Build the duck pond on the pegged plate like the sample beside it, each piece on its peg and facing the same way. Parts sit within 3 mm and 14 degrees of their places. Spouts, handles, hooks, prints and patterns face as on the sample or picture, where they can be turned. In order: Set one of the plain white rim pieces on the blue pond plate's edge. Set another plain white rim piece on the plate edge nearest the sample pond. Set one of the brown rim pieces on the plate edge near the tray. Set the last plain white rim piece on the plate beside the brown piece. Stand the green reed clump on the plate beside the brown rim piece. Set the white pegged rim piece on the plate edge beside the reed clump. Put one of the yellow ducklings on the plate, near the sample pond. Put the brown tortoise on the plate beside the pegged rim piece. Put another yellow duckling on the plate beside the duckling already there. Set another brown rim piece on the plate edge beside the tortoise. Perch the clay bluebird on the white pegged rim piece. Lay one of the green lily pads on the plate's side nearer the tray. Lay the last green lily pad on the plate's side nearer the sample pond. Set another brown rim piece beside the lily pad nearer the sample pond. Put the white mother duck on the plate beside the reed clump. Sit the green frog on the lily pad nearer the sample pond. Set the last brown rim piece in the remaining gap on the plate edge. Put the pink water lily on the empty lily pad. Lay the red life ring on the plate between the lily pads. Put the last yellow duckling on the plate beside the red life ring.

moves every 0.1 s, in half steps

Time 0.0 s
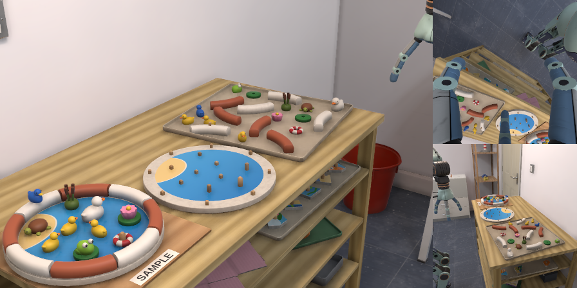C525 R624612578500600500447500415142t500418647i571541647m429541647e621509501

hold
R499494502
R499478502e501480498
R497460500e503460500
R496454502502500501500e503448502
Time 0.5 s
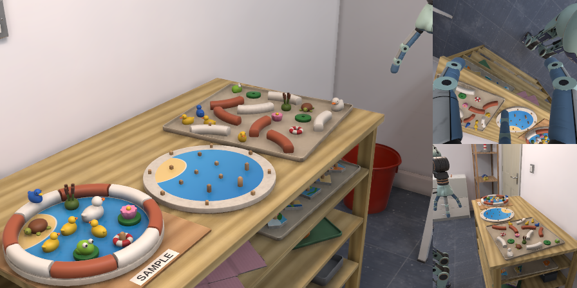C525 R624605578499600501447500415142t500418647i571541647m429541647e621505501

R497460500e504450505
R503470500e505452511
R504488498498500499500e503472510
hold
R502504497
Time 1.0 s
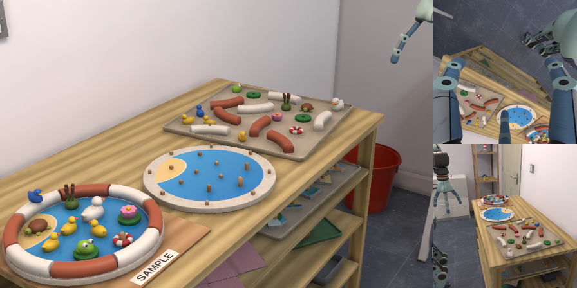C525 R624601578500600500447500415142t500418647i571541647m429541647e621495502

hold
hold
R491500499t500503500i497498500m503498500
R483504493t500510501i494496501m506496501
R461506480t500504501i494497502m506497502
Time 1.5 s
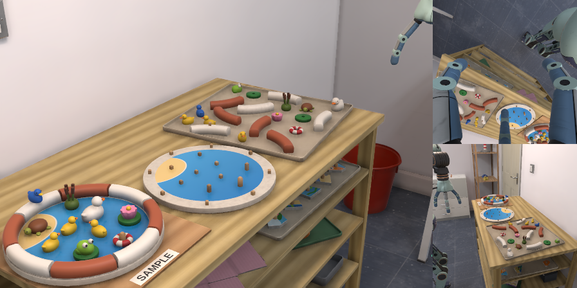C525 R621601577500600500447500415137t500424647i567538647m433538647e621495501

R435510467t500502500i497499500m503499500
R412514455t500501499i498499499m502499499
R400516452
R396518449t500503499i498499499m502499499
R396518447t500503500i497498500m503498500
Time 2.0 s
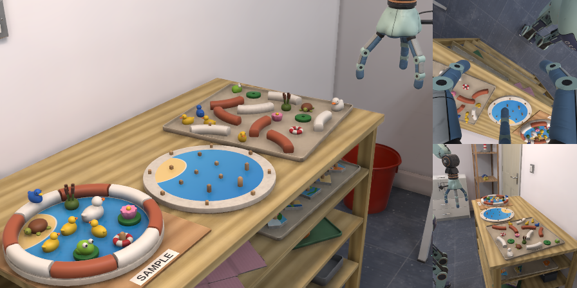C525 R596605564500600501447501415130t500427647i563536647m437536647e618494495

R394518445t500501501
R395518448499500502500t500505502i492495502m508495502
R393518447t500501500i498499500m502499500
R395518448499500502500t500504500i494497501m506497501
R395518448t500499499i501501499m499501499
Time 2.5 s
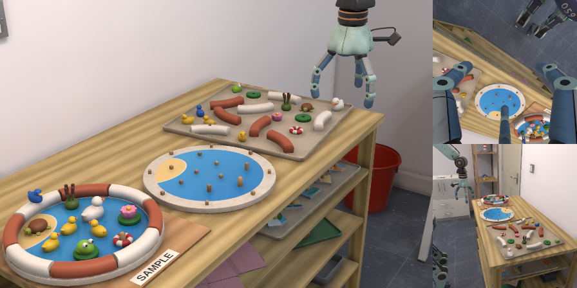C525 R567610548501600501447501415118t500431647i557533648m443533648e612495494

R393518447i503502499m497502499
R393518447
R393518447
R393518447
R395518448
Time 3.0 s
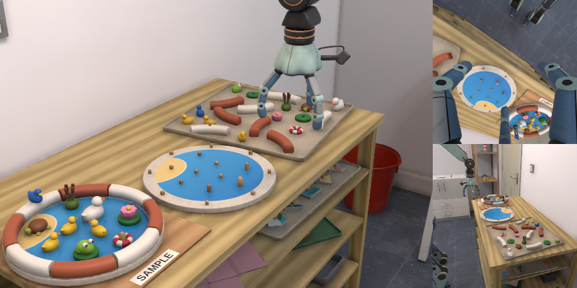C525 R538615533501600500447501415124t500429647i560535647m440535647e599499497

R393520447i501500500m499500500
R395520448
R392520449
R392518449
R393518447
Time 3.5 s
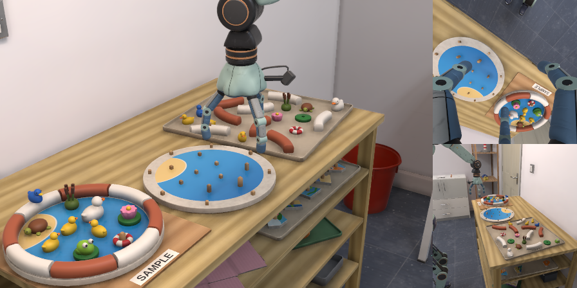C525 R512620520501600500447501415125t500429647i561535647m439535647e580508497

R393520447
R395520448
R396520449
R407516455
R423514463
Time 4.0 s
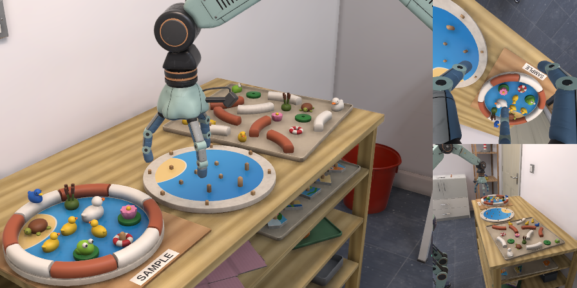C525 R482625504501600500447500415125t500429647i561535647m439535647e561523493

R450510477
R476504488
R491500496
R497500500500500500500
hold
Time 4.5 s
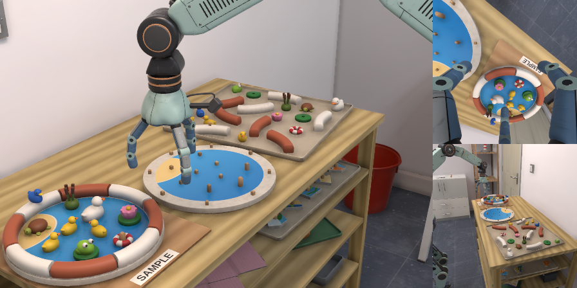C525 R477626501500600500447500415125t500429647i561535647m439535647e556529491

hold
hold
B500499500
B502496500
B504493499
B505489499
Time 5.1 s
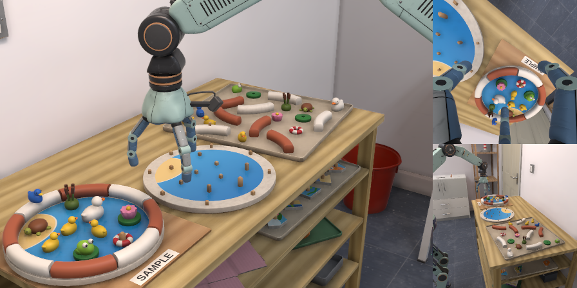C525 R478626504500600500447500415125t500429647i561535647m439535647e556529493

B507484499
B509481498
B511478498
B512475498
B513472497
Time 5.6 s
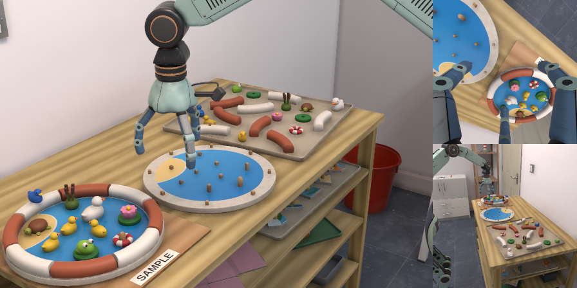C525 R479626518500600500446500416125t500429647i561535647m439535647e558528506

R502500501 B514470497
B516467497
B516465497
B517464497
B518463496
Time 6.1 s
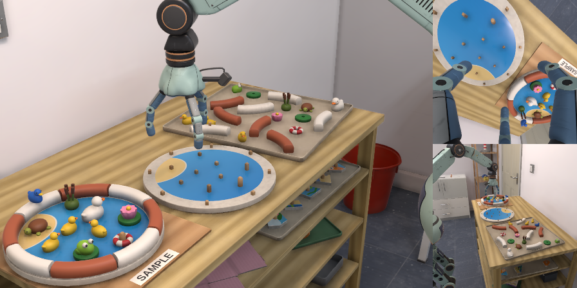C525 R483626541500600500445500416125t500429647i561535647m439535647e561528527

B518462496
B517462497
B517463497
B517463496
B517464496
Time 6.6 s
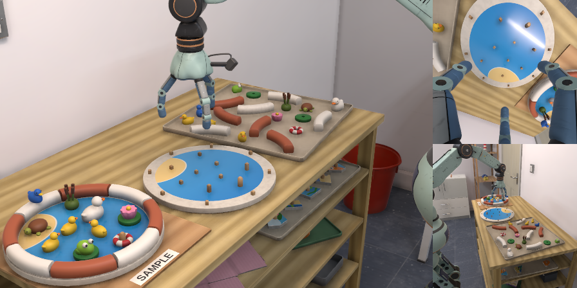C525 R486626563500600500444500417125t500429647i561535647m439535647e565528551

B516466497
B515468498
B514470497
B513472497
B512475498
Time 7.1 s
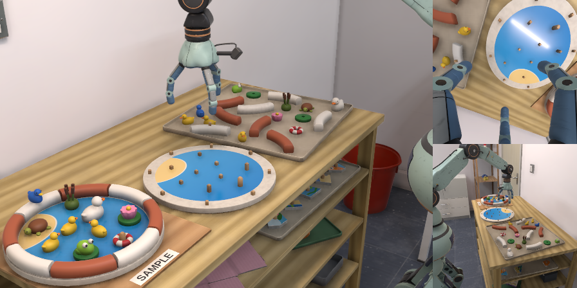C525 R490626586500600500443500418125t500429647i561535647m439535647e568528570

B511478498
B509482498
B507485499
B505489499
B503493499
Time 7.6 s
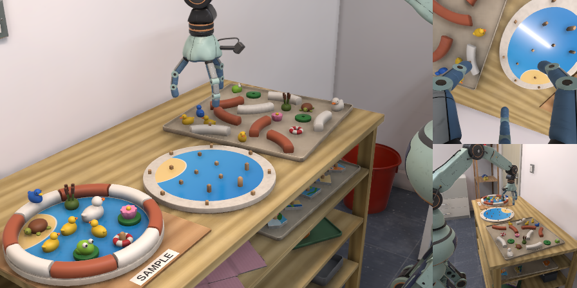C525 R492626595500600500443500418125t500429647i561535647m439535647e570528581

B502497500
hold
hold
hold
hold
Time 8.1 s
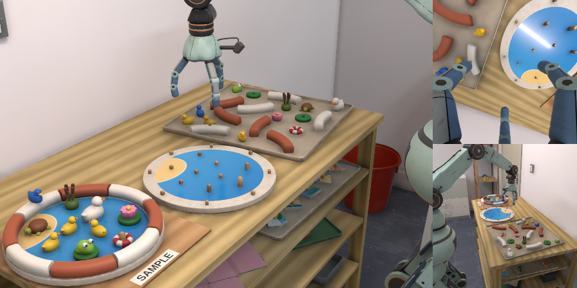C525 R491626596500600500443500418125t500429647i561535647m439535647e570528582

R508500503500498500500
R520500507500494500500t500506500i495497500m505497500
R547500513500488500500t500512500i490494500m510494500
R577500522500482500500i490494500m510494500
R601498530500478500500t500508500i490494500m510494500
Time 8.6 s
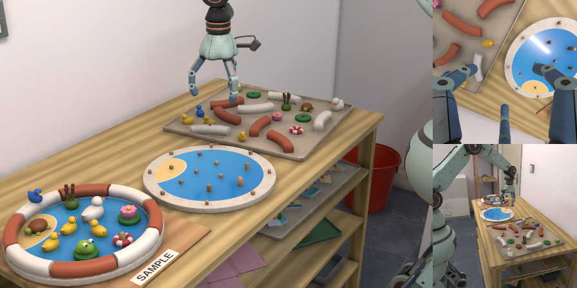C525 R504626600500600500452500412104t500440647i552530647m448530647e576522583

R615498534500476500500t500504500i490494500m510494500
R620500535500474500500t500504500i490494500m510494500
R620500535500474497500t500505500i490494500m510494500
R618500537500474497500t500507500i490494500m510494500
R618504537501474498500t500508500i496498500m504498500
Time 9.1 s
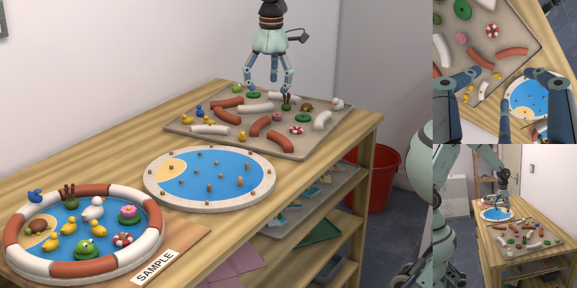C525 R537626611499600500475500403077t500448647i538522647m462522647e596507586

R620522535501474498500t500509500i495498500m505498500
R620542535500474497500t500511500i497499500m503499500
R618564537498476499500t500502499i494497499m506497499
R617578535500478500500t500504500i499499500m501499500
R605578532501482498500t500503499i496498499m504498499
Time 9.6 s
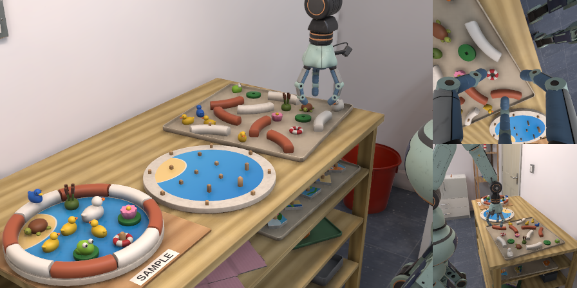C525 R570642621499600499497499400065t500457647i534519646m466519646e605504592

R588570525501488498500t500508499i493496499m507496499
R556548515t500502500i501501500m499501500
R526524508
R510508502
hold
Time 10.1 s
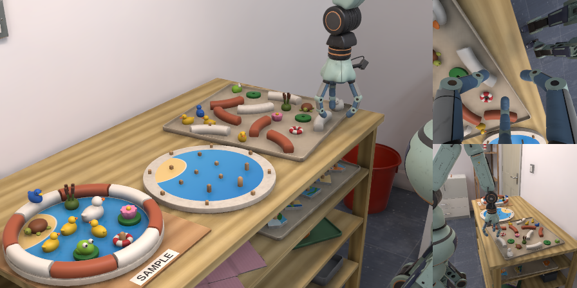C525 R580651624500600500501500400063t500460647i534520646m466520646e604508601

R500500500m499500500
hold
hold
R500506500
R500514500
R498524499
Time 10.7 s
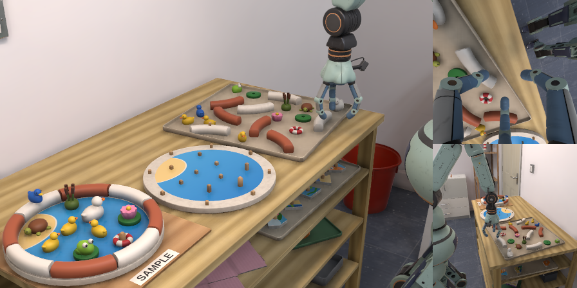C525 R580652624500600500501500400064t500460647i534520646m466520646e603509602

R498532499
R500536500
R500536500
R500532500
R501524498
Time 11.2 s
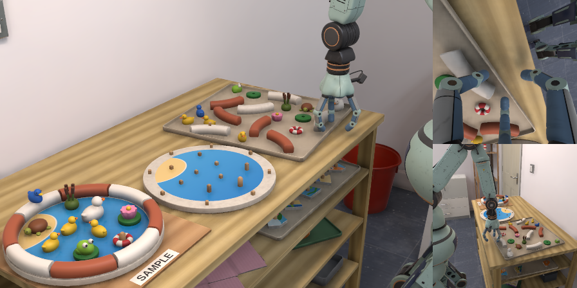C525 R580662624500600500501500400064t500460647i534520646m466520646e597515607

R501514498
R500506500
R503502500
R507502497
R513500492
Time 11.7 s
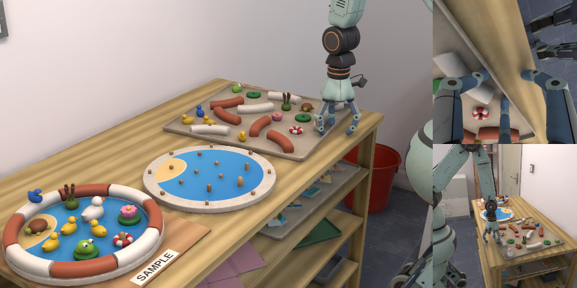C525 R581664624500600500501500400064t500460647i534520646m465520646e596517609

R521500488
R526500484m501501500
R530500482t500501500
R529500483m501502500
R526500484
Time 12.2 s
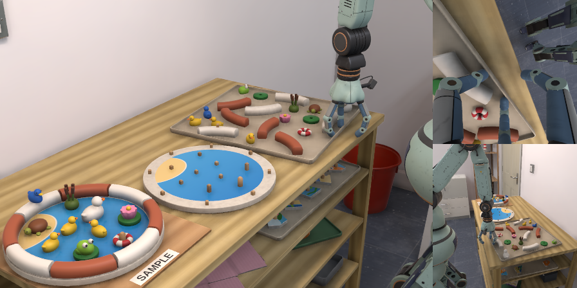C525 R586664621500600500501500400065t500459647i534520646m465519646e597515608

R517500490
R510500492t500502499m502502500
R504498498
hold
R500498500t500501500
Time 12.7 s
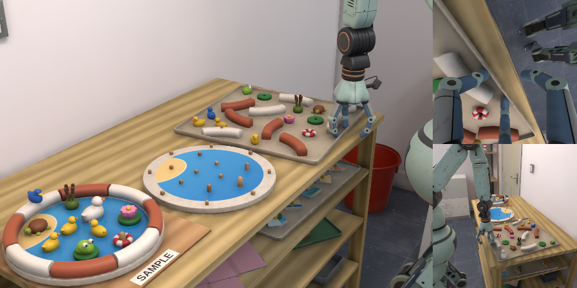C525 R589663619500600500501500400064t500460646i534520646m465520647e598515608

hold
hold
R501490498
R500480500t500505500i496497500m505498500
R496466502m504497500
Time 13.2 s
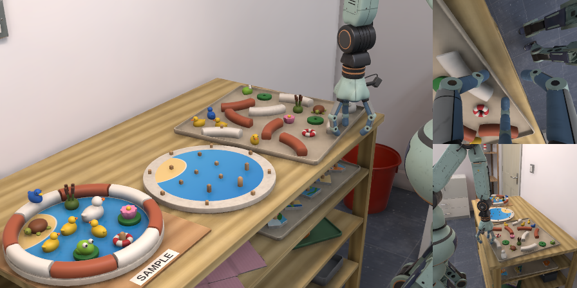C525 R589661619500600500501500400062t500461646i534520646m466521647e600513607

R490458508500498500500t500505500m504497500
R470466523500496500500t500504500i496498500m504497500
R445482540500494500500t500502500
R420494559500492500500t500505499i493496498m507495498
R402500570500490500500t500501500i498499500m502499500
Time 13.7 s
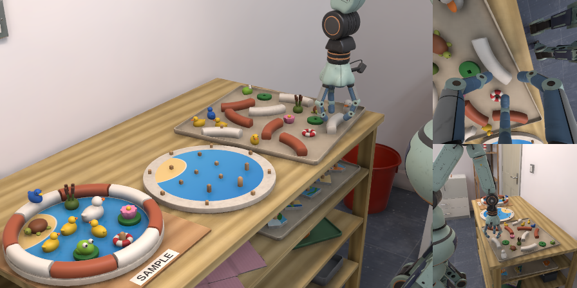C525 R577654627500600500505500400049t500468646i528516646m472516646e601511604

R397500574500488500500t500505499i495497499m505497499
R393500576502488501500t500499501i502501501m498501501
R394500575502490501500
R397502574502490501500
R406504568
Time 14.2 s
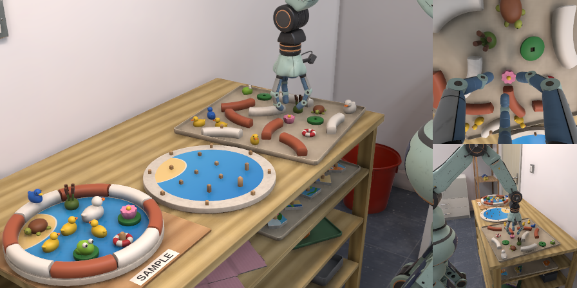C525 R548654648501600500516500401047t500469647i527516646m473516646e589524611

R420506559500496503500
R446506538
R473504520
R491502506
hold
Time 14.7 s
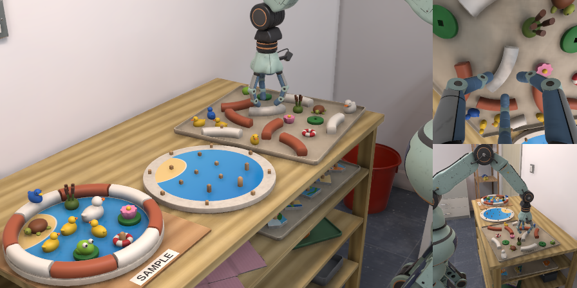C525 R535655657500600500518500402047t500468647i527516646m473516646e583533615

R500500500
hold
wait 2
R501504498
R503510500
R502516501
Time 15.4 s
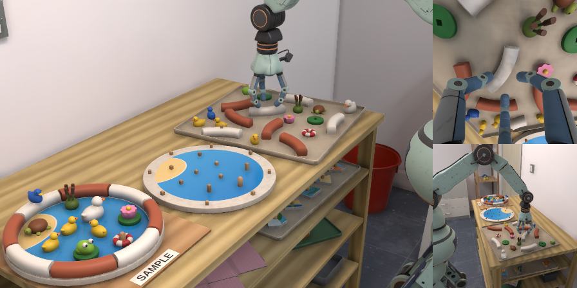C525 R535656656499600500518500402047t500468647i528516646m473516646e583533616

R500522500
R500526500
R500526500
R500522500
R500516500
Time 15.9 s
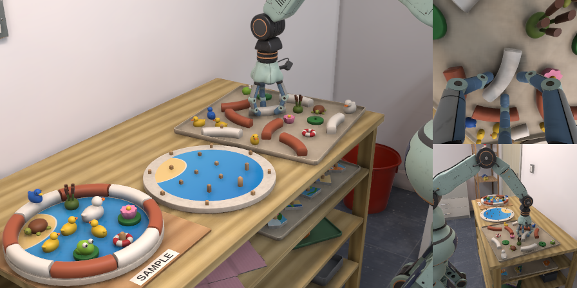C525 R536663657500600500518500402047t500468647i528516646m473516646e581537617

R500508500
R500504500
hold
hold
hold
Rt500506500i496498500m504498500
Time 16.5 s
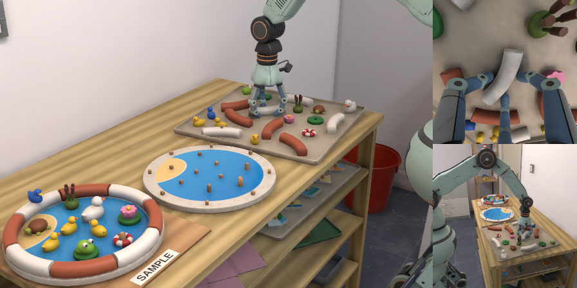C525 R535664657499600500518500402047t500468647i527516646m473516646e581538618

hold
Rt500506500i496498500m504498500
Rt500506500i496498500m504497500
Rt500501500i496498500m504497500
Rt500502500i499499500m501499500
Rt500505498i496497498m505497498
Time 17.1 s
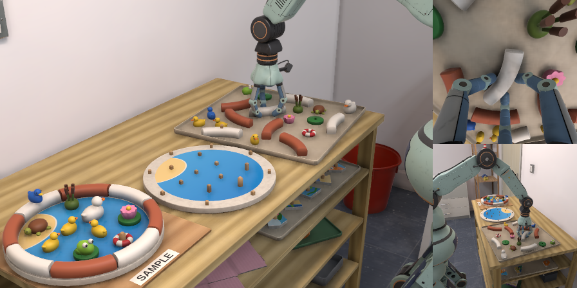C525 R535664657499600500518500402037t500474647i523514647m477514647e581538618

Rt500509496i493495496m508495496
Rt500511496i490493496m511493495
Rt500510496i492494496
R500496500t500510496i492494497m509492496
R500490500i494494497
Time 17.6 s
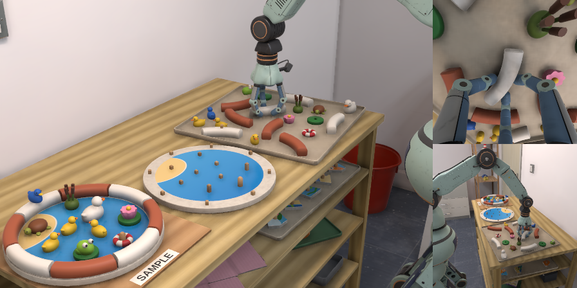C525 R535663657499600500518500402032t500476647i520513645m480514646e581538617

R499472494m508491496
R498450486500498500500
R495444465500494500500
R492452435500490500500
R487468408500486500500
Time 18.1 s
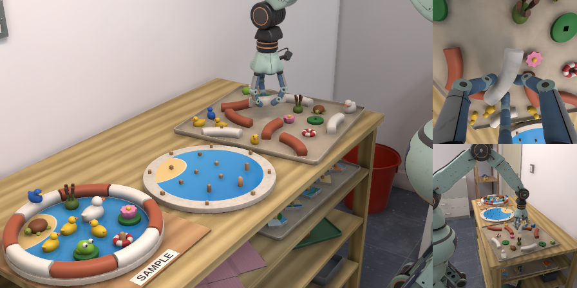C525 R534651646499600501523501403032t500476647i519513645m480513646e584528610

R484484391500484500500m507490496
R482496383498484499500
R482500380498484499500
R483500378500484500500i496493498
R484500379498484499500
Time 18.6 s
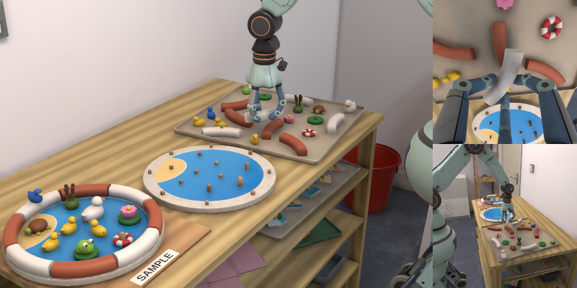C525 R530650613499600501538501407032t500475647i519512645m479513646e581520594

R483500378497484500500
R482500380499484502500
R482500380500484500500
R483500381498484499500
R483500381498484499500
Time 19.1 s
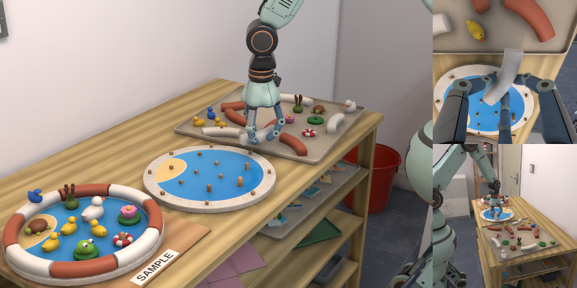C525 R526650582499600501551501414032t500475647i520512645m479512646e578518578

R482500380497484500500
R483500381497484500500
R483500378500484500500
R482502383500486500500i497494498m506490496
R483504388497488500500
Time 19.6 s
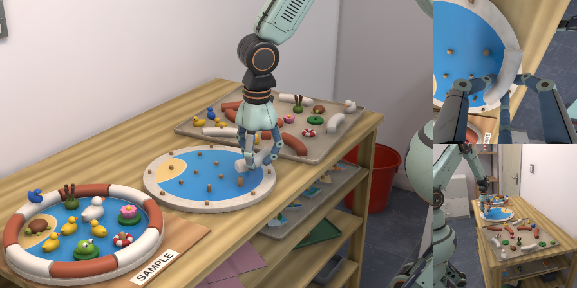C525 R521651546499600501564501423032t500475647i520512645m479512646e575520561

R486510405497492500500
R489520432
R494524459500498500500
R497518483
R498510496
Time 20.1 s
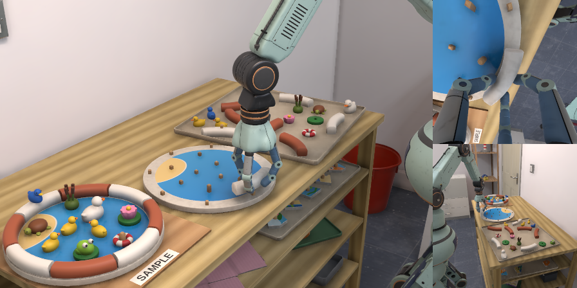C525 R520655532500600501566501425032t500475647i520512645m479512646e572525551

Ri498493499
hold
hold
hold
hold
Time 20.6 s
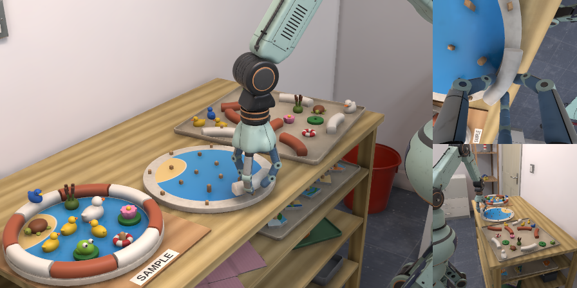C525 R519655532499600501566501425032t500475647i520511646m479512646e571526551

R499502502497502498500
R497504500496504495500
R497506500498504496500
R499508502498504496500
R499510502
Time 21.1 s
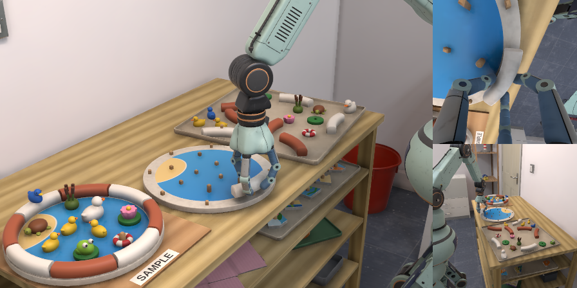C525 R519657532503600498564497423032t500475647i520511646m479512646e570527552

R499510502500500500500
R500510500
R500510500
R500508500
hold
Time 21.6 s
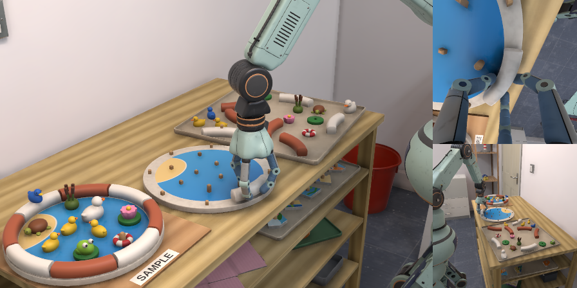C525 R519660532503600498564497423032t500475647i520511646m479512646e568529552

hold
hold
R500504500
R500508500t500509497i498495498m504494498
Rt500503499i500498499m502498499
Rt500499500i501501500m499500500
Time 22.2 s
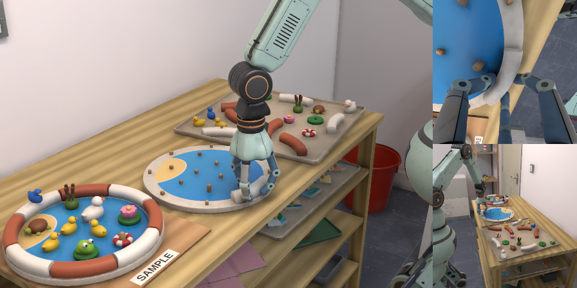C525 R519660532503600498564497423033t500474647i520512646m479513646e568530552

Rt500497500i503501500m497501500
Rt500495500i504502500m496502500
hold
hold
Rm499500500
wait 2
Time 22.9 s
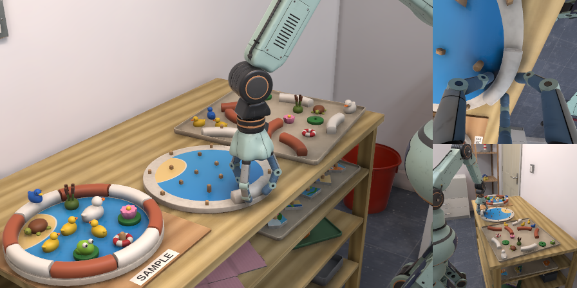C525 R519661532503600498564497423042t500470647i524514646m475514646e568530552

R500494500t500499500
R500484500t500497500i503501500m499501500
R502468501t500498500i503502501m498501501
R504456505500504500500t500499500
R514460522500518500500
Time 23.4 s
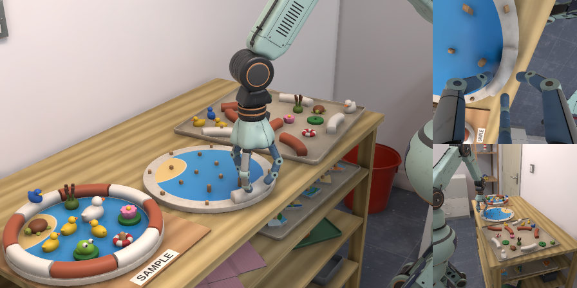C525 R520653533502600498561497421047t500467647i527516647m473515647e571525553

R525472542501534498500t500501500m499501500
R541488568501552498500
R554496587503566500500
R560500596503572500500
R564500601503574500500
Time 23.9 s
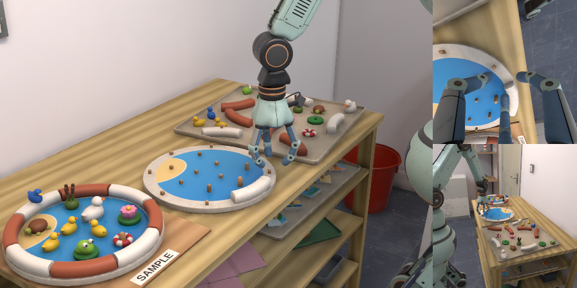C525 R533651555501600498509498400047t500468647i527516647m473516647e579517564

R563500602503574500500
R563500602503572500500
R563500602501572498500
R562500600501572498500
R563500602504574498500
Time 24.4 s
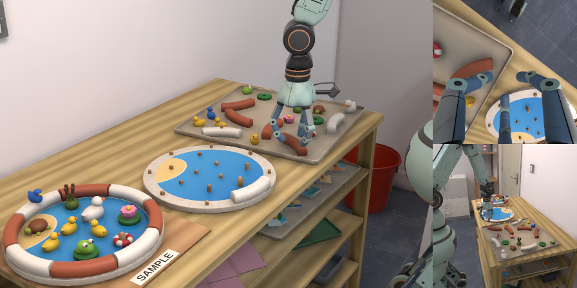C525 R550651584500600498442499419047t500468647i527516647m473516647e588511579

R561500601504572498500
R563500602503572500500
R563500602503574500500
R563500602501574498500
R561500601501572498500
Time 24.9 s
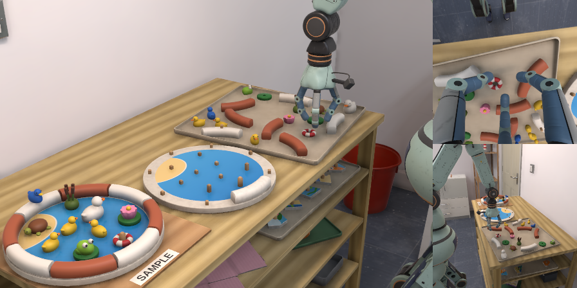C525 R565651610500600498405499469047t500468647i527516647m473516647e596509593

R561502601503572500500
R559504597503572500500
R549512583503566500500
R535520561501556498500
R519520535501538498500
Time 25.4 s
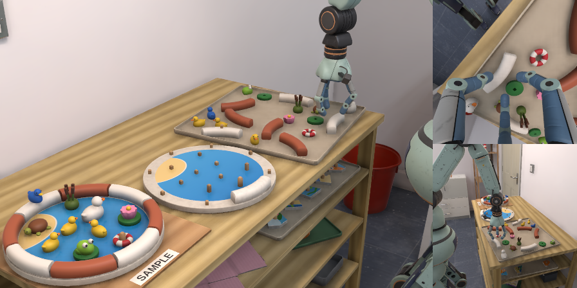C525 R580654634499600499407500536047t500468647i527516647m473516647e603511606

R507514517503520500500
R502506504502508501500
R500500500500502500500
R500500500
hold
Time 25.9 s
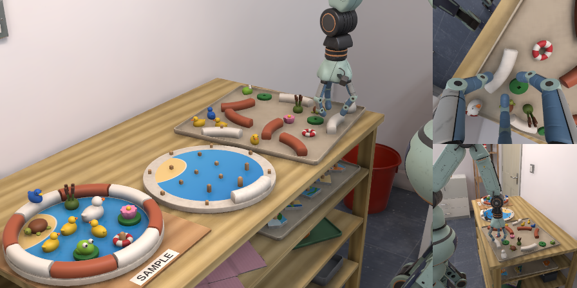C525 R580655636499600500409499542047t500468647i527516647m473516647e602513608

hold
hold
R500504500
R500510500
R499516502
R499522502
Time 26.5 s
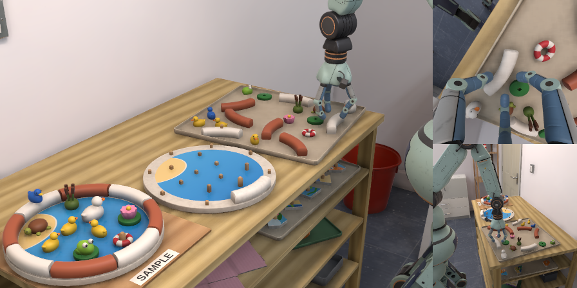C525 R580657636499600500409500542047t500468647i527516647m473516647e601514610

R500528500
R500528500
R500522500
R500516500
R500510500
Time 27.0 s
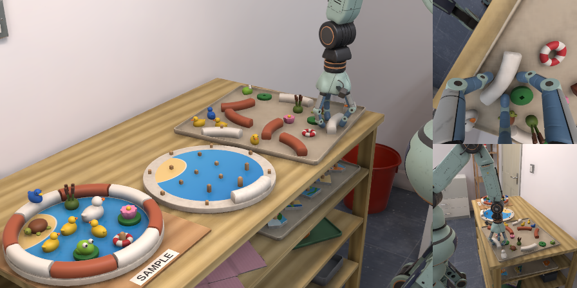C525 R580664636499600500409500542047t500468647i527516647m473516647e598519614

hold
R500502500
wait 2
Rt500506500i495497500m504497500
hold
Rm504497500
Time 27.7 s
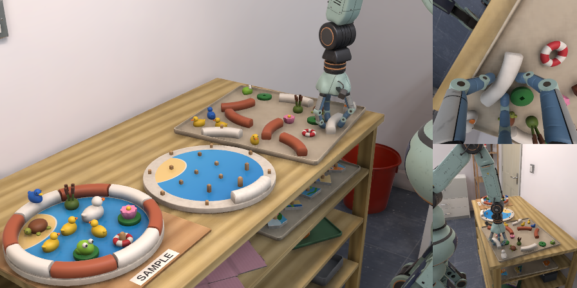C525 R580664636499600500409499542039t500473647i524514647m476514647e597519614

Rt500506500i495497500m504498500
Rt500501500i499499500m505498500
R500500500t500502499i498498499m502499499
Rt500505498i493496497m505496498
Rt500509496i489494495m508494496
R500498500t500511496i489493495m510493495
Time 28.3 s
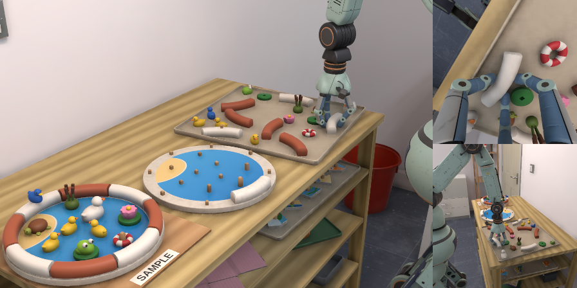C525 R580664636499600500409499542035t500474647i521513646m478513647e598519614

R500492500i492494496
R498480499501498498500i494494497m509492496
R493458493501496498500i495494498
R481438485500494500500m507491497
R458436463500486500500
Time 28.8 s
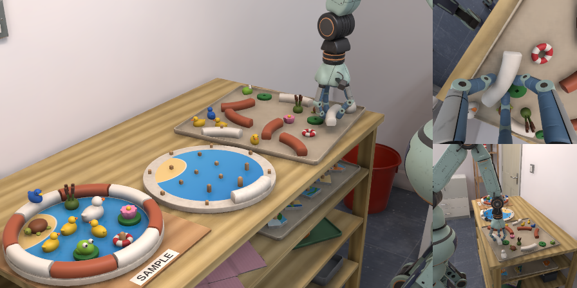C525 R578655634500600500408500539031t500474647i518512645m480513646e601513607

R435450442500478500500
R418472428500472500500i496493497m507491496
R407488420499470502500
R404498418497470500500
R404500418498470499500
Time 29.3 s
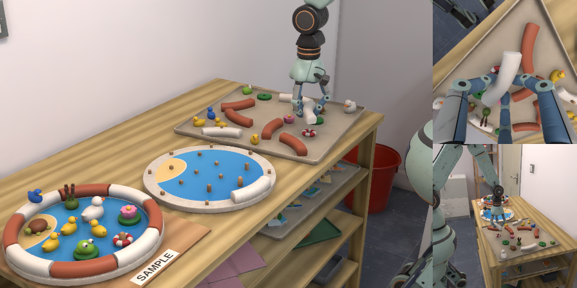C525 R556648614500600500401500515031t500474647i518511645m480512646e595510593

R402502417499470502500
R405502416499470502500t500511496i497494498m506490496
R405502416499470502500
R404500418499470502500
R404500418497470500500
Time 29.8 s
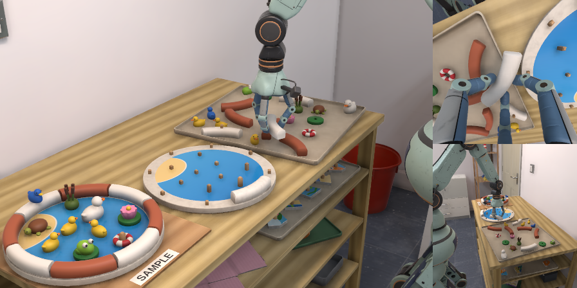C525 R530648591500600501401500486031t500474647i518511645m479512646e582516582

R405502416497470500500i498494499
R405502419499470502500
R404500418499470502500
R405500416499472502500
R405502416499470502500
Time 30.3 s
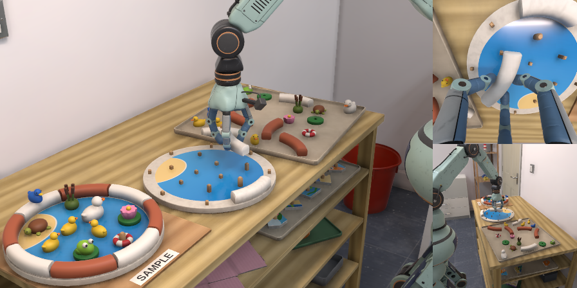C525 R504648567501600500409500459031t500474647i518511646m479512646e569527570

R405502419499470502500i499493498
R407500420499472502500
R405500419499472502500
R405502419499472502500
R416506429500480503500
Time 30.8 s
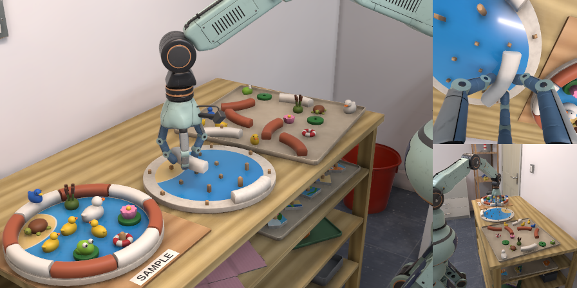C525 R478648544501600500424501435032t500474647i519511646m480512646e556549557

R429512441500488503500
R453524460
R475534480
R489528495
R496518499499500502500
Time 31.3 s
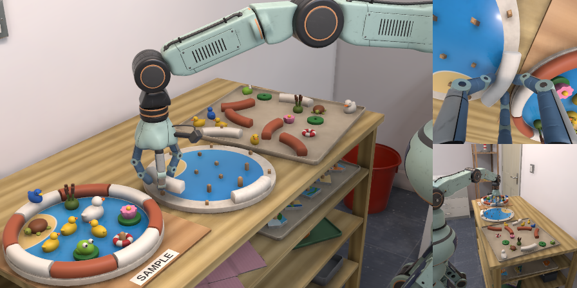C525 R468654534500600500427500431032t500474647i519511646m480512646e550571550

hold
hold
hold
hold
hold
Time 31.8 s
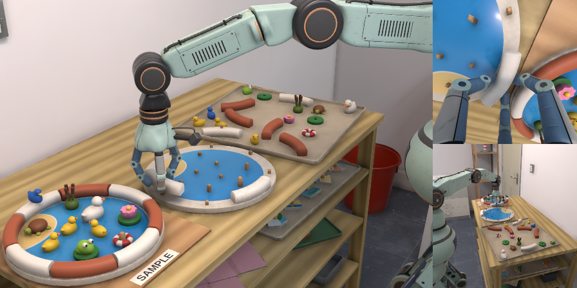C525 R467655534500600500427500431032t500474647i519511646m480512646e550572551

R500502503497504500500
R501504506496508502500
R498506506496506502500
R499508504496504502500
R499512502497504500500
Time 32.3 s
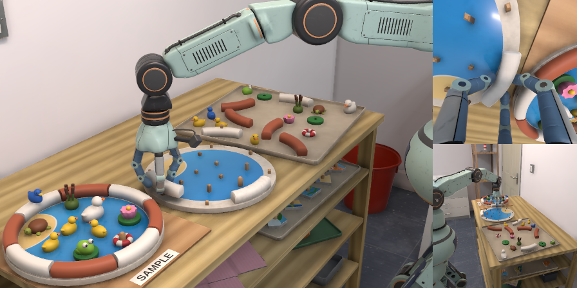C525 R467657535498600496424496435032t500474647i519511646m480512646e550570552

R500510500
R500510500
R502508501
R500508500
hold
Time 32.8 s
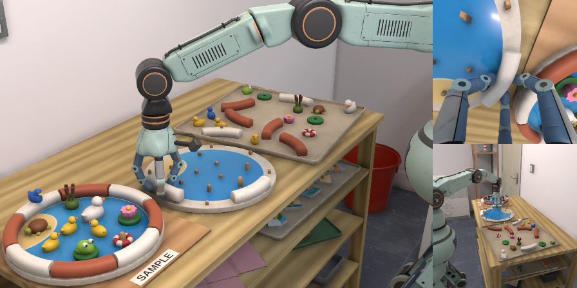C525 R467660535499600496424497435032t500474647i519511646m480512646e550572552

R500502500
hold
hold
R500504500
R500508500t500509497i499496499m504494498
Rt500503499i500499500m501498499
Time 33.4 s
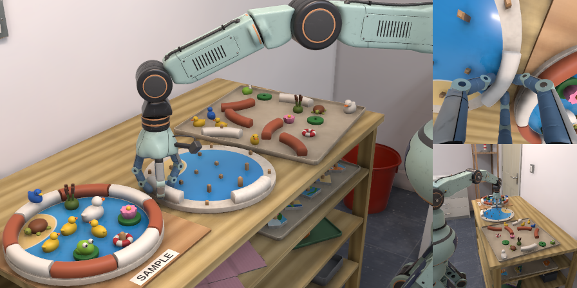C525 R467660535499600496424497435032t500474647i519511646m480512646e550572552

Rt500499500i501500500m499500500
Rt500497500i503501500m497501500
Rt500495500i504502500m496502500
hold
Ri503501500
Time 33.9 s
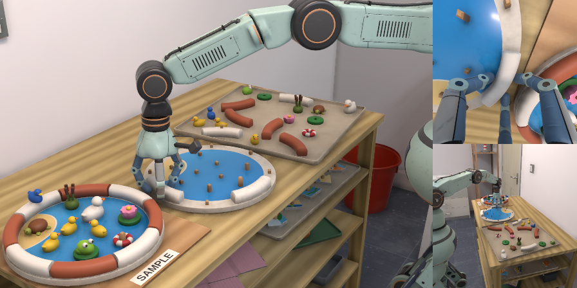C525 R467660535499600496424497435041t500470647i523513646m476515646e550572552

Rt500497500m499500500
hold
Rt500497501
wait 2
R500494500
R500482500t500497500i503502500m498501500
R500462500t500500499
R502448504t500501499i503502500m497501500
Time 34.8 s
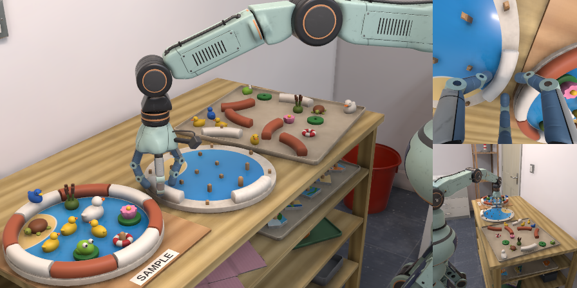C525 R467658535499600496424497435045t500466647i525514646m475515646e550569552

R513450516500508500500i502502501
R525466534500516500500t500501500m499501501
R545482561501526498500t500501500
R562494582500534497500
R571498594500538497500
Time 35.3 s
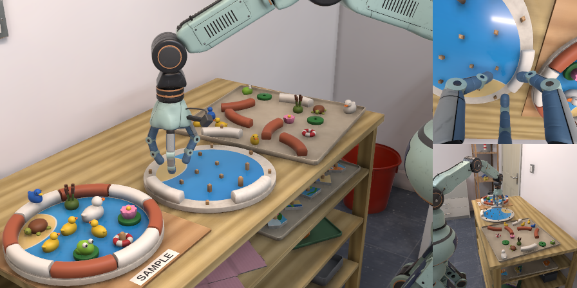C525 R476648548498600496413497451048t500468647i527516647m473516647e556549560

R575500599501538498500
R578500601502538497500
R578500601502540497500
R575500602501540498500
R575500602501538498500
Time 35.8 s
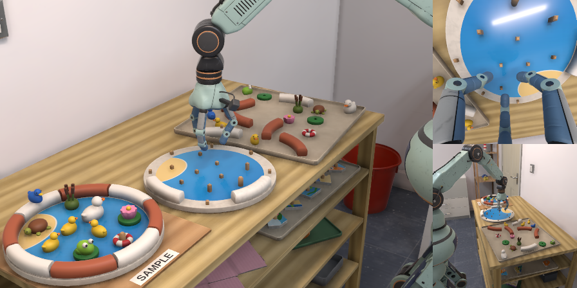C525 R497648576498600498401498486048t500468647i527516647m473516647e566531575

R576500600502538497500
R576500600502540497500
R574500600501540498500
R573500598501538498500
R575504599502536497500
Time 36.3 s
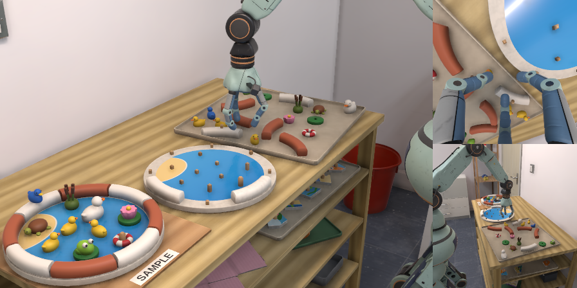C525 R517648605498600499403499524048t500468647i527516647m473516647e576523589

R573510598501534498500
R565520589501526498500
R555530575501516498500
R537528548501508498500
R518516523
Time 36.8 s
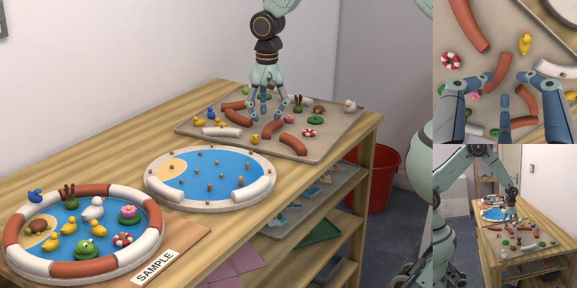C525 R533654627499600499410500544048t500468647i527516647m473516647e581524601

R507508507
hold
hold
hold
hold
R500504500
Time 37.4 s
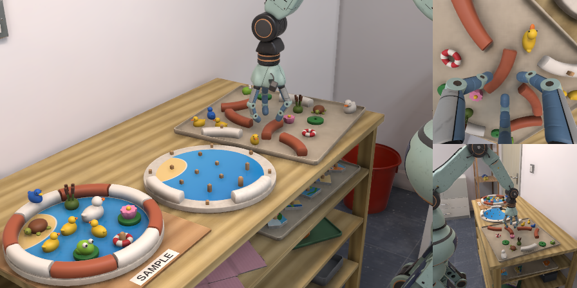C525 R534655628500600500410500544048t500468647i527516647m473516647e581524601

R500510500
R500516500
R500522500
R501526498
R503526500
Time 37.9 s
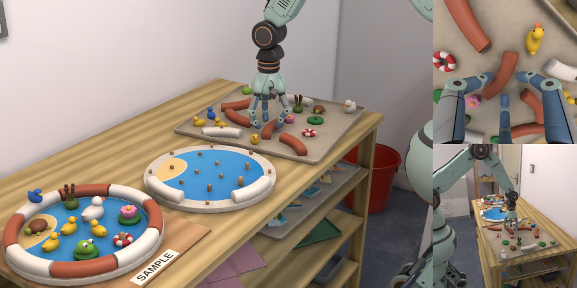C525 R534661628500600500410500544048t500468647i527516647m473516647e579527603

R500522500
R500516500
R500510500
R500504500
R500502500
hold
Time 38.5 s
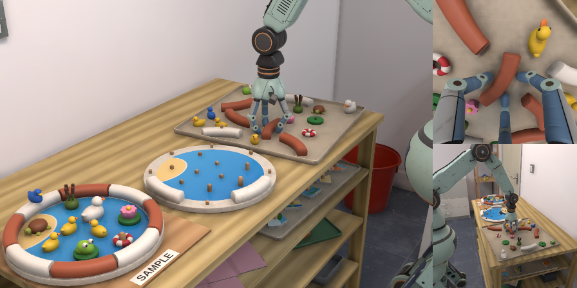C525 R534664628500600500410500544048t500468647i527516647m473516647e577530604

hold
Rt500505500i495497500m505497500
hold
Rt500505500i495497500m505497500
Rt500505500i495497500m505497500
Rt500505500i495497500m505497500
Rt500501500i498499499m502499499
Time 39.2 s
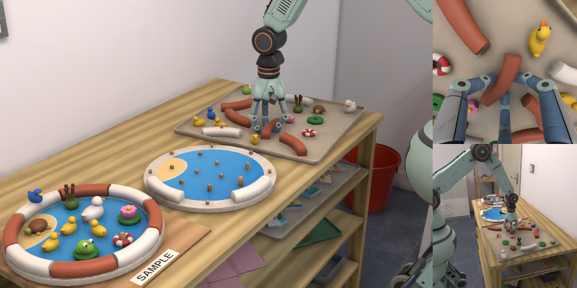C525 R534664628500600500410500544036t500474647i522513648m478513648e578529604

Rt500504498i494496497m506496497
Rt500507497i490494495m509494495
Rt500510496i489493495m511493495
Ri492494496
R500496500t500510496i495494497m509492496
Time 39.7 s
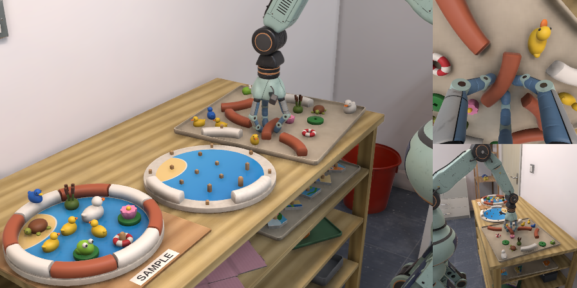C525 R534664628500600500410500544030t500474646i517512645m482513646e577530604

R500486500i496494498m507492497
R498468499500502500500m506492497
R495448497500504500500
R480444486500516500500i496493498m505491497
R459456469500536500500
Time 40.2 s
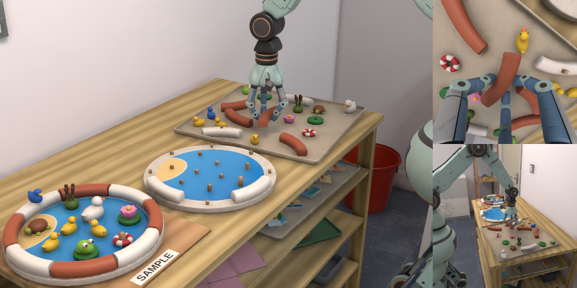C525 R531653625499600500415499552030t500474646i517511645m482512646e581524600

R432474450500556500500
R409490434500570500500
R398500426500576500500i498493498m505491497
R396502425499578502500
R405508431499576502500
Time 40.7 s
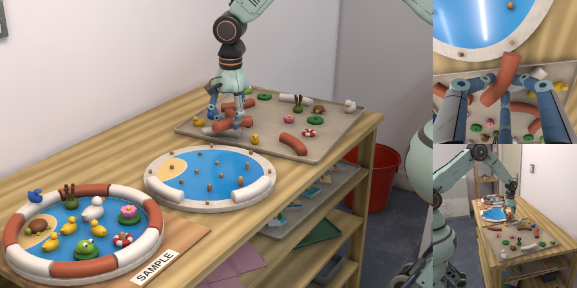C525 R506651606500600500467500594030t500473647i517511645m482511646e571530590

R419518441499570502500m504491497
R444522458499554502500
R471518479499534502500
R490510493500516503500i499494498m503491497
R498504499500506503500
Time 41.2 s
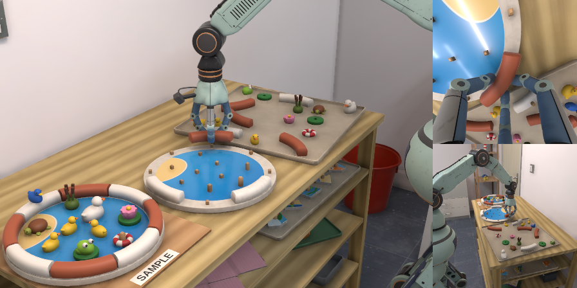C525 R496655598499600500502500600030t500473647i517511645m482511646e563539585

hold
hold
Ri500493499
hold
hold
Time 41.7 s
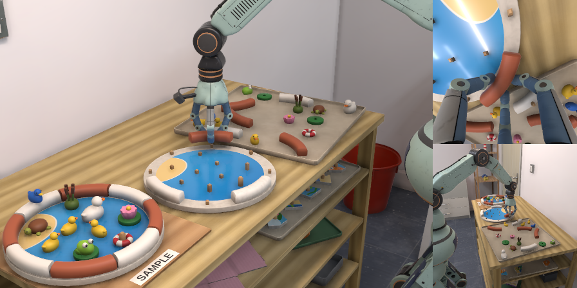C525 R496655598499600500502500600030t500473647i518510645m482511646e563539585

R502502501500502500500
R503504500499502502500
R503508500499502502500
R502510501499502502500
R502510501
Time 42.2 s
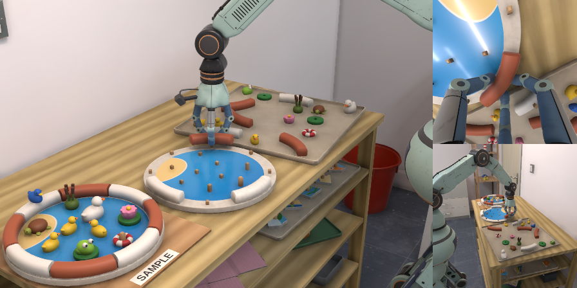C525 R496657598498600499504501600030t500473647i518510645m482511646e563539586

R500510500
R500510500
R500510500
R500508500
hold
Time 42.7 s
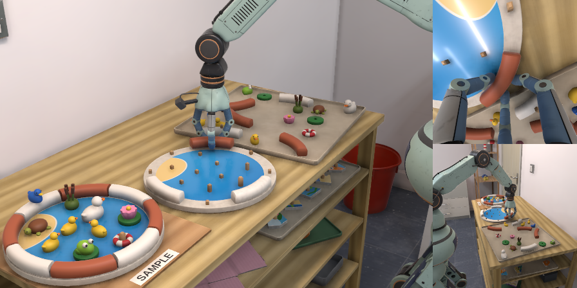C525 R496659598498600499504501600030t500473647i518510645m482511646e563540586

hold
hold
R500504500
R500508500t500509497i499496499m503495498
Rt500503499i500498500m501498499
Rt500499500i501501500m499500500
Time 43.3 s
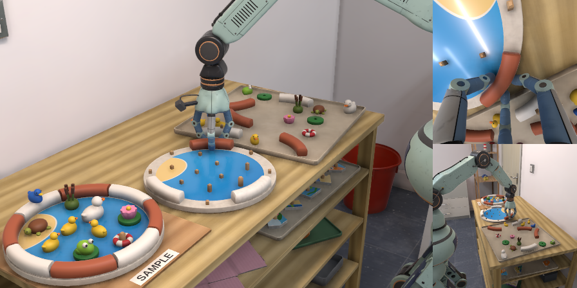C525 R496661598498600499504501600031t500472647i518510646m482512646e562541586

Rt500497500i503501500m497501500
Rt500496500i504502500m496502500
hold
Ri504502500m496502500
Rt500501500i504502501m496502501
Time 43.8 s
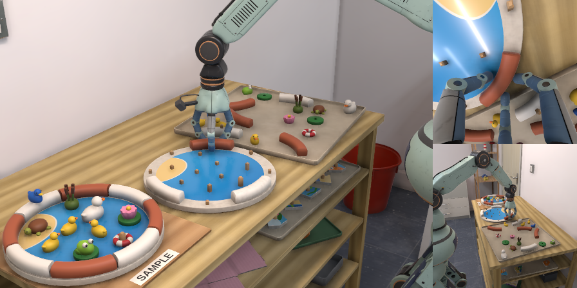C525 R496661598498600499504501600041t500467647i522513646m477514646e562541586

Rt500502500i504502501
Ri503502501m497501501
hold
hold
R500494500
R500482500
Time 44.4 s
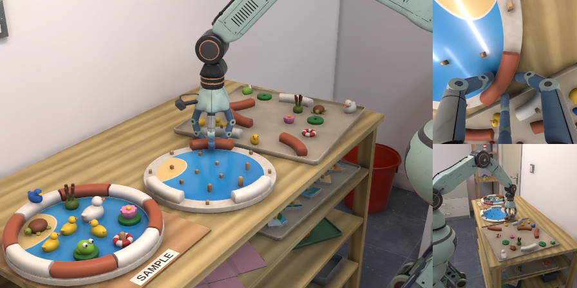C525 R496660598498600499504501600044t500469647i526515647m474515647e562541586

R502460501
R505444506500502500500i501500500
R520444524498506499500
R535458544500508497500
R552478568501512498500
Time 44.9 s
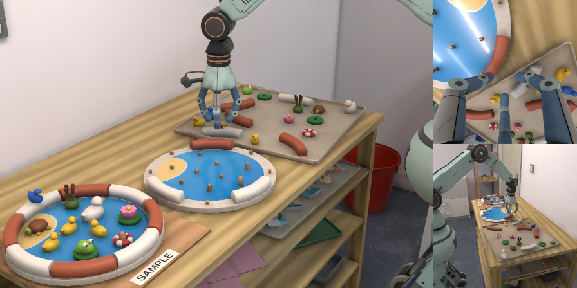C525 R502647606498600499509501600045t500469647i526515647m474515647e569532588

R566494588500516500500
R574498596498516499500
R576500597500516497500
R576502597501516498500
R576500597501516498500
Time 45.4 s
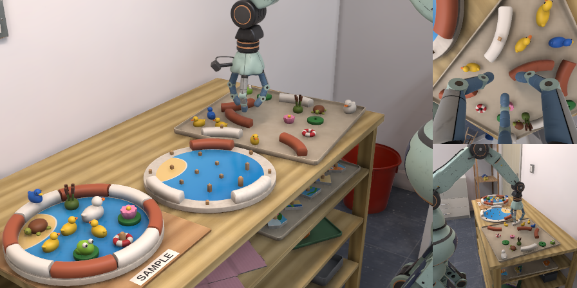C525 R522647633498600499524501597045t500469647i526515647m474515647e579526601

R574498596501516498500
R574500596501518498500
R574500596501518498500
R576500597501516498500
R576500597501516498500
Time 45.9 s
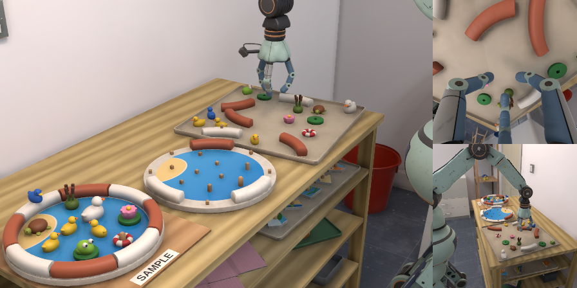C525 R543647660499600499540501592045t500469647i526515647m474515647e588526614

R576502597501516498500
R571508594501514498500
R567516589501510498500
R552530568501506498500
R534536546
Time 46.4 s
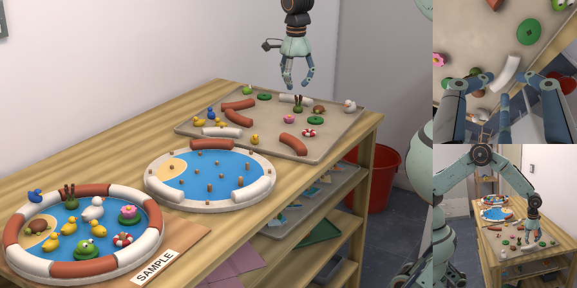C525 R560652683500600499549501587045t500469647i526515647m474515647e596532627

R517530521
R505520506
R502508501
hold
hold
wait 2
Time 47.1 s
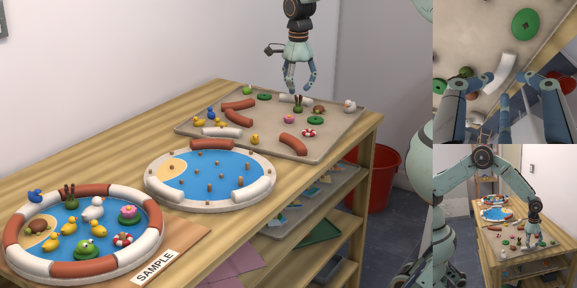C525 R561655685500600500549500587045t500469647i526515647m474515647e596535630

R501504498500502500500
R503510495
R506518495500504500500
R505522496
R504524498
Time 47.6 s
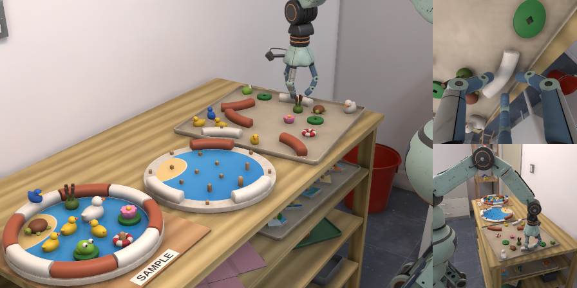C525 R562659684500600500551500586045t500469647i526515647m474515647e596536630

R500526500
R500522500
R500516500
R500508500
R500504500
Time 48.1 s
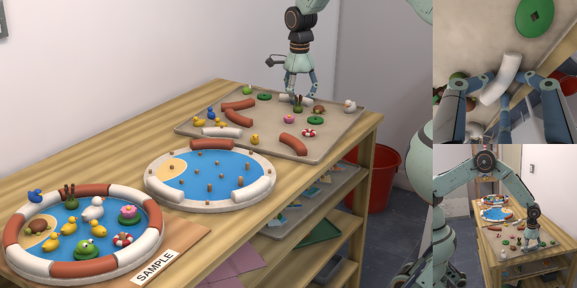C525 R562664684500600500551500586045t500469647i526515647m474515647e595539632

R500502500
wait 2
Rt500506500i495498500m505497500
hold
Rt500506500i495497500
Rt500501499i499499499m501499499
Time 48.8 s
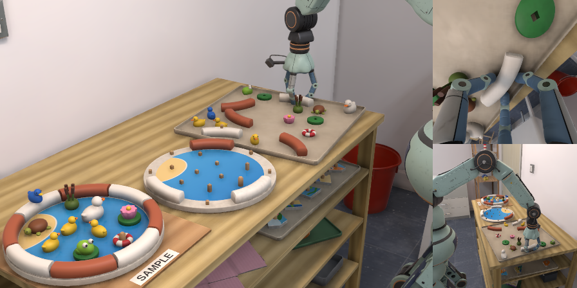C525 R562664684500600500551500586037t500474647i523514647m477513647e595539632

Rt500505498i495497498m505497498
Rt500508497i491494496m509494496
Rt500510496i488493495m512493495
R500492500
R498478499t500510496i494494497m509492496
R495454489500502500500i496495498m507491496
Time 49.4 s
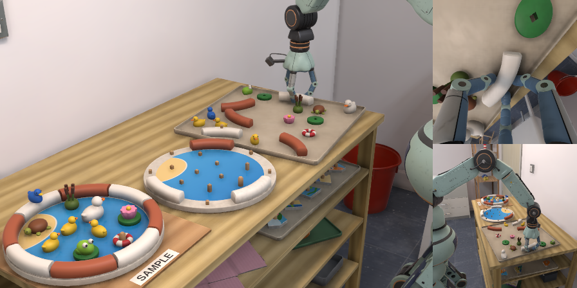C525 R562663684500600500551500586031t500475646i518512645m481514646e595538631

R490432476
R476430447500506500500
R464442419500508500500
R457466397500508500500i497494498m506490496
R451486385498510499500
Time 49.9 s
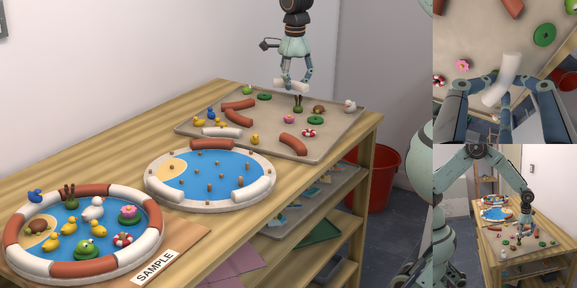C525 R556647669499600501555500584031t500475646i518512645m481513646e595523617

R449496384498510499500
R449498384500510500500
R449500381499510502500
R451500382497510500500i498494498m506490496
R451500382497510500500
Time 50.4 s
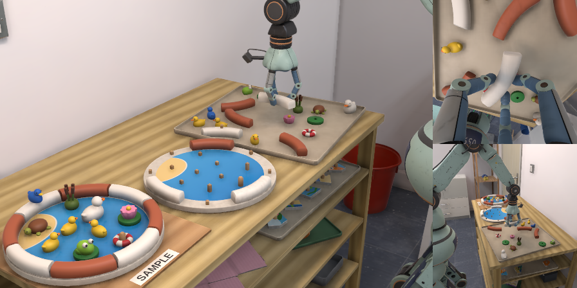C525 R543646637500600501563500578031t500474646i518512645m480512646e589517601

R449500384498510499500
R448500383500510500500i499495499
R449502384499510502500
R452506388497510500500
R454514395497508500500
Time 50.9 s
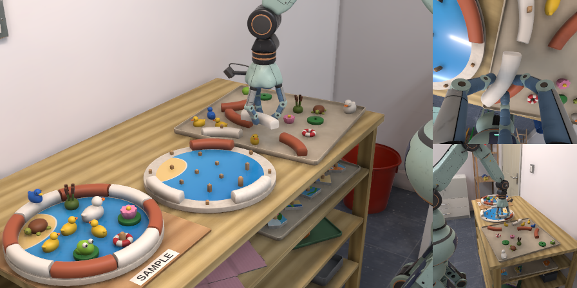C525 R528647601500600501570500571031t500474647i518511645m480512646e582517586

R465528417
R475538441499502502500
R486532471t500511496i500494499m505490496
R495520489
R500510500
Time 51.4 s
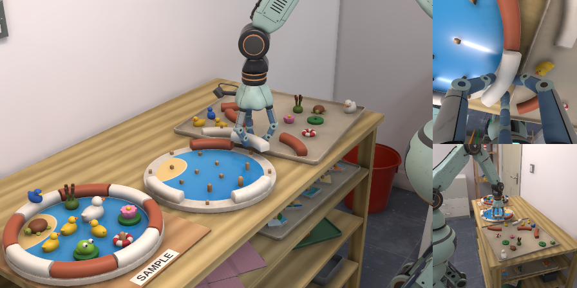C525 R522654587500600500572500569031t500474647i519511645m480512646e575522580

hold
R500500500
hold
hold
hold
R500502497503504500500
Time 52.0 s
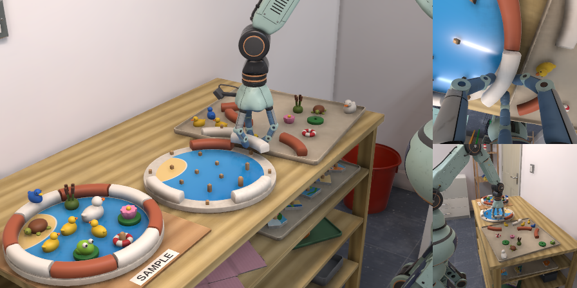C525 R522655587500600500572500569031t500474647i519511645m481512645e574522581

R499506494506508499500
R500510493505508496500
R501514496504506498500
R501514498503504500500
R500510500
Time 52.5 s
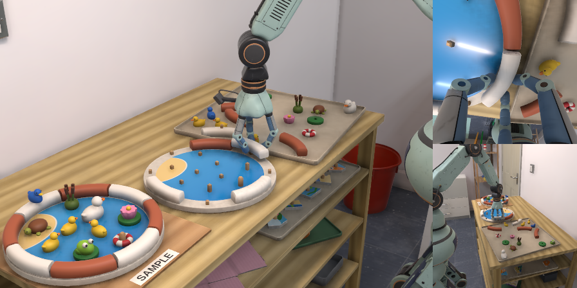C525 R523658586501600504576497565031t500474647i519511645m481512645e572524579

R500510500
R500510500
R500508500
hold
hold
R500500500
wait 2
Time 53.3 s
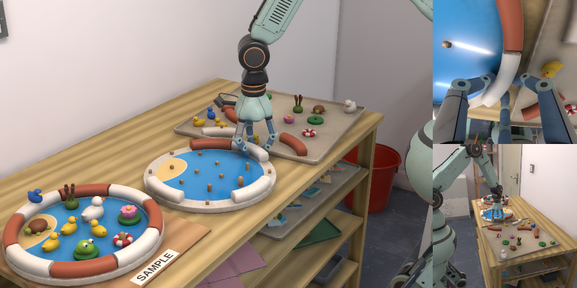C525 R522660586501600504576497565031t500474647i519511645m481512645e571526579

R500504500
R500508500t500509497i500496500m504494498
Rt500503499i500499500m501498499
Rt500499500i501500500m499500500
Rt500496500i503501500m497501500
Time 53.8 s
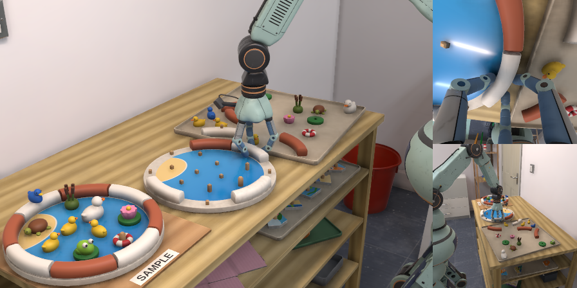C525 R522661586501600504576497565033t500473647i519512646m480513646e571526579

Rt500496500i504502500m496501500
Ri503501500
hold
Rt500498501
Rt500497501
hold
Rt500497500
hold
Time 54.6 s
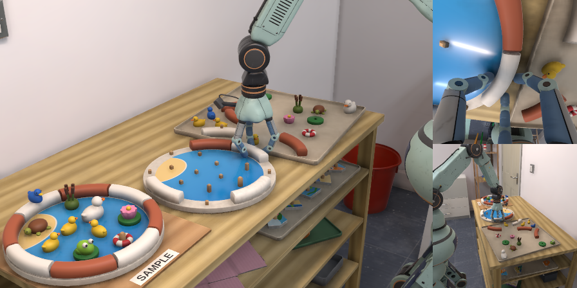C525 R523661586501600504576497565040t500469647i522513646m476514646e571526579

hold
R500494500
R500482500t500502501i502501501m499500501
R500462503t500503499i498499499m502498499
R504446508500502500500t500507498i493496498m507496498
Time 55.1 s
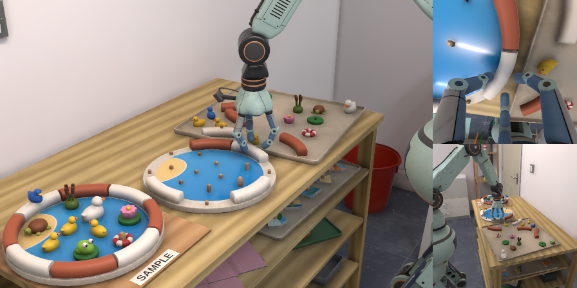C525 R522656586501600504576497565041t500469647i523513646m476514646e573524579

R517444529500506500500t500502499i499500500m501499500
R528456554498510499500t500504499i497498499m504498499
R540476579497514500500t500499501i505503502m496502502
R547492597499516502500
R555498607500518500500
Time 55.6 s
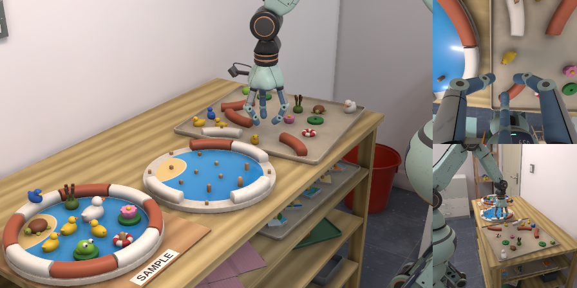C525 R532647606500600502583498555037t500472646i523513646m477513646e583516587

R556498608500518500500
R556500605499518502500m499501500
R555500607500518500500
R555500607500518500500
R555502609500518500500
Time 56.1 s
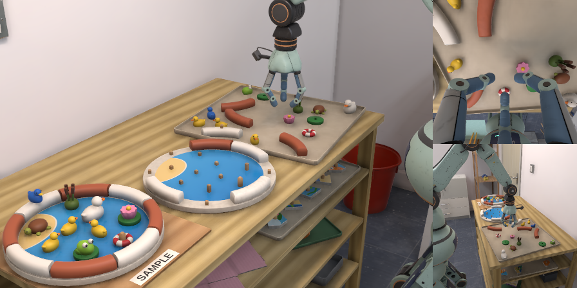C525 R547647636500600501592500540039t500472646i524514647m476514647e591516601

R555502607500516500500
R553500603500514500500
R547504594500510500500
R538508578500508500500
R524508549
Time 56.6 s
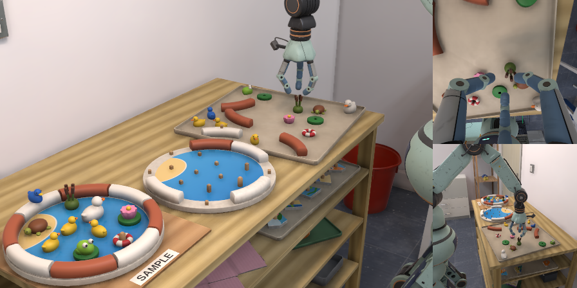C525 R560648661499600499596501530040t500472646i524514647m476514647e597521615

R513504524
R504502508
hold
hold
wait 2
R500506500
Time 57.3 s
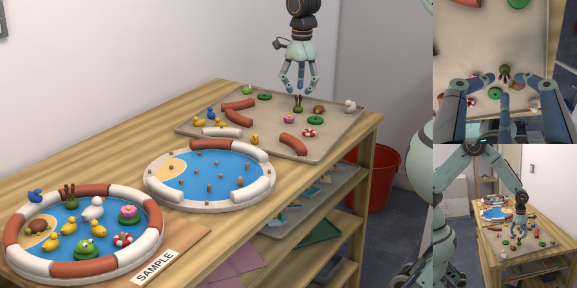C525 R560648663499600500595501530040t500472646i524514647m476514647e597521617

R500514500
R500524500
R498534499
R498540499
R500542500
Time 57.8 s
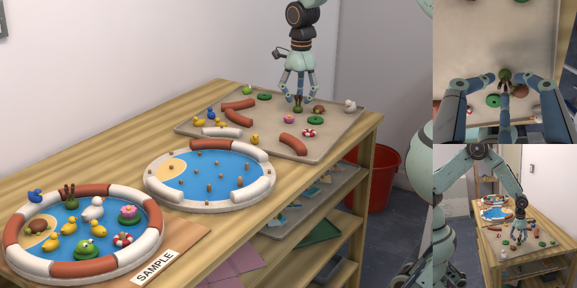C525 R560657663500600500595500530040t500472646i524514647m476514647e595526620

R500538500
R500532500
R500524500
R500516500
R500510500
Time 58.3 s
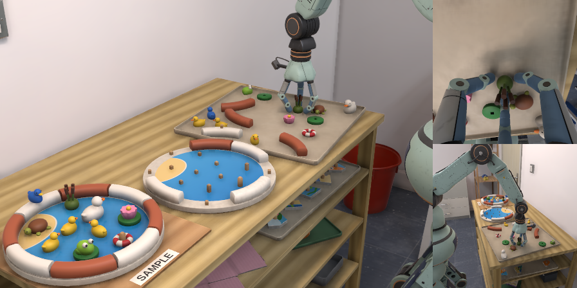C525 R560664663500600500595500530040t500472646i524514647m476514647e592531623

hold
R500502500i501500500
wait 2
Rt500504500i496498500m504498500
hold
Rt500504500
Rt500504500i496498500m504498500
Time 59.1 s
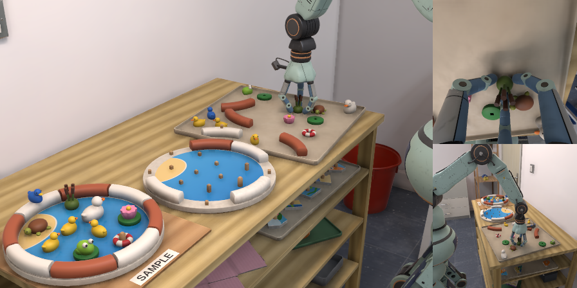C525 R560664663500600500595500530032t500476646i520512646m479512646e592531623

Rt500504500i496498500m504498500
Rt500504500i496498500m504498500
Rt500499500i501500500m501499500
Rt500503499i496497498m504498498
Rt500506497i492495496m508495496
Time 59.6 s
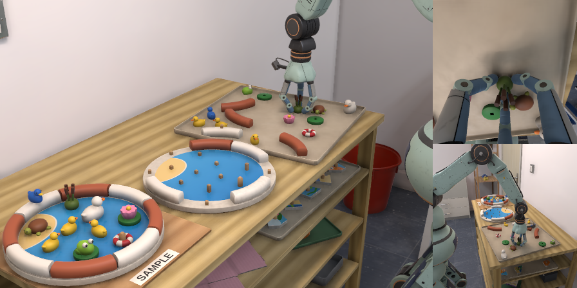C525 R560664663500600500595500530028t500478646i519511646m482511646e592531623

Rt500508497i491495496
R500496500
R500490500t500506498
R497474498
R495452494500496500500
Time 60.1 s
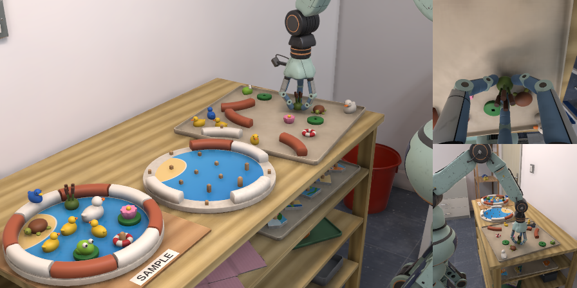C525 R560660663499600500595501530026t500479646i518511646m482511646e593529622

R482442480500486500500
R463448459498474499500
R442464440500464497500
R428484425500458500500
R421494418500454500500
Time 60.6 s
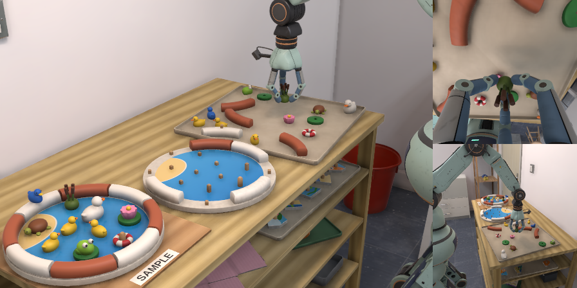C525 R546650647500600500582500558026t500479646i518511646m482511646e590522611

R419498414500452500500
R417500413499452502500
R417502413497452500500
R419502414497452500500
R419500414499452502500
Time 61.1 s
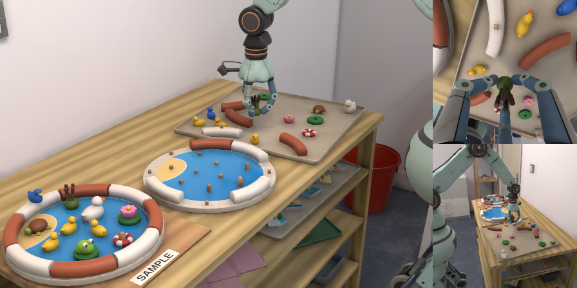C525 R524650623500600500547500588026t500479646i518511646m482511646e579524599

R417500413499454502500
R419500414499454502500
R419500414499452502500
R418500415499454502500
R418502415500458500500
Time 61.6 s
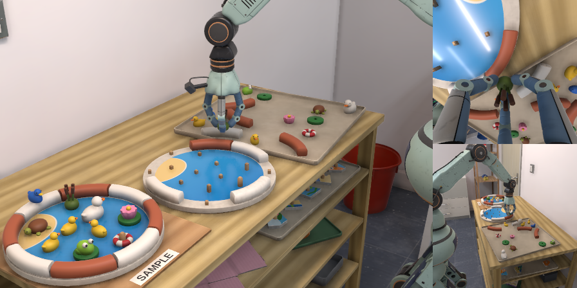C525 R501650598500600500504500600026t500479646i518511646m482511646e569531586

R424506420500466500500
R438514432499476502500
R454524451499488502500
R474526474
R488520489
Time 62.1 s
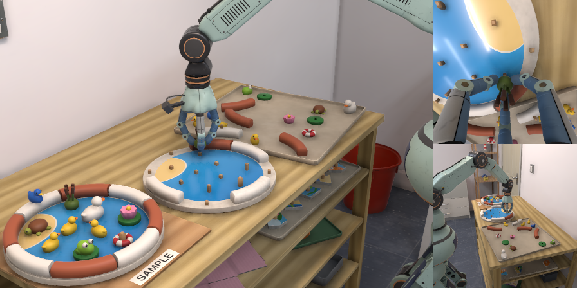C525 R489654585501600500489500599026t500479646i518511646m482511646e560542578

R497510498
R500504500499500502500
R502500501
hold
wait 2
R500502500
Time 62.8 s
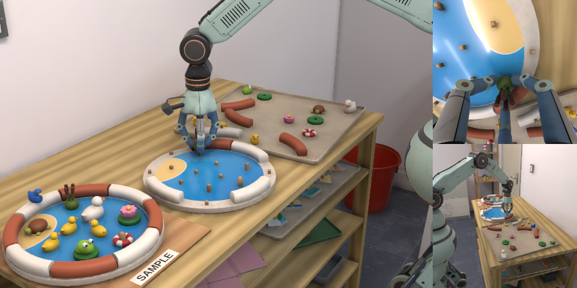C525 R488656584500600499489500599026t500479646i518511646m482511646e559543578

R500504500
R500506500503502500500
R500508500
R498510499
R499512502
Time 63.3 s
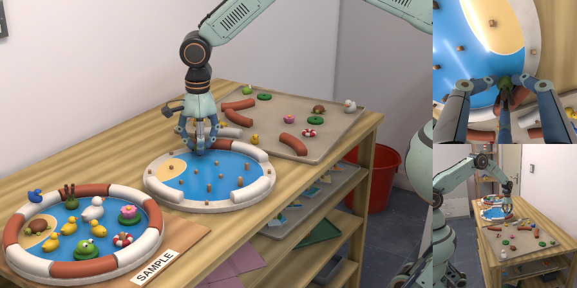C525 R488657584500600501490499600026t500479646i518511646m482511646e559544578

R500510500
R500510500
R500508500
hold
R500502500
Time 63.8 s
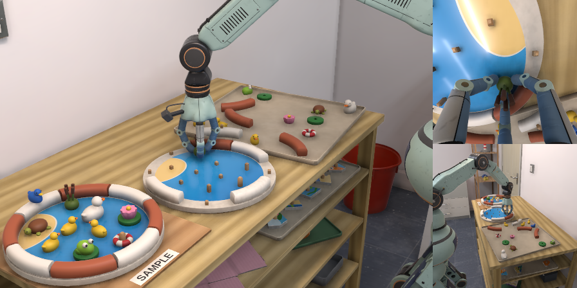C525 R488660584500600501490499600026t500479646i518511646m482511646e558546578

hold
R500500500
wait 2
R500502500
R500506500t500505498i494496498m505496498
Rt500502499i498499499m502499499
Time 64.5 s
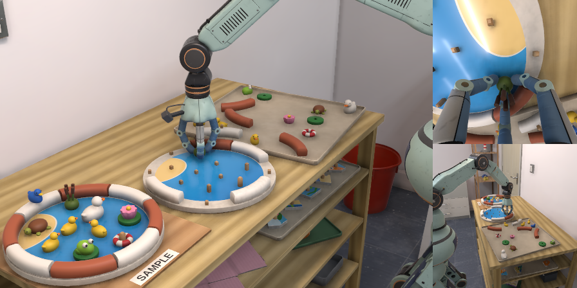C525 R488661584500600501490499600026t500479646i518511646m482511646e558546578

Rt500499500i501501500m499501500
Rt500497500i503502500m497502500
Rt500496500i503502500m497502500
hold
Ri502501500m498501500
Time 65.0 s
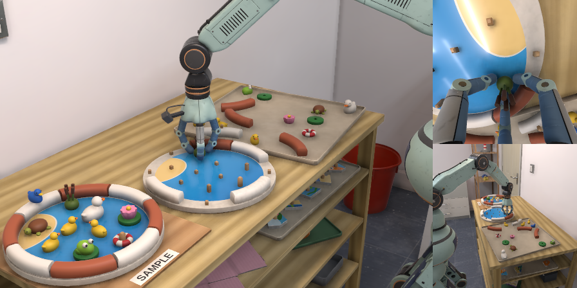C525 R488661584500600501490499600035t500474646i522513646m479513646e558546578

Rt500499500
Rm498500500
Rt500499500i501500500
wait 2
R500492500
R500478500
R500452500
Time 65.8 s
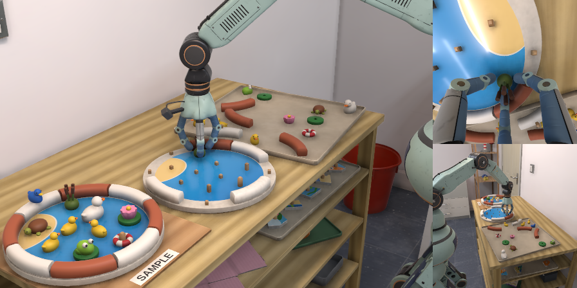C525 R488657584500600501490499600037t500473646i523513646m477513646e559545578

R502434501t500495500i505503500m496503500
R503432510500502500500
R508444523498506499500
R521468554498512499500
R532490586500516500500
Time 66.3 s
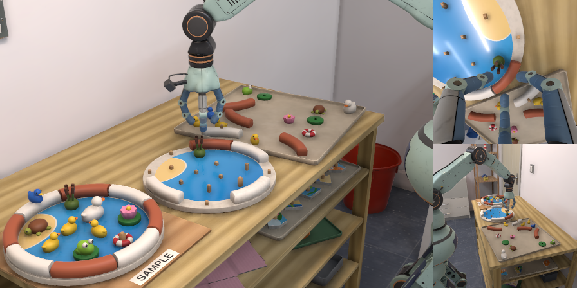C525 R492643593500600500497500600047t500468646i528516646m473516646e564535581

R540506606500520500500
R543516616500520500500
R542530610500516500500
R537542594501510498500
R524536560
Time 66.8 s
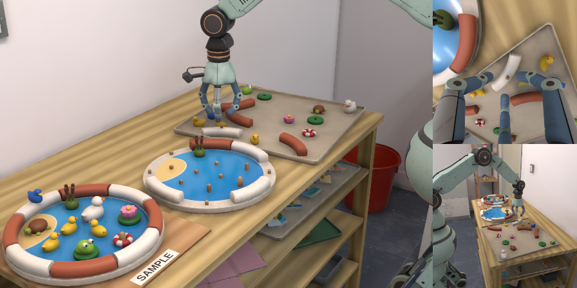C525 R502651621500600500511500599047t500468646i528516646m473516646e568537595

R511522530500502500500
R505510511
hold
hold
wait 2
R500506500
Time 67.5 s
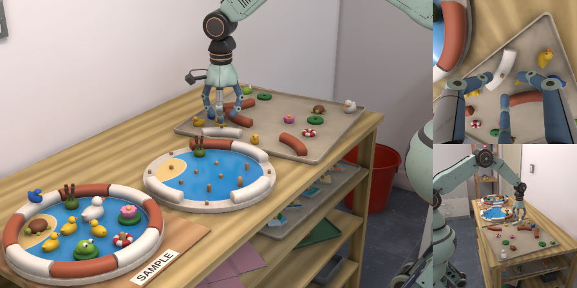C525 R503652624500600500511500599047t500468646i528516646m473516646e568538598

R500512500
R499520502
R500528503
R502534501
R500532500
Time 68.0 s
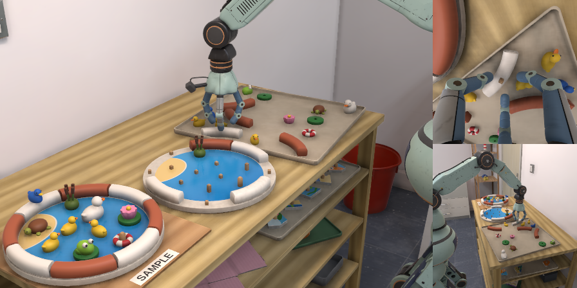C525 R503659624500600500511500599047t500468646i528516646m473516646e566542599

R498526499
R500520500
R500512500
R500506500
hold
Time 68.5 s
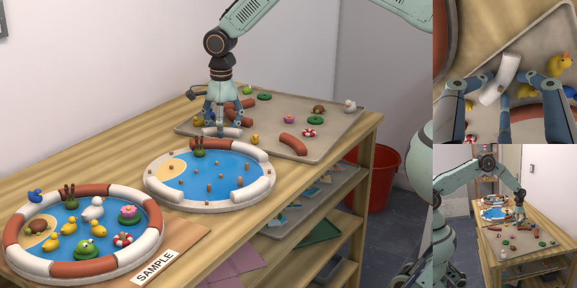C525 R503664624500600500511500599047t500468646i528516646m473516646e565545599

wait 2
Rt500504500i496498500m504498500
hold
Rt500504500i496498500
Rt500504500i496498500m504498500
Rt500504500i496498500m504498500
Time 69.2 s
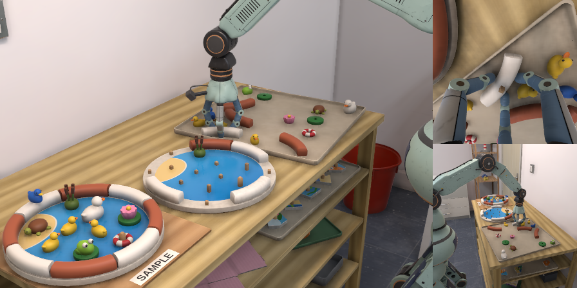C525 R503664624500600500511500599038t500473646i523514646m477514646e565545599

Rt500502500i496498500
Ri498499499m502499499
Rt500505498i495496497m505496497
Rt500508497i491494496m509494496
Rt500509497i490493496m510493496
R500496500
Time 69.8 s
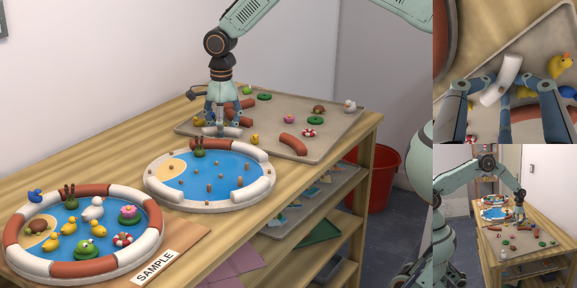C525 R503664624500600500511500599032t500474646i520513646m481512645e565545599

R500490500t500510497i493493497m506494498
R500470500t500510496m504495498
R498442499500498500500i494493497
R491426489500490500500
R476422476500476500500
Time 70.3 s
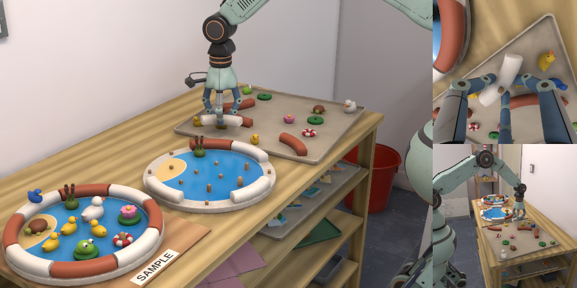C525 R502652623500600500508500600031t500474646i519513646m482512645e568538597

R455438456501458498500t500509497i495492497m504494498
R435462435501442498500
R423484422498434499500
R416496414498430499500
R418500415500436500500t500510496i495491497m503494498
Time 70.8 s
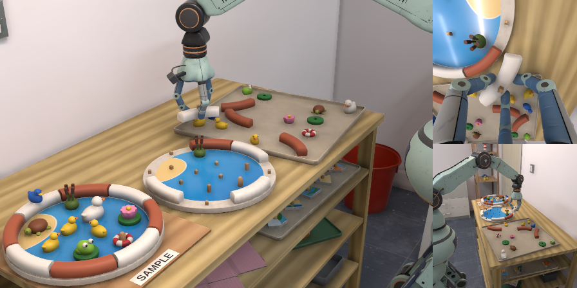C525 R484643605501600500455500589031t500474647i520512646m482511645e561544587

R419502417499446502500
R433510431499464502500
R453524452500482500500
R472536473i495492497m502494498
R488548489
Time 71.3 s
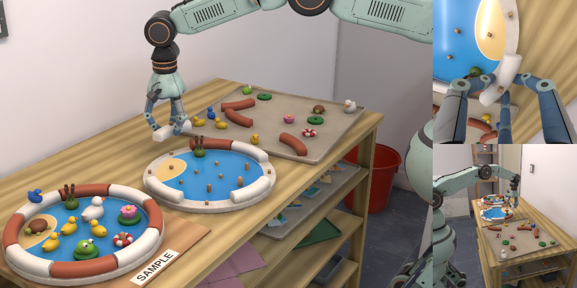C525 R470646588501600500431500572031t500473647i520512646m482511645e552562578

R497544498
R500528500
R500512500i496491497m501494498
hold
hold
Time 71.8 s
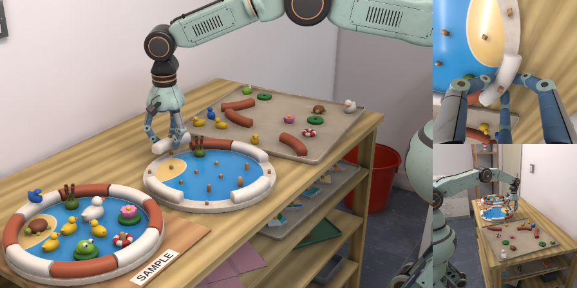C525 R469654588501600500431500572031t500473647i520511646m482511645e551566578

R499500502
Rt500511496i496492497m500493499
hold
hold
R501504498497498500500
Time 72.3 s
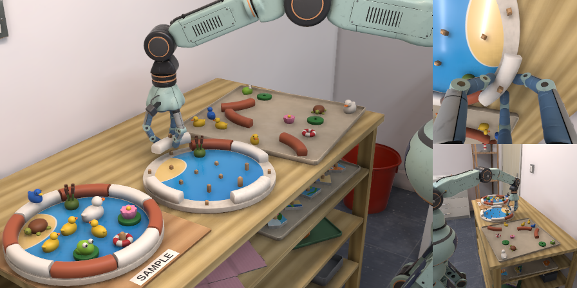C525 R469654588500600500431500572032t500473647i520511645m481510645e551567578

R501508498496498499500
R500512500496498499500
R500516500
R500514500498498499500
R500510500
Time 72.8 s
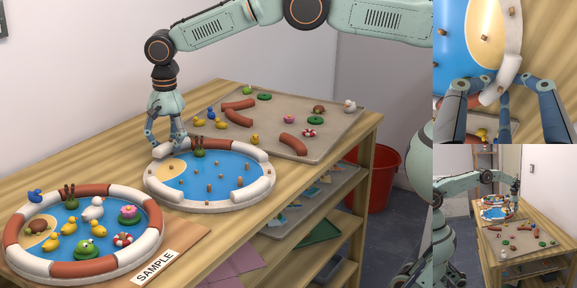C525 R469658587501600497430503571032t500473647i520511645m481510645e550570579

R500510500500500500500
R500510500
R500508500
hold
hold
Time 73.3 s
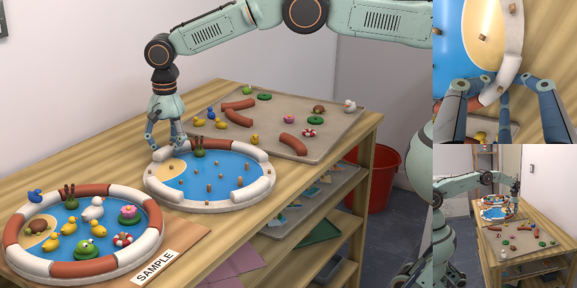C525 R469660587501600497430503571032t500473647i520511645m481510645e550571579

hold
R500504500
R500508500t500509497i497495498m501496499
Rt500503499i499498500m500499500
Rt500499500i501500500m499501500
Rt500497500i503501500m497501500
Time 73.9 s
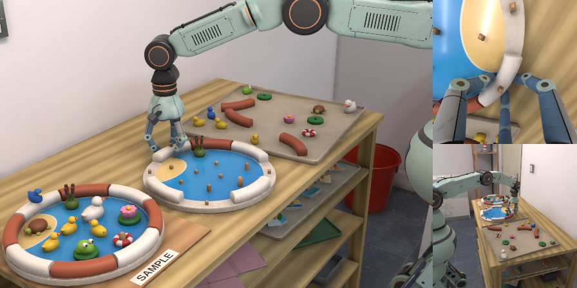C525 R469661588501600497430503571034t500471647i520512646m481511645e550572579

Rt500496500i504501500m496501500
hold
Rt500499500m498501500
Rt500501500i502502500m497502501
Rm497503501
Ri502502501m497503501
hold
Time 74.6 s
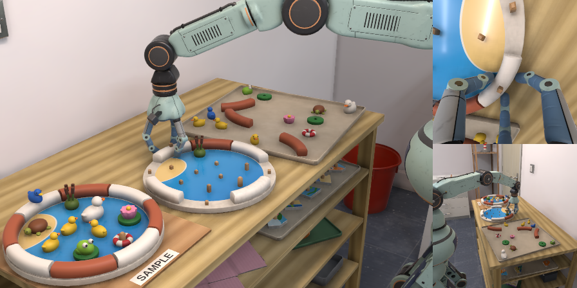C525 R469661587501600497430503571043t500470647i525515646m475514646e550572579

Rm498501500
Ri501500500
hold
R500492500
R500480500t500505500i496498500m504498500
R500456500
R506436502500496500500i496498500m504498500
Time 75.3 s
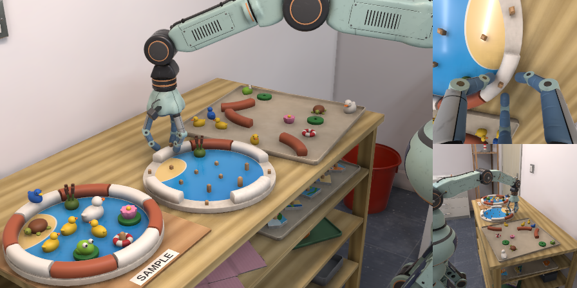C525 R469656588501600497430503571039t500473647i524514647m476514646e551568579

R523432509500484500500t500503499i496498499m503498499
R545444517500472500500t500506498i492495497m507496497
R575464528502456501500t500501500i499500500m501499500
R601486537502442501500t500499501i501501501
R617496543502436501500t500497501
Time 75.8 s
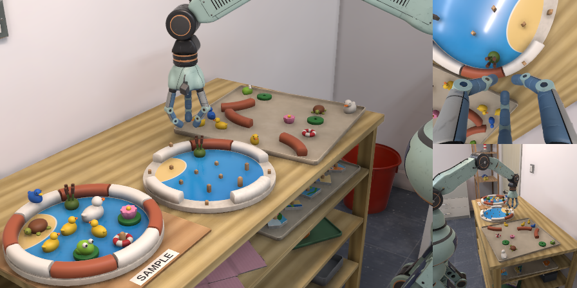C525 R484643594500600499410501544030t500477646i520512646m480512646e561541582

R619502542500436500500m498501501
R619510542501438498500
R617520543503442500500i501500500
R604536536501456498500
R589546530501472498500
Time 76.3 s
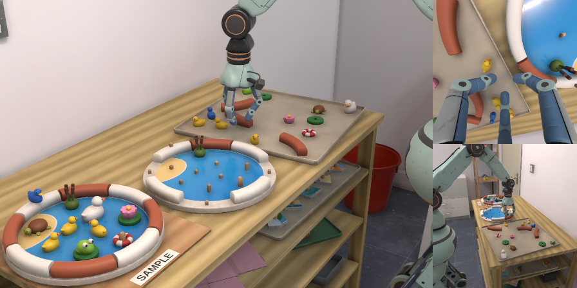C525 R516648606499600500400499491034t500475647i522513647m478513646e576524589

R557536520501486498500
R529520511
R511510505
hold
hold
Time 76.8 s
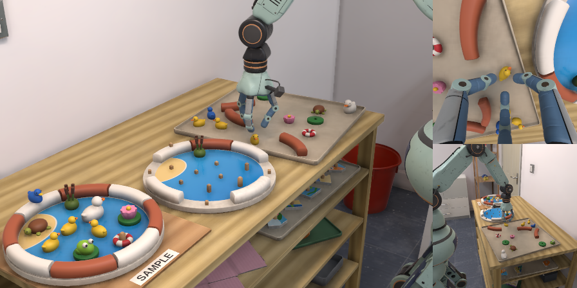C525 R524653609499600500401499485034t500475647i522513647m478513647e577524592

hold
hold
R498504499500502500500
R497512500
R497520500500502500500
R499528502
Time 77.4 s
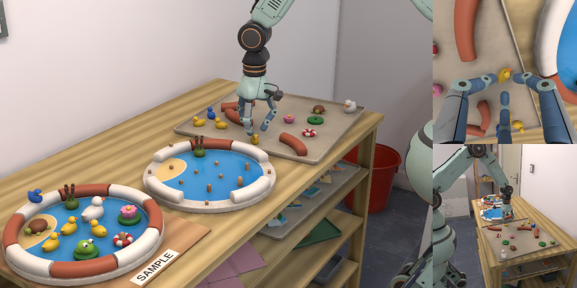C525 R524657609500600500401500486034t500475647i522513647m478513647e575525592

R499532502500502500500
R499532502
R500526500
R500518500
R500510500
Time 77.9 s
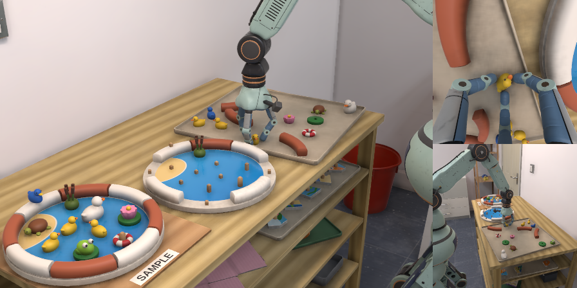C525 R523664609500600500401500487034t500475647i522513647m478513647e572530593

R500506500
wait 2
Rt500505500i496498500m504498500
hold
Rt500505500i496498500m504498500
Rt500505500i496498500m504497500
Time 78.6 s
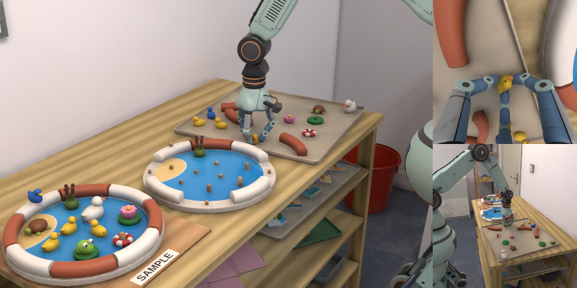C525 R524664609499600500401500487027t500479647i519511647m481511647e572531593

Rt500501500i499500500m504497500
Ri499499499m501499499
Rt500504498i494496497m505497497
Rt500508496i490494495m508495495
R500498500
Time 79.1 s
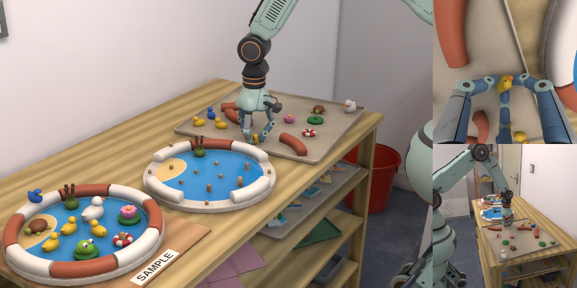C525 R524664609500600500401500487024t500480646i518511646m483510646e572531593

R500490500
R498470496500496500500
R494446491500490500500
R485428480500478500500i492494496m507496497
R470422462500458500500
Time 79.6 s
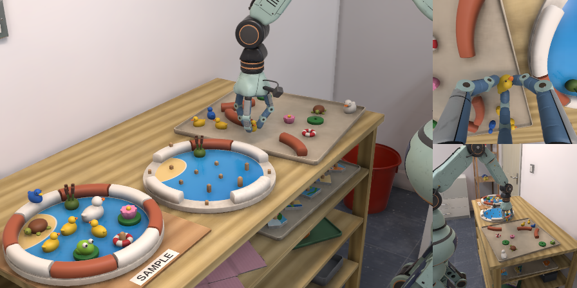C525 R521651606499600500404499474023t500481646i517511646m484510646e576524590

R457434446500442500500
R451460434500434500500
R446482428498430499500
R444494427498430499500
R442498425500428500500i493493496
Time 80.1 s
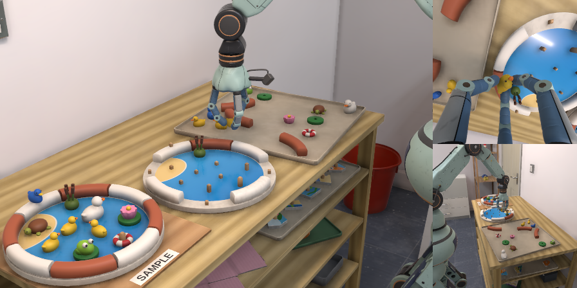C525 R507643587500600500439500420023t500481646i517511646m484510646e574523580

R445500425500428500500
R447502426500428500500
R446502428499428502500
R444500427499428502500
R444502427500430500500
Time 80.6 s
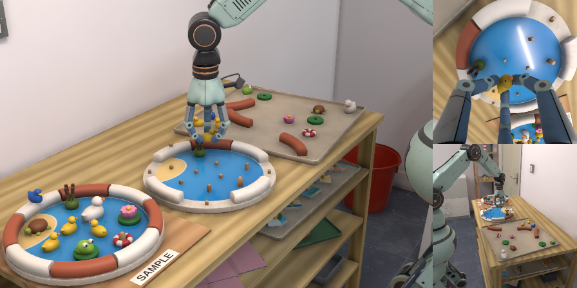C525 R492643566500600500504500400023t500480646i518510646m484510646e566531570

R444512427500428500500
R446528428499428502500
R451542434499432502500
R462552449499440502500
R475548466499452502500
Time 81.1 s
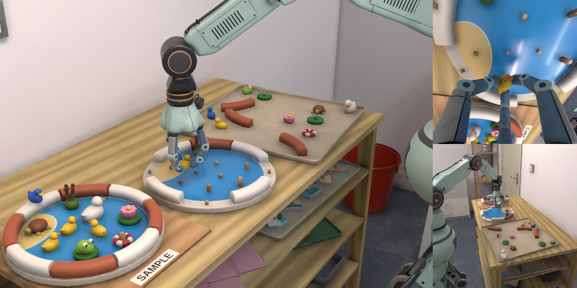C525 R480653548500600500562500422023t500480646i518510646m484510646e556548560

R489530485500472500500
R496514495500488500500
R498504499499496502500
hold
hold
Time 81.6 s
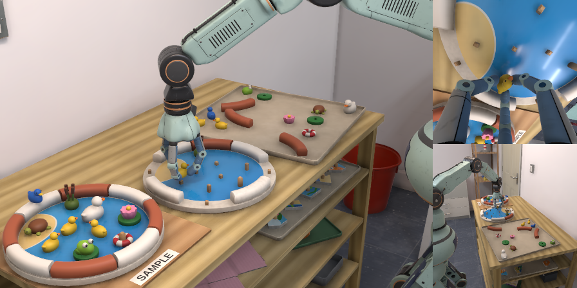C525 R479656547500600500569500428023t500480646i518510646m484510646e555552558

Rm506495497
hold
hold
R500502500500502500500
R499504502501502498500
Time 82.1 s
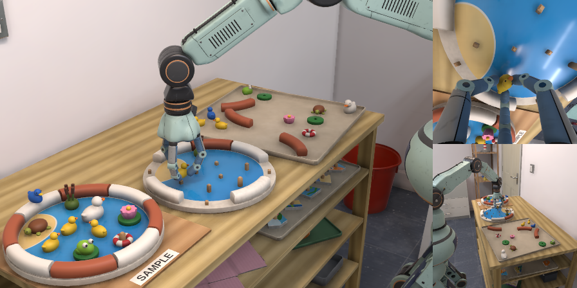C525 R479656547500600500569500427023t500480646i518510646m484509646e555552558

R499508502503502500500
R500510500
R501510498
R500510500
R500510500
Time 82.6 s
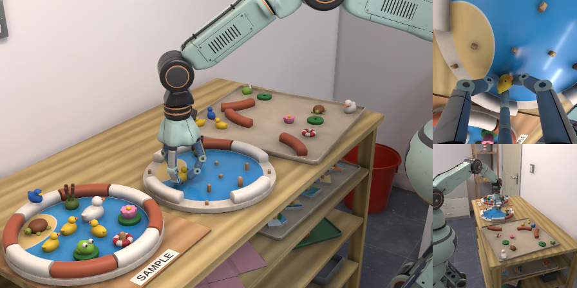C525 R479659547500600501568501427023t500480646i518510646m484509646e554554558

R500510500
R500508500
R500504500
R500502500
hold
hold
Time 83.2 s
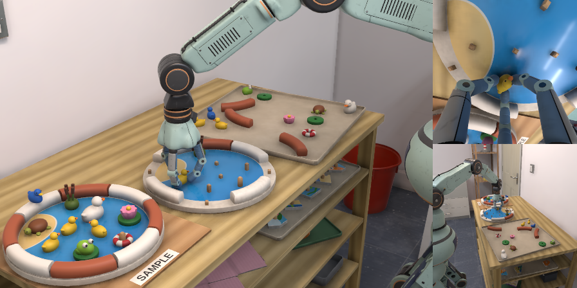C525 R479660547500600501568501427023t500480646i518510646m484509646e554555558

hold
R500502500
R500506500t500506498i495495498m504496498
Rt500502499i498498499m501499499
Rt500499500i501501500m499501500
Rt500497500i503502500m497502500
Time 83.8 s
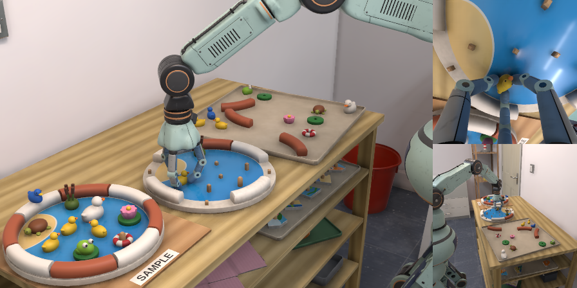C525 R479661547500600501568501427025t500479646i518511646m483510646e554555558

Rt500496500i503502500m497502500
Rt500497500
Ri501500500
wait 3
R500494500
R500482500t500494500i505503500m495503500
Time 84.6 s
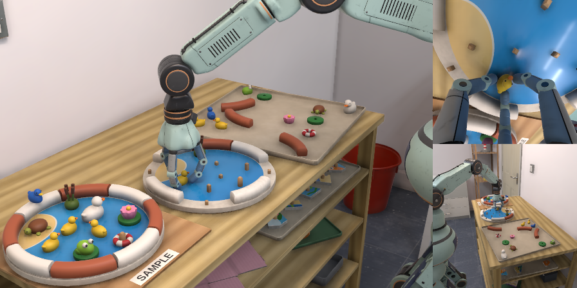C525 R479661547500600501568501427032t500476646i521512646m480512646e554555558

R500464500t500490500i509505500m491505500
R503450502500502500500
R512452514500506500500t500494500m494504500
R525466527500510497500
R545482551500516497500m498501500
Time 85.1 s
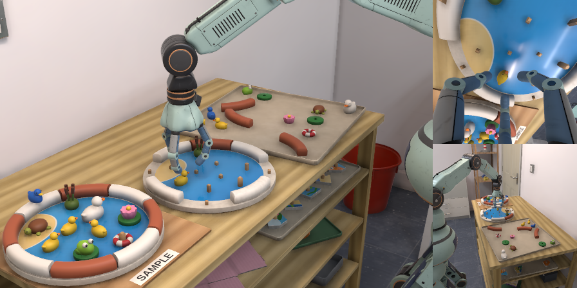C525 R482650550500600501565500424052t500466646i529517646m471517646e557546560

R562494572500522500500
R574498586500526500500
R581498591500526500500
R581500593500526500500
R579500592500526500500
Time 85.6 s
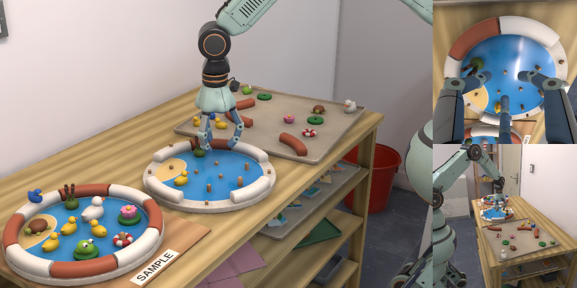C525 R501649574500600500545500411053t500465646i530517646m470517646e567530573

R581500593501528498500
R581498593501528498500
R581500591501526498500
R581500591501526498500
R579500592500526500500
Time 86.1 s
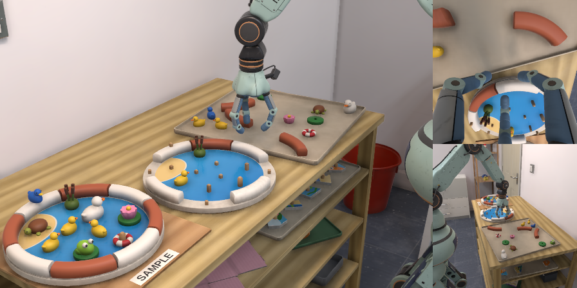C525 R523649600500600500521500402053t500465646i530517646m470517646e578520586

R579500592500526500500
R581500591501526498500
R581498591501526498500
R579500589501526498500
R579500592501526498500
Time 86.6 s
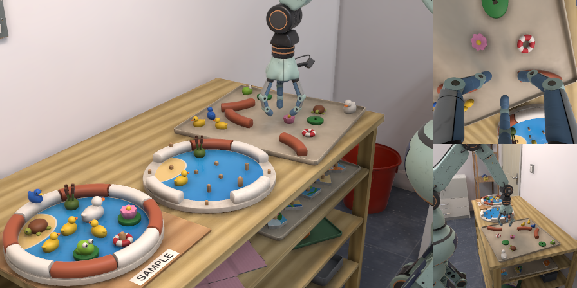C525 R545649626499600500495500400053t500465646i530517646m470517646e589516599

R579500592500528500500
R579500592500528500500
R581504591501526498500
R579510589501522498500
R570522581501516498500
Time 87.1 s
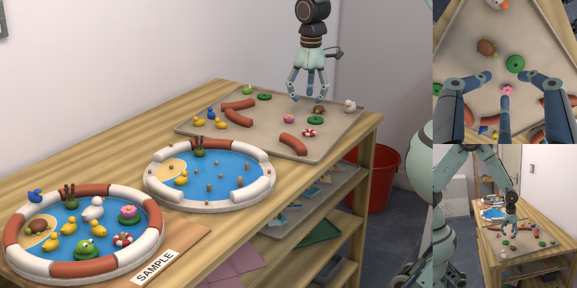C525 R567650651499600499471499404053t500465646i530517646m470517646e599517612

R558530567501510498500
R536526542
R518516523
R507508507
hold
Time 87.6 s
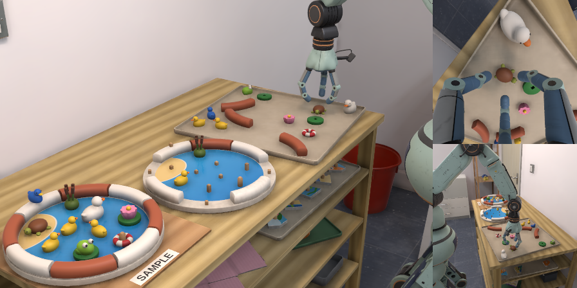C525 R576655662500600500467500406053t500465646i530517646m470517646e602521620

hold
hold
R498500499500502500500
hold
R500500500
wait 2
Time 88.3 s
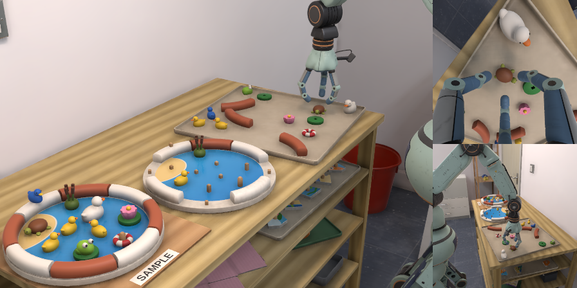C525 R576655662500600500466500406053t500465646i530517646m470517646e602521620

R500504500
R498508499
R497516498
R497522498
R498526499
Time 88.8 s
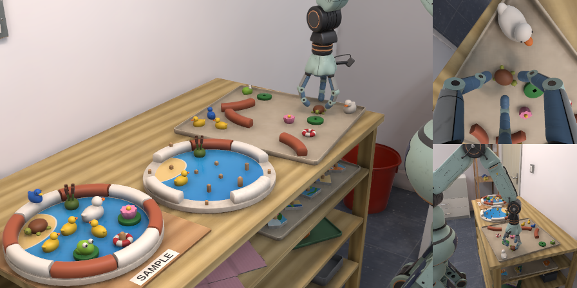C525 R575659662500600500466500406053t500465646i530517646m470517646e601523622

R500526500
R500522500
R500516500
R500508500
R500504500
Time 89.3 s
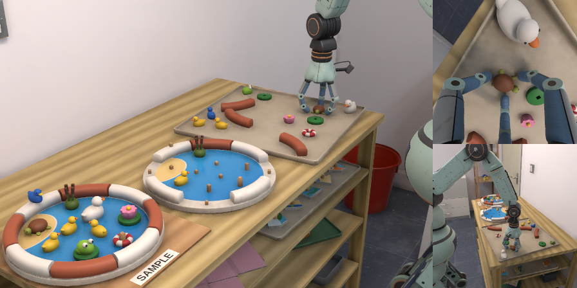C525 R575664662500600500466500406053t500465646i530517646m470517646e599527624

hold
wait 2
Rt500505500i496498500m503498500
hold
hold
Rt500505500i496498500m503498500
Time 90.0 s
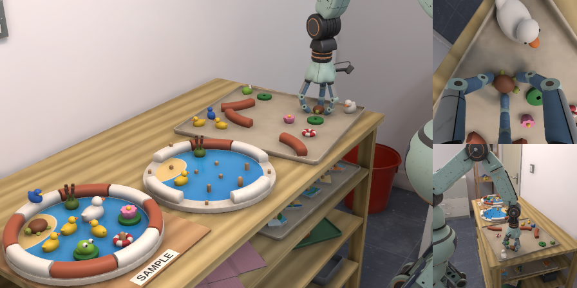C525 R576664662500600500466500406046t500470646i526515646m472516646e599527624

Rt500505500m503498500
Ri497498500
Rt500505500i496498500m503498501
Rt500505500
Ri496498500m503498500
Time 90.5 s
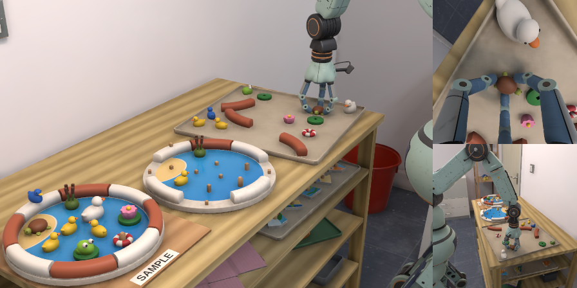C525 R575664662500600500466500406036t500476647i523513646m476514647e599527624

Rt500499500i501500500m505498500
R500500500500498500500i501500500m505497500
Rt500504499i496498499m504498499
Rt500508498i491495497m507496497
R500502500t500509497i488494496m509496496
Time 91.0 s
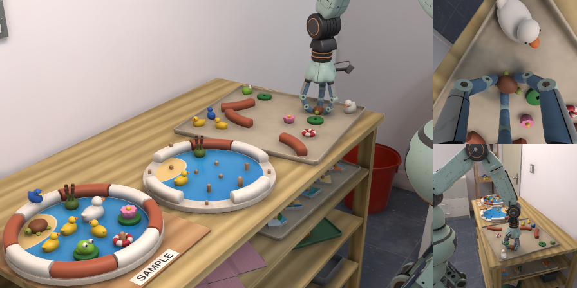C525 R576664662500600500467500406033t500478647i523513647m478512647e599527624

Rm509496496
Rt500507497m509496496
R500496500
R500488500
R495466497500502500500
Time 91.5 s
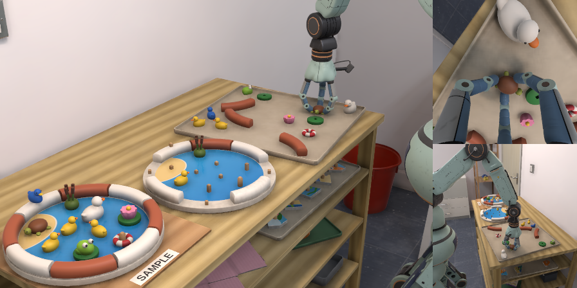C525 R575663662500600500467500406031t500479646i523513647m479511646e599526623

R488438489
R469422471500504500500
R443422448500508500500
R422438430500512500500
R409466421500514500500m509498497
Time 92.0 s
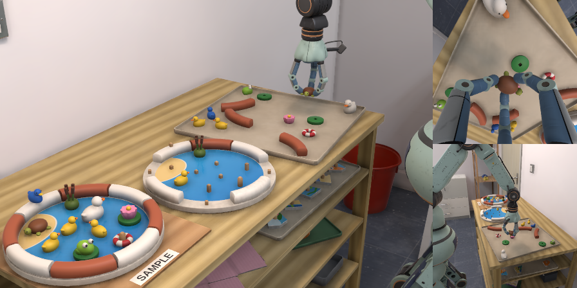C525 R566646653500600501462500407031t500479646i523513647m479511646e600514609

R406488417497514500500
R406498417497512500500
R403500415499512502500
R402500414499512502500
R403502415499512502500
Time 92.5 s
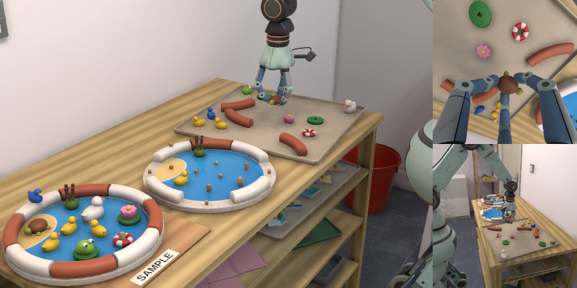C525 R538643627500600500450500413031t500479646i523513647m479512646e589516598

R405502416499514502500
R405500416499514502500
R405500416500512500500
R405500416500512500500
R405500416499514502500t500506498i488494495
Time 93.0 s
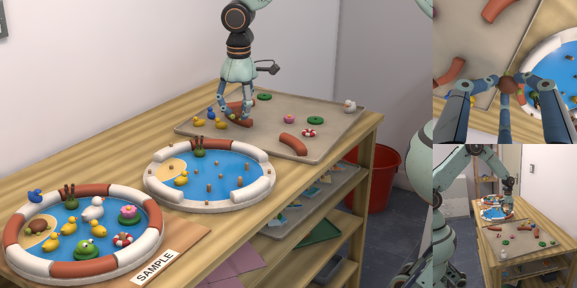C525 R511643603500600501439501420031t500479646i523513647m479512646e575523586

R405502416499514502500
R405502416497512500500
R405500416499512502500
R405500416499512502500
R410510420499510502500
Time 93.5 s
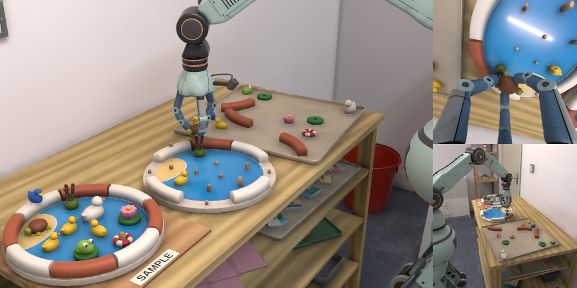C525 R485643579501600500430500429031t500479646i523513647m479512646e561539575

R420524429499508502500
R437540446
R463554469
R485550487
R495532497m509499497
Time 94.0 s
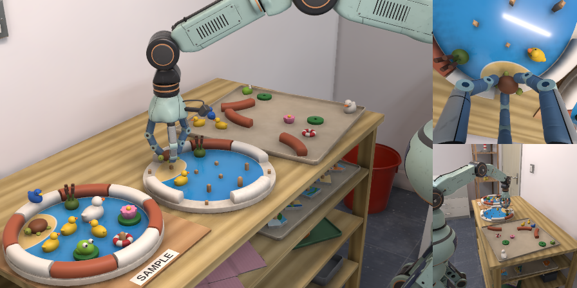C525 R472654566501600500427500431031t500479646i523513647m479512646e552559568

R499516502
hold
hold
hold
hold
hold
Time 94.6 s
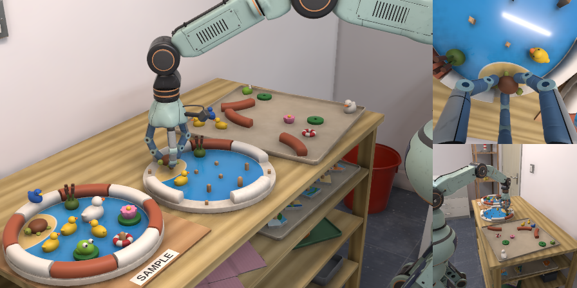C525 R471656566500600499428499431031t500480646i523513647m479512646e552560568

R503500502
R504500505500498500500
R504502508500496500500
R504504508501496498500
R503506507
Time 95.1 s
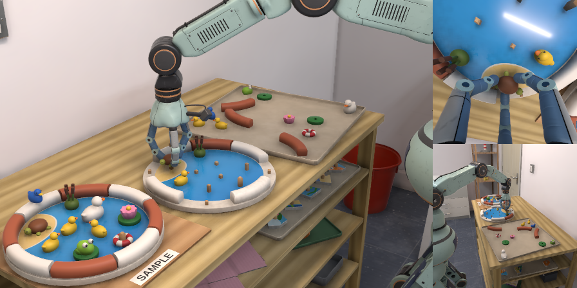C525 R472656568500600500429500430031t500480646i523513647m479512646e552559569

R502508504
R502510501
R500510500
R498510499i487495495m508499498
R500510500
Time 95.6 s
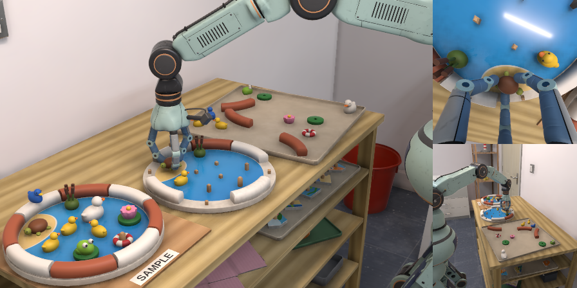C525 R472659568501600500429500429031t500480646i523513647m479513646e552561569

R500508500
R499506502
hold
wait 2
R500502500
R500506500t500504499i490495496m506498498
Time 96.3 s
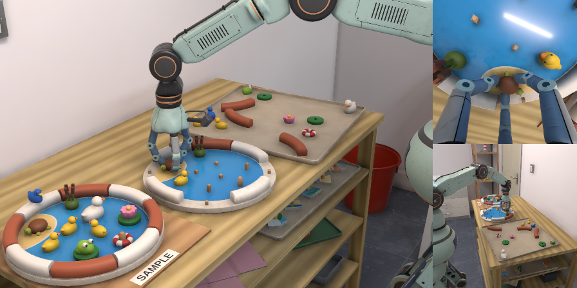C525 R473660568501600500429500429031t500480646i523514647m479513647e551562569

Rt500501499i497498499m502499499
Rt500499500i501501500m499501500
Rt500497500i503502500m497502500
Rt500495500i504503500m496503500
Rt500488500i508504500m491505500
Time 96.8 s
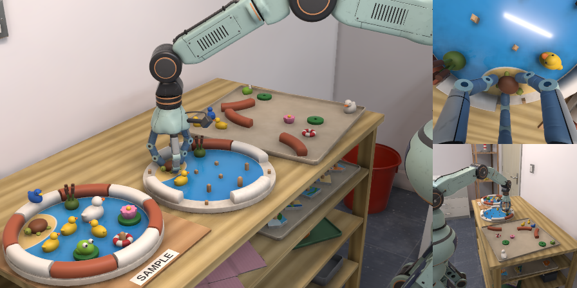C525 R473661568501600500429500429037t500477646i525515647m477514647e551562569

Ri509504500m492504500
Ri508504500m493503500
Ri506503499m495502500
hold
Ri499499500
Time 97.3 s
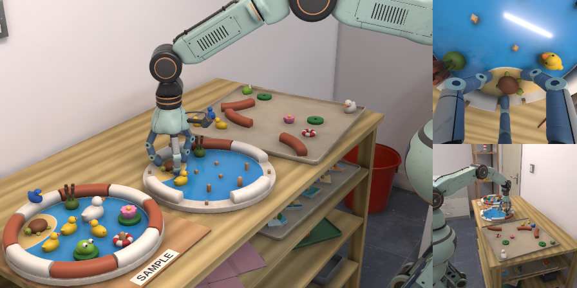C525 R473661568501600500429500429057t500467646i535520646m469518646e551562569

Ri495497500
hold
Ri496498500m500500501
hold
Rm500499500
Rm501499500
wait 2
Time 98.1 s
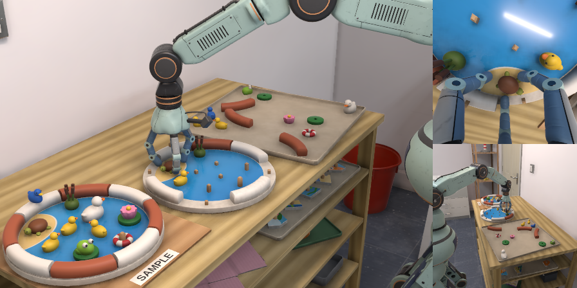C525 R473661568500600500429500429053t500467646i529517646m469518647e551562569

R500494500m501499500
R500480500t500504500i496498500m505497500
R499456502
R502436504500498500500t500504500m505498500
R509432521500494500500t500504500i497498500m505498500
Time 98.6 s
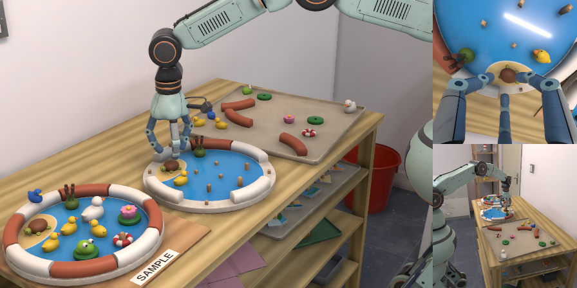C525 R473650569500600500430500428044t500471646i526515646m474515647e553556569

R519442543500490500500t500502500m503498499
R533466572500486500500t500505499i493496498m507496498
R544486597500482500500t500501500i499499500m502499500
R549496608500480500500t500504499i495497499m505497499
R550498613500480500500t500500501i500500501m500500501
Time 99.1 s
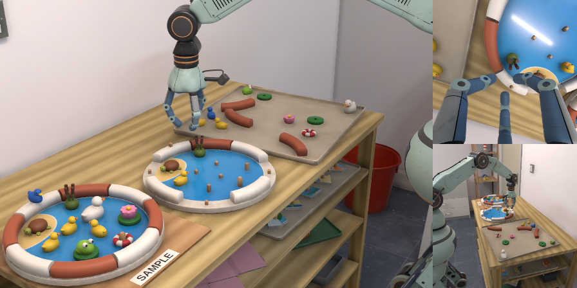C525 R483643593499600500442499418033t500475646i521512645m479512646e560543580

R552500614500480500500t500499501i501501501m498501501
R552502614500480500500
R552510614501480498500
R550522610501482498500
R543536599500486500500
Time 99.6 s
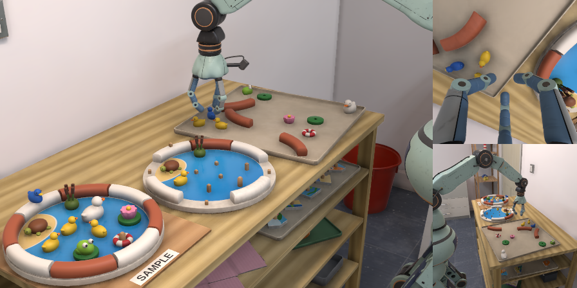C525 R497647624500600499458499409037t500474647i522513646m477513647e566540596

R537544582500492500500
R525536554
R512520525
R506510509
hold
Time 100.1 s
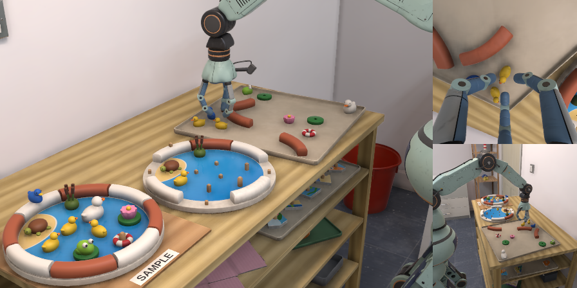C525 R501654635500600499460499408037t500474647i523513646m477513647e567544603

hold
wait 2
R500504497500498500500
R500510497
R502520497500498500500
R502528497
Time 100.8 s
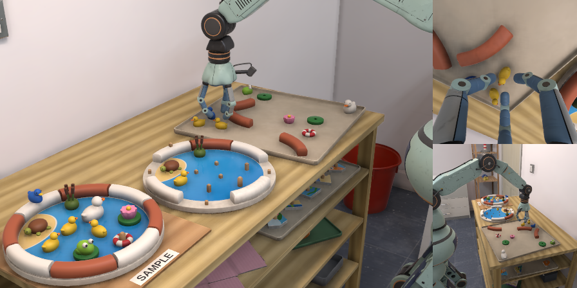C525 R502656634500600499461499408037t500474647i523513646m477513647e567545603

R501532498
R500532500
R500526500
R500518500
R500512500
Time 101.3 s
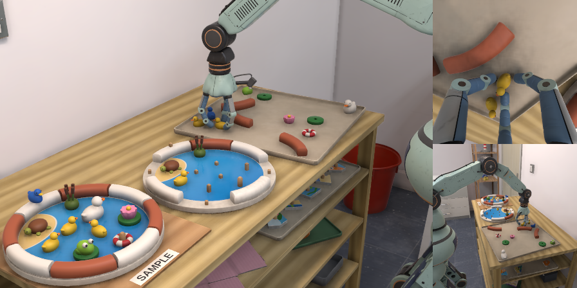C525 R502663634500600499461499408037t500474647i523513646m477513647e565549604

R500506500
hold
hold
Rt500505500i496497500m504497500
hold
Rt500505500m505497500
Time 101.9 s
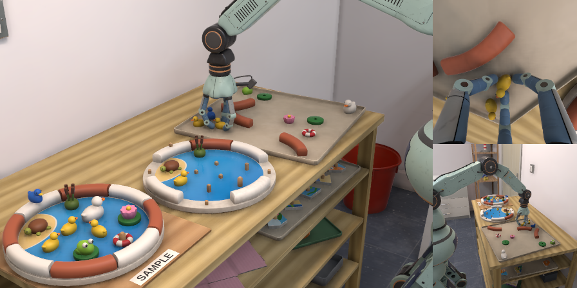C525 R502664634499600500461499408029t500478647i520511647m480511647e565549604

Rt500505500i496498500m505497500
Rt500505500i496498500m505498500
R500502500t500501500i499500500m502499500
Rt500503498i496497498m505497498
Rt500506496i492495495m509495495
R500498500t500508496i491494495
R502492501
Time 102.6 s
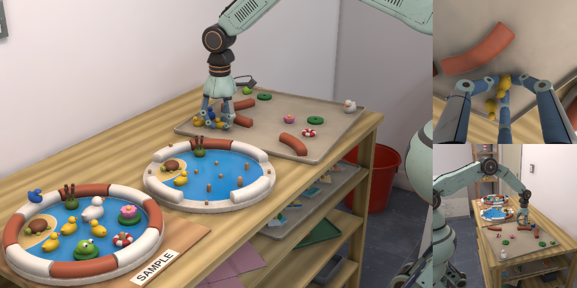C525 R502664634500600499461499408023t500480646i517510646m483510646e565549604

R500472497500502500500
R497446493500506500500
R495428479500518500500
R492422455500536500500
R485434434500552500500
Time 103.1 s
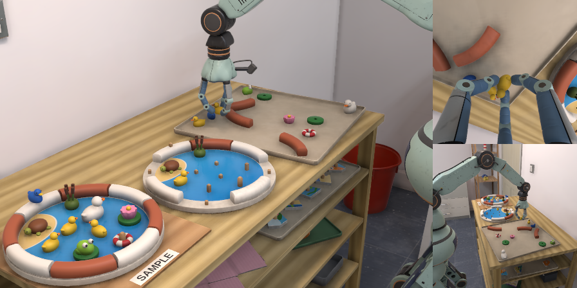C525 R501649629499600500448499415023t500480646i517510646m484510646e568539600

R479456415500564500500
R478478406498570499500
R477492403498572499500
R477500403500572500500
R477500403500570500500
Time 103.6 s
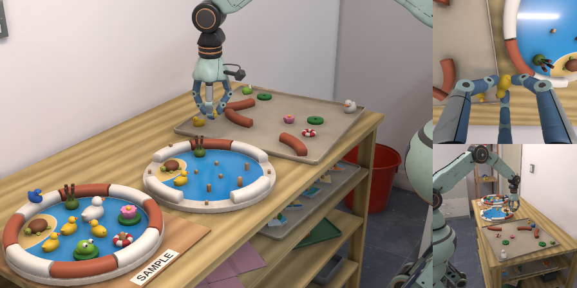C525 R495643603499600500407499464023t500480646i517510646m484510646e567533587

R480500403499570502500
R478500402499572502500
R477500403497572500500
R477502403497572500500m507494496
R479512407499572502500
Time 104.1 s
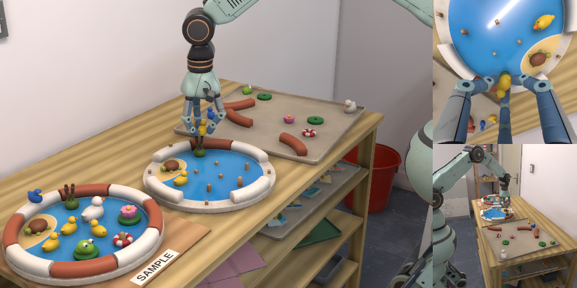C525 R490643576499600500405499530023t500480646i517510646m483510646e564534574

R484530415500570500500
R485544434498560499500i493494497
R489550460497544500500
R495544482499528502500
R499528494499512502500
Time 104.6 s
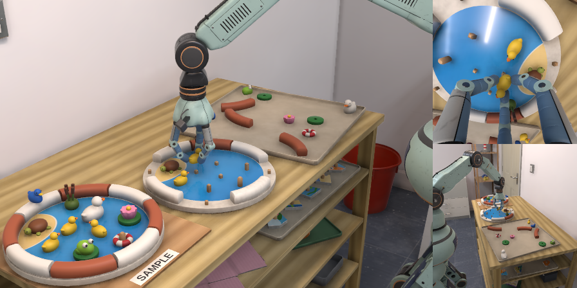C525 R486654561499600500430500572023t500480646i517510646m483509646e559542566

R501514498
hold
hold
hold
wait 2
R500502500i493493496m507496497
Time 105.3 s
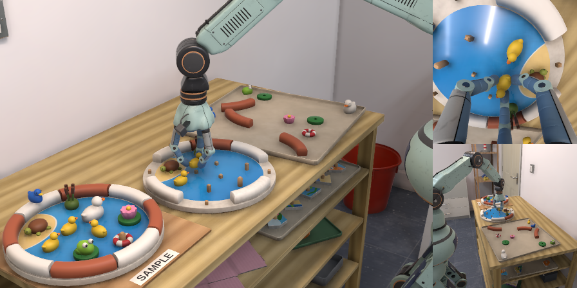C525 R487655561499600500431500572023t500480646i517510646m483509646e558543566

R500504500500498500500
R500508500
R502512501500498500500
R502512501
R500510500
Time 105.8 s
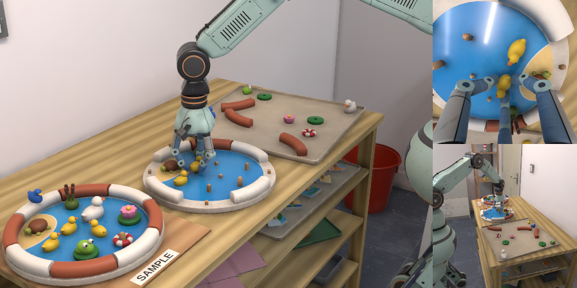C525 R487658561499600500430500571023t500480646i518509646m484510646e558544566

R500510500
R500510500
R500508500
Rt500507498m506494497
hold
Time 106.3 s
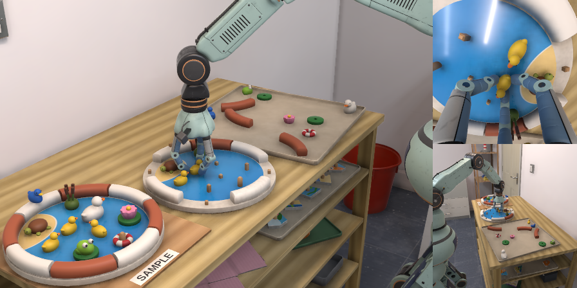C525 R487660561499600500430500571023t500480647i518509646m483509646e557546566

R500500500
hold
hold
R500502500
R500506500t500506497i495496497m505496497
Rt500502499i498498499m502499499
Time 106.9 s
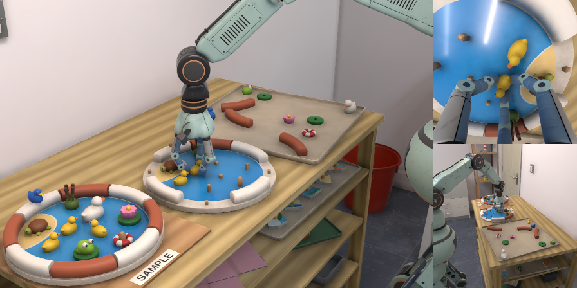C525 R487660561499600500430500571023t500480647i517509646m483509646e557546566

Rt500499500i501501500m499501500
Rt500497500i503502500m497502500
Rt500495500i504502500m496502500
Rt500496500
Ri501500500
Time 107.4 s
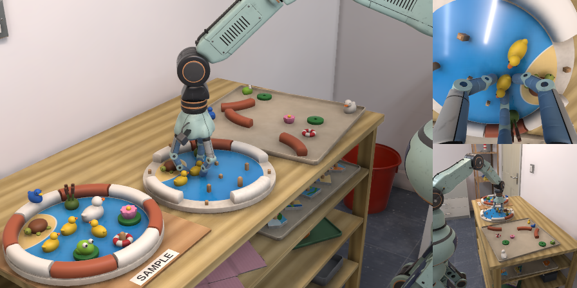C525 R487661561499600499430500571031t500476647i521511646m480511646e557546566

hold
hold
hold
R500492500
R500482500t500493500i505503500m495503500
R500464500i506504500m494504500
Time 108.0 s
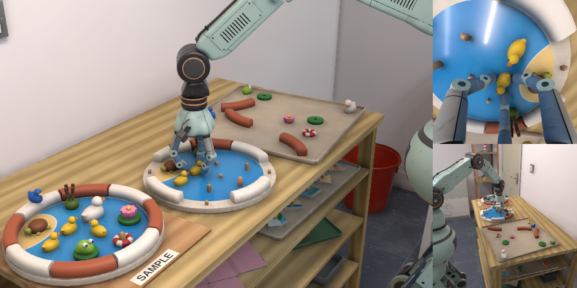C525 R487659561499600500430500571035t500473647i522511646m478512646e557545566

R503448502500502500500m494504500
R515452510500514500500i504503501
R531466522501528498500
R556484539502546497500
R578494552502562497500
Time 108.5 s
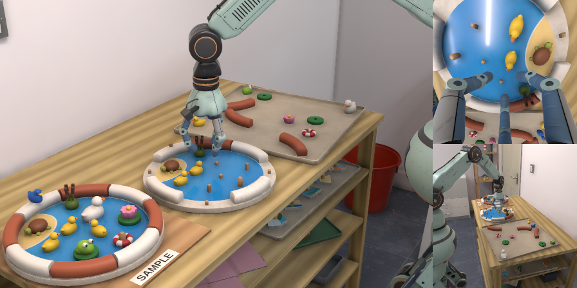C525 R496649567500600501452499588048t500468647i528516647m472516646e564534569

R591498561502570497500
R598500569502574497500
R598500569503574495500
R598500566503574495500
R598500566505576496500
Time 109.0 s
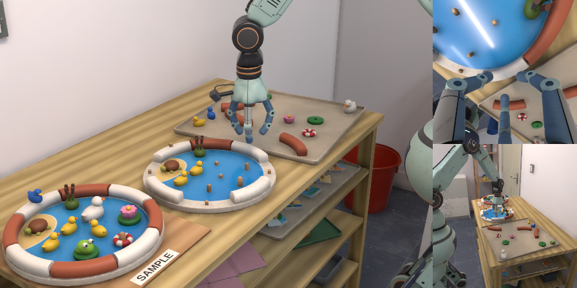C525 R523649587503600502521498598048t500468647i528516647m472516646e576521578

R597500568505574496500
R595502567507572497500
R593506563508572496500
R578516552508568496500
R559526541507560497500
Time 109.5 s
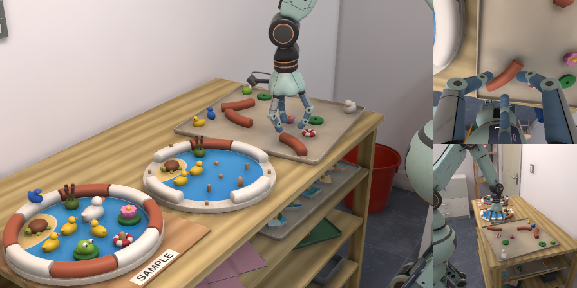C525 R547651604507600504578492563048t500468647i528516647m472516646e585514587

R533522526506540499500
R515514510504520498500
R503508502501508498500
hold
R498500499
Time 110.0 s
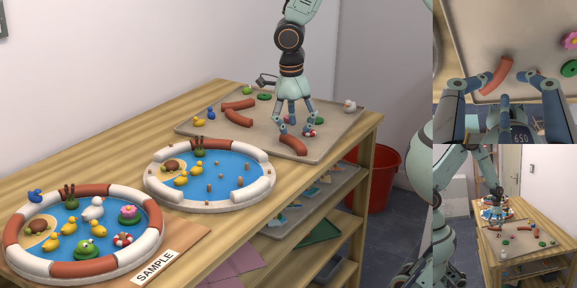C525 R550654606509600504586490550048t500468647i528516647m472516646e585516590

hold
hold
hold
R500504500
R499508502500498500500
R499516502
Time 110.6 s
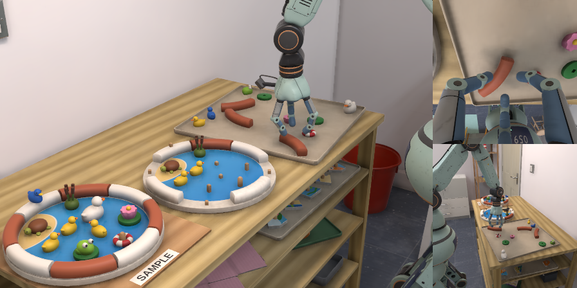C525 R550655606509600504586490551048t500468647i528516647m472516646e584516590

R500522500
R500526500
R500528500
R500522500
R500516500
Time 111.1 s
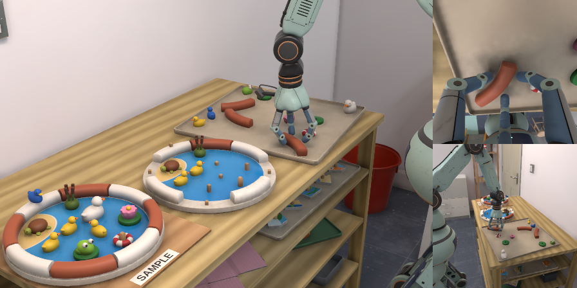C525 R550662606509600504586490551048t500468647i528516647m472516646e580521592

R500510500
hold
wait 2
Rt500505500i495497500m504498501
hold
Rt500505500i495497500m504498500
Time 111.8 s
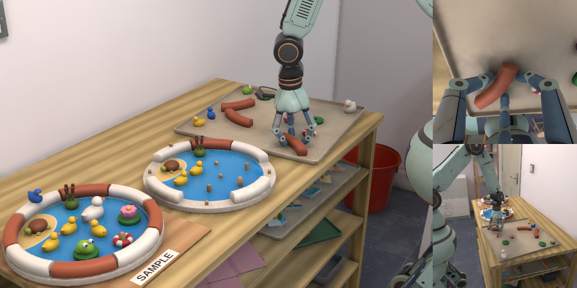C525 R550663606509600504586490551042t500471647i525514647m474515647e579522592

Rt500505500i495497500m505497500
Rt500505500i495497500m505497500
Rt500505500i494497500m505497500
Rt500502499i497498499m502499499
Rt500505498i493496497m506496497
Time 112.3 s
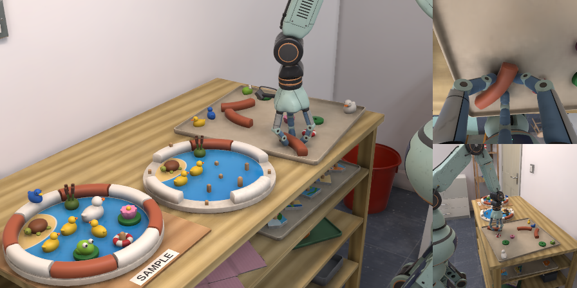C525 R550663606509600504586490551033t500475647i521513648m479513648e579522592

Rt500508496i490493494m510494495
Rt500510496i489492494m511493495
R500496500t500510496m509494496
R500488500i492492496m506494497
R494468498500494500500
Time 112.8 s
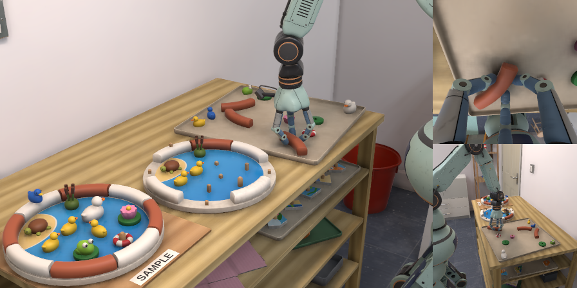C525 R550662606509600504586490551029t500475647i518512646m482511646e580521592

R486440492500484500500i493492496m505494497
R465424483497468500500
R439424469494448501500
R419442458493434503500
R408470453493428503500i494491496m505493497
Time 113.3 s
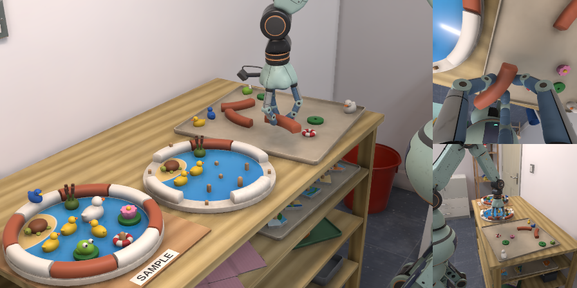C525 R537644599506600504560493580029t500475647i518511646m482511646e586513584

R404490452494424501500
R404498452496424502500
R404500452495424504500
R405500451497424505500m504493498
R405500451497424505500
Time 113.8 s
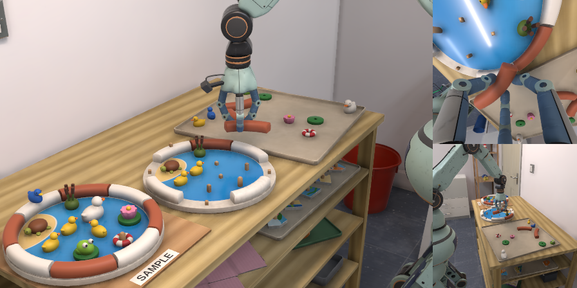C525 R511643585501600503492497600029t500475647i518511646m482511646e575522578

R402502451498424506500
R404502452499424504500
R407500452499424504500t500511496i495491497m503493497
R405500451501424506500
R404500452501426506500
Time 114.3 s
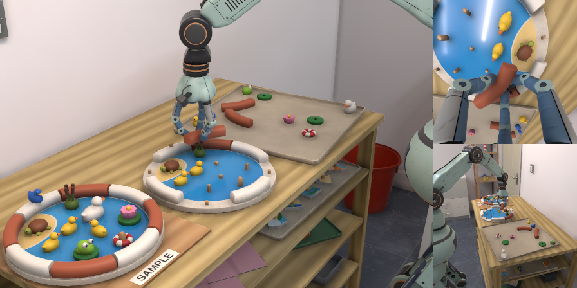C525 R484643571496600502427496569029t500474647i518510646m482510646e562537571

R404506452503424507500
R404518452503424507500
R413532456504428505500
R428546464505432506500
R450544477503448507500
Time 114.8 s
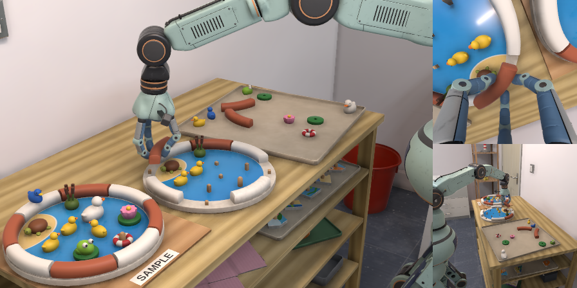C525 R461649558492600501401492506029t500474647i518510646m482510645e550566563

R476528488502468504500i495492497m502493498
R492514497502484504500
hold
hold
hold
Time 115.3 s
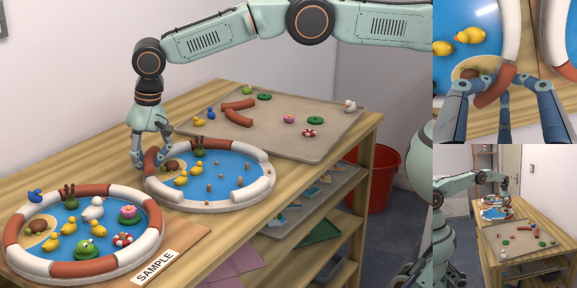C525 R458653557489599500401489490029t500474647i518510646m482510645e549573562

hold
hold
R500502500498498499500
R501506498498496496500
R501510498498496496500
R501512498
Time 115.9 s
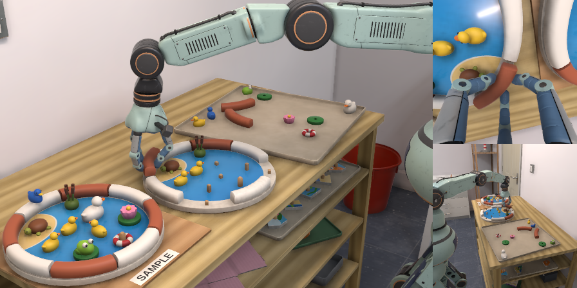C525 R458654557491600499401491488029t500474647i518510646m482510645e549576562

R503514500
R503512500
R500510500
R498508499
R500506500
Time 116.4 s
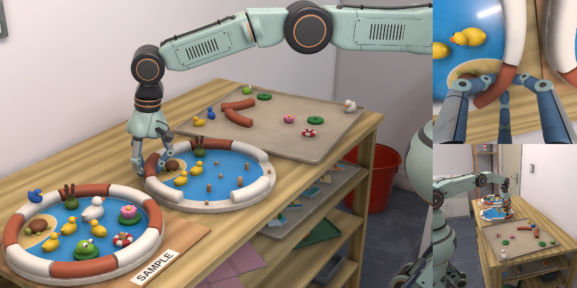C525 R458658556491600499401491488029t500474647i518510646m482510645e548578562

R500504500
hold
hold
hold
R500504500
R500508500t500509497i496494498m502495499
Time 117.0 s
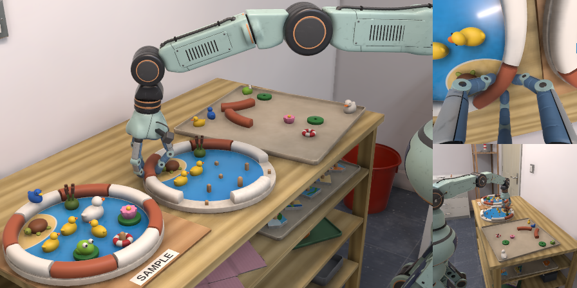C525 R458659556491600499401491488029t500474647i518510646m482510645e548578562

Rt500503499i499498500m501498500
Rt500499500i501500500m499500500
R500500500t500497500i503501500m497501500
Rt500495500i505502500m495502500
Rt500495499i508504499m493504500
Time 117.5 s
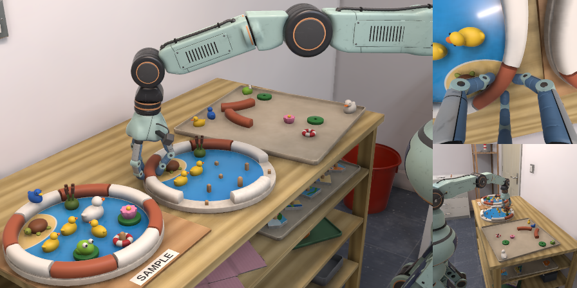C525 R458659556491600499401491488035t500471647i521512646m479511646e548579562

Rt500497499i506503500
Rt500500499
Rt500501500m498501501
hold
hold
Rt500501500
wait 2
R500494500
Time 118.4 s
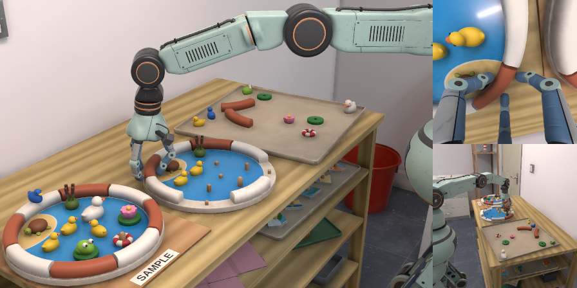C525 R458659556491600499401491488045t500470646i526515646m473515647e548579562

R500484500t500504500i497499500m503498500
R500464503500502497500t500503499i496498499m505498498
R504450508500506497500t500503500i497499500m503499500
R510454524498522499500t500502499i497498499m504498498
R517464541497540500500t500499501i501501501m499501501
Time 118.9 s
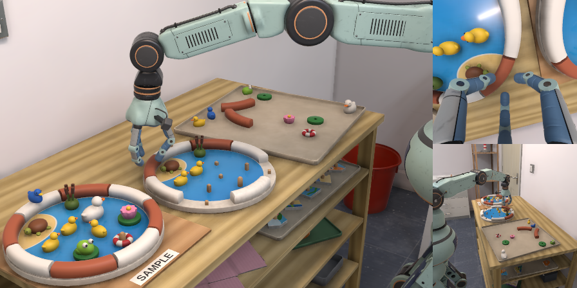C525 R459650559492600499400492496037t500473646i523513646m477513646e549571564

R525480562497556498500t500502499i496498499m504498499
R531492578495566497500t500499501i501501501m498501501
R532500586495570497500t500503499i496498499m503498499
R532500586495572497500t500500501i501501501m498501501
R535500586497572498500
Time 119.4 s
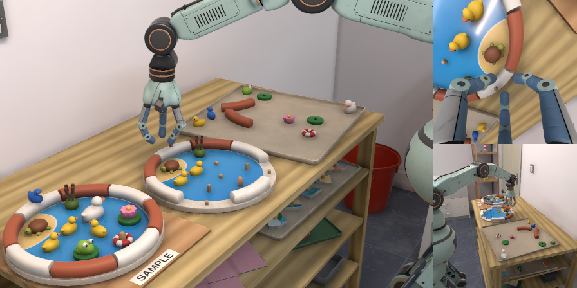C525 R467647580494600498416495554034t500475646i521512646m479512646e553558575

R535500586497572498500t500499501
R534500587497572498500
R534500587497572498500i501500500
R534500585498572496500
R534500585498570496500
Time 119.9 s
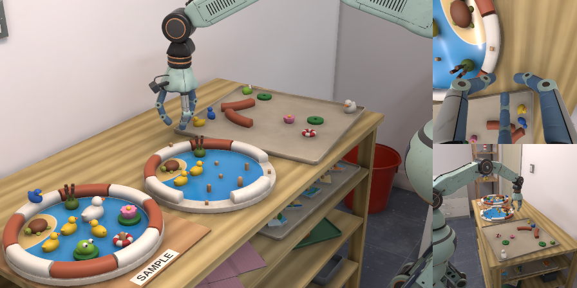C525 R476648604495600499471500596037t500474647i523513647m477513647e557552587

R534500585498570496500
R534500587498572499500
R532500586498572499500
R535500586500572497500
R535500586500572497500
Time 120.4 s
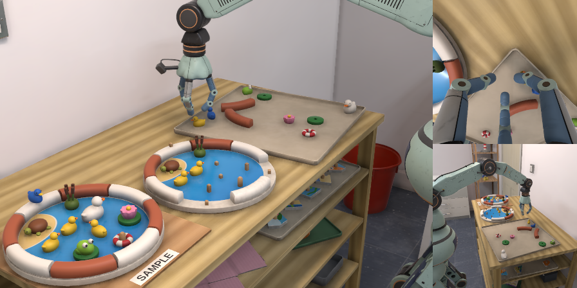C525 R485648628497600499538502592037t500474647i523513647m477513647e562551599

R534500585500572497500
R534504585500572497500
R531510581500570497500
R525520566500564497500
R517526549501556498500
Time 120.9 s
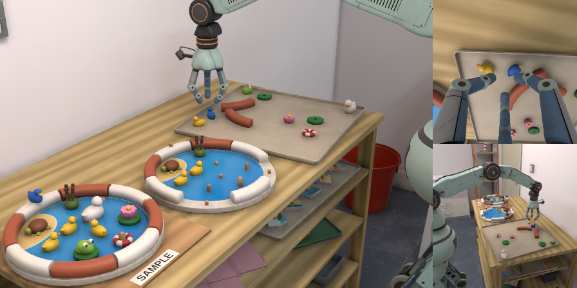C525 R493650650499600499587501549037t500474647i523513647m477513647e565557610

R512522528501538498500
R505514511500520500500
R500508503
hold
hold
hold
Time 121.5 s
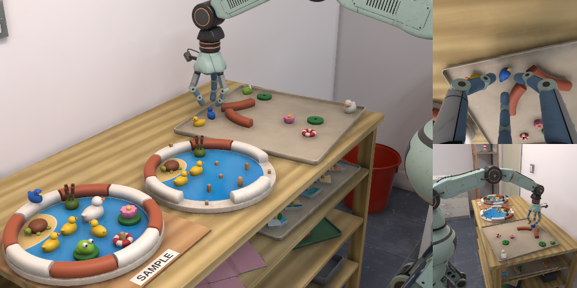C525 R495653654499600499595501531037t500474647i523513647m477513647e565560613

hold
R501504498
R503510500500498500500
R504520498
R503528500500498500500
R502532501
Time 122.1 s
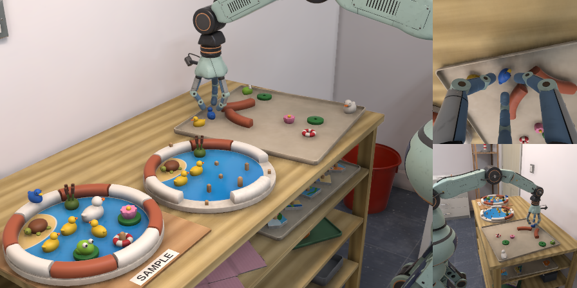C525 R495658654499600499595501532037t500474647i523513647m477513647e565562613

R500532500
R500526500
R500518500
R500512500
R500506500
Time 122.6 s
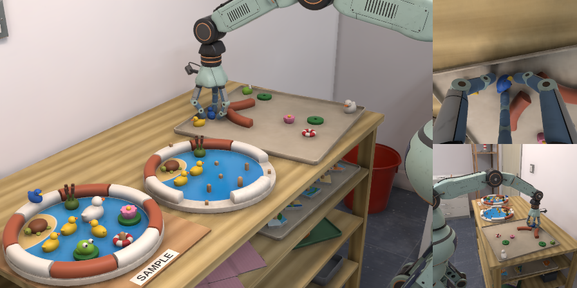C525 R495664654499600499595501533037t500474647i523513647m477513647e564566613

R500502500
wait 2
Rt500506500i496498500m505497500
hold
Rt500506500i496498500
Rt500506500i496497500m505497500
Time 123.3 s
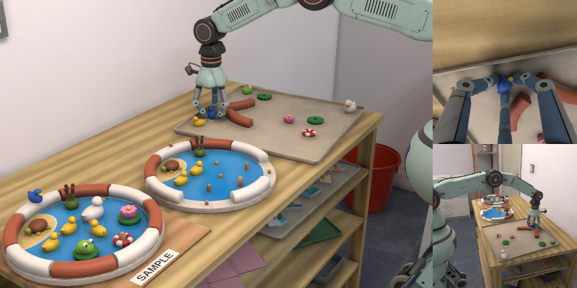C525 R495664654499600499595501533028t500479647i520511647m481511647e564566613

Rt500506500i496497500m505497500
Rt500501500i499499500m501499500
Rt500504497i495497497m505497497
Rt500507496i491495495m509494495
R500498500t500508496
R500490500
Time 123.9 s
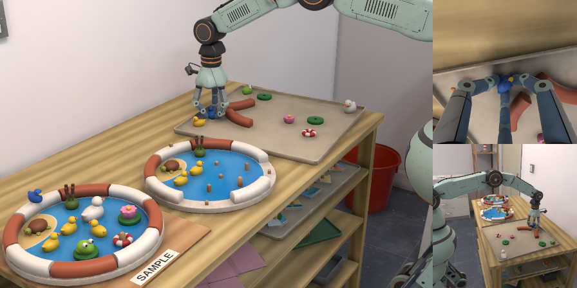C525 R495664654499600499595501533024t500481647i518511646m483510646e564566613

R500470500500498500500
R500446497500496500500
R496434492500488500500i493495497
R493436483500472500500
R489454470500454500500
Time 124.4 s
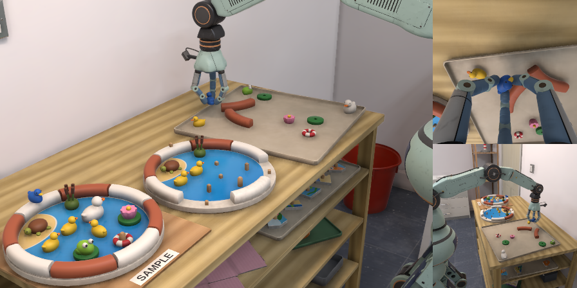C525 R495650652499600500590501543024t500481646i518511646m483510646e565557611

R484476460500438500500
R481492455500430500500
R480498452500426500500
R480500449500426500500
R480500449500426500500
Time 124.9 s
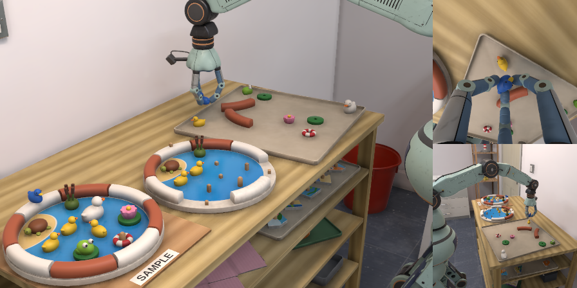C525 R490647639499600500545501589024t500481646i518511646m483510646e563553605

R480500449500426500500
R481500450500428500500
R481500450500426500500
R480500452500428500500i493494496
R478500451500428500500
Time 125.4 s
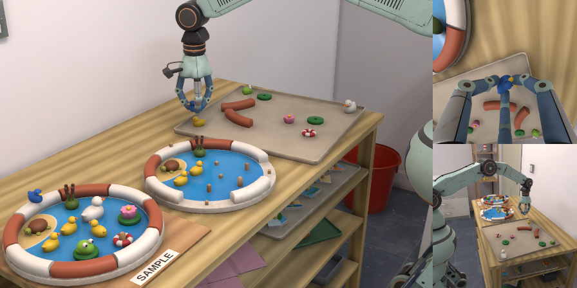C525 R485647625500600500476500597024t500481646i518511646m483510646e561552597

R480500449500428500500
R481500450500426500500
R481500450500426500500
R480500452500426500500
R480500452500428500500
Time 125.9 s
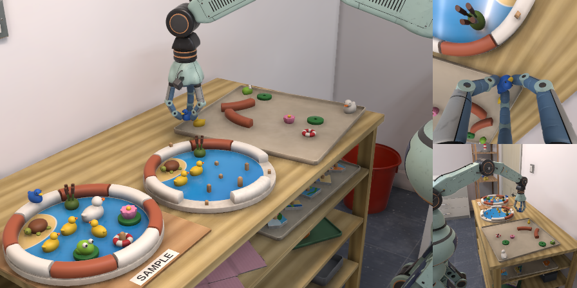C525 R479647611500600500419499558024t500481646i518510646m483510646e558553590

R480500449500428500500
R480500449500426500500
R481500450500426500500
R481500450500428500500
R480500449500428500500
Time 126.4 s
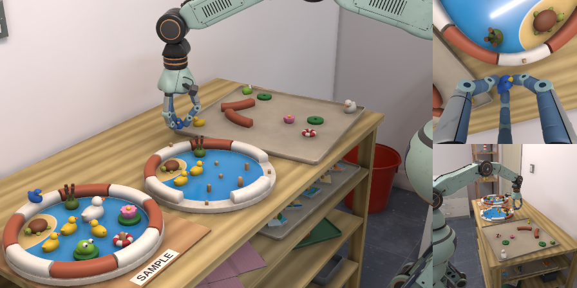C525 R474647597499600500400499492024t500481646i518510646m483510646e555555583

R480500452500426500500
R484506457500430500500
R487512466500438500500
R490512476500450500500i493494497m508493496
R495508489500472500500
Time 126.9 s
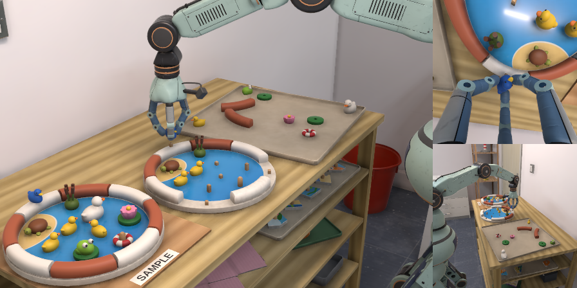C525 R470649587499600500423500436024t500481646i518510646m483510646e553559578

R498506496500486500500
hold
hold
hold
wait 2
R500502500498498499500
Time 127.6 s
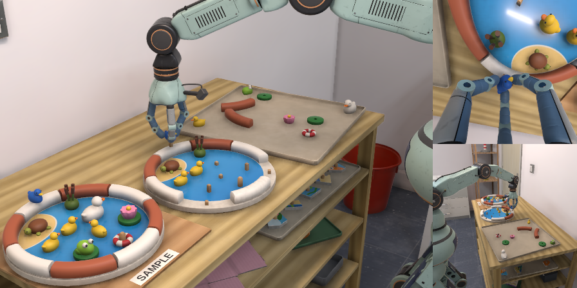C525 R470650586499600500427500432024t500481647i518510646m483510646e552560577

R501504498500496497500
R501508498501496498500
R501510498
R502510501
R502510501
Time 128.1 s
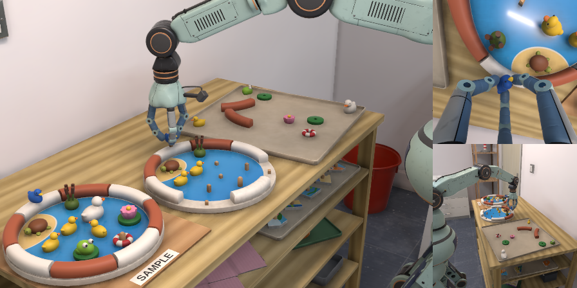C525 R470652586500600500429500430024t500481647i518510646m483510646e552562577

R500510500
R500510500
R500508500
R500504500
hold
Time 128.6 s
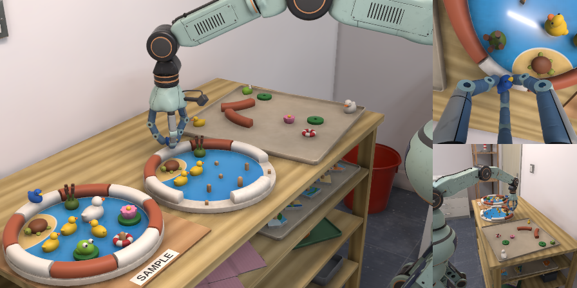C525 R470654586500600500429500430024t500481647i518510646m483510646e552563577

hold
R500504500
R500508500t500506498i495495498m506495497
Rt500502499i498498499m502498499
Rt500499500i501501500m499501500
R500500500t500497500i503502500m497502500
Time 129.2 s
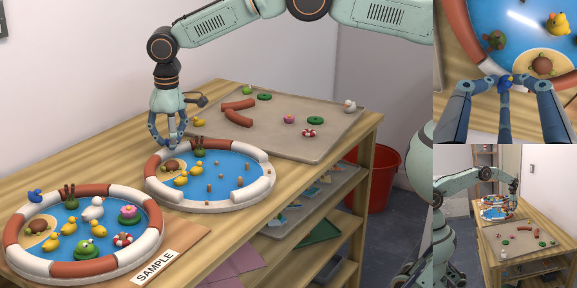C525 R470655586500600500429500430026t500479647i519511647m482510647e552564577

Rt500496500i504502500m496502500
hold
Rt500497500i501501500
Rm499501500
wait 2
R500494500
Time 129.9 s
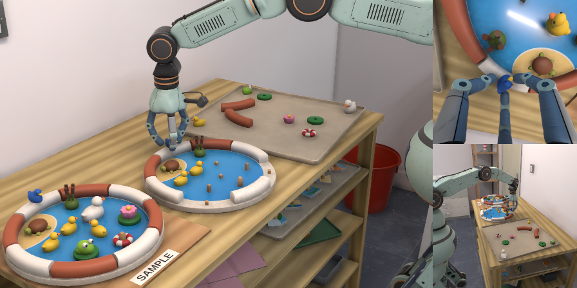C525 R470655586500600500429500430034t500475647i522513647m479513647e552564577

R500486500
R500474500
R500464500
R500458500
R500460500
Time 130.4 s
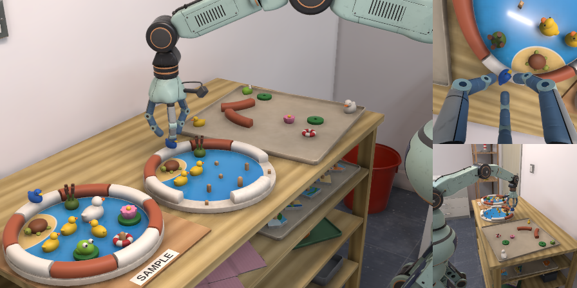C525 R470647586500600500429500430034t500475647i522513647m479513647e553559577

R500470500
R500484500
hold
R500498500
hold
hold
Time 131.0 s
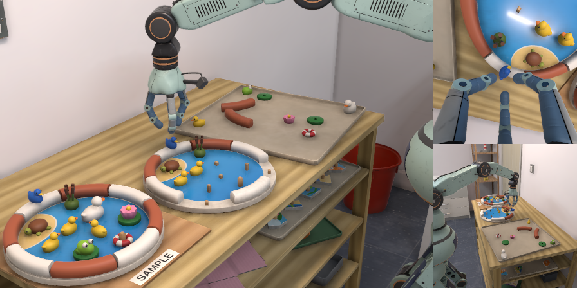C525 R470643586500600500429500430034t500475647i522513647m479513647e553557577

Rt500497501i503501501m497501501
Rt500484504i514508504m486508504
Rt500467505i531518505m469518505
Rt500452500i539523501m461523501
Rt500461497i537522496m462522496
Rt500476495
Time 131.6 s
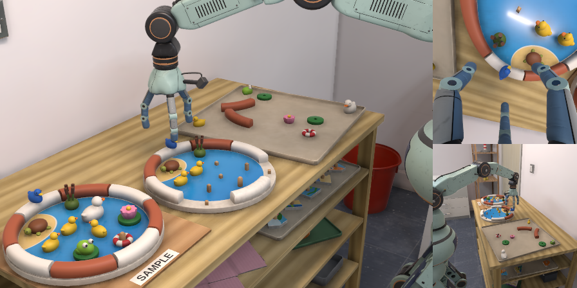C525 R470643586500600500429500430122t500429650i559534651m441534651e553557577

Rt500487496
Rm496502498
hold
hold
R504500505t500514500i490494500m510494500
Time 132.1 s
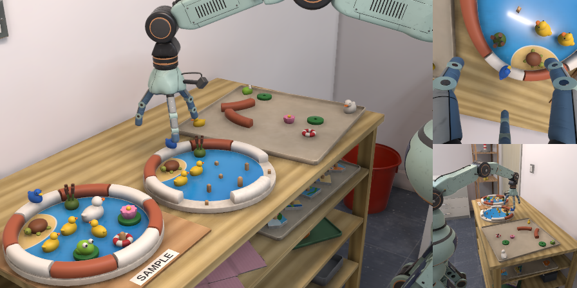C525 R470643586500600500429500430142t500416646i570541647m429541647e553557577

R510500517500504500500
R526498543500512500500i491494500m510494500
R543500567500520500500t500507499i492495499m509495499
R555498585500524500500t500506500i491494500m509495500
R563498598500526500500t500506500i491495500m510495500
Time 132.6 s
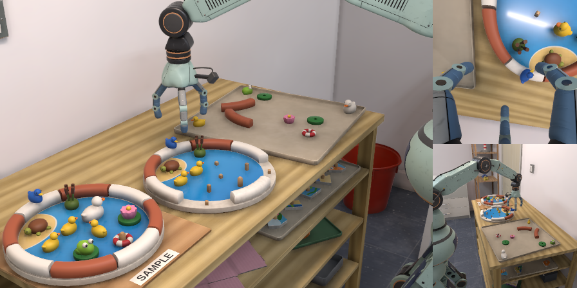C525 R479643600500600500420500440114t500434646i556532647m445532647e558548585

R567498603500526500500t500506500i490494500m510494500
R567500603501526498500t500507500i490494500m510494500
R569500604501526498500t500508500i490494500m510494500
R569500604500526500500t500508500i490494499m510494498
R567498606500528500500t500508500i490494494m510494494
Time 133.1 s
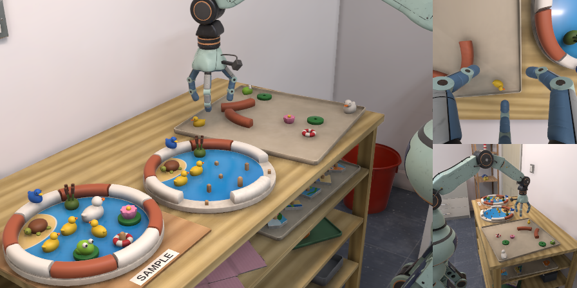C525 R497643629500600500408500462085t500444646i542524647m459524646e568539599

R566498605501528498500t500508500i490494490m510494490
R567500603501526498500t500508500i495497494m505497494
R567500603500526500500t500512495i496498494m504498495
R567500603500526500500t500512492
R566500605500526500500t500510493i497499498m503499498
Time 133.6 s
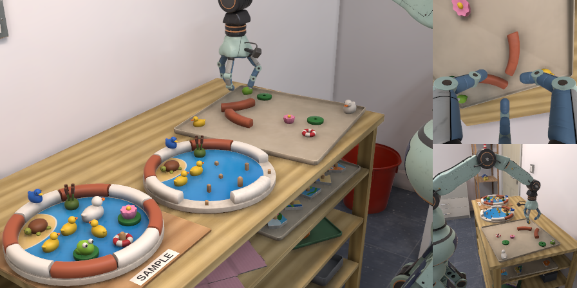C525 R515642658500600500401500487058t500460642i531518637m469518637e577538613

R566502605500526500500t500502502i495497498m505497498
R567508603501526498500t500498503i500500499m500500499
R565526602501524498500t500502496i501500500
R561544594500518500500t500503497i499500500m501500500
R547556572502510501500t500501496i501501500m499501500
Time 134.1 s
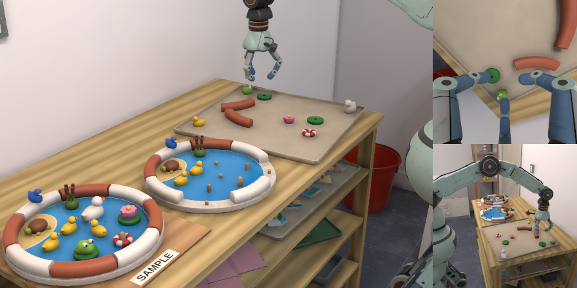C525 R533648686500600499400500509053t500465639i530517636m471517636e584547629

R530558548503504500500t500500498i501501500
R517544524
R504524508t500501498
R502508501
R500502500m499500500
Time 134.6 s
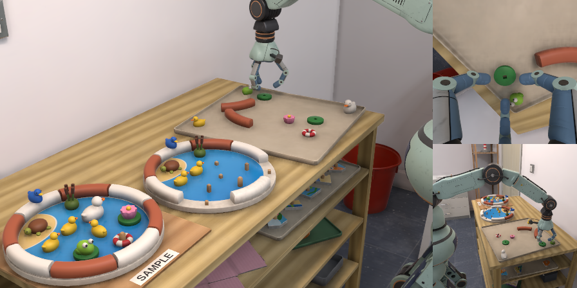C525 R537658693500600500401500511054t500465636i530518636m470518636e585555633

hold
hold
hold
R500504497
R500510497500498500500
R500518500500496500500
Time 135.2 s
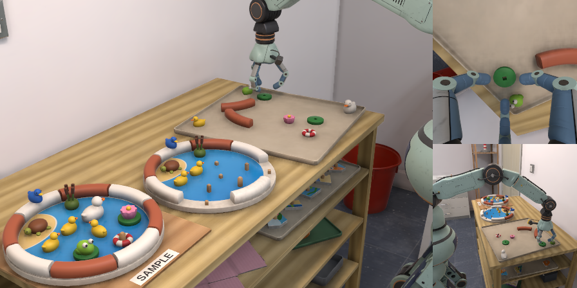C525 R537659693500600500401500510054t500465636i530518636m470518636e585555633

R500524500
R500526500500498500500
R500526500
R500522500
R500516500
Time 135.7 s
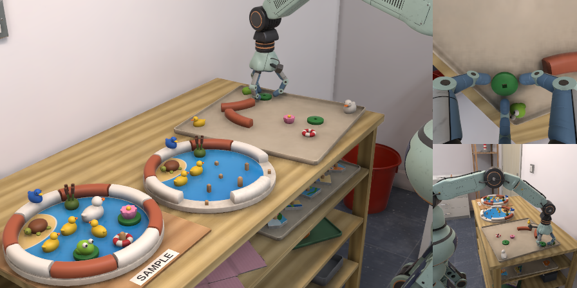C525 R537666693500600500400500508054t500465636i530518636m470518636e584559634

R500510500
hold
hold
R500500500
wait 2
R500504500t500502499i499499500m501499500
R500508500t500503499i495497499m505497499
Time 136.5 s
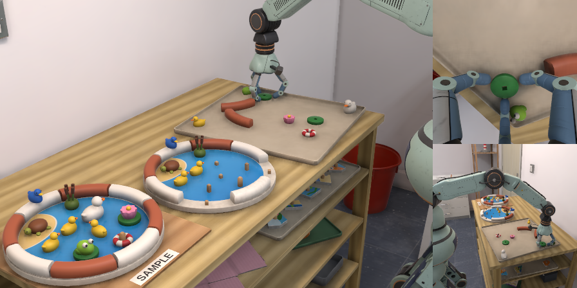C525 R537667693500600500400500508053t500466636i530517636m470517636e584560635

R500508500t500504499i494496498m506496498
Rt500503499
hold
Rt500503499i497498497m503499497
R500496500t500505496i495497496m504498496
R500484500t500505497
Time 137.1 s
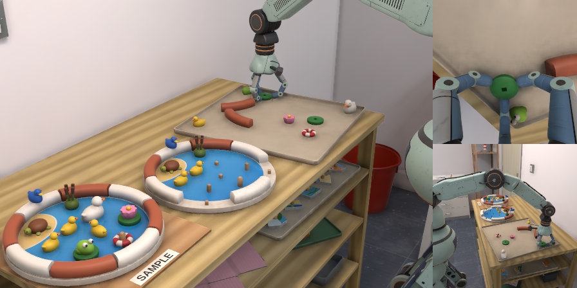C525 R537667693500600500400500508044t500469634i526515633m475514633e584561635

R500458497
R499440492
R493440471500498500500
R490456444
R485474414500496500500
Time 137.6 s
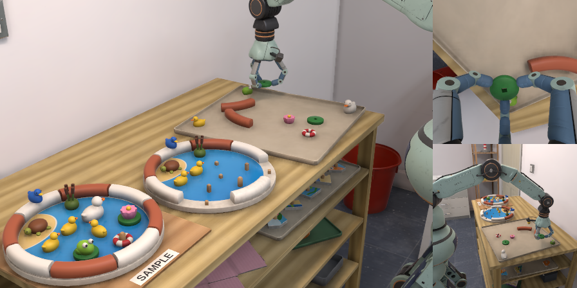C525 R536654687500600500400500508043t500470633i525515632m475515632e585548629

R482490390498494499500
R480498379498494499500
R478500377500494500500
R481500377498494499500
R480500376498494499500
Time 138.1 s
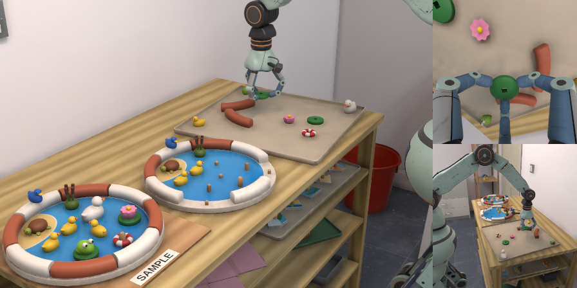C525 R531653654500600501400500502043t500470633i525515632m475515632e581532613

R480500376498494499500
R481500377498494499500
R480500379
R480500376499496502500
R480500376499494502500
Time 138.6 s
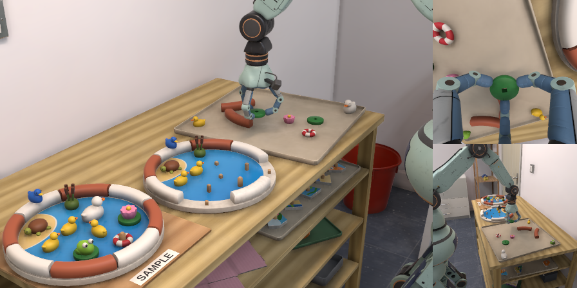C525 R526653619500600501400500497043t500470633i525515632m475515632e578525596

R478500377498494499500
R480500376498494499500
R480500376498494499500
R478502377497494500500
R480504379497494500500
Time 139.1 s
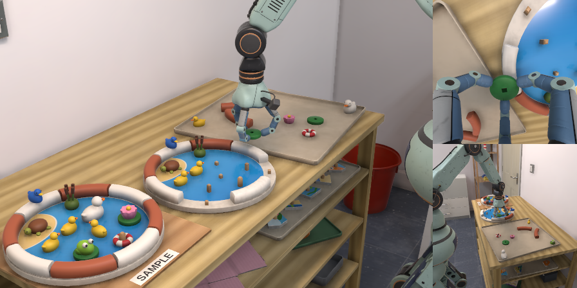C525 R521653585501600501400501491043t500470633i525515632m475515632e574523579

R482510390
R485518409500498500500
R490518442
R495512469
hold
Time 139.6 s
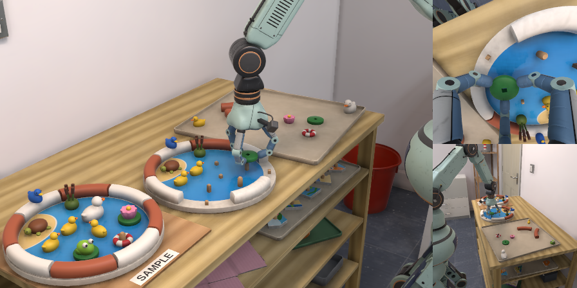C525 R518657563501600501401501490043t500470633i525515632m475515632e570526568

Rm503498499
R500500500
hold
hold
hold
R499502502
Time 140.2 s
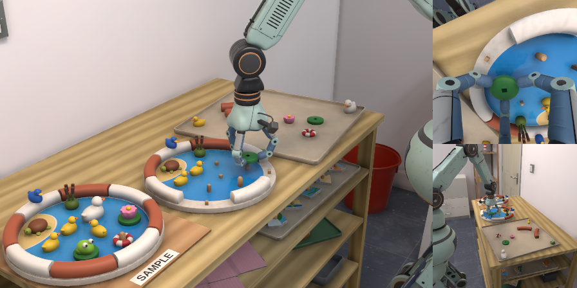C525 R518657563501600501401501490043t500470633i525515632m475515632e570526568

R498504503497498500500
R498508503
R499512502
R500512500
R500510500
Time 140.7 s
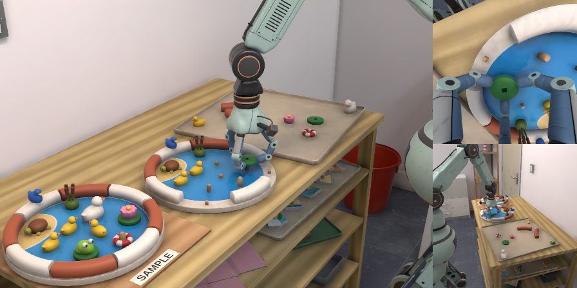C525 R517660564501600499401500489043t500470633i525515632m475515632e569527569

R500510500
R500510500
R500506500
R500504500
hold
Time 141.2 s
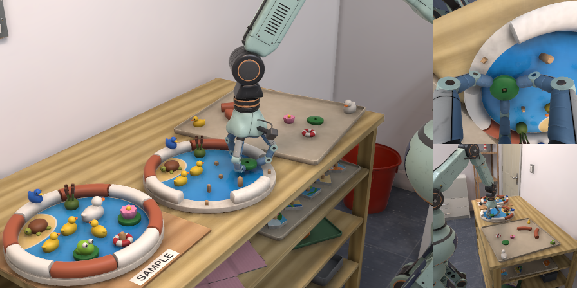C525 R517662564501600499401500489043t500470633i525515632m474515632e568529569

hold
hold
R500506500
R500510500
R500512500
R500512500t500503499i497498499m502499500
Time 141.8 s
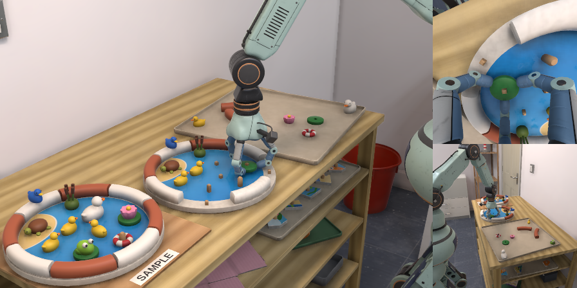C525 R517664564501600499401501489043t500470633i525515632m474515632e567530569

Rt500501500i499499500m501500500
R500502500t500499500i501500500m499500500
Rt500497500i503501501m497501501
Rt500496501i503502502m497502502
hold
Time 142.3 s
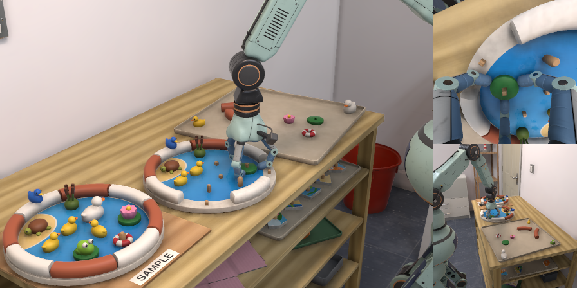C525 R517664564500600499401500489049t500466633i527516633m473516633e566530569

hold
Ri502501502m497502503
hold
R500498500i503501502
R500498500m496502502
Ri501501500
R499500502i500500499
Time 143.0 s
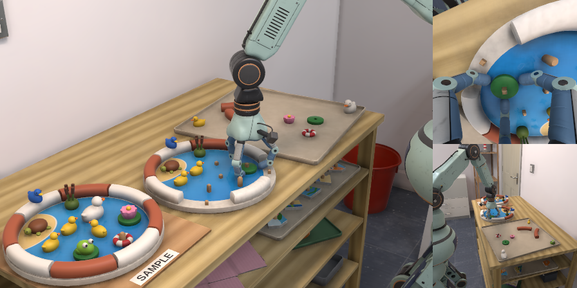C525 R517664564500600499401500489053t500465634i530517636m471517635e567530569

Rm497501501
R500500500
hold
R500492500
R500482500t500499502i500500502m498501502
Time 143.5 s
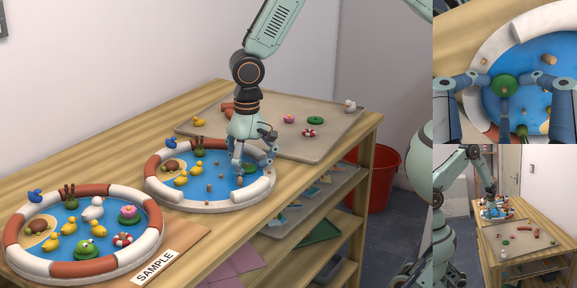C525 R517662564500600499401500489054t500465634i529517635m468518636e567529569

R500462500i501500501m501500500
R500446503500502500500i501500501
R508448513500510500500t500500501
R520462527500520500500t500501500
R537478552500538500500
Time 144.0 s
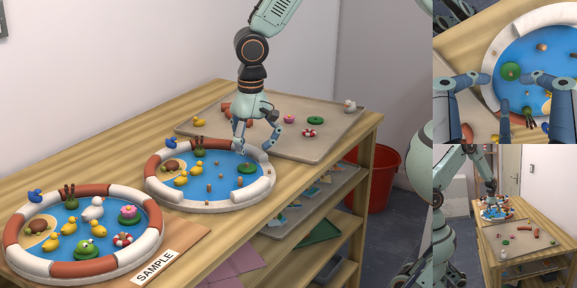C525 R520651568500600499400500500054t500465636i530517636m469518636e574521570

R551492577501554498500
R564500594501564498500
R569500600500566500500
R571498601500566500500
R571500601501566498500
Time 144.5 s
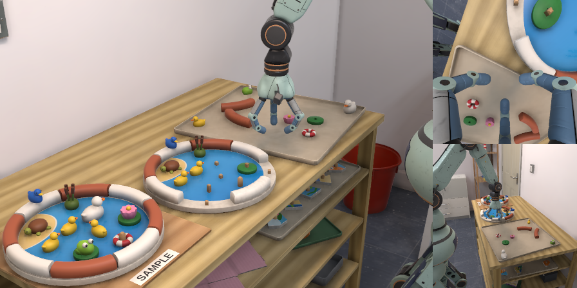C525 R536650592499600499415500553054t500465636i530517636m469518636e583515583

R571500601501566498500
R571500601501566498500
R571500601503566500500
R570500603504566498500
R570504603501564498500
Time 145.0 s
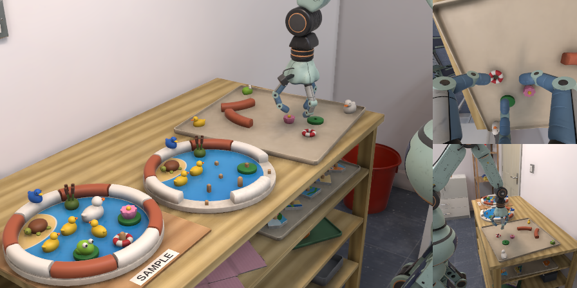C525 R557650624500600500469500595054t500465636i530517636m469518636e593513598

R568512599501558498500
R563526591501544498500
R552534573503526500500
R533528547503512500500
R517518524
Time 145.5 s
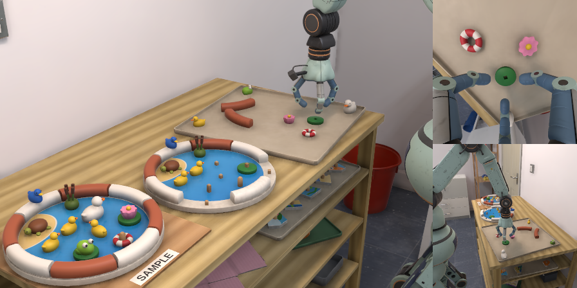C525 R570656643500600500498500600054t500465636i530517636m469518636e597517611

R506508509
hold
hold
R498500499
hold
hold
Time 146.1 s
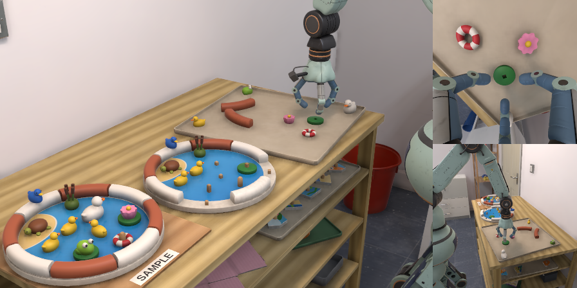C525 R571658644500600500498500600054t500465636i530517636m469518636e597518612

R498504499500502500500
R498510499500504500500
R498518499500506500500
R498524499
R498526499500502500500
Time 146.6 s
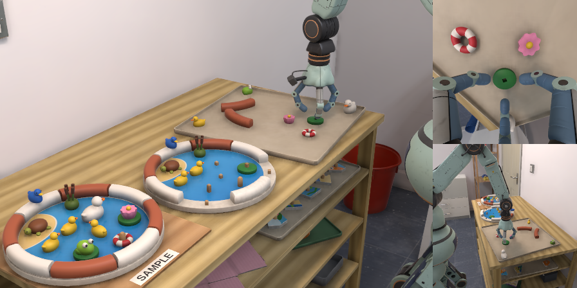C525 R570661643500600500501500600054t500465636i530517636m469518636e595521614

R499526502
R500522500
R500516500
R500510500
hold
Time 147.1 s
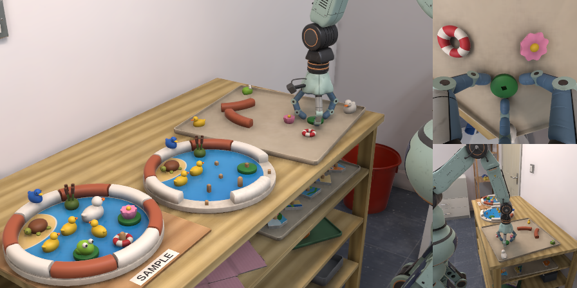C525 R570667644500600500502500600054t500465636i530517636m469518636e593524617

hold
hold
R500506500t500502499i499499500m501499500
R500508500t500503499i496498498m505497498
R500506500t500501499i498499498m502499498
Rt500501500i498499499m502499499
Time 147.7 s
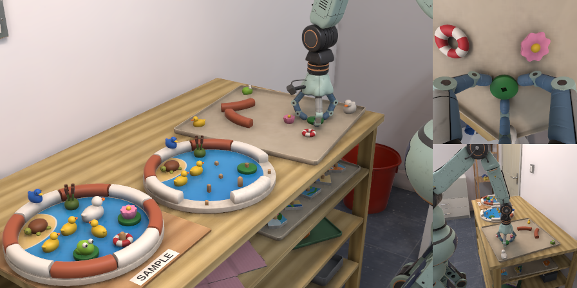C525 R570667644500600500502500600048t500468634i528516634m472516634e593525617

Rt500502500i496498499m504498499
R500502500t500503499i496498498m504498498
R500496500
R500484500t500505497i495497497m505497497
R498460499i496498497
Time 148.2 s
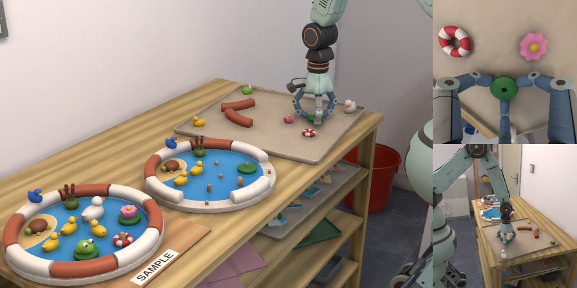C525 R570665644500600500502500600044t500469633i525515633m474515633e593524616

R496442495500498500500
R483438479500490500500
R470446459500480500500t500503499
R453466435500470500500i497498499
R438486415498462499500
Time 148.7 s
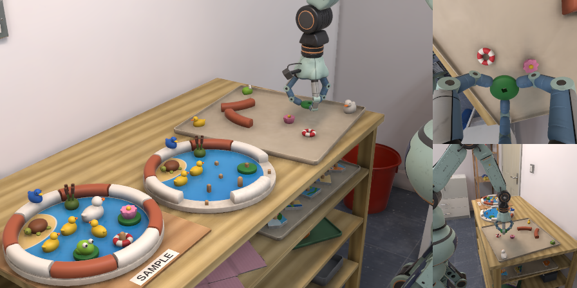C525 R562652632500600501484499599043t500470633i525515632m474515633e596514605

R429498406498460499500
R429500406500460500500
R428502403500460500500
R428502403499460502500
R428500403499458502500
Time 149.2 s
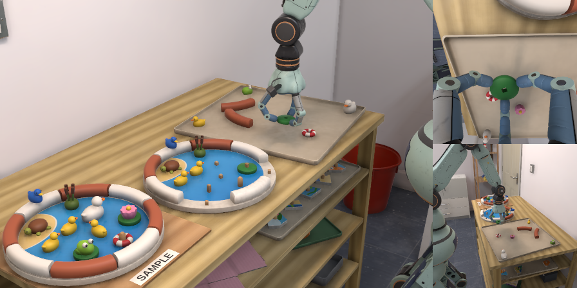C525 R545652608500600501451499587043t500470633i525515632m475515633e586515591

R428500403497458500500
R428502403497460500500
R428502403499460502500
R430500405500460500500
R428500403500460500500
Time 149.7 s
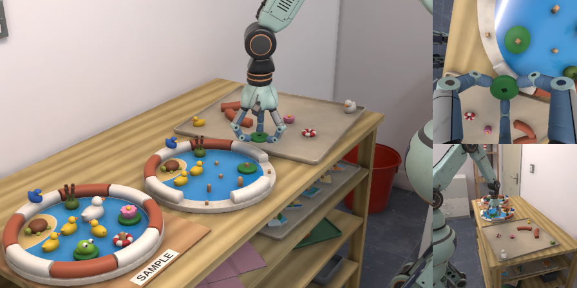C525 R523652578501600502419500558043t500470633i525515632m475515633e577519577

R428502403497460500500
R429502406497460500500
R429500406499460502500
R430500405500462500500
R432504409500468500500
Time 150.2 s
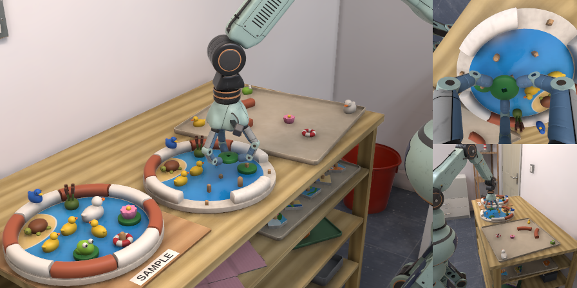C525 R504652551501600501403500524043t500470633i525515632m475515633e567529562

R436508416499474502500
R453518435499484502500
R471526458
R485522480
R495514494
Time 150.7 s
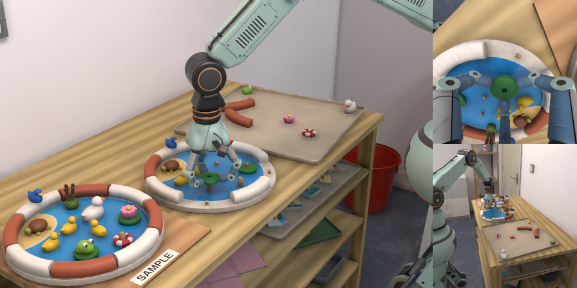C525 R495657538500600501401500515043t500470633i525515632m475515633e561540554

hold
R500502500
hold
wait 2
R500502503500496500500
R499504504499492502500
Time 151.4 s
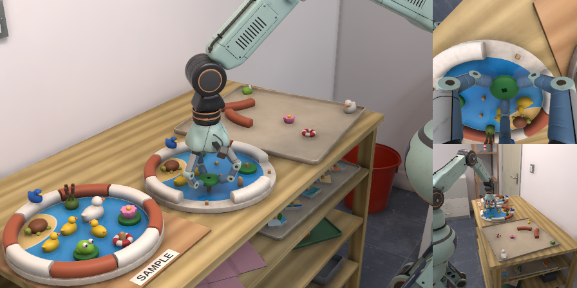C525 R495658538500600501401500514043t500470633i525515632m475515633e561541554

R500506503499492502500
R500508503500494500500
R502510501
R502510501m504497497
R500510500
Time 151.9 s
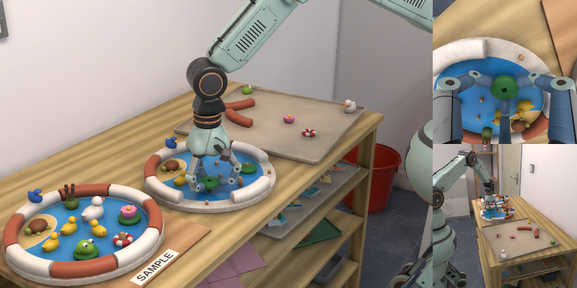C525 R495660538499600501400499509043t500470633i525515632m475515633e560541554

R500510500
R500508500
R500504500
hold
hold
R500506500
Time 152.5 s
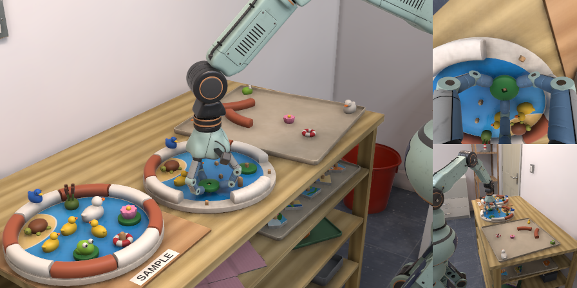C525 R495662538499600501400499509043t500470633i525515632m475515632e559543554

R500510500
R500512500
R502512501t500502499i498499499m503498499
R502508501t500501500i499500500m501499500
Rt500499501i501500500m499500500
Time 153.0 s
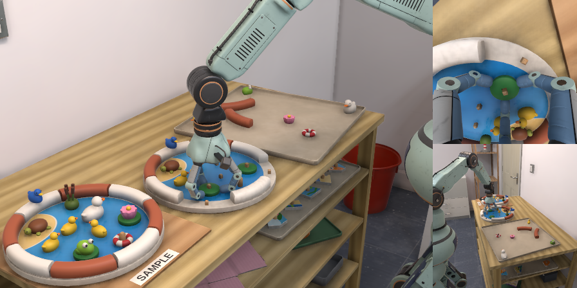C525 R495664538499600501400499509044t500470633i526515632m475515632e559544554

R500500500t500496505i503501502m497501502
Ri503502502m497502502
Rt500496505
Rt500496503
Rt500493504m499500501
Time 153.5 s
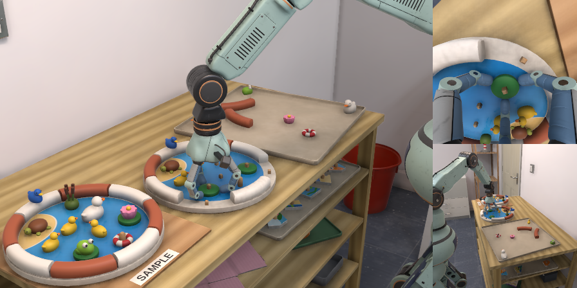C525 R495664538499600501400499509050t500469636i529517634m471517635e559544554

Rt500494502
Rt500492503
Rt500495500
Rt500494500
Rt500495499
hold
Rt500498499
Rt500501501
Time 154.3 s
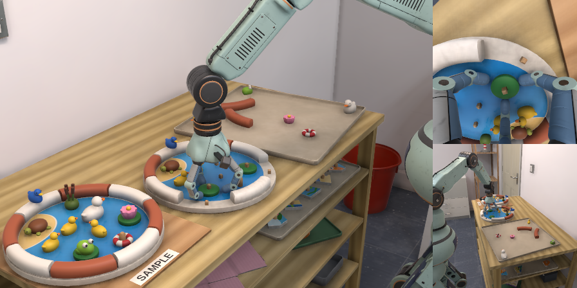C525 R495664538499600501400499509054t500463634i529517634m471518635e559544554

Rt500503502
Rt500504502i500499501
hold
R497500500t500503501
R497496500
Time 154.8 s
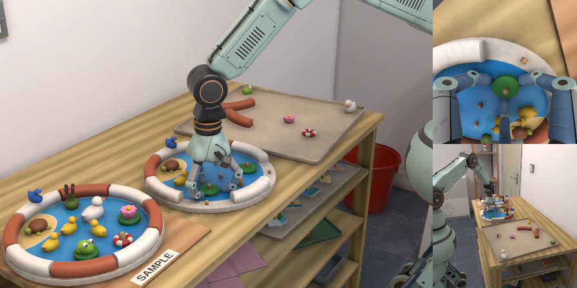C525 R495664538500600501400500509051t500467636i529517635m471517635e559544554

hold
Rt500499501i502501502m499501502
Rt500497501
hold
R500498500
R500492500
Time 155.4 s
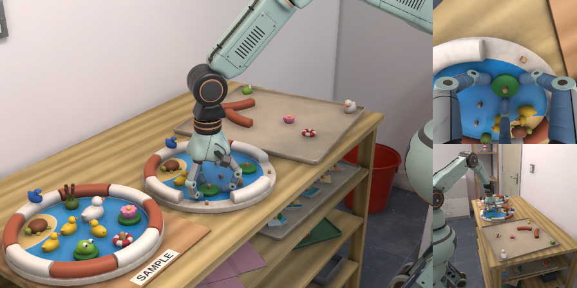C525 R495663538499600501400499509054t500465637i531517637m470518637e559543554

R500484500
R500470500
R500458500
R500452500
R500454500
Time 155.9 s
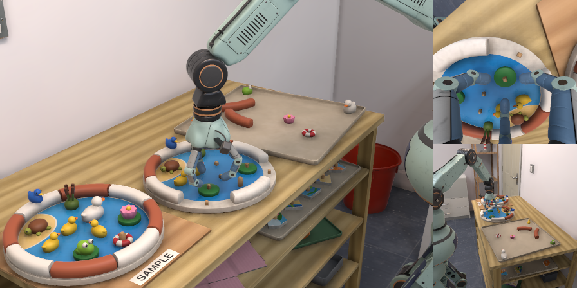C525 R495654538499600501400499509054t500465637i531518637m470518637e562538554

R500464500
R500480500
R500492500
hold
hold
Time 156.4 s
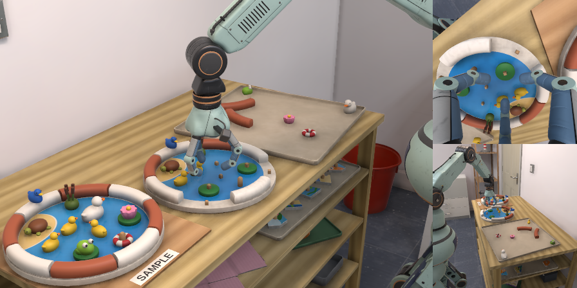C525 R495649538499600501400499509054t500465637i531518637m470518637e564535555

hold
Rt500498501i502501501m498501501
Rt500487507i511506507m489506507
Rt500472511i525515511m474514511
Rt500460509i533519509m467519509
Rt500465503i529517503m470517503
Ri519511499
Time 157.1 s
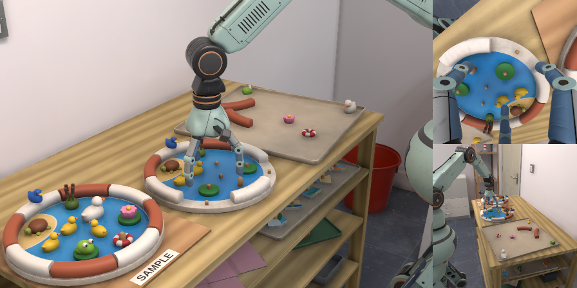C525 R495649538499600501400499509129t500426648i562536648m438536648e564535555

hold
Rm497502499
hold
hold
R501496506500504500500t500513500i489494500m510494500
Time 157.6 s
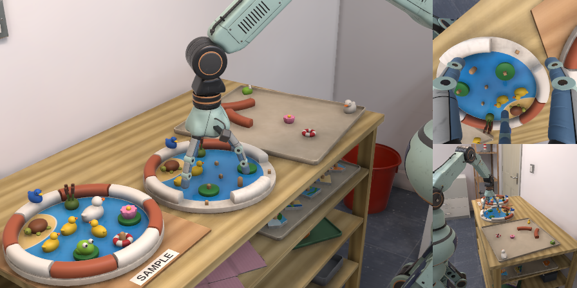C525 R495649538499600501400499509142t500418647i572541647m429541647e564535555

R503490517500512500500
R509480543500530500500t500511500m510494500
R515472569500548500500t500507499i492495499m509495499
R519478594499560502500t500505500i491495500m509495500
R522488608499568502500t500505500i491494500m509495500
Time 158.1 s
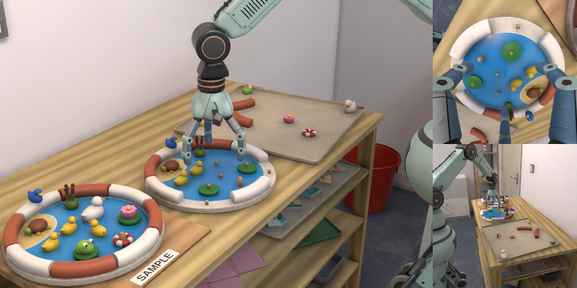C525 R498644553499600500409499542114t500434647i556533647m445532647e567529563

R523496614500572500500t500506500i490494500m510494500
R523498614500570500500t500507500i490494500m510494500
R523500617500570500500t500508500i490495500m510494500
R523500614500570500500t500508500i490494500m510494500
R523500614500570500500t500508500i490494500m510494500
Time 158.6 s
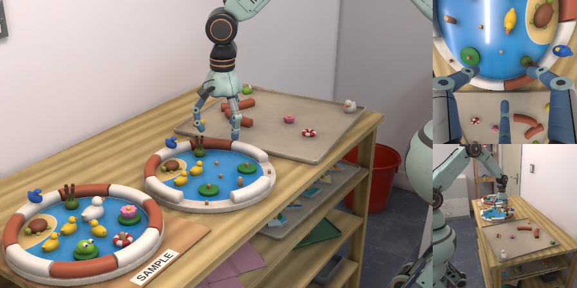C525 R504643585499600500457500590086t500444647i542525647m459524647e571526578

R523500614501568498500t500508500i490494500m509495500
R523500617501570498500t500508500i495498500m505498500
R523500614502570501500t500511500i496498500m504498500
R525500615502570501500t500508500i499499500m501499500
R523504614500570500500t500503499i493496498m506496498
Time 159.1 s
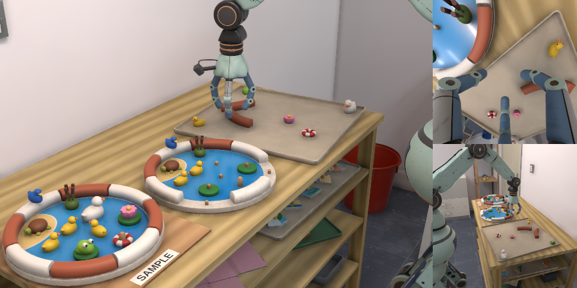C525 R510643617499600500523500597064t500458647i534520647m467519647e574527594

R521516613500570500500t500504500i499499500m501499500
R522532608500568500500t500503499i496498499m504498499
R519542591500562500500t500507499i494497499m506497499
R514546571502554501500t500501500i499500500m501500500
R509536543503536500500t500501501i503502501m497502501
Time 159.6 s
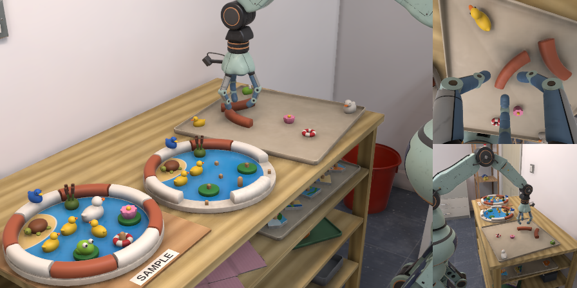C525 R515652644499600500575501566051t500464646i527516646m473516646e574537608

R505520518501518498500
R501508506
R500502500502502501500
hold
hold
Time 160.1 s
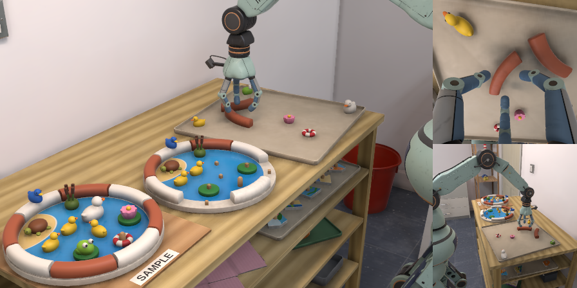C525 R515655647499600500580500559058t500463647i532519647m468519647e574539610

hold
R502504501
R503508502
R504516501500502500500
R503522500
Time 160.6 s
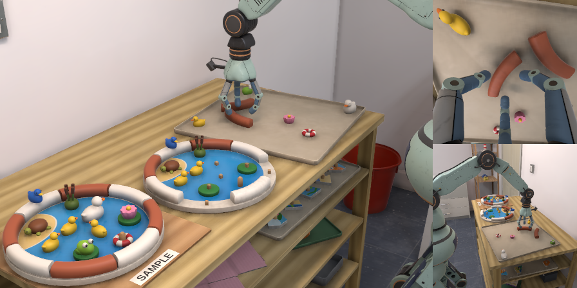C525 R516657647499600500581500559058t500463647i532519647m468519647e573540610

R501526498500502500500
R500528500
R500522500
R500514500
R500510500
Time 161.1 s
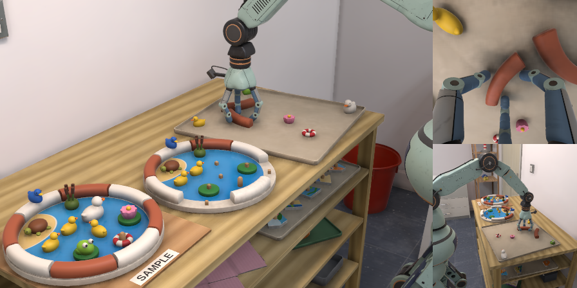C525 R516663647499600500581500558058t500463647i532519647m468519647e572543611

R500506500
hold
hold
Rt500506500i495497500m505497500
hold
Rt500506500
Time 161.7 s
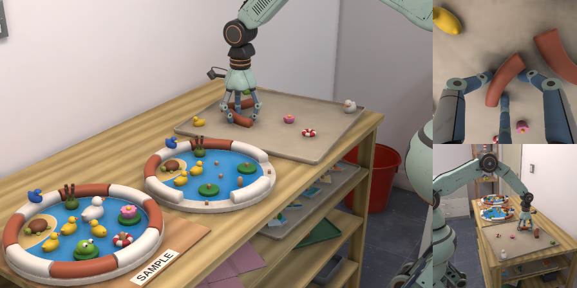C525 R516663647499600501581500558049t500468647i528517647m472516647e572544611

Rt500506500i495497500m505497500
Rt500506500i495497500m505497500
Rt500506500i495497500m505497500
Rt500500499i495497500m505497500
Ri495496499m505496499
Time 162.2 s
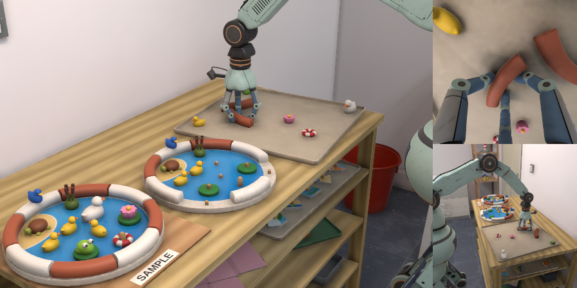C525 R516663647499600501581500558039t500472647i523514647m477514647e572544611

Ri495496499m505496499
Rt500501500i495496500m505496500
Rt500501500i495497500m505497500
Ri495497500m505497500
Rt500501499i494496499m506496499
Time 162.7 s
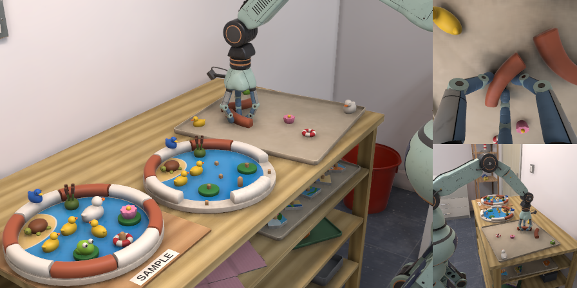C525 R516663647499600501581500558031t500470647i517511647m483511647e572544611

Ri495496499m506496499
Ri495496499m505496499
Rt500501500i495496500m500499500
Rt500504499i497497498m504497498
Rt500508498i494496496m507495496
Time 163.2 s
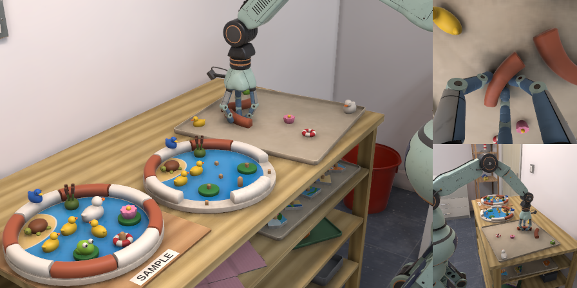C525 R516663647499600501581500558026t500468647i513508647m487508647e572544611

Rt500512496i491494493m511492493
Rm509493494
R500496500i493493496m507493496
R500488500t500510497i493494496m508493496
R499468494500498500500
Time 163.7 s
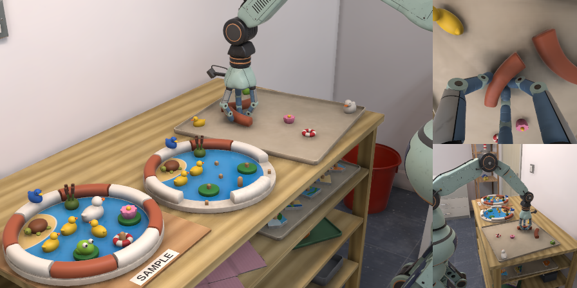C525 R516662647499600501581500558021t500470647i510508645m490508645e572543611

R498442486500496500500
R494426464500490500500
R488424433500482500500
R481438406500476500500
R476462388498472499500
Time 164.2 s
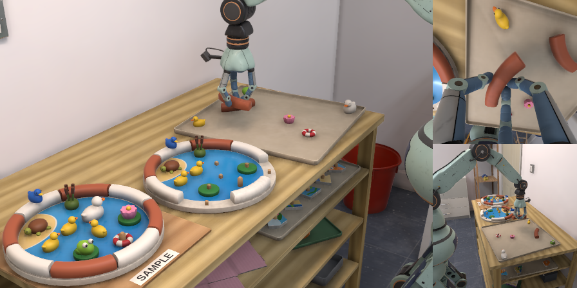C525 R513644629498600501571501570020t500469647i509508645m491508645e576529601

R473484381498472499500
R474496380500472500500
R476500378500470500500
R477500379498470499500
R476500381498472499500i495493496m506492495
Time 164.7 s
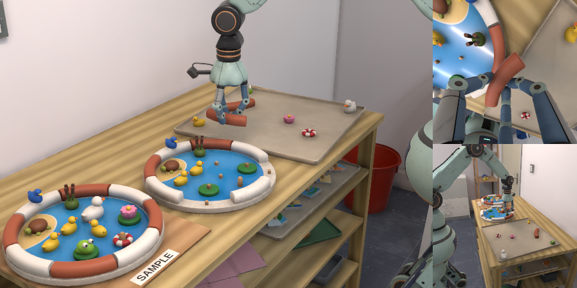C525 R506643596499600501549500587020t500469647i509508645m491508645e573525585

R476500381500472500500
R474500380500472500500
R474500380497472500500
R474502380497470500500
R474502380500470500500
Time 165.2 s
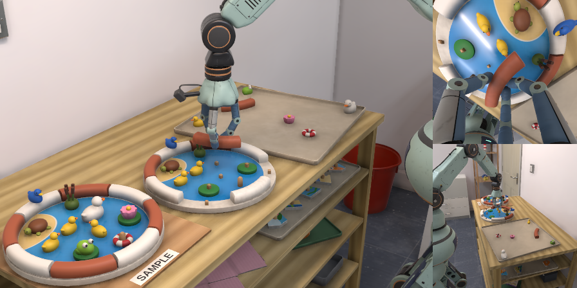C525 R501643565499600500525500597020t500469647i509507644m492507645e569526569

R476508381500472500500i495494497m504492496
R476520381499474502500
R478534389499478502500
R480548400498484499500
R484544428498492499500
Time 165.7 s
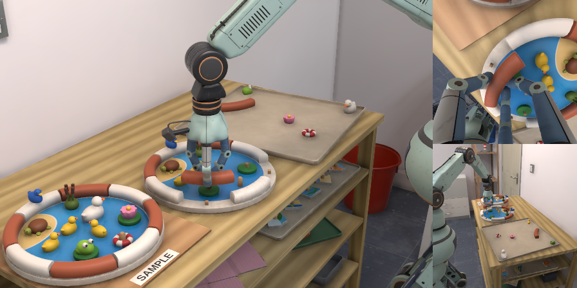C525 R495652532500600501502499600020t500469647i509507645m491507645e563537552

R491530460
R497514483
hold
R500500500499500502500
hold
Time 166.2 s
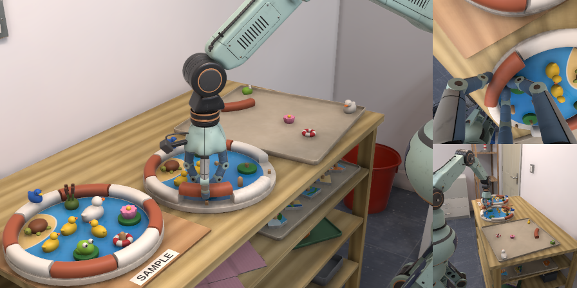C525 R494654528499600500502500600020t500469647i509507645m491507645e561540549

hold
hold
R500504500m504491496
R500508500499502502500
R500510500
R500512500500502503500
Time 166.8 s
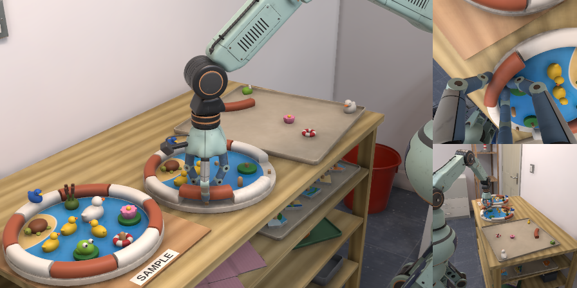C525 R494656528498600500503500600020t500469647i509507644m491507645e561541549

R500514500
R501512498i497494497
R500510500
R500508500
R498506499
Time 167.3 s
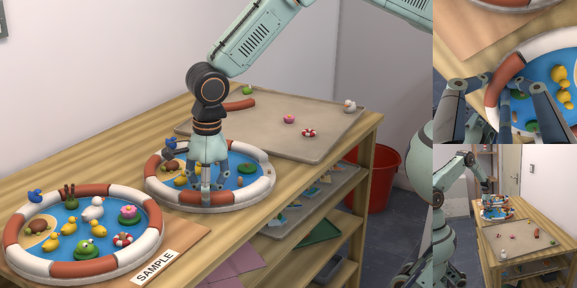C525 R494659528497600500503500600020t500469647i509507644m491506645e561542549

R498504499
hold
hold
R499504502
R499508502t500509497i498495498m504494497
Rt500503499i499498499m501498499
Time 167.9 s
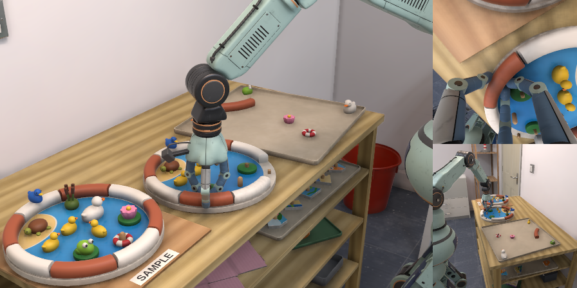C525 R494660528497600500503500600020t500468647i509507644m491506645e560543548

R498502499t500499500i501501500m499501500
Rt500497500i503502500m497502500
Rt500495500i505502500m496502500
Rt500490500i520510501m481510501
Rt500494500i519509502m479510501
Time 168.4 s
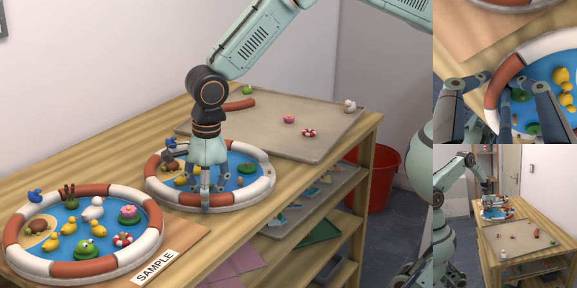C525 R494660528497600500503500600028t500464647i512509644m487509645e560543548

Rt500500499i515507502m485507501
Rt500507500
Rm500500501
Rt500504500
hold
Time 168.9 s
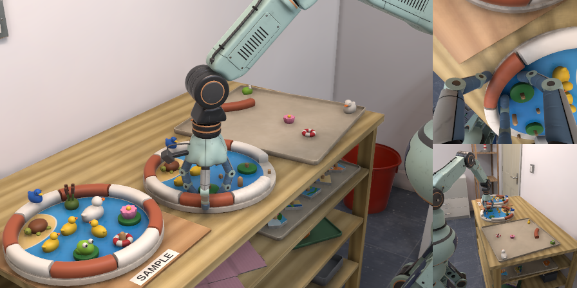C525 R494660528497600500504500600052t500466647i529517647m471517647e560543548

hold
R500494500
R500484500t500501500i499499500m502499499
R502464501t500504499i495497499m506496498
R505450506500504500500t500508498i490494497m510494497
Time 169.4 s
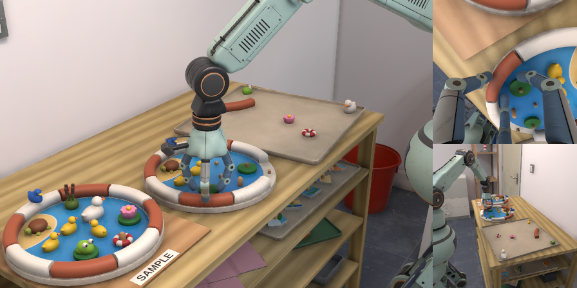C525 R494655528497600500504500600046t500468646i527516646m474515646e561541549

R520454524498516499500t500502500i498499500m502499500
R537468545498526499500t500498501i503501501m497502501
R555482568498538499500
R568494584498546499500
R577500593500550500500
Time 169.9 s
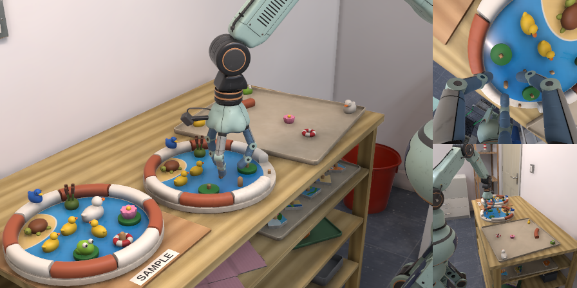C525 R507649545497600499536502593047t500468647i527515647m473516646e569527558

R580500595501550498500
R580500595500550497500
R577500596500550497500
R577500596500550497500
R578500594501550498500
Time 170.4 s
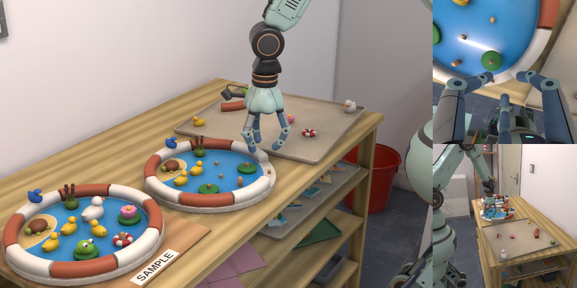C525 R529649572498600499576502565047t500468647i528515647m473516646e579516572

R580500595501550498500
R578500594498550499500
R577500596498550499500
R577500596501550498500
R577500593502550497500
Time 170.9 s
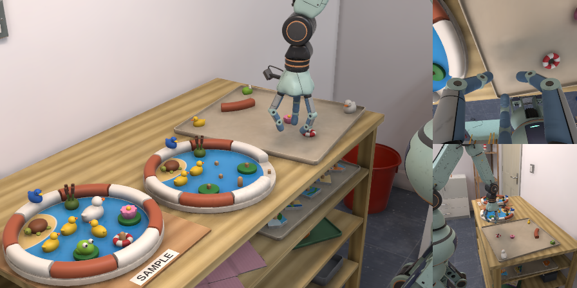C525 R550649599498600499597503522047t500468647i528515647m473516646e590510585

R578500594501550498500
R577500596501550498500
R577500596501550498500
R577500596501548498500
R577500596500548497500
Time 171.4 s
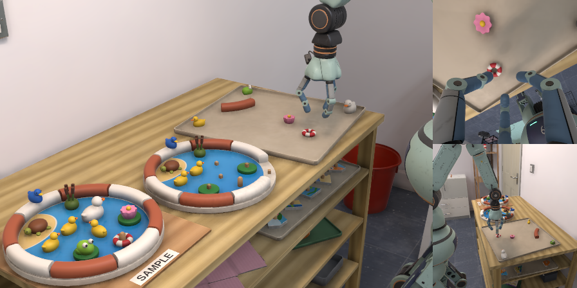C525 R572649625498600500597502475047t500468647i528515647m473516646e601508598

R577500596500550497500
R576500597501550498500
R576500597501548498500
R575502594501544498500
R568506587501532498500
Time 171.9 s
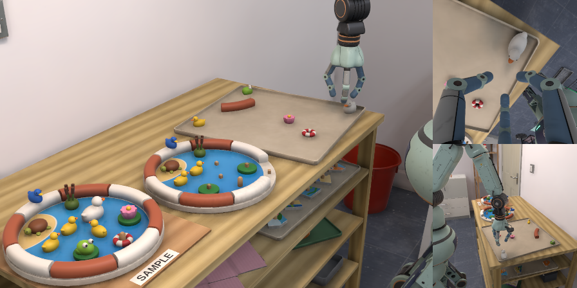C525 R592649651498600500576501435047t500468647i528515647m473516646e611510612

R554508572501518498500
R536506547501508498500
R517504524
R507504507501500498500
hold
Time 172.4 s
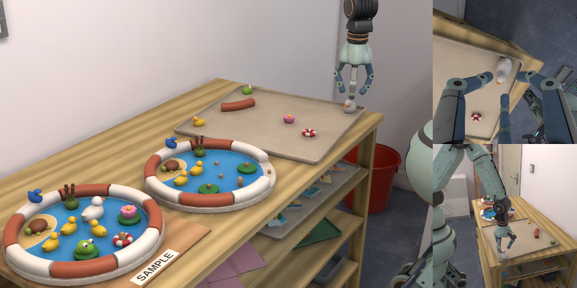C525 R599651660499600500572501431047t500468647i528515647m473516646e615513618

hold
hold
hold
R499504502
R498510503
R498520503
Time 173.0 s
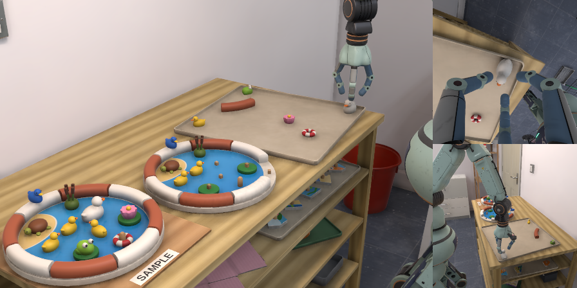C525 R599652661499600500572501431047t500468647i528515647m473516646e614514619

R499528502500498500500
R499534502
R499536502
R500534500
R501528498
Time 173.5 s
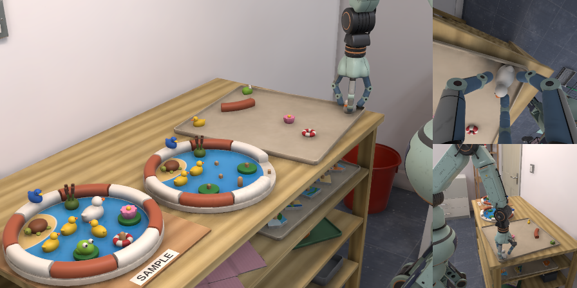C525 R599661661499600500573501432047t500468647i528515647m473516646e612520625

R500520500
R500514500
R500508500
hold
hold
Rt500505500i496498500m504498500
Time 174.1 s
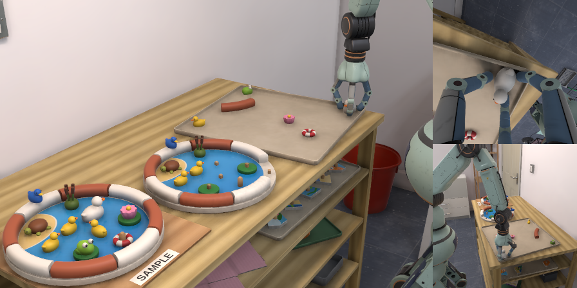C525 R599664661499600500573501432047t500468647i527516647m473516646e611522627

hold
Rt500505500i495498500m504498500
Ri498499500m504498500
Rt500500499i500500499m504498500
Rm504497500
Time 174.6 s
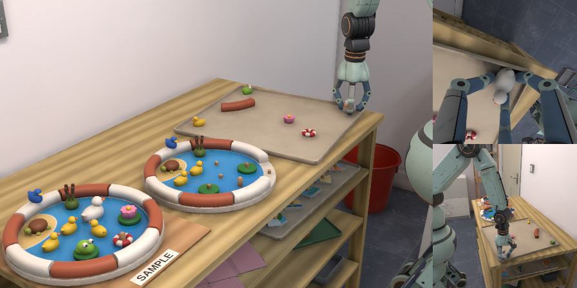C525 R599664661499600500573501432039t500472647i525515647m478513647e611522627

Rm504497500
Rt500504499i496497499m502498499
Rt500508498i491495497m505497497
Rt500511497i487492496m509495495
Rt500507498i492494497m506497497
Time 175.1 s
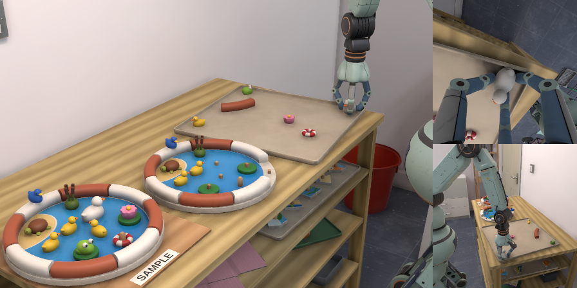C525 R599664661499600500573501432036t500473646i523515646m480512646e611522627

R500492500i494494498
R498480499
R495458494500494500500
R483440486500484500500
R460444467501464498500
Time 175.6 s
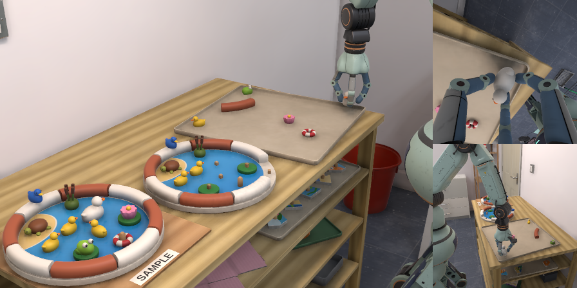C525 R597655659499600500577501436036t500473646i523514646m481512646e612516621

R437460446501444498500t500507498i493493497m505496498
R419480431500432500500t500508497i492492496m506495497
R409492421499426502500t500509497i491492496m507495497
R406498417500424500500i490492496m508495497
R404500418500424500500
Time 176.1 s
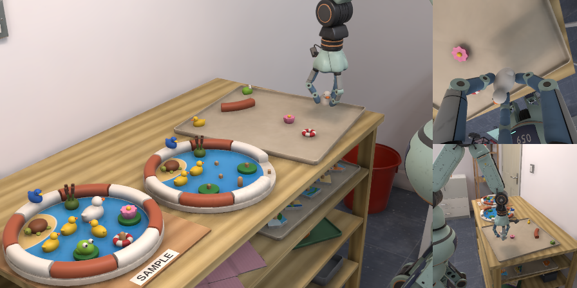C525 R576650640500600501600500494035t500473646i523514646m481511646e603511607

R404502418499424502500m507495497
R404502418499422502500i491491496
R405500419499424502500
R404500418498424499500
R403500420498424499500
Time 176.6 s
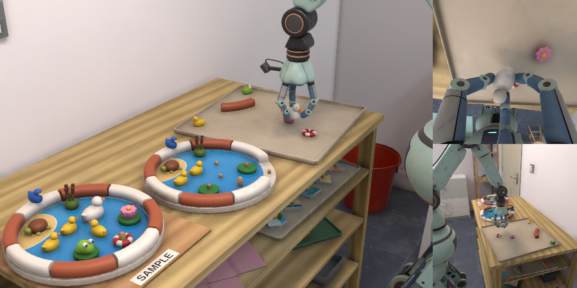C525 R550650617500600501578499563035t500473646i523514646m481511646e590513595

R404502418499424502500
R405502419499424502500
R404500418499424502500
R404500418499424502500
R405502419498424499500
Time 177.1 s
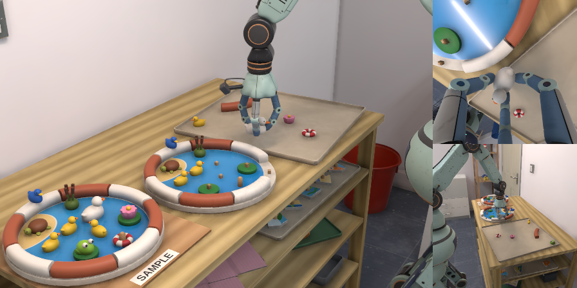C525 R523650593500600501515499599035t500473646i523514646m481511646e578520583

R405504419498426499500
R407506423499426502500
R422516433499430502500
R439526448499438502500
R465526470499456502500
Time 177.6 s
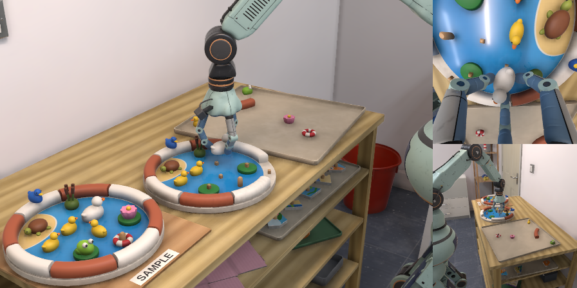C525 R501653574500600501450499587035t500473646i523513646m481511646e565532573

R485516490499476502500m506494497
R497506498t500508497i492492496m504495498
R500502500t500507498i494493497m502497499
hold
R500500500500500500500
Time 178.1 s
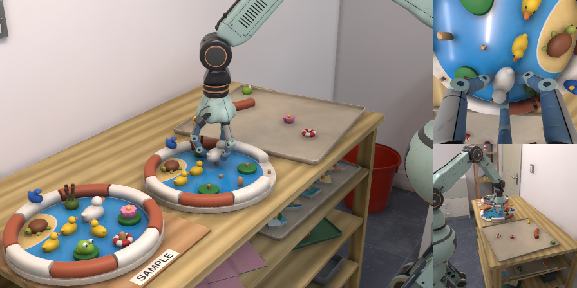C525 R499656572499600500441499581036t500472647i523513646m480511646e564534572

Rt500508497
hold
hold
R500502503498498499500
R501504506498496499500
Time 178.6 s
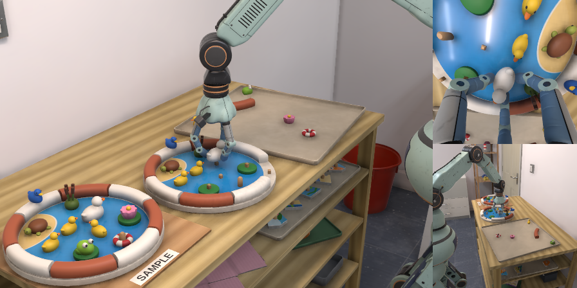C525 R499656572500600500441500580036t500472646i523513646m480511646e564534572

R501508506498496499500
R500510503498496499500
R499510502
R499508502
R500510500
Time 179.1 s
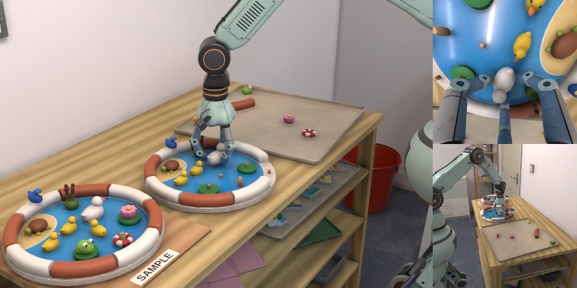C525 R499658573500600499438501579036t500472646i523513646m480511646e563536573

R500510500
R500506500
R500504500
hold
hold
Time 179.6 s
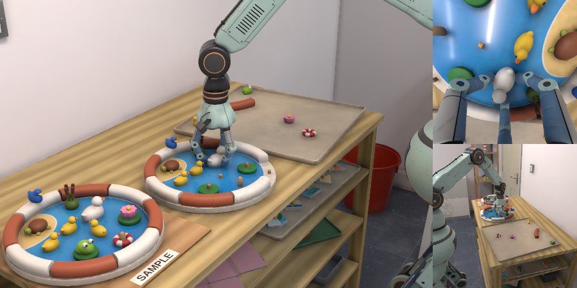C525 R499660573500600499438501579036t500472646i523513646m480511646e562537573

hold
R500502500
R500506500t500507498i496495498m501498499
Rt500502500i498498500m500499500
Rt500499500i501500500m499501500
R500500500t500497500i503501500m497501500
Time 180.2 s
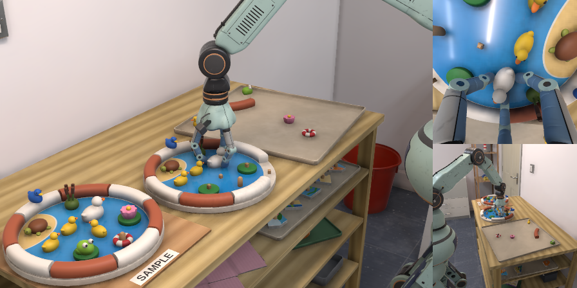C525 R499661573500600499438501579038t500471647i524514647m479512646e562538573

Rt500496500i503502500m497502500
hold
Rt500499500i502501500
hold
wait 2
R500492500
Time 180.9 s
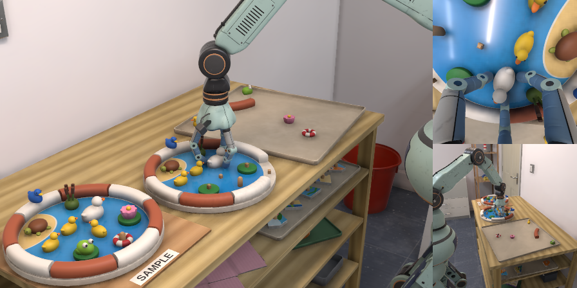C525 R499661573500600499438501579044t500468647i527516646m477513646e562538573

R500480500
R500456500m496502500
R500436500t500501500i499499500m497502500
R503432507i499500500
R505444518500496500500
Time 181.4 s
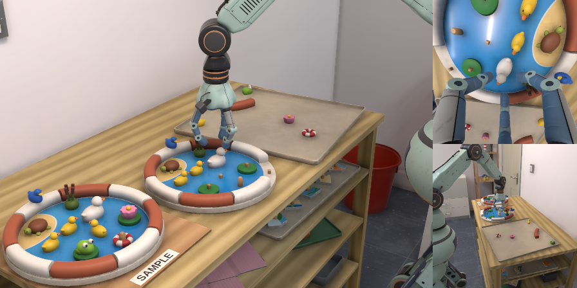C525 R500646574500600499438501578045t500469647i527515646m474515646e567530573

R508466547500490500500
R515486576500484500500
R519496601502480501500
R523500617503478502500
R524500622503476502500
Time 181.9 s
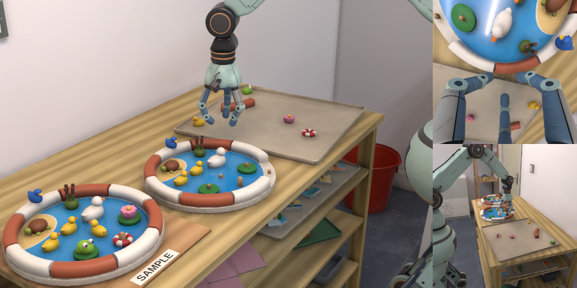C525 R504643599498600500425499567045t500469647i526516646m474515646e571527583

R526500623504476501500
R524500622504478501500
R524500622504478501500
R524500622503476500500
R524500622502476501500
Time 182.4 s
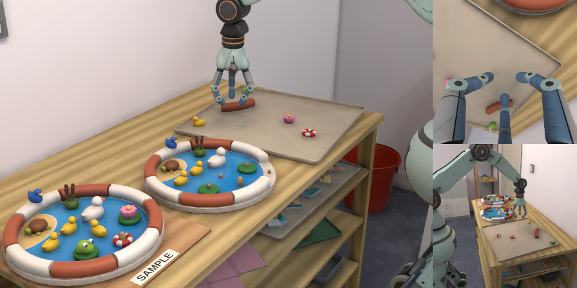C525 R510643633497600502412497548045t500469647i526516646m474515646e575530599

R524500622503478502500
R526500623506478502500
R524500622504476501500
R524500619504476501500
R523500621504478501500
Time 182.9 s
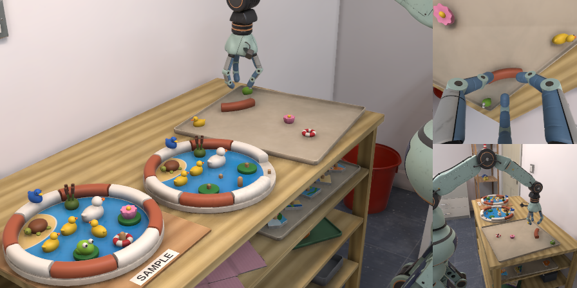C525 R517643668495600504404494527045t500469647i526516646m474515646e579538615

R523504621504478501500
R523514621504478501500
R524528619504480501500
R521542605504486501500
R517550588504492501500
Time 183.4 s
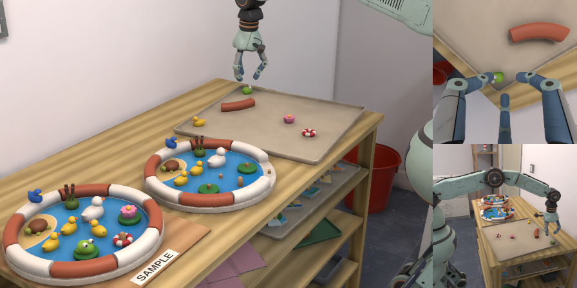C525 R523650699494600505401494510045t500469647i526516646m474515646e581560632

R510538558
R504522529
R500508510502500501500
hold
hold
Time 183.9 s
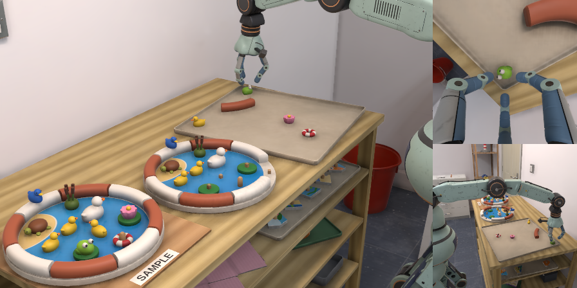C525 R524655705494600506401493509045t500469647i526516646m474515646e582573636

hold
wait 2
R498504499500498500500
R500510497
R499516494
R499522494498500499500
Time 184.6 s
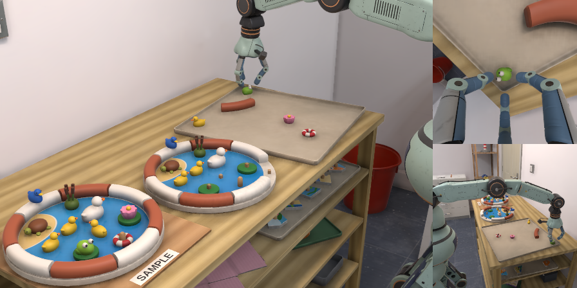C525 R523656705494600507401493508045t500469647i526516646m474515646e582573636

R500526497
R500528500
R500522500
R500518500
R500510500
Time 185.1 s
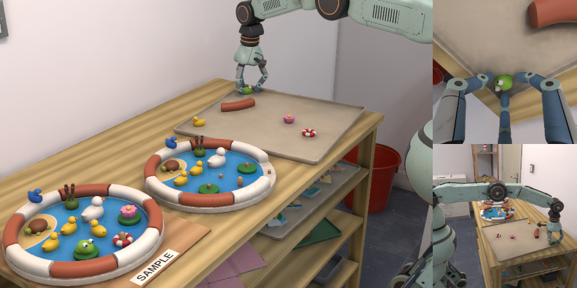C525 R523663704495600506401494508045t500469647i526516646m474515646e581578637

R500504497
R500500493498500499500
R500500490497500498500
R500500486495500497500
R500500483495500494500
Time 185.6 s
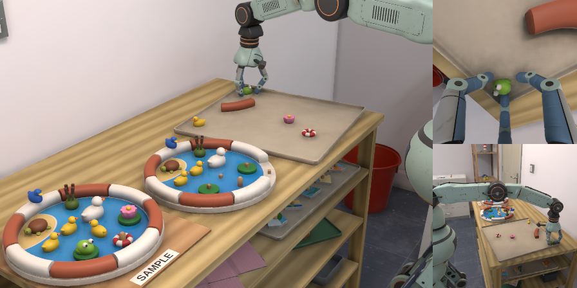C525 R524663702496600503400496509046t500469647i526516646m474515646e581578636

R499500484496500495500
R499500487497500498500
R501500491497500498500
hold
hold
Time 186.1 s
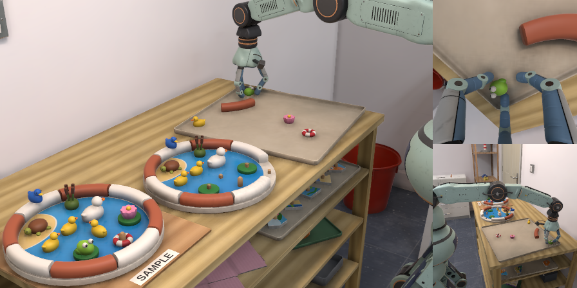C525 R524663699499600501400499509046t500469647i526516646m474515646e580579635

hold
R500500500500508500500
R500500503500516500500
R500500507500526503500
R500500510502534504500t500501500
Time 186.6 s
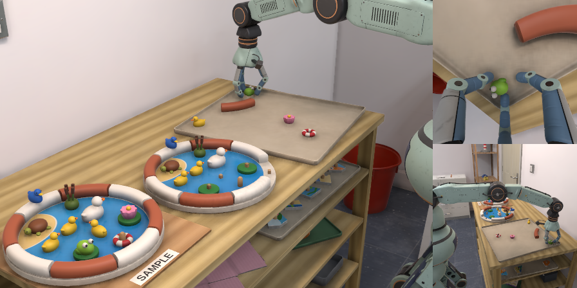C525 R524663699499600501402499520046t500469647i526516646m474515646e580580636

R503500510502538501500t500504499i496497499m504498499
R501502508502536501500t500502500i498499500m502499500
R500504507500528503500t500503499i496498499m504498499
R501502506500520503500t500499500i501500500m499501500
Rt500500501i501500501m499500501
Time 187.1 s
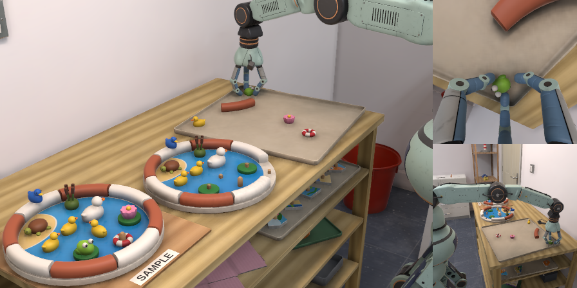C525 R524664702497600502412496548039t500472646i523514646m477514646e581580636

Rt500499501
R500500500500500500500
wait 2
Rt500505500i495497500m505497500
hold
Rt500506500i495497500m505497500
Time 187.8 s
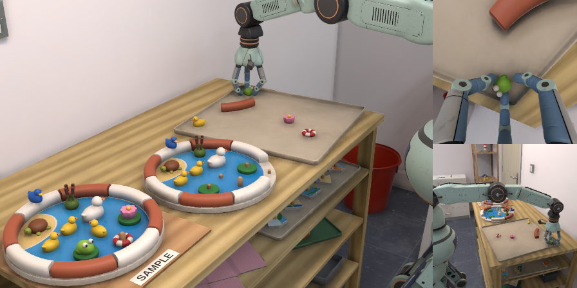C525 R524664702497600502413496549033t500476647i521512647m479512647e581580636

Rt500506500i495497500m505497500
Rt500505500i495497500m505497500
Rt500500499i495497500m501500500
Rt500499499i495497499
Rt500505498i496498498m506496497
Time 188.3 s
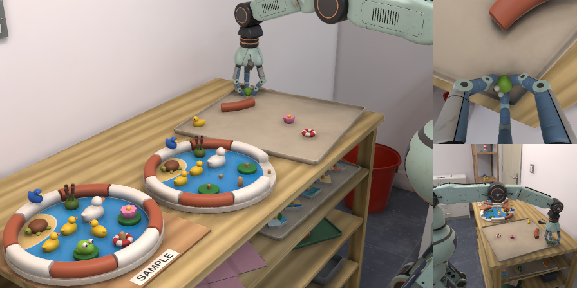C525 R524664702497600503413496549028t500477647i517509647m480512648e581580636

Rt500509497i493496496m510493495
Rt500508498m509494496
R500496500
R500488500
R499468494500502500500m509495497
R496440485500506500500
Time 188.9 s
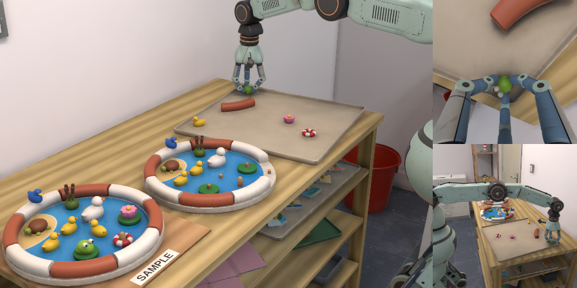C525 R524661701497600502413496549026t500479647i516509646m481512647e581576636

R490422461500510500500
R486420429500516500500
R481438401498522499500
R478462385498526499500t500508497i492497496m510493495
R477484376498528499500i491496496m511493495
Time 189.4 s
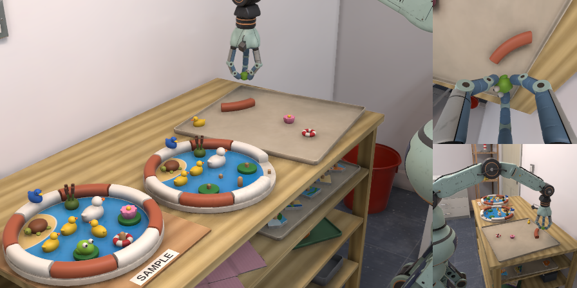C525 R520643681497600503423496563025t500479647i517509646m481512647e580547624

R476496373498528499500t500509497i490496496
R476500373498528499500
R477500379498528499500t500508497
R476500378498528499500
R476500378498528499500t500507497i492496496m510493495
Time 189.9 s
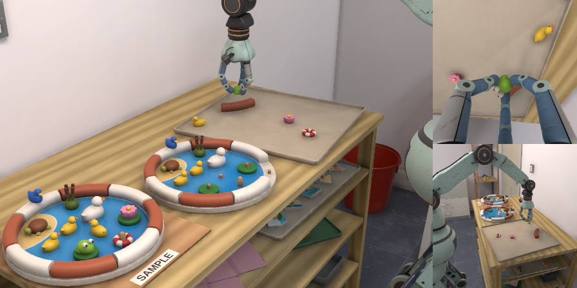C525 R514643646499600504443496582025t500480647i516509647m481512647e577532606

R476500378499526502500t500506497i493497497m509494496
R475500375499526502500m508494496
R477500376498528499500
R476500378498528499500i492497497m510494496
R476500378499528502500t500506498i493498497m509494496
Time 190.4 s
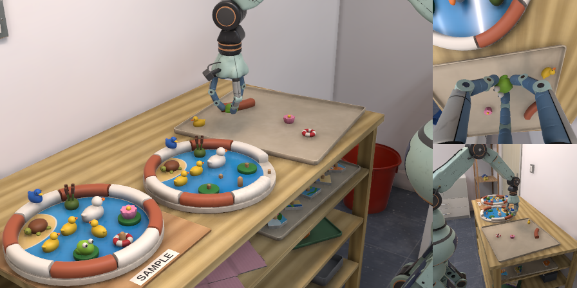C525 R508643611499600504466496594025t500479646i516509647m481512647e573527590

R476500378499528502500t500507498i492497497m510494496
R477500376498528499500t500508497m511493495
R476500378498528499500i491496496m512493495
R474500377499528502500
R476500378499528502500i490496496
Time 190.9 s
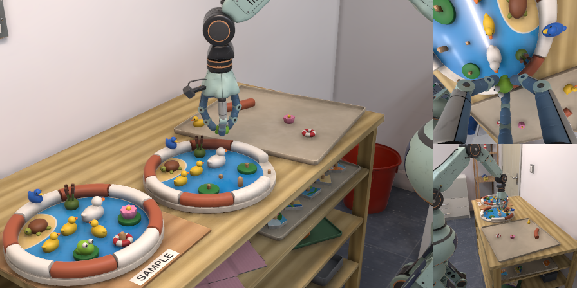C525 R501643577500600504492496600025t500480647i516510647m481513647e570527573

R477506376500526500500
R477516376500526500500
R475528385499522502500t500507497i492497496m510493495
R480542400499514502500t500508497i491496496m511493495
R486542426498508499500
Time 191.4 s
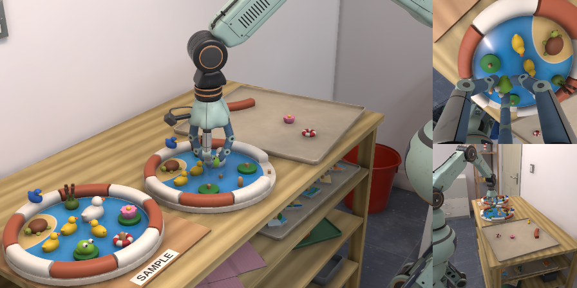C525 R496649545501600504513496599025t500480647i516510647m481512647e564535557

R491530457t500507497i492497496m510493495
R495514482499500502500t500506497i493498497m509494496
hold
Rt500506498
hold
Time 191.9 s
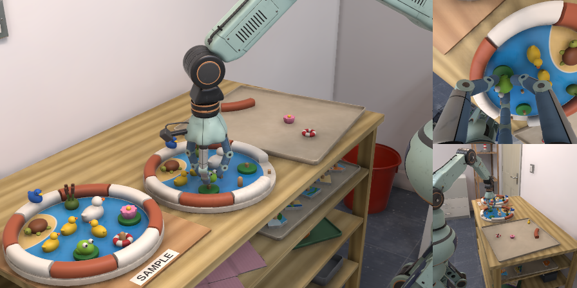C525 R494653539501600504514496599025t500480646i516510647m481513647e562539554

hold
hold
R500502500500504500500
R498504499500506500500
R497508498501506498500
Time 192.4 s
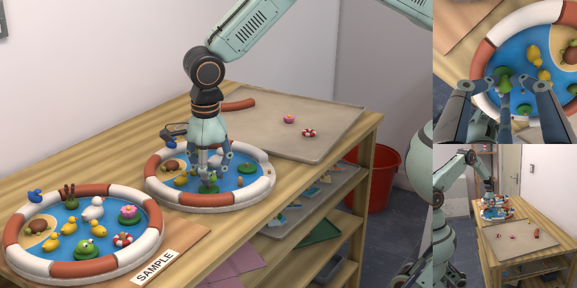C525 R494653539501600504517496599025t500480647i516510647m481513647e561539554

R497510498501506498500
R498512499
R500512500
R500510500
R500508500
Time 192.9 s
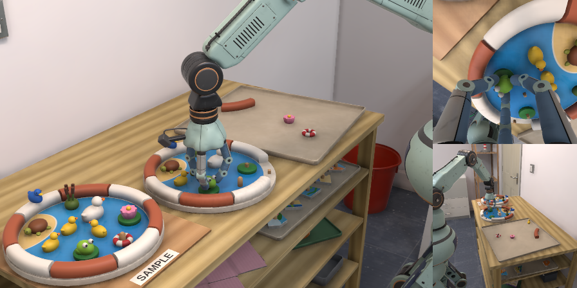C525 R494656538502600504519496598025t500480647i516510647m481513647e560541553

R500506500
R500504500
R500502500
hold
hold
R500504500
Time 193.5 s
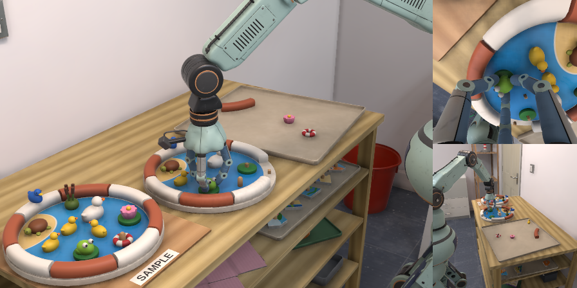C525 R494658538502600504519496598025t500480647i516510647m481513647e560542553

R500508500t500505498i495498498m507496497
Rt500502499i498499499m502499499
Rt500499500i501500500m499500500
Rt500496500i503502500m497501500
Rt500494500i504503500m496502500
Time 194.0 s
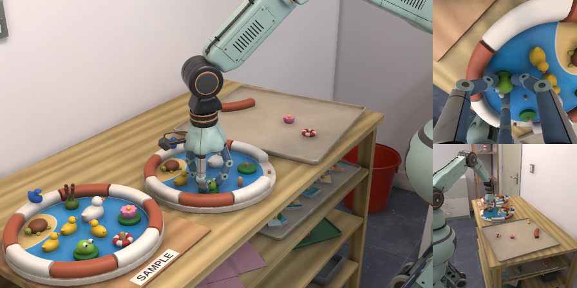C525 R494658538502600504519496598029t500478646i518511647m479514648e560542553

Rt500493500i506503500m495502499
Rm497500499
Rt500498500i503501500
Rm500499500
hold
Rm501499500
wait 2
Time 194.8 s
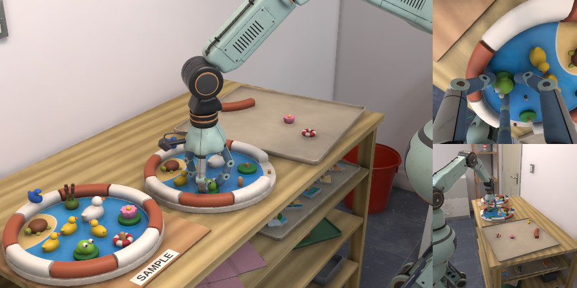C525 R494659538502600504519496598039t500472647i523514647m476514647e560543553

R500492500
R500482500t500494500i505503500m495503500
R502462501t500492500i507504500m493504500
R503444507500498500500t500493500
R505440528500494500500
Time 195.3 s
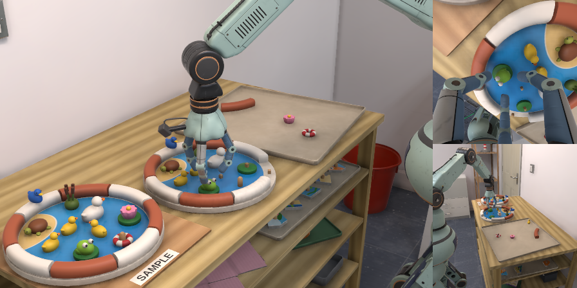C525 R494649540501600504518496598053t500465647i529517647m471517647e562538554

R508450552500490500500
R514472581498488499500
R518488603498484499500
R520496614498482499500
R521500617500482500500
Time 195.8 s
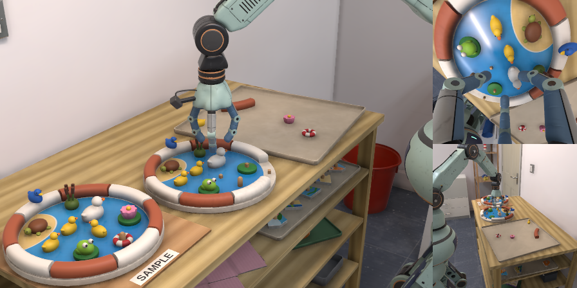C525 R498643566501600503504497600054t500465647i530518647m470518647e567529566

R522502618500482500500
R522500618500482500500
R521498620500482500500
R521500620500482500500
R521500617500482500500
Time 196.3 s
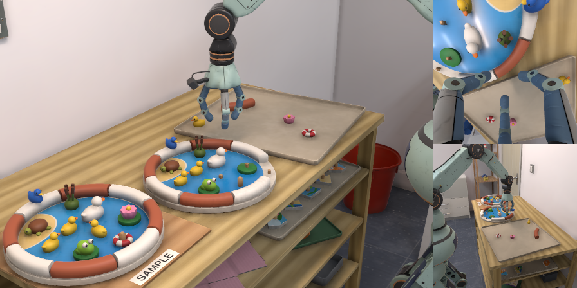C525 R503643595500600502488498599054t500465647i530518647m470518647e571527583

R521500617500482500500
R521500620500482500500
R522500618500482500500
R522500618500480500500
R521500617500482500500
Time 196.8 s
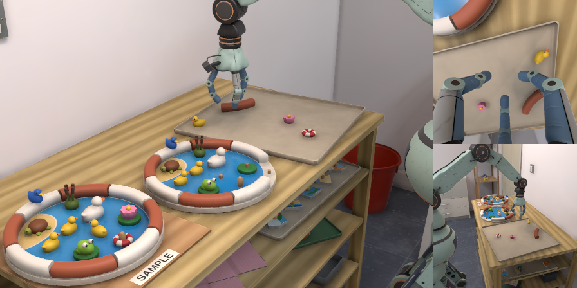C525 R509643632499600501469499595054t500465647i530518647m470518647e574531599

R521502617500482500500
R519504619500482500500
R521516617500482500500
R521530617500484500500
R518542603502488501500
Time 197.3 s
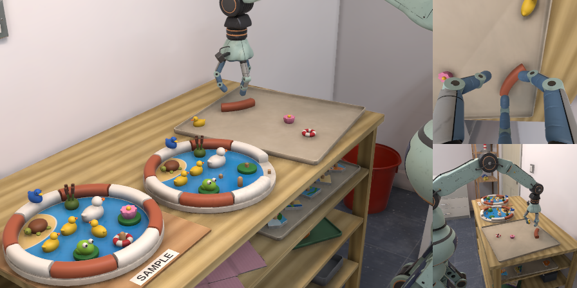C525 R514648664499600499454500589054t500465647i530518647m470518647e575543616

R515548584502494501500
R511536554
R505522528
hold
R499502502
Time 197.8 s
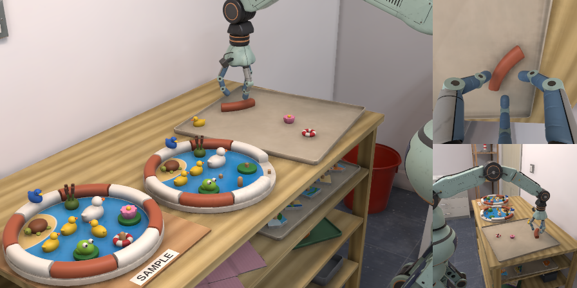C525 R516655674499600500453500588054t500465647i530518647m470518647e575554623

R500500500
hold
hold
R500504500500498500500
R501508498500496500500
R501516498
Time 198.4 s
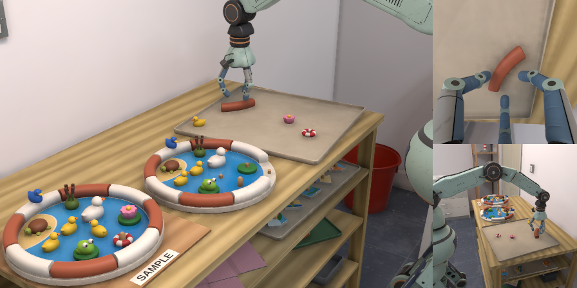C525 R516656674499600500451500587054t500465647i530518647m470518647e575554623

R500522500500498500500
R500528500
R500526500
R500522500
R500516500
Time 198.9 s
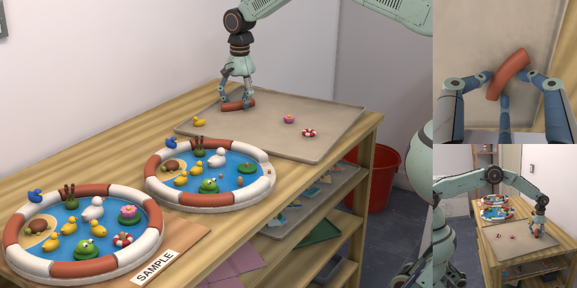C525 R516663674499600500451500587054t500465647i530518647m470518647e574558624

R500510500
hold
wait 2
Rt500505500i495497500m504497500
hold
Rt500505500m504497500
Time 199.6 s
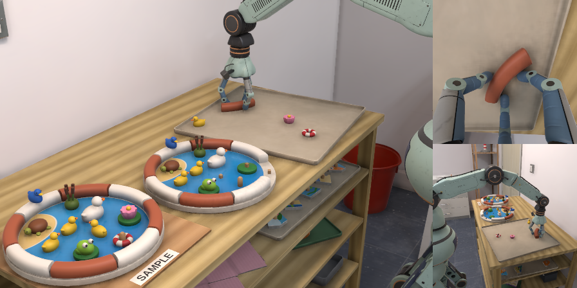C525 R516663674499600500451500587048t500468647i527516647m472516647e574559624

Rt500505500i495497500m505498500
Rt500505500i495497500m505498500
Rt500502500m505498500
Rt500499500i495497500m505497500
Ri495496500m505496500
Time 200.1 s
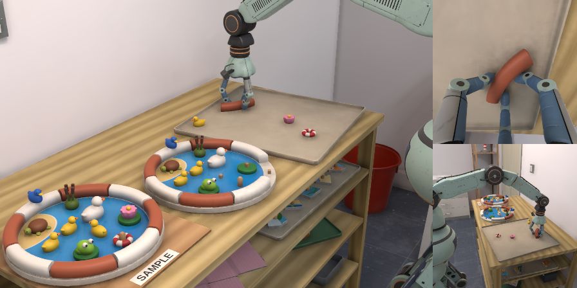C525 R516663674499600500451500587039t500471647i522514647m478514647e574559624

Ri494496499m505496499
Ri494496499m505496499
Ri494496499m505497499
Rm504497500
Ri495496499m504497500
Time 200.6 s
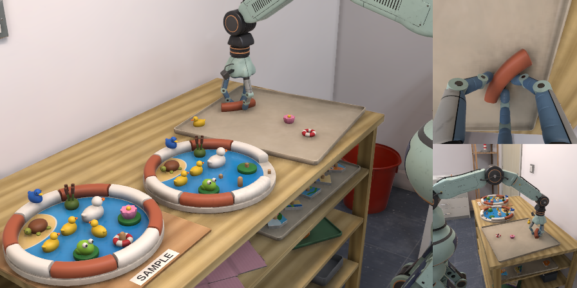C525 R516663674499600500451500587031t500468647i517511647m484510647e574559624

Ri494496499m504497500
Ri494496499m505497500
Ri494495499m505497500
Ri494495499m505497499
Ri494495499m506496499
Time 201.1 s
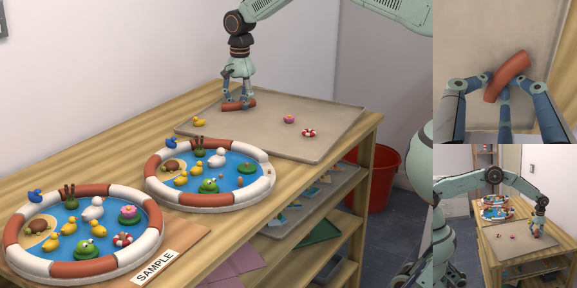C525 R516663674499600500451500587025t500467648i513509648m489507647e574559624

Ri493494498m506496499
Ri493494498
Ri493494498m501499499
Rt500506498i495495496m504497497
R500502500t500510497i492493494m508494495
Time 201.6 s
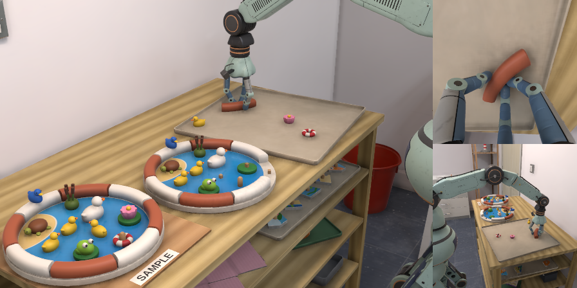C525 R516663674499600500451500587020t500467648i508507648m492506647e574559624

Rt500513496i489491492m512492493
R500496500i490491493m510492494
R500490500
R501472496500498500500i491492494m507492494
R502450487500494500500
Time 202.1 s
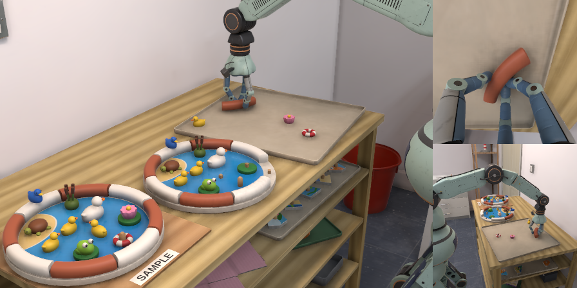C525 R517661674499600500450500587017t500467647i507506647m494505646e575556624

R504442463500486500500
R504450432501478498500
R505468406501470498500
R509484386500464500500i492491494m507491495
R510496378498464499500
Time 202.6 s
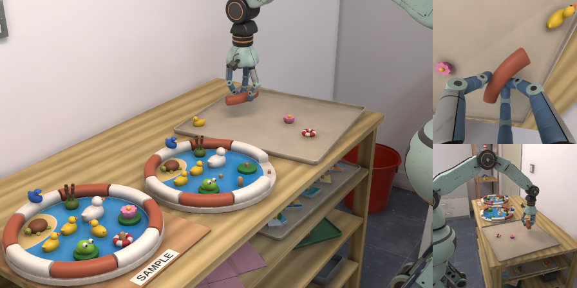C525 R518650654499600501431498573017t500467647i507506647m494505646e577537612

R510500378498464499500
R509500379498462499500
R510498378498462499500
R508500376498464499500i493491495m506491495
R510500378498464499500
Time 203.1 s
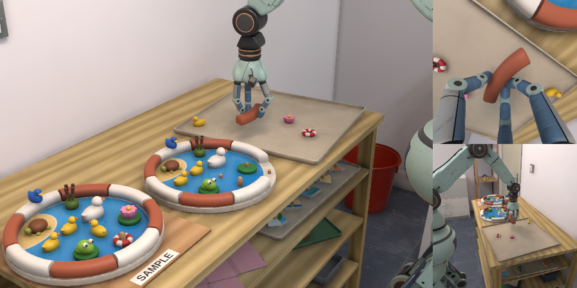C525 R521650620499600501410499544017t500467647i507506647m494504646e578525596

R510500378498464499500
R510500378498464499500
R508500376497462500500
R509500379497462500500
R509500382498466499500
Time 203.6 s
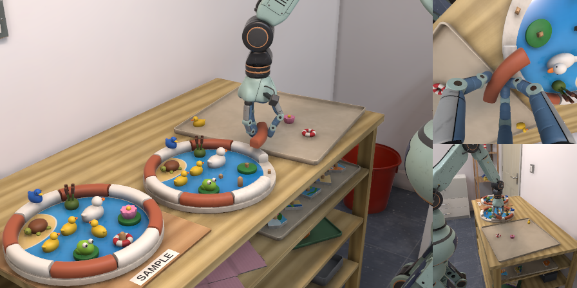C525 R525650586499600500401499510017t500467647i507506647m494504646e578519580

R508504384500472500500t500513496i494492496m505490495
R507510403500482500500
R505518430498492499500
R503520458497496500500
R500514483
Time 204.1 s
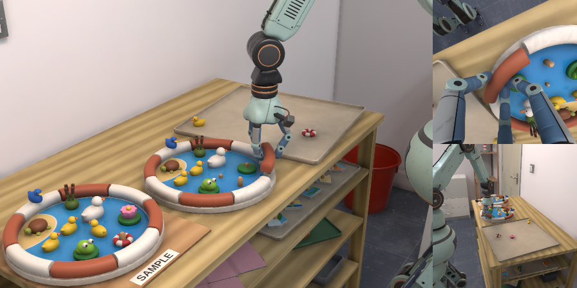C525 R527653562499600500400499494017t500467647i507506647m494504646e576519568

R501508496
hold
Ri495491495
hold
hold
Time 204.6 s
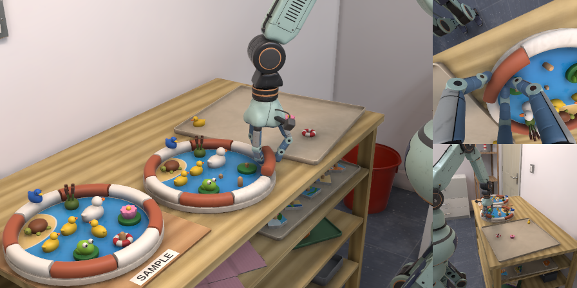C525 R527654562499600500400499494017t500467647i507505647m494504646e576520568

hold
R499502502498498499500
R499506502498498496500t500514495i496492496m505491495
R500512500498498496500
R500514500497498498500
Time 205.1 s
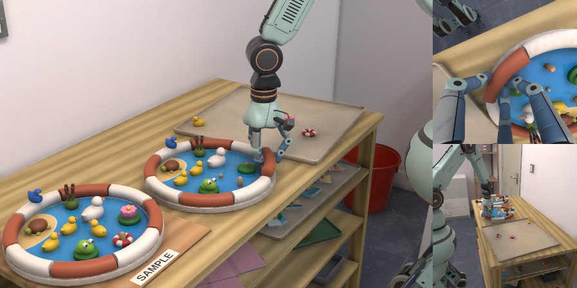C525 R527655562501600499400501493017t500467647i507505647m494504646e574521568

R500514500
R500512500
R500510500
R500508500
R500506500
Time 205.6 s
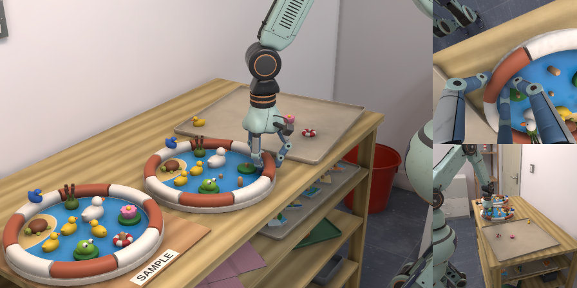C525 R527659562501600498400501493017t500467647i507505647m494504646e572523568

R500504500
hold
hold
R500504500
R500508500t500511497i496494497m504494497
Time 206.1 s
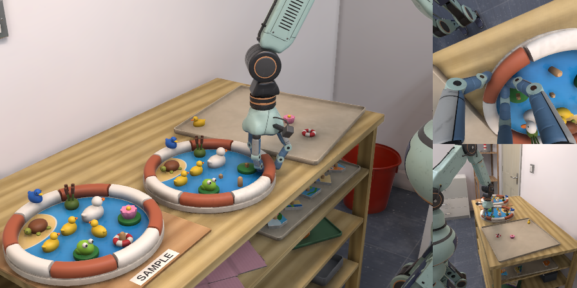C525 R527660562501600498400501493017t500467647i507505647m494504646e572524568

Rt500504499i499498499m501498499
Rt500499500i501501500m499500500
Rt500497500i503501500m497501500
Rt500495500i505502500m495502500
Rt500488499i523512499m477512500
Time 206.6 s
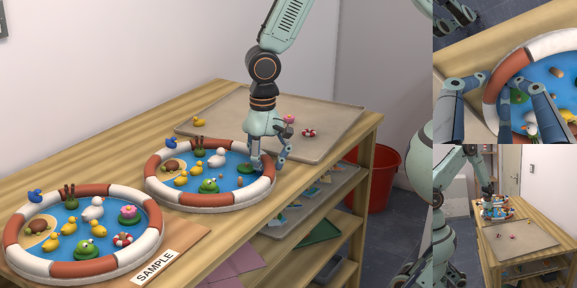C525 R527661562501600498400501493023t500463647i509507647m492505646e571524568

Ri525513499m475514500
Rt500497499i517509499
Rt500506500i506503500m485511500
Rt500510500m491509500
Rt500510501
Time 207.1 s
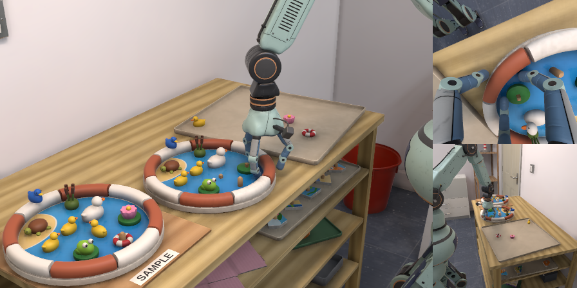C525 R527661562501600498400501493059t500462647i530518646m465518645e571524568

Rt500506500m498505501
Rm500503501
Rm502501501
Rm504500501
R500494500m505499501
R500484500t500505500i496497500m499502501
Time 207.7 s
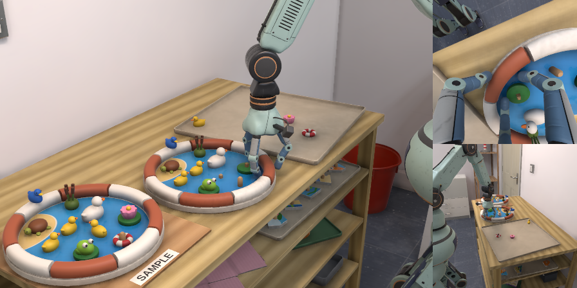C525 R527660562501600498400501493056t500466647i529517646m466520647e572524568

R500468500500498500500m498501500
R502456504t500505500
R508460523t500502499m505496499
R516474548500498500500t500504498i495497498m511493498
R524488578500496500500t500501500i499499500m509495500
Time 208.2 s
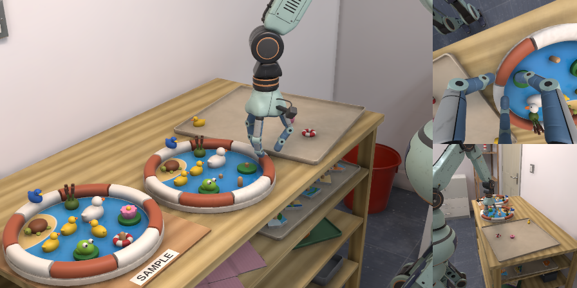C525 R529651569501600498400501491043t500473645i524514646m470517646e578517571

R532498601502496501500t500502500i498499500m501500500
R534500612502494501500t500505499i494497498m502499499
R537500614503494500500t500499500i500500501m501499500
R538500617503494500500t500502500i497498499m506496499
R538500617502494501500t500496502i504502502m502499501
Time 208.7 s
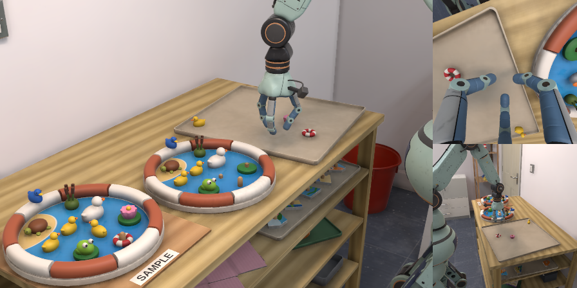C525 R538650601500600498401500485037t500474646i521512646m475515646e584515586

R538500617502496501500t500498501m502499501
R538500617503496500500
R537502614503494500500t500499500
R536504616504494501500
R534512602
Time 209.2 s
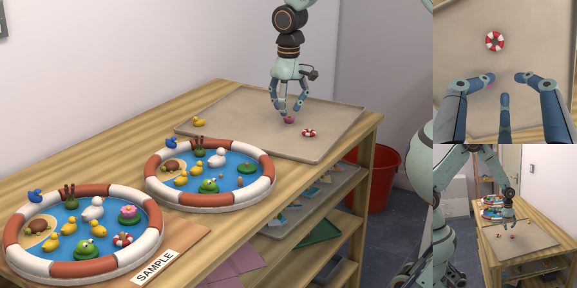C525 R548651633499600500402499481040t500472647i524514647m475514647e589517602

R526520584
R515518555
R508512527
R503506510
hold
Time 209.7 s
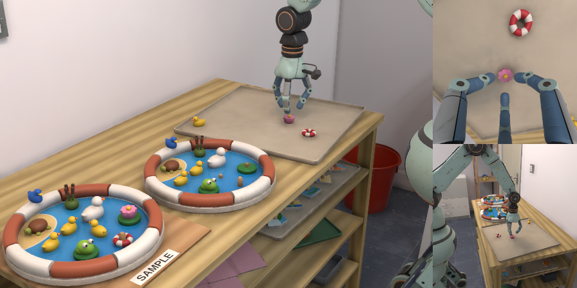C525 R551655644499600500402499481040t500472647i524514647m475514647e590522610

hold
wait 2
R500504497500498500500
R500508497
R498516499
R500524500
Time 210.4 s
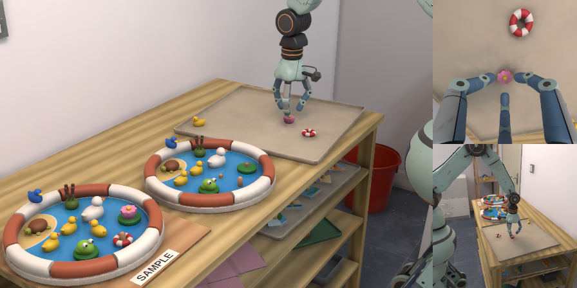C525 R551657643499600500402499480040t500472647i524514647m475514647e589523610

R500526500
R500526500
R500522500
R500514500
R500508500
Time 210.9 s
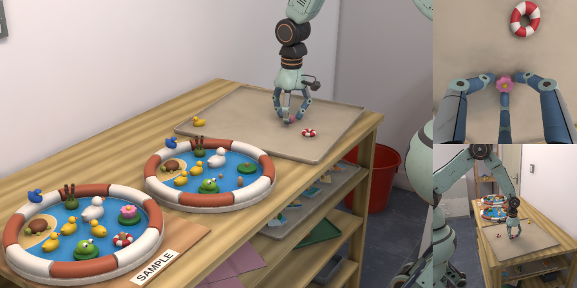C525 R551663643499600500402499480040t500472647i524514647m475514647e587527612

R500504500
R500502500
hold
hold
Rt500505500i495497500m505497500
hold
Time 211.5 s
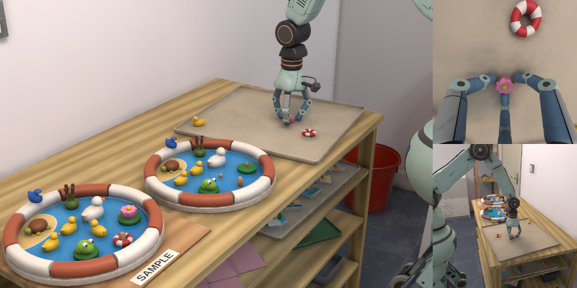C525 R551663643499600500402499480039t500473647i524514647m476514647e586527613

Rt500505500
Rt500505500i495497500m505497500
Rt500505500i495497500m505497500
Rt500501499i498499499m502499499
Rt500504498i494496497m506497497
Rt500507496i490494494m510494494
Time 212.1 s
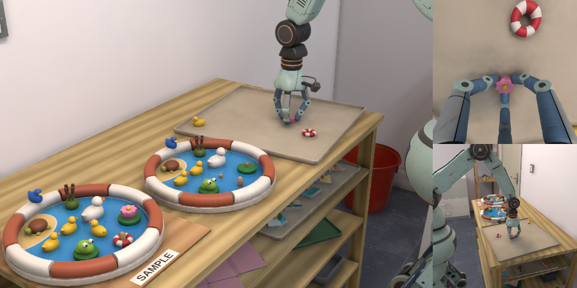C525 R551663643499600500402499480029t500477647i519511647m481511647e586527613

Rt500509496i488493494m511493494
hold
R500496500
R500490500i490494495m510495496
R498476496500496500500
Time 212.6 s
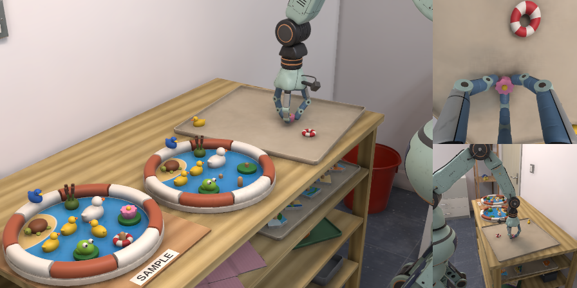C525 R551662643499600500402499480026t500478646i518510646m481510646e587526612

R495456489500492500500
R488446472500484500500
R476452447500468500500
R465466424500454500500
R456484406498448499500
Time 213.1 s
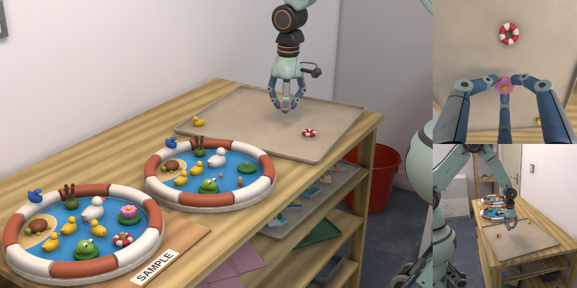C525 R546651632499600501410499457026t500478646i518510646m481510646e589518602

R451496395498444499500
R453500393500442500500
R453500393500444500500
R453500393500444500500
R451500392499442502500
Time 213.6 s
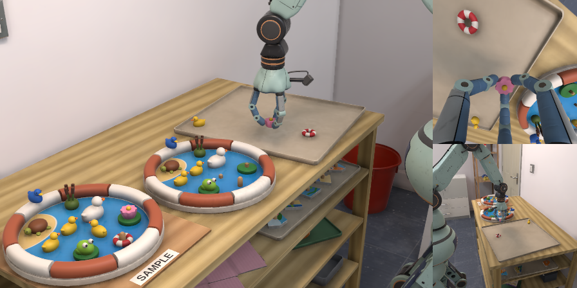C525 R534650602499600501445501416026t500478646i518510646m481510646e583517588

R451500392497444500500
R451502395498446499500
R451502395500448500500
R457506401499458502500
R463512418499474502500
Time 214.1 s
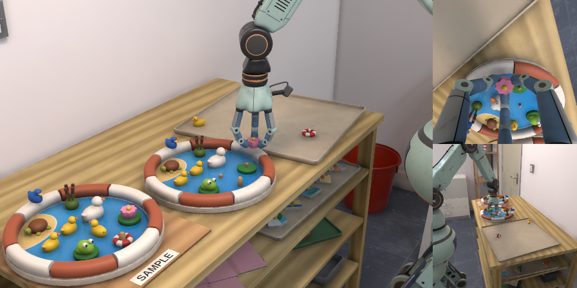C525 R521651573499600501491501400026t500478646i518510646m481510646e576520573

R472514442499486502500
R484510467
R493506485
hold
hold
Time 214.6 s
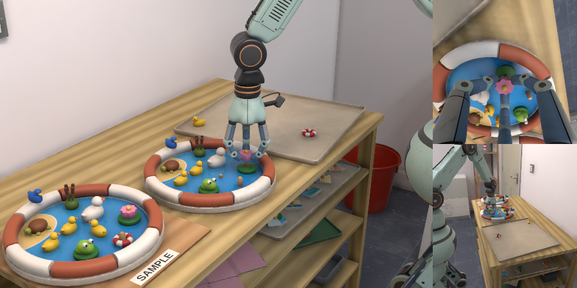C525 R517653564499600501498501400026t500478646i518510646m481510646e572523568

hold
hold
Ri491493495
hold
hold
R503502500500496500500
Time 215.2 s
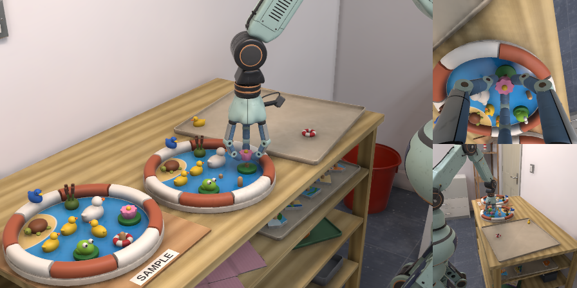C525 R517653564499600500498500400026t500478646i518510646m481511646e572523569

R503504500500492500500
R503506500500492500500
R501510498499492502500
R501512498
R500510500
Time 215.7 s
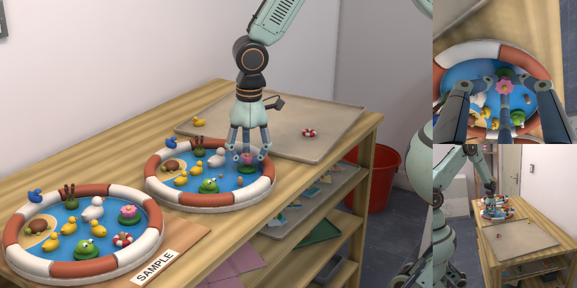C525 R518655564498600500504500400026t500478646i518510646m481511646e572524569

R500510500
R500510500
R502508501
R500508500
R500508500
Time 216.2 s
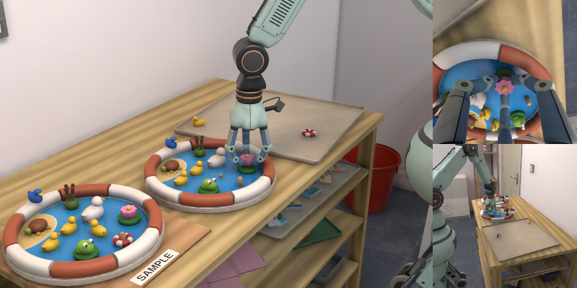C525 R517656564498600500504500400026t500479646i518510645m482511646e571524569

hold
hold
R500504500
R500498500
R500496500
R500492500500502500500i491494496m510494495
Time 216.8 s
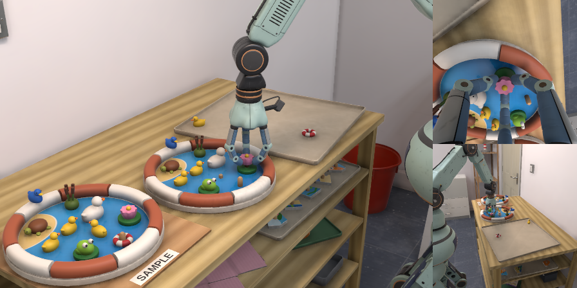C525 R517656564498600500504500400026t500479646i518510646m482511646e571524569

R500492500500508500500
R501496498500516500500
R501498498500532500500
R500498500500548500500
R500498500500556500500
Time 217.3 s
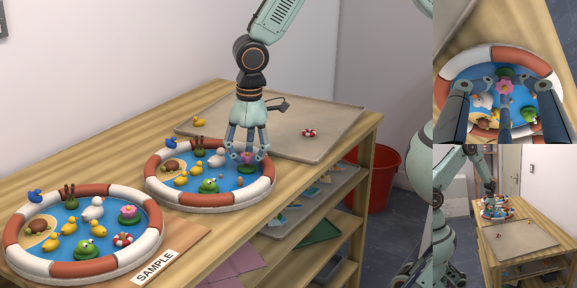C525 R517655564498600500474500403026t500479646i518510646m482510646e572523568

R500498500500558500500
R501498498500558500500
R501498498500554500500
R500498500500540500500
R500498500500524500500
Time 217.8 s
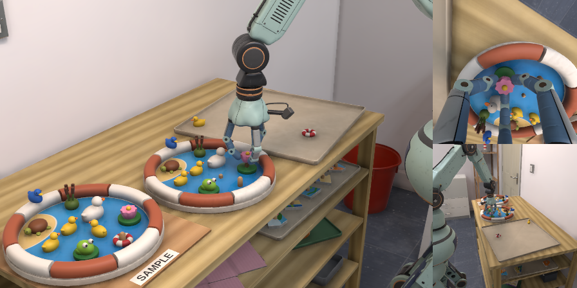C525 R518654564498600501434500425026t500479646i518510646m482510646e572523568

hold
R500500500
hold
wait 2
R500500500500502500500
R497502500
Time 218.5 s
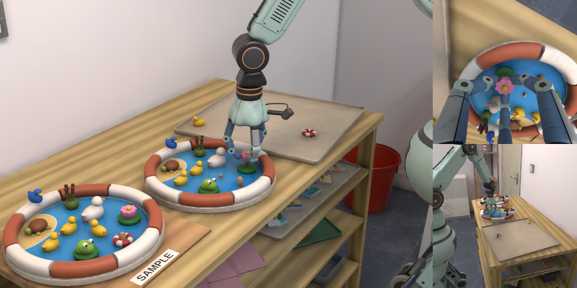C525 R518654564498600501432500427026t500479646i518510646m482510646e572523568

R497504500
R500504500
R500506500
R500510500
R500510500
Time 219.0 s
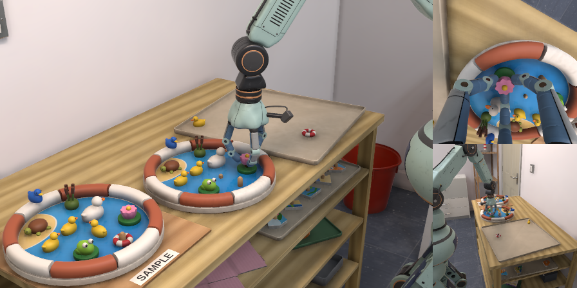C525 R517656564498600501432500427026t500479646i518510646m482510646e571524568

R500508500
R500506500
R500504500
R500502500
hold
hold
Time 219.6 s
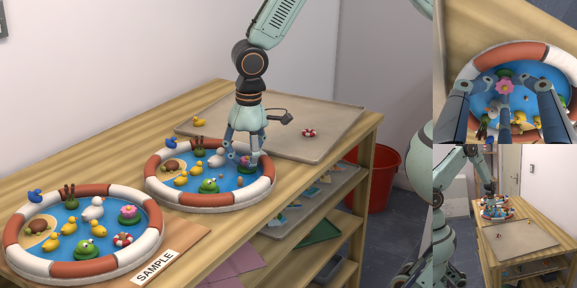C525 R517657564498600501432500427026t500479646i518510646m482510646e570525568

R500504500
R500508500t500506498i493495498m508495497
Rt500502499i498498499m503498499
Rt500499500i501500500m499501500
Rt500497500i503502500m497502500
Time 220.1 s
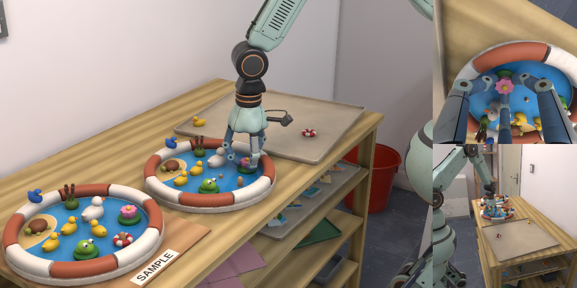C525 R517658564498600501432500427029t500477646i519511646m481511646e570526568

Rt500496500i504502500m496502500
hold
Ri503502500m497501500
Rt500498500m498501500
hold
Ri501501500m499501500
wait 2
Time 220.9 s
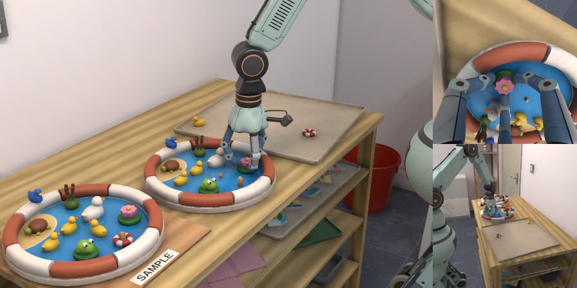C525 R517658564498600501432500427040t500472646i524514646m476514646e570526568

R500494500
R500484500t500495500i504502500m496502500
R502466501
R505456506i503502500
R518462520500498500500
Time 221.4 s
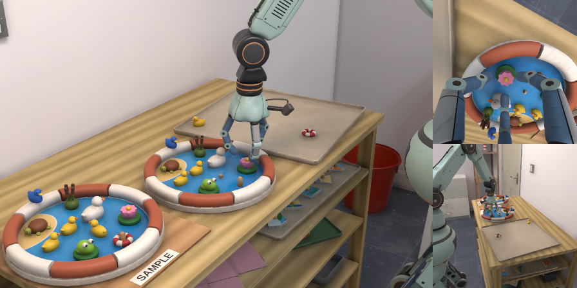C525 R518651565498600501432499427048t500468646i528516646m472516646e574522568

R532474537500494500500
R551486563498492499500
R566496583498490499500
R575500594501490498500
R579500597501488498500
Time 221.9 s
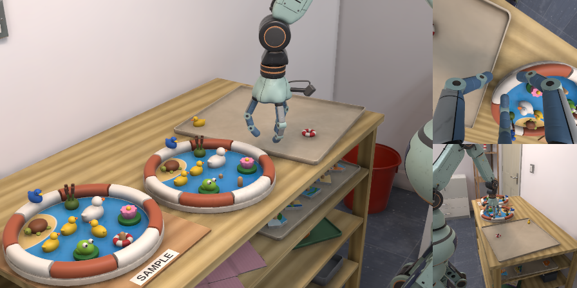C525 R535648585498600500439499421049t500467646i528516646m472516646e583514578

R578500594501488498500
R578502594501490498500
R577504596501490498500
R577512593501490498500
R568524584501492498500
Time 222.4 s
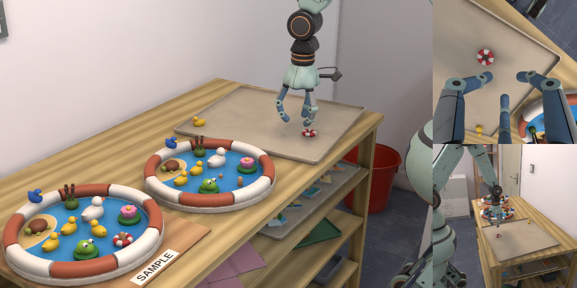C525 R556650612498600500447499415049t500467646i528516646m472516646e593511592

R557532569
R537528545501498498500
R517518521
R504508508
hold
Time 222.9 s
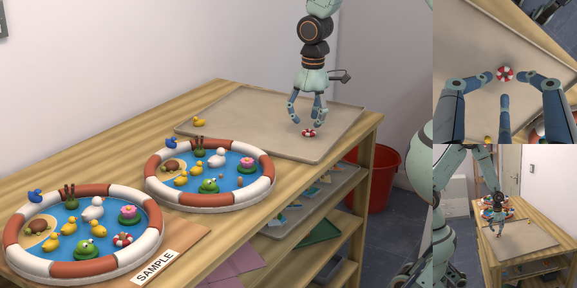C525 R562655620499600500448500414049t500467646i528516646m472516646e593514600

hold
R500500500
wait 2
R500504500
R500510500
R502518501
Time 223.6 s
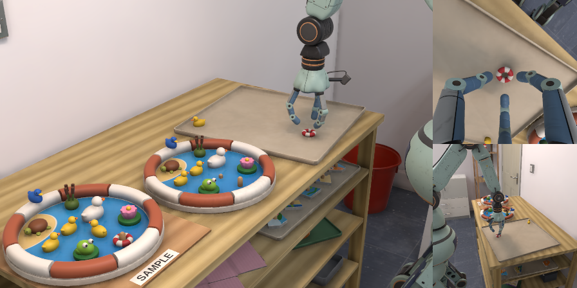C525 R562656620499600500448500415049t500467646i528516646m472516646e592514600

R502522501
R500524500
R500526500
R499522502
R500516500
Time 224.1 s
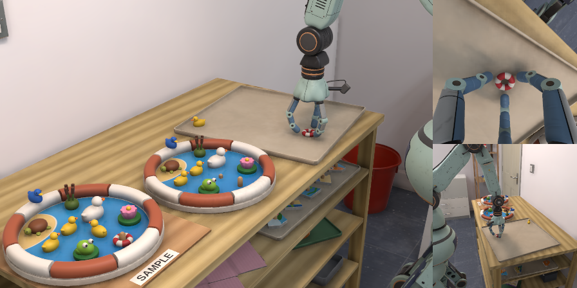C525 R563662621499600500448500415049t500467646i528516646m472516646e588519603

R498510499
hold
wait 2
Rt500504500i496498500m504498500
hold
Rm504498500
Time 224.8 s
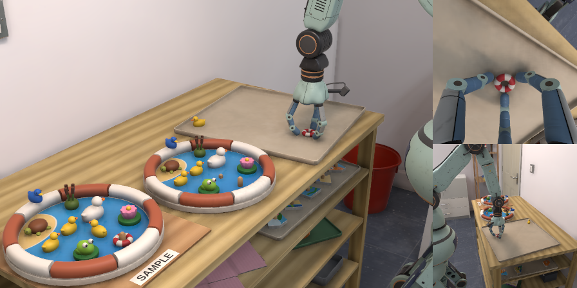C525 R562664620499600500448500415043t500470646i525515646m474515646e587520603

Rt500504500i496498500m504498500
Rt500504500i496498500m504498500
Ri496498500m504498500
Rt500499500i501500500m501499500
Rt500502499i496498498m504498498
Rt500506498i492495497m508495497
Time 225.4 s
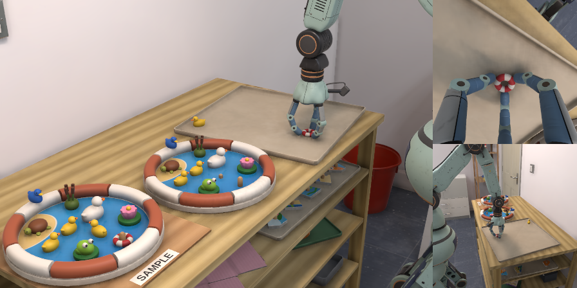C525 R562664620499600500448500415037t500473646i523513646m478513647e587520603

Rt500508497i491495496m509495496
Rt500507498
R500494500
R500482500
R497458493500494500500
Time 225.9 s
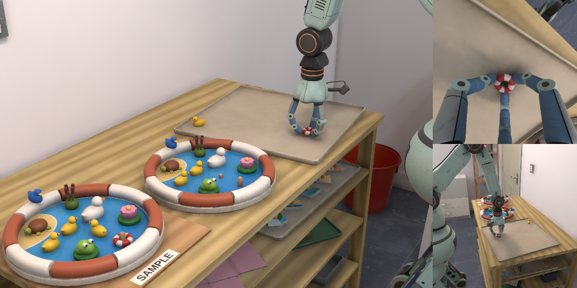C525 R562662621499600500448500415034t500474646i521512646m479512646e588518603

R489438480500486500500i493496497
R471436458500472500500
R455448435500458500500
R442468415498448499500
R434486402498442499500
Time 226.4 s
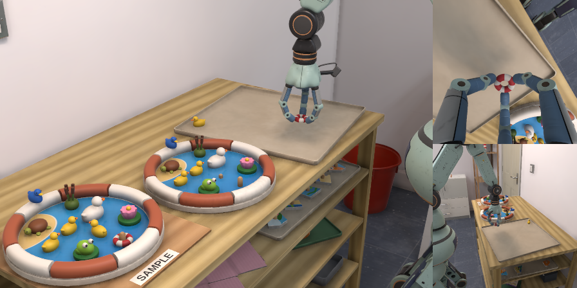C525 R553648606499600500477500403034t500474646i521512646m479512646e593510590

R431498400500440500500
R432502399500438500500
R432500399499440502500
R432500399499440502500
R429502399499440502500
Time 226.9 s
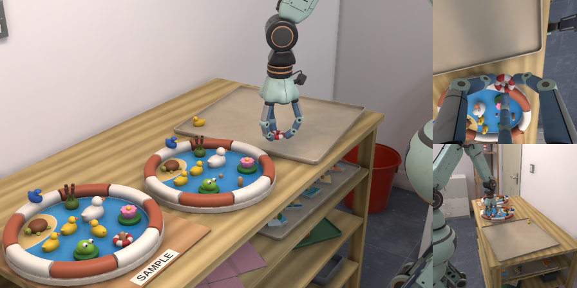C525 R535647578499600501534501406034t500474646i521512646m479512646e584513576

R431502400498440499500
R432504401498444499500
R432508401499448502500
R440516411499462502500
R451522427499478502500
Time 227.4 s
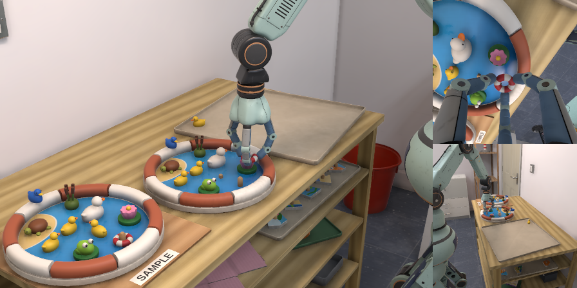C525 R518649553499600501573501432034t500474646i521512646m479512646e574522562

R468520455499490502500
R485514480
R495508494
hold
hold
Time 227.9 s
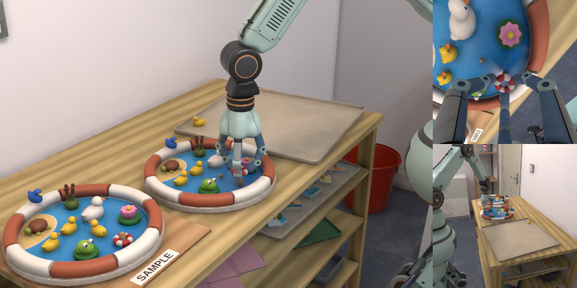C525 R512653544499600500578501437034t500474646i521512646m479512646e570526558

Ri493495498m507494497
hold
hold
R502502501
R502504501499498502500
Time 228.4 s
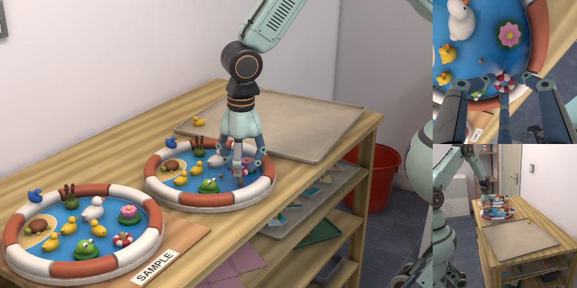C525 R513653544499600500578501437034t500474646i521512646m478512646e570526558

R502508501
R502510501
R503510500
R500510500
R500510500
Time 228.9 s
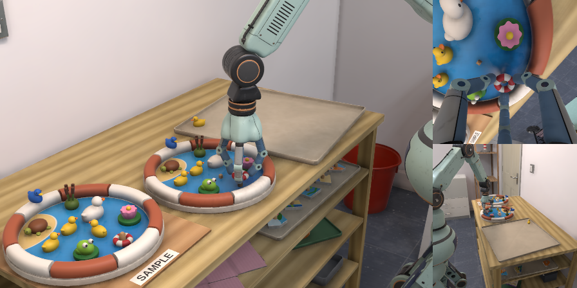C525 R513656544498600500578501438034t500474646i521512646m478512646e569527558

R500510500
R500506500
R500504500
hold
hold
hold
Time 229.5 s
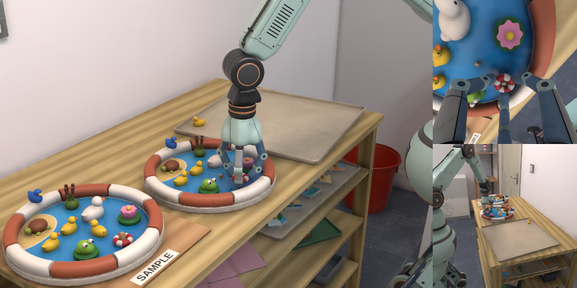C525 R513657544498600500578501438034t500474646i521512646m478512646e568528558

R500504500
R500510500
R500512500
R500512500t500507497m508496497
R500512500
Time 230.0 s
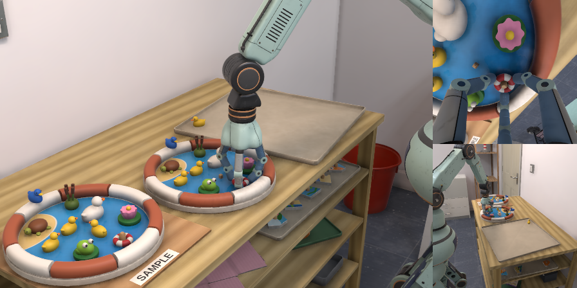C525 R513660544498600500578501438034t500474646i521512646m478512646e567529558

R500510500t500505498i495496498m506497498
R500506500t500502499i498499499m502498499
Rt500499500i501501500m499500500
Rt500497500i503502500m497501500
Rt500496500i504502500m497502500
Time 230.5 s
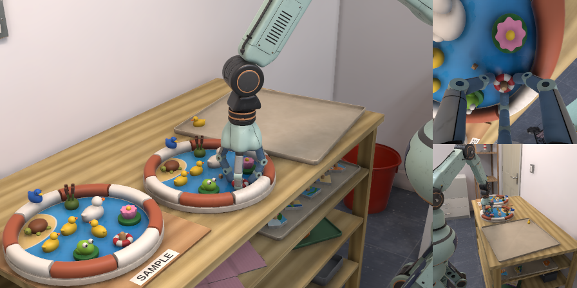C525 R513661544498600500578501438037t500471646i522512646m477512646e567530558

hold
Rt500499500m497502500
hold
Rt500501500i502502501m497503500
Ri503502501m497503501
hold
Ri503503501m497504501
hold
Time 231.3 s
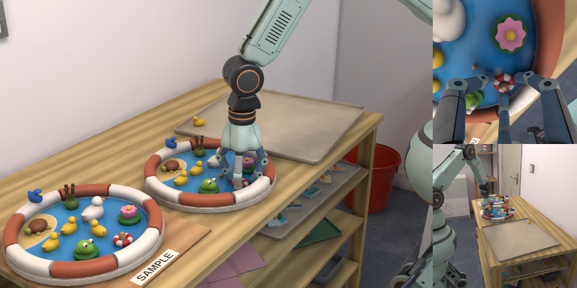C525 R513661544498600500578501438041t500470646i525513646m475513646e567530558

Rm497504501
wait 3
Ri502503501
hold
hold
R501494498m498504501
R501484498t500503501i499501501m501502501
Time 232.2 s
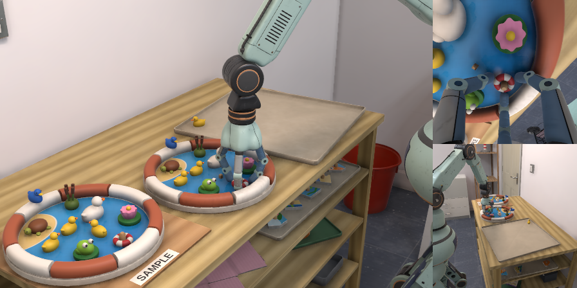C525 R513660544498600500578501438044t500470646i526515647m474514646e567530558

R499460502t500502500i496498499m504499499
R496438509t500505499i490494497m510494497
R493434531500506500500t500507498i489493496m511493496
R485440556501510498500t500501500i499499500m501499500
R477462582501514498500t500498501i505502502m496502502
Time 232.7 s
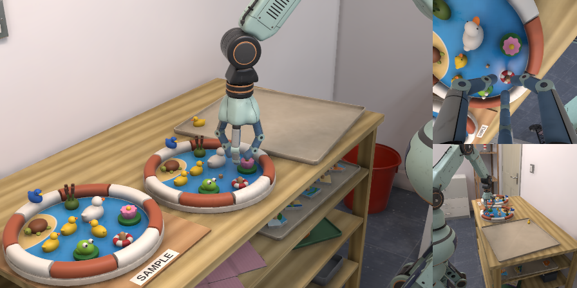C525 R511646551498600500576501435026t500477645i517510644m483510644e573522562

R471482604500516500500
R470496616500518500500
R468500615500518500500
R467500616501516498500
R468500615501516498500
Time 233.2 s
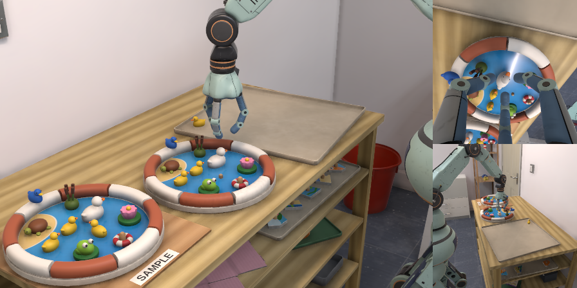C525 R503643578499600500566501425037t500473646i523513647m477513647e570526577

R470500616500518500500
R469500617502518501500
R468500615502518501500
R467504616502518501500
R468512615502516501500
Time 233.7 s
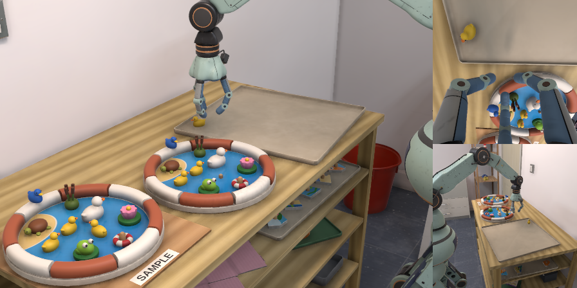C525 R493643613499600500551500414037t500473646i523513647m477513647e566538592

R470524613500514500500
R473538598500510500500
R477544582502506501500
R486534551
R493520524
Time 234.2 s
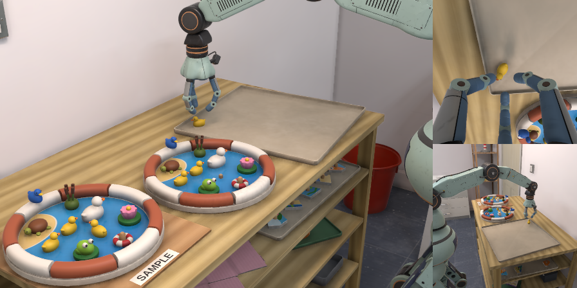C525 R486652638500600499543500410037t500473646i523513647m477513647e561559604

R496508509
hold
hold
hold
hold
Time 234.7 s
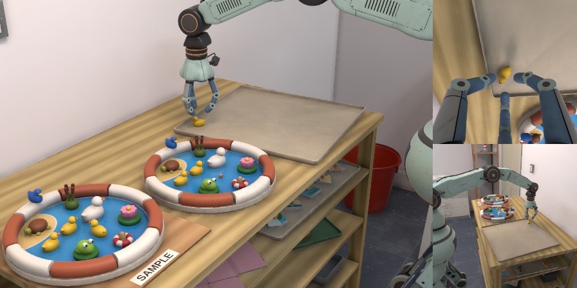C525 R486653639499600500543500410037t500473646i523513647m477513647e560561605

R501504498500502500500
R501510498500504500500
R501520498500504500500
R501528498
R501532498500502500500
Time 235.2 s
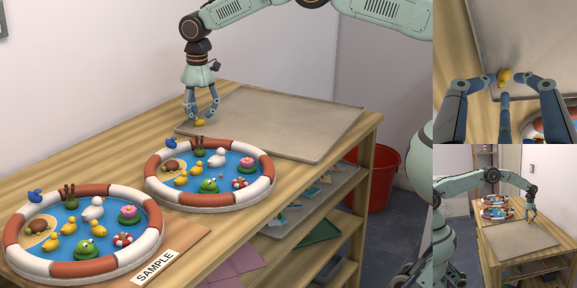C525 R486658639499600500541500409037t500473646i523513647m477513647e560563605

R501532498
R500526500
R500518500
R500512500
hold
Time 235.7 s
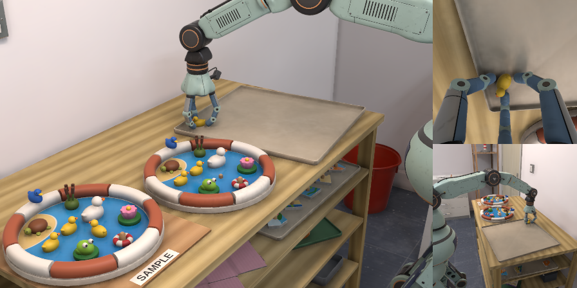C525 R486664638499600500541500409037t500473646i523513647m477513647e559567605

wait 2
Rt500505500i495498500m504497500
hold
Ri495498500m504497500
R500502500t500505500i495497500m504497500
Rt500505500i496497500m504498500
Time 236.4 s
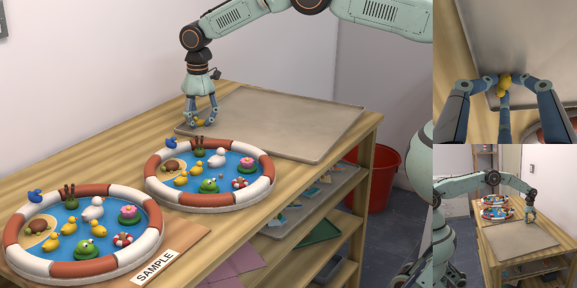C525 R486664638499600500541500409027t500478646i518511647m481510647e559567605

Rt500499500i500499500m505498500
Rt500501499i498498499m502499499
Rt500505498i494496497m505497497
Rt500510496i489494495m508495495
Rt500509497
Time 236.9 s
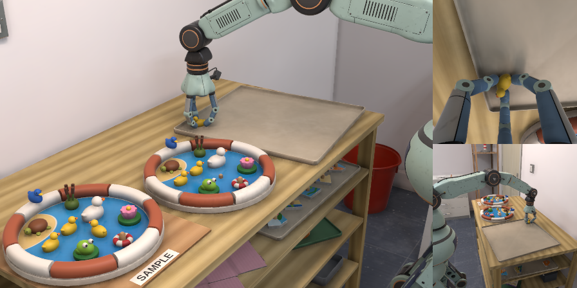C525 R486664638499600500541500409024t500479647i518510647m484509646e559567605

R500500500
R500494500i491494496
R498482499t500507497
R500458493500504500500
R504436481500510500500
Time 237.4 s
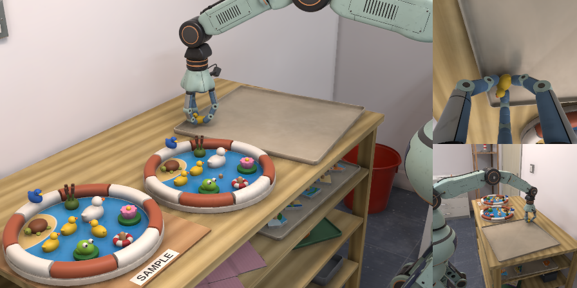C525 R486659638499600500539500408023t500480646i516511646m484509646e560563605

R508424454500524500500
R512424428500536500500
R515444405498544499500i492493496m507495497
R518468388498550499500
R518488383498552499500
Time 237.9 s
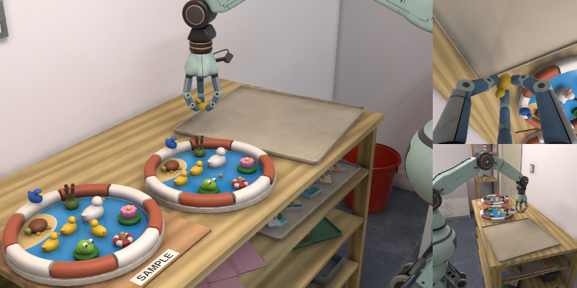C525 R490643617499600500505500400023t500480646i517510646m484509646e564541593

R518496383498554499500
R520500384498554499500
R519500386500552500500
R517500385500552500500
R518500383498552499500
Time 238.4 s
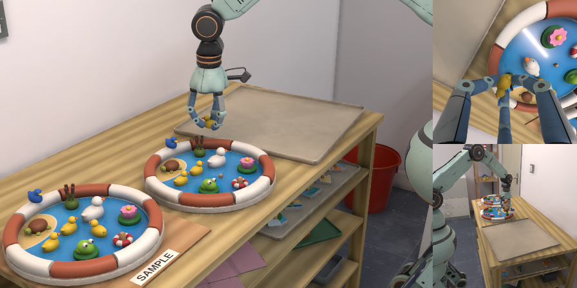C525 R496643584499600501456500410023t500480646i517510646m484509646e567530577

R518502383498550499500
R518506388498544499500
R516520404498532499500t500508497i492492496
R512536423499518502500
R507548451499508502500
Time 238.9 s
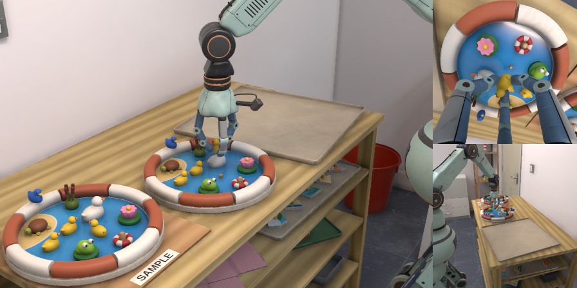C525 R501647556499600501428500430023t500480647i517510647m484509646e567529564

R503548478
R502536494498500499500
R500520500
R499508502
hold
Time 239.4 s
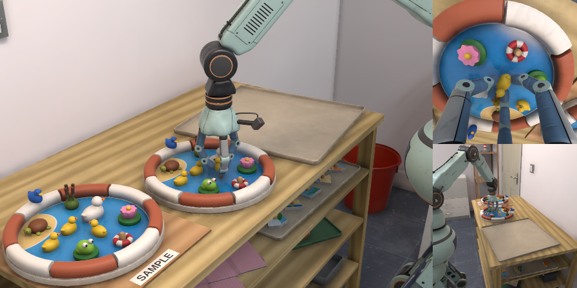C525 R501655554499600500428500431023t500480647i517510647m484509646e564533563

R500500500
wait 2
R500502500
R499504502
R499508502
R499510502498498499500
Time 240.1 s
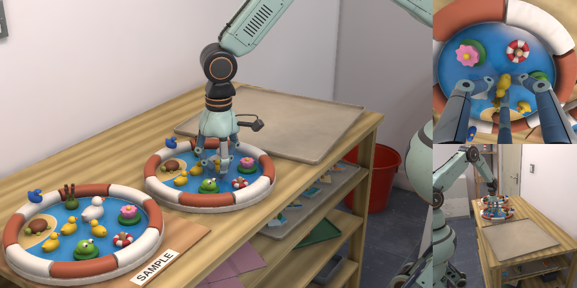C525 R501657554500600500428500431023t500480647i517510647m484509646e564534563

R500512500m506495497
R500510500500500500500
R500508500
R500508500
R500508500
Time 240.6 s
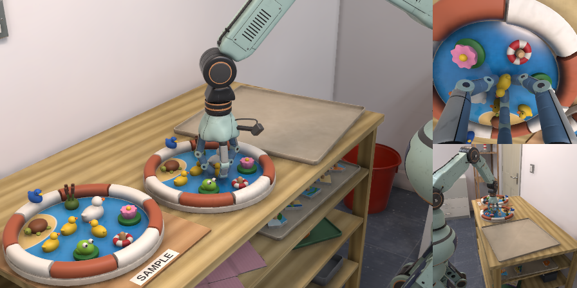C525 R501659554500600500428500430023t500480647i517510647m484508646e563536563

hold
hold
hold
R501504498
R500508500t500506498i494494497m504497498
R500506500t500502499i498498499m501499499
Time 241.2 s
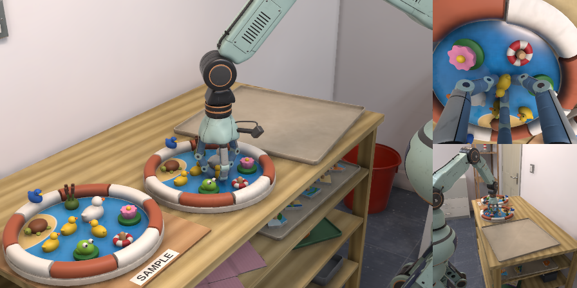C525 R501661554500600500428500431023t500479647i517510647m484508646e562537563

Rt500499500i501501500m499501500
Rt500497500i503502500m497502500
Rt500496500i504502500m496502500
Rt500496500
Ri503501500m498501500
Ri503501500
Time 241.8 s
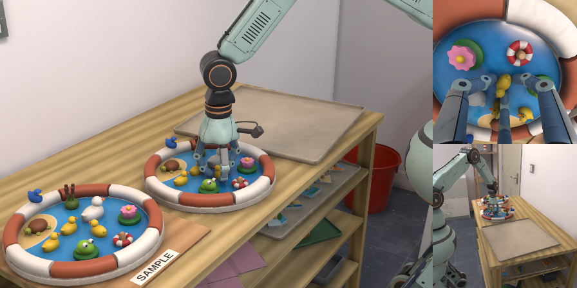C525 R501661554500600500428500430032t500475647i521512646m479511646e562537563

Rt500498500
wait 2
Ri500500501
Rt500501500
hold
R500494500
R500484500
R500462500i500500499m499501500
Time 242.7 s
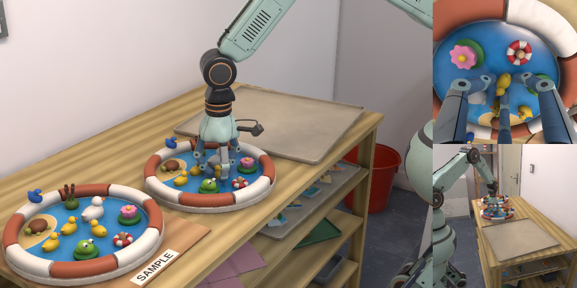C525 R501659554500600500428500431033t500475646i522512647m479511646e563536563

R504438501t500495500i505503499m494504500
R519416501t500483500i515509499m484510500
R537410504t500483500i516509500m484510500
R548414504i512507500
R553428505
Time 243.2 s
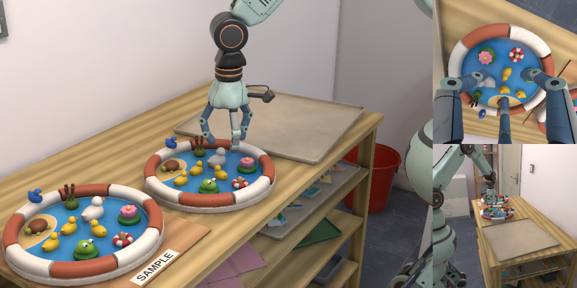C525 R508638554499600500428499430067t500458647i535520646m464520646e575520564

R535452502
R513476499
hold
R499498502
hold
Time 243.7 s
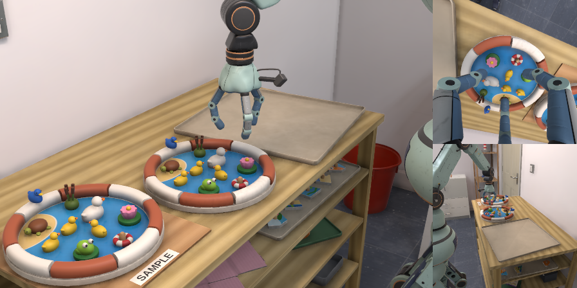C525 R513631555500600500428500430070t500457647i537521646m462522646e581515565

R500500500
hold
hold
hold
hold
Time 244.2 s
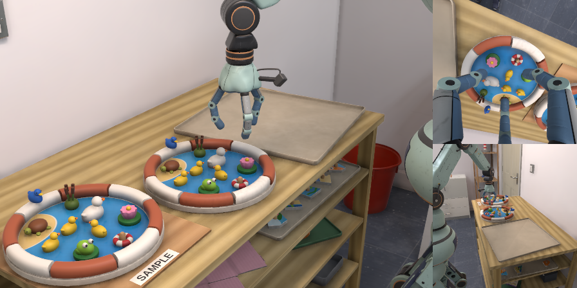C525 R513631555500600500428500430070t500457647i537521646m462522646e581515565

hold
hold
hold
hold
hold
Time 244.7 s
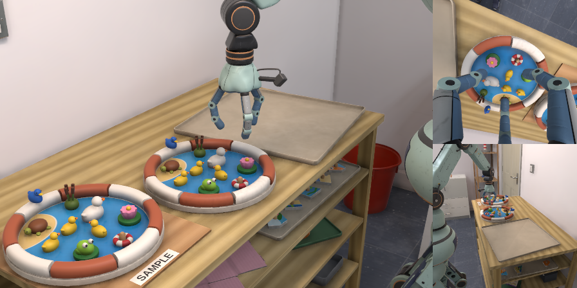C525 R513631555500600500428500430070t500457647i537521646m462522646e581515565

done
